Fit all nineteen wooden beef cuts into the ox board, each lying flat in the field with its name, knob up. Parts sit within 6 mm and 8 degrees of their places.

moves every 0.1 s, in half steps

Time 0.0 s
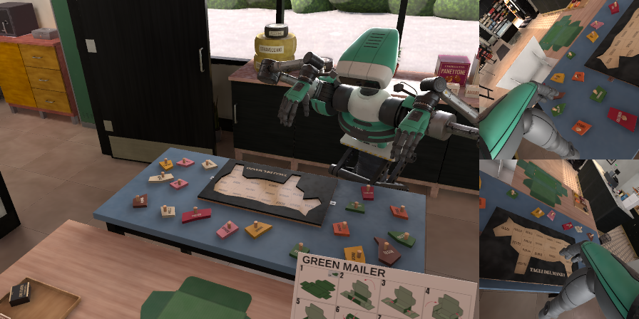C530 R550656595501600501430501428096t515488623i521606624m504606625r487607622l472604602e529636683 L629657533500600501570499571096t515512623i521394624m504394625r487393622l472396602e715658550

hold
R502490502 L502490502
R504472503498500502500e498498489 L504474503500500502500e496488499
R505454505e501490486 L503456505498500502500e492476498
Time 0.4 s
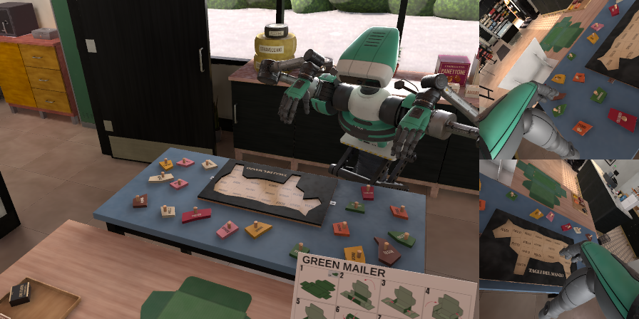C530 R551652595500600500430500428096t515488623i521606624m504606625r487607622l472604602e528636682 L629653533499600500570500571096t515512623i521394624m504394625r487393622l472396602e714658549

R503446505e504480489 L503448505e484472497
R502456502e505476493 L504454503500500500500e486472497
R498462498e509468498 L500460498e493468503
R498464498e510466502 L498464498e495464505
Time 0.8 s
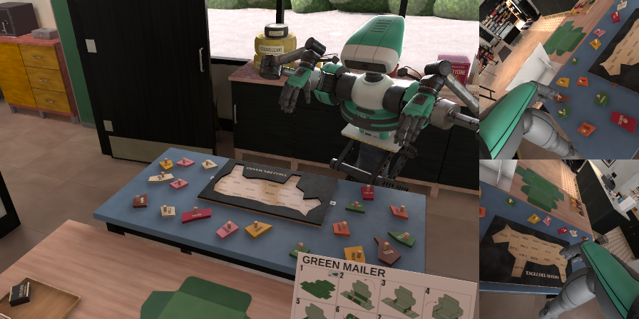C530 R551641596500600500430500428096t515488623i521606624m504606625r487607622l472604602e530631681 L629643534499600500570501571096t515512623i521394624m504394625r487393622l472396602e712651549

R498472498e507470504 L496472497e495470505
R496488497502500498500e506482501 L496486497500500498500e493484503
R496502497e502500498 L496500497502500498500e490502498
R496506497 Le493510496
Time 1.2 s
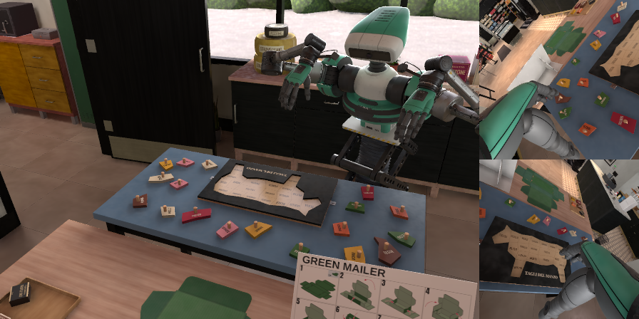C530 R551640596501600501430501428096t515488623i521606624m504606625r487607622l472604602e531627681 L629641534500600501570499571096t515512623i521394624m504394625r487393622l472396602e710647550

hold
hold
hold
L502498502
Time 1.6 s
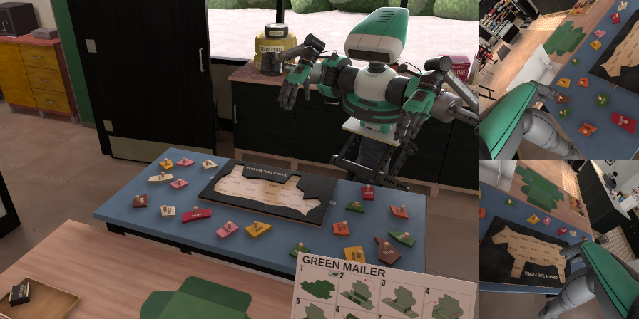C530 R550639595501600501430501428096t515488623i521606624m504606625r487607622l472604602e531627681 L629641533500600501570499571096t515512623i521394624m504394625r487393622l472396602e710648549

Li501500500r500508501l500501501
Li502500500m501500500r500538496l502520507
Li502500500m502500500r502563471l505552498
Lr502552450l507562471
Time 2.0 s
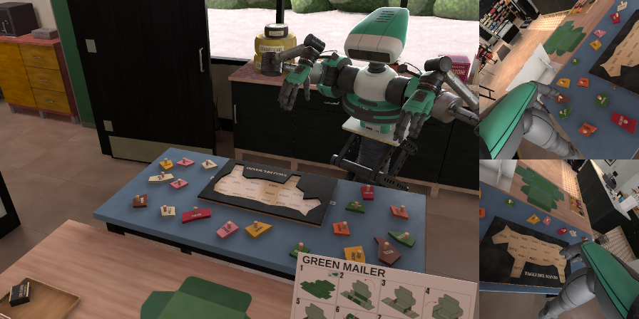C530 R550639595501600501430501428096t515488623i521606624m504606625r487607622l472604602e531627681 L629641533500600501570499571096t515512623i523395624m505394625r488448605l475436606e710648549

Lr502525452l505540452
Lr501504474
Ll500499483
Ll501500498
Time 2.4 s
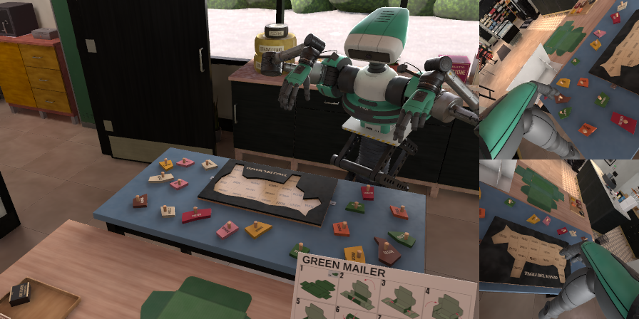C530 R550639595501600501430501428096t515488623i521606624m504606625r487607622l472604602e531627681 L629641533500600501570499571096t515512623i523394624m506394625r490460567l479461561e710648549

R497500504 Lt500495501i501509501m500506500r500500499l500500498
R490504508 L498500500t500489501i501514501m500511500
R475510522500502500500 L499504496t500489501i500514500m500512500l500499498
R454516544500506500500 L500510492t500487500i500511500m500512500
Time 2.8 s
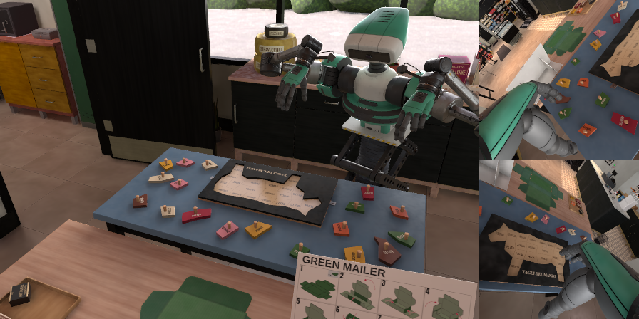C530 R547641598501600501430501429096t515488623i521606624m504606625r487607622l472604602e530628684 L629642532500600501570499571078t515501624i524410625m506406625r490460566l478461560e710648549

R434522564498508502500 L498524477498502500500t500488500i500512500m500512500
R421526578498508502500 L497546456498506500500t500487500i500513500m500512500
R414528585500508502500 L495568436498508502500t500488500i500512500m500512500
R414528585500510502500 L493584421498508502500t500489500i500505500m500511500
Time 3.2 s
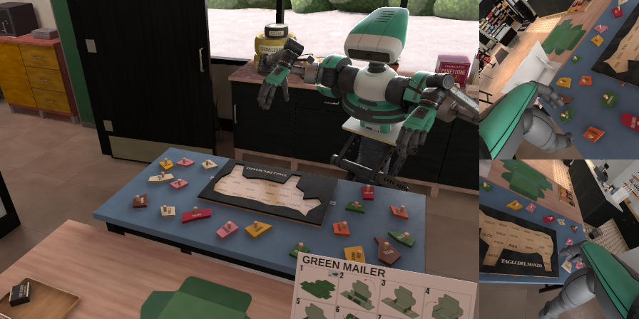C530 R529647615499600499425499434096t515488623i521606624m504606625r487607622l472604602e529635704 L627653522500600500573500568047t515486624i524425625m506421625r490460566l479461559e715650552

R414530585500510502500 L495592415498508502500t500496500i500503500m500505500
R414530585500508502500 L495594413497508504500t500498500m500504500
R411528586500508502500 L493592415495508503500t500501500m500501500
R411528586500510502500 L493592413495508503500t500492499i500504499m500505499r500500499l500500499
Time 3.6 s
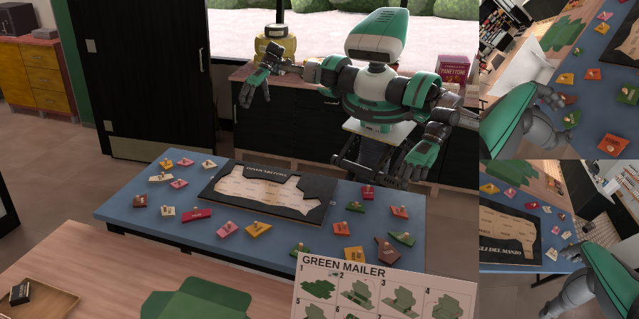C530 R511653633498600499421498439096t515488623i521606624m504606625r487607622l472604602e535641725 L626673503498600499577502564041t515482624i524427625m506426625r490460566l479461559e718652554

R413530587500510502500 L493592415495510503500t500498500i500501500m500501500l501500500e481524492
R414530585500510502500 L494592419497508504500t500494499i500503499m500503499
R414530585498510502500 L495586432498506502500t500501500i500498500m501499500l500500501
R414530585498508502500 L497578453498504502500
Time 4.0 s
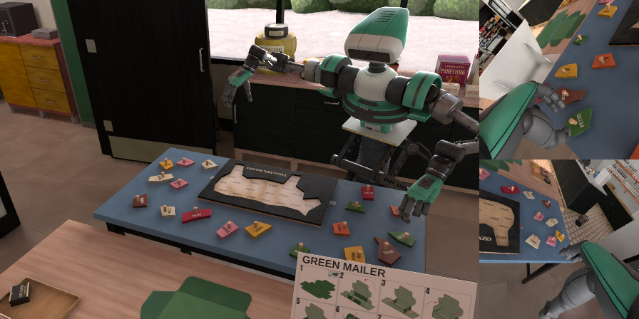C530 R492660652497600498417496444096t515488623i521606624m504606625r487607622l472604602e543643739 L624692487497600498581504559034t515478624i524428625m506428625r490460566l479461560e713659552

R418526582499508504500 L497560475i500498501m500498501
R428524573499508504500 L498536491498502502500
R446518554500506502500 L498516498
R469510531500504500500 L500504500
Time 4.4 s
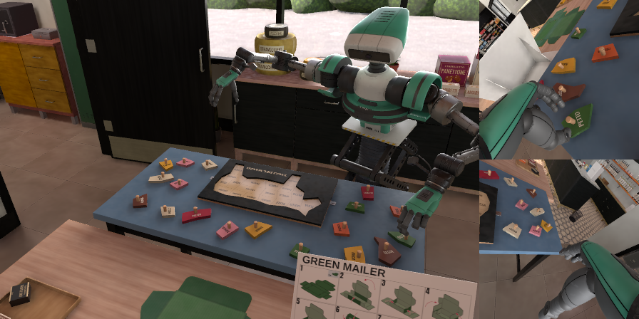C530 R478665666496600497414495449096t515488623i521606624m504606625r487607622l472604602e549642745 L624699485496600497581505558037t515479624i524427626m506427626r490460566l478461560e711662552

R487504514
hold
hold
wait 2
L500506500t500498501i500503500m500503500
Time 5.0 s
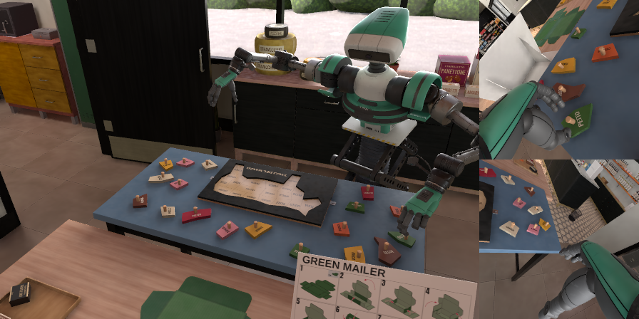C530 R477665666496600497414495449096t515488623i521606624m504606625r487607622l472604602e549642745 L624699485496600497581505558037t515479624i524427626m506427626r490460566l478461560e712662552

L500514502t500496501i500506500m500505500
L497522504t500495500m500506500
L498526502t500494500i500506500m500506500
L500524502t500494500i500506500m500506500
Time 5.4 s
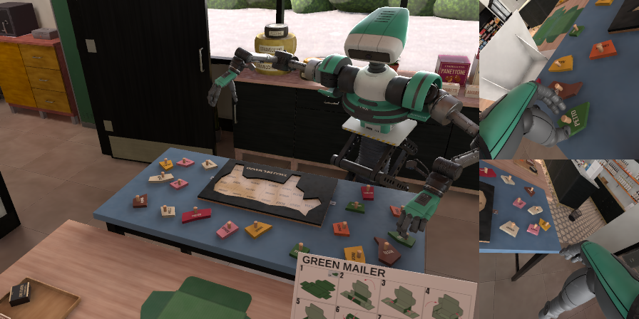C530 R477665666496600497414495449096t515488623i521606624m504606625r487607622l472604602e549642745 L624704485496600497581505558024t515473625i524434626m506434626r490460566l478461560e712663552

L500518500i500506500m500506500
L500508500t500495500i500506500m500506500
Lt500495500i500506500m500506500
Lt500495500i500506500m500506500
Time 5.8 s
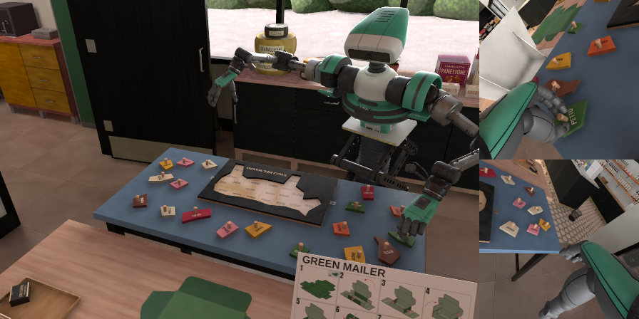C530 R477665666496600497414495449096t515488623i521606624m504606625r487607622l472604602e549642745 L623706485496600497581505558012t515468625i524441626m506441626r490460566l478461560e712664552

Lt500494500i500506500m500506500
Lt500494500i500506500m500506500
Lt500498499i500503499m500501499
Lt500494498i499503498m500502498l501500499
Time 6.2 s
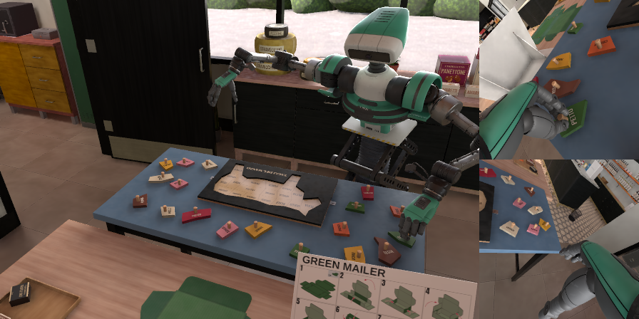C530 R477665666496600497414495449096t515488623i521606624m504606625r487607622l472604602e549642745 L623705485496600497581505558003t515464625i525446626m506446626r490460566l478461560e712664552

Lt500492497i498503498m500503498r500500497l501500497
hold
Lt501492498i499504499m500504499r500500497l501500497
Li499505499m500504498r500502500
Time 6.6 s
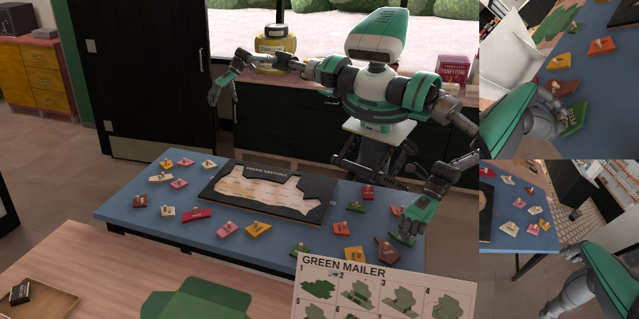C530 R477665666496600497414495449096t515488623i521606624m504606625r487607622l472604602e549642745 L623705485496600497581505558002t515463624i524445626m506445626r490460563l479461557e712664552

Li499504499m500503499r500502499
hold
Lr500502499
Lm500503498
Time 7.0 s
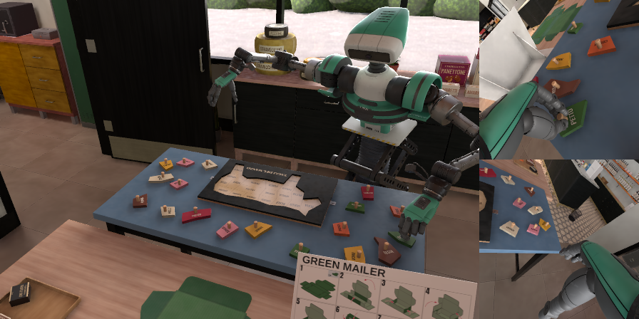C530 R477665666496600497414495449096t515488623i521606624m504606625r487607622l472604602e549642745 L623705485496600497581505558002t515463625i524445626m506445626r490463562l479461556e712664552

Lr500501500
hold
hold
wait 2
L502492500
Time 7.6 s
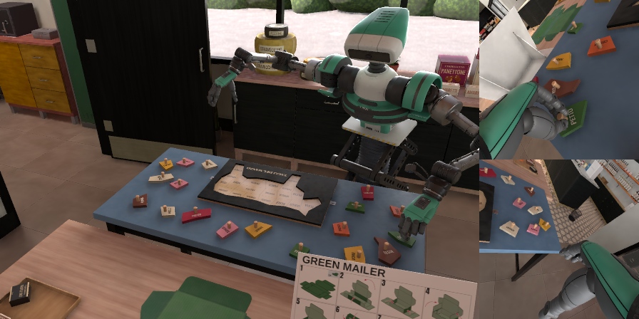C530 R477665666496600497414495449096t515488623i521606624m504606625r487607622l472604602e549642745 L623705485496600497581505558002t515463625i524445626m506445625r491463562l479461556e712664552

L500482500
L498458502
L493440507500502500500
L478436518500508500500
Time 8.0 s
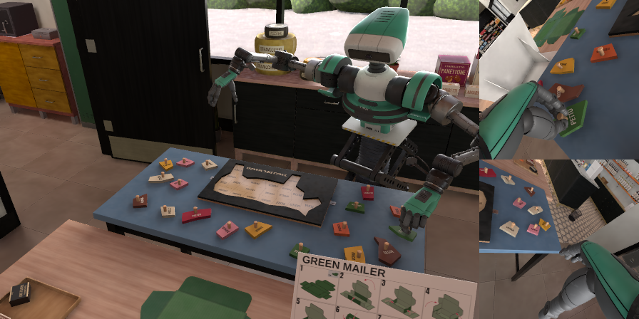C530 R477665666496600497414495449096t515488623i521606624m504606625r487607622l472604602e549642745 L622696486496600497582506557002t515463625i524445626m506445625r491463562l479461556e710662551

L459448533500514498500
R498500500 L437470551500522498500
L418488565500528500500e460514488
L408498573502530500500e450516486
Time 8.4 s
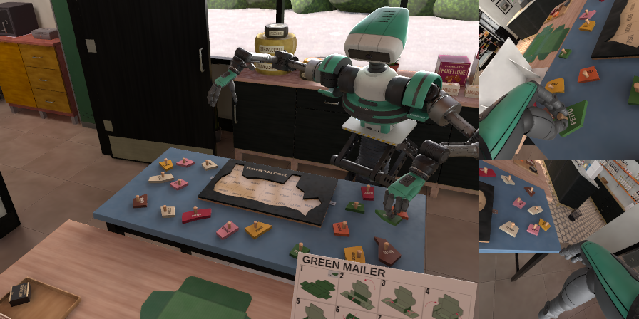C530 R477665666496600497414495449096t515488623i521606624m504606625r487607622l472604602e549642745 L610691496496600497589505545002t515463625i524445626m506445625r491463562l479461556e704664549

L405498577502532500500
L405500577500532500500
L405500575500532502500
L405498575502532502500
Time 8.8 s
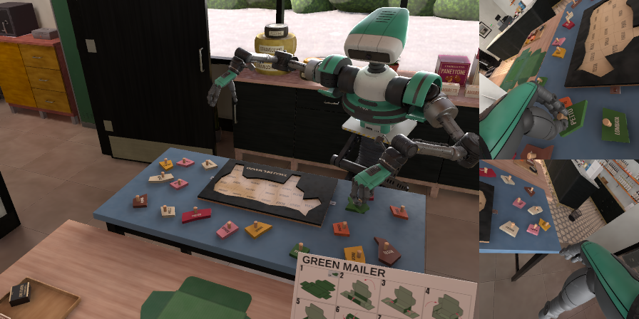C530 R477665666496600497414495449096t515488623i521606624m504606625r487607622l472604602e549642745 L590690513495600498597505522002t515463625i524445626m507445625r491463562l479461556e690668547

L405500577500532500500
L405498577500530500500
L405498575500530500500
L405498575500532502500e414496509
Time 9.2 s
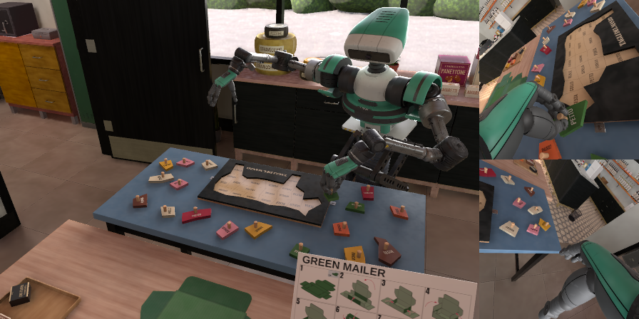C530 R477665666496600497414495449096t515488623i521606624m504606625r487607622l472604602e549642745 L570690529496600500600504499002t515463625i524445626m507445625r491463562l479461556e672670547

L407500575500532502500
L412504572500530500500
L422512566500526500500
L444524546500518502500
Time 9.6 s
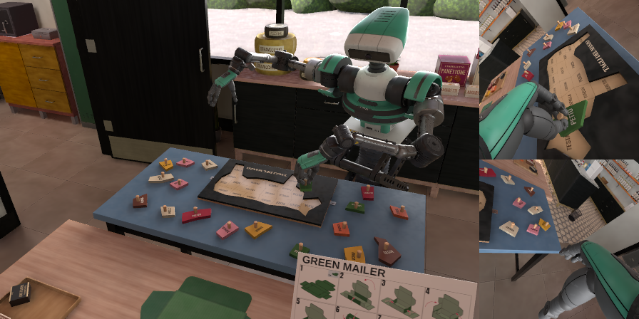C530 R477665666496600497414495449096t515488623i521606624m504606625r487607622l472604602e549642745 L551692544496600501597504477002t515463625i524445626m507445625r491463562l479461556e654669552

L468536526500512502500
L487532512
L497520504
L500508500
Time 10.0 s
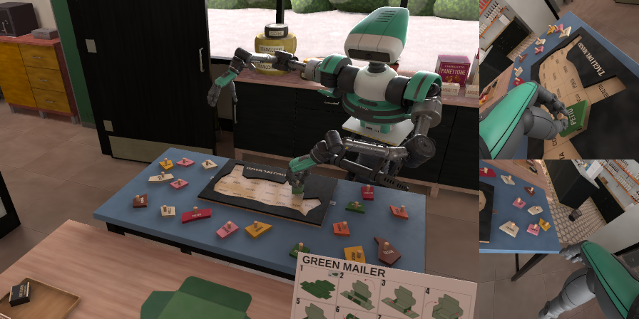C530 R477665666496600497414495449096t515488623i521606624m504606625r487607622l472604602e549642745 L546698548495600501596505472002t515463625i524445626m507445625r491463562l479461556e650671554

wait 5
L502498500
hold
hold
hold
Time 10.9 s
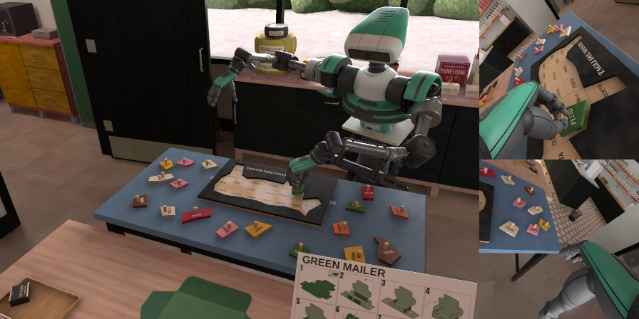C530 R477665666496600497414495449096t515488623i521606624m504606625r487607622l472604602e549642745 L546698548495600501596505472002t515463625i524445626m507445625r491463562l479461556e651672554

L498504498502500500500
L498508498504500501500
L498510498504500501500
L498508498504500501500
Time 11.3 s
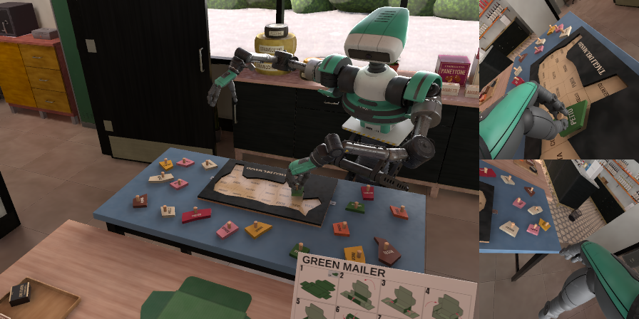C530 R477665666496600497414495449096t515488623i521606624m504606625r487607622l472604602e549642745 L546700547495600503596506472002t515463625i524445626m507445625r491463562l479461556e650672555

L500508500
L500510502
L502512500
L502512500
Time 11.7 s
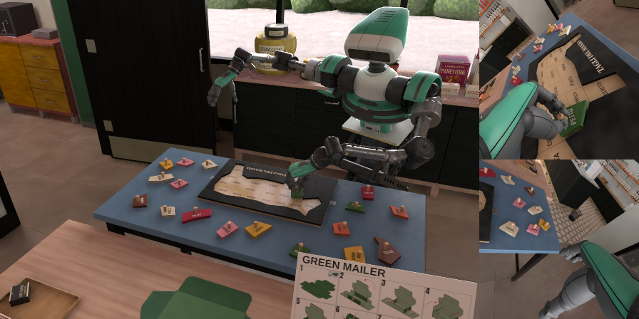C530 R477665666496600497414495449096t515488623i521606624m504606625r487607622l472604602e549642745 L546702547495600504596506472002t515463625i524445626m507445625r491463562l479461556e650673555

L502510500
L504506501
L504502501
L504502501
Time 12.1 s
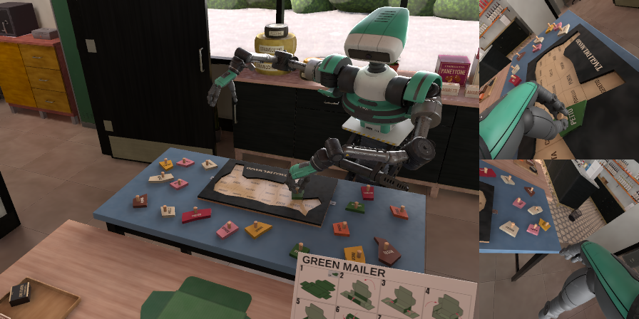C530 R477665666496600497414495449096t515488623i521606624m504606625r487607622l472604602e549642745 L546704548494600504596507472002t515463625i524445626m507445625r491463562l479461556e651674555

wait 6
L502502500
hold
hold
L500502500t501495499i499503499m500503499r500501501
L500504500t500498500i500501500m500501500r500501500
Lt500501500i500499500m500499500r500500499
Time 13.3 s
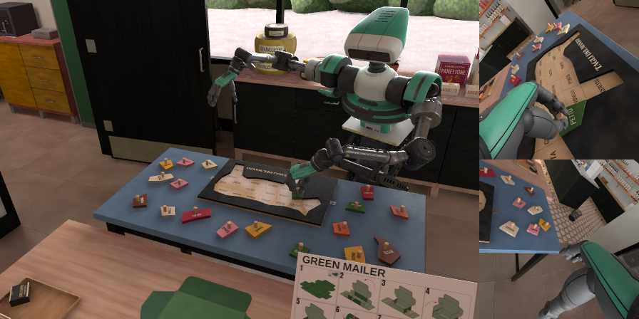C530 R477665666496600497414495449096t515488623i521606624m504606625r487607622l472604602e549642745 L547704548494600504596507472004t515463625i524445626m507445626r491464563l480461556e651674555

Lt500501500i500499500m500498500r500499499
Lt500502500i500498500m500498500
L500496500t500503500i500498500m500497500
L500486500t500506499i500493499m500494499r500499501l500500501
L502472500t500511499i500488499m500490499r500498502l500500502
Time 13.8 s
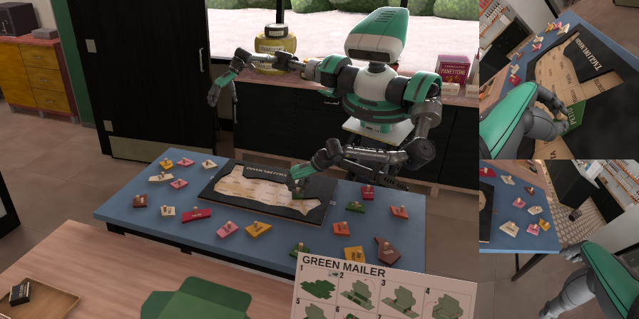C530 R477665666496600497414495449096t515488623i521606624m504606625r487607622l472604602e549642745 L547703548495600504596506472011t515466625i524441626m507440625r491463562l479461556e651674555

L506452499500504500500t500510500m500490500
L516440501500510500500r499498502l500500502
L544450503500522500500t500502500r499498502l500500502
L575470505498536500500r500499501e543492480
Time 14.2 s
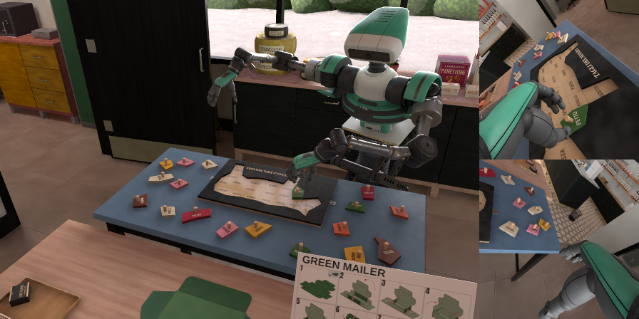C530 R477665666496600497414495449096t515488623i521606624m504606625r487607622l472604602e549642745 L551693548495600504593506464030t515476624i524431625m507431625r490461565l479461558e653671553

Re500506500 L599486506498552500500r500499501e557500479
L615494507500562498500
L623502508500564498500
L625500509500566500500
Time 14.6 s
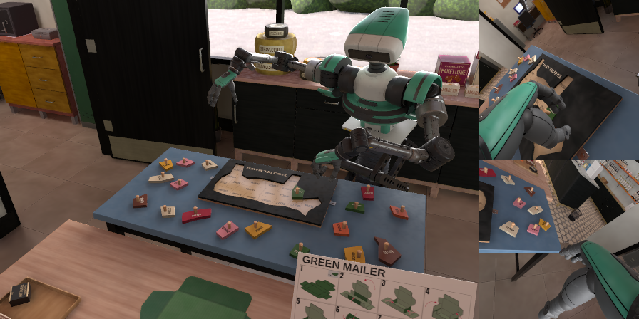C530 R477665666496600497414495449096t515488623i521606624m504606625r487607622l472604602e549643745 L574691549496600504571506430030t515475624i524431625m507431625r490460566l479461559e666672549

L625500509500566498500
L623500508500566498500
L617506507500562498500e558494495
L605514507500556498500e560482494
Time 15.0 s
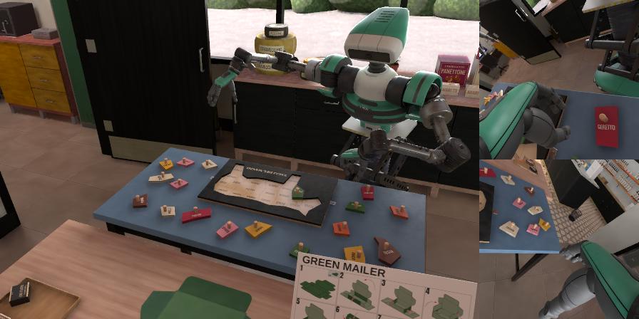C530 R477665666496600497414495449096t515488623i521606624m504606625r487607622l472604602e549643745 L600692551498600504531505405030t515475624i524431625m507431625r490460566l479461559e679672548

L578530506500540498500e549486498
L548540506500526498500e532500502
L522538504
R500500500 L506524501500504498500
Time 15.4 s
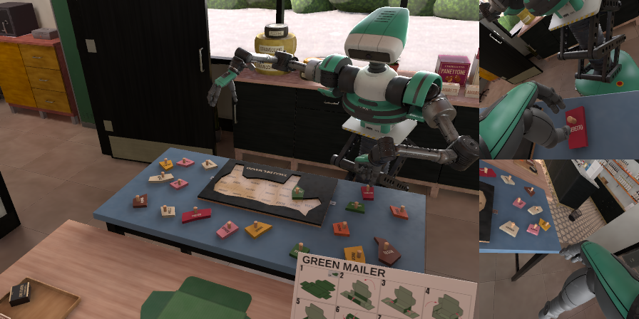C530 R477665666496600497414495449096t515488623i521606624m504606625r487607622l472604602e549643745 L612699552499600504511504401030t515475624i524431625m507431625r490460566l479461559e687671548

L500510498
hold
L502500500
hold
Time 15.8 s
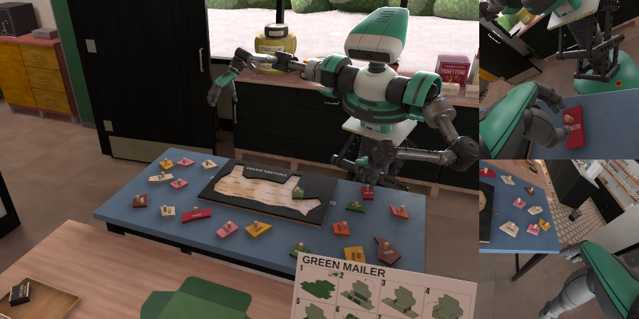C530 R477665666496600497414495449096t515488623i521606624m504606625r487607622l472604602e549643745 L612700551500600505510505401030t515475624i524431625m507431625r490460566l479461559e687671548

Lt500498500i500503500m500503500
L502504500502500500500t500496500i500505500m500505500
L504510501i500505500m500505500
L504516501t500496500i500505500m500505500
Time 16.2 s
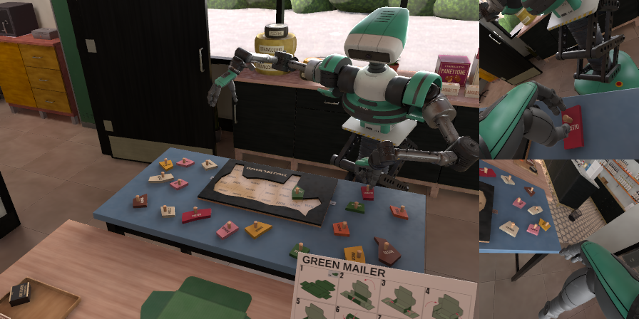C530 R477665666496600497414495449096t515488623i521606624m504606625r487607622l472604602e549643745 L612702552500600505510505401021t515472624i524435625m507436625r490460566l479461559e688672548

L504520503t500497500i500505500m500505500
L504518503t500496500i500505500m500505500
L502514500i500506500m500505500
Lt499496500i500506500m500505500
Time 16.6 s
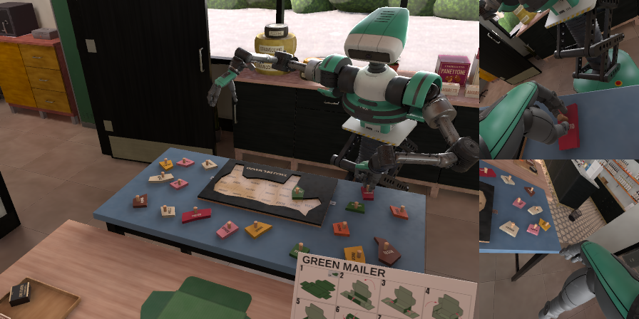C530 R477665666496600497414495449096t515488623i521606624m504606625r487607622l472604602e549643745 L613705552500600505510505401011t516468624i524442626m507442626r490460566l479461559e689673549

L500502500t499496500i500506500m500505500
Lt500496500i500506500m500506500
Lt500498500m500506499
Lt501496499i499502499m500502499r500500499
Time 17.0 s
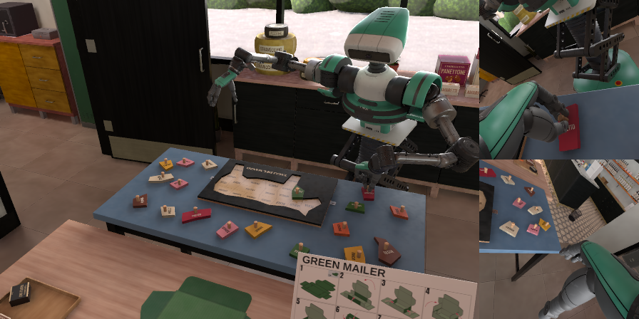C530 R477665666496600497414495449096t515488623i521606624m504606625r487607622l472604602e549643745 L613705552500600505510505401004t515466625i525447626m507447626r490460566l479461559e689673549

Lt501492497i498503498m499501498r500500497l500500498
Li499502498
Lt500491498i499505499m500504499r500500497l500500497
Lt500495499i499505499m500504499r500500497
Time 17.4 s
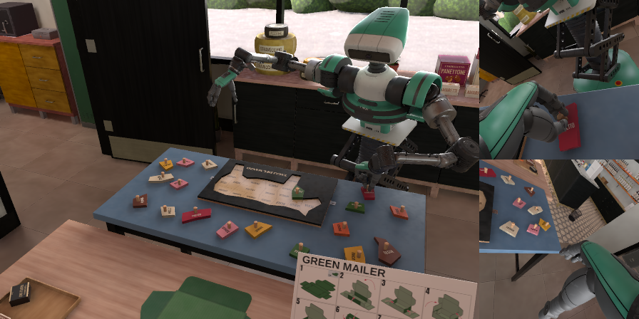C530 R477665666496600497414495449096t515488623i521606624m504606625r487607622l472604602e549643745 L613705552500600505510505401002t515464624i524447626m506446626r490460563l479461556e689673549

Ll500500498
Lr500499498l500499498
L500498500
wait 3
Li499503499m500502499r500502499
hold
hold
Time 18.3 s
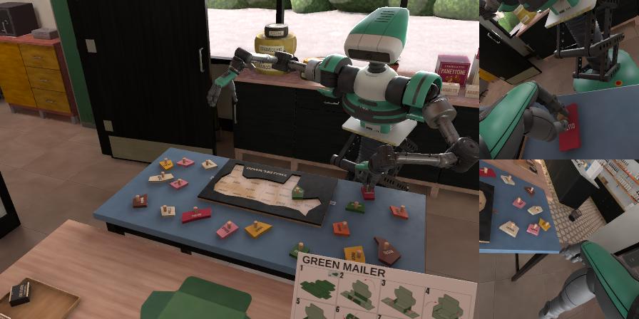C530 R477665666496600497414495449096t515488623i521606624m504606625r487607622l472604602e549643745 L613705552500600505510505401003t515464624i524447626m506446626r490461559l478460554e689673549

Lr500501501
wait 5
L500490502
L500478502
L498454502500498500500
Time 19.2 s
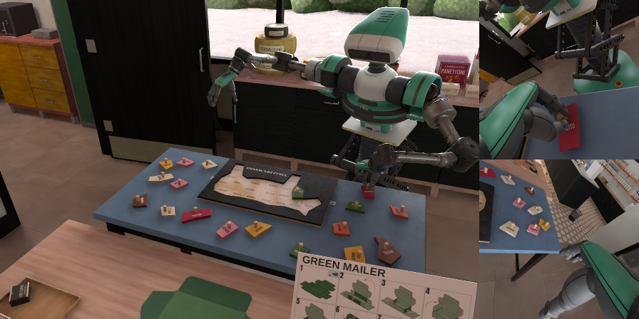C530 R477665666496600497414495449096t515488623i521606624m504606625r487607622l472604602e549643745 L613703552500600505510505401003t515464624i524447626m506446626r491462560l479460554e689672548

L494436501500492500500
L481438504500476500500
L464452509500458500500
L448474514500438500500
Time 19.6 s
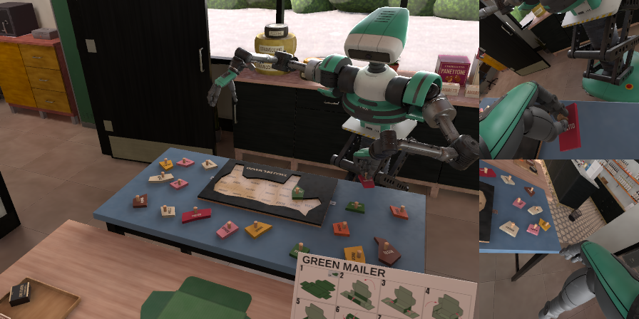C530 R477665666496600497414495449096t515488623i521606624m504606625r487607622l472604602e549643745 L609691553499600505527505404003t515464624i524447626m506446626r491462560l479460554e687670547

L435490518500422502500e520496502
L431498519500416502500e524496503
L431498521500414502500
L429500520500414502500
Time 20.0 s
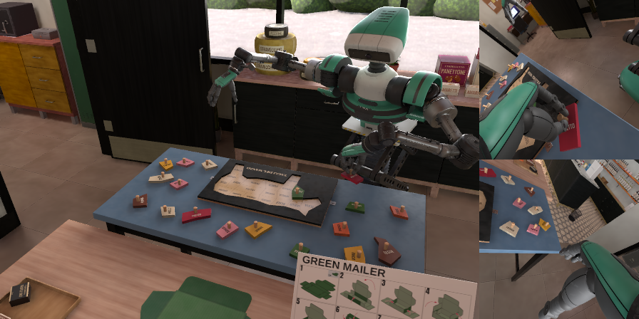C530 R477665666496600497414495449096t515488623i521606624m504606625r487607622l472604602e549643745 L594690557497600503576504436003t515464624i524447626m506446626r491462560l479460554e690669547

L429500520499414504500
L428500522499414504500
L428498522500412502500
L426498522500412502500
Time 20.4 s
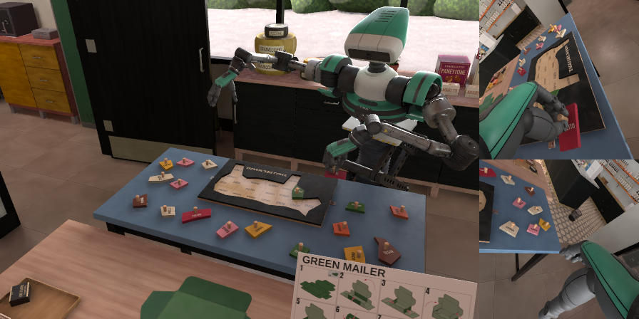C530 R477665666496600497414495449096t515488623i521606624m504606625r487607622l472604602e549643745 L579690561496600501600504494003t515464624i524447626m506446626r491462560l479460554e684670547

L426498522500414502500
L426498522498414502500
L427500520498412502500
L426500522498412500500e368496539
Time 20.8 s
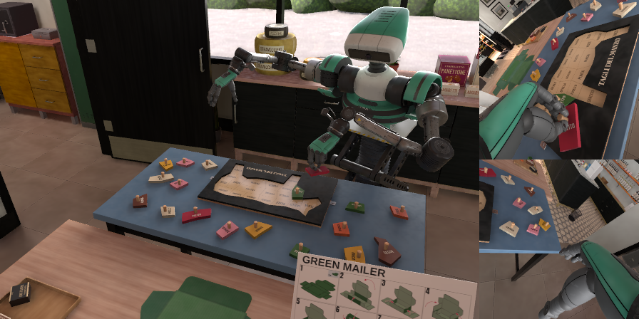C530 R477665666496600497414495449096t515488623i521606624m504606625r487607622l472604602e549643745 L563690565496600498584505555003t515464624i524447626m506446626r491462560l479460554e661673551

L428500522498414500500e365486552
L433504521498418500500e374476560
L439514520498424500500e391458558
L454528515498444500500e424458544
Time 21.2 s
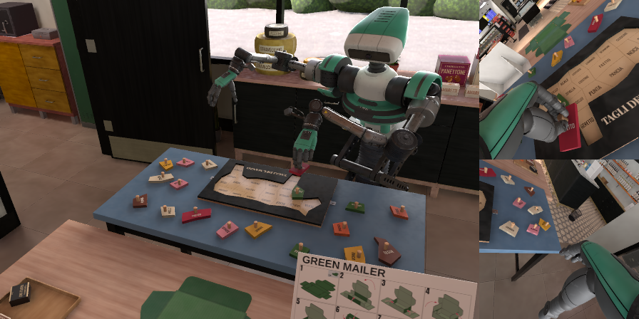C530 R477665666496600497414495449096t515488623i521606624m504606625r487607622l472604602e549643745 L549692570498600496538504592003t515464624i524447626m506446626r491462560l479460554e635667562

L472538509498464500500e457476530
L489536504e481490514
L498524500500494500500e496496501
L500510498e500496498
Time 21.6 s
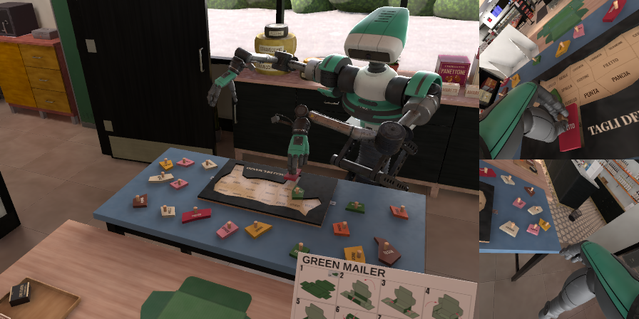C530 R477665666496600497414495449096t515488623i521606624m504606625r487607622l472604602e549643745 L545698571499600495522505597003t515464624i524447626m506446626r491462560l479460554e630664566

hold
hold
hold
hold
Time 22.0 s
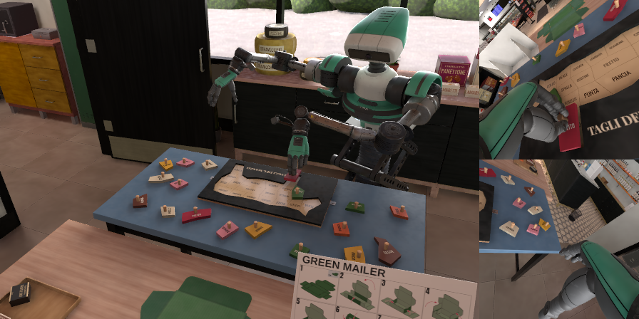C530 R477665666496600497414495449096t515488623i521606624m504606625r487607622l472604602e549643745 L545699571499600495522505597003t515464624i524447626m506446626r491462560l479460554e630664566

L500504500498500500500
L500508498496500499500
L502508498
L502506500498500500500
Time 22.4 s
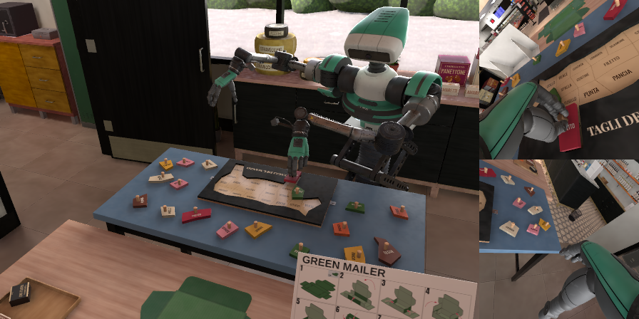C530 R477665666496600497414495449096t515488623i521606624m504606625r487607622l472604602e549643745 L545700570500600493522507597003t515464624i524447626m506446626r491462560l479460554e630664566

L502506500
L500508500
L500512500
L500514500
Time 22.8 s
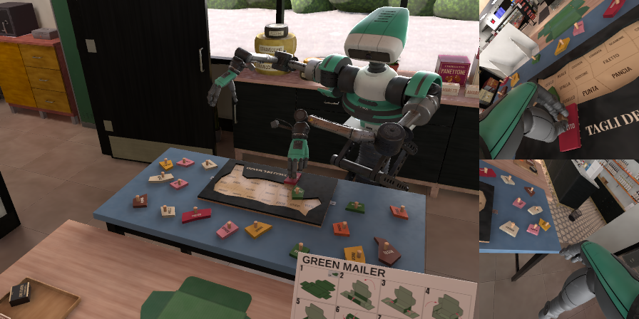C530 R477665666496600497414495449096t515488623i521606624m504606625r487607622l472604602e549643745 L545703570500600493522507597003t515464624i524447626m506446626r491462560l479460554e630665566

L502512502
L502508502
hold
hold
L500502500t500497499i500502499m500501499
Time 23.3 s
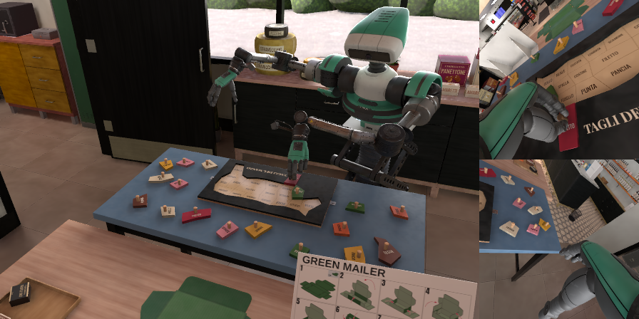C530 R477665666496600497414495449096t515488623i521606624m504606625r487607622l472604602e549643745 L545704570500600493522507597003t515464624i524447626m506446626r491462560l479460554e630666567

L500504500t500501500i500501500m500501500
Li500499500m500499500
Lt500502500i500498500m500498500
L500498500t500502500i500497500m500497500
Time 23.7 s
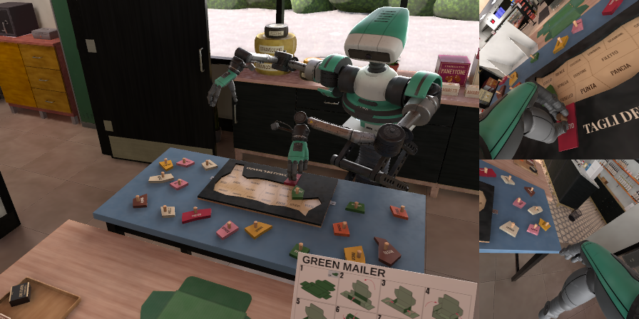C530 R477665666496600497414495449096t515488623i521606624m504606625r487607622l472604602e549643745 L545705570500600493522507597006t515466624i524446626m506445626r491462560l479460554e630666567

L500494500t500503500i500497500m500497500
L500480500t500508500i499487500m500490500r500500502l500500502
L502462500t500511500i499486500m500487500l500501504
L502442500t501507500i500489499e495466493
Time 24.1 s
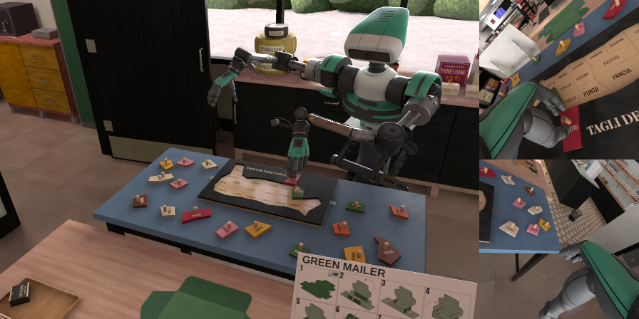C530 R477665666496600497414495449096t515488623i521606624m504606625r487607622l472604602e549643745 L545699570500600493522507597027t514475624i523433626m506433626r491462562l478460557e630665566

L500432500t501502500r500499501e494446489
L500446500r500499501l500500502e496450491
L500470500r500499501e497468495
L500486500r500499501
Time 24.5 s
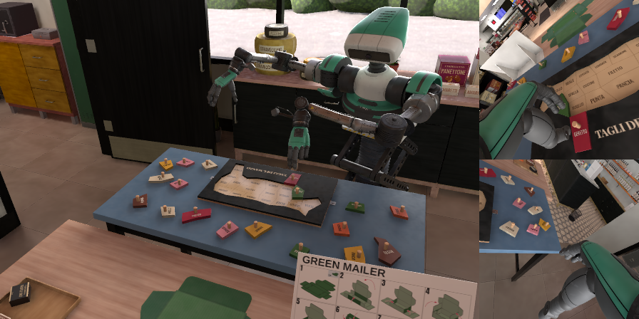C530 R477665666496600497414495449096t515488623i521606624m504606625r487607622l472604602e549643745 L545690570500600493522507597030t515476624i524430625m506430626r491461564l478461559e629655565

Lr500499501
Lr500499501
Lr500500502
Lr499500502
B501497500
B504492501
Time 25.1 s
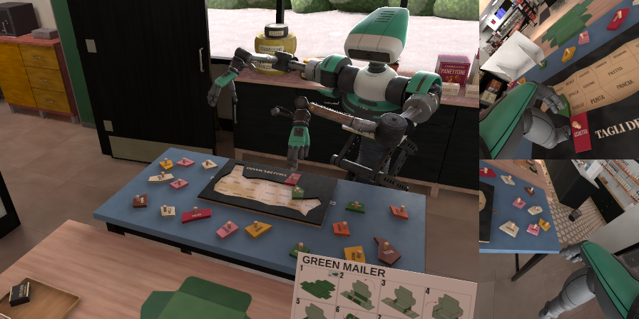C530 R477665666496600497414495449096t515488623i521606624m504606625r487607622l472604602e549643745 L545689571500600493522507597030t515476624i524430625m506430626r490460566l478460559e628655565

B507486501
B510480502
R496502501500500500500 B512475502
B515470503
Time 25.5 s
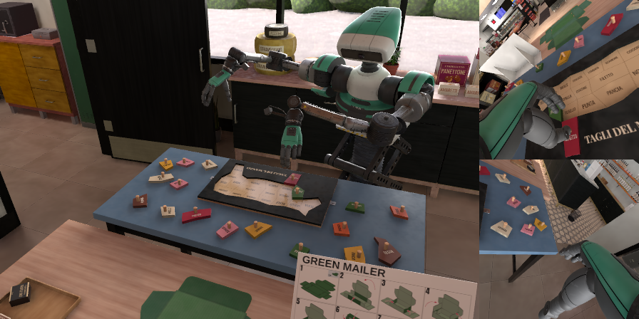C530 R469665668496600497415495448096t515488623i521606624m504606625r487607622l472604602e540643748 L537689573500600493521507597030t515476624i524430625m506430626r490460566l478460559e620655567

B517464503
B519459504
B522455505
B524451505
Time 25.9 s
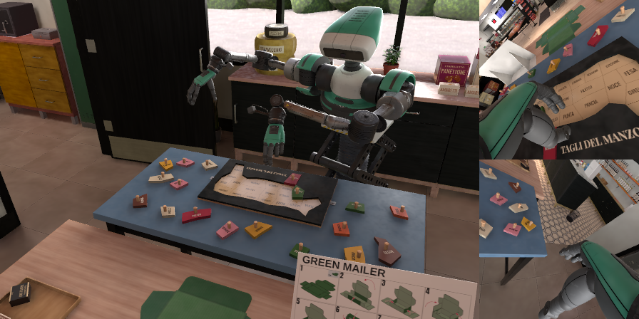C530 R451665672496600497415495447096t515488623i521606624m504606625r487607622l472604602e521643752 L520689578500600493520507598030t515476624i524430625m506430626r490460566l478460559e604655573

B526447505
B527444505
B529441505
B530439506
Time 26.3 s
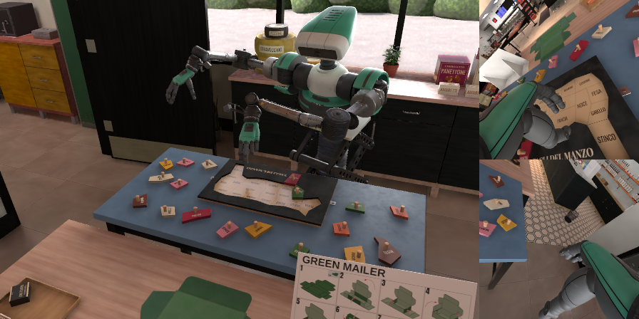C530 R426665677496600497416495446096t515488623i521606624m504606625r487607622l472604602e495643759 L497689584500600493518507598030t515476624i524430625m506430626r490460566l478460559e580655581

B531436506
B531435506
B532434506
B533433506
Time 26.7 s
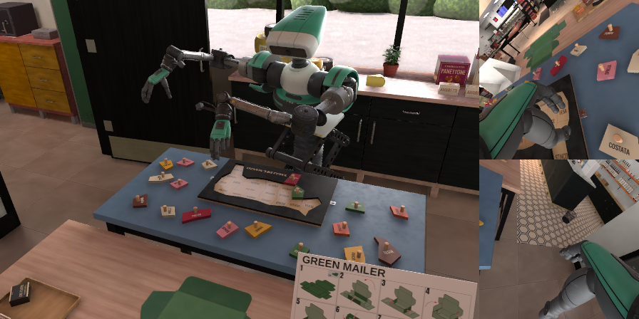C530 R396665683496600497417495445096t515488623i521606624m504606625r487607622l472604602e464643765 L469689591500600493517507598030t515476624i524430625m506430626r490460566l478460559e552655589

B533433506
B532434507
B531435507
B531436506
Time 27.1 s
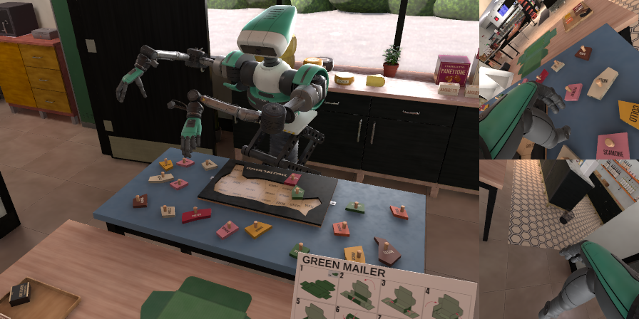C530 R362665688496600497418495443096t515488623i521606624m504606625r487607622l472604602e424643773 L436689598500600493514507599030t515476624i524430625m506430626r490460566l478460559e517655599

B530438505
R500500500 B529441505
B527444505
B526447505
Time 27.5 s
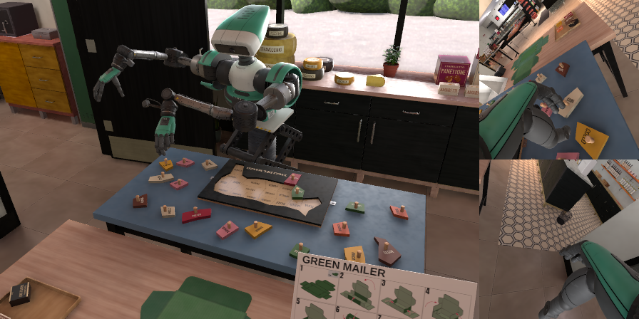C530 R338665692496600497419495442096t515488623i521606624m504606625r487607622l472604602e403643777 L414690602501600493513507599030t515476624i524430625m506430626r490460566l478460559e497655604

B524451505
B522455505
B520460504
B517464503
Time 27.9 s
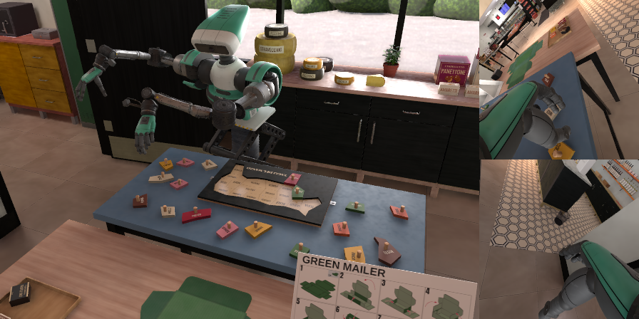C530 R317665695496600497420495441096t515488623i521606624m504606625r487607622l472604602e381643780 L394690606501600493512507599030t515476624i524430625m506430626r490460566l478460559e478655609

B515469503
B512475502
B509481502
B507486501
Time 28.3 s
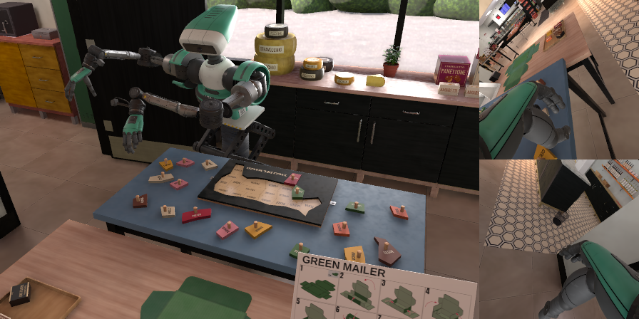C530 R304665696496600497420495440096t515488623i521606624m504606625r487607622l472604602e368643782 L382690608501600493511507599030t515476624i524430625m506430626r490460566l478460559e466655611

B504491501
hold
hold
hold
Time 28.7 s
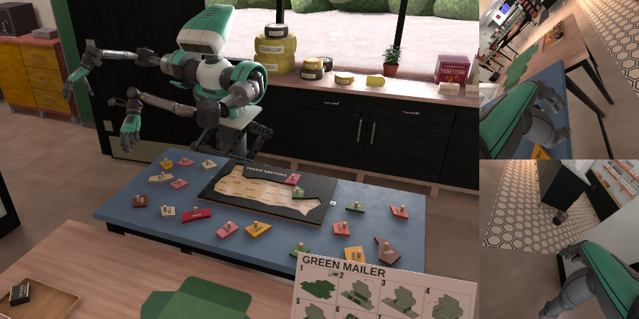C530 R302665697496600497420495440096t515488623i521606624m504606625r487607622l472604602e365643783 L380689609501600493511507599030t515476624i524430625m506430626r490460566l478460559e464655612

hold
hold
hold
hold
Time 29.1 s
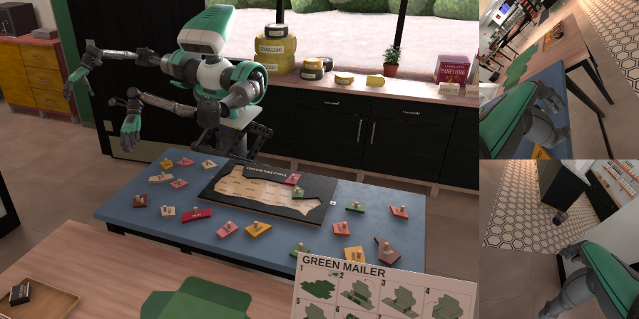C530 R302665697496600497420495440096t515488623i521606624m504606625r487607622l472604602e366643783 L380690609501600493511507599030t515476624i524430625m506430626r490460566l478460559e464655612

hold
L505500493500502500500
L511500484500506500500e520486484
L525500458500516500500e546480464
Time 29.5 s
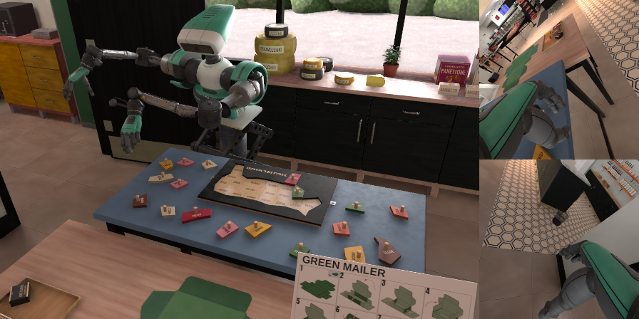C530 R302665697496600497420495440096t515488623i521606624m504606625r487607622l472604602e365643783 L381690607500600493513507599030t515476624i524430625m506430626r490460566l478460559e466654610

L542500433500524500500e575486452
L557502409502530500500e598498446
L563500398502536500500e611510453
L566502393500538500500
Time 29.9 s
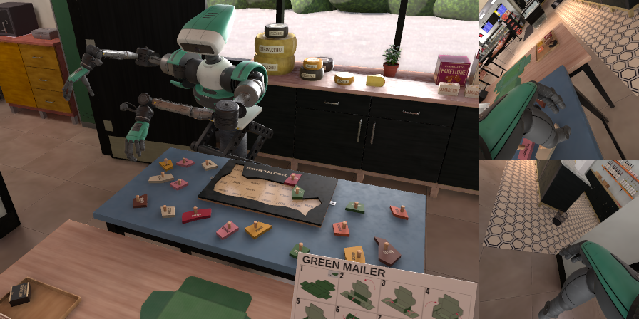C530 R303665697496600497420495440096t515488623i521606624m504606625r487607622l472604602e366643783 L392690589499600494534506594030t515476624i524430625m506430626r490460566l478460559e485653600

L564500393500538500500
L566502393500538500500
L567502391500538500500
L567502391500538500500
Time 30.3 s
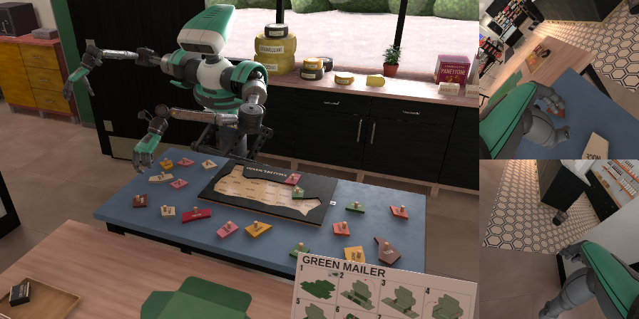C530 R303665697496600497420495440096t515488623i521606624m504606625r487607622l472604602e366643783 L406690566497600495559506580030t515476624i524430625m506430626r490460566l478460559e507655596

L566504393502538500500e563494500
L566502393500538500500
L564502393500536500500
L561508398500534500500
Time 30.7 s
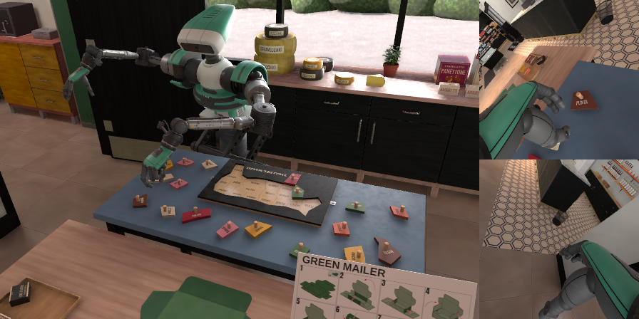C530 R303665697496600497420495440096t515488623i521606624m504606625r487607622l472604602e366643783 L420691543496600497579505561030t515476624i524430625m506430626r490460566l478460559e516654596

L557516409500532500500
L542530433498526500500
L525538458498516500500
L512534482
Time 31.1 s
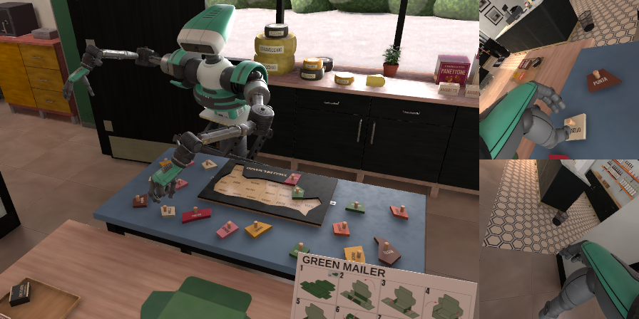C530 R303665697496600497420495440096t515488623i521606624m504606625r487607622l472604602e366643783 L428697528495600498589506546030t515476624i524430625m506430626r490460566l478460559e513657596

L505522495
L502510500
hold
L500500502500502500500
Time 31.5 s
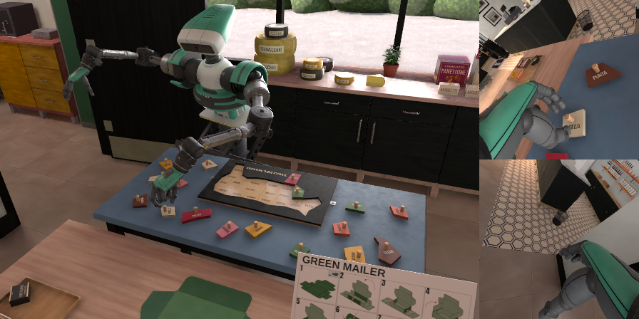C530 R303665697496600497420495440096t515488623i521606624m504606625r487607622l472604602e366643783 L429700527495600498589506545030t515476624i524430625m506430626r490460566l478460559e513658596

hold
hold
L498504502t500497500i500502500m500504500
L496510501500500498500t500495500i500504500m500506500
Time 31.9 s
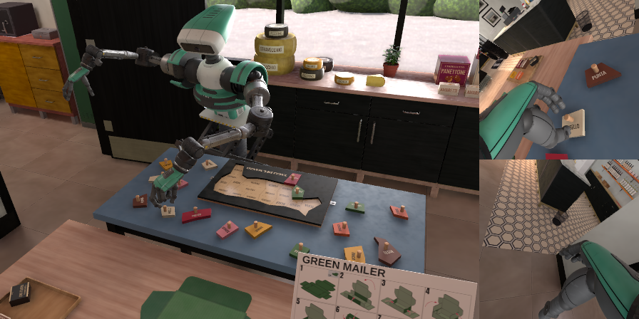C530 R303665697496600497420495440096t515488623i521606624m504606625r487607622l472604602e366643783 L429700528495600498589506545029t515475624i524431625m506431626r490460566l478460559e513658596

L496516501i500504500
L495520503t500496500i500504500m500506499
L497518504t500496500i500504500m500506499
L500514502i500504500m500505500
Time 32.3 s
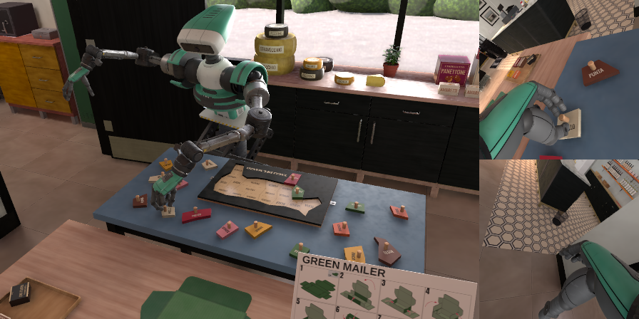C530 R303665697496600497420495440096t515488623i521606624m504606625r487607622l472604602e366643783 L428704528496600498589505545017t516469624i524436625m506439625r490460566l478460559e512659597

Lt499496500i500504500m500504500
Lt499496500i500504500m500504500
Lt500496500i500505500m500505500
Lt500496500i500505500m500505500
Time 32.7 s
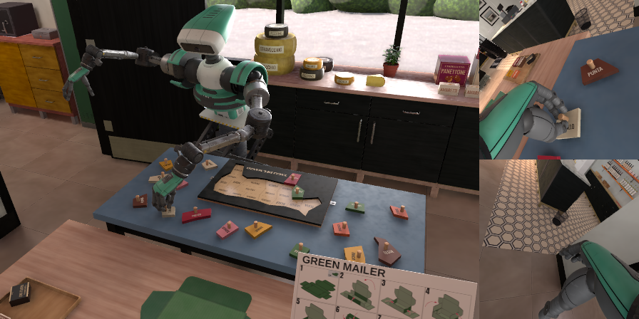C530 R303665697496600497420495440096t515488623i521606624m504606625r487607622l472604602e366643783 L428705528496600498589505544007t515465624i524441625m506444625r490460566l478460559e512660597

Lt500495500i500505500m500505500
Lt500497499i499501499m500501499
Lt501493497i499502498m500501498r500499498l501500498
Li499503498r500500497
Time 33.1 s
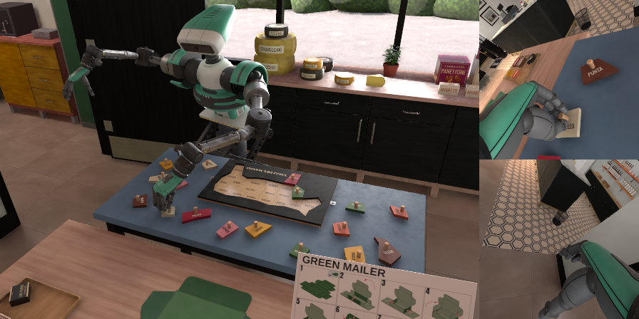C530 R303665697496600497420495440096t515488623i521606624m504606625r487607622l472604602e366643783 L428705528496600498589505545003t515463624i524442625m506447625r490460566l478460559e512660597

Lr500502500
Lt501496499i499504499r500502500
hold
Lr500501500
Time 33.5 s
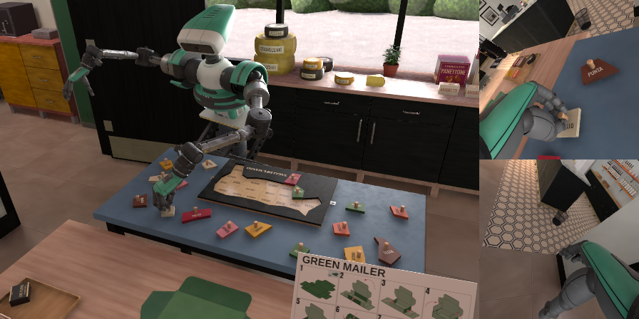C530 R303665697496600497420495440096t515488623i521606624m504606625r487607622l472604602e366643783 L428705528496600498589505545002t515462624i524442625m506448624r490462565l479460558e512660597

Lm500500501r500501500
hold
hold
hold
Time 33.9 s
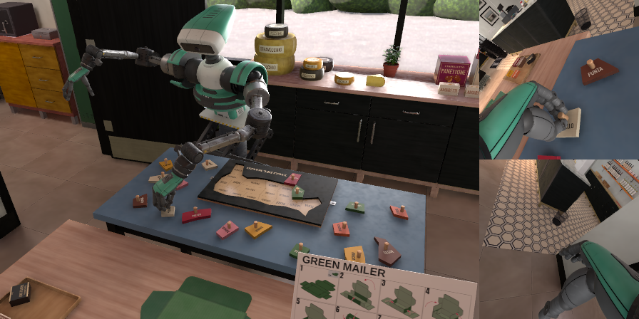C530 R303665697496600497420495440096t515488623i521606624m504606625r487607622l472604602e366643783 L428705528496600498589505545002t515462624i524442625m506447625r490463565l479461558e512660597

hold
hold
L500492500
L500480500
L502458500500498500500
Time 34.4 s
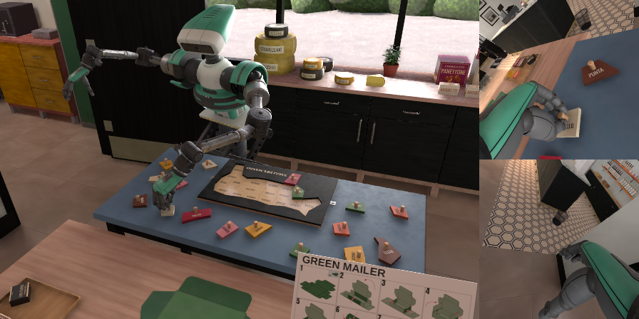C530 R303665697496600497420495440096t515488623i521606624m504606625r487607622l472604602e366643783 L428703528496600498589505545002t515462624i524442625m506447625r490463565l479461558e512659597

L508440502e513472496
L529436508498492500500
L554448515500484500500
L582468520500476500500
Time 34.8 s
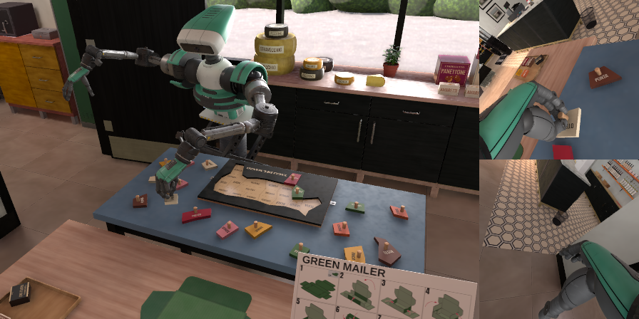C530 R302665697496600497420495440096t515488623i521606624m504606625r487607622l472604602e365643783 L434691530496600497586505550002t515462624i524442625m506447625r490463565l479461558e520654597

L603486527500470500500
L614496531502468500500
L618498534502468500500
L618500534500466500500
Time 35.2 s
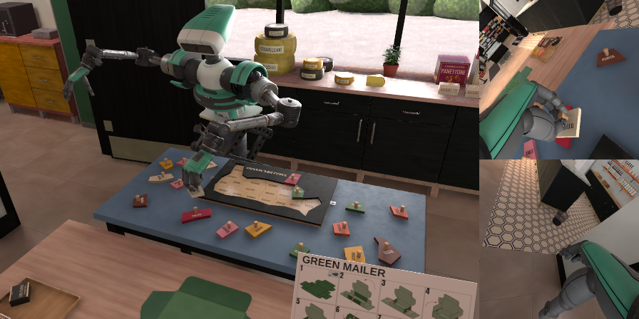C530 R303665697496600497420495440096t515488623i521606624m504606625r487607622l472604602e366643783 L457690536496600496572505569002t515462624i524442625m506447625r490463565l479461558e544652604

L618500534500466500500
L618500532502466500500
L618498532502466500500
L620498532502466498500
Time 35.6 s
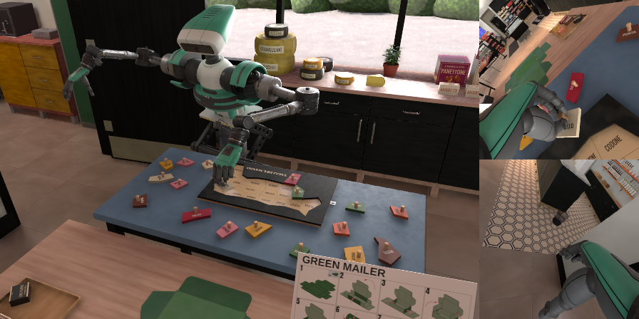C530 R303665697496600497420495440096t515488623i521606624m504606625r487607622l472604602e365643783 L482690543497600495552506585002t515462624i524442625m506447625r490463565l479461558e563645619

L618500532502466498500e562470580
L618500532500466498500
L618498532500466500500
L618500532502466498500
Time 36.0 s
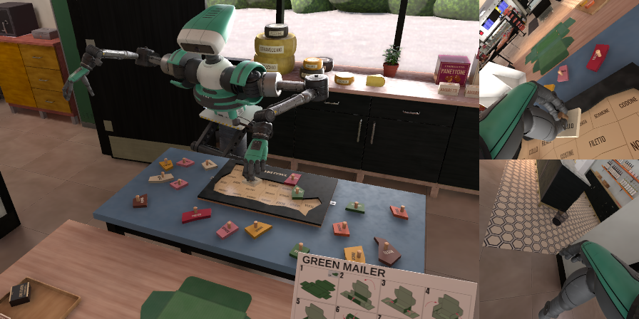C530 R303665697496600497420495440096t515488623i521606624m504606625r487607622l472604602e366643783 L508690550498600494529506596002t515462624i524442625m506447625r490463565l479461558e575638637

L616500531502466498500
L610506530500468500500
L597514526500472500500
L570530518502480498500
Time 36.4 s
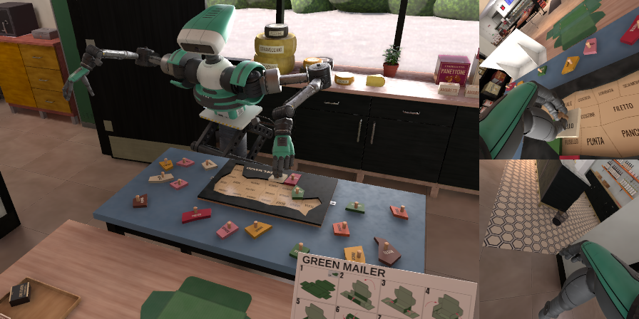C530 R303665697496600497420495440096t515488623i521606624m504606625r487607622l472604602e365643783 L531691556499600494506506600002t515462624i524442625m506447625r490463565l479461558e580632653

L543542511502488498500e505502517
L520536504
L506522501
hold
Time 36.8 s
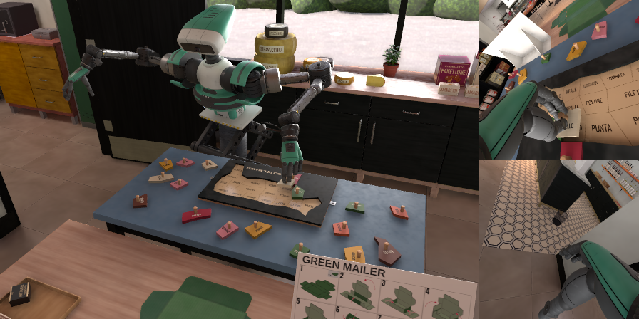C530 R303665697496600497420495440096t515488623i521606624m504606625r487607622l472604602e366643783 L537699557500600495500505600002t515462624i524442625m506447625r490463565l479461558e581633655

hold
hold
L500504502498500502500
L499510504495500503500
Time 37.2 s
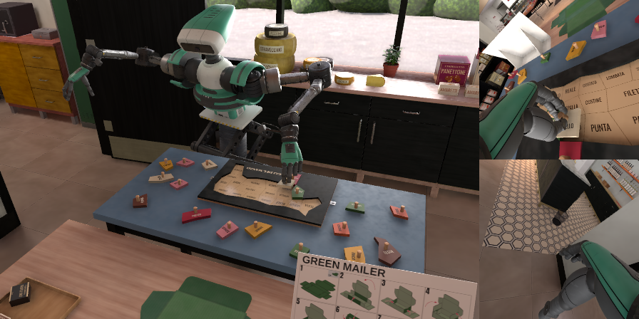C530 R303665697496600497420495440096t515488623i521606624m504606625r487607622l472604602e366643783 L537699557500600495500505600002t515462624i524442625m506447625r490463565l479461558e581633655

L501510504495500503500
L502508502
L500508502498500500500
L500508500
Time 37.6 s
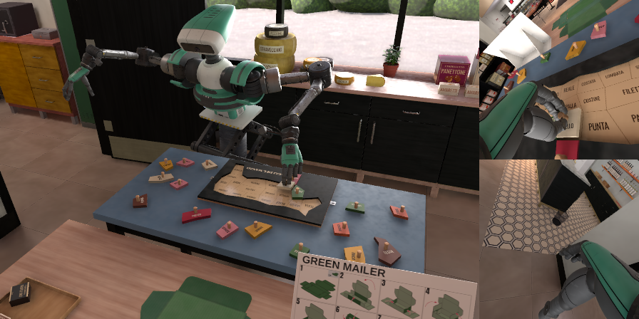C530 R303665697496600497420495440096t515488623i521606624m504606625r487607622l472604602e366643783 L537701558499600492500508600002t515462624i524442625m506447625r490463565l479461558e581633656

L500512500
L502514500
L502510502
L504506503
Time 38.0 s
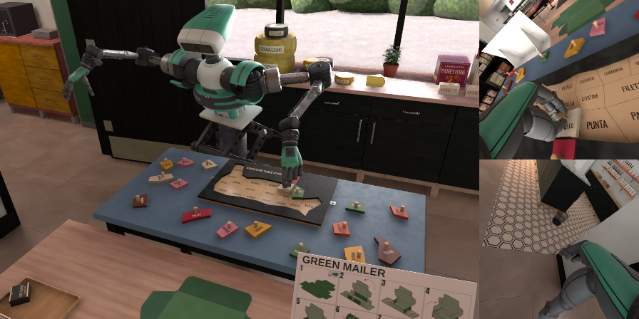C530 R303665697496600497420495440096t515488623i521606624m504606625r487607622l472604602e366643783 L537704558499600492500508600002t515462624i524442625m506447625r490463565l479461558e581633656

L505504503
hold
hold
L502500500
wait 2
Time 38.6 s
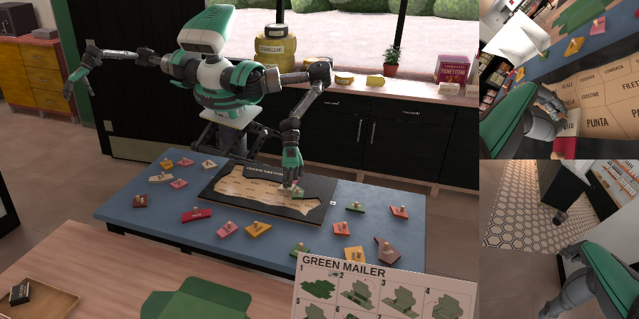C530 R303665697496600497420495440096t515488623i521606624m504606625r487607622l472604602e366643783 L538705558499600492500508600002t515462624i524442625m506447625r490463565l479461558e581633656

L500502500t501497499i499503499r500501500
Lt500499500i500501500
L500502500t500501500i500499500m500499500r500499500
Lt500501500i500499500m500498500r500499500
Lt500502500i500498500m500497500
L500496500t500503500i500498500m500497500
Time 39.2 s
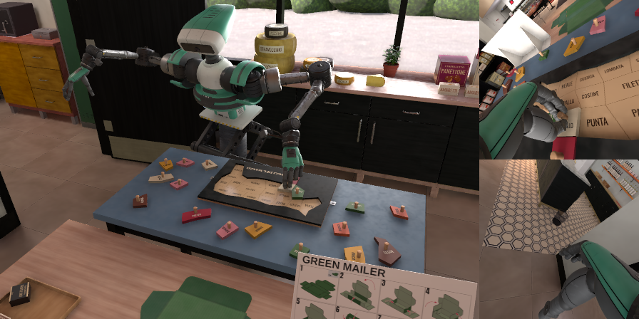C530 R303665697496600497420495440096t515488623i521606624m504606625r487607622l472604602e366643783 L538705558499600492500508600006t515463624i524440625m506445625r490463565l479460558e581633656

L500482500t500506500i500494500m500493500
L498466500t500511500i500490500m500486500r500498501l500500501
L490450500500502500500i500492500r500498500
L476442497500506500500i500496500r500498500l500500502
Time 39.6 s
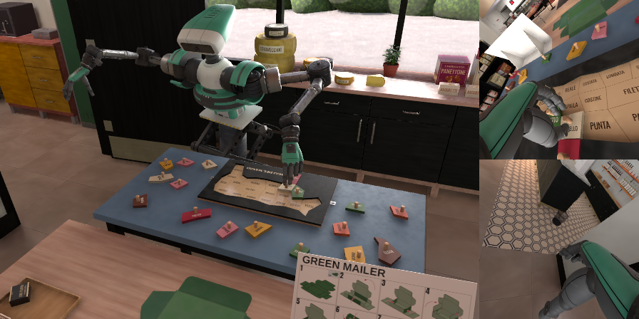C530 R303665697496600497420495440096t515488623i521606624m504606625r487607622l472604602e366643783 L537698558499600492501508600026t514473624i524431625m506433625r490461566l479460558e581632657

L446454493500514500500r500499500e498510481
L416474491500520500500r500499501e494516458
L393490487502526500500e488518436
L378498486502530500500
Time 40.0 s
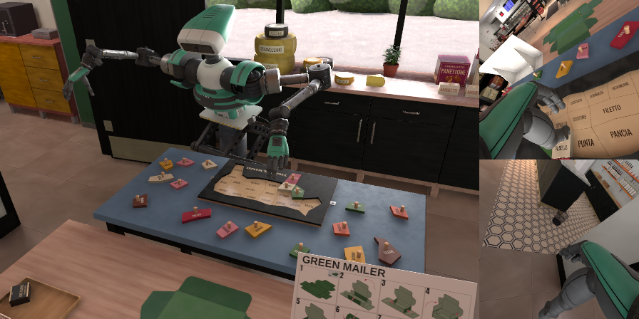C530 R303665697496600497420495440096t515488623i521606624m504606625r487607622l472604602e366643783 L521692557498600493515507599030t514475624i524431625m506431625r490460566l479460560e579634649

L374502487500532500500
L374500487500532500500
L374500487500530500500
L374500487500530502500
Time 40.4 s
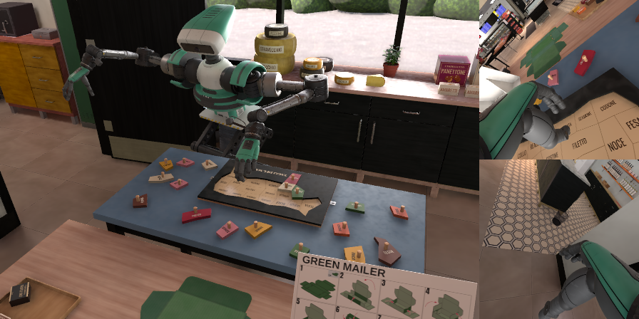C530 R303665697496600497420495440096t515488623i521606624m504606625r487607622l472604602e366643783 L494692554497600494537507593030t514475624i524431625m506430625r490460566l479460560e572640631

L374500487500530502500
L374500487500532500500
L374500487500532500500
L374500485500530500500
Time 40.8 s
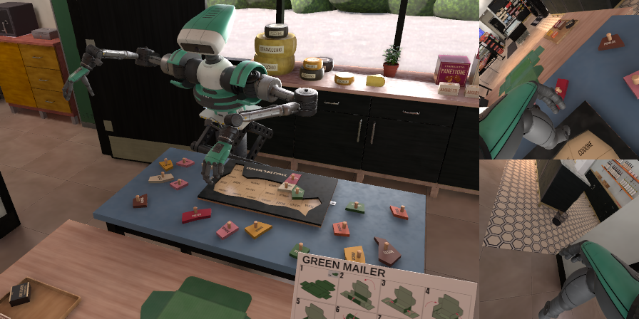C530 R303665697496600497420495440096t515488623i521606624m504606625r487607622l472604602e366643783 L466692551496600496558506581030t514475624i524431625m506430625r490460566l479460560e558648613

L376500485500530500500e411528437
L374498487500532500500e405522444
L374498487498532502500e398518451
L374500487498530500500
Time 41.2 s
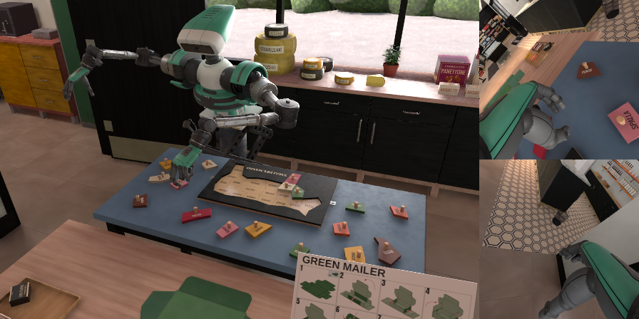C530 R303665697496600497420495440096t515488623i521606624m504606625r487607622l472604602e365643783 L439692548496600497575505565030t514475624i524431625m506430625r490460566l479460560e537653601

L376500485498530500500
L376500487500530500500
L382504487500528502500
L392510489498526502500
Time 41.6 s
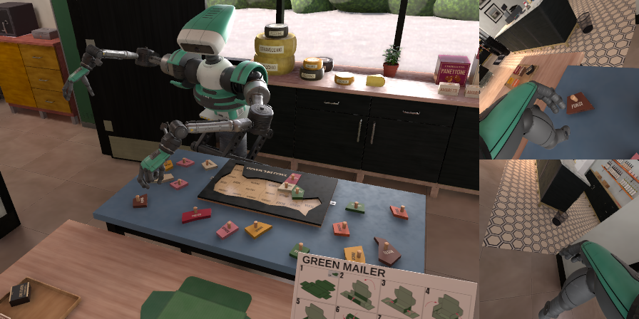C530 R303665697496600497420495440096t515488623i521606624m504606625r487607622l472604602e365643783 L413692546496600499588504547030t514475624i524431625m506430625r490460566l479460560e510656596

L420524490498520502500
L451536492498512500500
L479534494
L496522497
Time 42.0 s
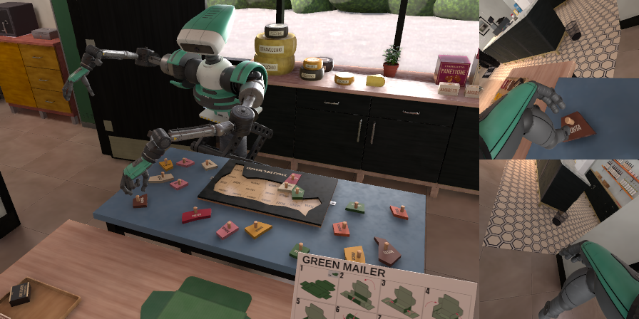C530 R302665697496600497420495440096t515488623i521606624m504606625r487607622l472604602e365643783 L400698544496600499593504537030t514475624i524431625m506430625r490460566l479460560e495658598

L502510498500500502500
hold
hold
hold
L502504500t501499500i499503500m500502500
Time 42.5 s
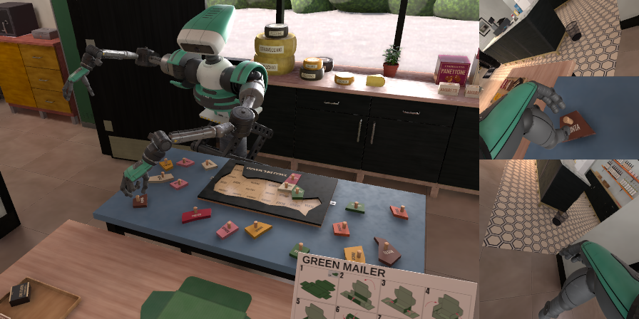C530 R303665697496600497420495440096t515488623i521606624m504606625r487607622l472604602e365643783 L400700544495600499593505537030t514475624i524431625m506430625r490460566l479460560e496659598

L502510500498500500500t501496500i499505500m500504500
L502518500i500505500m500504500
L500522500t500497501i500505500m500504501
L500520500t500497501i500505500m500504501
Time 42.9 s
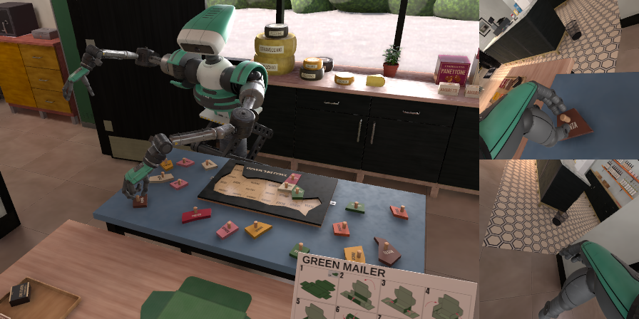C530 R303665697496600497420495440096t515488623i521606624m504606625r487607622l472604602e365643783 L400703544495600498593505537021t515472624i524436625m506435625r490460566l479460560e496660598

L500512500t500497500i500505500m500505500
L500506500t500495500i500505500m500506500
Lt500495500i500505500m500506500
Lt500496500i500506500m500506500
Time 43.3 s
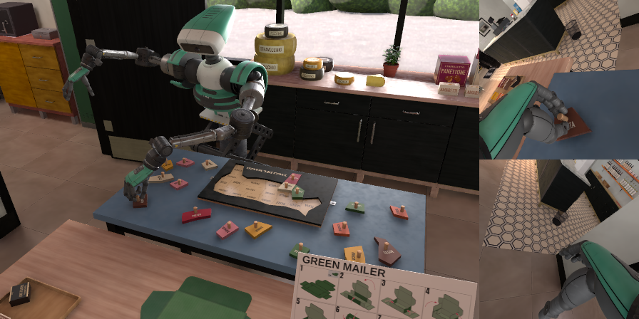C530 R303665697496600497420495440096t515488623i521606624m504606625r487607622l472604602e365643783 L400705544495600498593505537010t515467625i524442626m506442626r490460566l479460560e496661598

Lt500495500i500506500m500506500
Lt500495500i500506500m500506500
Lt500497499i499502499m500502499
Lt500493497i499503498m500503497r500500498l500500498
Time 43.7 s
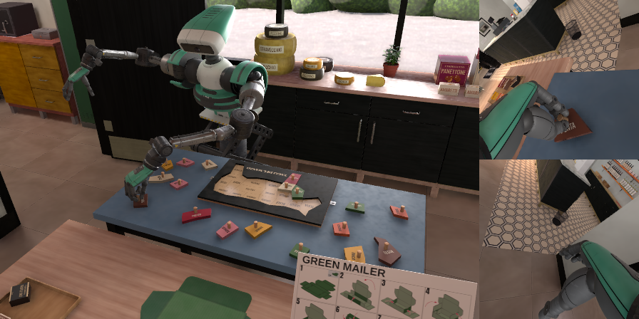C530 R303665697496600497420495440096t515488623i521606624m504606625r487607622l472604602e365643783 L400705544495600498593505537004t515465625i524447627m506446627r490460566l479460560e496661598

Lt500492497i499503498r500500497
Lt501491497i500501498r500502500l501500498
Li500499500r500502500
Lr500502500
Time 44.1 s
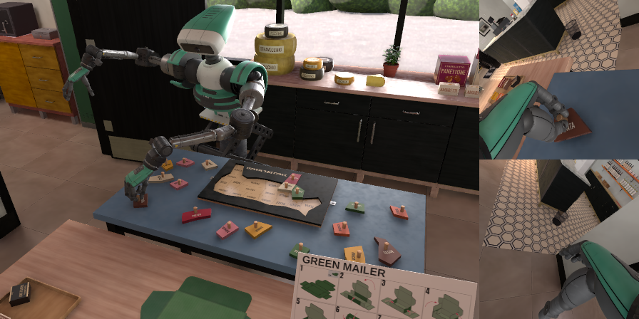C530 R303665697496600497420495440096t515488623i521606624m504606625r487607622l472604602e365643783 L400705544495600498593505537003t515464624i524447626m507445625r490462565l479460557e496661598

Lt501494498i499502499
Lr500502499
hold
hold
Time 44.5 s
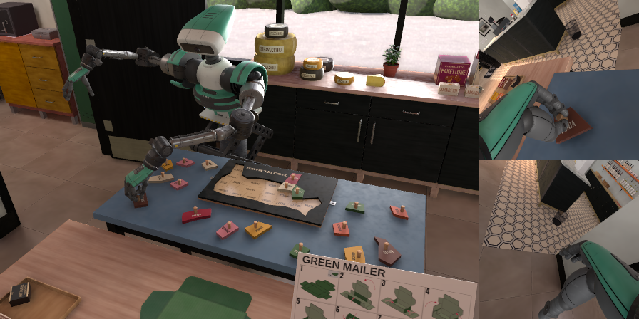C530 R303665697496600497420495440096t515488623i521606624m504606625r487607622l472604602e365643783 L400705544495600498593505537003t516464624i524447626m507445625r490464564l479460557e496661598

hold
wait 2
L502490500
L502480500
L502458500e503476495
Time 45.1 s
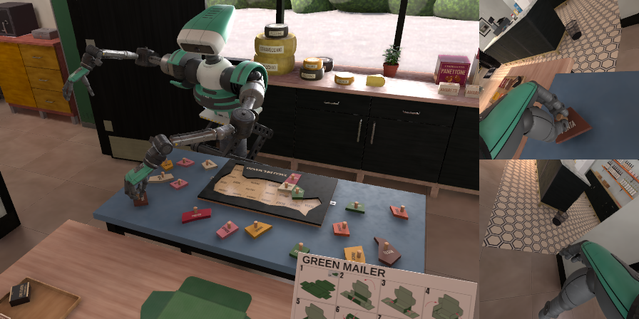C530 R303665697496600497420495440096t515488623i521606624m504606625r487607622l472604602e365643783 L400703544495600498593505537003t516464624i524447626m507445625r490464564l479460557e496660598

L506438501
L527434506500494500500
L553448509500490500500
L583468513500486500500
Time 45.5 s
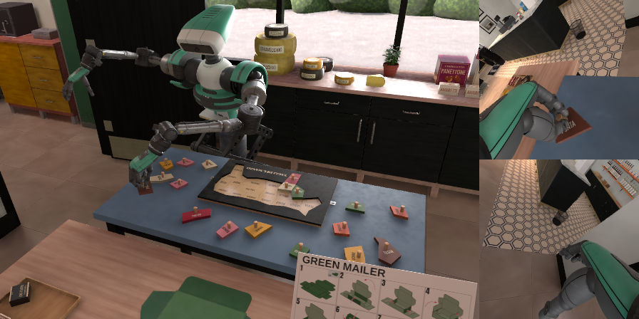C530 R302665697496600497420495440096t515488623i521606624m504606625r487607622l472604602e365643783 L408691545495600497591506542003t516464624i524447626m507445625r490464564l479460557e503655596

L605486515502482500500
L619498518502478500500
L620498520500478500500
L622498522500478498500e616482531
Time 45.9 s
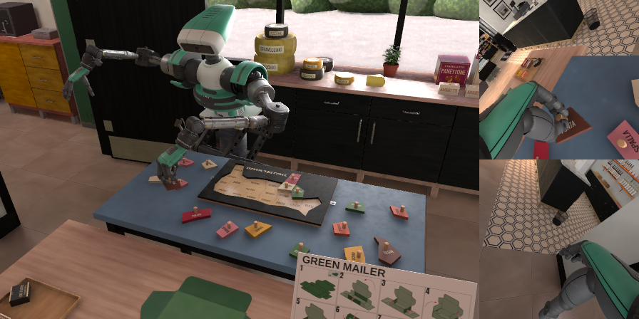C530 R303665697496600497420495440096t515488623i521606624m504606625r487607622l472604602e365643783 L433690549495600496583506556003t516464624i524447626m507445625r490464564l479460557e529655598

L622500520502478498500e610476540
L620500520502478500500
L620500520502480500500
L621500518502480498500
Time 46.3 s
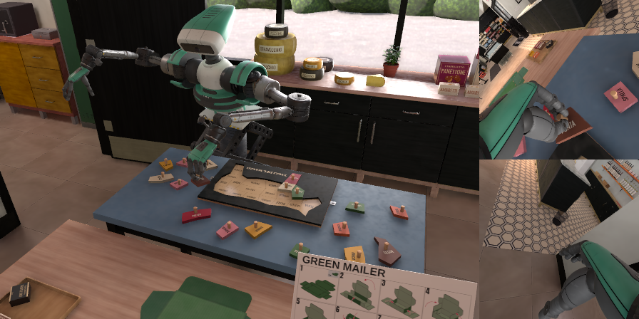C530 R303665697496600497420495440096t515488623i521606624m504606625r487607622l472604602e365643783 L459690553496600496573506568003t516464624i524447626m507445625r490464564l479460557e552650609

L623500519502478498500
L622498520500478498500
L622498520500478498500
L620500520500478500500
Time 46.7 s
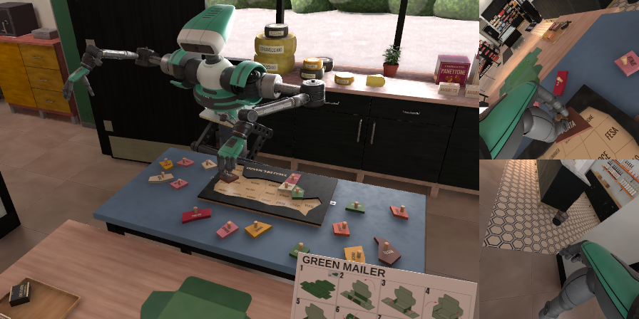C530 R303665697496600497420495440096t515488623i521606624m504606625r487607622l472604602e365643783 L485690558497600495560506579003t516464624i524447626m507445625r490464564l479460557e569641626

L621500518502478500500e551470592
L621498518502478498500
L618500520500480498500
L611508518500480498500
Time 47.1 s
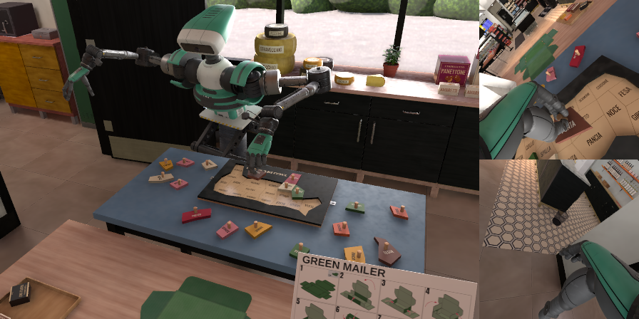C530 R303665697496600497420495440096t515488623i521606624m504606625r487607622l472604602e366643783 L513691562498600495545506589003t516464624i524447626m507445625r490464564l479460557e580633650

L599516516502482500500
L571532512502488500500
L544542507500492498500e504500521
L518536504
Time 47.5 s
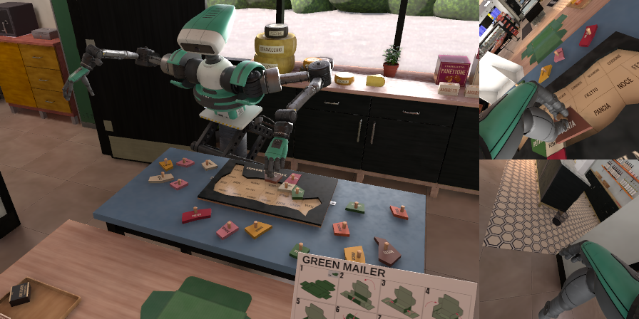C530 R303665697496600497420495440096t515488623i521606624m504606625r487607622l472604602e366643783 L524697564498600495539505592003t516464624i524447626m507445625r490464564l479460557e581632657

L504522501
L500510500
L500502500
hold
hold
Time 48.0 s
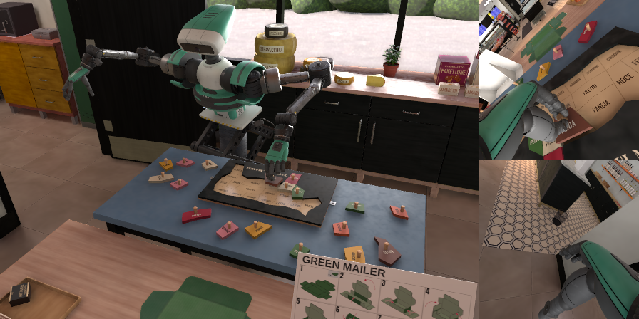C530 R303665697496600497420495440096t515488623i521606624m504606625r487607622l472604602e365643783 L524700564498600495539505592003t516464624i524447626m507445625r490464564l479460557e581632656

L498502500498500500500
L498506502496500497500
L498506502496500497500
L500506500496500497500
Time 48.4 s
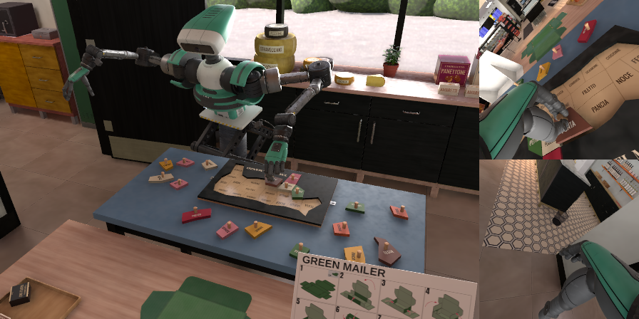C530 R303665697496600497420495440096t515488623i521606624m504606625r487607622l472604602e366643783 L524701564500600493539506592003t516464624i524447626m507445625r490464564l479460557e581632656

L500508500
L500510500
L500512500
L500512500
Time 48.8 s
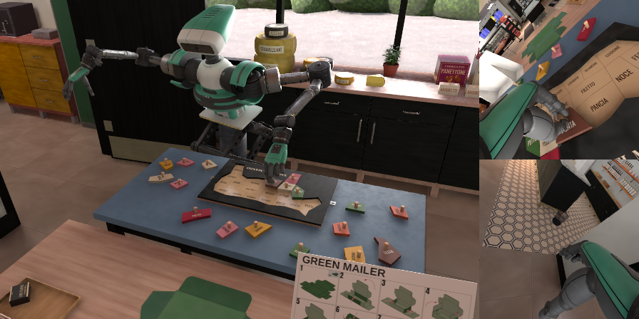C530 R303665697496600497420495440096t515488623i521606624m504606625r487607622l472604602e366643783 L524703564500600492539507592003t516464624i524447626m507445625r490464564l479460557e581633656

L502510500
L505506503
L505504503
L504502501
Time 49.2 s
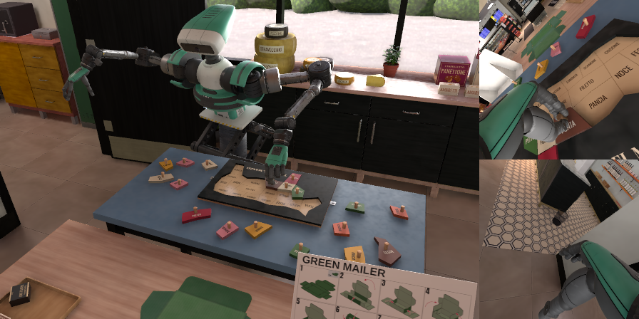C530 R303665697496600497420495440096t515488623i521606624m504606625r487607622l472604602e366643783 L524705564500600492539507592003t516464624i524447626m507445625r490464564l479460557e581632656

hold
L502500500
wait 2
L500502500t500496499i499502499m500503499r500501500
Lt500499500i500501500m500501500
Lt500501500i500499500m500499500r500499500
Lt500501500i500499500m500499500r500499500
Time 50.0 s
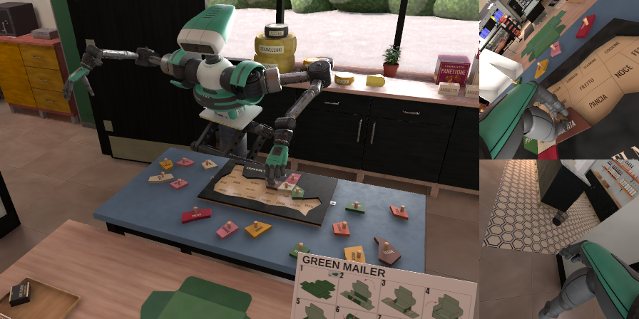C530 R303665697496600497420495440096t515488623i521606624m504606625r487607622l472604602e366643783 L525705564500600492539507592005t516465624i524446626m507444625r490464564l479460557e581632656

Lt500502500i500498500m500498500
L500496500t500502500i500497500m500497500
L500480500t500506500i500493500m500492500
L500464498t500511500i500486500m500488500r500498500l500500501
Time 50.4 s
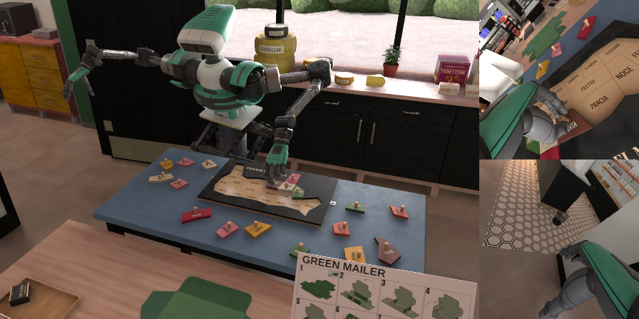C530 R303665697496600497420495440096t515488623i521606624m504606625r487607622l472604602e366643783 L525702564500600492539507592015t516469624i524440626m507438625r491464564l479460557e581632656

L494448491500496500500t499509500l500500502
L484442478500490500500t499504500
L467456451500480502500i500498499r500499501e491518445
L450476423502470502500r500499501e478530404
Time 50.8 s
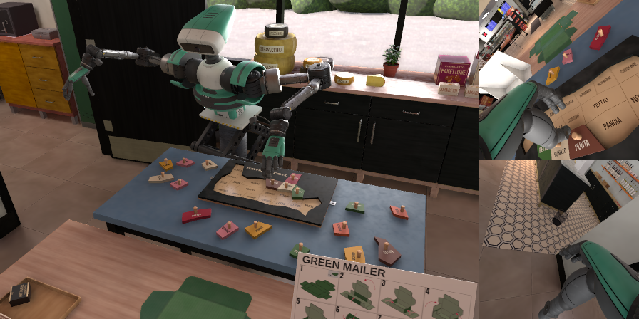C530 R303665697496600497420495440096t515488623i521606624m504606625r487607622l472604602e366643783 L520692557500600493529507595030t515475624i524431625m507431626r491462565l479460559e580633652

L436492403502462502500e462540376
L429500394500456502500r499499501
L426500391500454502500
L426500391500454500500
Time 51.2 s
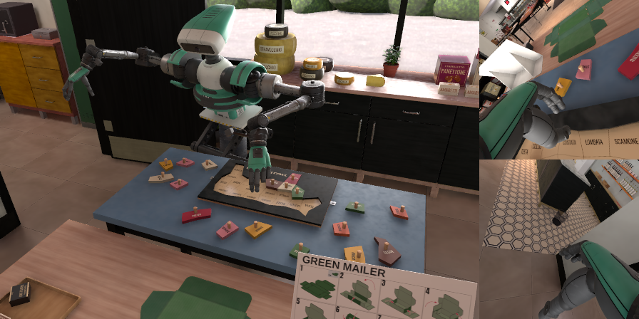C530 R303665697496600497420495440096t515488623i521606624m504606625r487607622l472604602e366643783 L503692531501600495494505600030t515475624i524430625m507431626r490461566l479460559e563645618

L426500391498454500500r500499500
L428502392498456502500l500501500
L431506396498458502500
L437512406498460500500e360520435
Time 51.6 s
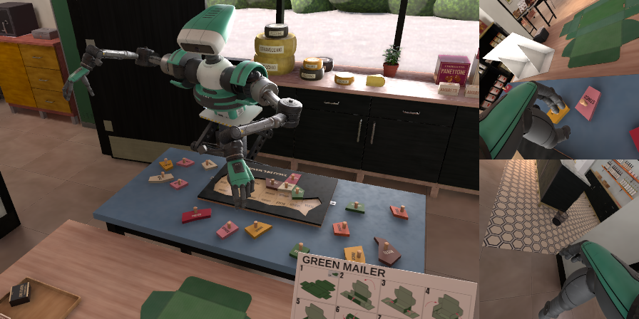C530 R303665697496600497420495440096t515488623i521606624m504606625r487607622l472604602e366643783 L490693512501600496467504594030t515475624i524430625m507431626r490460566l479461559e542653603

L453526431498470500500
L470536457496482499500
L488536479496490499500
L498524491
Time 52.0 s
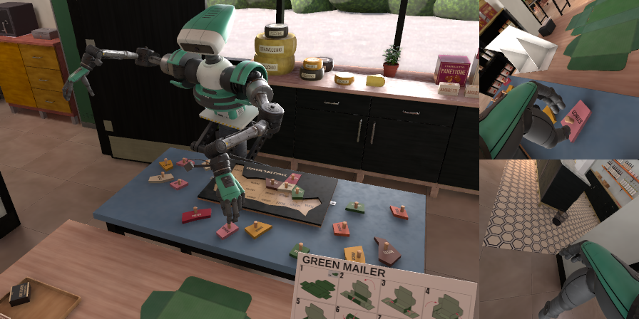C530 R303665697496600497420495440096t515488623i521606624m504606625r487607622l472604602e365643783 L484699504502600496455505589030t515475624i524430625m507431626r490460566l479461559e524655597

L500512498
L500504500
hold
hold
L500504500500500498500t500496500i500504500m499506499
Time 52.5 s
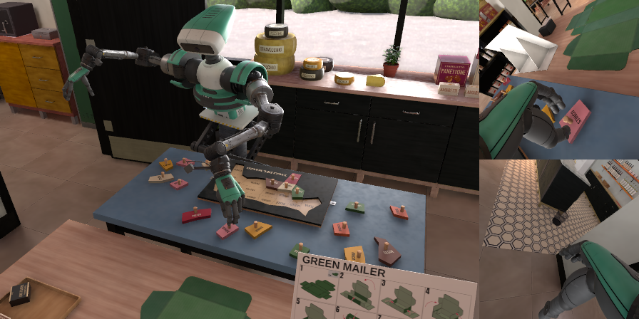C530 R303665697496600497420495440096t515488623i521606624m504606625r487607622l472604602e366643783 L484700504502600495455505589029t515475624i524431625m507431625r490460566l479461559e523656597

L500510500m499506499
L500516500t500496500i500504500m500505500
L502520500t500496500i500504500m500504500
L500518500i500504500m500504500
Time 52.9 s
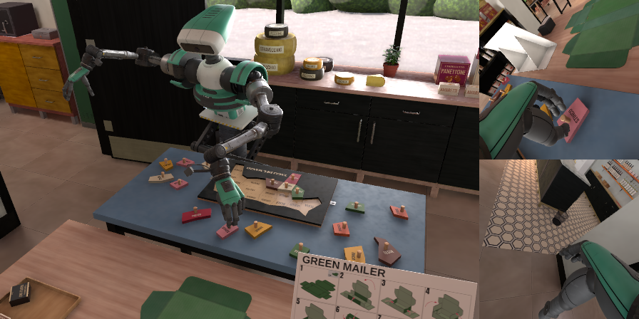C530 R303665697496600497420495440096t515488623i521606624m504606625r487607622l472604602e366643783 L484703504503600495455506589019t515470624i524435625m506437625r490460566l479461559e523657597

L500512500t500497500i500504500m500505500
L500506500t500497500i500504500m500504500
Lt500496500i500504500m500504500
Lt500496500i500504500m500505500
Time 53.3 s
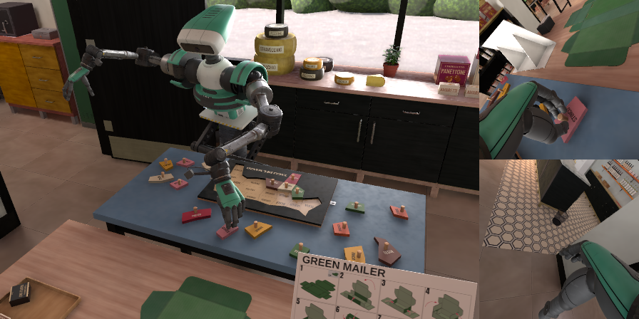C530 R303665697496600497420495440096t515488623i521606624m504606625r487607622l472604602e366643783 L484705503503600495455506589010t515467624i524441625m506443625r490460566l479461559e523657597

Lt500496500i500504500m500505500
Lt500496500i500504500m500505500
Lt500499500i499500500m500501500
Lt500495498i499502499m500501499r500500499
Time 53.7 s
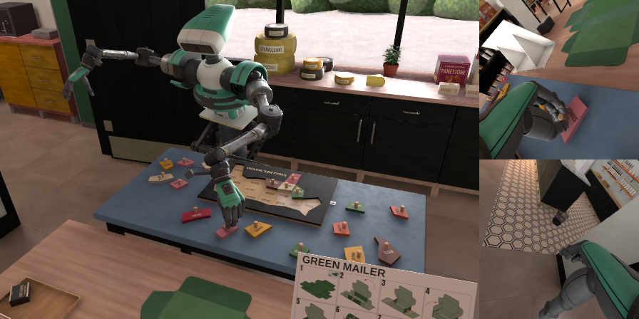C530 R303665697496600497420495440096t515488623i521606624m504606625r487607622l472604602e366643783 L484705503503600495455506589005t515465625i524443626m506447626r490460566l479461559e523657597

Lt500493497i499503498m500502498r500500497l501500497
Lr500502500
Li499503499r500502500
Lt501496499m500501500r500502500
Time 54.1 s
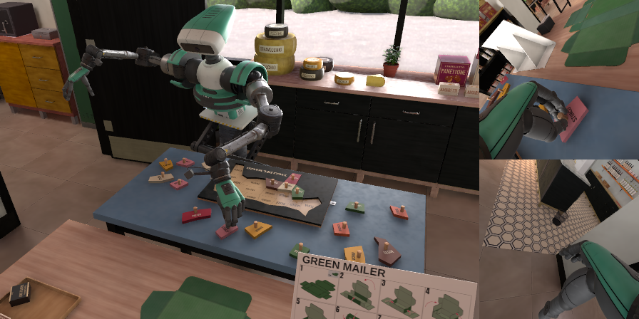C530 R303665697496600497420495440096t515488623i521606624m504606625r487607622l472604602e366643783 L484705503503600495455506589002t515462623i524443625m506447624r490462565l479461557e523657597

hold
Lr500502500
Lm500500499r500502499
hold
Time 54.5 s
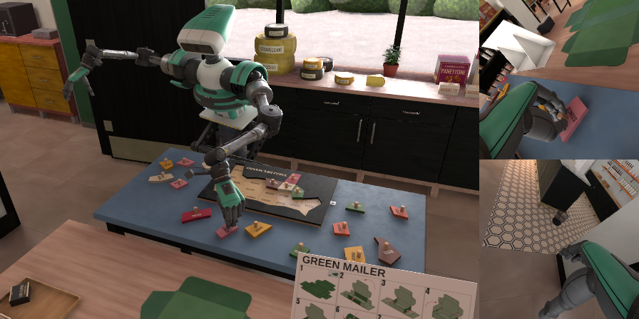C530 R303665697496600497420495440096t515488623i521606624m504606625r487607622l472604602e366643783 L484705503503600495455506589003t515462624i524443625m506447625r490464564l479461556e523657597

hold
hold
hold
L500490500
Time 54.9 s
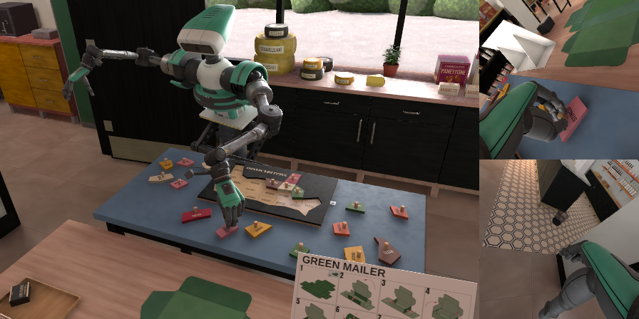C530 R303665697496600497420495440096t515488623i521606624m504606625r487607622l472604602e366643783 L484705503503600495455506589003t515462624i524443625m506447624r490464564l479461556e523657597

L500478500
L501452504500502500500
L502434511500508500500
L502436531500526500500
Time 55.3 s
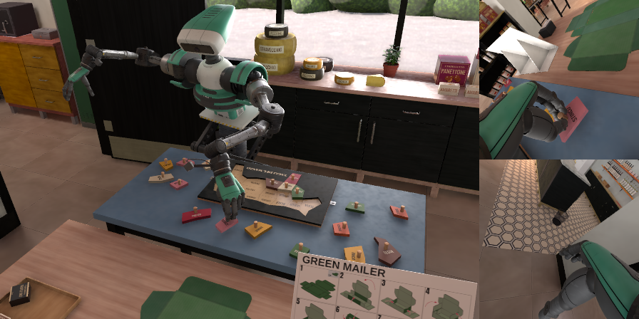C530 R303665697496600497420495440096t515488623i521606624m504606625r487607622l472604602e366643783 L484696504503600495457506590003t515462624i524442625m506447624r490464564l479461556e525655597

L505454554502546500500
L509474579502566500500
L509490598502580500500
L509498608502586500500
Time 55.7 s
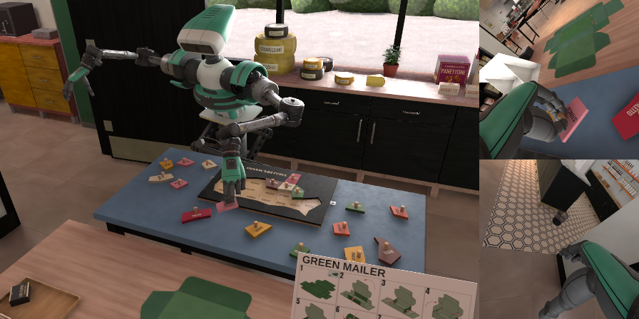C530 R303665697496600497420495440096t515488623i521606624m504606625r487607622l472604602e365643783 L486690520501600494501506600003t515462624i524442625m506447624r490464564l479461556e547652606

L509500608502588500500
L507500607502588500500
L507500607502588500500
L509500606502590500500e551472561
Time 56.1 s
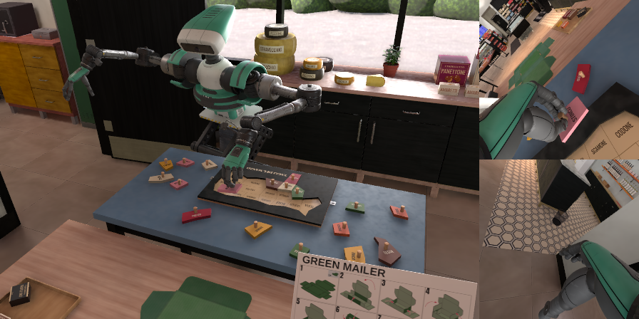C530 R303665697496600497420495440096t515488623i521606624m504606625r487607622l472604602e365643783 L488690546498600495567505574003t515462624i524442625m506447624r490464564l479461556e568642624

L509500606504590501500
L509500606504588503500
L507500606504588501500
L507500606504588501500
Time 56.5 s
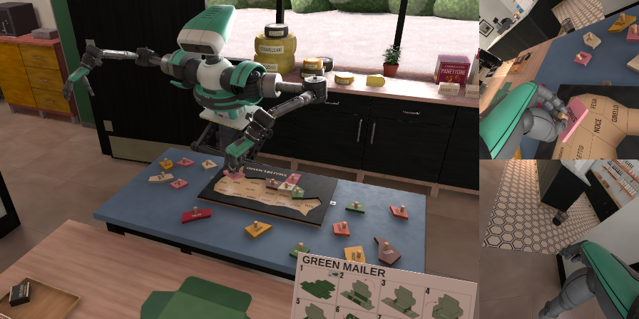C530 R303665697496600497420495440096t515488623i521606624m504606625r487607622l472604602e365643783 L489690568496600498598505519003t515462624i524442625m506447624r490464564l479461556e573639632

L508502604502588500500
L509506600502586500500
L506512593504578499500
L504528570504558499500
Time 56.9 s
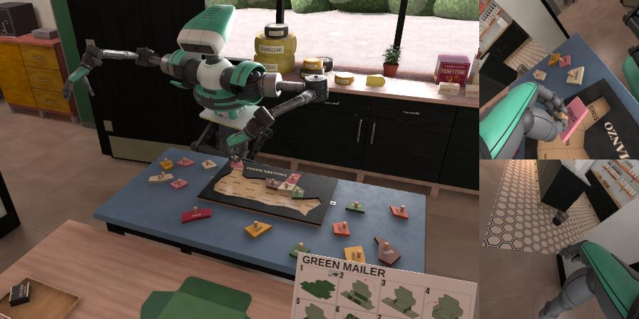C530 R303665697496600497420495440096t515488623i521606624m504606625r487607622l472604602e365643783 L491691587495600500594505466003t515462624i524442625m506447624r490464564l479461556e573640633

L503542546502538500500
L502538523502520500500
L501526506
L502512500e500512498
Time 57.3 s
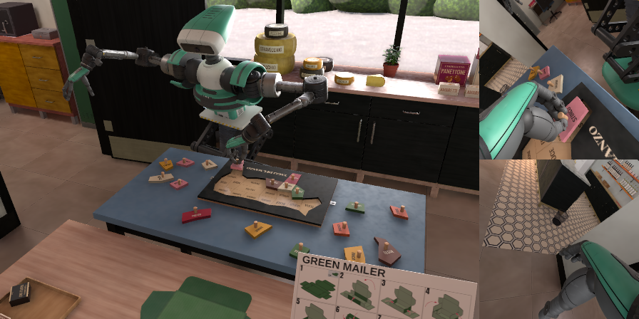C530 R303665697496600497420495440096t515488623i521606624m504606625r487607622l472604602e365643783 L491699593495600502587505450003t515462624i524442625m506447624r490464564l479461556e573640632

Le500506500
hold
hold
L498498500
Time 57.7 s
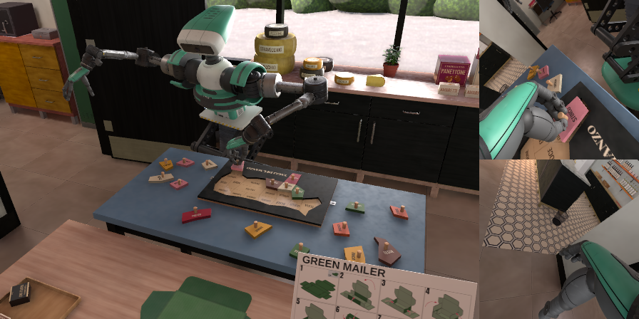C530 R303665697496600497420495440096t515488623i521606624m504606625r487607622l472604602e365643783 L491699593495600502587505450003t515462624i524442625m506447624r490464564l479461556e573641632

hold
L500500500
L500504498506500499500
L498506498511502498500
L496506497511502498500
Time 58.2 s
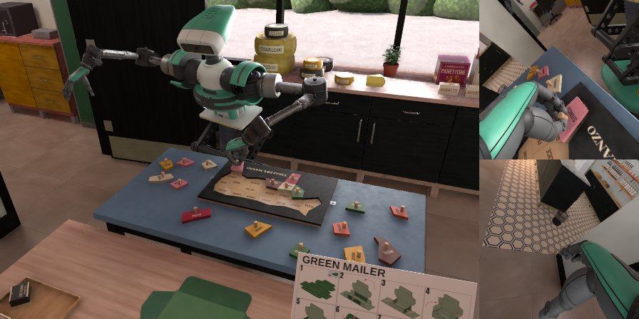C530 R303665697496600497420495440096t515488623i521606624m504606625r487607622l472604602e365643783 L491700593496600506586507450003t515462624i524442625m506447624r490464564l479461556e572641630

L498506498508502500500
L500508498
L500510500
L500512500
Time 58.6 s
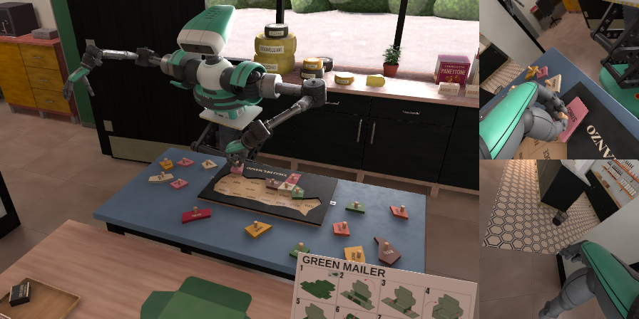C530 R303665697496600497420495440096t515488623i521606624m504606625r487607622l472604602e365643783 L491702593496599510586508449003t515462624i524442625m506447624r490464564l479461556e571642628

L500512500
L500510502
L501506504
L501502504
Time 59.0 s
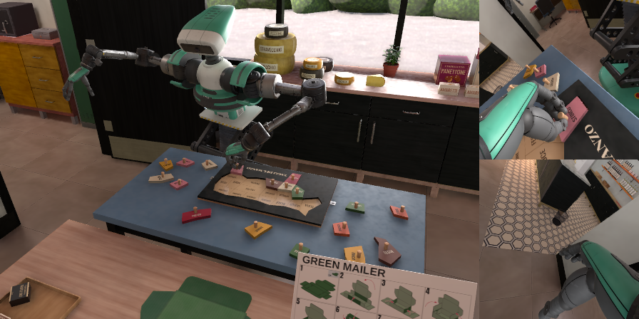C530 R303665697496600497420495440096t515488623i521606624m504606625r487607622l472604602e365643783 L491704593496599510586508449003t515462624i524442625m506447624r490464564l479461556e571642628

L501502504
hold
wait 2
L502502500t500498500i500502500
Lt499500500i500501500
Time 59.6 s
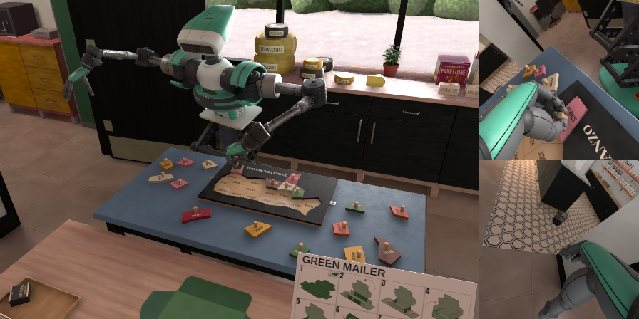C530 R303665697496600497420495440096t515488623i521606624m504606625r487607622l472604602e365643783 L491704593496599510586508449003t515463624i524442626m506447624r490464564l479461556e571642628

L500502500t500501500i500499500m500499500
L500502500t500502500i500498500m500498500
L500500500t500502500i500497500m500497500
L500496500t500503500i500497500m500496500
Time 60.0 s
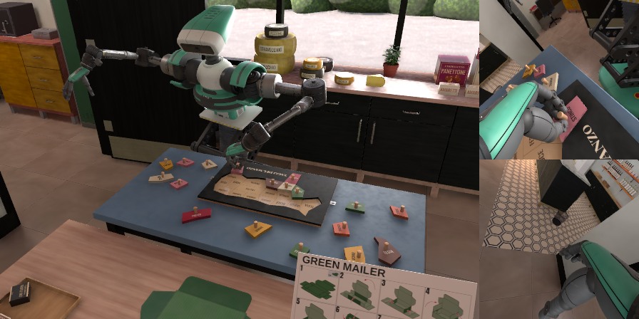C530 R303665697496600497420495440096t515488623i521606624m504606625r487607622l472604602e365643783 L491705593496599510586508450008t515465624i524440626m506445624r490464564l479461556e571642628

L500486500t500510500i500492500m500488501r500499501l500500501
L500472502t500510500i500492500m500487501r500497502l500500502
L493454503
L485442503i500497500r500497502l500500502
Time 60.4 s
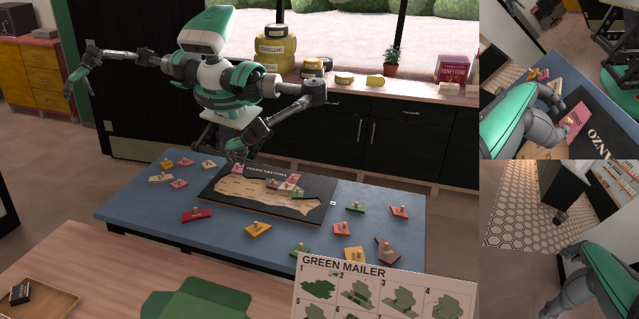C530 R303665697496600497420495440096t515488623i521606624m504606625r487607622l472604602e365643783 L490697594496599510586508449028t515475624i524432626m506432625r490462566l479461558e571642629

L458450508r500498500
L429468516498498500500r500499500
L404486522
L389496525498498502500
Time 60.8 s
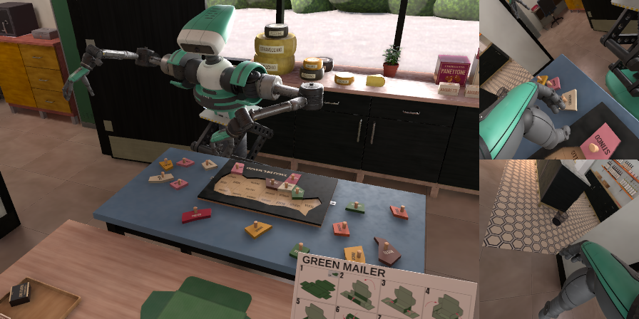C530 R303665697496600497420495440096t515488623i521606624m504606625r487607622l472604602e365643783 L474692597497600509586507450029t515475624i524431626m506431625r490460566l479461559e567644623

L380500529496498501500
L378498529496498501500e433524436
L378498529498498502500e425522438
L380498529495498503500e414516442
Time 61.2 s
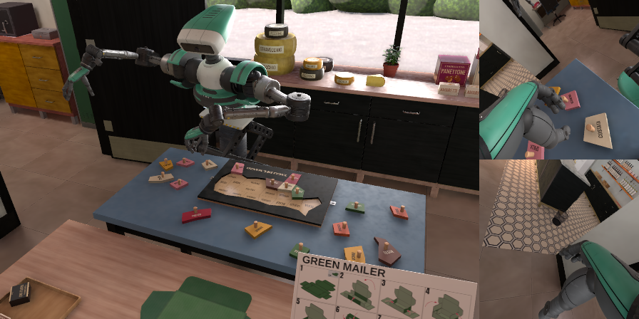C530 R303665697496600497420495440096t515488623i521606624m504606625r487607622l472604602e366643783 L448691603497600506587506451029t515475624i524431626m506431625r490460566l479461559e552649609

L380502529
L380502527496498501500
L387506526498496502500
L399512525497496504500e411508474
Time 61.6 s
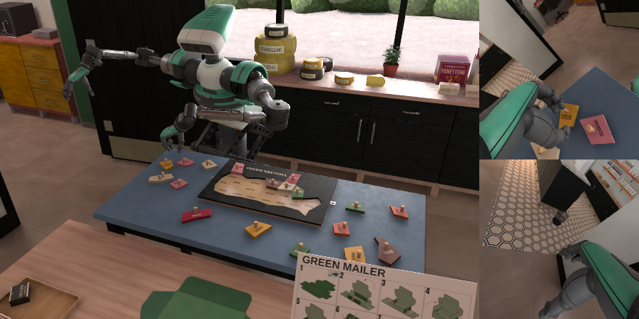C530 R302665697496600497420495440096t515488623i521606624m504606625r487607622l472604602e366643783 L424692609497600504588505452029t515475624i524431626m506431625r490460566l479461559e530653599

L427528518
L455538509498500502500
L481536502
L496524499
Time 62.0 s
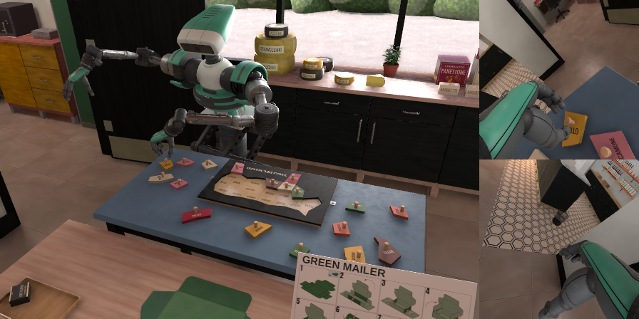C530 R303665697496600497420495440096t515488623i521606624m504606625r487607622l472604602e365643783 L415699611496600503588505452029t515475624i524431626m506431625r490460566l479461559e520655597

hold
hold
hold
L502506500498500500500t500499501i500504500m500502501
L502512500t500496501i500506500m500504501
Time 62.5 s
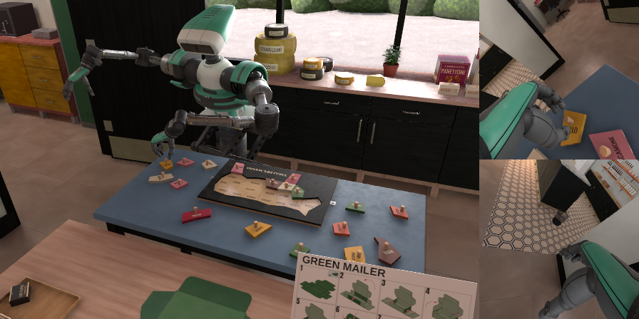C530 R303665697496600497420495440096t515488623i521606624m504606625r487607622l472604602e366643783 L415700611496600503588505452029t515475624i524432626m506431625r490460566l479461559e520656597

L502518502i500506499m500505500
L502522502500500502500t500494500i500506500m500506500
L502520500t500494500i500505500m500506500
L502514500t500494500i500505500m500505500
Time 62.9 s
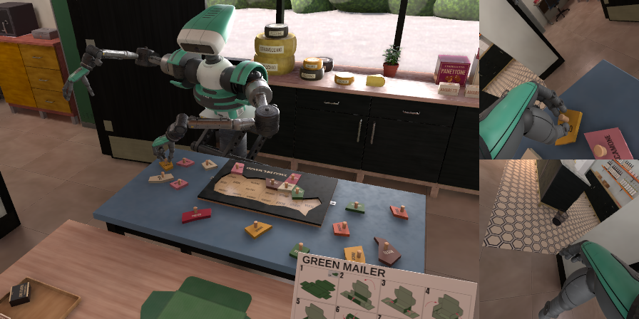C530 R303665697496600497420495440096t515488623i521606624m504606625r487607622l472604602e365643783 L415705611495600502588505452015t515469625i524439626m506438626r490460566l479461559e521657597

L500506500t500494500i500506500m500506500
Lt500494500i500505500m500506500
Lt500494500i500506500m500506500
Lt500498499i500502499m500502499
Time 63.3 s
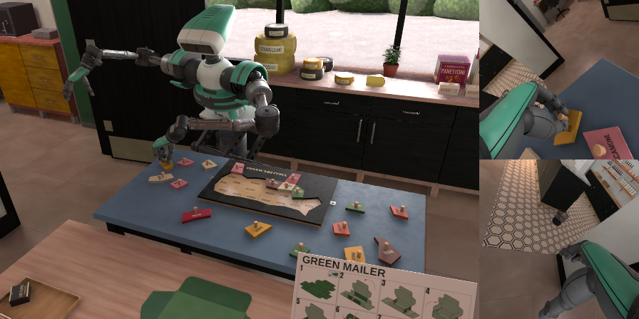C530 R303665697496600497420495440096t515488623i521606624m504606625r487607622l472604602e365643783 L415706611495600502588505452004t515464625i524445626m506444626r490460566l479461559e521658597

Lt501494497i499503498m500502498r500499499
Lt501491496i498503498m500503497r500500497l500500498
Lm500503498l501500497
Lt501493498i499504499r500500497
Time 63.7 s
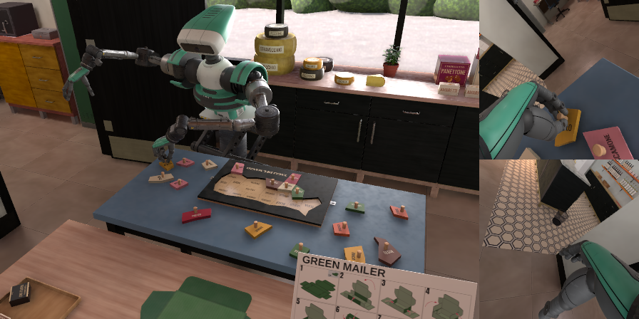C530 R303665697496600497420495440096t515488623i521606624m504606625r487607622l472604602e365643783 L415706611495600502588505452002t515462624i524445625m507445625r491460564l479461557e521658597

Lr500502500l501499498
Lt500493498i499503499m500502499r500502499
Li499503499
Lr500502499
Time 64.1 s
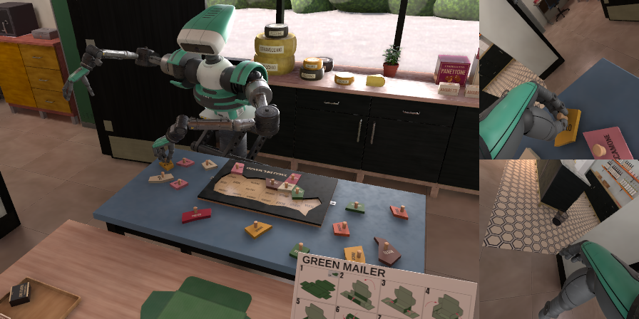C530 R303665697496600497420495440096t515488623i521606624m504606625r487607622l472604602e365643783 L415705611495600502588505452003t515462624i524445626m507444625r491462562l480460555e521658597

hold
Lm500503499
hold
hold
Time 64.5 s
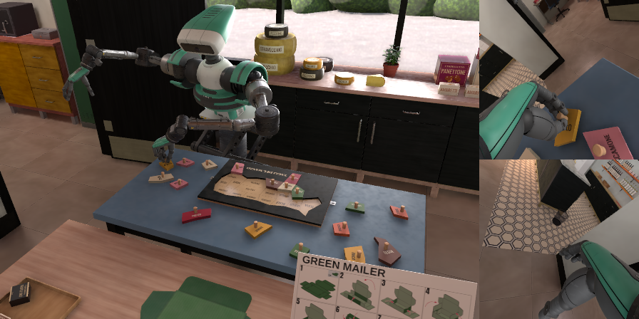C530 R303665697496600497420495440096t515488623i521606624m504606625r487607622l472604602e365643783 L415705611495600502588505452003t515462624i524445626m507444625r491464562l480460555e521658597

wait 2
L500490500
L500478500
L504454499500498500500
L511436494500494500500
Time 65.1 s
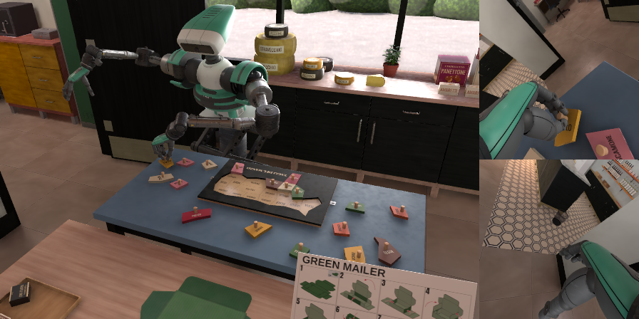C530 R303665697496600497420495440096t515488623i521606624m504606625r487607622l472604602e365643783 L416701611495600502588505453003t515462624i524445626m507444625r491464562l480460555e521656597

L533438480500484500500e538468504
L558452465500472500500
L584474449500460500500
L600490438500450498500
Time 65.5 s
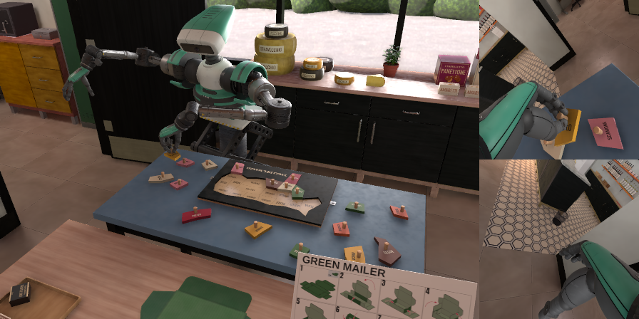C530 R302665697496600497420495440096t515488623i521606624m504606625r487607622l472604602e365643783 L427690604494600501595506471003t515462624i524445626m507444625r491464562l480460555e535651600

L609500434500446498500
L611500433500446500500
L611498433500448500500
L611498433500448498500
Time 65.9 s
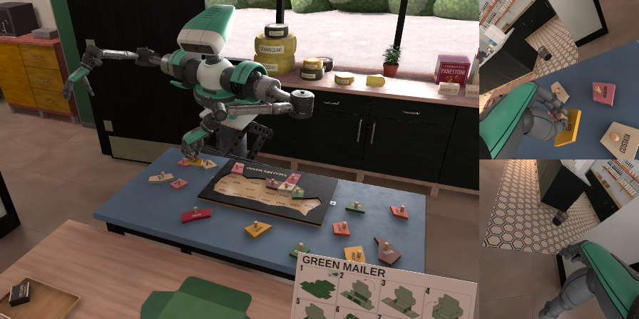C530 R303665697496600497420495440096t515488623i521606624m504606625r487607622l472604602e365643783 L450690589494600499599506511003t515462624i524445626m507444625r491464562l480460555e558647613

L609500432500446498500
L609500432500446498500
L609500434498446500500e548484567
L609498434498446500500e539492561
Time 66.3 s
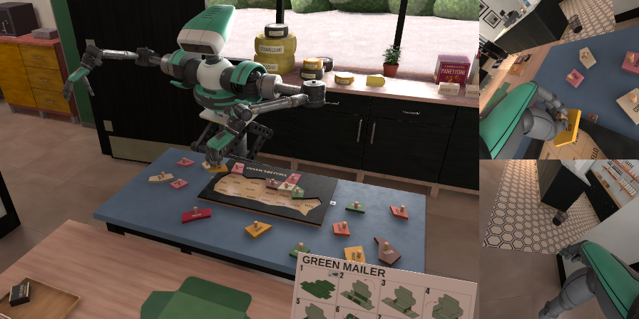C530 R303665697496600497420495440096t515488623i521606624m504606625r487607622l472604602e365643783 L474691575496600497587505549003t515462624i524445626m507444625r491464562l480460555e571642628

L609498432500446498500
L611500433500446498500
L611500433500446498500
L609498432498446500500
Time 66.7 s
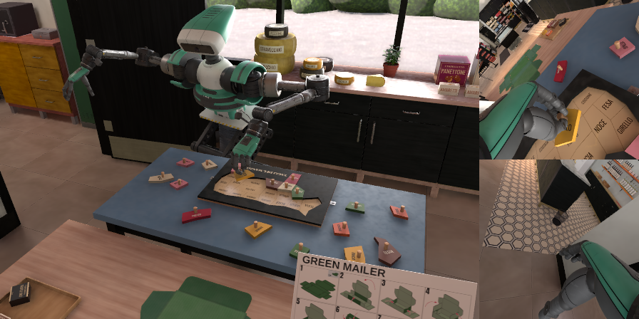C530 R303665697496600497420495440096t515488623i521606624m504606625r487607622l472604602e365643783 L498691560497600496561505579003t515462624i524445626m507444625r491464562l480460555e576640638

L608498432498448500500e507496518
L609498432498448498500e504502509
L609500432500446498500e500504498
L607500434500446500500
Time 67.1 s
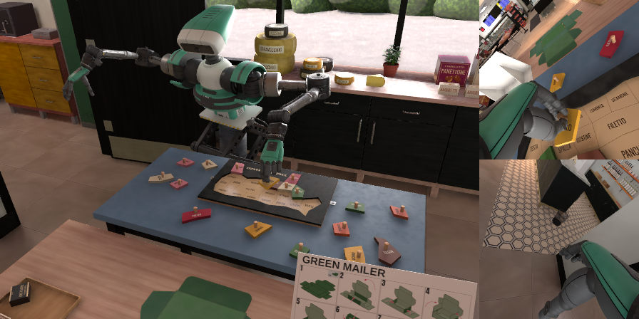C530 R303665697496600497420495440096t515488623i521606624m504606625r487607622l472604602e366643783 L521690545499600495525505597003t515462624i524445626m507444625r491464562l480460555e577640640

L602506437500448498500
L593512441498452498500
L570528455498464498500
L542544472498478498500
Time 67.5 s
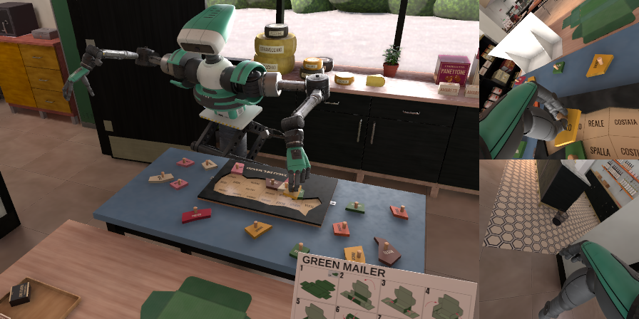C530 R303665697496600497420495440096t515488623i521606624m504606625r487607622l472604602e366643783 L541694533501600496491504599003t515462624i524445626m507444625r491464562l480460555e575640637

L519540487
L505526497500498500500
L498510502
L498502502
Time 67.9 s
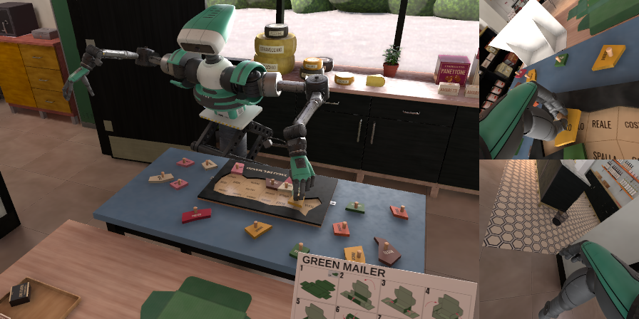C530 R303665697496600497420495440096t515488623i521606624m504606625r487607622l472604602e366643783 L543700532501600495487505599003t515462624i524445626m507444625r491464562l480460555e575640635

hold
hold
L500502500496500497500
L500506502495500497500
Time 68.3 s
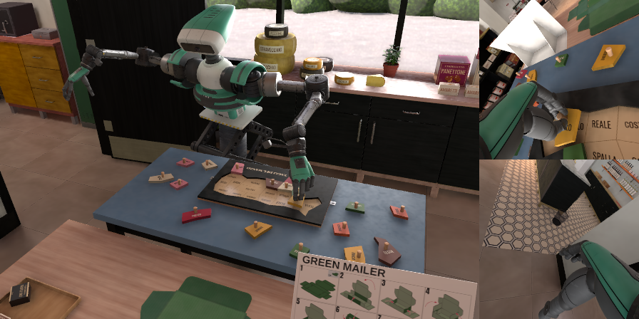C530 R303665697496600497420495440096t515488623i521606624m504606625r487607622l472604602e366643783 L543700532502600494487506599003t515462624i524445626m507444625r491464562l480460555e575640635

L498506502
L500504502496500499500
L500506500
L500510500
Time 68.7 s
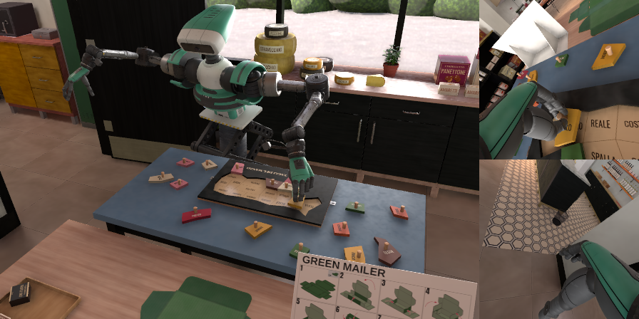C530 R303665697496600497420495440096t515488623i521606624m504606625r487607622l472604602e366643783 L543702532503600491487509599003t515462624i524445626m507444625r491464562l480460555e575640636

L498512500
L500514500
L498510502
L496506501
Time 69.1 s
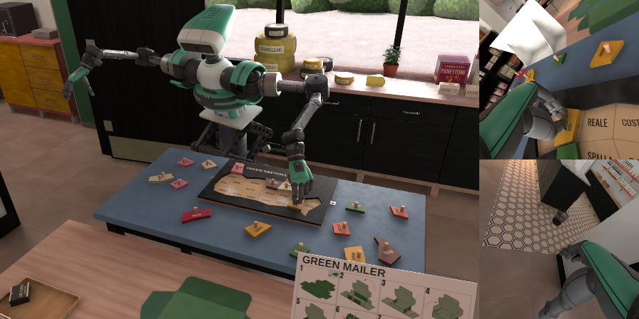C530 R303665697496600497420495440096t515488623i521606624m504606625r487607622l472604602e366643783 L543704532503600492487509599003t515462624i524445626m507444625r491464562l480460555e575640635

L494502501
L491500502
L491500502
hold
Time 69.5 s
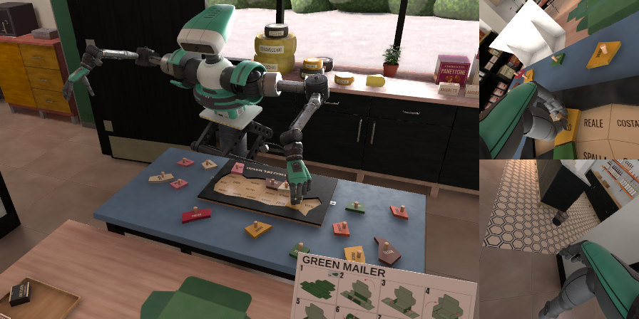C530 R303665697496600497420495440096t515488623i521606624m504606625r487607622l472604602e366643783 L541704532503600491487509599003t515462624i524445626m507444625r491464562l480460555e574640635

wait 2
L500502500t500497499i500502499m500502499
Lt500501500i500501500m500501500
L500504500i500499500m500499500
Lt500501500i500498500m500498500
L500500500t500502500i500497500m500497500
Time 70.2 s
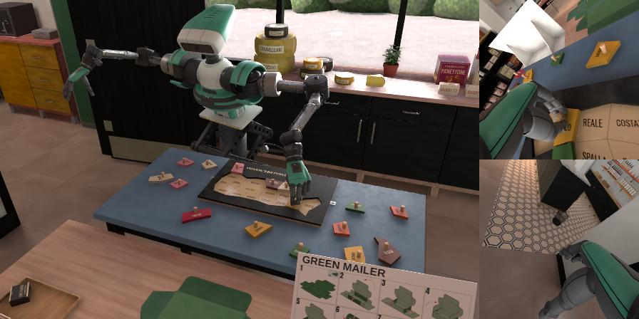C530 R303665697496600497420495440096t515488623i521606624m504606625r487607622l472604602e366643783 L541705532503600492487509599006t515464624i524443626m507443625r491464562l480460555e574640635

L500494500t500503500i500497500m500497500
L500480500t500510500i499491500m500491500r500499501l500500502
L500462500t500511500i500489500m500489500e504504509
L500442500t500508500r500499501l500500503
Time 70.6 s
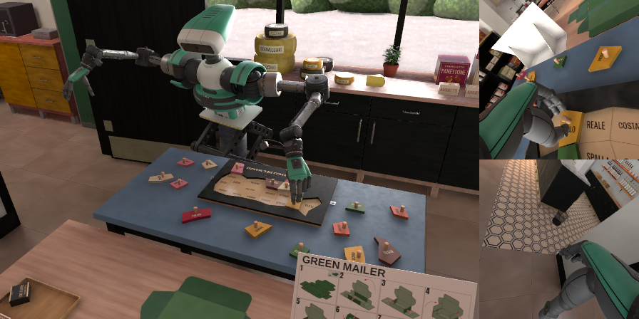C530 R303665697496600497420495440096t515488623i521606624m504606625r487607622l472604602e366643783 L541700532503600492487509599026t515474624i524433626m507433625r491463563l479460557e575640636

L500432500i500496500r499499501
L500446500r499499501l500500502
L502468500r500499501
L502486500r500499501l500501501
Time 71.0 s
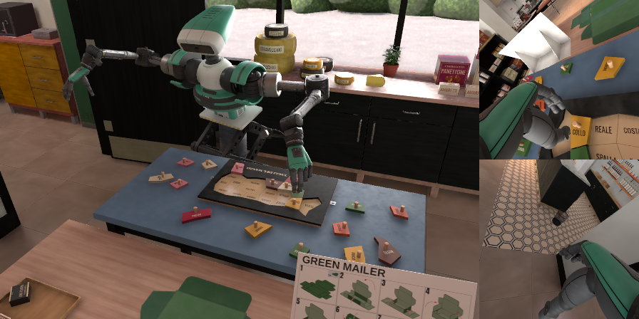C530 R303665697496600497420495440096t515488623i521606624m504606625r487607622l472604602e365643783 L541690532503600492487509599030t515476624i524431626m507430625r490462565l479460559e575640637

Lr500499501
Lr500499501
Lr500499501
Lr500499501
B500504500
B500512500
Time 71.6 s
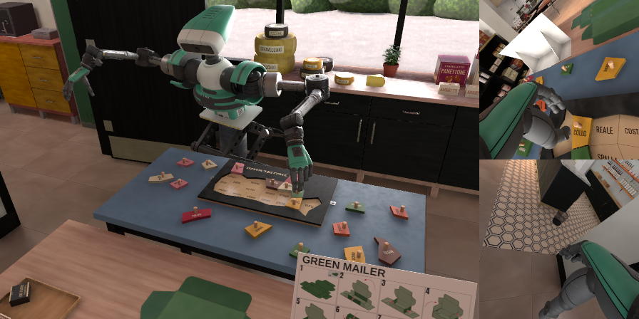C530 R303665696496600497420495440096t515488623i521606624m504606625r487607622l472604602e366643783 L542689532503600491487509599030t515476624i524431626m507430625r490460566l479461560e576640636

B500521500
B499529501
B499536501
B499543501
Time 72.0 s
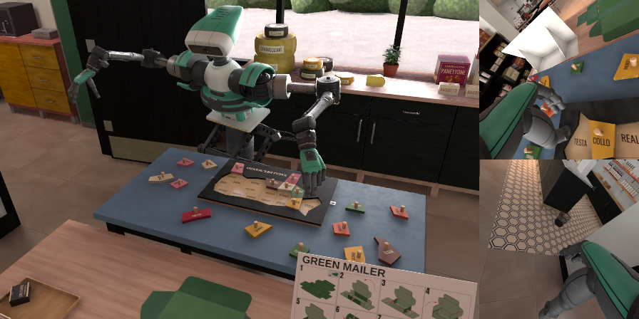C530 R316665686496600497420495440096t515488623i521606624m504606625r487607622l472604602e379643772 L555689522503600491487509599030t515476624i524431626m507430625r490460566l479461560e589640627

B499549501
B499553501
B499556501
B499559501
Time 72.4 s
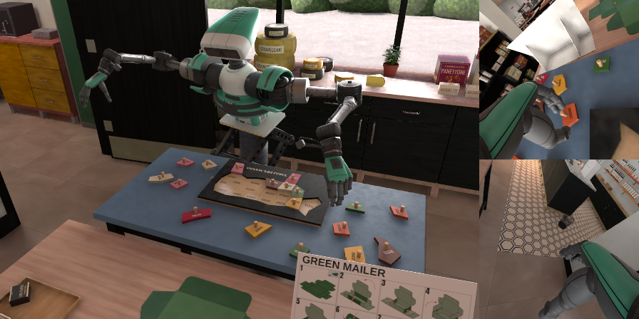C530 R333665673496600497421495439096t515488623i521606624m504606625r487607622l472604602e393643762 L572690510503600492486509599030t515476624i524431626m507430625r490460566l479461560e603640616

B499561502
B499561502
B499559501
B499556501
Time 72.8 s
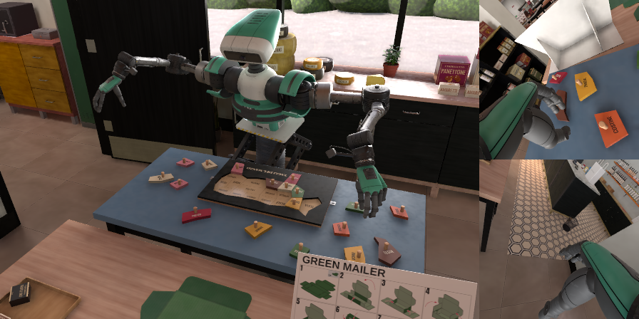C530 R354665657496600497421495439096t515488623i521606624m504606625r487607622l472604602e413643745 L594690494503600492486509599030t515476624i524431626m507430625r490460566l479461560e624640601

B499553501
B499548501
B499542501
B499535501
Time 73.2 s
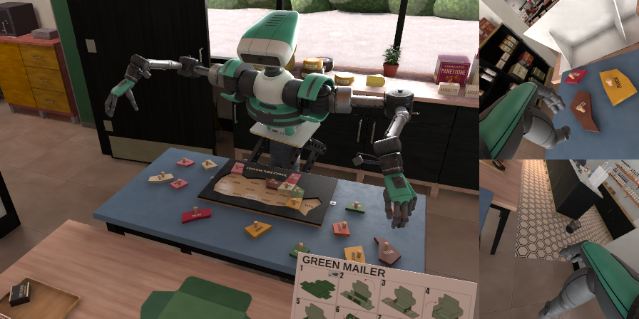C530 R370665644496600497421495439096t515488623i521606624m504606625r487607622l472604602e430643733 L611690483503600492486508599030t515476624i524431626m507430625r490460566l479461560e641640589

B500528501
B500520500
B500512500
hold
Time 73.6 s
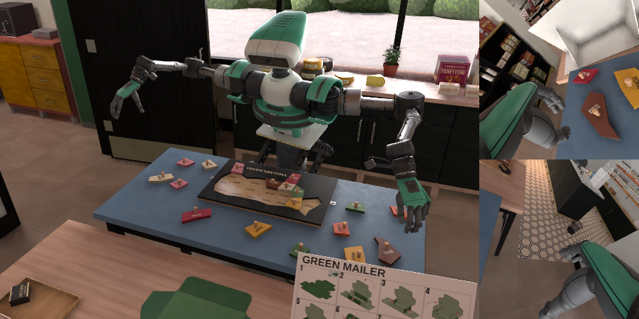C530 R376665639496600497421495439096t515488623i521606624m504606625r487607622l472604602e437643727 L617690478503600492486508599030t515476624i524431626m507430625r490460566l479461560e649640584

hold
hold
hold
hold
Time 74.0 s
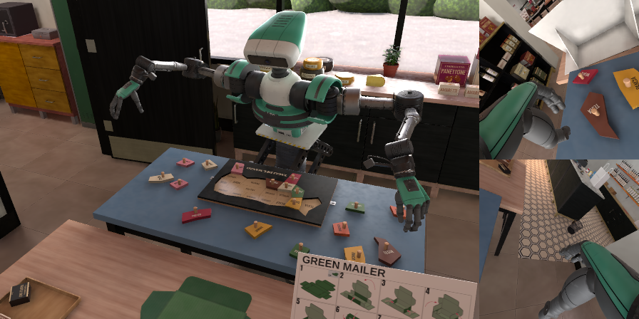C530 R375665640496600497421495439096t515488623i521606624m504606625r487607622l472604602e437643727 L616689479503600492486509599030t515476624i524431626m507430625r490460566l479461560e649640584

L505502507500504500500
L508500522500510500500
L520500553502522500500
L534502582502534500500
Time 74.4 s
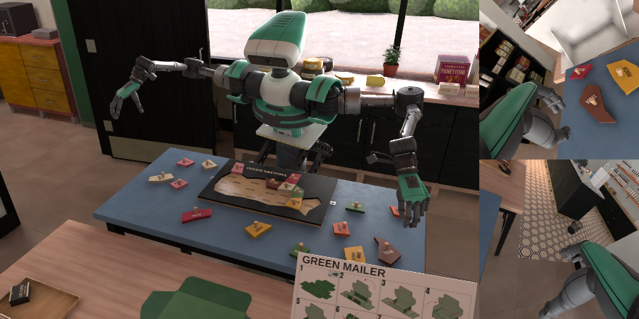C530 R375665640496600497421495439096t515488623i521606624m504606625r487607622l472604602e437643727 L619690486502600492497508600030t515476624i524431626m507430625r490460566l479461560e651638590

L546504607504544501500e528488616
L549506620504550501500e520504624
L547510620504550501500e511520620
L543516609506548501500e501532604
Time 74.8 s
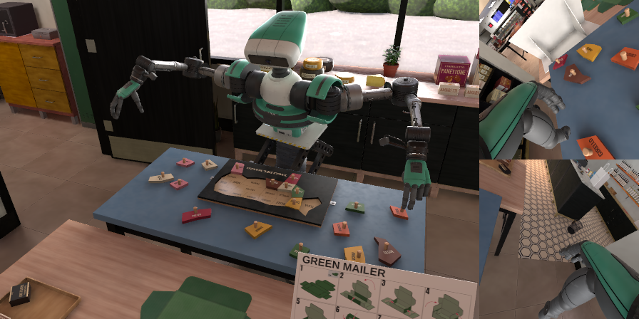C530 R376665640496600497421495439096t515488623i521606624m504606625r487607622l472604602e437643727 L629692511499600493531507595030t515476624i524431626m507430625r490460566l479461560e656638615

L534532584506536501500
L522546555504524503500
L511540527502512502500
L504526509502504500500
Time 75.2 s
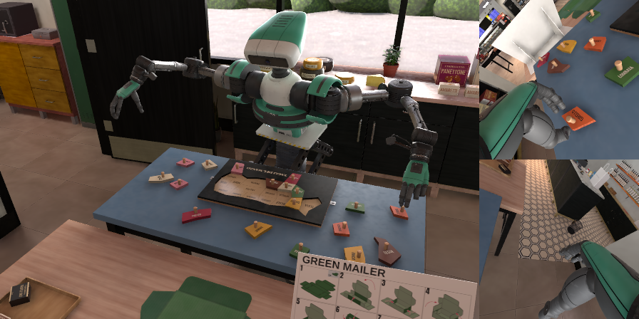C530 R376665640496600497421495439096t515488623i521606624m504606625r487607622l472604602e437643727 L633700521497600495546506589030t515476624i524431626m507430625r490460566l479461560e655644626

L500512502
hold
hold
hold
L498504500t500496500i500506500m500505500
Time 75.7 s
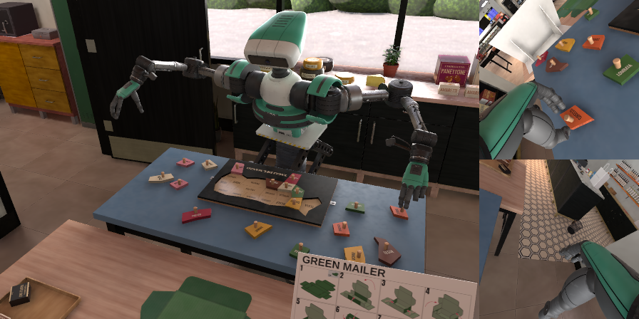C530 R376665640496600497421495439096t515488623i521606624m504606625r487607622l472604602e437643727 L633701521497600495546505589030t515476624i524431626m507430625r490460566l479461560e655644626

L498510500
L496516499t500496500i500506500m500505500
L496520499t500496500i500506500m500506500
L498518500i500506500m500505500
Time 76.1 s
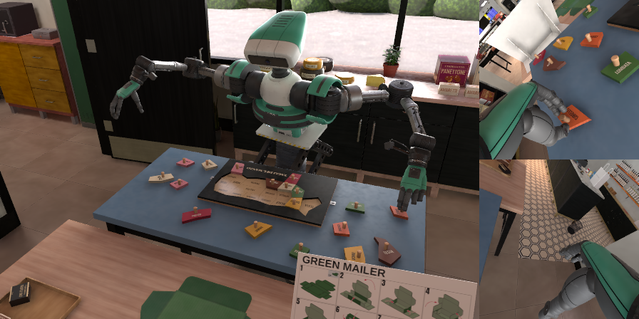C530 R376665640496600497421495439096t515488623i521606624m504606625r487607622l472604602e437643727 L632704521497600496546505589017t515470624i524439626m507438626r490460566l479461560e655645625

L500512500t500496501i500506500m500506500
L500506500t500496500i500507499m500506499
L500502500t500495500i500507500m500506500
Lt500494500i500506500m499505500
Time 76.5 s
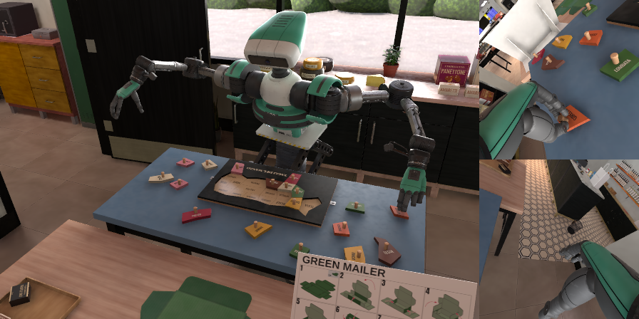C530 R376665640496600497421495439096t515488623i521606624m504606625r487607622l472604602e437643727 L632706520497600496546505589006t515466625i524447626m507444626r490460566l479461560e655645625

Lt500498499i500501499m499500499
Lt501494498i499502498m499502498r500499498l500500499
Lt501493497i499502498m500503498r500500497l500500497
Lt501493498i500499499m500504499l501500497
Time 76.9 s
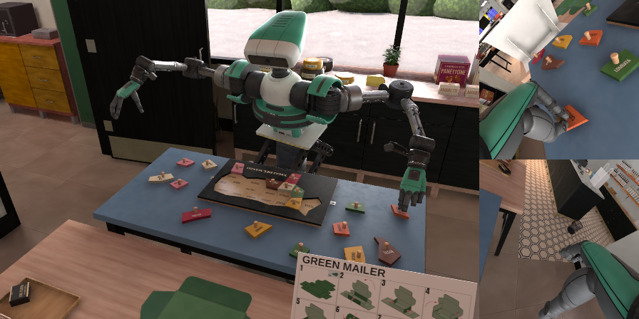C530 R376665640496600497421495439096t515488623i521606624m504606625r487607622l472604602e437643727 L632706520497600496546505589001t515464624i523452625m506444625r490460564l479461558e655645625

Lt500494499m500505499r500500497
Lr500502500l500499498
Lm500503499r500502499
hold
Lr500502499
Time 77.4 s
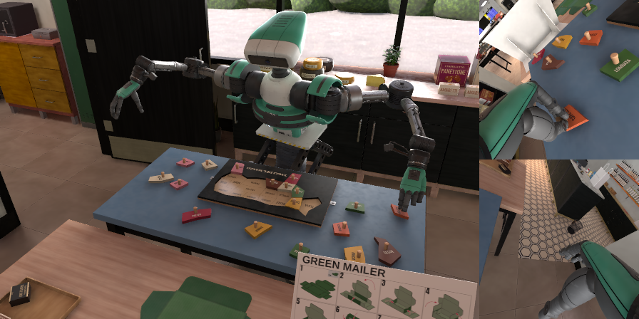C530 R376665640496600497421495439096t515488623i521606624m504606625r487607622l472604602e437643727 L632706520497600496546505589001t515464625i523452625m506444626r491462562l479460555e655645625

hold
Lm500504498
hold
hold
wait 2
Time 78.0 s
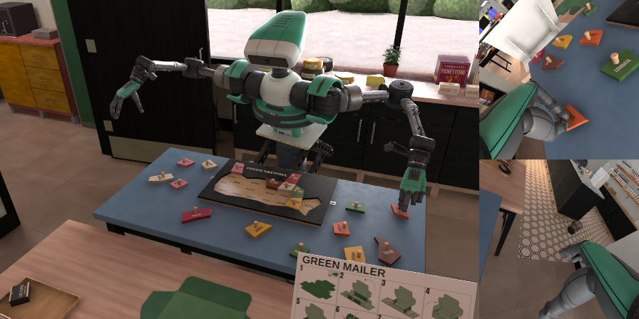C530 R376665640496600497421495439096t515488623i521606624m504606625r487607622l472604602e437643727 L632706521497600496546505589001t515464625i523452625m506444626r491464562l479460555e655645625

L500490500
L500478500
L496454501500502500500
L488436500500504500500
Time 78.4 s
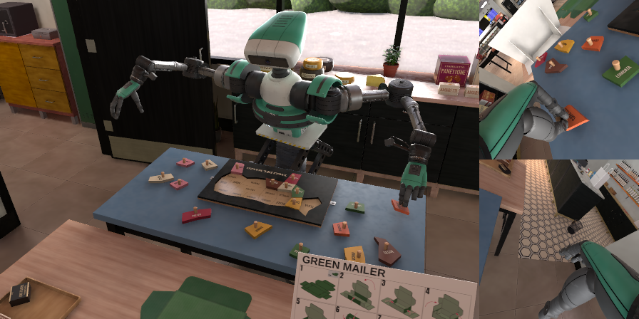C530 R376665640496600497421495439096t515488623i521606624m504606625r487607622l472604602e437643727 L632699521497600495546505588001t515464625i523452625m506444626r491464562l479460555e655644625

L462438498500512500500
L431454498500522500500e502500478
L400476502500534500500e503506464
L379492504500540500500e505506456
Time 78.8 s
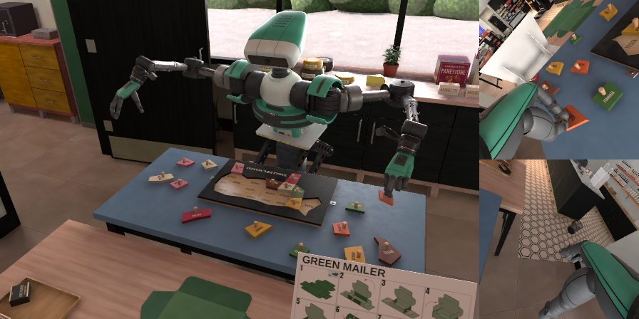C530 R376665640496600497421495439096t515488623i521606624m504606625r487607622l472604602e437643727 L615691521497600496562505578001t515464625i523452625m506444626r491464562l479460555e656643622

L372498509500542500500e503504445
L371500513500544500500e500504437
L372500517502544502500e499504434
L373500521502542502500e494504427
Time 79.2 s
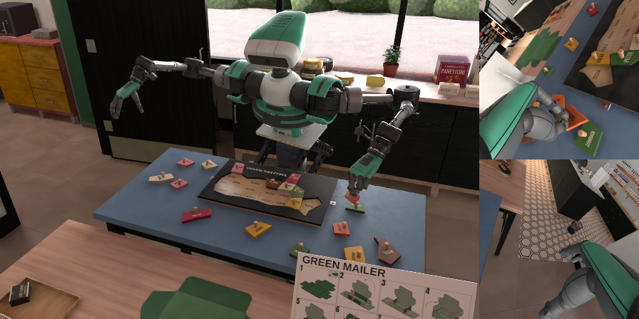C530 R376665640496600497421495439096t515488623i521606624m504606625r487607622l472604602e437643727 L587691524496600497584505554001t515464625i523452625m506444626r491464562l479460555e656644609

L376500526500542500500e489504422
L378500531500544502500e482504417
L379500533500544502500e477504414
L380500537500544502500
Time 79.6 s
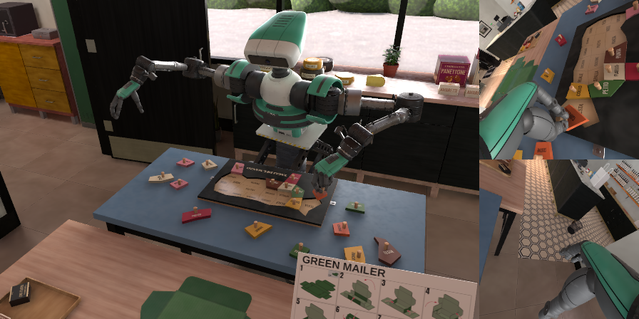C530 R376665640496600497421495439096t515488623i521606624m504606625r487607622l472604602e437643727 L561691531496600498597505524001t515464625i523452625m506444626r491464562l479460555e652644591

L383498544500542502500
L384500548502542502500
L385498552500544500500
L389498555500544500500
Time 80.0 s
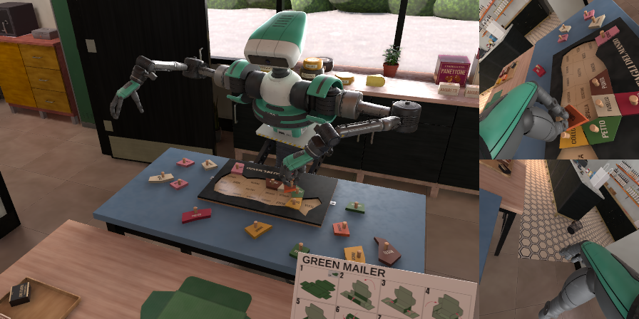C530 R376665640496600497421495439096t515488623i521606624m504606625r487607622l472604602e437643727 L536690542496600500600504492001t515464625i523452625m506444626r491464562l479460555e642645571

L390500562500542502500
L391500566502542502500
L394500571502544502500e401502425
L396498573500544502500e393500432
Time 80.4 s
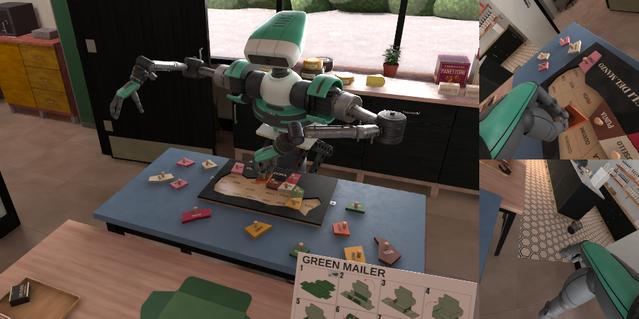C530 R376665640496600497421495439096t515488623i521606624m504606625r487607622l472604602e437643727 L513691556496600502592505460001t515464625i523452625m506444626r491464562l479460555e622647553

L397498577500542502500e383502442
L398502582500542500500e373506452
L404500583500542502500e374504467
L414510581500538502500e382510478
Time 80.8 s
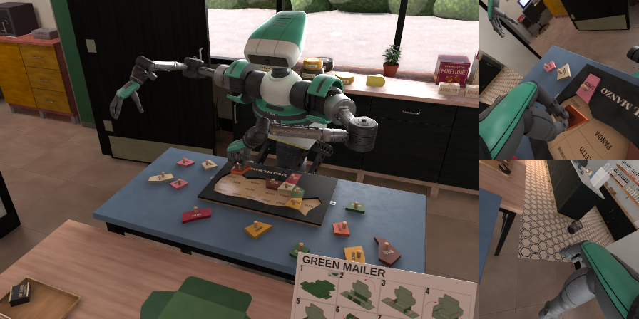C530 R375665640496600497421495439096t515488623i521606624m504606625r487607622l472604602e437643727 L492691573497600503575505434001t515464625i523452625m506444626r491464562l479460555e596647542

L436526563502528502500e412514491
L462540539502516502500
L484534517500508502500
L497522505
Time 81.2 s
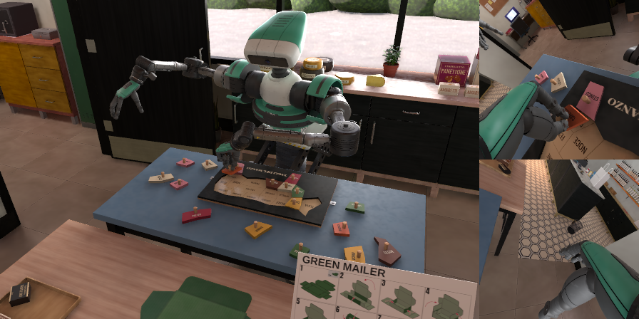C530 R375665640496600497421495439096t515488623i521606624m504606625r487607622l472604602e437643727 L485698581497600504567505426001t515464625i523452625m506444626r491464562l479460555e582650541

L500510500
hold
L500500498
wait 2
L502500500498498502500
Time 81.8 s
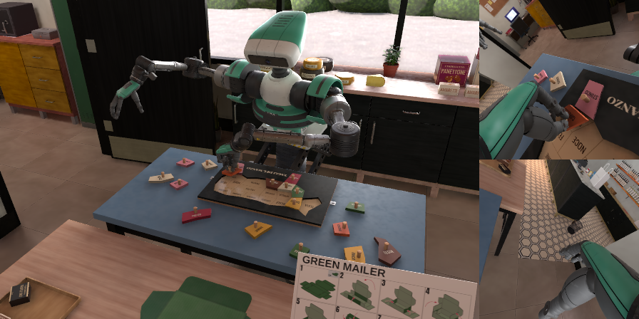C530 R376665640496600497421495439096t515488623i521606624m504606625r487607622l472604602e437643727 L485699581496600504567505426001t515464625i523452625m506444626r491464562l479460555e582651541

L502504502495496505500
L504506503491496506500
L505506503488496508500
L504504503490496508500
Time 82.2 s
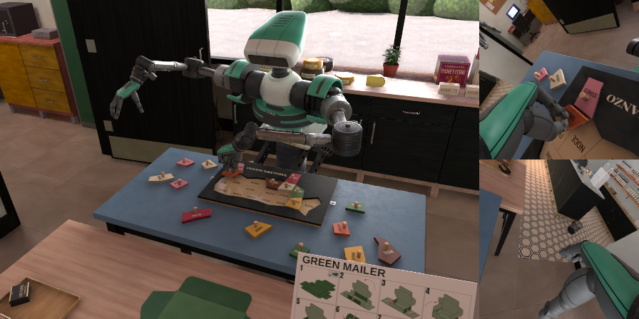C530 R375665640496600497421495439096t515488623i521606624m504606625r487607622l472604602e437643727 L485700581492600497569504428001t515464625i523452625m506444626r491464562l479460555e584650541

L502504502495496505500
L502506502498498502500
L502510500
L500512500
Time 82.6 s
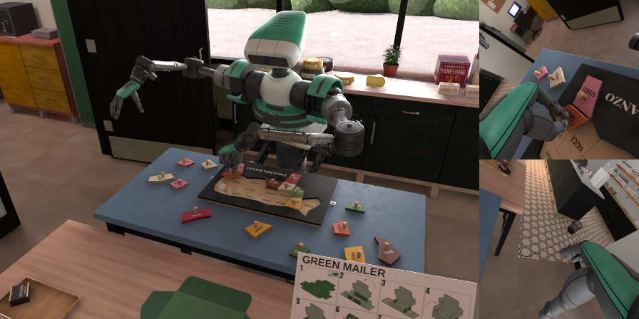C530 R375665640496600497421495439096t515488623i521606624m504606625r487607622l472604602e437643727 L486702581490599494570503429001t515464625i523452625m506444626r491464562l479460555e585651541

L500512500
L499510504
L499506506
L501504506
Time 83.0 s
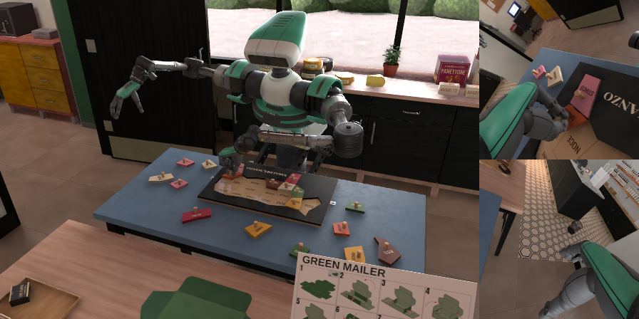C530 R376665640496600497421495439096t515488623i521606624m504606625r487607622l472604602e437643727 L485704581490599495570503429001t515464625i523452625m506444626r491464562l479460555e585652541

L501502504
hold
hold
L500502500t500497499i500501500m500502499
Lt500499500i500499500m500501500
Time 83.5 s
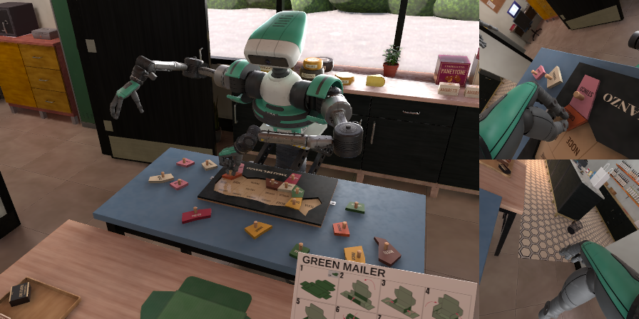C530 R376665640496600497421495439096t515488623i521606624m504606625r487607622l472604602e437643727 L485704582490599495570503429002t515465625i523452625m506444626r491464562l479460555e585652541

L502502500t500501500m500499500
Lt500502500i500498501m500498500
L500500500t500502500i500497501m500498500
L500496500t500503500i500497501m500497500
L500486500t500507499i500488500m500492499r500499501l500500502
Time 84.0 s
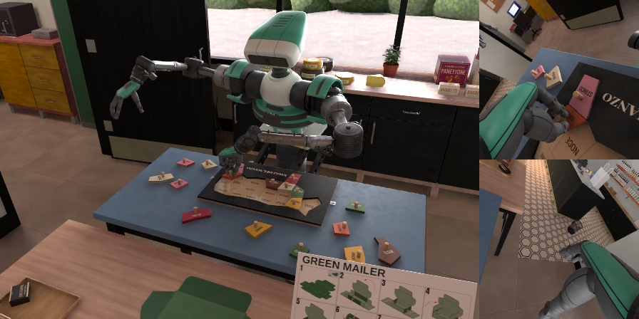C530 R375665640496600497421495439096t515488623i521606624m504606625r487607622l472604602e437643727 L486705582490599495570503429007t515468625i523449626m506441626r491464562l479460555e585652542

L500472500t500511499i500482500m500488499
L503452495500496500500t500508500m500491500r500499501e506476499
L507442485500488500500t500503500i501491499r500499501l500500502e516468499
L520452461500470500500r500499501
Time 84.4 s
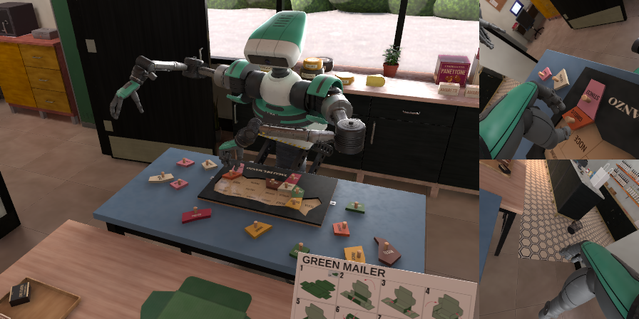C530 R375665640496600497421495439096t515488623i521606624m504606625r487607622l472604602e437643727 L486696581490599494573503431031t515477624i523432625m506430625r491463563l479460557e587647541

L534470433502452498500i501499500r500499501
L546484411504434499500r500499501l500500501
L553494398504424499500r499498502l500501501
L556500393502420500500
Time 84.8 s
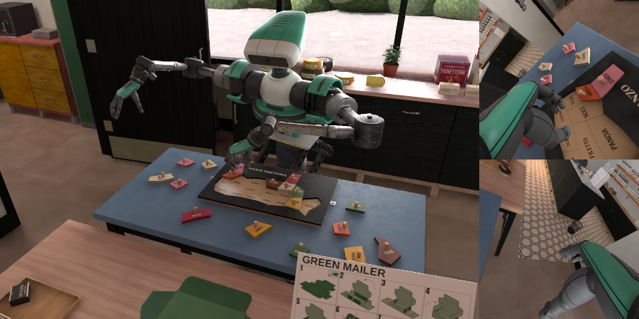C530 R376665640496600497421495439096t515488623i521606624m504606625r487607622l472604602e437643727 L497692560494600493597504478031t515476624i524431625m506430626r490461565l479461559e608645546

L557500391502418500500e570492526
L557500391504416501500
L557498391504416501500
L557500389502418500500
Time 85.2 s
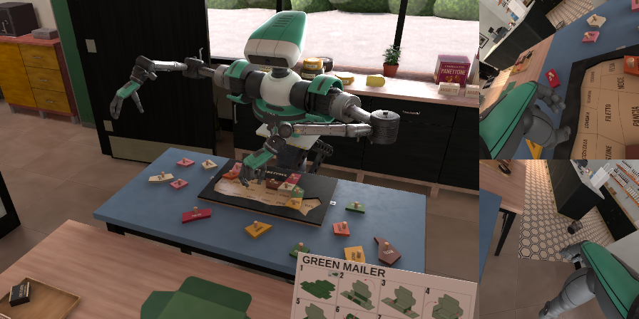C530 R376665640496600497421495439096t515488623i521606624m504606625r487607622l472604602e437643727 L507692540497600493595504531031t515476624i524431625m506430626r490460566l478461560e617644549

L557500389502418500500
L557500391502416500500
L555500389500416502500e495496497
L555500389500418502500e487494493
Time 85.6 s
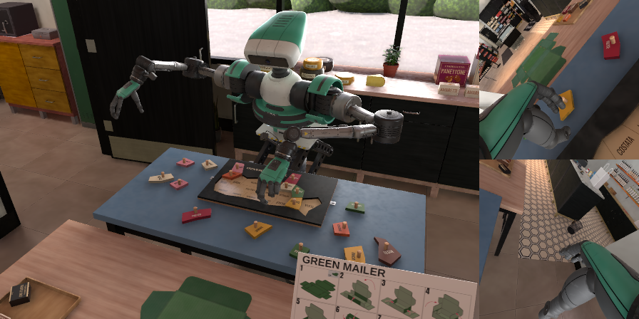C530 R376665640496600497421495439096t515488623i521606624m504606625r487607622l472604602e437643727 L519692516500600495559505580031t515476624i524431625m506430626r490460566l478461560e619645551

L557500389500418502500e474496487
L557500391500416502500e469496484
L557504391500416502500
L551504396498422502500
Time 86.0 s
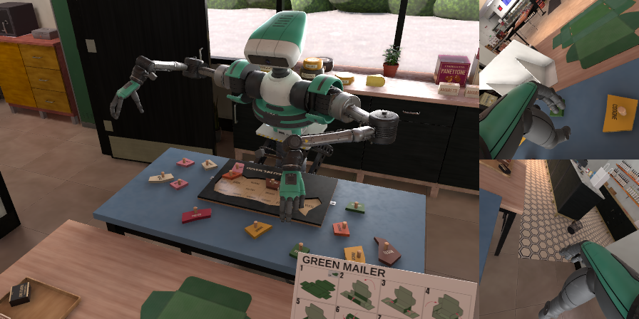C530 R376665640496600497421495439096t515488623i521606624m504606625r487607622l472604602e437643727 L532691492500600495502505600031t515476624i524431625m506430626r490460566l478461560e613644548

L547514409498430500500
L534528433498448500500
L520540459500468500500
L508536481500486500500
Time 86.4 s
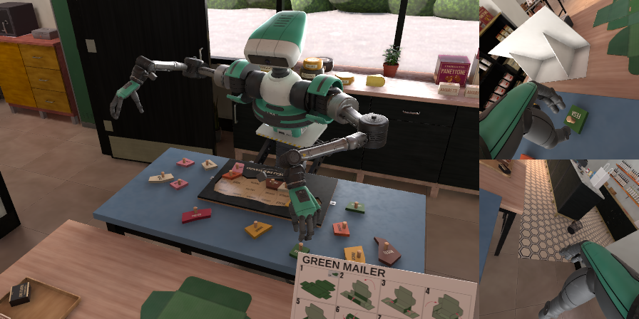C530 R375665640496600497421495439096t515488623i521606624m504606625r487607622l472604602e437643727 L540697477501600496463505593031t515476624i524431625m506430626r490460566l478461560e605646545

L501522494
L500510500
hold
hold
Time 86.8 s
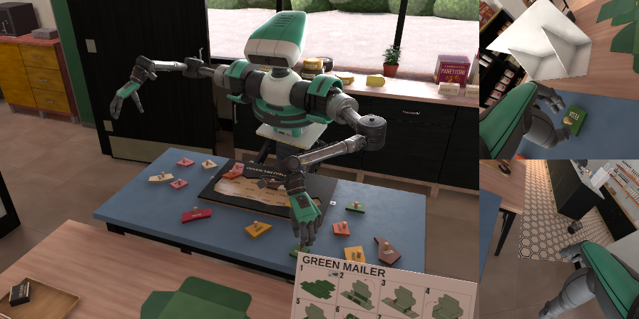C530 R376665640496600497421495439096t515488623i521606624m504606625r487607622l472604602e437643727 L540700477502600495462505592031t515476624i524431625m506430626r490460566l478461560e604647544

hold
hold
L500504502t500498500i500503500m500503500
L500512502500500498500t500496500i500505500m500505500
L502518502t500496500i500505500m500506500e495498497
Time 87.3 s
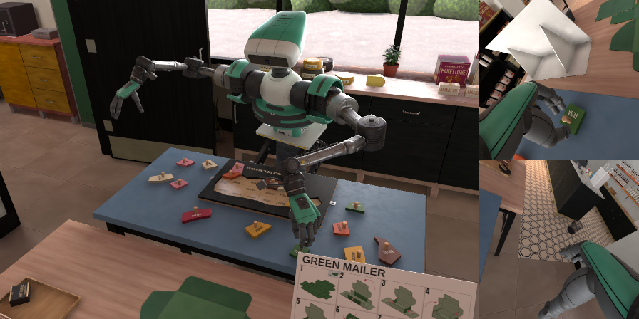C530 R376665640496600497421495439096t515488623i521606624m504606625r487607622l472604602e437643727 L540702477503600495462505592023t515473624i524435626m506435626r490460566l478461560e604647544

L502522500t500496500i500506500m500506500
L500520500t500497500i500506500m500506500
L500514500t500497500i500506500m500506500
Lt500496501i500506500m500506500
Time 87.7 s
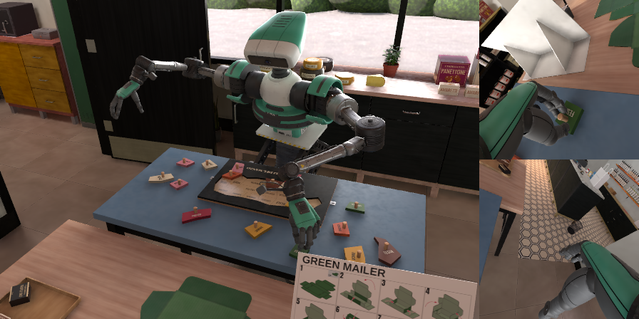C530 R376665640496600497421495439096t515488623i521606624m504606625r487607622l472604602e437643727 L540705477503600495462505592013t515470624i524441626m506441626r490460566l478461560e603648544

Li500506500m500506500
Lt500495500i500506500m500506500
Lt500493499i500506499m500505499
Lt500496499i499503499m500502499
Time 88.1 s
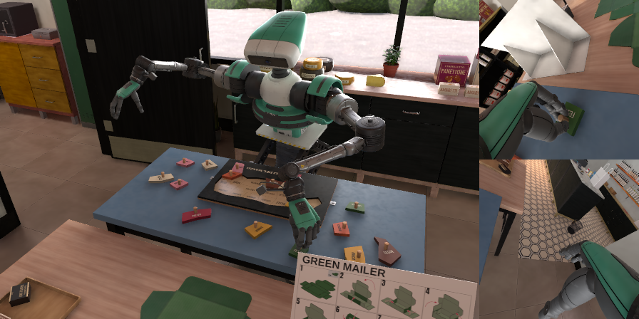C530 R375665640496600497421495439096t515488623i521606624m504606625r487607622l472604602e437643727 L540706477503600495462505592004t515466625i525447626m507447626r490460566l478461560e603648544

Lt500494498i499503499m500502498r500500499
Lt501491497i498503498m499504498r500500497l501500497
Li499504498
Lt501493498r500502500
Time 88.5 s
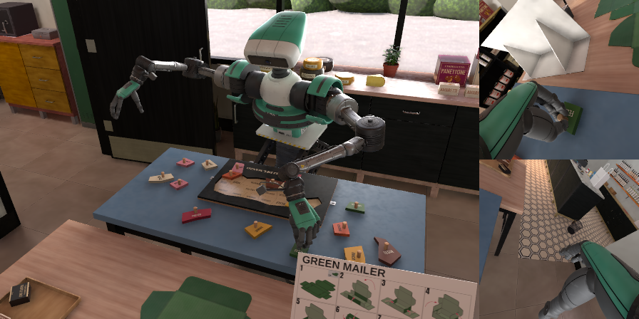C530 R375665640496600497421495439096t515488623i521606624m504606625r487607622l472604602e437643727 L540706477503600495462505592002t515464624i524447625m506448625r490460564l479461557e603648544

Lr500502500
Lt500494498m500502499
Lm500501499r500502500
Lr500502499
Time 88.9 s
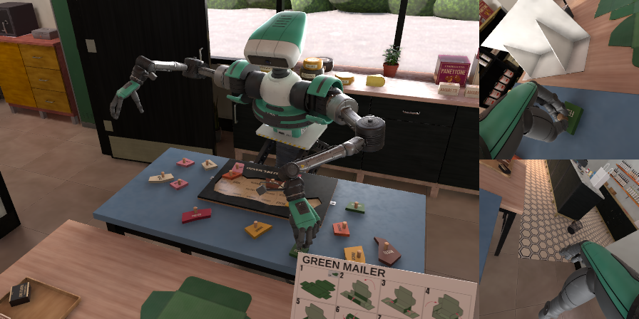C530 R375665640496600497421495439096t515488623i521606624m504606625r487607622l472604602e437643727 L540706477503600495462505592002t515464624i524447625m506448625r490463564l479461557e603648544

Lm500501500
hold
hold
hold
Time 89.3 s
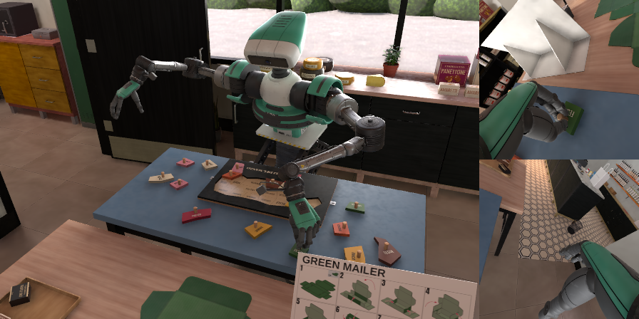C530 R376665640496600497421495439096t515488623i521606624m504606625r487607622l472604602e437643727 L540706477503600495462505592002t515464624i524447625m506447626r490464563l479461556e603648544

hold
L500492500
L500480500
L500456502
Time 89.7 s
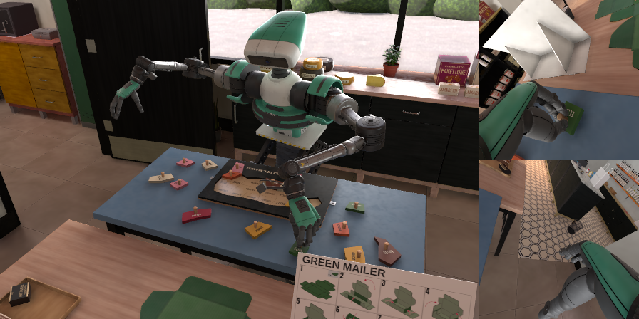C530 R375665640496600497421495439096t515488623i521606624m504606625r487607622l472604602e437643727 L540703477503600495462505592002t515464624i524447625m506447626r490464563l479461556e604647544

L496436507500506500500
L485434524500522500500
L473448544500540500500
L457470563500560500500
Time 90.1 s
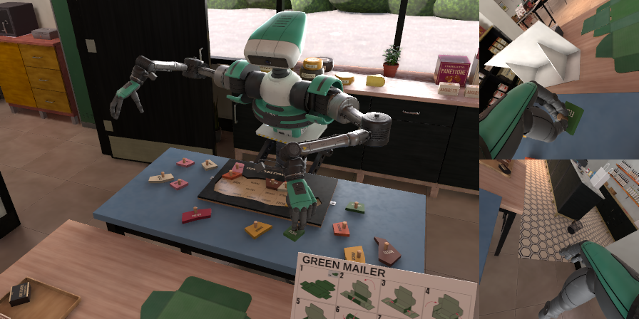C530 R375665640496600497421495439096t515488623i521606624m504606625r487607622l472604602e437643727 L535691483501600495482505598002t515464624i524447625m506447626r490464563l479461556e608644546

L447490579500574500500e545494519
L443500589500580500500
L441498590500584500500
L441500590502584500500
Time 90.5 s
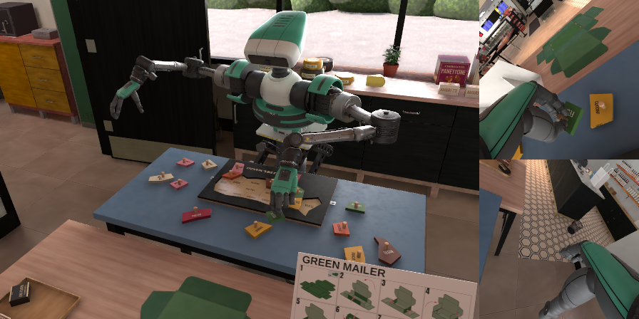C530 R376665640496600497421495439096t515488623i521606624m504606625r487607622l472604602e437643727 L523690502499600494541506591002t515464624i524447625m506447626r490464563l479461556e616644549

L441500590502584500500
L439502590502584500500
L440500588502586500500e495496497
L440500588502586500500
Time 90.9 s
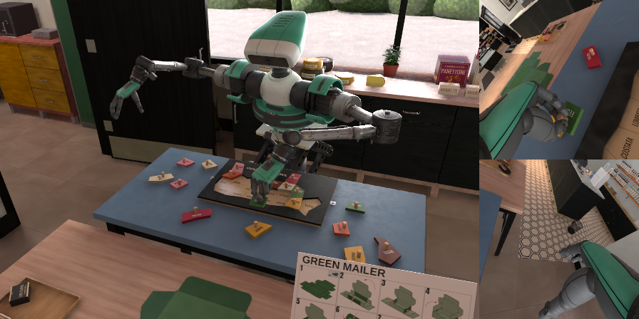C530 R376665640496600497421495439096t515488623i521606624m504606625r487607622l472604602e437643727 L510690521496600496587505550002t515464624i524447625m506447626r490464563l479461556e617644550

L440500588502584502500
L439502590502584502500
L440500588502584500500
L437500589502584500500
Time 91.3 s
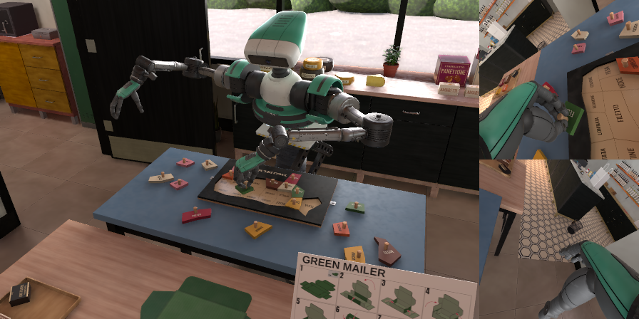C530 R376665640496600497421495439096t515488623i521606624m504606625r487607622l472604602e437643727 L498690540495600500599505490002t515464624i524447625m506447626r490464563l479461556e609645546

L437500589502584500500e415506475
L437500589502584500500e400508478
L440502588500584500500e391514484
L442508584500580500500e389518492
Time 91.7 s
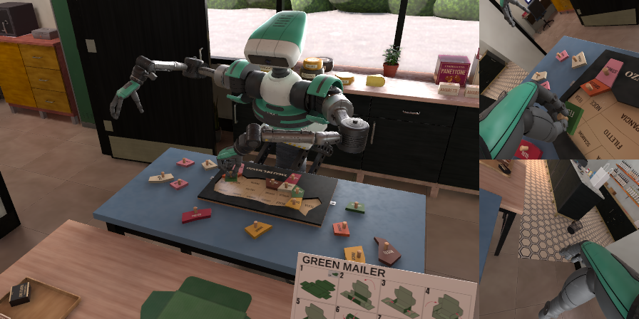C530 R376665640496600497421495439096t515488623i521606624m504606625r487607622l472604602e437643727 L485690560496600503575505434002t515464624i524447625m506447626r490464563l479461556e588647541

L448512575500572500500e394518501
L462528556502552500500e419520506
L477540534502532502500
L493536517500514502500
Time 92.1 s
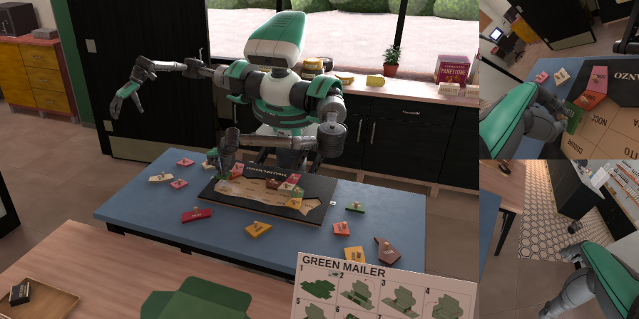C530 R375665640496600497421495439096t515488623i521606624m504606625r487607622l472604602e437643727 L477697570497600505548506412002t515464624i524447625m506447626r490464563l479461556e571652542

L499524506
L500510500500500500500
hold
hold
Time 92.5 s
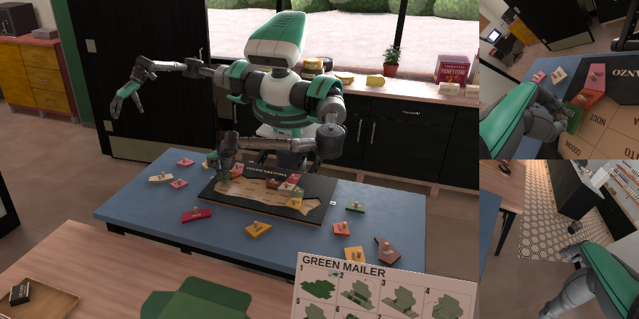C530 R375665640496600497421495439096t515488623i521606624m504606625r487607622l472604602e437643727 L477699570497600505547506412002t515464624i524447625m506447626r490464563l479461556e570653543

L502502498502500502500
L502504498503498505500
L500506498505498505500
L500504498
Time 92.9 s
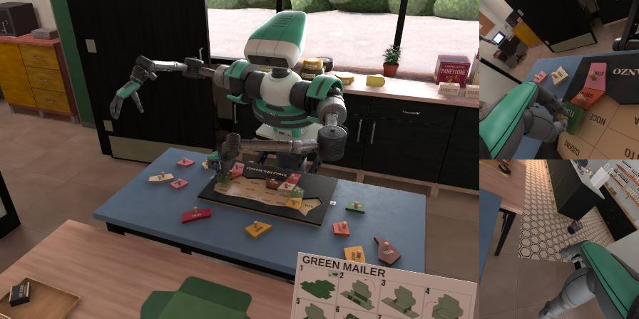C530 R376665640496600497421495439096t515488623i521606624m504606625r487607622l472604602e437643727 L477700570494600507548509413002t515464624i524447625m506447626r490464563l479461556e571655543

L500506500
L500508500
L502512500
L502514500
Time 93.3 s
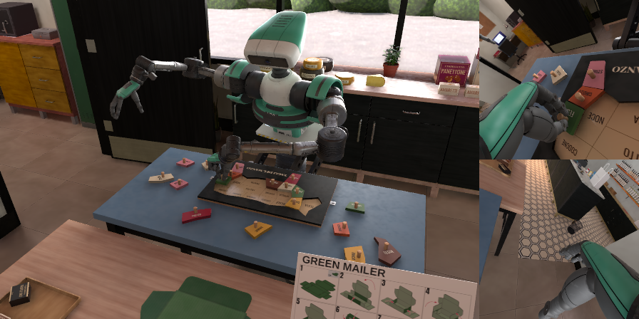C530 R375665640496600497421495439096t515488623i521606624m504606625r487607622l472604602e437643727 L477702570494600508548509413002t515464624i524447625m506447626r490464563l479461556e572656543

L500512502
L497506505
L499504506
L499502504
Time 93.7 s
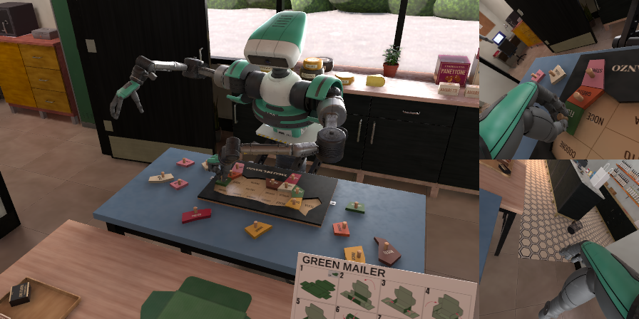C530 R375665640496600497421495439096t515488623i521606624m504606625r487607622l472604602e437643727 L477704571494600508548509413001t515464624i524447625m506447626r490464563l479461556e571657543

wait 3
L500502500t500497499i499502499m500501499
Lt500501500i500501500m500501500
L502502500i500499500m500499500
Lt500502500i500498500m500498500
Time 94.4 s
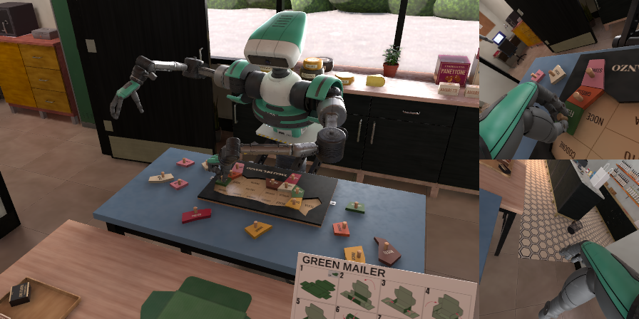C530 R375665640496600497421495439096t515488623i521606624m504606625r487607622l472604602e437643727 L477704571494600508548509413004t514465624i525446625m506447626r490464563l479461556e571657543

L500500500t500502500i500497500m500497500
L500494500t500503500i500497500m500496500
L500478500t500508500i500490500m500488500r500499501l500500501
L498460502500498500500t501511500i499487500m500486500r500497502l500500502
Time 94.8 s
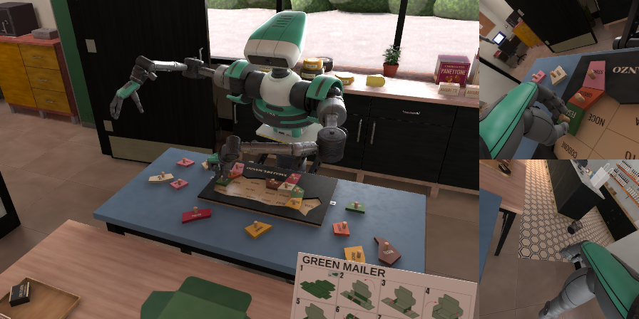C530 R375665640496600497421495439096t515488623i521606624m504606625r487607622l472604602e437643727 L477701571494600508548509413018t514471624i525439625m506438626r490463564l479461557e571656543

L487446504500490500500t501507500e495470497
L468442508500480500500r500497502l500500502e486464499
L436458516500458500500r500499501e473468503
L404480522500438498500r500499501e453468509
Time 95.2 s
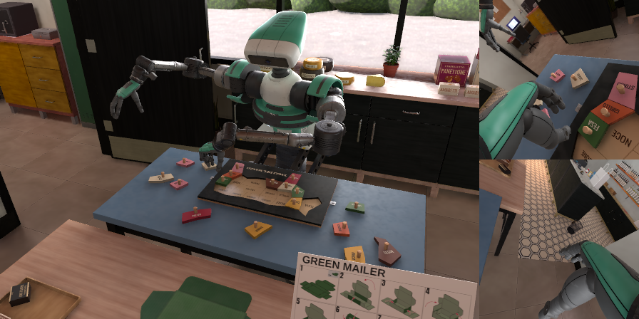C530 R376665640496600497421495439096t515488623i521606624m504606625r487607622l472604602e437643727 L467692573493600506567509426031t515476624i524431625m506430626r490461566l479461559e568650543

L384494528500424498500e436460516
L374496530498418500500e417446528
L371498531498414500500e402438543
L371498531500414500500e392440562
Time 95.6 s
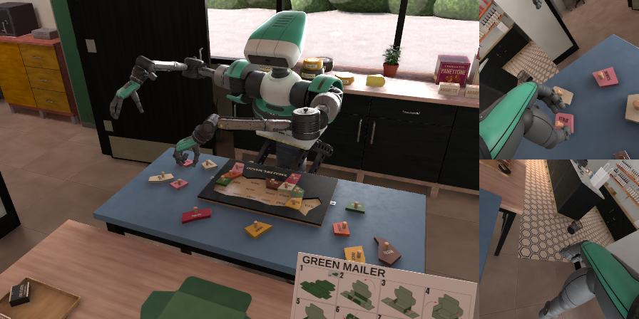C530 R376665640496600497421495439096t515488623i521606624m504606625r487607622l472604602e437643727 L441692579494600502597506477031t515476624i524431625m506430626r490460566l479461559e551639549

L374504530500418500500e383454583
L382508527498424502500e387486594
L412526521498442502500e415528577
L444540513500462502500e445552552
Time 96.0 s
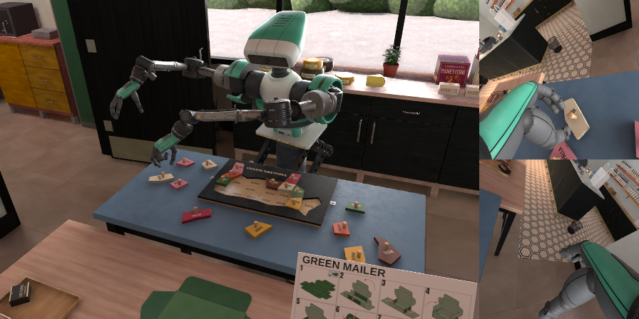C530 R375665640496600497421495439096t515488623i521606624m504606625r487607622l472604602e437643727 L419695584495600499597505525031t515476624i524431625m506430626r490460566l479461559e528637566

L473538503500480502500e472546527
L492526500e488530510
L500512500
hold
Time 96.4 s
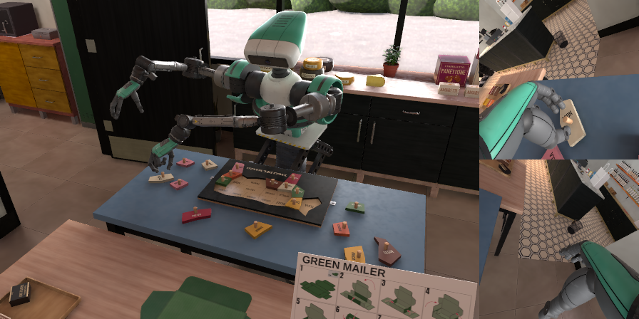C530 R376665640496600497421495439096t515488623i521606624m504606625r487607622l472604602e437643727 L417700584495600498595506530031t515476624i524431625m506430626r490460566l479461559e525644570

hold
hold
L500506500t500496501i500505500m501506500
L500512500500500498500e498516502
L500518500t500496500i500505500m500506499e500524502
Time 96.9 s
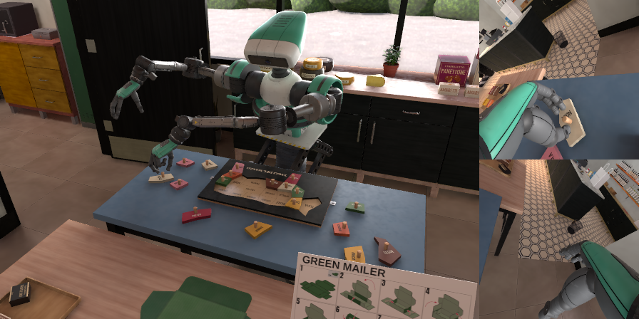C530 R376665640496600497421495439096t515488623i521606624m504606625r487607622l472604602e437643727 L417702584495600499595505530023t515473625i524435626m507435626r490460566l479461559e524647570

L500522498t500494500i500506500m500506500e500526500
L500518498i500505500m500506500e502522500
L502514498t500495500i500506500m500505500e500518500
L500506500t500495500i500506500m500506500e502510500
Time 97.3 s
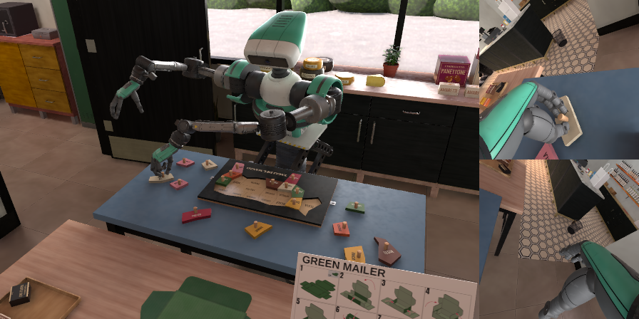C530 R375665640496600497421495439096t515488623i521606624m504606625r487607622l472604602e437643727 L417705584496600499595505530012t515468625i524440626m506441626r490460566l479461559e525650570

Lt500495500i500506500m500506500
Lt499495500i500506500m500506500
Lt500498499i500502499m500502499
Lt500493497i499503498m500502498r500499498l500500499
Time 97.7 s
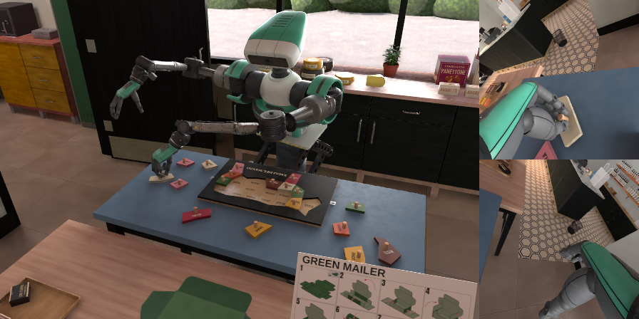C530 R375665640496600497421495439096t515488623i521606624m504606625r487607622l472604602e437643727 L417706584495600498595505530004t515465625i524446626m507446626r490460566l479461559e525651570

Lt501491497m499503498r500500497l501500497
Li499504499r500500497
Lm500504498r500500497l501499497
Lr500502500
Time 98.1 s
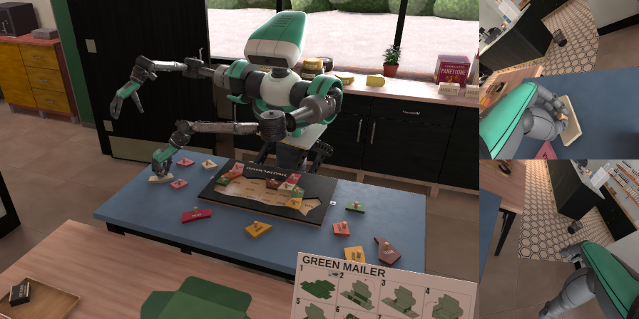C530 R375665640496600497421495439096t515488623i521606624m504606625r487607622l472604602e437643727 L417706584495600499595505530002t516463624i524445626m506447625r490460563l479461556e525651570

Lt500494498r500502499
Lm500502499
Lr500502499
hold
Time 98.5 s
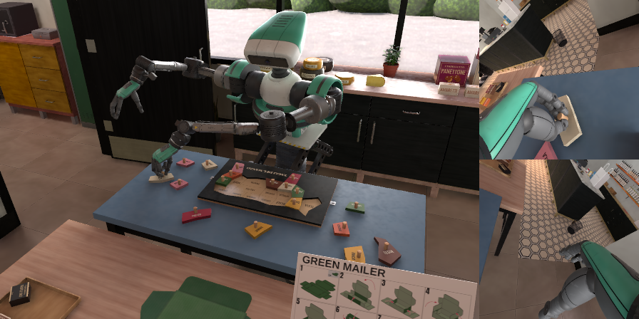C530 R375665640496600497421495439096t515488623i521606624m504606625r487607622l472604602e437643727 L417706584495600499595505530002t516463624i524445626m507446625r491463562l479460555e525651570

hold
hold
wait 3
L502490500
L502478500
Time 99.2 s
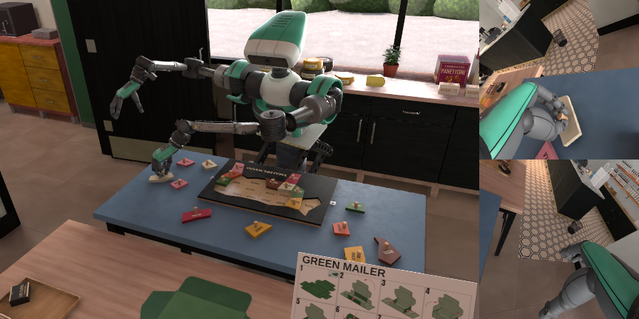C530 R375665640496600497421495439096t515488623i521606624m504606625r487607622l472604602e437643727 L417705584496600498595505530002t515463624i524445626m507446625r491463562l479460555e525650570

L502456498500502500500
L506436499500506500500
L524436495500522500500
L542450492500540500500
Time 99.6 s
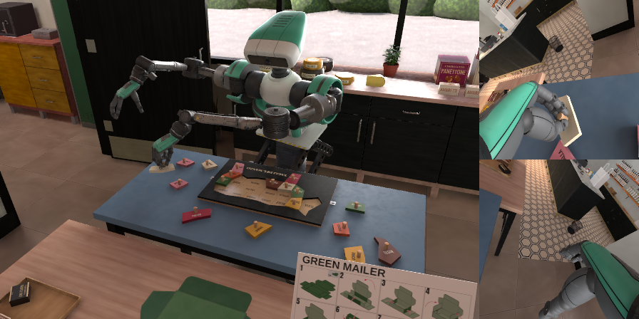C530 R375665640496600497421495439096t515488623i521606624m504606625r487607622l472604602e437643727 L420693583495600499598505519002t515463624i524445626m507446625r491463562l479460555e527646567

L564470484500558500500
L579488481500574500500
L588500479500582500500
L589502481500586500500
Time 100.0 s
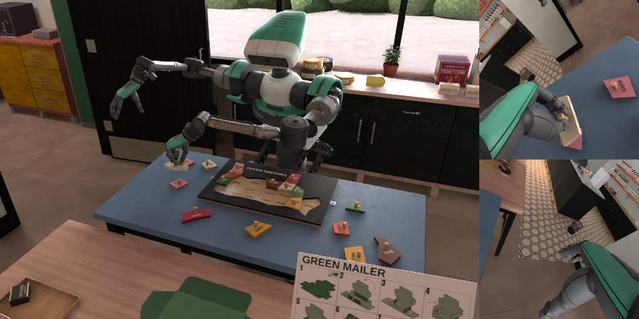C530 R376665640496600497421495439096t515488623i521606624m504606625r487607622l472604602e437643727 L437690580495600501594505466002t515463624i524445626m507446625r491463562l479460555e541650554

L589502481500586498500
L589502481500586498500
L589502483502586498500
L589502483502586498500
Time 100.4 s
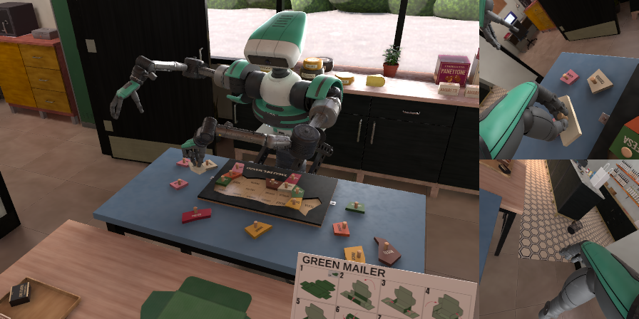C530 R375665640496600497421495439096t515488623i521606624m504606625r487607622l472604602e437643727 L456690576496600504556505417002t515463624i524445626m507446625r491463562l479460555e550657550

L589502483500586498500e504502499
L589500483500586498500e500494498
L589500483501586496500e498494500
L587502483501584496500e498498500
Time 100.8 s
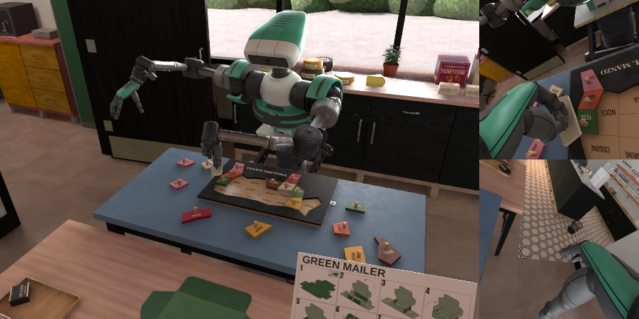C530 R375665640496600497421495439096t515488623i521606624m504606625r487607622l472604602e437643727 L477690572499600505489505401002t515463624i524445626m507446625r491463562l479460555e552657549

L583504484498582498500e505488495
L576514485498574498500e514472491
L557528489501554496500e512474492
L536540493501534496500e505486497
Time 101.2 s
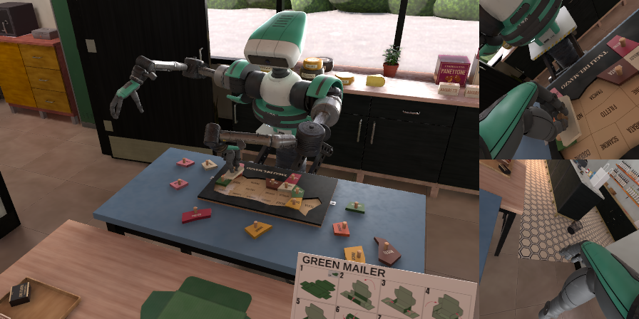C530 R376665640496600497421495439096t515488623i521606624m504606625r487607622l472604602e437643727 L488694569502600505453505412002t515463624i524445626m507446625r491463562l479460555e554653548

L519538498500518498500e502500498
L506524499
hold
hold
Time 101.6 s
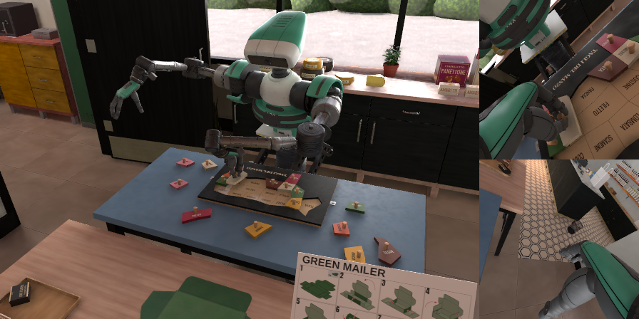C530 R375665640496600497421495439096t515488623i521606624m504606625r487607622l472604602e437643727 L490699569502600505448505415002t515463624i524445626m507446625r491463562l479460555e554654547

hold
hold
L500504500500500498500
L498508500503500495500
L498508500505500495500
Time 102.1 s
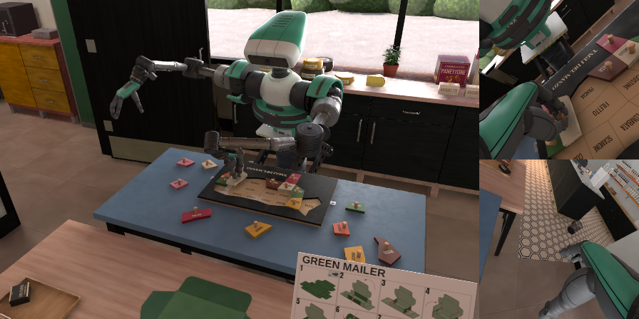C530 R375665640496600497421495439096t515488623i521606624m504606625r487607622l472604602e437643727 L490700569505600507448508415002t515463624i524445626m507446625r491463562l479460555e553655548

L498506500e493492503
L500506500e496486499
L500506500500500500500e498488500
L500512500e498500500
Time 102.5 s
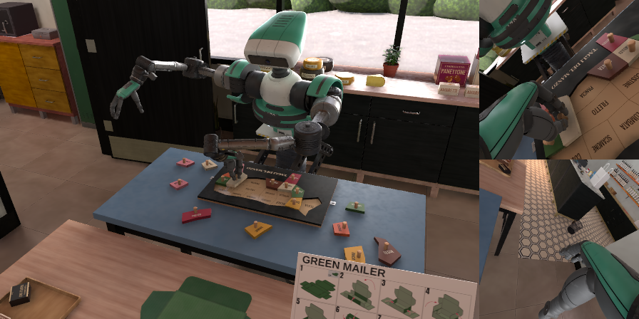C530 R376665640496600497421495439096t515488623i521606624m504606625r487607622l472604602e437643727 L490702569505600507448509415002t515463624i524445626m507446625r491463562l479460555e552653548

L500512500e500502500
L499510504
L499504506
L498504508
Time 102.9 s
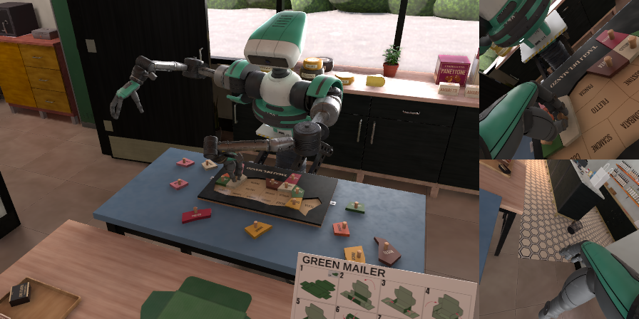C530 R375665640496600497421495439096t515488623i521606624m504606625r487607622l472604602e437643727 L489704570505600507449509415002t515463624i524445626m507446625r491463562l479460555e552653548

L501502506
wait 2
L500502500
hold
Lt500495499i499503499m500502499r500501501
Lt500499500i500501500m500501500r500501500
L500504500t500501500i500499500m500499500r500499500
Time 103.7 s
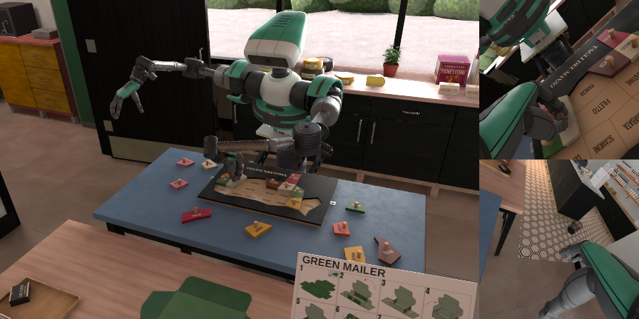C530 R376665640496600497421495439096t515488623i521606624m504606625r487607622l472604602e437643727 L489704570505600507448509415003t515463624i524445626m507446625r491464563l479460555e552653548

Lt500501500i500499500m500498500r500499499
Lt500502500i500498500m500498500
Lt500503500i500498500m500497500
L500496500t500507500i500492500m500492500r500500501l500500501
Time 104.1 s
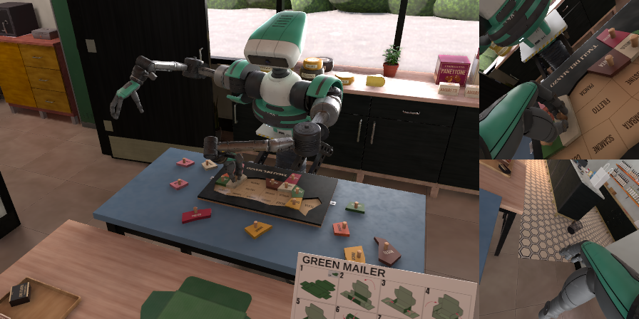C530 R376665640496600497421495439096t515488623i521606624m504606625r487607622l472604602e437643727 L489704570505600507448509415008t515465624i525442626m507443625r491463562l479460555e552654548

L500484500t500514500i499488499m500487500r500499501l500500502
L500468502t500513500m500489500l500501502
L495450505500494500500t500505500r500499501l500501502
L484442511500486500500r500499501l500500502
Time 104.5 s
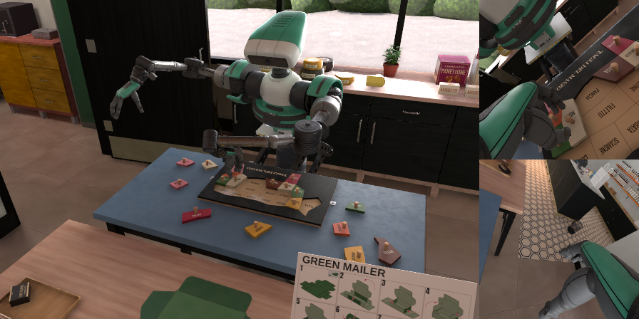C530 R375665640496600497421495439096t515488623i521606624m504606625r487607622l472604602e437643727 L488697571505600507451509413031t515477624i524431625m507431625r491462564l479461558e552651548

L462454529500468500500l500500502e489480504
L437472549500448502500r499499501e487486505
L416488563500432502500e484494507
L404496571500422502500r500499501e484498509
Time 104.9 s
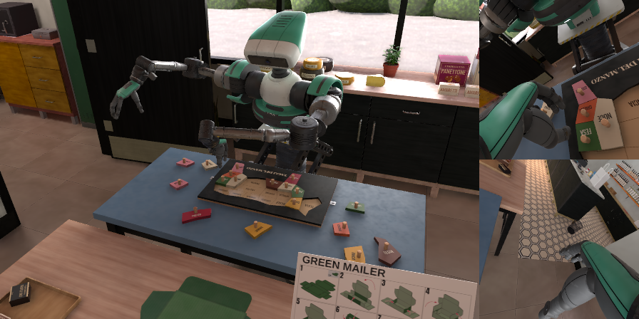C530 R375665640496600497421495439096t515488623i521606624m504606625r487607622l472604602e437643727 L474691582502600508489508401031t515476624i524431625m507431625r490461565l479461559e549648549

L400500574498416502500r500499501e484496509
L399498576498416502500r500499501e482490511
L401500576499416504500r500499501e475480513
L399498576499416504500e469466520
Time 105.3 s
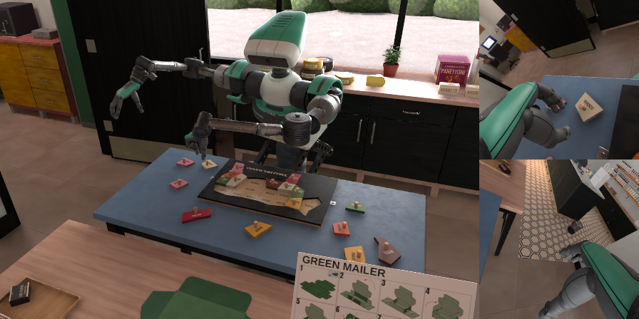C530 R375665640496600497421495439096t515488623i521606624m504606625r487607622l472604602e437643727 L452692598498600506549506413031t515476624i524431625m507431625r490460566l479461559e544646552

L404502572499420504500e457456530
L415512569500430502500e451452541
L437530551500448502500
L461540531499468504500
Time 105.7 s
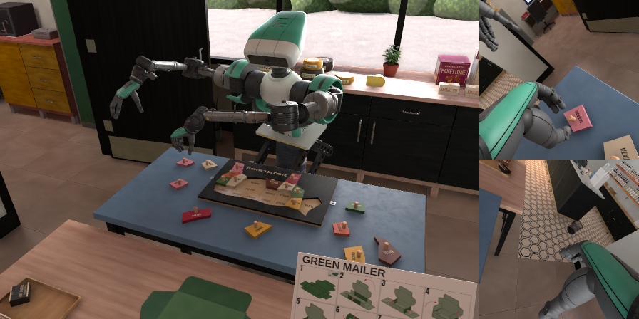C530 R375665640496600497421495439096t515488623i521606624m504606625r487607622l472604602e437643727 L436697611496600503583505444031t515476624i524431625m507431625r490460566l479461559e533637562

L483538513499484504500
L495526503500494502500
hold
L500504500
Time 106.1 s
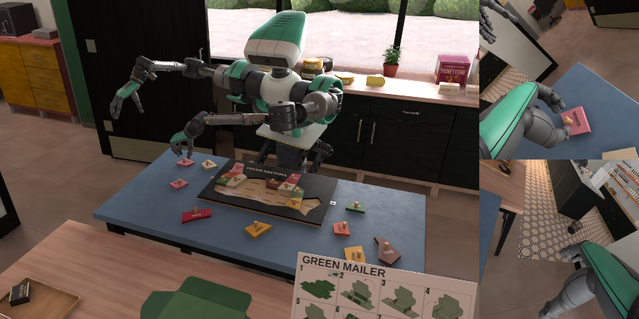C530 R375665640496600497421495439096t515488623i521606624m504606625r487607622l472604602e437643727 L435700611495600503584506446031t515476624i524431625m507431625r490460566l479461559e532638562

hold
hold
L500504498t500497500i500502500m500503500
L500510498t500495500i500504500m500505500
L500516498i500504500m500505500
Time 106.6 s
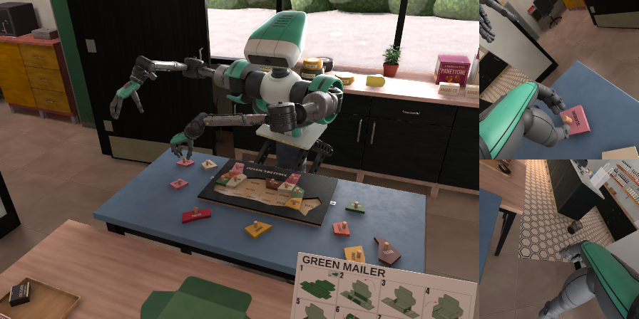C530 R375665640496600497421495439096t515488623i521606624m504606625r487607622l472604602e437643727 L435702611495600503584506446024t515473624i524433625m507434625r490460566l479461559e532639562

L500520500t500496500i500504500m500505500
L502518500t500496500i500504500m500505500
L502514500t500496500i500504500m500505500
Lt500496500i500505500m500505500
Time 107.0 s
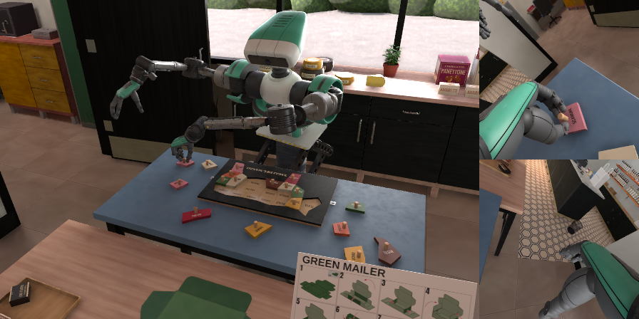C530 R375665640496600497421495439096t515488623i521606624m504606625r487607622l472604602e437643727 L435706610495600503584506446014t515468624i524438625m507440625r490460566l479461559e532641562

L500502500t500496500i500505500m500505500
Lt500496500i500505500m500505500
Lt500496500i500505500m500505500
Lt500498500i500505500m500506500
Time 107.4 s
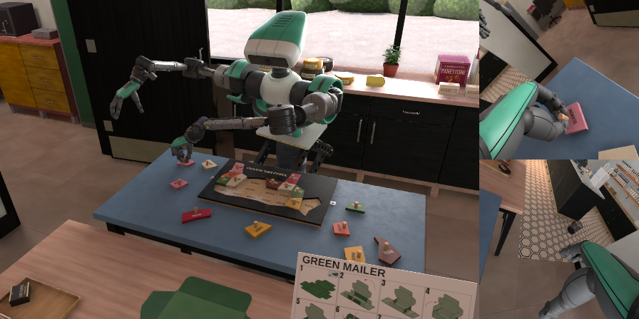C530 R375665640496600497421495439096t515488623i521606624m504606625r487607622l472604602e437643727 L435706610495600503584506446005t515465625i524444626m507446626r490460566l479461559e532641562

Li500501499m500501499
Lt500493498i499502499m499502498r500499498l500500499
Lt500491497r500500497l500500497
Li499503499r500502500
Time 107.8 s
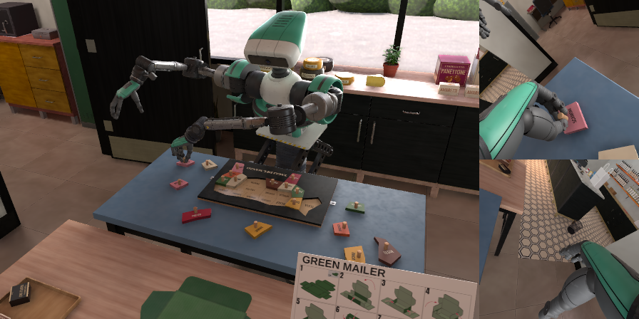C530 R375665640496600497421495439096t515488623i521606624m504606625r487607622l472604602e437643727 L435706610495600503584506446002t515462624i524443626m506447625r490460564l479461557e532641562

Lt501495498r500502500
Li499505498r500502500
Li499504499m500501500
Lm501500500r500502500
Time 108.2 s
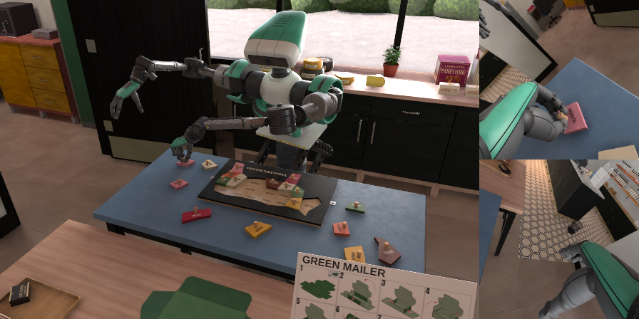C530 R375665640496600497421495439096t515488623i521606624m504606625r487607622l472604602e437643727 L435706610495600503584506446002t515463624i524443626m506447625r491462564l479461556e532641562

Li499503499r500502499
hold
hold
hold
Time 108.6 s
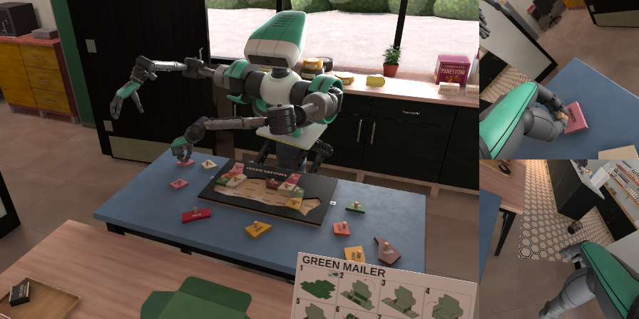C530 R375665640496600497421495439096t515488623i521606624m504606625r487607622l472604602e437643727 L435706610495600503584506446003t515462624i524443626m507447625r491464563l479461556e532641562

hold
L500490500
L500476500
L503452496e507470497
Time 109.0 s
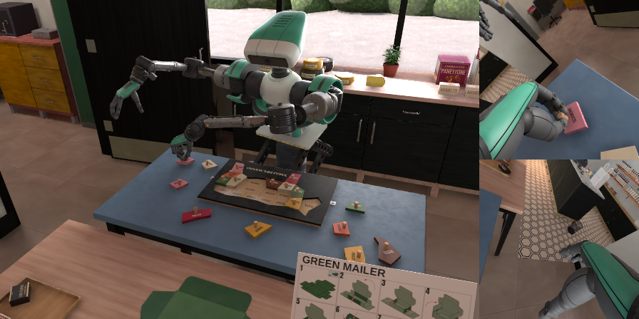C530 R375665640496600497421495439096t515488623i521606624m504606625r487607622l472604602e437643727 L435702610495600503584506446003t515462624i524443626m507447625r491464563l479461556e532640562

L510434492
L526436473498498500500
L549454451500496498500
L568474426500494498500e578480448
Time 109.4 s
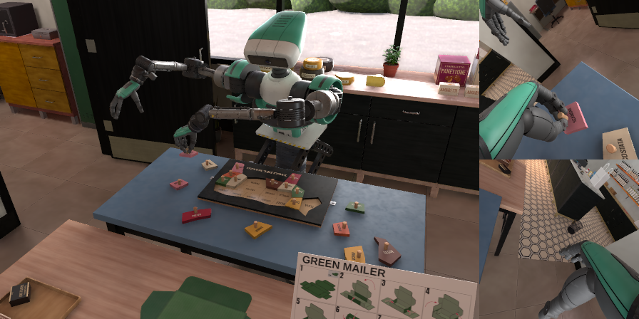C530 R375665640496600497421495439096t515488623i521606624m504606625r487607622l472604602e437643727 L442691603495600503585505448003t515462624i524443626m507447625r491464563l479461556e539633557

L583492413500494498500e593488445
L590500406500494500500e602498447
L591500404500494500500e607506454
L591502404500494498500e607510464
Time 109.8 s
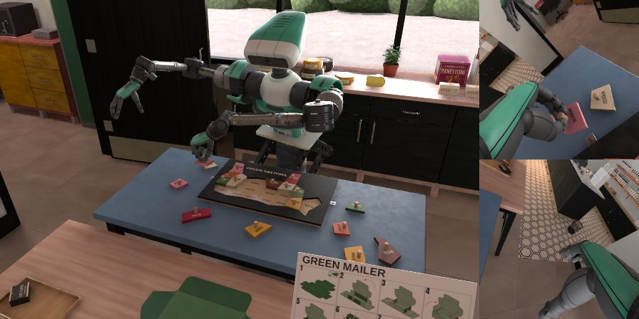C530 R375665640496600497421495439096t515488623i521606624m504606625r487607622l472604602e437643727 L461690583494600502588506452003t515462624i524443626m507447625r491464563l479461556e560632546

L593502404500492498500e607512475
L593502404500492498500e607516483
L590504406500494498500e600518491
L588506407498494498500
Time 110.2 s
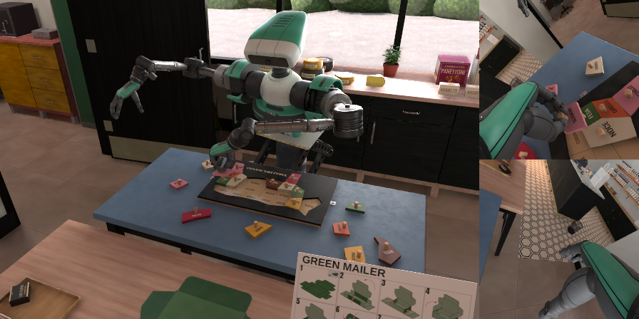C530 R376665640496600497421495439096t515488623i521606624m504606625r487607622l472604602e437643727 L480690563494600502590506457003t515462624i524443626m507447625r491464563l479461556e583635542

L580512414498494498500
L562528437500496498500
L538542461500498498500
L518538481
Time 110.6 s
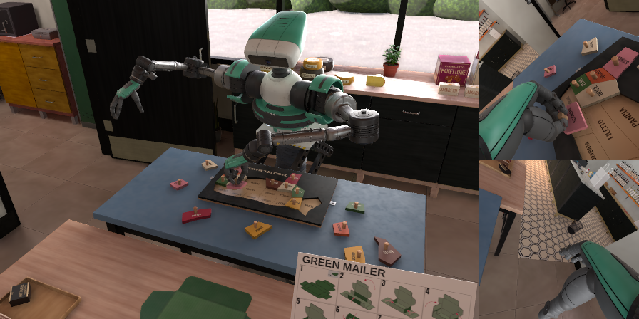C530 R376665640496600497421495439096t515488623i521606624m504606625r487607622l472604602e437643727 L491697551495600502591506459003t515462624i524443626m507447625r491464563l479461556e597640543

L505524493
hold
L500502500
hold
hold
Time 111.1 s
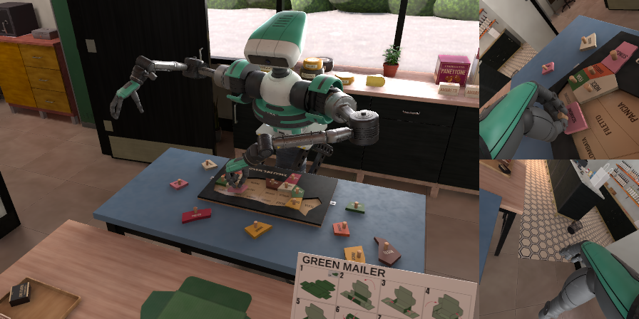C530 R376665640496600497421495439096t515488623i521606624m504606625r487607622l472604602e437643727 L491699551495600502591505459003t515462624i524443626m507447625r491464563l479461556e597641543

L500504500504500501500
L500508500507502504500
L502508498507502504500
L502506498505502503500
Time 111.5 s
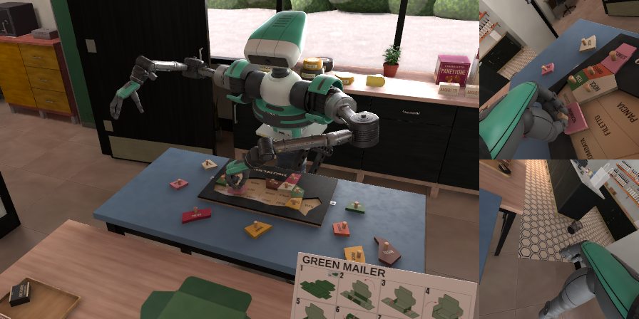C530 R376665640496600497421495439096t515488623i521606624m504606625r487607622l472604602e437643727 L491700551493600506591509459003t515462624i524443626m507447625r491464563l479461556e598643543

L500508500
L500510500502500500500e498498500
L500512500
L500512500
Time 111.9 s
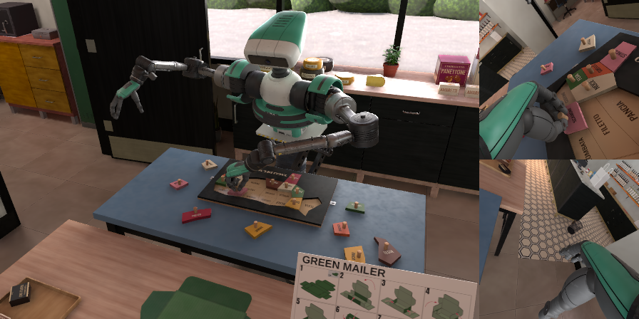C530 R375665640496600497421495439096t515488623i521606624m504606625r487607622l472604602e437643727 L491703551493599507591510459003t515462624i524443626m507447625r491464563l479461556e597644543

L498512500
L496506499
L496502499
L496502499
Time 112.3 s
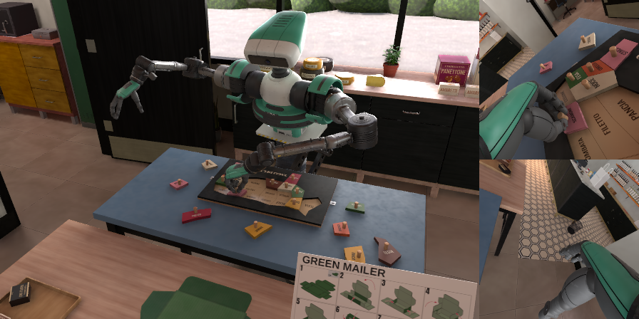C530 R375665640496600497421495439096t515488623i521606624m504606625r487607622l472604602e437643727 L490704550493599507591510459003t515462624i524443626m507447625r491464563l479461556e596644542

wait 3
L500502500t500498499i500502499
Lt500501500i500501500
L500502500i500499500m500499500
Lt500501500i500498500m500498500
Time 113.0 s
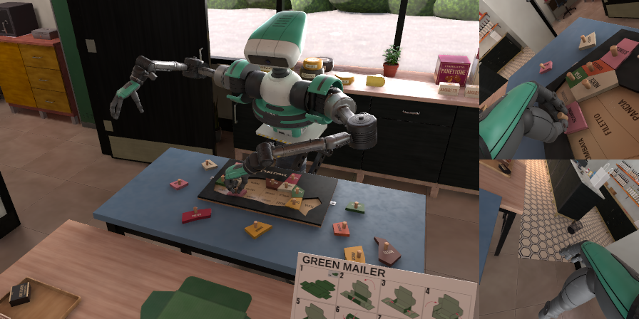C530 R375665640496600497421495439096t515488623i521606624m504606625r487607622l472604602e437643727 L490705550493599507591510459005t515464624i524442626m507446625r491464563l479461556e596645542

Lt500502500i500497500m500497500
L500496500t500503500i500497500m500496500
L500480500t500509500i500492499m500489500r500499501l500500501
L502464498t500510501i500491500m500487501r500497502l500500502
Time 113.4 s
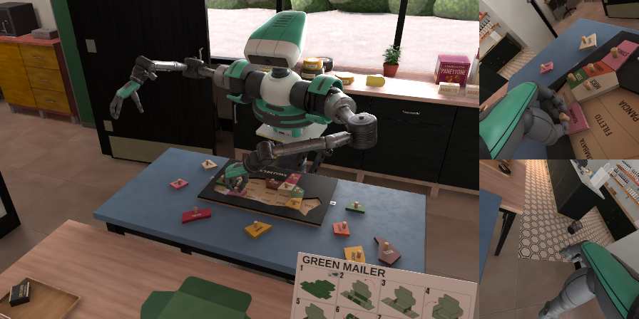C530 R375665640496600497421495439096t515488623i521606624m504606625r487607622l472604602e437643727 L490702550493599507591510459018t515470624i524436625m507438625r491464564l479461557e596644542

L507448493500496500500l500500503
L520440484500488500500r500497502l500500502
L542454462500474500500r500499501e554478515
L567474440498462500500t500501500r499499500e576484526
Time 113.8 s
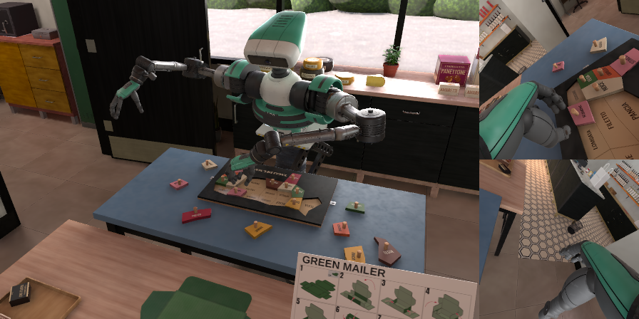C530 R375665640496600497421495439096t515488623i521606624m504606625r487607622l472604602e437643727 L497692544492599506595510471029t515475625i524431626m507431626r491461566l479461559e603640544

L583490423498450500500
L592494417498444500500r500499500
L597502415500444498500
L593500415500444498500
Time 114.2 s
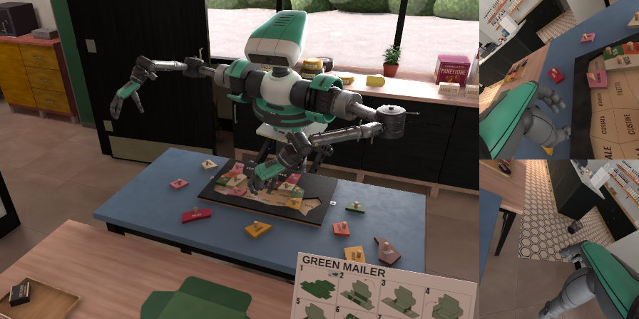C530 R376665640496600497421495439096t515488623i521606624m504606625r487607622l472604602e437642727 L516691526490600502599509511030t515476624i524431626m507431626r490460566l479461559e622641552

L593500413498444498500
L595498413498442498500
L595498415498442498500
L593500415498444498500
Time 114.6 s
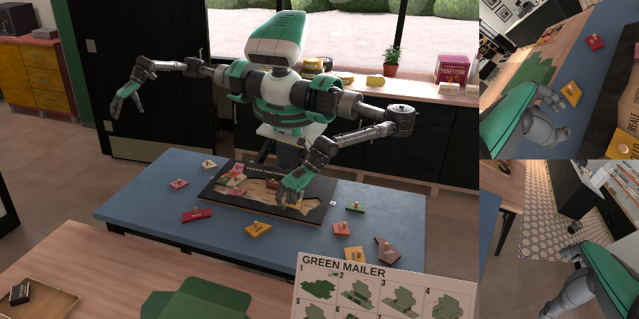C530 R376665640496600497421495439096t515488623i521606624m504606625r487607622l472604602e437642727 L536691507491600498585508552030t515476624i524431626m507431626r490460566l479461559e633644561

L593500413498444498500
L595500413501442496500
L593498413501442496500
L593498413498442498500e504508503
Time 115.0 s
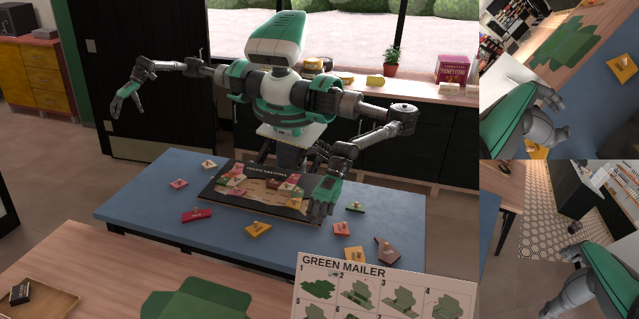C530 R376665640496600497421495439096t515488623i521606624m504606625r487607622l472604602e437643727 L559691486495600495552507585030t515476624i524431626m507431626r490460566l479461559e637646566

L593498413498442498500
L593500413500444498500
L591498412500444498500
L593500413498442498500
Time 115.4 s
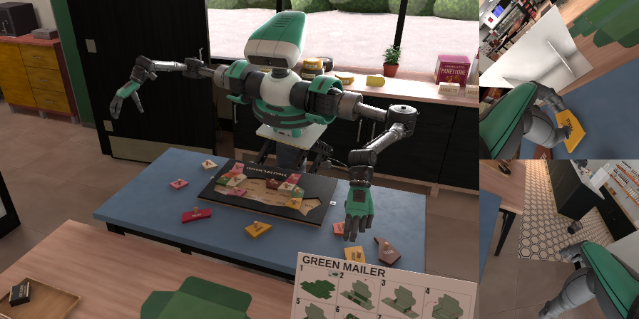C530 R376665640496600497421495439096t515488623i521606624m504606625r487607622l472604602e437643727 L579691467498600494512506599030t515476624i524431626m507431626r490460566l479461559e635646563

L591498412498442498500e468488467
L589500412501444496500e459482461
L586502415500446498500e450480455
L578512424500450498500
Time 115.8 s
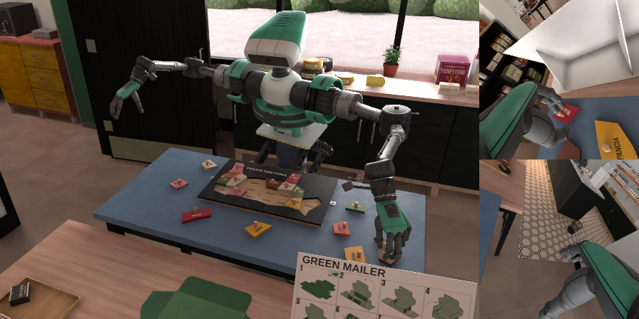C530 R376665640496600497421495439096t515488623i521606624m504606625r487607622l472604602e437643727 L596692452500600495476505597030t515476624i524431626m507431626r490460566l479461559e628643557

L558526442498462498500
L536540464498476498500
L516536483
L503524495
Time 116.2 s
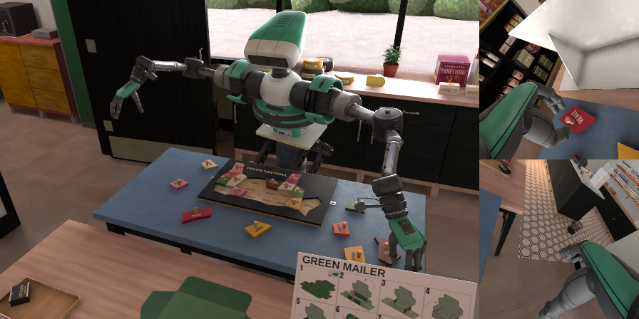C530 R376665640496600497421495439096t515488623i521606624m504606625r487607622l472604602e437643727 L603699445502600495462505592030t515476624i524431626m507431626r490460566l479461559e620643551

L498510500
hold
hold
hold
L500504500t500497500i500504500m500504500
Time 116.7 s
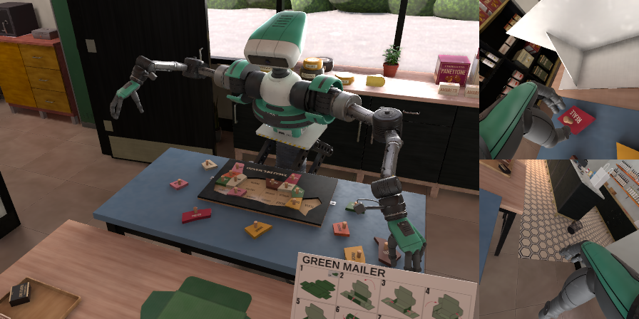C530 R376665640496600497421495439096t515488623i521606624m504606625r487607622l472604602e437643727 L603700445502600495462505592030t515476624i524431626m507431626r490460566l479461559e619644551

L500512500t500495500i500506500m500506500
L500518500t500495500i500507500m500506500
L500522500t500495500i500507500m500506500
L500520500t500496500i500507500m500506500
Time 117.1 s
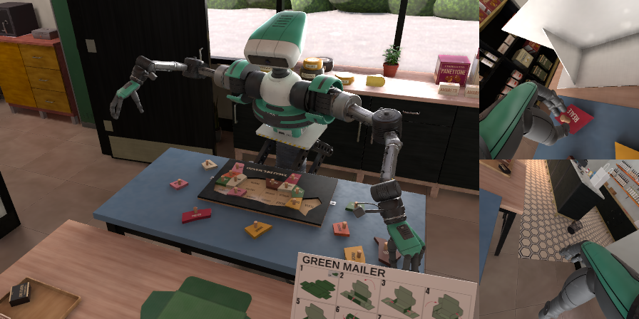C530 R376665640496600497421495439096t515488623i521606624m504606625r487607622l472604602e437643727 L603704445502600495462505592017t515470625i524438626m507438626r490460566l479461559e619645551

L500514500t500496500i500507500m500506500
L500506500t500495500i499507500m500506500
Lt500495500i499507499m500506499
Lt500495500m500506499
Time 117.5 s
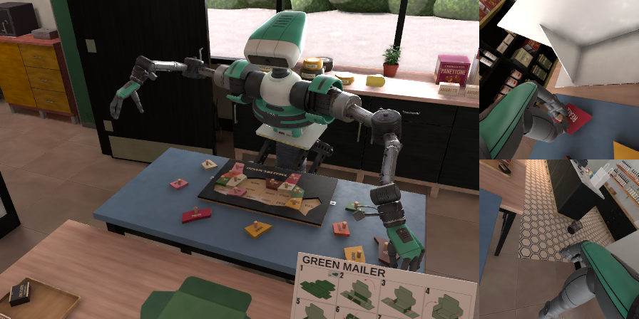C530 R376665640496600497421495439096t515488623i521606624m504606625r487607622l472604602e437643727 L603706445502600495462505592005t515466625i524446626m507445626r490460566l479461559e619645551

Lt500496499m499502499
Lt501491497i499504499m499503498r500500497l500500498
Ll501500497
Lt501491497m500505498r500502500
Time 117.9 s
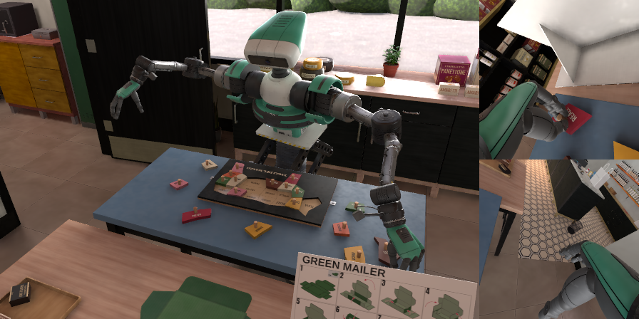C530 R376665640496600497421495439096t515488623i521606624m504606625r487607622l472604602e437643727 L603706445502600495462505592002t515464624i524448626m506446625r490460564l479461558e619645550

Lt500492498m500504499r500502500
Li499504498
Li499504499r500502500
Li499503499r500502499
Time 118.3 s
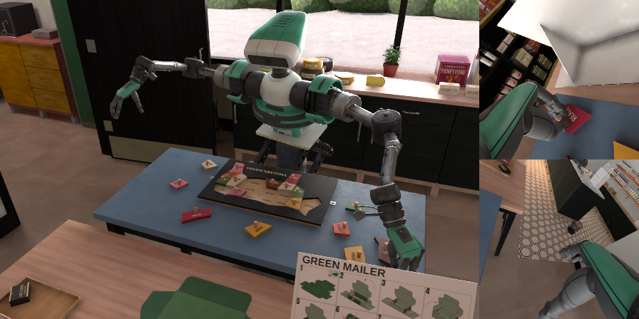C530 R376665640496600497421495439096t515488623i521606624m504606625r487607622l472604602e437643727 L603706445502600495462505592002t515464625i524448626m506446626r491463564l479461556e619645550

hold
hold
hold
hold
hold
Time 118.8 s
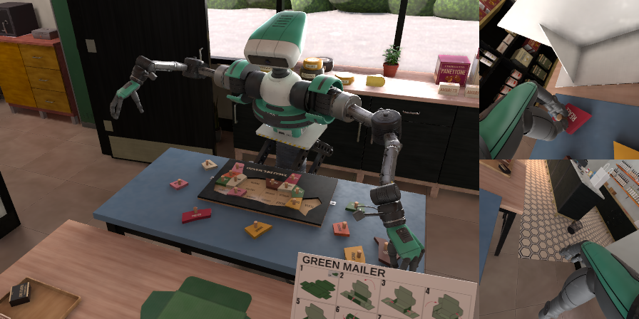C530 R376665640496600497421495439096t515488623i521606624m504606625r487607622l472604602e437643727 L603706445502600495462505592002t515464625i524448626m506446626r491463563l479461556e619645550

L500492500
L500478500
L498454502
L493436507500504500500
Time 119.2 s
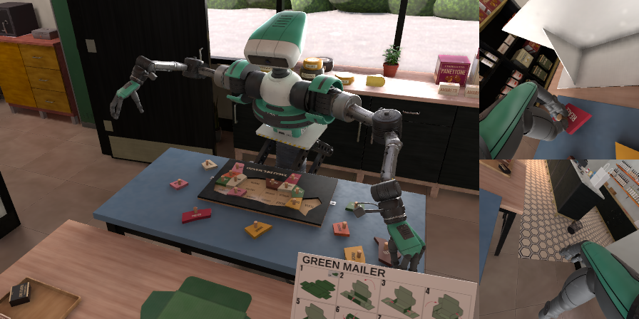C530 R376665640496600497421495439096t515488623i521606624m504606625r487607622l472604602e437643727 L603701445502600495462505592002t515464625i524448626m506446626r491463563l479461556e619644551

L480436527500520498500
L464450546500540500500
L447472569502560500500
L432488586502574500500
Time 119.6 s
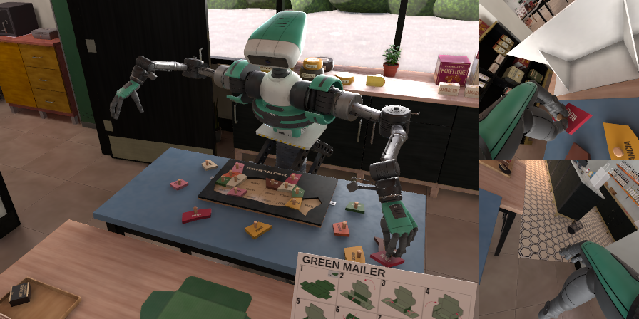C530 R376665640496600497421495439096t515488623i521606624m504606625r487607622l472604602e437643727 L595691454501600495488505599002t515464625i524448626m506446626r491463563l479461556e629644558

L424498595502582500500
L421500598502584500500
L421502598502584500500
L421502598502584502500
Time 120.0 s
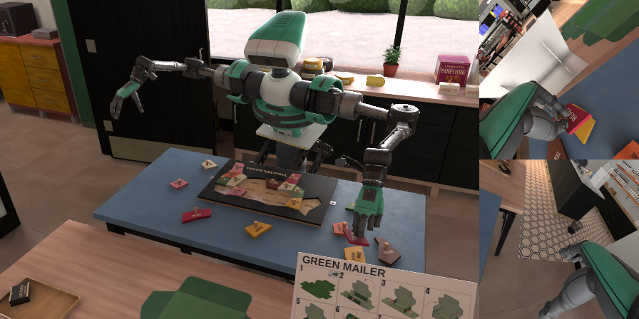C530 R376665640496600497421495439096t515488623i521606624m504606625r487607622l472604602e437643727 L579690475499600495547505588002t515464625i524448626m506446626r491463563l479461556e639646567

L419500598502584502500
L419502598504584501500
L420502596504586501500
L420502596502586500500
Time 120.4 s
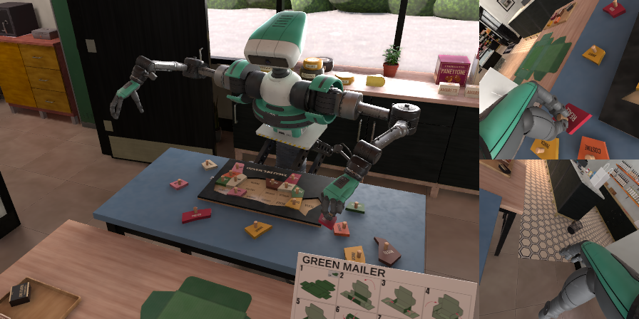C530 R376665640496600497421495439096t515488623i521606624m504606625r487607622l472604602e437643727 L562690495496600497589505544002t515464625i524448626m506445626r491463563l479461556e640647569

L419502598502586500500
L419502598504584501500
L417500598504584501500
Re500502500 L417502598502584500500e451480451
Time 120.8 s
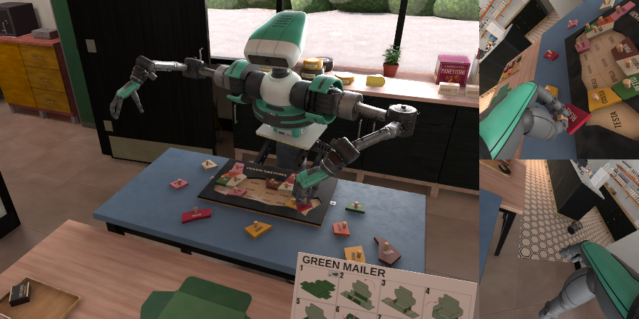C530 R376665640496600497421495439096t515488623i521606624m504606625r487607622l472604602e437643727 L545690516495600500599505484002t515464625i524448626m506445626r491463563l479461556e634645562

L422506594502580500500e441474447
L432510584502572500500
L451530562504554501500
L468540538502534500500
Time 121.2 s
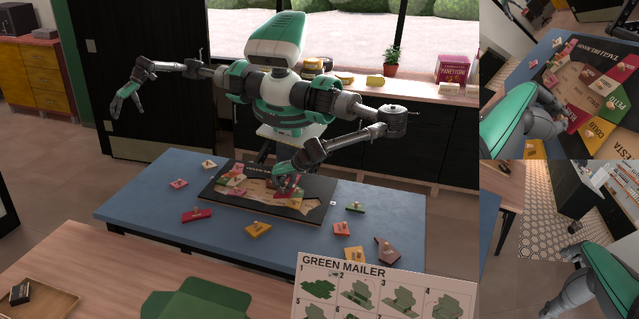C530 R375665640496600497421495439096t515488623i521606624m504606625r487607622l472604602e437644727 L531693533496600502578505438002t515464625i524448626m506445626r491463563l479461556e623641553

L486536520502516500500
L496524507
hold
hold
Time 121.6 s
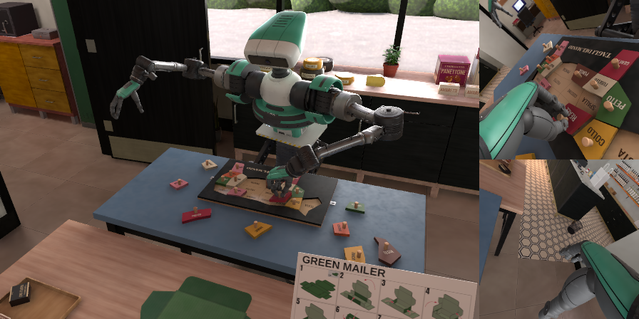C530 R376665640496600497421495439096t515488623i521606624m504606625r487607622l472604602e437644727 L529699536496600504573505432002t515464625i524448626m506445626r491463563l479461556e620642551

hold
L500504498500500502500
L500508498501500504500
L500508500501500506500
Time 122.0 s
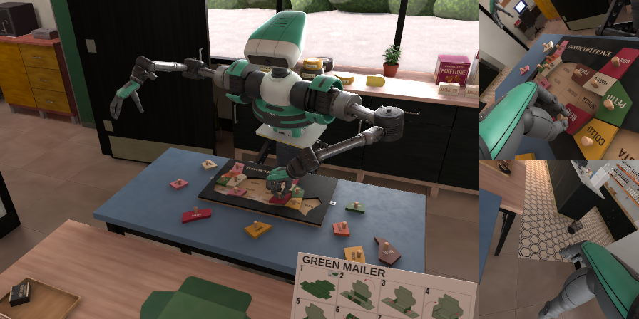C530 R375665640496600497421495439096t515488623i521606624m504606625r487607622l472604602e437644727 L529700536494600504573507432002t515464625i524448626m506445626r491463563l479461556e620643552

L500506500501500504500
L502506500
L500508500
L500512500
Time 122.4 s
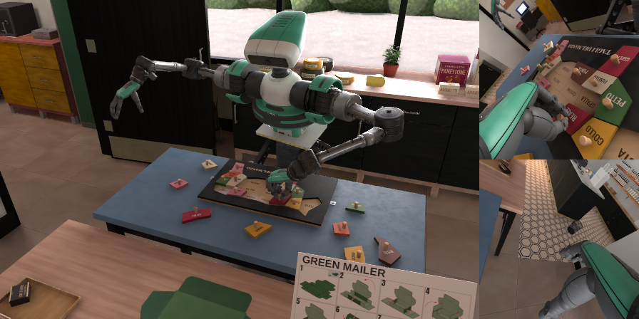C530 R376665640496600497421495439096t515488623i521606624m504606625r487607622l472604602e437644727 L529702536492600504573509432002t515464625i524448626m506445626r491463563l479461556e621643552

L500514500
L502510498
L502506498
L502504498
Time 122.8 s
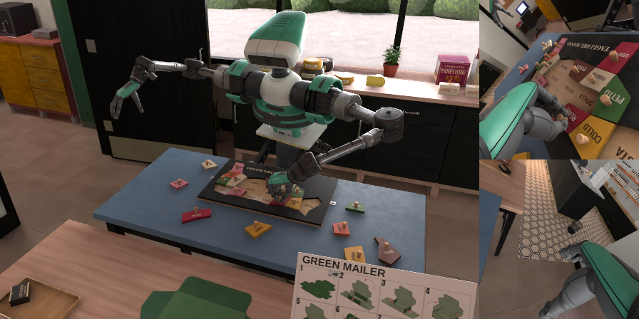C530 R376665640496600497421495439096t515488623i521606624m504606625r487607622l472604602e437644727 L529704535492600504573509432002t515463625i524448626m506445626r491463563l479461556e620644552

L500502498
L500502498
L500502498
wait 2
L500504500t500495499i499503499m500503499r500501500
Lt500498500i500501500m500501500r500501500
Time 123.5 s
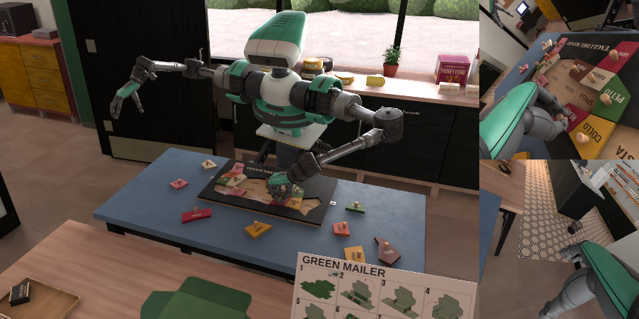C530 R376665640496600497421495439096t515488623i521606624m504606625r487607622l472604602e437644727 L529704535492600504573509432002t515464625i524447626m506445626r491464563l479461556e620644552

Lt500501500i500499500m500499500r500499500
Lt500501500i500499500m500499500r500499500
Lt500502500i499498500m500498500
L502498500t500503500i500497500m500497500
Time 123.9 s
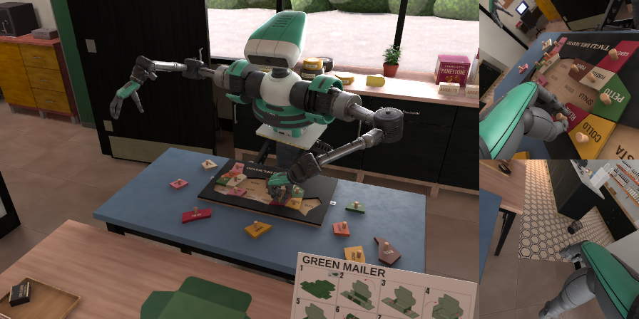C530 R376665640496600497421495439096t515488623i521606624m504606625r487607622l472604602e437644727 L529704535492600504573509432006t515465625i524445627m506443627r491463563l479461556e620644551

L502486500t500506499i500493499m500493499
L500470498t500511499i500488499m500489499r500499501l500500502
L503452496500496500500t500510499i500486499m500489499r499497502
L509442494500486500500t500506500i500491500m500493500
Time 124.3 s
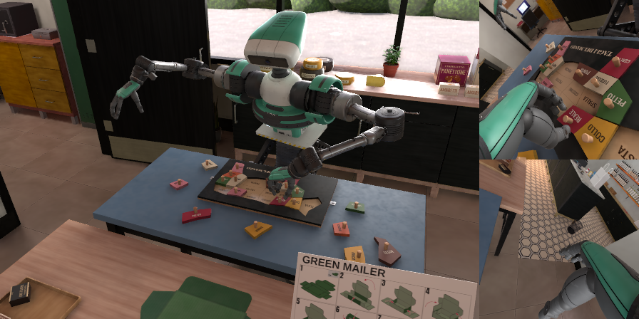C530 R375665640496600497421495439096t515488623i521606624m504606625r487607622l472604602e437644727 L530697534492600504575508434029t515476624i524432625m506431625r490461565l479461558e621643552

L524452482500468500500t500501501i500497500l500500502
L541470469500450500500r500499501
L553486458500432500500
L560496453500422500500
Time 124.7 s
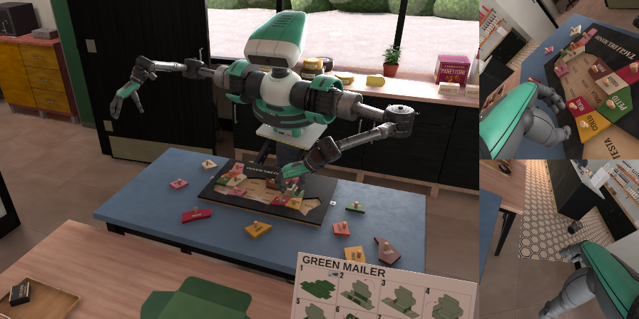C530 R376665640496600497421495439096t515488623i521606624m504606625r487607622l472604602e437644727 L539692527492600501595508470030t515476625i524431625m506430626r490460566l479461560e632644560

L563498451500418500500
L563498451500416500500m500501500e552524568
Re502494502 L563498451500416500500e543528558
L563498451500418500500e533520549
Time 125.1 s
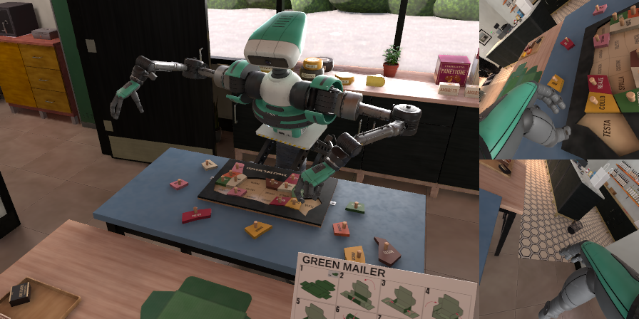C530 R375665640496600497421495439096t515488623i521606624m504606625r487607622l472604602e437644727 L552691516493600497595508530030t515476625i524431625m506431626r490460566l479461560e644650574

L563496451500418500500e522510541
L563502451500416498500e518506532
L561498449500416498500e510502520
L563500451500416498500e505500507
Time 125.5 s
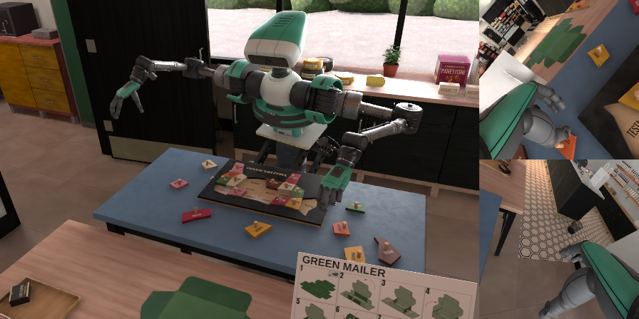C530 R376665640496600497421495439096t515488623i521606624m504606625r487607622l472604602e437643727 L566691505496600494560507580030t515476625i524431625m506431626r490460566l479461560e648651581

L561498449500416500500
L561500449500416500500
L561498449500416498500
L563500449500416498500
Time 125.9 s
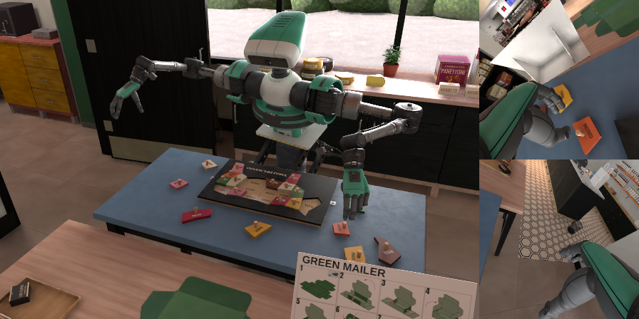C530 R376665640496600497421495439096t515488623i521606624m504606625r487607622l472604602e437643727 L580691495500600494502506600030t515476625i524431625m506431626r490460566l479461560e646650578

L561500449500416500500
L561502449500416500500
L561500449502416498500
L561502449502418498500
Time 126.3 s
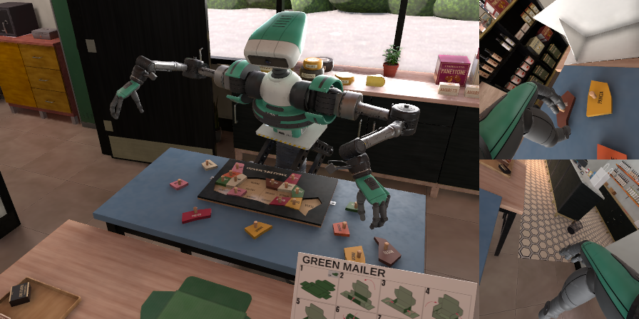C530 R376665640496600497421495439096t515488623i521606624m504606625r487607622l472604602e437643727 L593691484503600495444506583030t515476625i524431625m506431626r490460566l479461560e640647569

L557508452500422498500
L551514457500428500500
L537530469500446500500e459490459
L522542482500468498500e471492474
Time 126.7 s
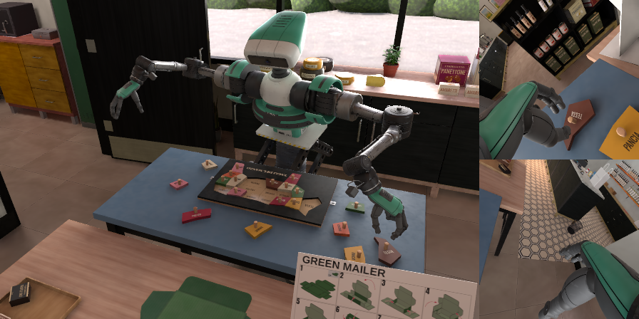C530 R375665640496600497421495439096t515488623i521606624m504606625r487607622l472604602e437643727 L603696475504600497413505549030t515476625i524431625m506431626r490460566l479461560e631645559

L510536492500486498500
L504524499
L500510502
hold
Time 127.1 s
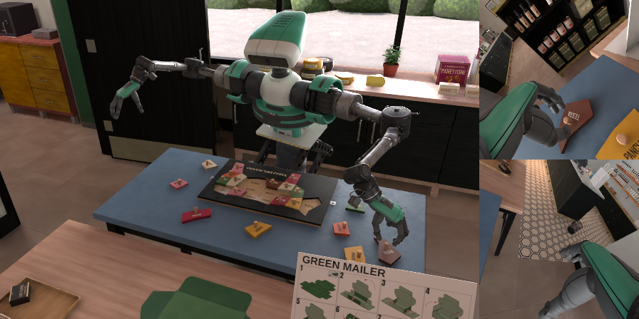C530 R376665640496600497421495439096t515488623i521606624m504606625r487607622l472604602e437643727 L604700475505600497411506546030t515476625i524431625m506431626r490460566l479461560e629645557

hold
L500500500
Lt500495500i500503500m500503500
L500504500t500493500i500505500m500506500
L500510502502500502500i500505500
L500518502t500494500i500505500m500506500
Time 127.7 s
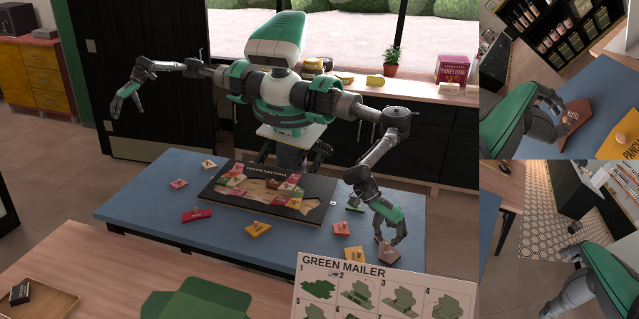C530 R376665640496600497421495439096t515488623i521606624m504606625r487607622l472604602e437643727 L604702475504600498411505546018t515469625i524436625m506437626r490460566l479461560e629645557

L500520500t500494500i500505500m500506500
L500518500t500494500i500505500m500506500
L500514500t500494500i500506500m500506500
Lt500494500i500506500m500503500
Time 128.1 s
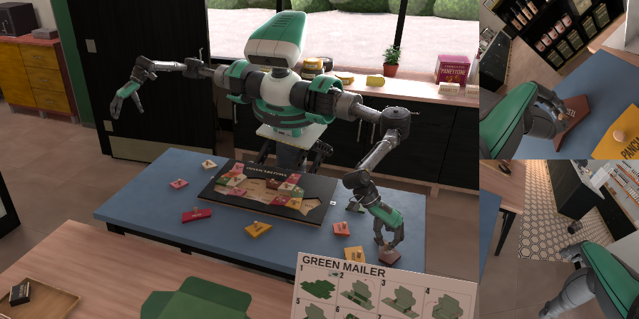C530 R376665640496600497421495439096t515488623i521606624m504606625r487607622l472604602e437643727 L604706475504600498411505546007t515464625i524441626m506443626r490460566l479461560e628645557

L500502500t500499499m500500499
Lt500494498i499502499m500503499l500500499
Lt501491497i499503498m500505498r500500497l500500497
Lt501492498i499502499m500504499
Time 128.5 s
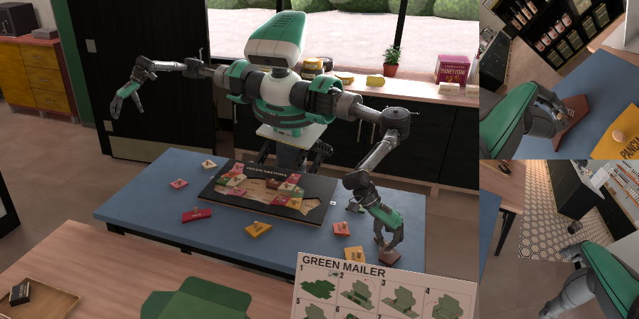C530 R376665640496600497421495439096t515488623i521606624m504606625r487607622l472604602e437643727 L604706475504600498411505546003t515462625i524443626m506444626r490460565l479461558e628645557

Li499503499r500500497l501500497
Lr500502500
Lm500502499r500502500
Lt500495498r500502499
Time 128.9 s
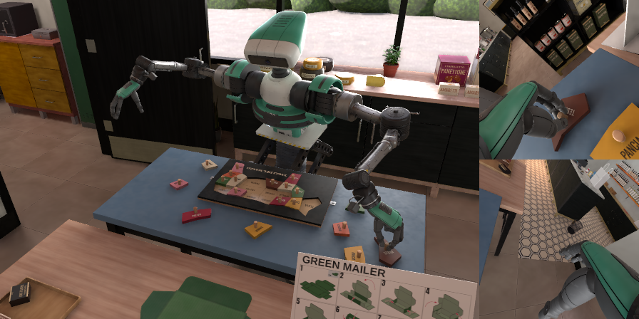C530 R376665640496600497421495439096t515488623i521606624m504606625r487607622l472604602e437643727 L604706475504600498411505546002t515461625i524442626m506445625r490462563l479461556e628645557

Lr500502499
Lm500501499
hold
hold
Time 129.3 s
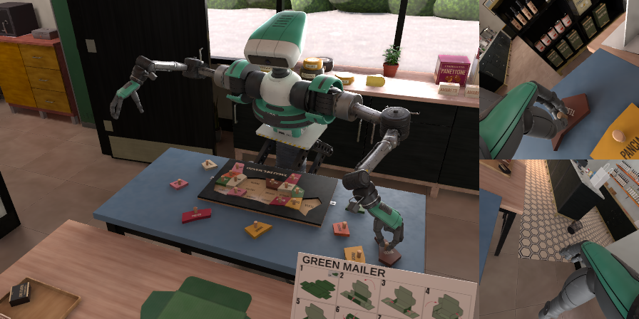C530 R376665640496600497421495439096t515488623i521606624m504606625r487607622l472604602e437643727 L604706475504600498411505546002t515461624i524442626m506445625r490464562l479461555e628645557

hold
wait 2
L500490500
L500478500
L500454502500502500500
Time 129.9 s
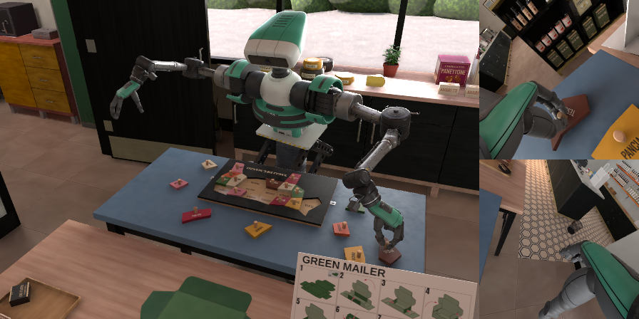C530 R376665640496600497421495439096t515488623i521606624m504606625r487607622l472604602e437643727 L604704475504600498411505546002t515461624i524442626m506445625r490464562l479461555e628645557

L497434505500506500500
L489436512500522500500
L482450521500542500500
L473472531500562500500
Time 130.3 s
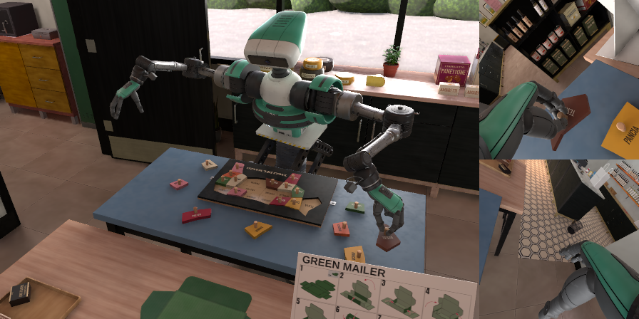C530 R375665640496600497421495439096t515488623i521606624m504606625r487607622l472604602e437643727 L601692478504600497420505560002t515461624i524442626m506445625r490464562l479461555e633645561

L465490540500576500500
L463498544500584500500
L463500544500586500500e546522566
L463500544500586500500e539524561
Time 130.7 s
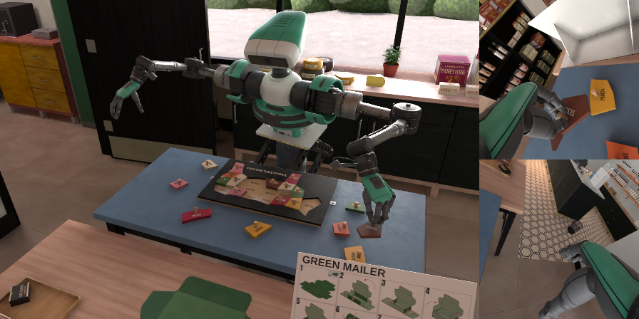C530 R376665640496600497421495439096t515488623i521606624m504606625r487607622l472604602e437643727 L594690486502600495468505595002t515461624i524442626m506445625r490464562l479461555e644648574

L461500543502586500500e534522556
L463500544502586500500e523516547
L463500542502586500500e517514538
L463502542502584502500e511514527
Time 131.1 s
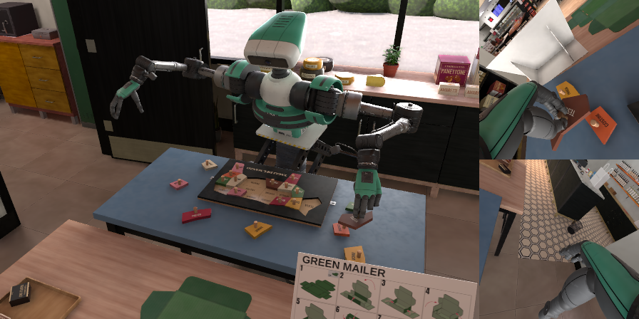C530 R376665640496600497421495439096t515488623i521606624m504606625r487607622l472604602e437643727 L585690495500600495531504595002t515461624i524442626m506445625r490464562l479461555e649652584

L461502541502584502500
L461502541502586500500
L461500541502586500500
L461500541502586502500e487504475
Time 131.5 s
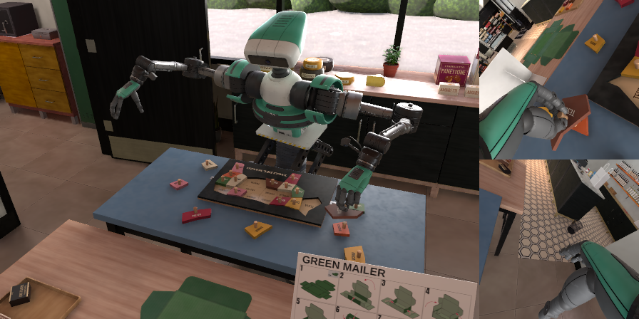C530 R376665640496600497421495439096t515488623i521606624m504606625r487607622l472604602e437643727 L577691505497600496581504559002t515461624i524442626m506445625r490464562l479461555e649653585

L461500541502586500500
L461500541504586501500
L461500543504586501500
L459500543504586501500
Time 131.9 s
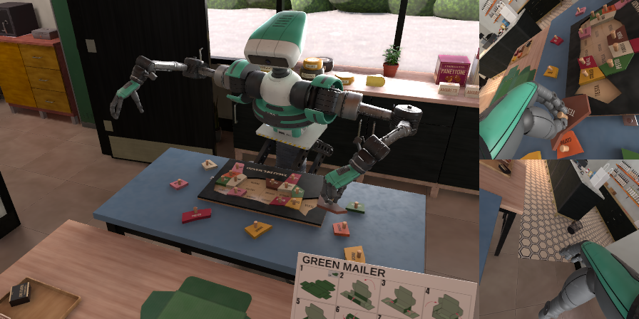C530 R376665640496600497421495439096t515488623i521606624m504606625r487607622l472604602e437643727 L569690514495600499600505499002t515461624i524442626m506445625r490464562l479461555e645651576

L459502543502586498500
L459500541502586498500
L461500541502586500500
L462504539502582500500
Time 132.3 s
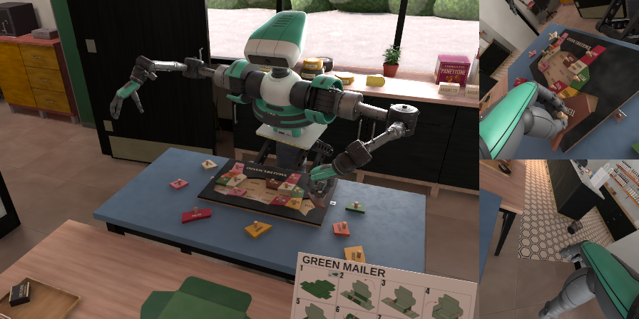C530 R376665640496600497421495439096t515488623i521606624m504606625r487607622l472604602e437643727 L560691523496600503580505440002t515461624i524442626m506445625r490464562l479461555e636645564

L466510538502574500500
L474526527500554500500
L484538517500534500500e472492476
L494534509500516500500e486494489
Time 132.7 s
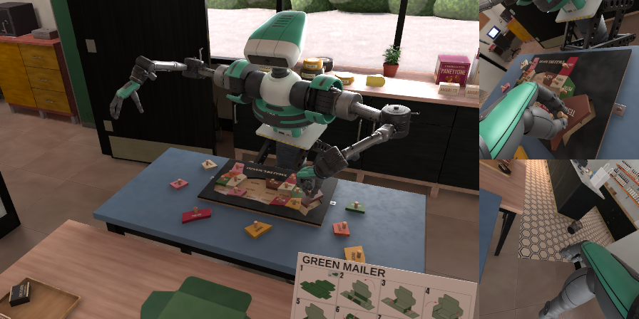C530 R375665640496600497421495439096t515488623i521606624m504606625r487607622l472604602e437643727 L555696529497600504548505413002t515461624i524442626m506445625r490464562l479461555e627643556

L500522502
L500510500500500500500
hold
hold
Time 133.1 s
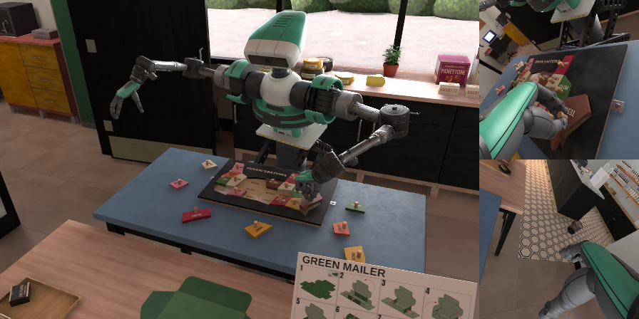C530 R375665640496600497421495439096t515488623i521606624m504606625r487607622l472604602e437643727 L554699529498600504546505412002t515461624i524442626m506445625r490464562l479461555e626642556

hold
L500504500504498499500
L500506500509498498500
L500506500508498500500
L500506498504498499500
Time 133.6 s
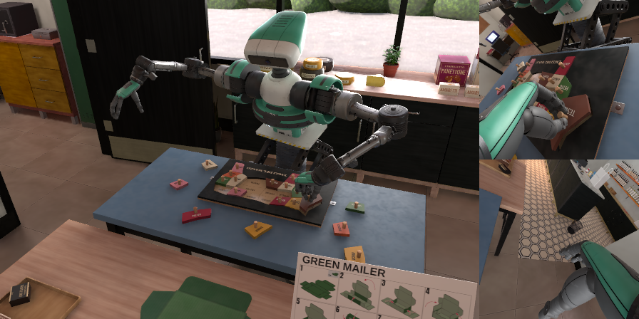C530 R375665640496600497421495439096t515488623i521606624m504606625r487607622l472604602e437643727 L554700529498600509547508412002t515461624i524442626m506445625r490464562l479461555e625642555

L500508500
L500508500
L500510500
L500512500
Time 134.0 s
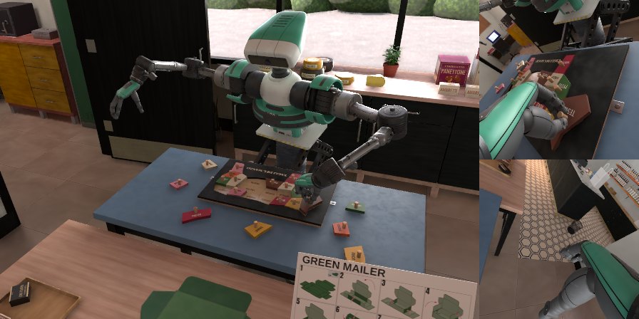C530 R376665640496600497421495439096t515488623i521606624m504606625r487607622l472604602e437643727 L554702529499600509548509413002t515461624i524442626m506445625r490464562l479461555e624643554

L500512502
L500508502
L500504500
hold
hold
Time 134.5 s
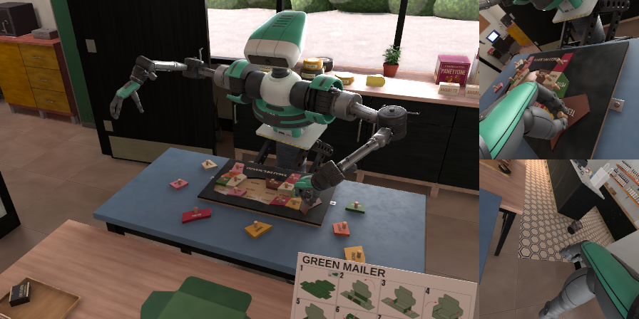C530 R375665640496600497421495439096t515488623i521606624m504606625r487607622l472604602e437643727 L554704529499600509548509413002t515461624i524442626m506445625r490464563l479461555e624643554

L502502500t500496499i499503499r500501501
Lt500499500i500501500m500501500r500501500
L500502500t500501500i500499500m500499500r500500499
L500502500t500501500i500499500m500498500r500499499
Lt500502500i500498500m500497500
L500496500t500502500i500498500m500497500
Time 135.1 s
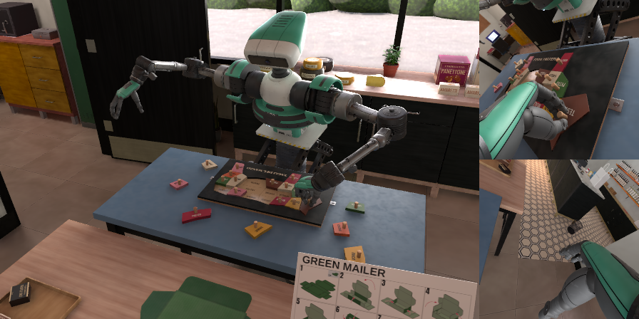C530 R376665640496600497421495439096t515488623i521606624m504606625r487607622l472604602e437643727 L554704529499600509548509413006t514463625i524440626m506443625r491464562l479461555e624643554

L500480500t500506500i500495500m500494500r500499501l500500501
L502464500500498500500t500511500i500490499m500490500r500498502l500500502
L510448500500492500500t501511500i500492499m500490500r500498502
L525442499500482500500r499498502l500500502
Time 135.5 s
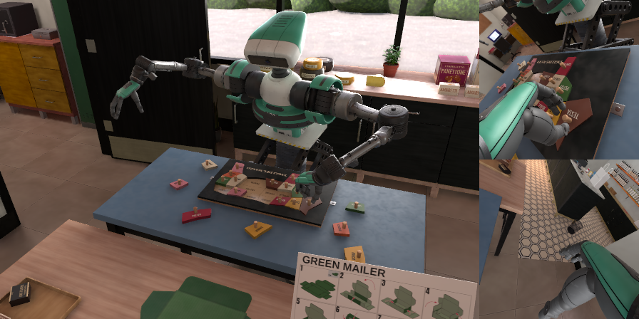C530 R375665640496600497421495439096t515488623i521606624m504606625r487607622l472604602e437643727 L555698529499600509550509414025t515472625i524431625m506433625r491462564l479461557e626643555

L555454499500462502500i500499500r499498502l500500502
L584476497498442502500r500499501
L607490495496426499500r500499501l500500501
L617496497496418499500e581558624
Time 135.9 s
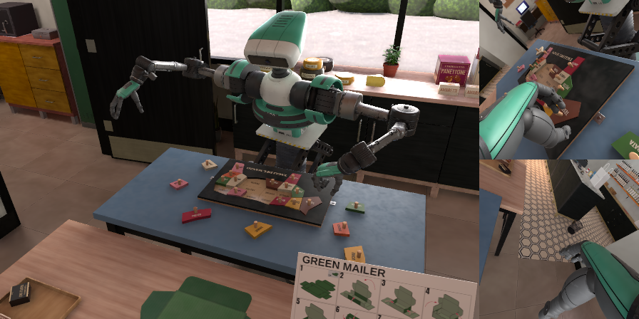C530 R376665640496600497421495439096t515488623i521606624m504606625r487607622l472604602e437643727 L571691528495600506579508440030t515475624i524430625m506431625r490461566l479461559e642649571

L615504499496418499500r500499500e563558625
L602512498498424500500e542550615
L578528497498444498500
L549542498498466498500
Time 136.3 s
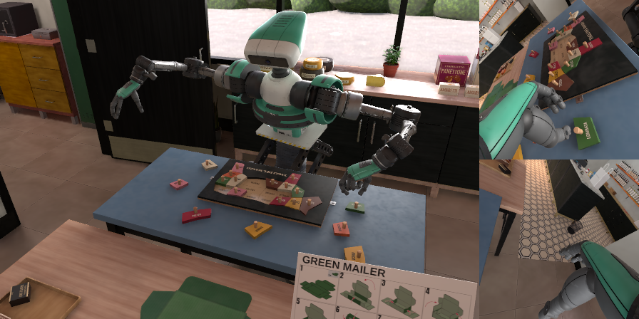C530 R376665640496600497421495439096t515488623i521606624m504606625r487607622l472604602e437643727 L592694527493600501599507489030t515476624i524430625m506430625r490460566l479461559e652659595

L523538498498484498500
L506524499
L500510500
hold
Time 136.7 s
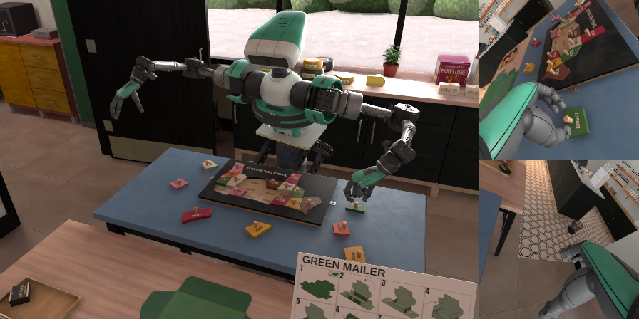C530 R375665640496600497421495439096t515488623i521606624m504606625r487607622l472604602e437643727 L595700527494600500600506496030t515476624i524430625m506430625r490460566l479461559e653660599

hold
L500506502t500497500i500502500m500502500
L500512502t500495500i500505500m500504500
L500518500t500495500m500504500
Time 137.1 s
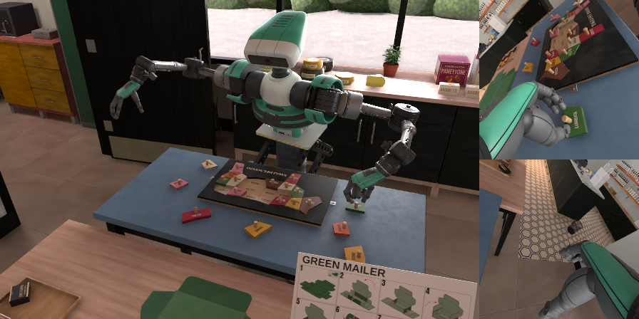C530 R376665640496600497421495439096t515488623i521606624m504606625r487607622l472604602e437643727 L595702527494600500600506496024t515472624i524434625m506433625r490460566l479461559e653660599

L500520500t500495500i500505500m500504500
L500518500t500496500i500505500m500504500
L500514500t500496500i500505500m500504500
Lt500496500i500505500m500504500
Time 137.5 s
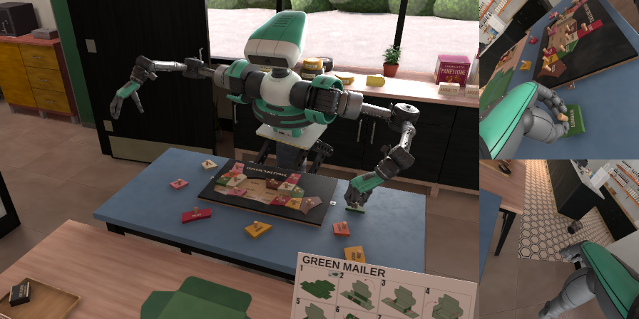C530 R376665640496600497421495439096t515488623i521606624m504606625r487607622l472604602e437643727 L595706527494600500600506496013t516467625i524440625m506438625r490460566l479461559e653660599

L500502500t499496500i500505500m500504500
Lt499495500i500505500m500504500
Lt500495500i500505500m500505500
Lt500495500i500506500m500505500
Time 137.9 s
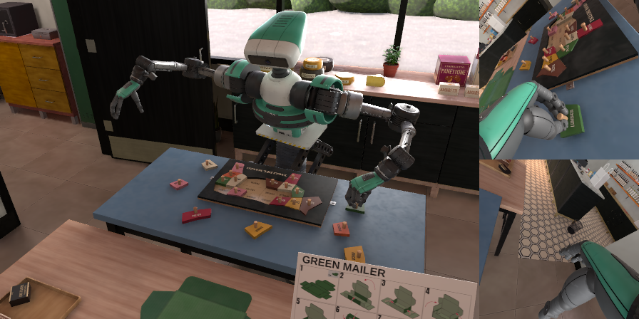C530 R376665640496600497421495439096t515488623i521606624m504606625r487607622l472604602e437643727 L595706527494600500600506496004t515463625i524445626m507443626r490460566l479461559e653660599

Lt500497499i499502499m500501499
Lt501493497i498502498m500502498r500500498l500500499
Lt501492496r500500497l500500497
Lt501493497r500502500
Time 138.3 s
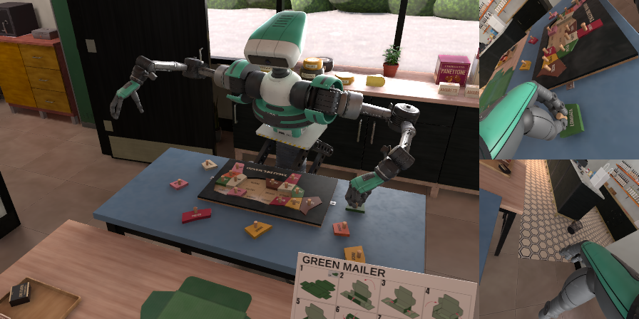C530 R376665640496600497421495439096t515488623i521606624m504606625r487607622l472604602e437643727 L595706527494600500600506496003t515461624i523445625m507442625r490460564l479461557e653660599

Li499504499r500502500l501500499
Li500503499r500502500
hold
Lr500502499
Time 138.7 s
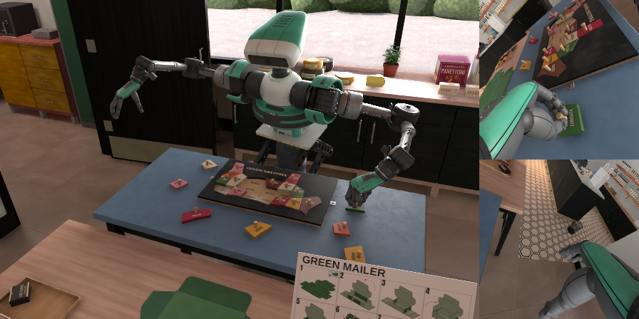C530 R376665640496600497421495439096t515488623i521606624m504606625r487607622l472604602e437643727 L595706527494600500600506496003t515461624i524445625m507442625r490462564l479461557e653660599

Lt500495499i499503499
hold
hold
hold
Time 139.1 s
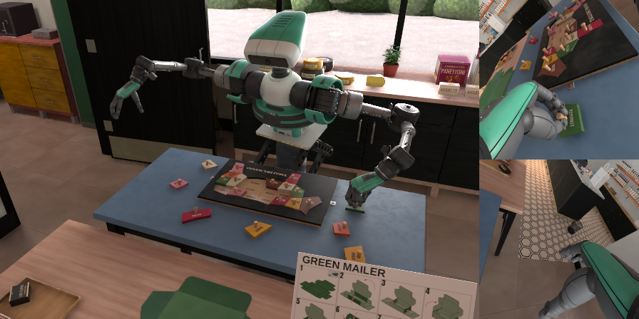C530 R376665640496600497421495439096t515488623i521606624m504606625r487607622l472604602e437643727 L595706527494600500600506496003t515462624i524445625m507442625r491464564l479461557e653660599

hold
L500490500
L500478502
L498456502e499500496
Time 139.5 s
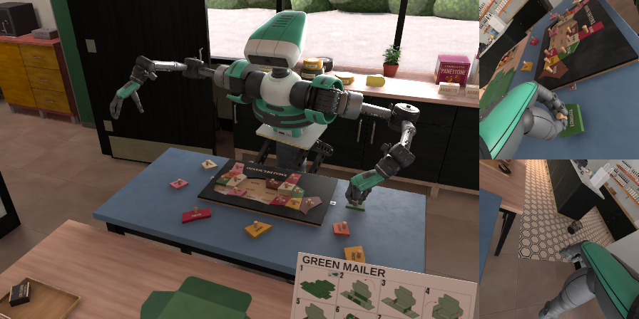C530 R376665640496600497421495439096t515488623i521606624m504606625r487607622l472604602e437643727 L595703527494600500600506496003t515462624i524445625m507442625r491464564l479461557e653659599

L489438502e498502491
L466438507
L438452512
L409472518
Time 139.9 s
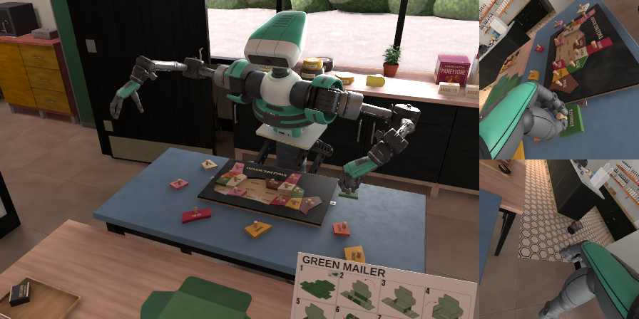C530 R376665640496600497421495439096t515488623i521606624m504606625r487607622l472604602e437643727 L586691529495600500600505496003t515462624i524445625m507442625r491464564l479461557e653659596

L387490522
L377498524e484484448
L374500526500502502500e480480439
L374500526500502502500e473474431
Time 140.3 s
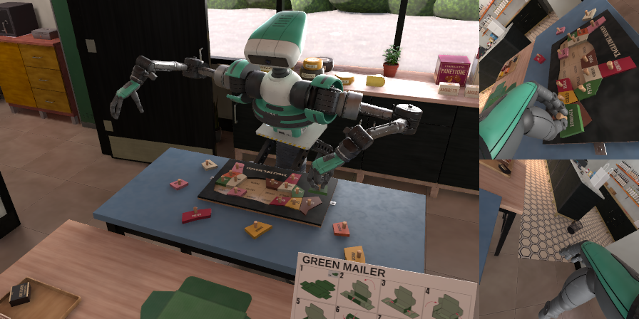C530 R376665640496600497421495439096t515488623i521606624m504606625r487607622l472604602e437643727 L557691535496600500600504495003t515462624i524445625m507442625r491464564l479461557e648653581

L374502528e462472423
L374498526
L374498526
L374500526500502502500
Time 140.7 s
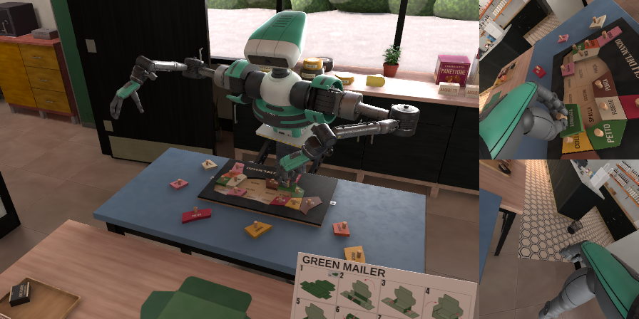C530 R376665640496600497421495439096t515488623i521606624m504606625r487607622l472604602e437643727 L533690540496600501600504495003t515462624i524445625m507442625r491464564l479461557e639647568

L374502526
L381506525e415466428
L391510523499500504500e412468440
L419526516
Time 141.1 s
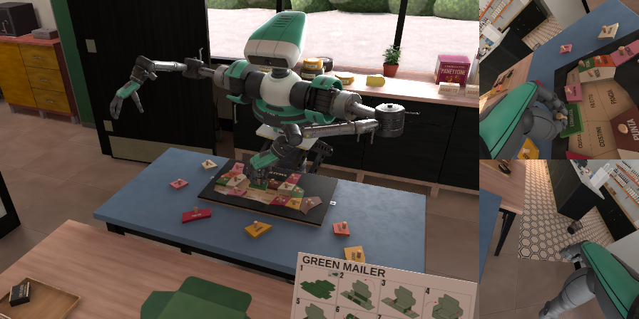C530 R375665640496600497421495439096t515488623i521606624m504606625r487607622l472604602e437643727 L509692545496600501600504494003t515462624i524445625m507442625r491464564l479461557e620639552

L451540509
L477534504
L494524501
hold
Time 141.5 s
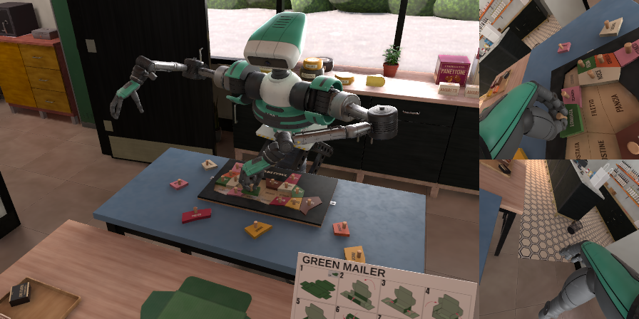C530 R376665640496600497421495439096t515488623i521606624m504606625r487607622l472604602e437644727 L505699546495600501600505494003t515462624i524445625m507442625r491464564l479461557e614639548

hold
hold
L502506498
L502510498498500502500
L502508498498498502500
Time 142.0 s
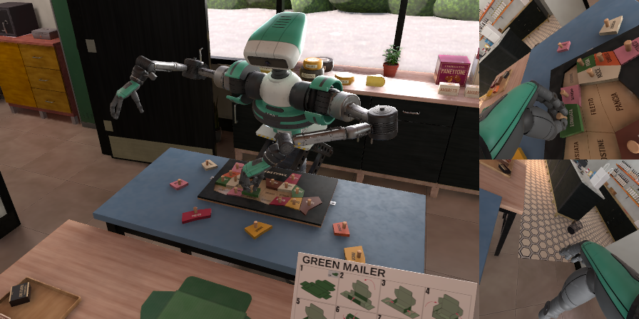C530 R375665640496600497421495439096t515488623i521606624m504606625r487607622l472604602e437644727 L505700546494600500600506494003t515462624i524445625m507442625r491464564l479461557e614640548

L502506500498498502500
L500506500
L500508500
L500512500
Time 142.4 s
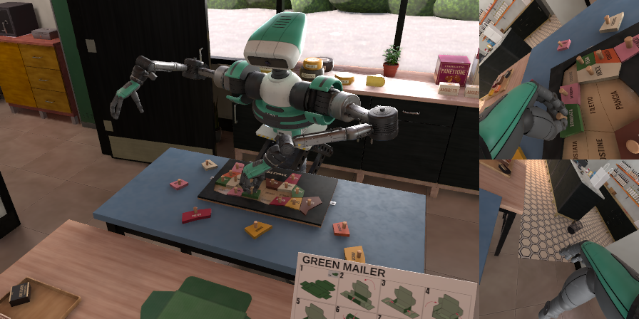C530 R376665640496600497421495439096t515488623i521606624m504606625r487607622l472604602e437644727 L505702546494600499600506495003t515462624i524445625m507442625r491464564l479461557e614641548

L500514500
L498510500
L494506499
L494504499
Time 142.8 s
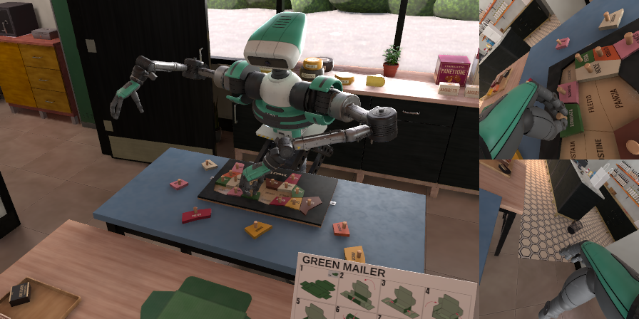C530 R376665640496600497421495439096t515488623i521606624m504606625r487607622l472604602e437644727 L504704546494600499600506495003t515462624i524445625m507442625r491464564l479461557e613641548

L494502499
hold
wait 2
L500502500t500497499i500501499m500501499
L500504500t500501500i500499500m500501500
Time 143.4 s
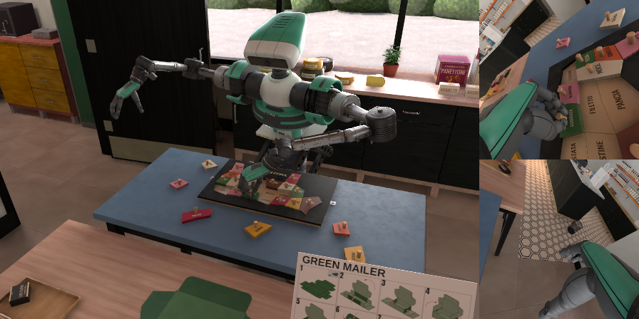C530 R376665640496600497421495439096t515488623i521606624m504606625r487607622l472604602e437644727 L504704545494600499600506495003t515462624i524446625m507442625r491464564l479461557e613641548

Lm500499500
Lt500501500i500498500m500498500
Lt500502500i500498500m500497500
L500496500t500503500i500497500m500497500
L500484500t500511500i500491500m500492500r500499501l500500501
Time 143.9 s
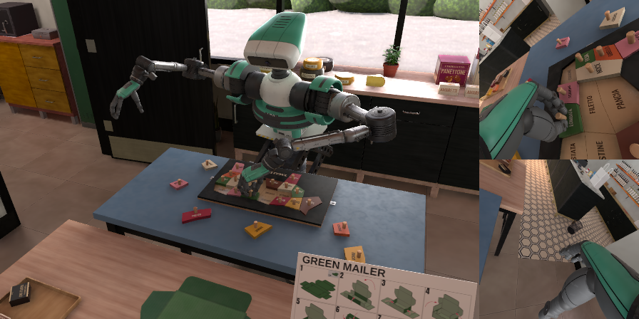C530 R376665640496600497421495439096t515488623i521606624m504606625r487607622l472604602e437644727 L504705545494600499600506495008t515464624i524442625m507439625r491464564l479461557e613641548

L502466498t500513500i500489500m500491500r500498500l500500502
L507448493500496500500t500509500i500491500r500498500
L515440485500492500500r500498500l500500502e518482512
L538452463500482500500
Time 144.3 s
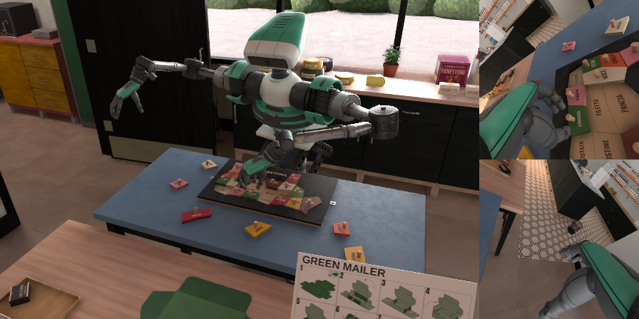C530 R375665640496600497421495439096t515488623i521606624m504606625r487607622l472604602e437644727 L505695544494600499600506498030t515476624i524432625m507431625r491462564l479461559e615639549

L561472441500472500500r500499501
L578492424502464500500
L585496413500458500500
L589500412500456498500r499499501
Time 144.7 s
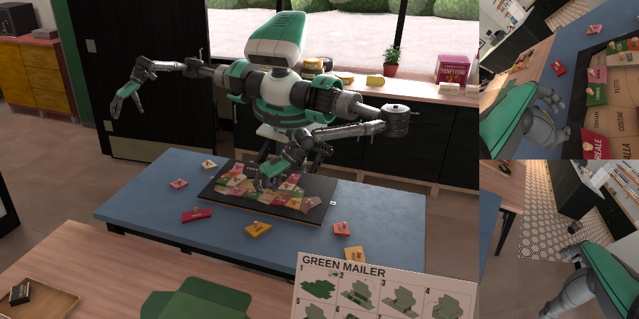C530 R376665640496600497421495439096t515488623i521606624m504606625r487607622l472604602e437643727 L520692529494600498597507523030t515476624i524431625m507430625r491461565l479461560e628642557

L591500412500456498500
L591500412500456498500
L589498410500458500500
L589500412500458500500
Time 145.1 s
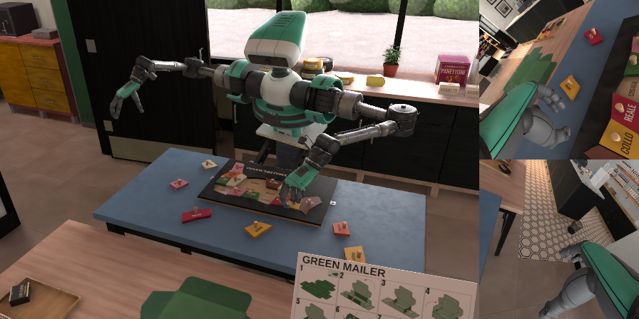C530 R376665640496600497421495439096t515488623i521606624m504606625r487607622l472604602e437643727 L540692509495600497585506553030t515476624i524431625m507430625r490460566l479461560e636645564

L591500412500456500500
L591500412500456498500
L589498412498456498500
L589498412498456498500
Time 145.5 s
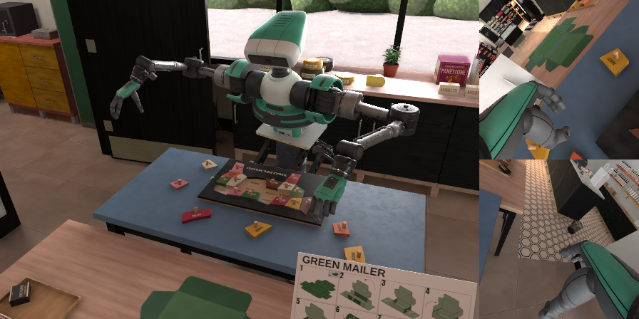C530 R376665640496600497421495439096t515488623i521606624m504606625r487607622l472604602e437643727 L559692490496600496563505577030t515476624i524431625m507430625r490460566l479461560e639646567

L589500412500458500500
L584504415500460500500
L577512424498462500500
L554526444498472500500
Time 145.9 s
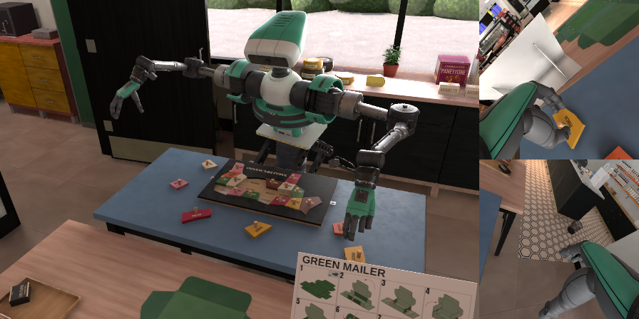C530 R376665640496600497421495439096t515488623i521606624m504606625r487607622l472604602e437643727 L577693472497600496537505593030t515476624i524431625m507430625r490460566l479461560e638646566

L531538466498484500500
L513536484498492500500
L503524495
L498510500
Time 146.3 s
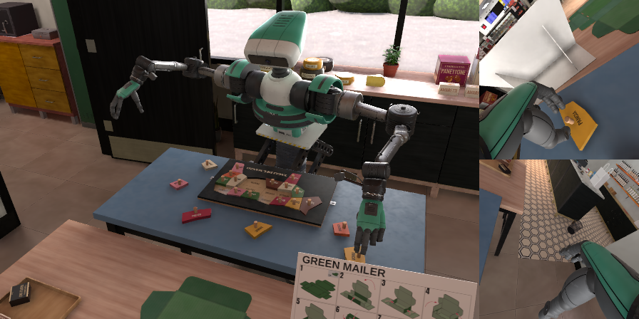C530 R376665640496600497421495439096t515488623i521606624m504606625r487607622l472604602e437643727 L582700467498600495530506595030t515476624i524431625m507430625r490460566l479461560e636646564

hold
L500500502
hold
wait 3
L498500500
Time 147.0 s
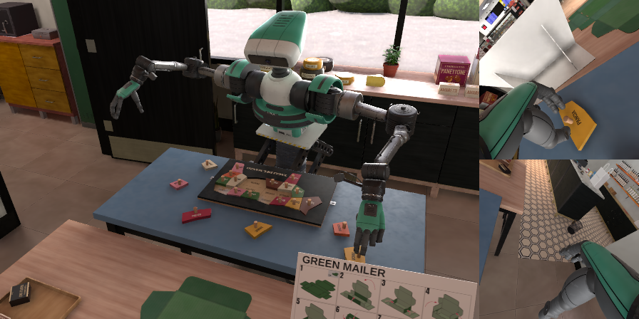C530 R376665640496600497421495439096t515488623i521606624m504606625r487607622l472604602e437643727 L582700468498600495530506595030t515476624i524431625m507430625r490460566l479461560e636646564

hold
hold
hold
L500504500500500498500t500495500i500504500m500504500
L500510500
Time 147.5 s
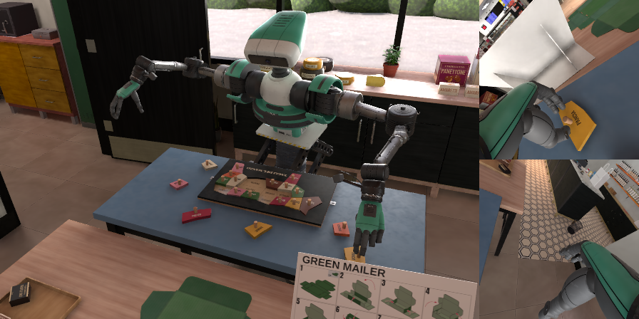C530 R376665640496600497421495439096t515488623i521606624m504606625r487607622l472604602e437643727 L582701468499600495530505595024t515473624i524434625m507433625r490460566l479461560e636646564

L502516500m500504500
L502520500t500496500i500504500m500504500
L502518500t500496500m500504500
L500514500t500496500i500504500m500504500
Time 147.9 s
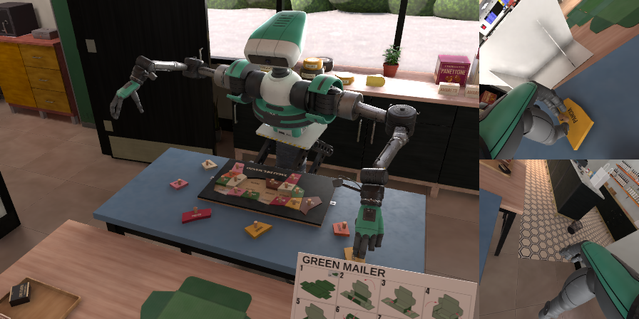C530 R376665640496600497421495439096t515488623i521606624m504606625r487607622l472604602e437643727 L582705467499600495530505595016t515469624i524438625m507437625r490460566l479461560e636646564

Lt500496500i500504500m500504500
Lt500496500i500504500m500504500
Lt500496500i500504500m500504500
Lt500496500i500504500m500504500
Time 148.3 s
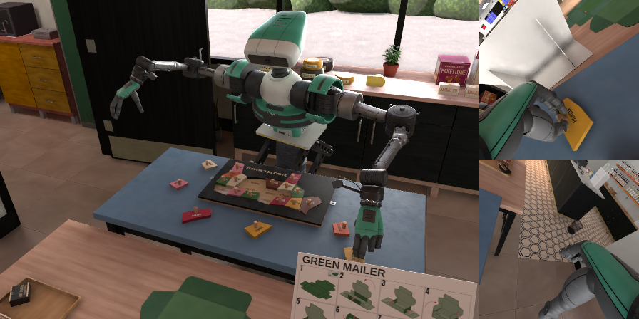C530 R376665640496600497421495439096t515488623i521606624m504606625r487607622l472604602e437643727 L582705467499600495530505595008t515465624i524442625m507442625r490460566l479461560e635646563

Lt500498500i500504500m500502500
Lt500501500i500505500m500499500
Lt500496498i499501499m499502499
Lt501492498m499503499r500500497l500500497
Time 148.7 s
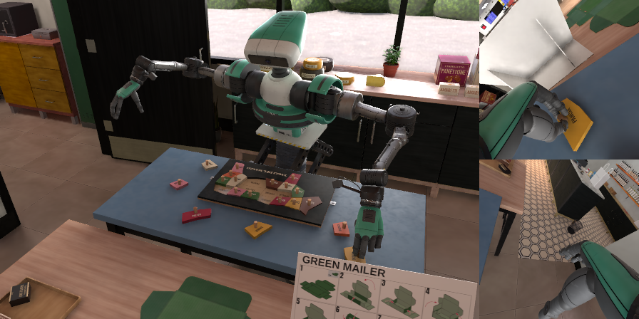C530 R376665640496600497421495439096t515488623i521606624m504606625r487607622l472604602e437643727 L582706467499600495530505595005t515464624i524445625m506443625r490460566l479461560e635646564

Lt501494498i499500499r500502500
Lt500496499m500502499r500502500
Lt500498499i499503499r500502500
hold
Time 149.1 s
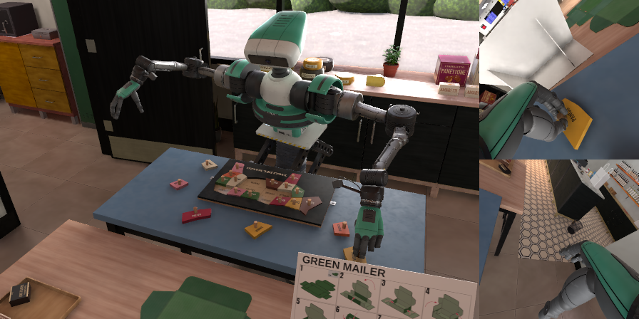C530 R376665640496600497421495439096t515488623i521606624m504606625r487607622l472604602e437643727 L582706467499600495530505595004t515463624i523444625m506443625r490462565l479461557e636646564

Lr500501500
Lm500501500r500501499
hold
hold
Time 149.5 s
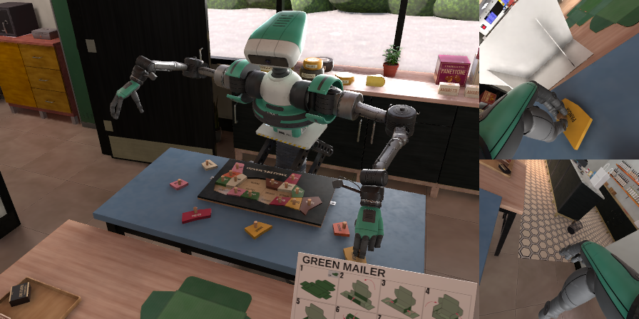C530 R376665640496600497421495439096t515488623i521606624m504606625r487607622l472604602e437643727 L582706467499600495530505595004t515463624i523444625m506443625r490463564l479461557e636646564

hold
hold
L500490500
L500478502
L499452504500502500500
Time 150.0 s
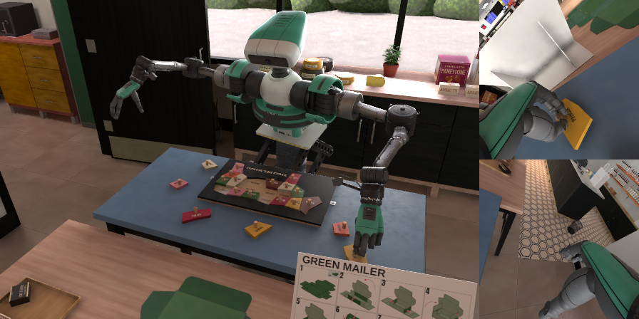C530 R376665640496600497421495439096t515488623i521606624m504606625r487607622l472604602e437643727 L582703468499600495530505595004t515463624i523444625m506443625r490463564l479461557e636646564

L494432509500506500500
L478436530500516500500
L458454555502528500500
L442474578502542500500
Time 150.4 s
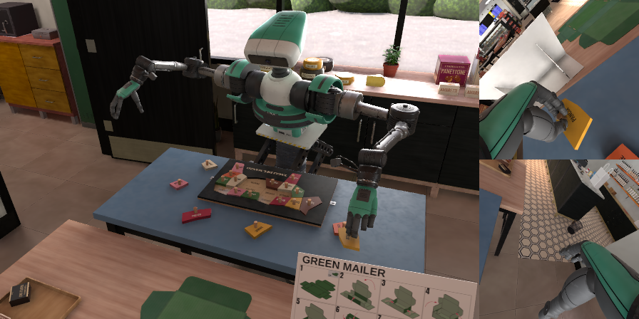C530 R376665640496600497421495439096t515488623i521606624m504606625r487607622l472604602e437643727 L574690478498600495548505587004t515463624i523444625m506443625r490463564l479461557e639646568

L428490594500552500500
L424500603500556500500
L422500605502556500500
L420500606502556500500
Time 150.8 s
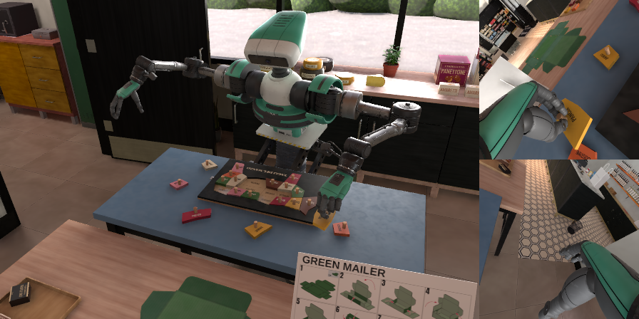C530 R376665640496600497421495439096t515488623i521606624m504606625r487607622l472604602e437643727 L559690498497600496576505565004t515463624i523444625m506443625r490463564l479461557e642646571

L420500606502556500500
L420500604502556500500
L422502605502558500500
L421502607502558500500
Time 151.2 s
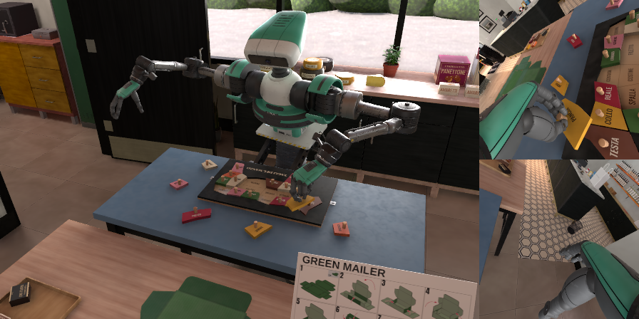C530 R376665640496600497421495439096t515488623i521606624m504606625r487607622l472604602e437643727 L543690520496600498596505528004t515463624i523444625m506443625r490463564l479461557e641646570

L420500606502556500500
L420500604502556500500
L420500604502556500500
L420500604502556500500e445488448
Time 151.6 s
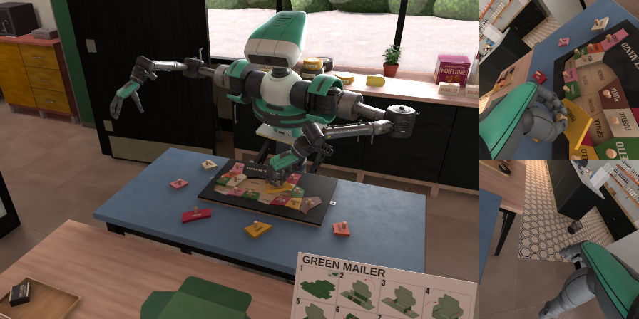C530 R376665640496600497421495439096t515488623i521606624m504606625r487607622l472604602e437643727 L526690543496600500599504487004t515463624i523444625m506443625r490463564l479461557e633645561

Re500500500 L422500605502556500500e434482444
L425502601502554502500e425482446
L431514592502548500500e424492450
L447526569502536502500
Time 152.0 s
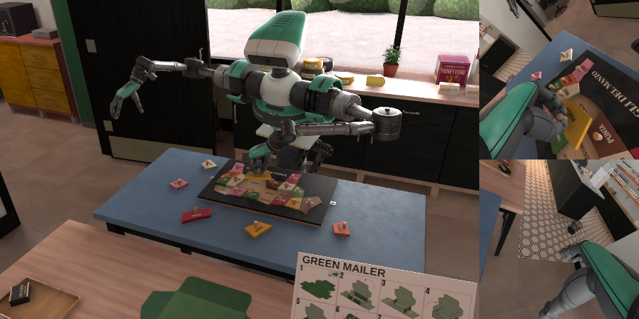C530 R375665640496600497421495439096t515488623i521606624m504606625r487607622l472604602e437643727 L511692563496600502587504451004t515463624i523444625m506443625r490463564l479461557e618642550

L469542545502524500500
L486536520
L497524505500502502500
L502512500500500502500
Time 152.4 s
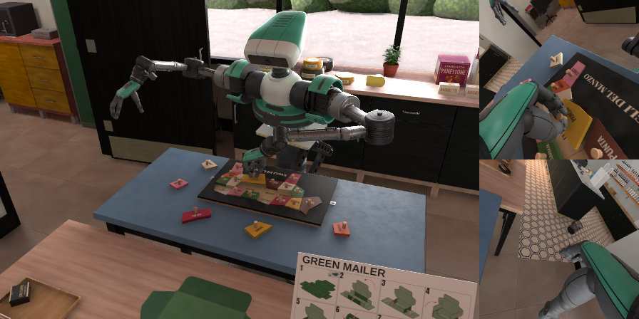C530 R376665640496600497421495439096t515488623i521606624m504606625r487607622l472604602e437643727 L508699567496600502583505445004t515463624i523444625m506443625r490463564l479461557e611644547

hold
L500498500
hold
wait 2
L500502498502502500500
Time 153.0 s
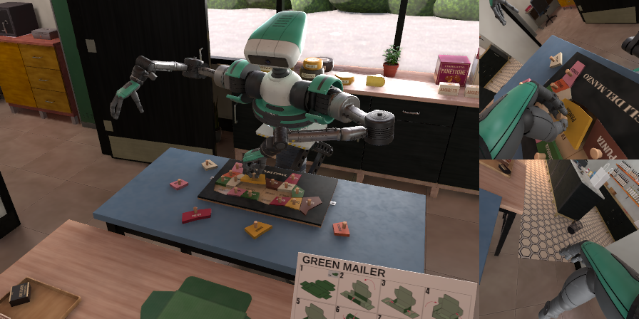C530 R375665640496600497421495439096t515488623i521606624m504606625r487607622l472604602e437643727 L508699567496600503583505445004t515463624i523444625m506443625r490463564l479461557e611644547

L500506498504502503500
L500506500504502503500
L500504500
L500506500
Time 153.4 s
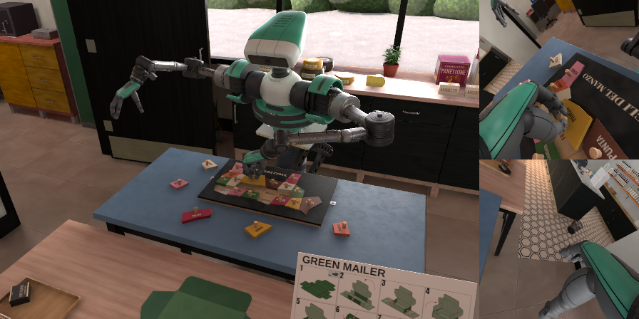C530 R376665640496600497421495439096t515488623i521606624m504606625r487607622l472604602e437643727 L508700567494600505583507444004t515463624i523444625m506443625r490463564l479461557e612645547

L500510500
L500512500
L502512500
L503510505
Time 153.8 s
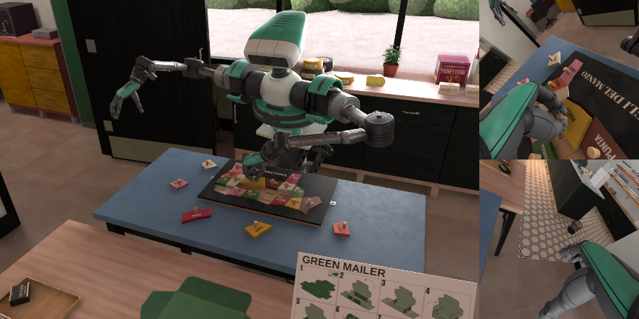C530 R375665640496600497421495439096t515488623i521606624m504606625r487607622l472604602e437643727 L508703567494600505583507444004t515463624i523444625m506443625r490463564l479461557e611646547

L502506509
L502504509
L503502507
hold
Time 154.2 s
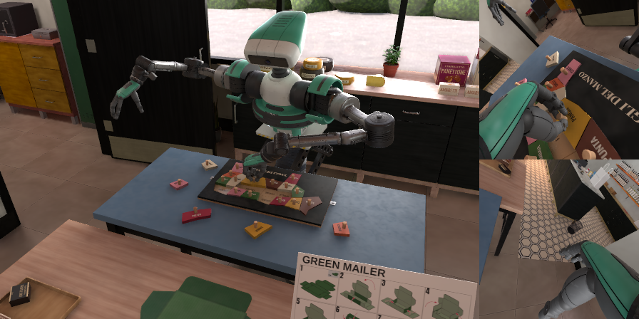C530 R375665640496600497421495439096t515488623i521606624m504606625r487607622l472604602e437643727 L508704569494600505583507444004t515463624i523444625m506443625r490463564l479461557e612646547

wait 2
L500502500t500499500i500501500m500501500
Lt500501500i500501500m500501500
Li500499500m500499500
Lt500502500i500498500m500498500
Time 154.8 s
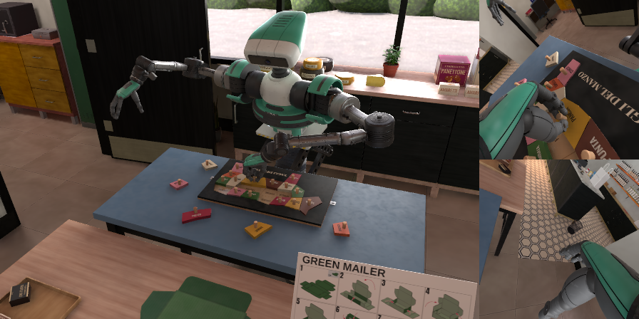C530 R375665640496600497421495439096t515488623i521606624m504606625r487607622l472604602e437643727 L508704569494600505583507444006t515464624i523444625m506442626r490463564l479461557e612646547

Lt500502500i500497500m500497500
L500494500t500503500i500497500m500497500
L500478500t500509500i500491500m500491500r500499501l500500501
L498462502t500509500i500490500m500491499r500498502l500500502
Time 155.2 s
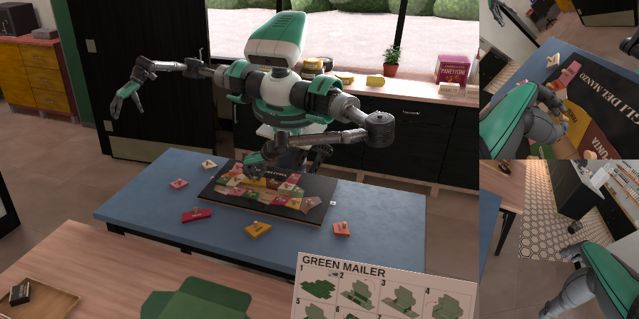C530 R375665640496600497421495439096t515488623i521606624m504606625r487607622l472604602e437643727 L508701569494600505583507444019t515470624i523437625m506435625r490463564l478461557e612646547

L488448510m500493500r500497502e493478496
L476442520500498500500t500504500r500498500e479474492
L449458539500494500500i500498500r500498500l500500501e453478482
L423480558500490500500e419476476
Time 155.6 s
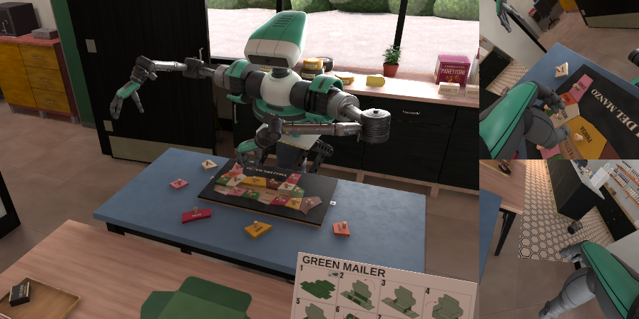C530 R376665640496600497421495439096t515488623i521606624m504606625r487607622l472604602e437643727 L500692575494600504584507447030t515476624i523431625m506431625r490460565l478461559e607641545

L404492572500488500500r500499501e391472476
L396496579500488500500e377470483
L394498581500488500500e368470496
L394498579500488502500l501500500e367470510
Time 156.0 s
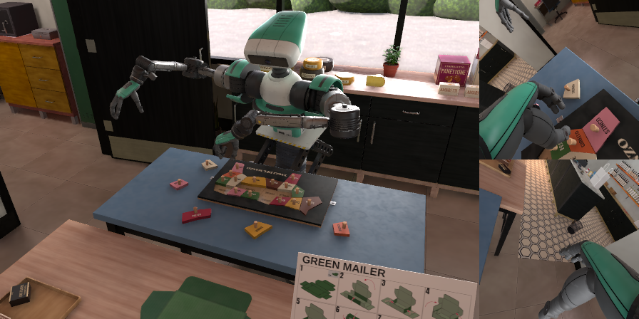C530 R375665640496600497421495439096t515488623i521606624m504606625r487607622l472604602e437643727 L479691591496600503589505454030t515476624i523431625m506431625r490460566l478461559e581635542

L401504578500488502500e373476521
L408512571500488502500e384484530
L430526553500492502500
L454540534500494502500
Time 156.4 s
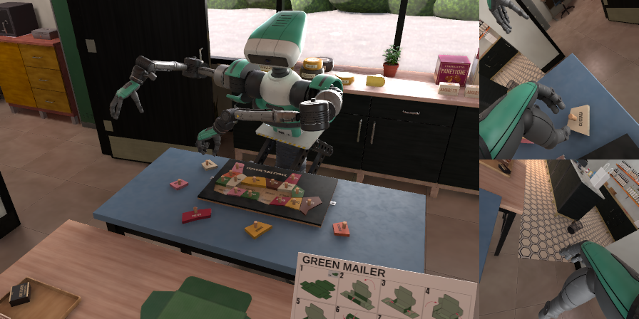C530 R375665640496600497421495439096t515488623i521606624m504606625r487607622l472604602e437643727 L461695604496600503592505460030t515476624i523431625m506431625r490460566l479461559e557631548

L480538516
L495524505
L500512500
hold
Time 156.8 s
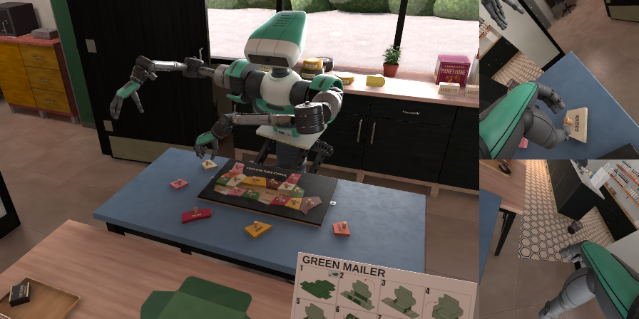C530 R376665640496600497421495439096t515488623i521606624m504606625r487607622l472604602e437643727 L460700605495600503592506462030t515476624i523431625m506431625r490460566l479461559e553634549

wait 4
L502500498
hold
hold
L500498500
hold
L500500500t500498501i500501501m500503500
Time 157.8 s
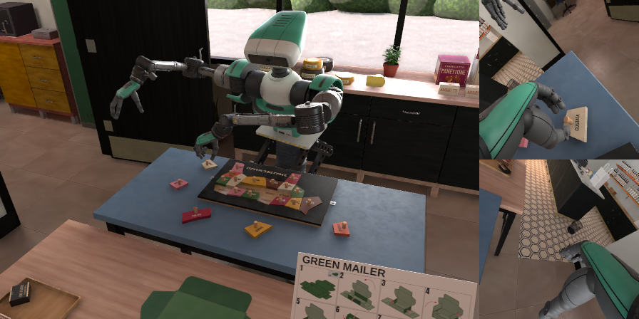C530 R375665640496600497421495439096t515488623i521606624m504606625r487607622l472604602e437643727 L460700605495600502592506462030t515476624i523431625m506431625r490460566l479461559e553634549

L500504500t500496501i500503501m500505500
L500510500498500500500t500496500i500504500m500505500
L500518500t500494500i500506500m500506500
L502522500t500495500i500506500m500505500
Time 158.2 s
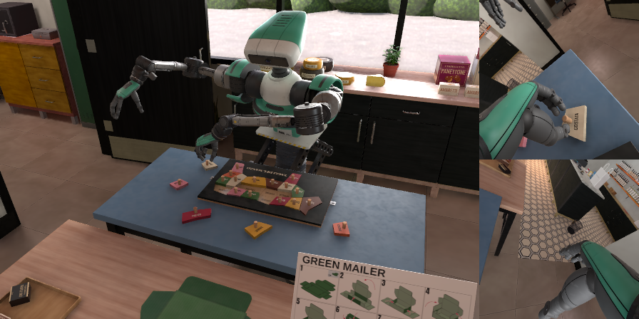C530 R375665640496600497421495439096t515488623i521606624m504606625r487607622l472604602e437643727 L460702605495600502592505462021t515471624i523435626m506437626r490460566l479461559e552635549

L502518500t500496500i500505500m500506500
L500512500t500495500i500506500m500506500
L500506500t500495500i500506500m500506500
Lt500495500i500506500m500506500
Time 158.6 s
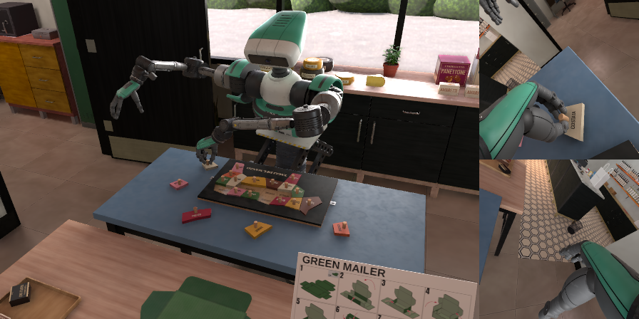C530 R375665640496600497421495439096t515488623i521606624m504606625r487607622l472604602e437643727 L460705605495600502592505462008t515466625i523442626m506444626r490460566l479461559e552637549

Lt500499500i500507500m500506500
Lt500495499i500503499m500502499
Lt501491497i499503498m500501498r500500497l500500498
hold
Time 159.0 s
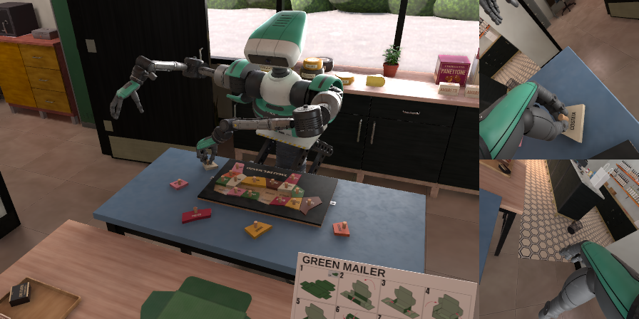C530 R375665640496600497421495439096t515488623i521606624m504606625r487607622l472604602e437643727 L460705605495600502592505462003t515464625i524445626m506447625r490460565l479461559e552637549

Lt501490497i499506498m500504498r500500497l500500497
Lt501492498r500500497
Li499508498r500502500l501500498
Li499504498m500503499r500502499
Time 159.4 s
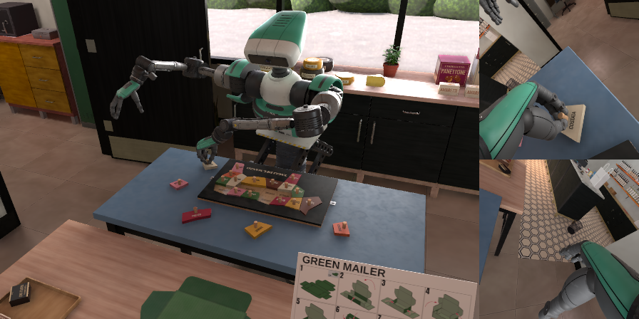C530 R375665640496600497421495439096t515488623i521606624m504606625r487607622l472604602e437643727 L460705605495600502592505462000t515462624i525444626m506449624r490460562l479461556e552637549

Lm500501500
Li498504499m500500501r500502499
hold
Lt501494498i498506498
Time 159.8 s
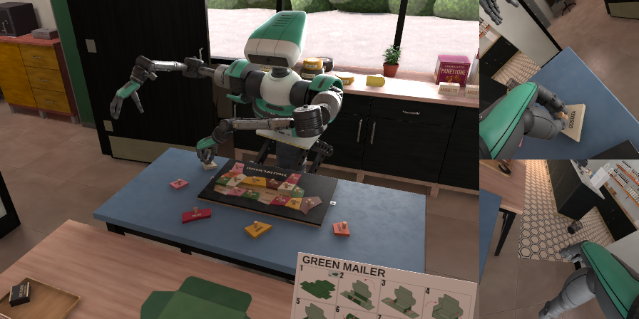C530 R375665640496600497421495439096t515488623i521606624m504606625r487607622l472604602e437643727 L460705605495600502592505462000t515461624i524443627m506449625r490463562l479461555e552637549

hold
hold
hold
hold
L500492500
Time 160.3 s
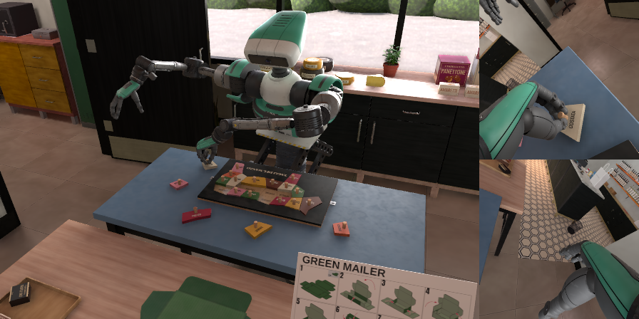C530 R375665640496600497421495439096t515488623i521606624m504606625r487607622l472604602e437643727 L460705605495600502592505462000t515461624i524443626m506449626r490463562l479461555e552637549

L500480500
L502458498e506474501
L505440495500498500500e515466499
L520438480500494500500e532466494
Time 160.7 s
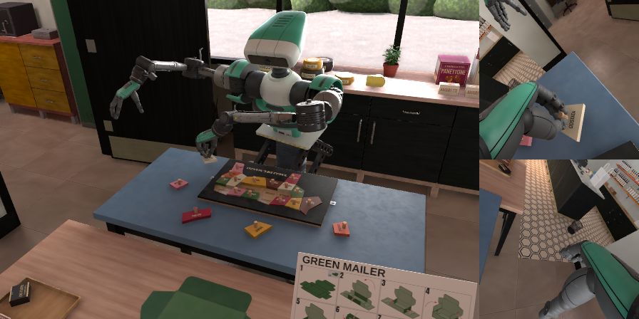C530 R375665640496600497421495439096t515488623i521606624m504606625r487607622l472604602e437643727 L461696604495600502593505462000t515461624i524443626m506449626r490463562l479461555e554632548

L537448460500488498500
L557468440500482498500
L573488423500478500500
L580500414500476500500e612498482
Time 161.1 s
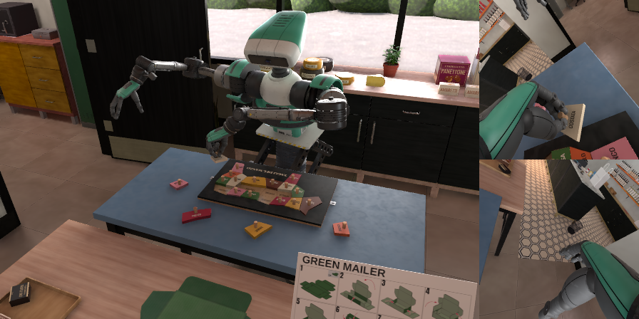C530 R375665640496600497421495439096t515488623i521606624m504606625r487607622l472604602e437643727 L474690590495600501597506476000t515461624i524443626m506449626r490463562l479461555e570629544

L583500413500474500500
L583500413500472498500
L583500411500474498500
L585500411498474498500e611516518
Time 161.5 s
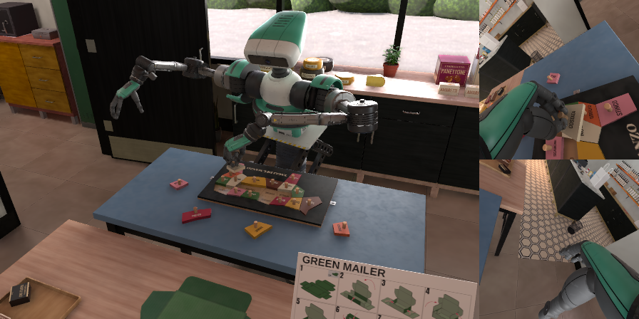C530 R375665640496600497421495439096t515488623i521606624m504606625r487607622l472604602e437643727 L491690571494600500600506495000t515461624i524443626m506449626r490463562l479461555e595632544

L585500411498474498500e611518526
L583500411500474498500e605524533
L583502411500474498500e594528539
L578508416498474498500
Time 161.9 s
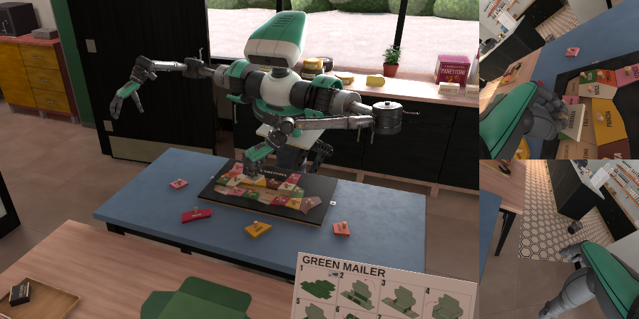C530 R376665640496600497421495439096t515488623i521606624m504606625r487607622l472604602e437643727 L511691551494600499598506517000t515461624i524443626m506449626r490463562l479461555e622638553

L570516426498478498500
L551530447500484498500
L531540467500490500500
L513536486
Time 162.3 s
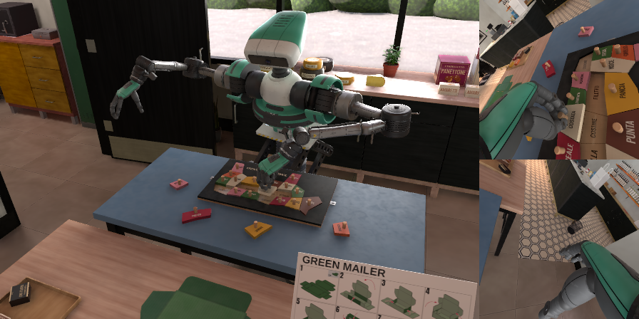C530 R376665640496600497421495439096t515488623i521606624m504606625r487607622l472604602e437643727 L518697543495600499597506525000t515461624i524443626m506449626r490463562l479461555e628642557

L503522496
hold
hold
hold
L502504498502500500500
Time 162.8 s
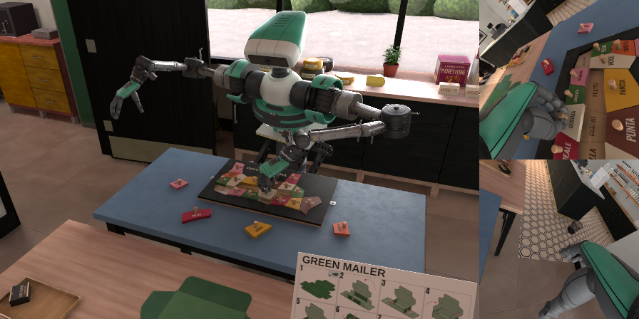C530 R376665640496600497421495439096t515488623i521606624m504606625r487607622l472604602e437643727 L518699543495600499597505525000t515461624i524443626m506449626r490463562l479461555e628643557

L503508496504502503500
L503508496505502505500
L500506498
L500508498502502502500
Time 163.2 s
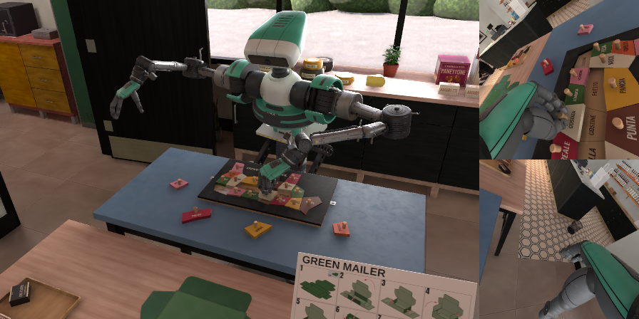C530 R376665640496600497421495439096t515488623i521606624m504606625r487607622l472604602e437643727 L519701542492600502597507524000t515461624i524443626m506449626r490463562l479461555e629644557

L500510500
L502512500500500500500
L500512500
L498510498
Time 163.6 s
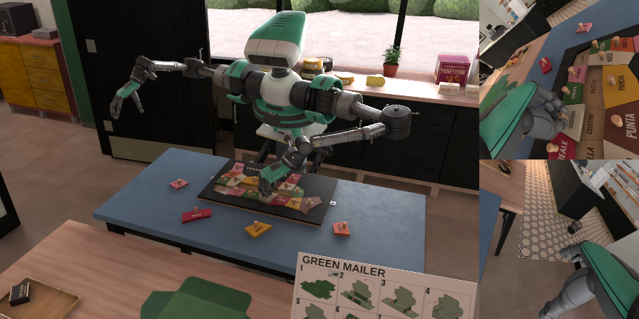C530 R376665640496600497421495439096t515488623i521606624m504606625r487607622l472604602e437643727 L519703542492600502597507524000t515461624i524443626m506449626r490463562l479461555e629644557

L497506493
L496502491
L496500491
L496500491
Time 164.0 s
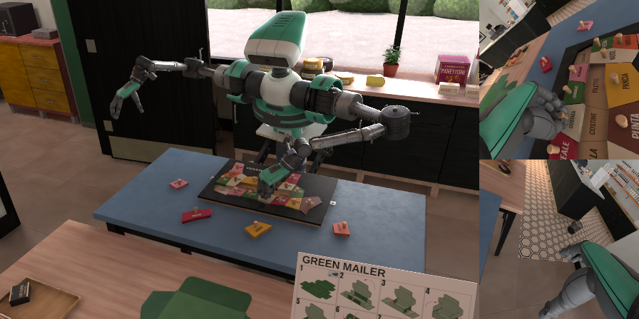C530 R376665640496600497421495439096t515488623i521606624m504606625r487607622l472604602e437643727 L518704540492600502597507524000t515461624i524443626m506449626r490463562l479461555e627644556

L497500493
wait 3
L500502500t500497499i499503499
Lt500501500i500501500
Li500499500m500499500
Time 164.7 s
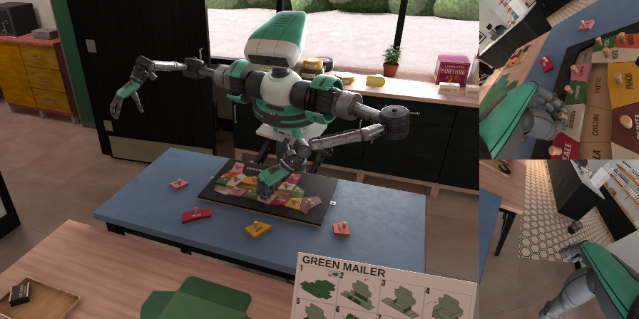C530 R376665640496600497421495439096t515488623i521606624m504606625r487607622l472604602e437643727 L517704539492600502597507524002t515462624i525442627m506449625r490463562l479461555e627644556

L500502500t500501500i500498500m500498500
Lt500502500i500498500m500496500
L500498500t500503500i500497500m500496501
L500486500t500508500i499493499m500488500r500499501l500500502
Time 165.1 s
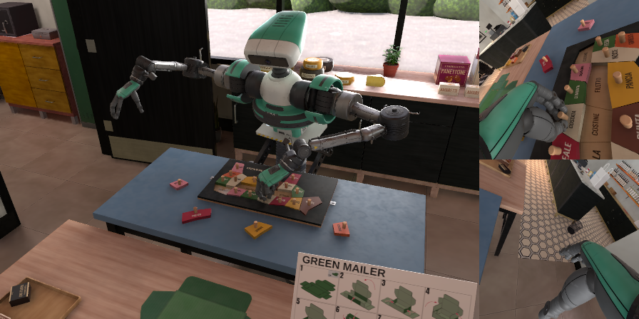C530 R376665640496600497421495439096t515488623i521606624m504606625r487607622l472604602e437643727 L517704539492600502597507524008t515465624i524439626m506445626r490463562l479461555e627644556

L500472500t500513500i499490499m500485500r500498503
L499454496500502500500t500509500
L497444485500508500500i500496500r500498502l500500502
L490452459498522498500e480480486
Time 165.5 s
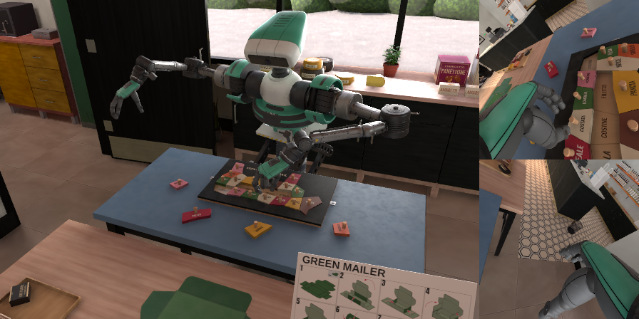C530 R376665640496600497421495439096t515488623i521606624m504606625r487607622l472604602e437643727 L517695537492600502598507519030t515475624i524430626m506431626r491461565l479461558e627643556

L481468431498538498500l500500502e455476471
L474486405498552498500r499499501e427478457
L471498392496560497500
L469504392496562499500
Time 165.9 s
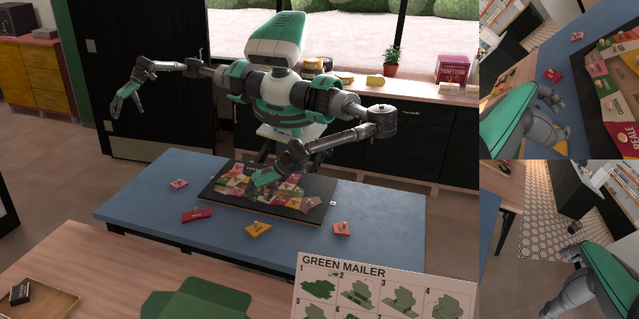C530 R376665640496600497421495439096t515488623i521606624m504606625r487607622l472604602e437643727 L511692517495600503598505480030t515475624i524430626m506430626r490460566l479461559e613638548

L471512402496556499500
L480526429498542502500
L489538455498524502500
L498534477498510500500
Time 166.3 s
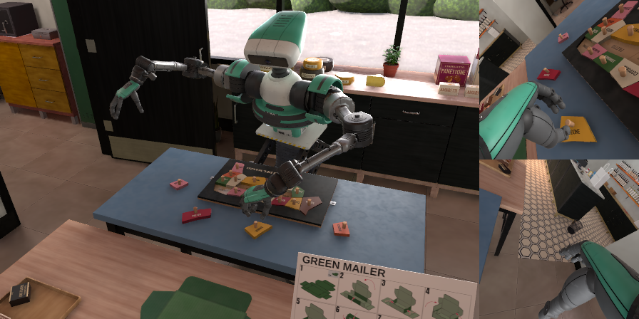C530 R375665640496600497421495439096t515488623i521606624m504606625r487607622l472604602e437643727 L507698503495600504589506454030t515475624i524430626m506430626r490460566l479460559e591644542

L502520492
L502508498498500500500
hold
L500500500
hold
Lt500498500i500504500m500503500
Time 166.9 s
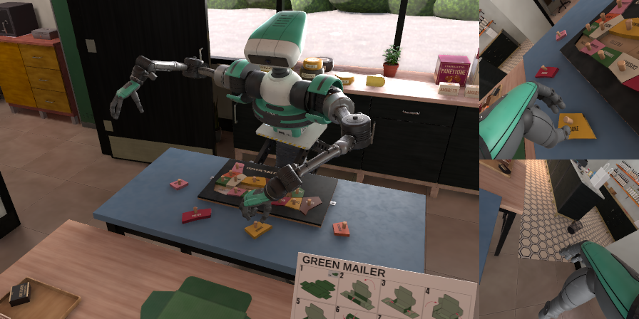C530 R375665640496600497421495439096t515488623i521606624m504606625r487607622l472604602e437643727 L507700503495600503589505454030t515475624i524430626m506430626r490460566l479460559e591644542

L502504500t500495500i500506500m500506500
L502510500498500500500i500506500
L500518500t500496500i500506500m500506500
L500522500t500496500i500506500m500506500
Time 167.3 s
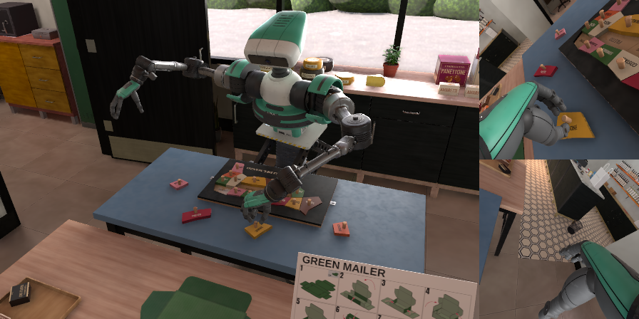C530 R376665640496600497421495439096t515488623i521606624m504606625r487607622l472604602e437643727 L507702503496600502589505454019t515471624i524437626m506437626r490460566l479460559e591645542

L502520500i500506499m500506499
L500512500t500496500i500506499m500506499e498498500
L500506500t500496500i500506500m500505500
Lt500496500m500504500
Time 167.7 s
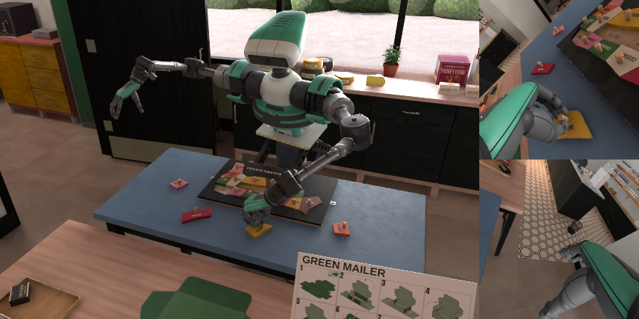C530 R375665640496600497421495439096t515488623i521606624m504606625r487607622l472604602e437643727 L507705503496600502589505454006t515466624i524445626m506445625r490460566l479460559e591645542

Lt500495500i500505500m500505500
Lt500497499i499502499m500501499
Lt501493497i499503498m500502498r500500498l500500498
Lr500500497
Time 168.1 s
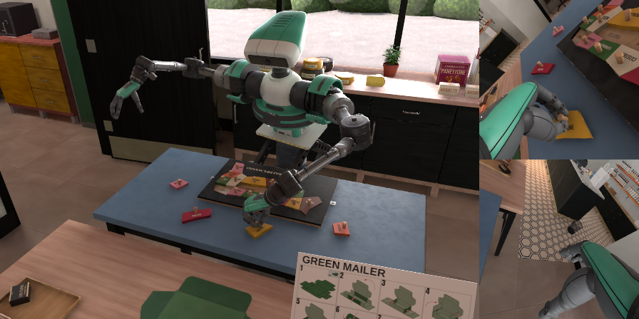C530 R376665640496600497421495439096t515488623i521606624m504606625r487607622l472604602e437643727 L507705503496600502589505454004t515465624i524446625m506446625r490460565l479460559e591645542

Lt501492498i499504499m500504499l501500497
Lt501493499i499505499r500500497
Lt501494499r500502500l501499498
Lr500502499
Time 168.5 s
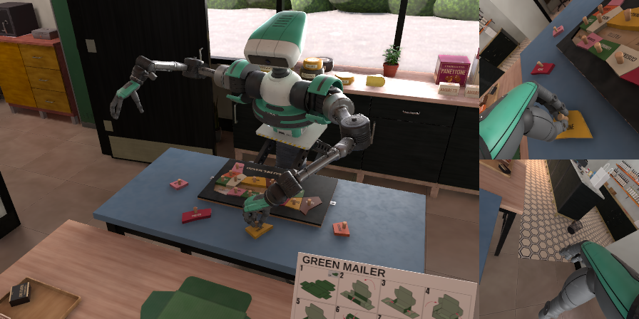C530 R375665640496600497421495439096t515488623i521606624m504606625r487607622l472604602e437643727 L507705503496600502589505454002t515464624i524446626m506447625r490461563l479460556e591645542

Lt501493498i499503499m500502499
Lr500501499
Lr500501499
hold
hold
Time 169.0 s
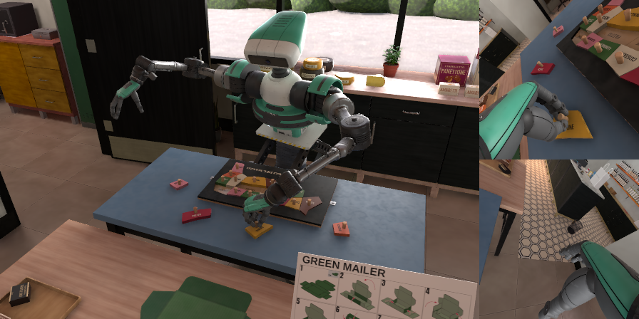C530 R375665640496600497421495439096t515488623i521606624m504606625r487607622l472604602e437643727 L507705503496600502589505454003t515464624i524446626m507447625r490463562l479459555e591645542

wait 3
L500490500
L500480500
L500458502500498500500
L499440506500494500500
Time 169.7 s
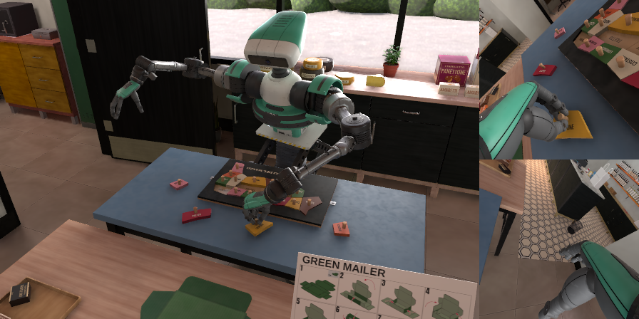C530 R375665640496600497421495439096t515488623i521606624m504606625r487607622l472604602e437643727 L507701503496600502589505455003t515464624i524446626m507447625r490463562l479459555e591644542

L491436516500482502500
L481448533500466502500e539468508
L472468549500446500500e550462514
L465484562500434500500
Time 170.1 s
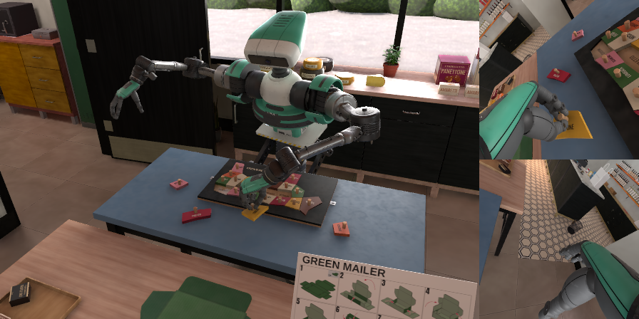C530 R376665640496600497421495439096t515488623i521606624m504606625r487607622l472604602e437643727 L503690509495600501597505478003t515464624i524446626m507447625r490463562l479459555e599637544

L464494566500434502500e534458515
L465498562500438502500e512454511
L467498561502442502500
L468498559502444500500e483468503
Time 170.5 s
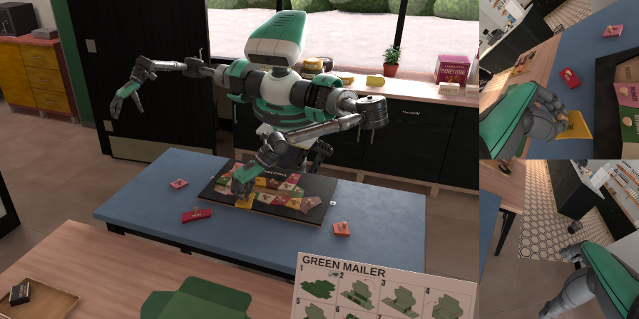C530 R375665640496600497421495439096t515488623i521606624m504606625r487607622l472604602e437642727 L496690523495600498597505523003t515464624i524446626m507447625r490463562l479459555e603628546

L471500555502444500500e473492494
L467500554500440500500e460506488
L461496564500430502500e429488490
L456498575500420502500e393474495
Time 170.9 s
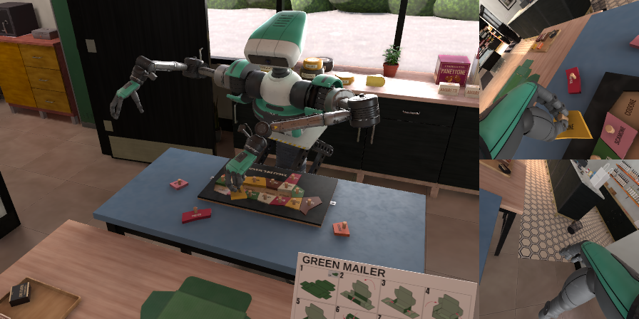C530 R376665640496600497421495439096t515488623i521606624m504606625r487607622l472604602e437643727 L489691535497600497577504564003t515464624i524446626m507447625r490463562l479459555e593626545

L454494578500418502500e371468505
L454502576500420500500e358476516
L457506571500424500500e360486527
L467522561502434500500e380502531
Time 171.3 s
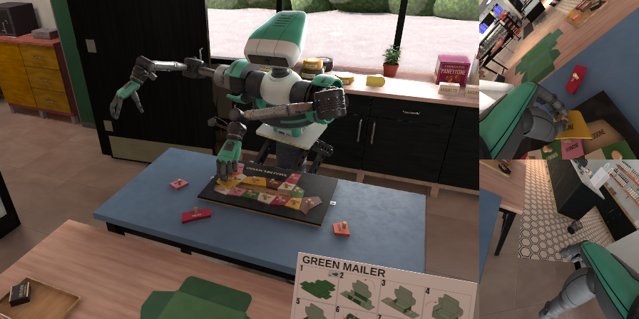C530 R375665640496600497421495439096t515488623i521606624m504606625r487607622l472604602e437643727 L480691551499600495529505595003t515464624i524446626m507447625r490463562l479459555e565621548

L477534542502454500500
L487542524500474500500
L496532509
L500520502
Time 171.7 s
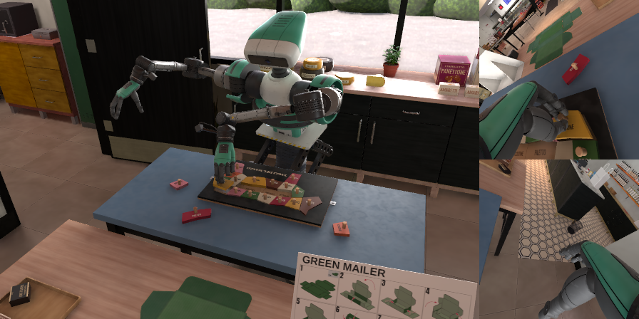C530 R375665640496600497421495439096t515488623i521606624m504606625r487607622l472604602e437643727 L477698557500600494507506600003t515464624i524446626m507447625r490463562l479459555e552625551

hold
hold
hold
L500502500500498500500
L502504500
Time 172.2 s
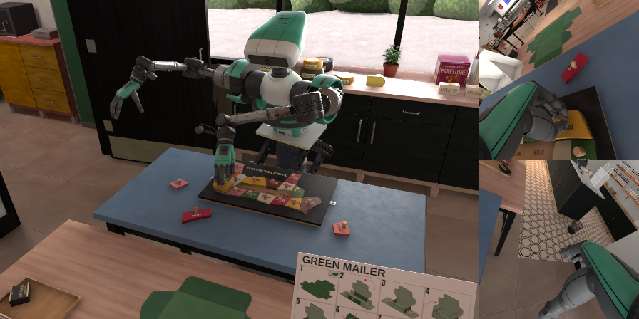C530 R375665640496600497421495439096t515488623i521606624m504606625r487607622l472604602e437643727 L477699557500600495506505600003t515464624i524446626m507447625r490463562l479459555e552626551

L502504500498498498500
L502504500
L500506502
L500508500
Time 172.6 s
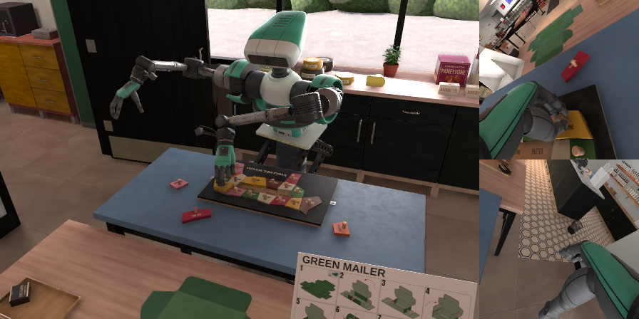C530 R375665640496600497421495439096t515488623i521606624m504606625r487607622l472604602e437643727 L477701557501600494505506600003t515464624i524446626m507447625r490463562l479459555e551626551

L500512500
L500514500
L500512500
L502508500
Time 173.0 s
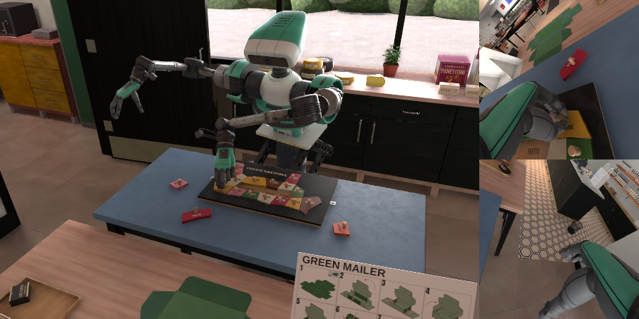C530 R375665640496600497421495439096t515488623i521606624m504606625r487607622l472604602e437643727 L477704557501600494506506600003t515464624i524446626m507447625r490463562l479459555e550628551

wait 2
L500502500t501495498i499503499m500502499r500501500
Lt500498500i500501500m500501500
Lt500501500i500499500m500499500r500499500
Lt500501500i500499500m500498500r500499500
Lt500502500i500498500m500497500
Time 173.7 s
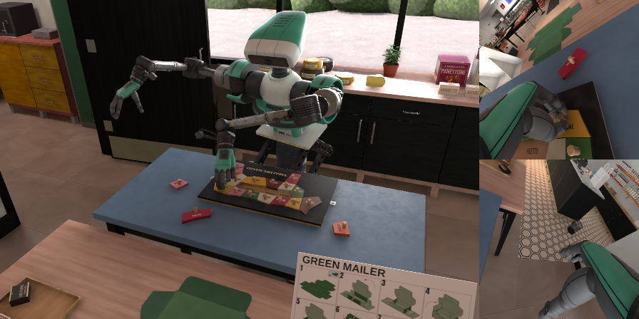C530 R375665640496600497421495439096t515488623i521606624m504606625r487607622l472604602e437643727 L477704557501600494505506600006t515465624i524444626m507445625r490463562l479459555e550628551

L500496500t500502500i500498500m500497500
L500484500t500505500i500493500m500493500l500500501
L500470500t500510500i500487500m500488500r500499501l500500502
L497454495t500509500i499489499m500489500l500501503e509472504
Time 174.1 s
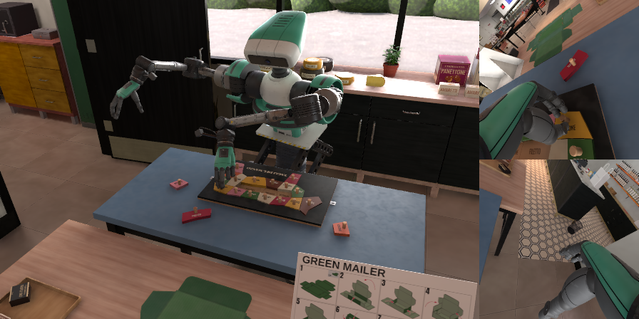C530 R375665640496600497421495439096t515488623i521606624m504606625r487607622l472604602e437643727 L477701557501600494505506600018t515471624i524437626m507438625r490463562l479459556e551627551

L491442484500498502500t500505500r500499501
L475452460500494502500r500499501l500501502
L460472437500490500500r500499501
L444488415500486500500r500499501
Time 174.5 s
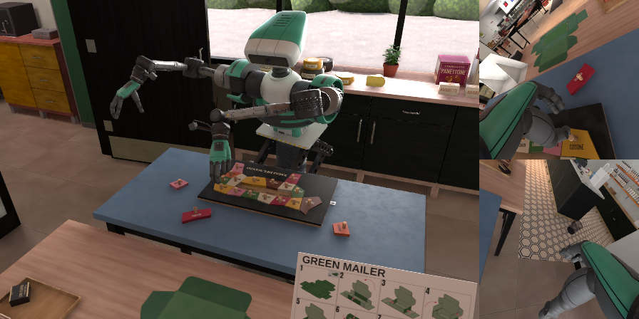C530 R376665640496600497421495439096t515488623i521606624m504606625r487607622l472604602e437643727 L472692550500600494501506600030t515476624i523431625m507431625r490461564l479461559e550624552

L436496403500484500500r500499501l500500501e453522519
L438506404500484502500r500499501e446528524
L444512413500486502500r500499501e445532528
L460528437498490502500r500499501
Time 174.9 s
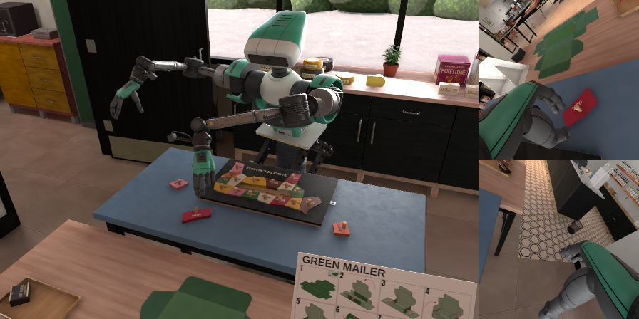C530 R375665640496600497421495439096t515488623i521606624m504606625r487607622l472604602e437643727 L459693530501600495490505599030t515476624i523431625m507431625r491460565l479461560e540630557

L473540460498494502500
L487536481
L497522495
L500510502
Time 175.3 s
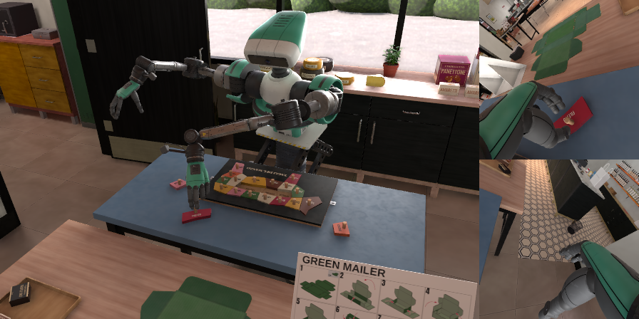C530 R375665640496600497421495439096t515488623i521606624m504606625r487607622l472604602e437643727 L455699524501600495487505599030t515476624i523431625m507431625r491460566l479461560e535636560

hold
hold
hold
L500504500t500497500i500502500m500503500
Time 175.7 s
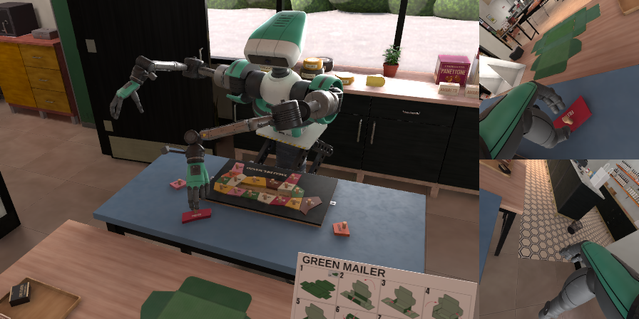C530 R375665640496600497421495439096t515488623i521606624m504606625r487607622l472604602e437643727 L455700525501600494487506599030t515476624i523431625m507431625r491460566l479461560e535636560

L500510500t500495500i500504500m500505500
L500518500t500495500i500504500m500505500
L502520500t500495500i500504500m500505500
L502518500t500496500i500504500m500505500
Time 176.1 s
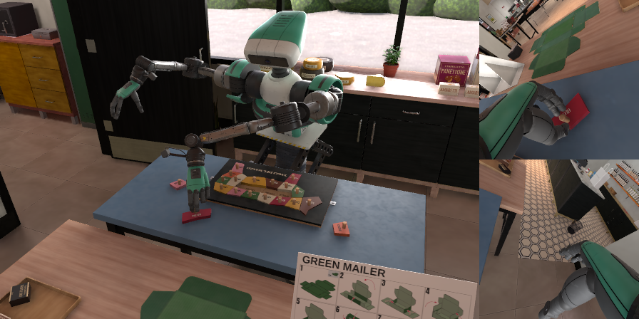C530 R375665640496600497421495439096t515488623i521606624m504606625r487607622l472604602e437643727 L455704525501600494487506599018t515469624i523436625m507437625r491460566l479461560e535638560

L500514498t500496500i500504500m500505500
L500508500t500495500i500504500m500505500
Lt500495500i500504500m500505500
Lt500495500i500505500m500506500
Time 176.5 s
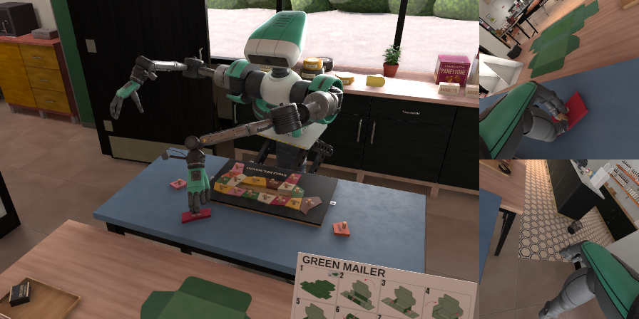C530 R375665640496600497421495439096t515488623i521606624m504606625r487607622l472604602e437643727 L455705525501600494487506599007t515464625i524441625m507443626r491460566l479461560e535639560

Lt500495500i500505500m500506500
Lt500501500i500505500m500500499
Lt500495498i500501499m499502498
Lt501491497i499502499m499503498r499500497l500500497
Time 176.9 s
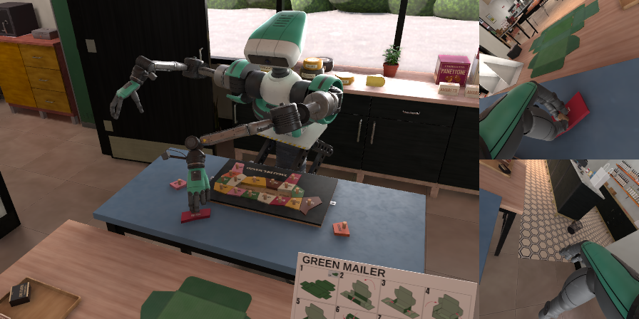C530 R375665640496600497421495439096t515488623i521606624m504606625r487607622l472604602e437643727 L455705524501600494487506599003t515462624i524442626m506447625r490460565l479461559e535639560

Lt501492497i499501499m500503499l501500497
Lt501495499i499503499m500501500r500502500
Lr500502500
Lt500497499
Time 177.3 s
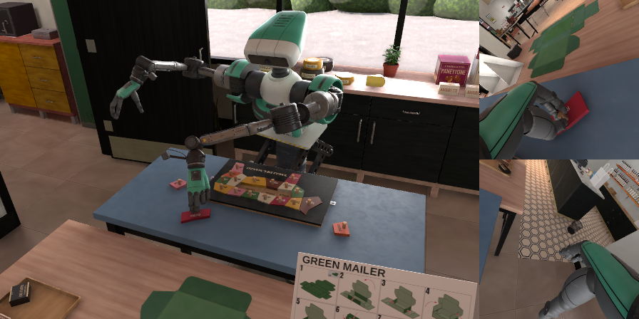C530 R375665640496600497421495439096t515488623i521606624m504606625r487607622l472604602e437643727 L455705524501600494487506599002t515461624i524442626m506447625r490461564l479461557e535639560

Lr500502500
Lm500499500r500502499
hold
hold
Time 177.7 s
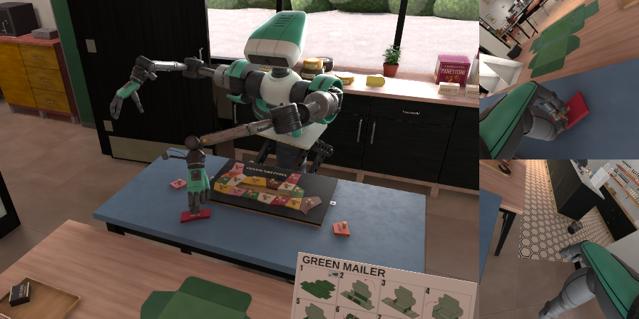C530 R375665640496600497421495439096t515488623i521606624m504606625r487607622l472604602e437643727 L455705524501600494487506599003t515462624i524442626m506446625r490463563l479461557e535639560

hold
hold
hold
L500490500
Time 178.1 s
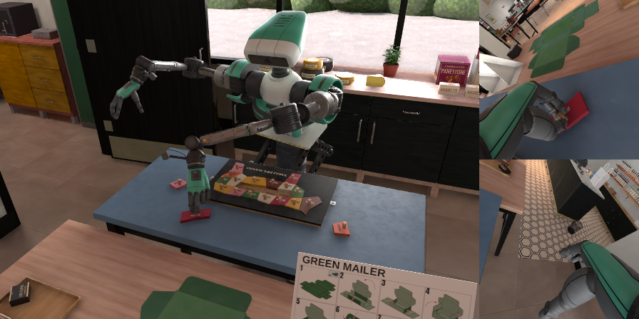C530 R375665640496600497421495439096t515488623i521606624m504606625r487607622l472604602e437643727 L455705524501600494487506599003t515461624i524442626m506446625r490463563l479461557e535639560

L500478500
L502454500
L504436503502506500500e516464493
L511434506502522500500e536452481
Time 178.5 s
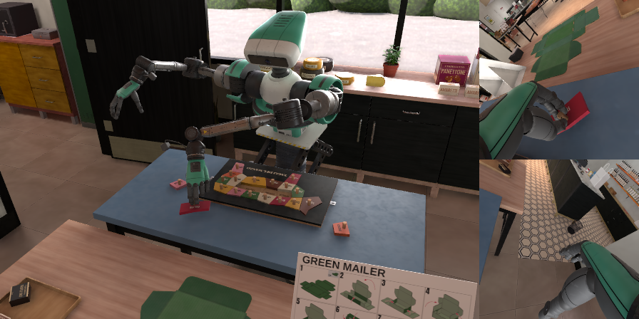C530 R375665640496600497421495439096t515488623i521606624m504606625r487607622l472604602e437643727 L455695525500600495491505599003t515462624i524442626m506446625r490463563l479461557e536634559

L520450512500540500500e560454467
L529472518500562500500e582464455
L534490523500576500500e604476451
L538496524500582500500e607488456
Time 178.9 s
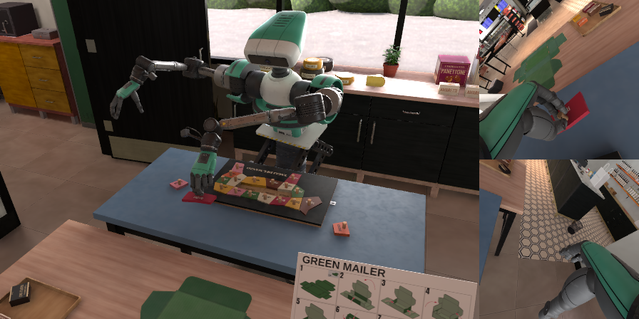C530 R376665640496600497421495439096t515488623i521606624m504606625r487607622l472604602e437643727 L461690529498600495537505593003t514462624i524442626m506446625r490463563l479461557e553626550

L540500526500584500500e605500464
L540496526500586500500e604508472
L540498526500586500500e592514480
L540502524502586498500e582520486
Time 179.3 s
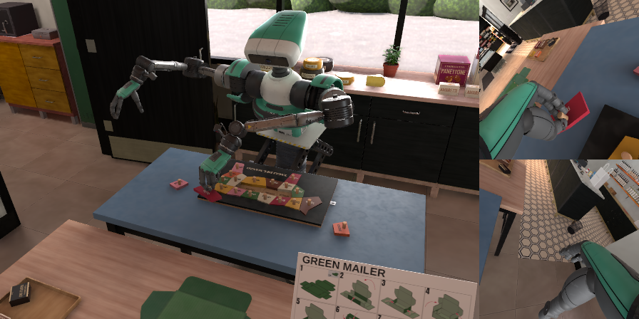C530 R376665640496600497421495439096t515488623i521606624m504606625r487607622l472604602e437643727 L471690536496600497589505546003t514461624i524442626m506446625r490463563l479461557e578629543

L538502524502584498500e569528489
L538498522502584500500e556532493
L538502522500584500500e542538494
L536498522500586500500
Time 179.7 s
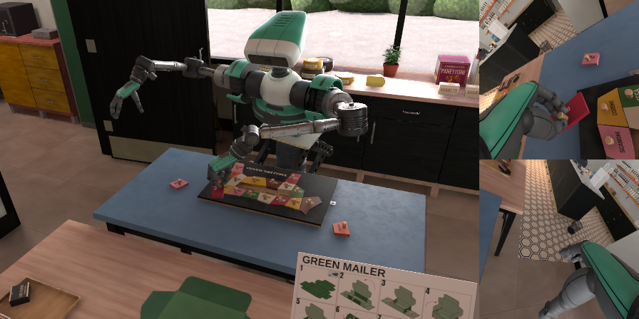C530 R376665640496600497421495439096t515488623i521606624m504606625r487607622l472604602e437643727 L478690540495600499600505493003t514461624i524442626m506446625r490463563l479461557e587633542

L538502524502586498500
L536502524502586498500
L536502526502586498500
L537500528502586498500e470520498
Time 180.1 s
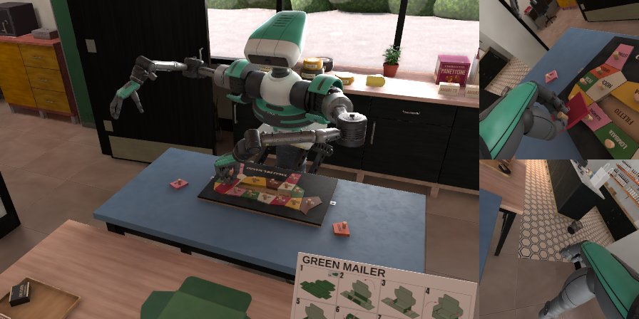C530 R375665640496600497421495439096t515488623i521606624m504606625r487607622l472604602e437643727 L486690546496600502576504435003t514461624i524442626m506446625r490463563l479461557e586642541

L537500528502586498500e462510498
L535500527502586498500e453508499
L536502526503586496500e451508502
L538500526503586496500e450504504
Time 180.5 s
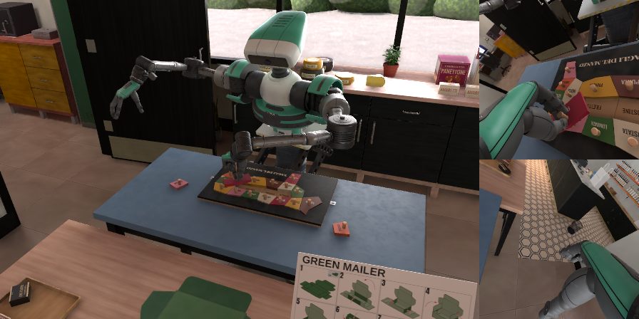C530 R375665640496600497421495439096t515488623i521606624m504606625r487607622l472604602e437643727 L494690551498600504523505403003t514461624i524442626m506446625r490463563l479461557e578644541

L537500528500586498500e452500505
L535506527500582498500e454502505
L530512522501574496500e464504505
L523528517501554496500e473510505
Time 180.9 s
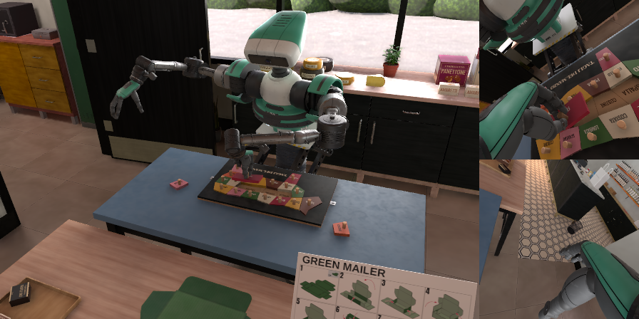C530 R375665640496600497421495439096t515488623i521606624m504606625r487607622l472604602e437643727 L501692556501600505468505406003t514461624i524442626m506446625r490463563l479461557e570644542

L516542511501534496500
L507534505500518498500
L504524503
hold
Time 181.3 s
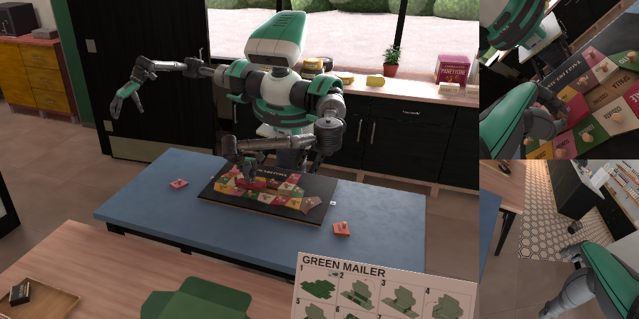C530 R375665640496600497421495439096t515488623i521606624m504606625r487607622l472604602e437643727 L503698557503600505457505410003t514461624i524442626m506446625r490463563l479461557e568647543

L500502500
hold
hold
L500500500505500497500
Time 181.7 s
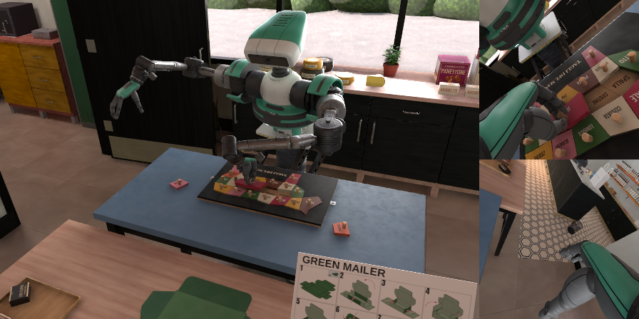C530 R376665640496600497421495439096t515488623i521606624m504606625r487607622l472604602e437643727 L502698557503600505457506410003t514461624i524442626m506446625r490463563l479461557e568647543

L498502498509498494500
L498504498516498491500
L497504495518498489500
L499504496516498489500
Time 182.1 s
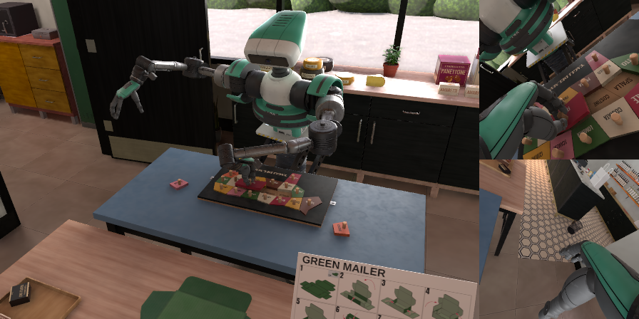C530 R375665640496600497421495439096t515488623i521606624m504606625r487607622l472604602e437643727 L502699557510598518460521411003t514461624i524442626m506446625r490463563l479461557e563651544

L498504498512500492500
L500506500507500497500
L500508500
L500506498
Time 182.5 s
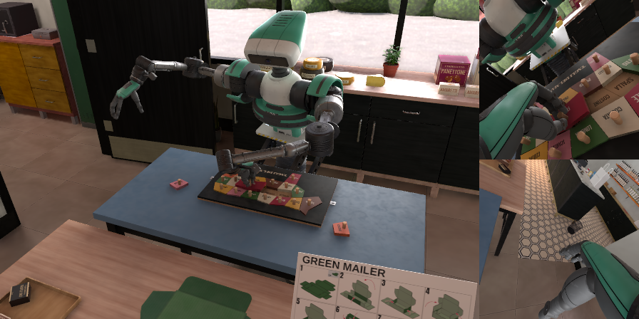C530 R375665640496600497421495439096t515488623i521606624m504606625r487607622l472604602e437643727 L502701556512597521460524411003t514461624i524442626m506446625r490463563l479461557e562652545

hold
L498500498
L498500498
L502502500495500503500
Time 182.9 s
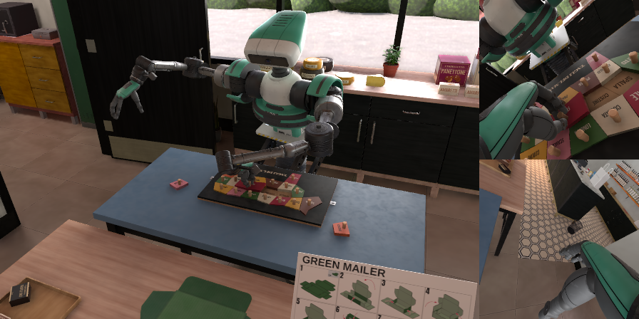C530 R375665640496600497421495439096t515488623i521606624m504606625r487607622l472604602e437643727 L502701556511597520460523411003t514461624i524442626m506446625r490463563l479461557e561652545

L504506503493500507500
L503506505490500508500e518488493
L501508506488500510500
L499506506490500508500
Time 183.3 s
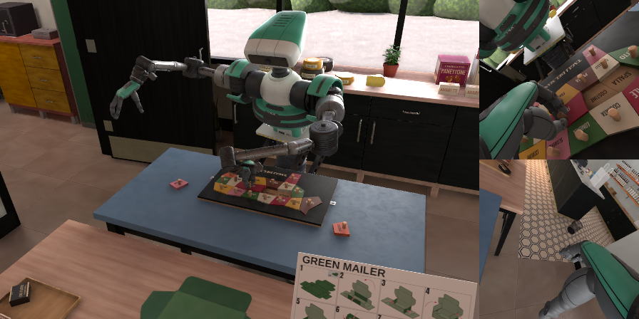C530 R375665640496600497421495439096t515488623i521606624m504606625r487607622l472604602e437643727 L502703557505599513459514410003t514461624i524442626m506446625r490463563l479461557e565651544

L499504504495500505500
L500502502498500502500
hold
hold
hold
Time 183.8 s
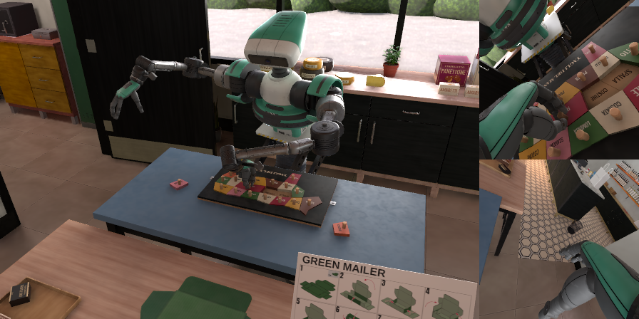C530 R375665640496600497421495439096t515488623i521606624m504606625r487607622l472604602e437643727 L502704557504599511459512410003t514462624i524442626m506446625r490463563l479461557e566650543

L500500500t500498500i500502500
L500502500t500499500i500501500
Lt500501500i500499500m500499500
Lt500502500i500498500m500498500
Lt500503500i500497500m500497500
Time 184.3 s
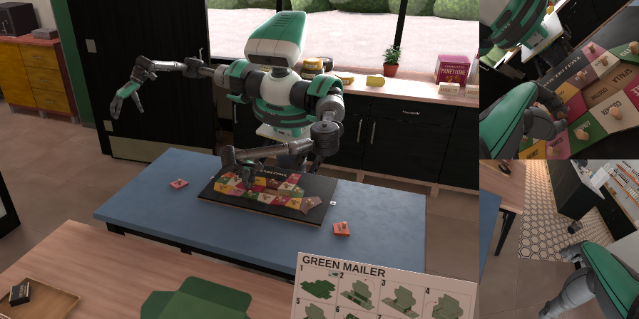C530 R375665640496600497421495439096t515488623i521606624m504606625r487607622l472604602e437643727 L502704557504599511459512410006t514463624i524440626m506444625r490463563l479461557e566651543

L502496500t500503500i500497500m500496500
L502484500t500509500i500493499m500490500r500499501l500500501
L500470500t501511500i500492499m500488500l500500502
L494454501500496500500r500498500
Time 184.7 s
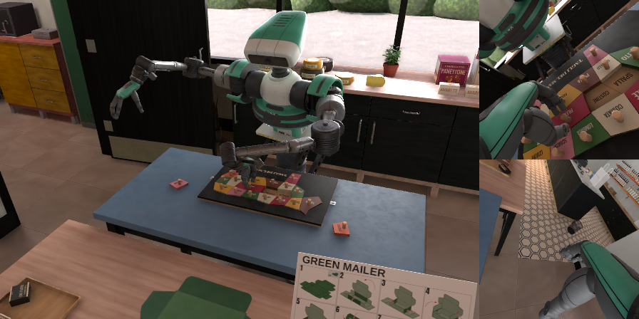C530 R376665640496600497421495439096t515488623i521606624m504606625r487607622l472604602e437643727 L502700557504599511459512410025t515473624i524432625m506433625r490463564l479461558e566650543

L487444502500488500500r500498500l500500502
L470452506498470500500r500499501e496478499
L449468510498452500500r500499501e496482501
L430486513498434500500r500499501e496494501
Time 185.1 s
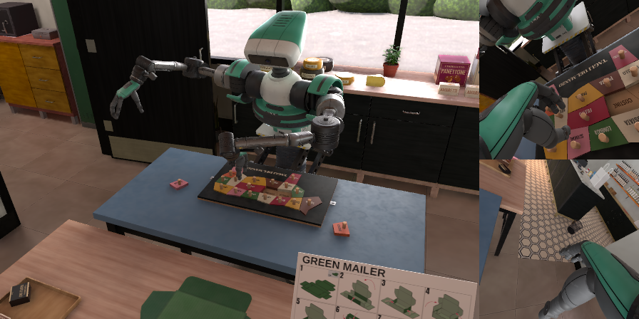C530 R376665640496600497421495439096t515488623i521606624m504606625r487607622l472604602e437643727 L493691559502599511484511402030t515475624i524431625m506431625r490461565l479461559e566646543

L418494514498422502500r500499501e498498500
L413500517498418502500e504498499
L413500517498416502500e507494497
L411500517498416502500e502488498
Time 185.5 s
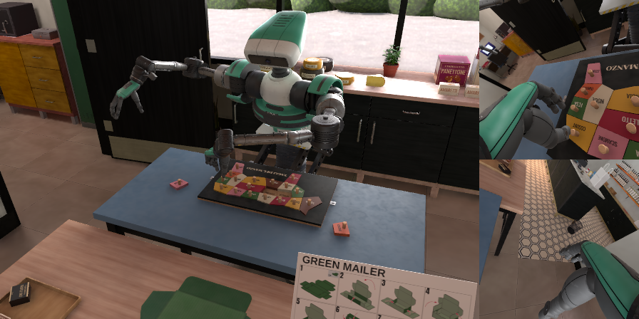C530 R376665640496600497421495439096t515488623i521606624m504606625r487607622l472604602e437643727 L475691562497600508543508410030t515476624i524431625m506431625r490460566l479461559e565645543

L411498517498416502500e496480501
L411498519498416502500e487468505
L410498521498416502500e473456511
L410498521500418502500e455438522
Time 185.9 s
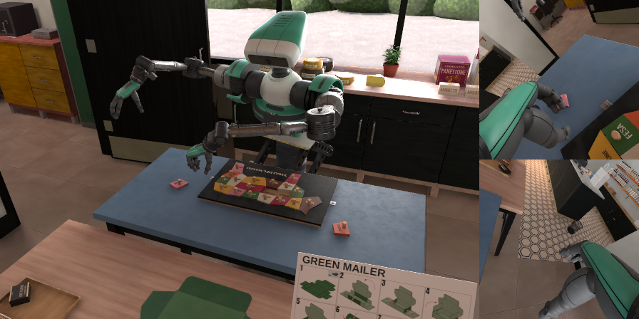C530 R376665640496600497421495439096t515488623i521606624m504606625r487607622l472604602e437643727 L455691566495600504587506452030t515476624i524431625m506430625r490460566l479461559e562638545

L410500521500418500500
L417504518498422500500
L425514516498430502500e424446554
L445528511498450502500e436482542
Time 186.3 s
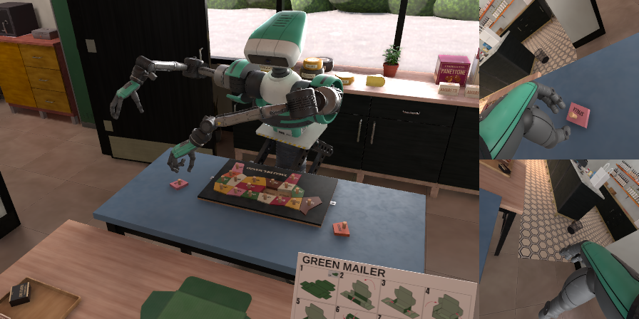C530 R375665640496600497421495439096t515488623i521606624m504606625r487607622l472604602e437643727 L439693569495600501600505503030t515476624i524431625m506430625r490460566l479461559e547624554

L466542507500468502500e456510524
L485536503e476518509
L496524501498496500500e492518500
L500510500e498512498
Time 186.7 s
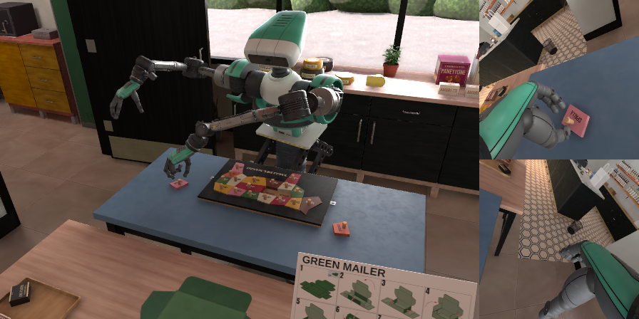C530 R376665640496600497421495439096t515488623i521606624m504606625r487607622l472604602e437643727 L436700569495600499599505513030t515476624i524431625m506430625r490460566l479461559e541627557

L502504500500500500500
L500500500
hold
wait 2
L502504500t500496500i500504500m500505500
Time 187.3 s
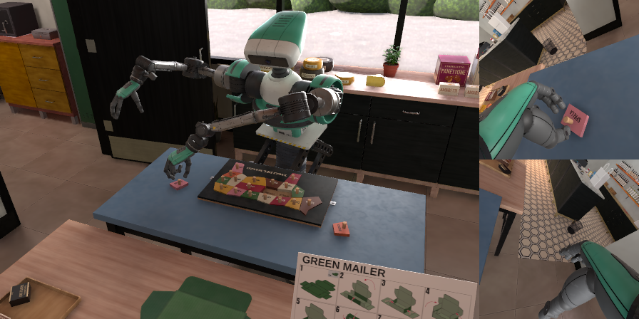C530 R375665640496600497421495439096t515488623i521606624m504606625r487607622l472604602e437643727 L435700569495600500599505513030t515475624i524431625m506431625r490460566l479461559e541628557

L502510500
L500518500t500496500i500504500m500505500
L500520500t500496500i500504500m500505500e498514498
L500518500i500504500m500505500e501522494
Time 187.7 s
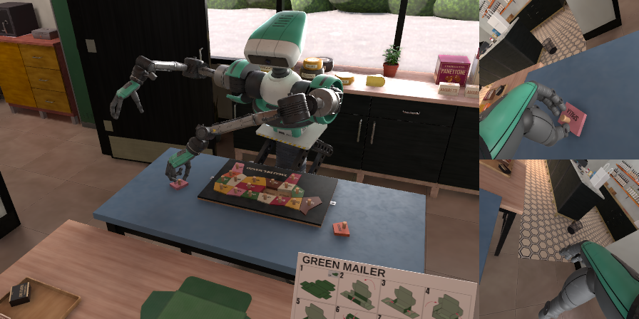C530 R375665640496600497421495439096t515488623i521606624m504606625r487607622l472604602e437643727 L435703570495600500599505513020t515471624i524436625m506437625r490460566l479461559e541630557

L502514500t500497500i500504500m500505500e501520494
Lt500497500i500504500m500505500e503510496
Lt500496500i500504500m500505500
Lt500496500i500504500m500505500
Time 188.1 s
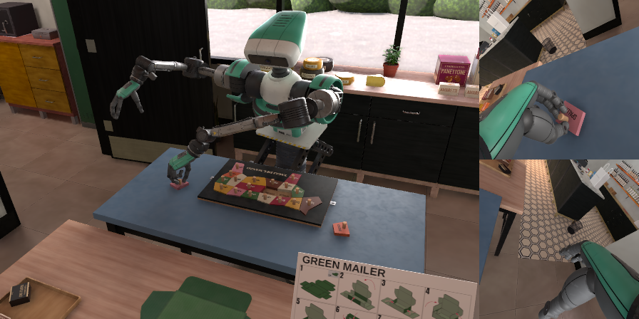C530 R375665640496600497421495439096t515488623i521606624m504606625r487607622l472604602e437643727 L436705569495600500599505513009t515466624i524441625m506444625r490460566l479461559e541632556

Lt500496500i499505500m500505500
Lt500496500i499505500m500505500
Lt500499499i499501499m500501499
Lt500494498i499501499m500501498r500499499l500500499
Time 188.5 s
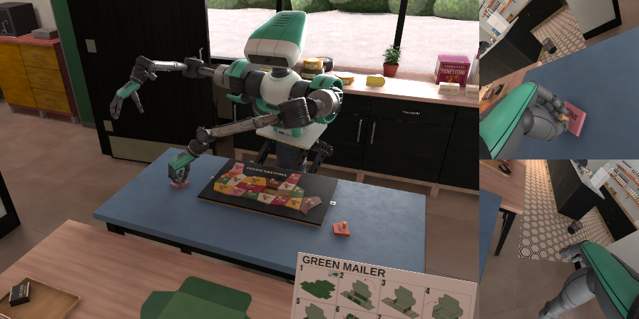C530 R375665640496600497421495439096t515488623i521606624m504606625r487607622l472604602e437643727 L436705569495600500599505513004t515465625i524444626m506448626r490460566l479461559e541632556

Lt500493497i499502498m500501498r500500497l500500497
Lt500494498i500503499r500502500
Lr500502500
Lm500501500r500502500l501500500
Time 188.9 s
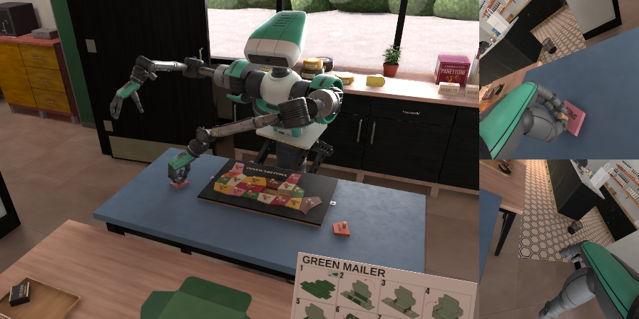C530 R375665640496600497421495439096t515488623i521606624m504606625r487607622l472604602e437643727 L436705570495600500599505513003t515463623i524443625m506447624r490462565l479461557e541632556

hold
L500500500t501496499i499503499r500502499
hold
hold
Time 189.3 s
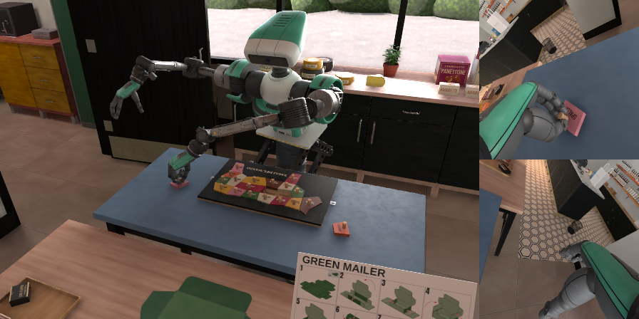C530 R375665640496600497421495439096t515488623i521606624m504606625r487607622l472604602e437643727 L436705569495600500599505513003t515463623i524443625m506447625r490463564l479461557e541632556

hold
hold
hold
L500490500
L500478500
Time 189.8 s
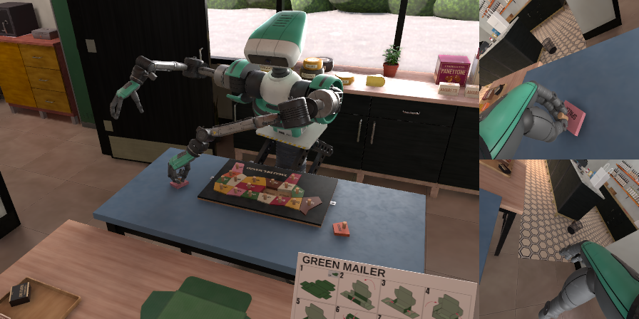C530 R375665640496600497421495439096t515488623i521606624m504606625r487607622l472604602e437643727 L435703569495600500599505513003t515463623i524443625m506447625r491464564l479461557e541632556

L502456498
L509440498498502500500
L530438494498508500500
L556448487500514500500
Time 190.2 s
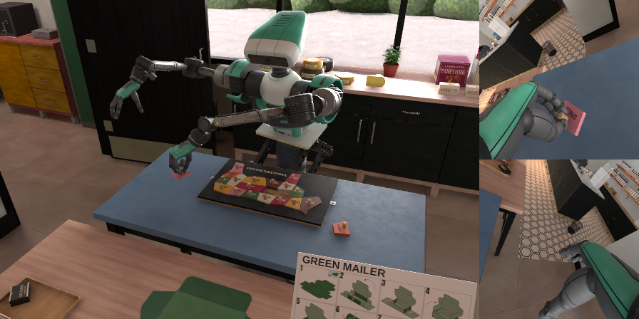C530 R375665640496600497421495439096t515488623i521606624m504606625r487607622l472604602e437643727 L442691568495600499600505508003t515463623i524443625m506447625r491464564l479461557e549627552

L584470478502520500500e587486460
L607490473500526500500e604498458
L618498471500530500500e616514460
L620498471500532498500e625524468
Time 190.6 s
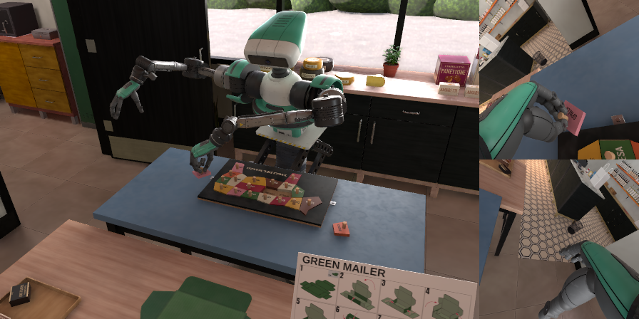C530 R376665640496600497421495439096t515488623i521606624m504606625r487607622l472604602e437643727 L465690562494600500599506487003t515463623i524443625m506447625r491464564l479461557e573628544

L622502471500532498500e618534479
L622502471500532498500e620538489
L622504469500532498500e616536501
L622502469500532498500e608534511
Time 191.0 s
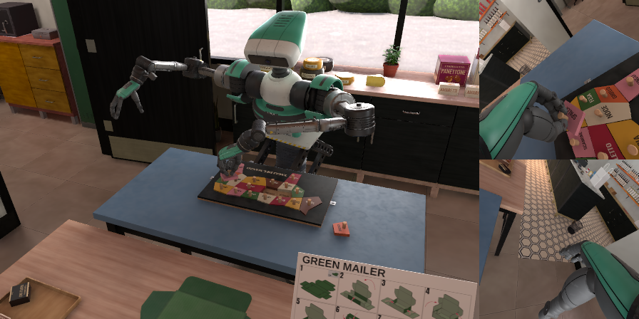C530 R376665640496600497421495439096t515488623i521606624m504606625r487607622l472604602e437643727 L488690557494600501594506467003t515463623i524443625m506447625r491464564l479461557e593634543

L622502469503532496500e602530520
L622500471503532496500
L624502472500532498500
L622504471500532498500
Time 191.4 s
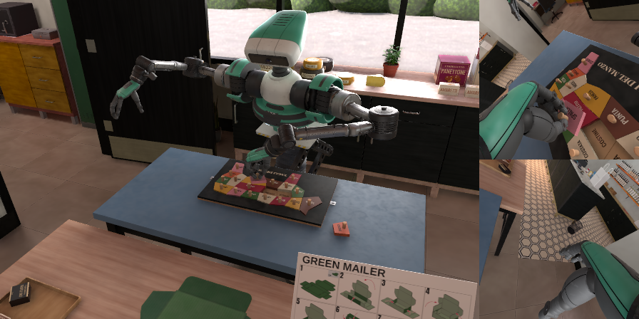C530 R376665640496600497421495439096t515488623i521606624m504606625r487607622l472604602e437642727 L517690550494600502583506444003t515463623i524443625m506447625r491464564l479461557e619641551

L614508472500532498500
L603514476501528496500
L575530482501520496500
L547542489500512498500
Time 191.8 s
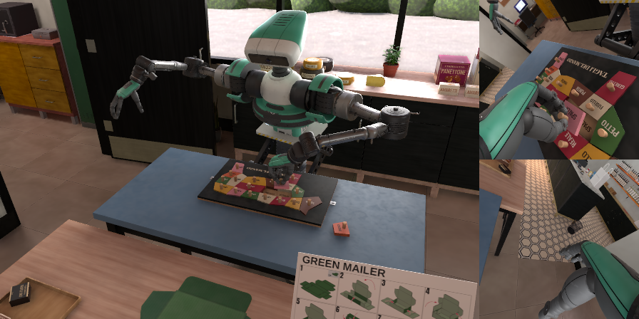C530 R376665640496600497421495439096t515488623i521606624m504606625r487607622l472604602e437642727 L532694547495600503573506432003t515463623i524443625m506447625r491464564l479461557e626644556

L522538494500506498500
L507524497
hold
hold
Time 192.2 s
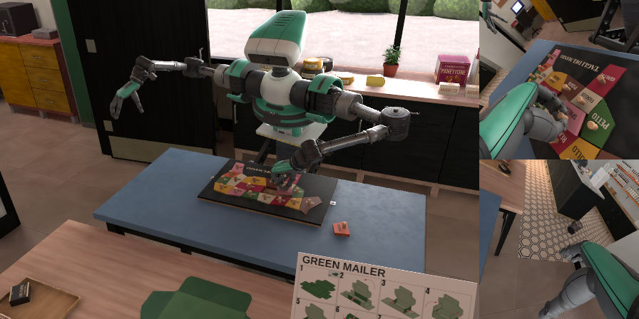C530 R375665640496600497421495439096t515488623i521606624m504606625r487607622l472604602e437642727 L534699546496600503572505431003t515463623i524443625m506447625r491464564l479461557e627645556

hold
L500504498504502499500
L500508498508504500500
L500510500510504502500
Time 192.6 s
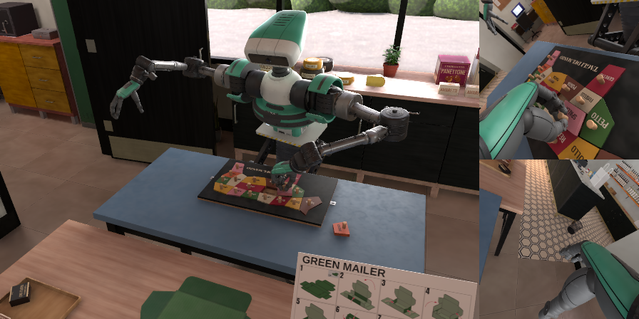C530 R375665640496600497421495439096t515488623i521606624m504606625r487607622l472604602e437642727 L534700546496600507571508430003t515463623i524443625m506447625r491464564l479461557e626645555

L500508500506502501500
L500508500
L500508500
L500512500
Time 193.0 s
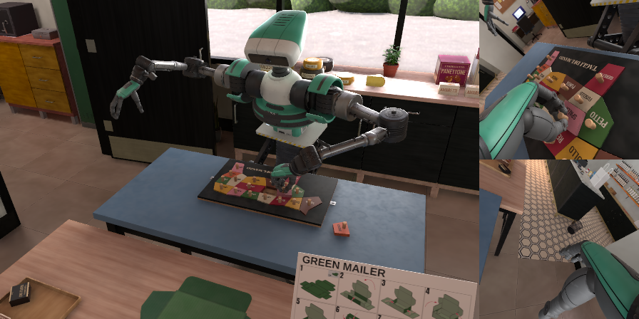C530 R376665640496600497421495439096t515488623i521606624m504606625r487607622l472604602e437642727 L534702546496600509571509430003t515463623i524443625m506447625r491464564l479461557e625645555

L500514500
L502512500502500500500
L504508501502502500500
hold
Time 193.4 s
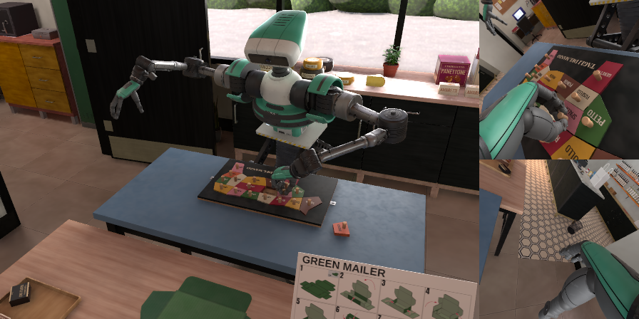C530 R376665640496600497421495439096t515488623i521606624m504606625r487607622l472604602e437642727 L534704546496599510570510429002t515463623i524443625m506447625r491464564l479461557e625646555

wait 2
L500502500t500498500i500502500
L500504500t500501500i500501500m500500501
Li500499500m500499500
Lt500502500i500498500m500498500
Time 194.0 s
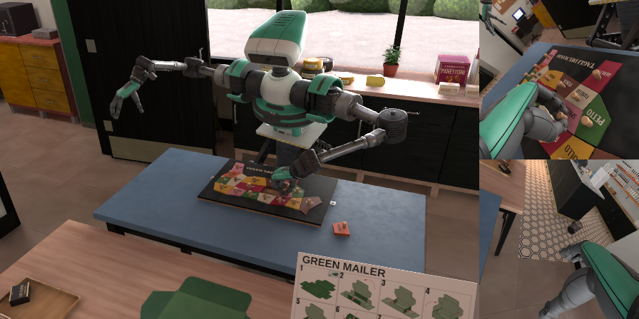C530 R375665640496600497421495439096t515488623i521606624m504606625r487607622l472604602e437642727 L534705546496599510570510429004t515464624i524442626m506447625r491464564l479461557e625646555

Lt500502500i500497500m500497500
L500496500t500503500i500497500m500496500
L500484500t500511501i500492500m500487500r500499501l500500501
L500470500t500512501i500491500m500487500r500498500l500500502
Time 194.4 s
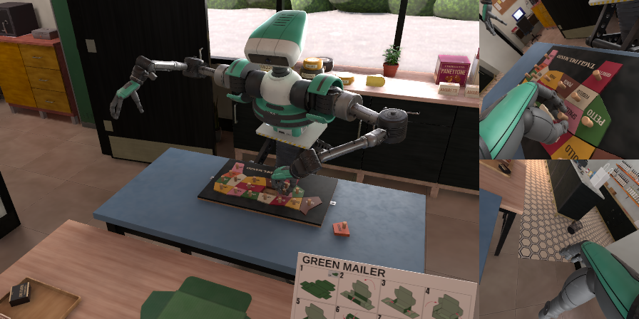C530 R376665640496600497421495439096t515488623i521606624m504606625r487607622l472604602e437642727 L534703546496599510570510429014t515468624i524438626m506441625r491464564l479461557e625646555

L505452497500496500500t500508501r500498500
L513442488498488500500t500503500m500496500r500498500
L533450468498468500500r500499501l500500501
L553468449498450500500
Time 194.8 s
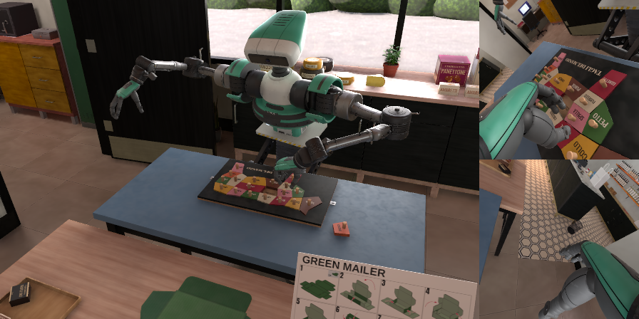C530 R375665640496600497421495439096t515488623i521606624m504606625r487607622l472604602e437642727 L537693543495600508578509438030t515476624i524431626m506431625r491461564l479461559e630645558

L571486433498434500500r500499501
L579494422498422500500e563516570
Re498512500 L584500417496418497500e555522570
L584500417496418497500r499499501e546520564
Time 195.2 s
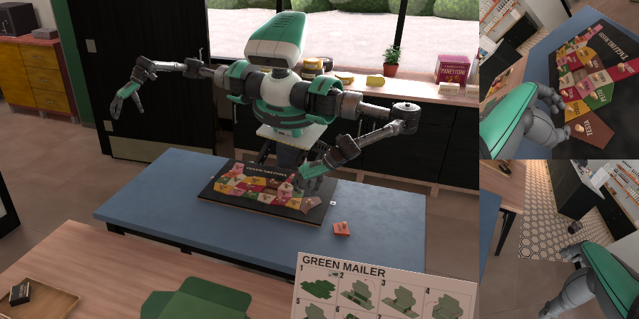C530 R376665640496600497421495439096t515488623i521606624m504606625r487607622l472604602e437644727 L553692526493600504599508487030t515476624i524431626m506431625r491460565l479461559e643647573

L584496417496418497500e536510556
L586500419497418495500
L581506422497422495500
L569514428498430498500
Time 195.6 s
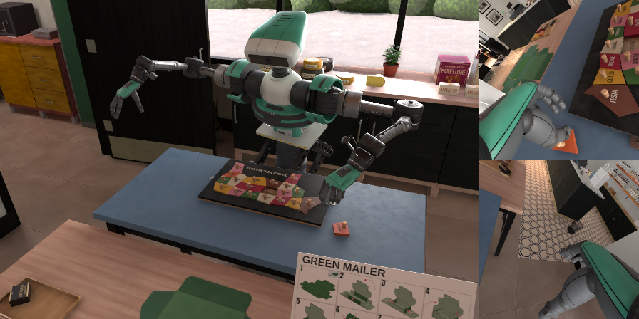C530 R376665640496600497421495439096t515488623i521606624m504606625r487607622l472604602e437643727 L571692509495600499589506545030t515476624i524431626m506431625r490460566l479461559e649648583

L549528447498448498500
L529540467498468498500
L513536486498486498500
L505524497
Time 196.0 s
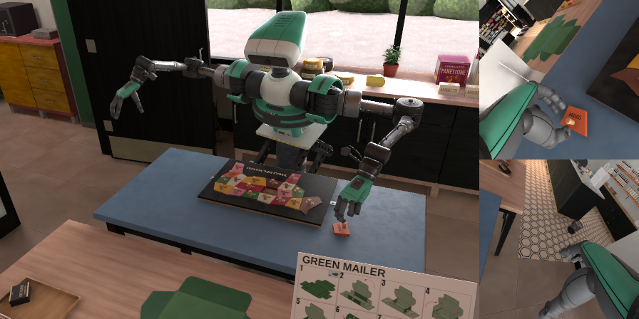C530 R376665640496600497421495439096t515488623i521606624m504606625r487607622l472604602e437643727 L579699501496600497573505568030t515476624i524431626m506431625r490460566l479461559e650648584

hold
hold
hold
hold
L498506500t500497500i500503500m500502500
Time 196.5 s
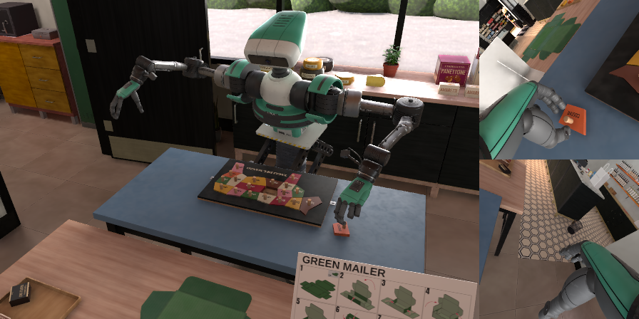C530 R376665640496600497421495439096t515488623i521606624m504606625r487607622l472604602e437643727 L579700501496600497573505568030t515476624i524431626m506431625r490460566l479461559e650647584

L498512500t500495500i500506500m500504500
L500518500m500504500
L500520500t500496500i499506500m500504500
L500518500t500496500i499506500m500504500
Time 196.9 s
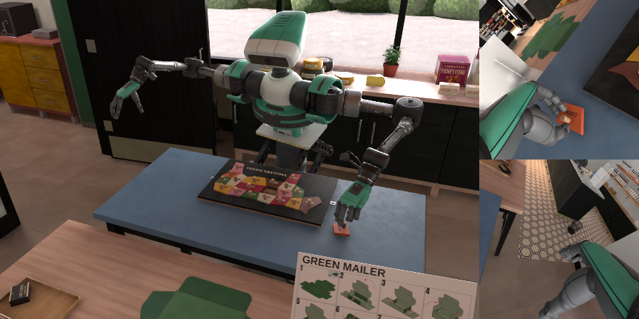C530 R376665640496600497421495439096t515488623i521606624m504606625r487607622l472604602e437643727 L579704501496600497573505568019t515471624i524437626m506435625r490460566l479461559e649647584

L500514500t500496500i500506500m500504500
Lt500496500i500506500m500504500
L500502500t500496500i500506500m500504500
Lt500496500i500506499m500504500
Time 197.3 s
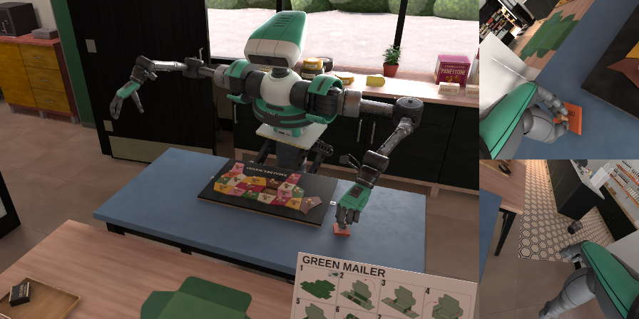C530 R376665640496600497421495439096t515488623i521606624m504606625r487607622l472604602e437643727 L579706501497600497573505568007t516465624i524445626m506441625r490460566l479461559e649647583

Lt499496500i500505499m500505500
Lt499500500m500505500
Lt500497499i499501500m500501499
Lt501492497i499502499m500502498r500500497l500500498
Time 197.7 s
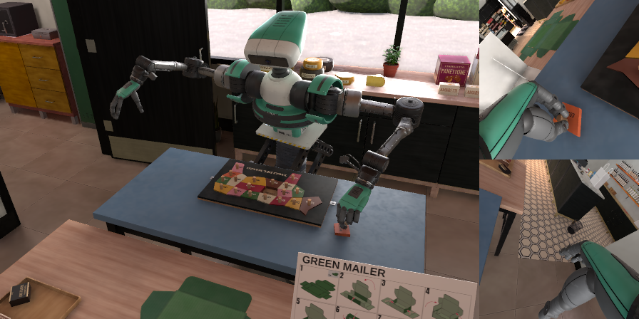C530 R376665640496600497421495439096t515488623i521606624m504606625r487607622l472604602e437643727 L579706501497600497573505568004t515465625i524449625m506444626r490460566l479461559e649647583

Lm500501498
Lt501492498i500503499m500503499r500502500l501500498
Lt500494499m500504499r500502500
Lt500495499
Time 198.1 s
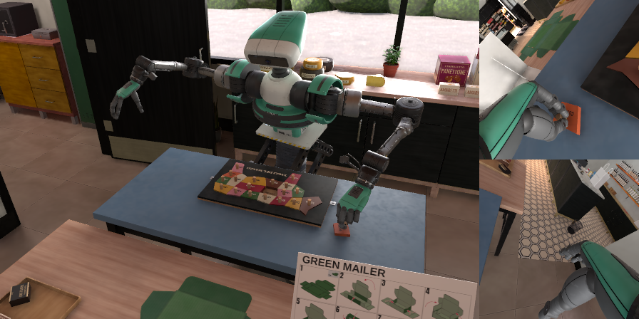C530 R376665640496600497421495439096t515488623i521606624m504606625r487607622l472604602e437643727 L578706501497600497573505568001t516462624i524449625m506442626r490461565l479460557e649647583

Li499501500r500502500
Lr500502499
Li499500500
hold
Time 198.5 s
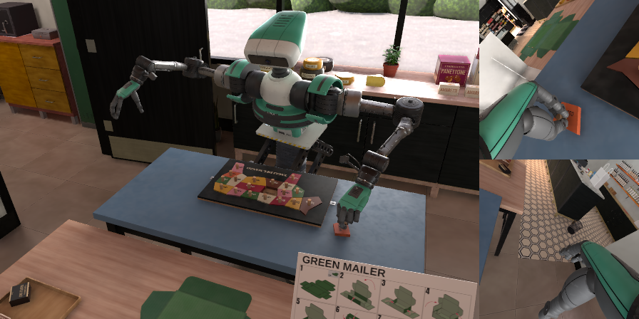C530 R376665640496600497421495439096t515488623i521606624m504606625r487607622l472604602e437643727 L578706501497600497573505568001t516462624i523449625m506442626r490463564l479461557e649647583

hold
hold
hold
L500490502e502508502
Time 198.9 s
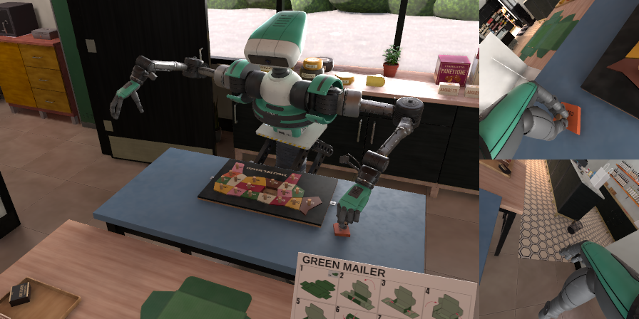C530 R376665640496600497421495439096t515488623i521606624m504606625r487607622l472604602e437643727 L579706501497600497573505568002t516462624i523449625m506442626r490464564l479461557e649647583

L500476502
L498452502500502502500
L493436507500508500500
L473438523500526500500
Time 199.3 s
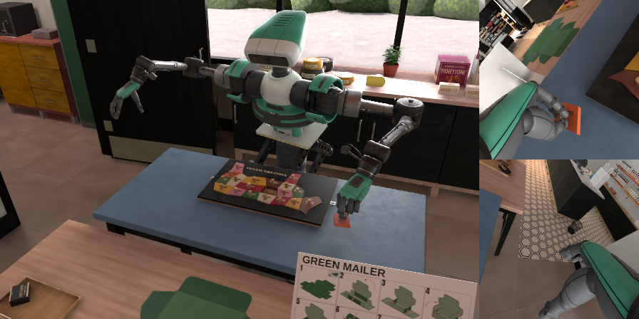C530 R376665640496600497421495439096t515488623i521606624m504606625r487607622l472604602e437643727 L577695502496600497577505564002t516462624i523449625m506442626r490464564l479461557e650648584

L451456541500546500500
L431476560500566500500
L416492571502580498500
L411500576502588498500
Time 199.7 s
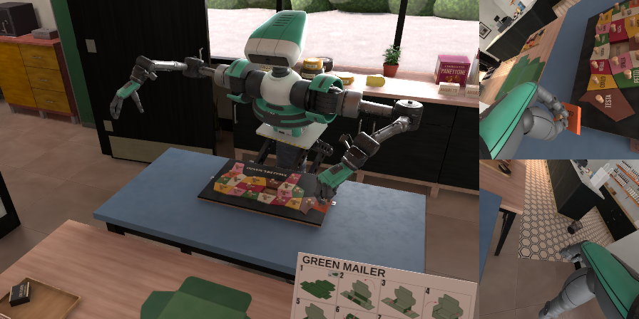C530 R376665640496600497421495439096t515488623i521606624m504606625r487607622l472604602e437643727 L562690515495600499598505518002t516462624i523449625m506442626r490464564l479461557e647647579

L409502578502588500500
L409502578502588500500
L409502580502588500500
L409502580502588500500
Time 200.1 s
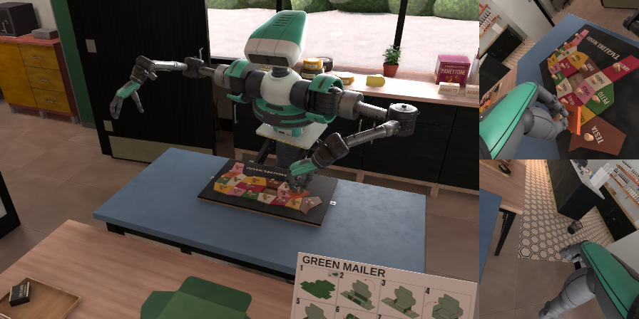C530 R376665640496600497421495439096t515488623i521606624m504606625r487607622l472604602e437643727 L540690534496600502585505447002t516462624i523449625m506442626r490464564l479461557e632644560

L409502578502588500500
L412504574502584500500e400482427
L419508569502576500500
L441524551500558500500
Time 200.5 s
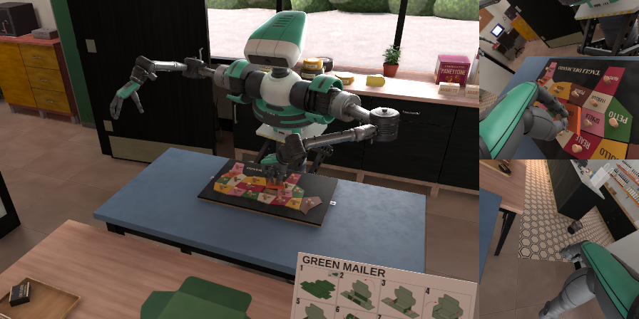C530 R375665640496600497421495439096t515488623i521606624m504606625r487607622l472604602e437643727 L525692548498600505548505412002t516462624i523449625m506442626r490464564l479461557e615642549

L462540535500538500500
L484536517500518502500
L495524505
hold
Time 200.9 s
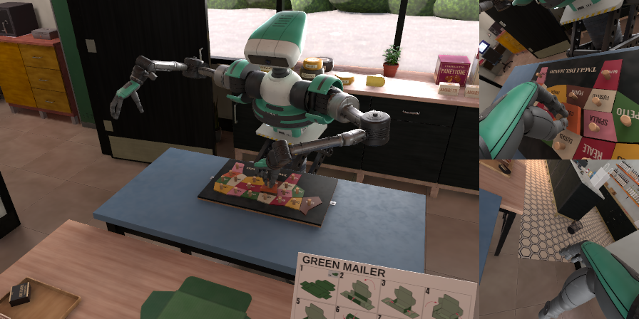C530 R376665640496600497421495439096t515488623i521606624m504606625r487607622l472604602e437643727 L521699551498600505537505407002t516462624i523449625m506442626r490464564l479461557e607643545

hold
L502500500
hold
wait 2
L500502498504500503500
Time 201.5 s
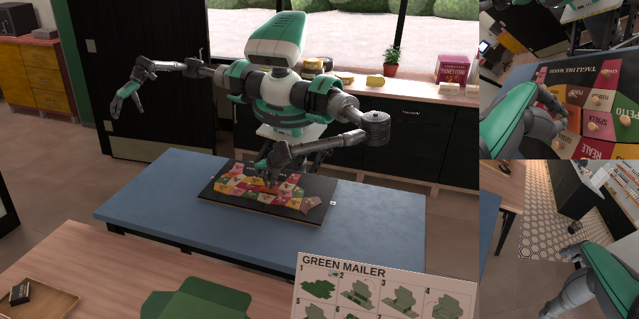C530 R376665640496600497421495439096t515488623i521606624m504606625r487607622l472604602e437643727 L522699551498600505537505407002t516462624i523449625m506442626r490464564l479461557e607644545

L502504498505500507500
L502506498505500507500
L502504500503500505500
L500506500
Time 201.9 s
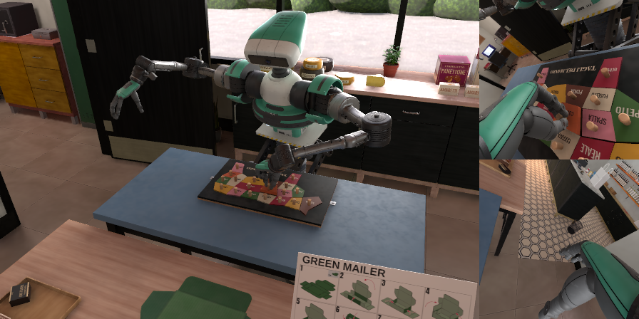C530 R376665640496600497421495439096t515488623i521606624m504606625r487607622l472604602e437643727 L522700550493599508537510408002t516462624i523449625m506442626r490464564l479461557e609645546

L500510500
L500512500
L502514500
L502512500
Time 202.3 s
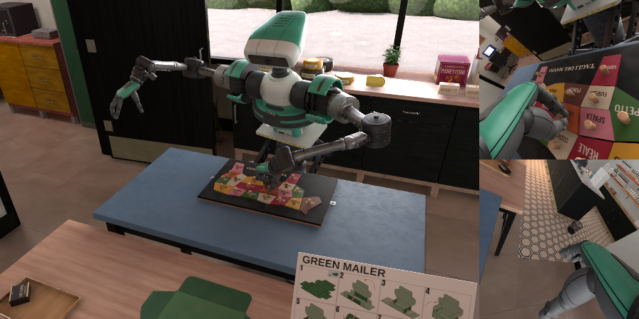C530 R375665640496600497421495439096t515488623i521606624m504606625r487607622l472604602e437643727 L522703550493599508537510408002t516462624i523449625m506442626r490464564l479461557e609646546

L500508500
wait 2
L500502500t500496499m500503499r500501500
Lt500499500m500501500
Lt500501500i500499500m500499500r500499500
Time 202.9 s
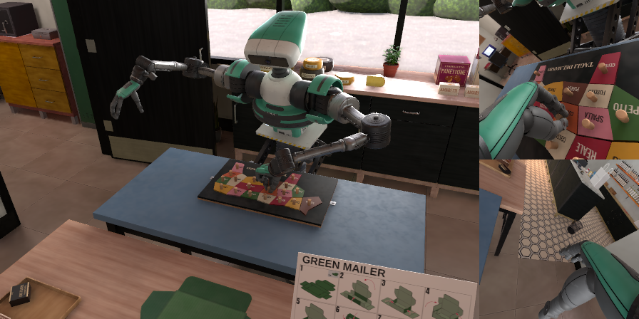C530 R376665640496600497421495439096t515488623i521606624m504606625r487607622l472604602e437643727 L522704550493599508537510408003t516463624i523448625m506441626r490464564l479460557e608646546

Lt500501500i500498500m500499500r500499500
Lt500502500i500497500m500498500
L500494500t500503500i500497500m500498500
L500474500t500506500i500493500m500495499e500486500
L502452500t500511500i500486500m500490499r500498500l500500501
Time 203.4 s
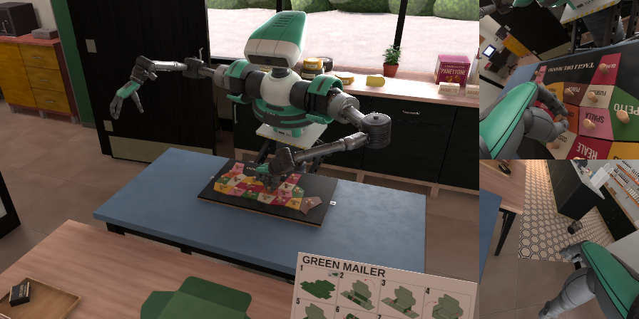C530 R376665640496600497421495439096t515488623i521606624m504606625r487607622l472604602e437643727 L522702550493599508537510408010t516466624i523444625m506438626r490463564l479460557e609645546

L509426496500496500500t500515500i500485500m500486500l500500502
L521408488500486500500t500517500i500482500m500484500
L546408473500468498500t499518500i500481500m500483500r500499501
L572420457499452496500t499518500i501481500m500483500r500499501
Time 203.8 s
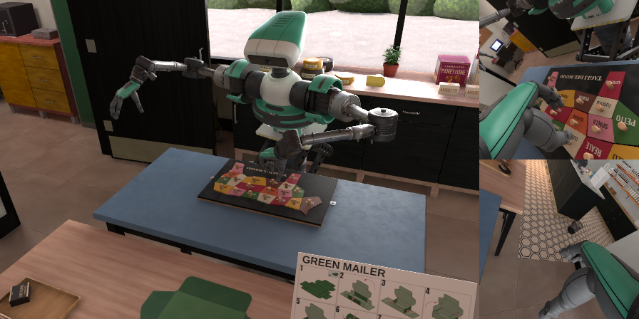C530 R375665640496600497421495439096t515488623i521606624m504606625r487607622l472604602e437643727 L527685547493600507547509412050t515486625i523422625m507419625r490462565l479460559e616641549

L590432447499440496500t500512500m500490500l500501501
L599440442499434496500r500499501
L593448445499438494500i500498500
L579456453501446494500
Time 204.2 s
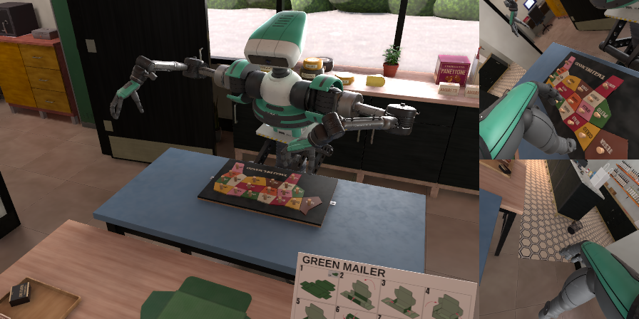C530 R376665640496600497421495439096t515488623i521606624m504606625r487607622l472604602e437643727 L546671536494600503581507442073t515498625i524410625m507409626r490461566l479461560e634643562

L551472467501464496500
L528484483500480498500
L509494494
hold
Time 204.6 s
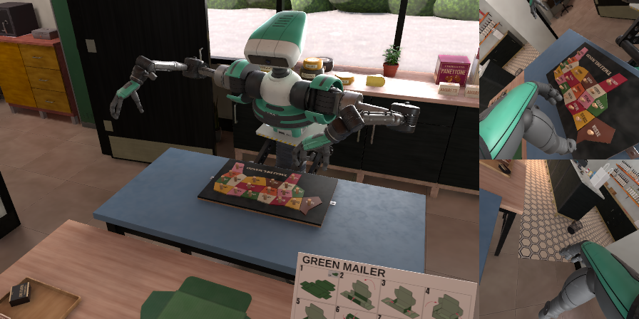C530 R376665640496600497421495439096t515488623i521606624m504606625r487607622l472604602e437643727 L554667531495600503591506459073t515498625i524409625m507409626r490460566l479461560e638644567

hold
hold
hold
hold
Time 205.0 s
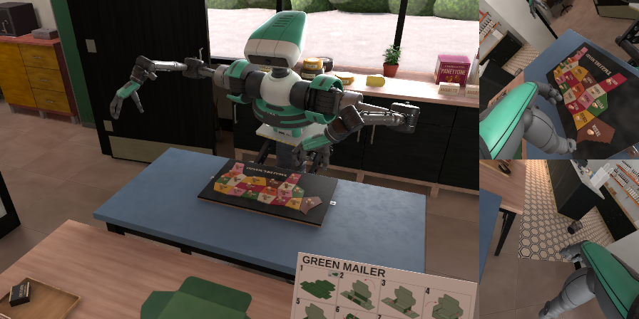C530 R376665640496600497421495439096t515488623i521606624m504606625r487607622l472604602e437643727 L554667531495600503591506458073t515498625i524409625m507409626r490460566l479461560e638644567

hold
hold
hold
hold
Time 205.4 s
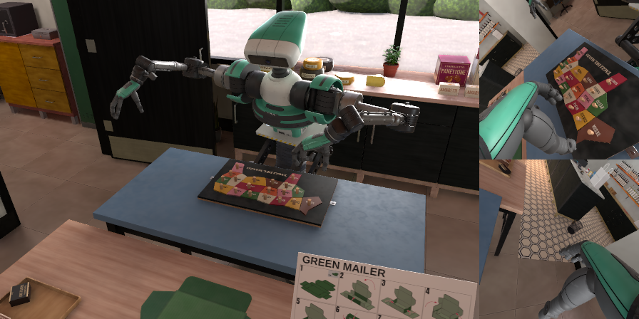C530 R376665640496600497421495439096t515488623i521606624m504606625r487607622l472604602e437643727 L554667531495600503591506458073t515498625i524409625m507409626r490460566l479461560e638644566

done
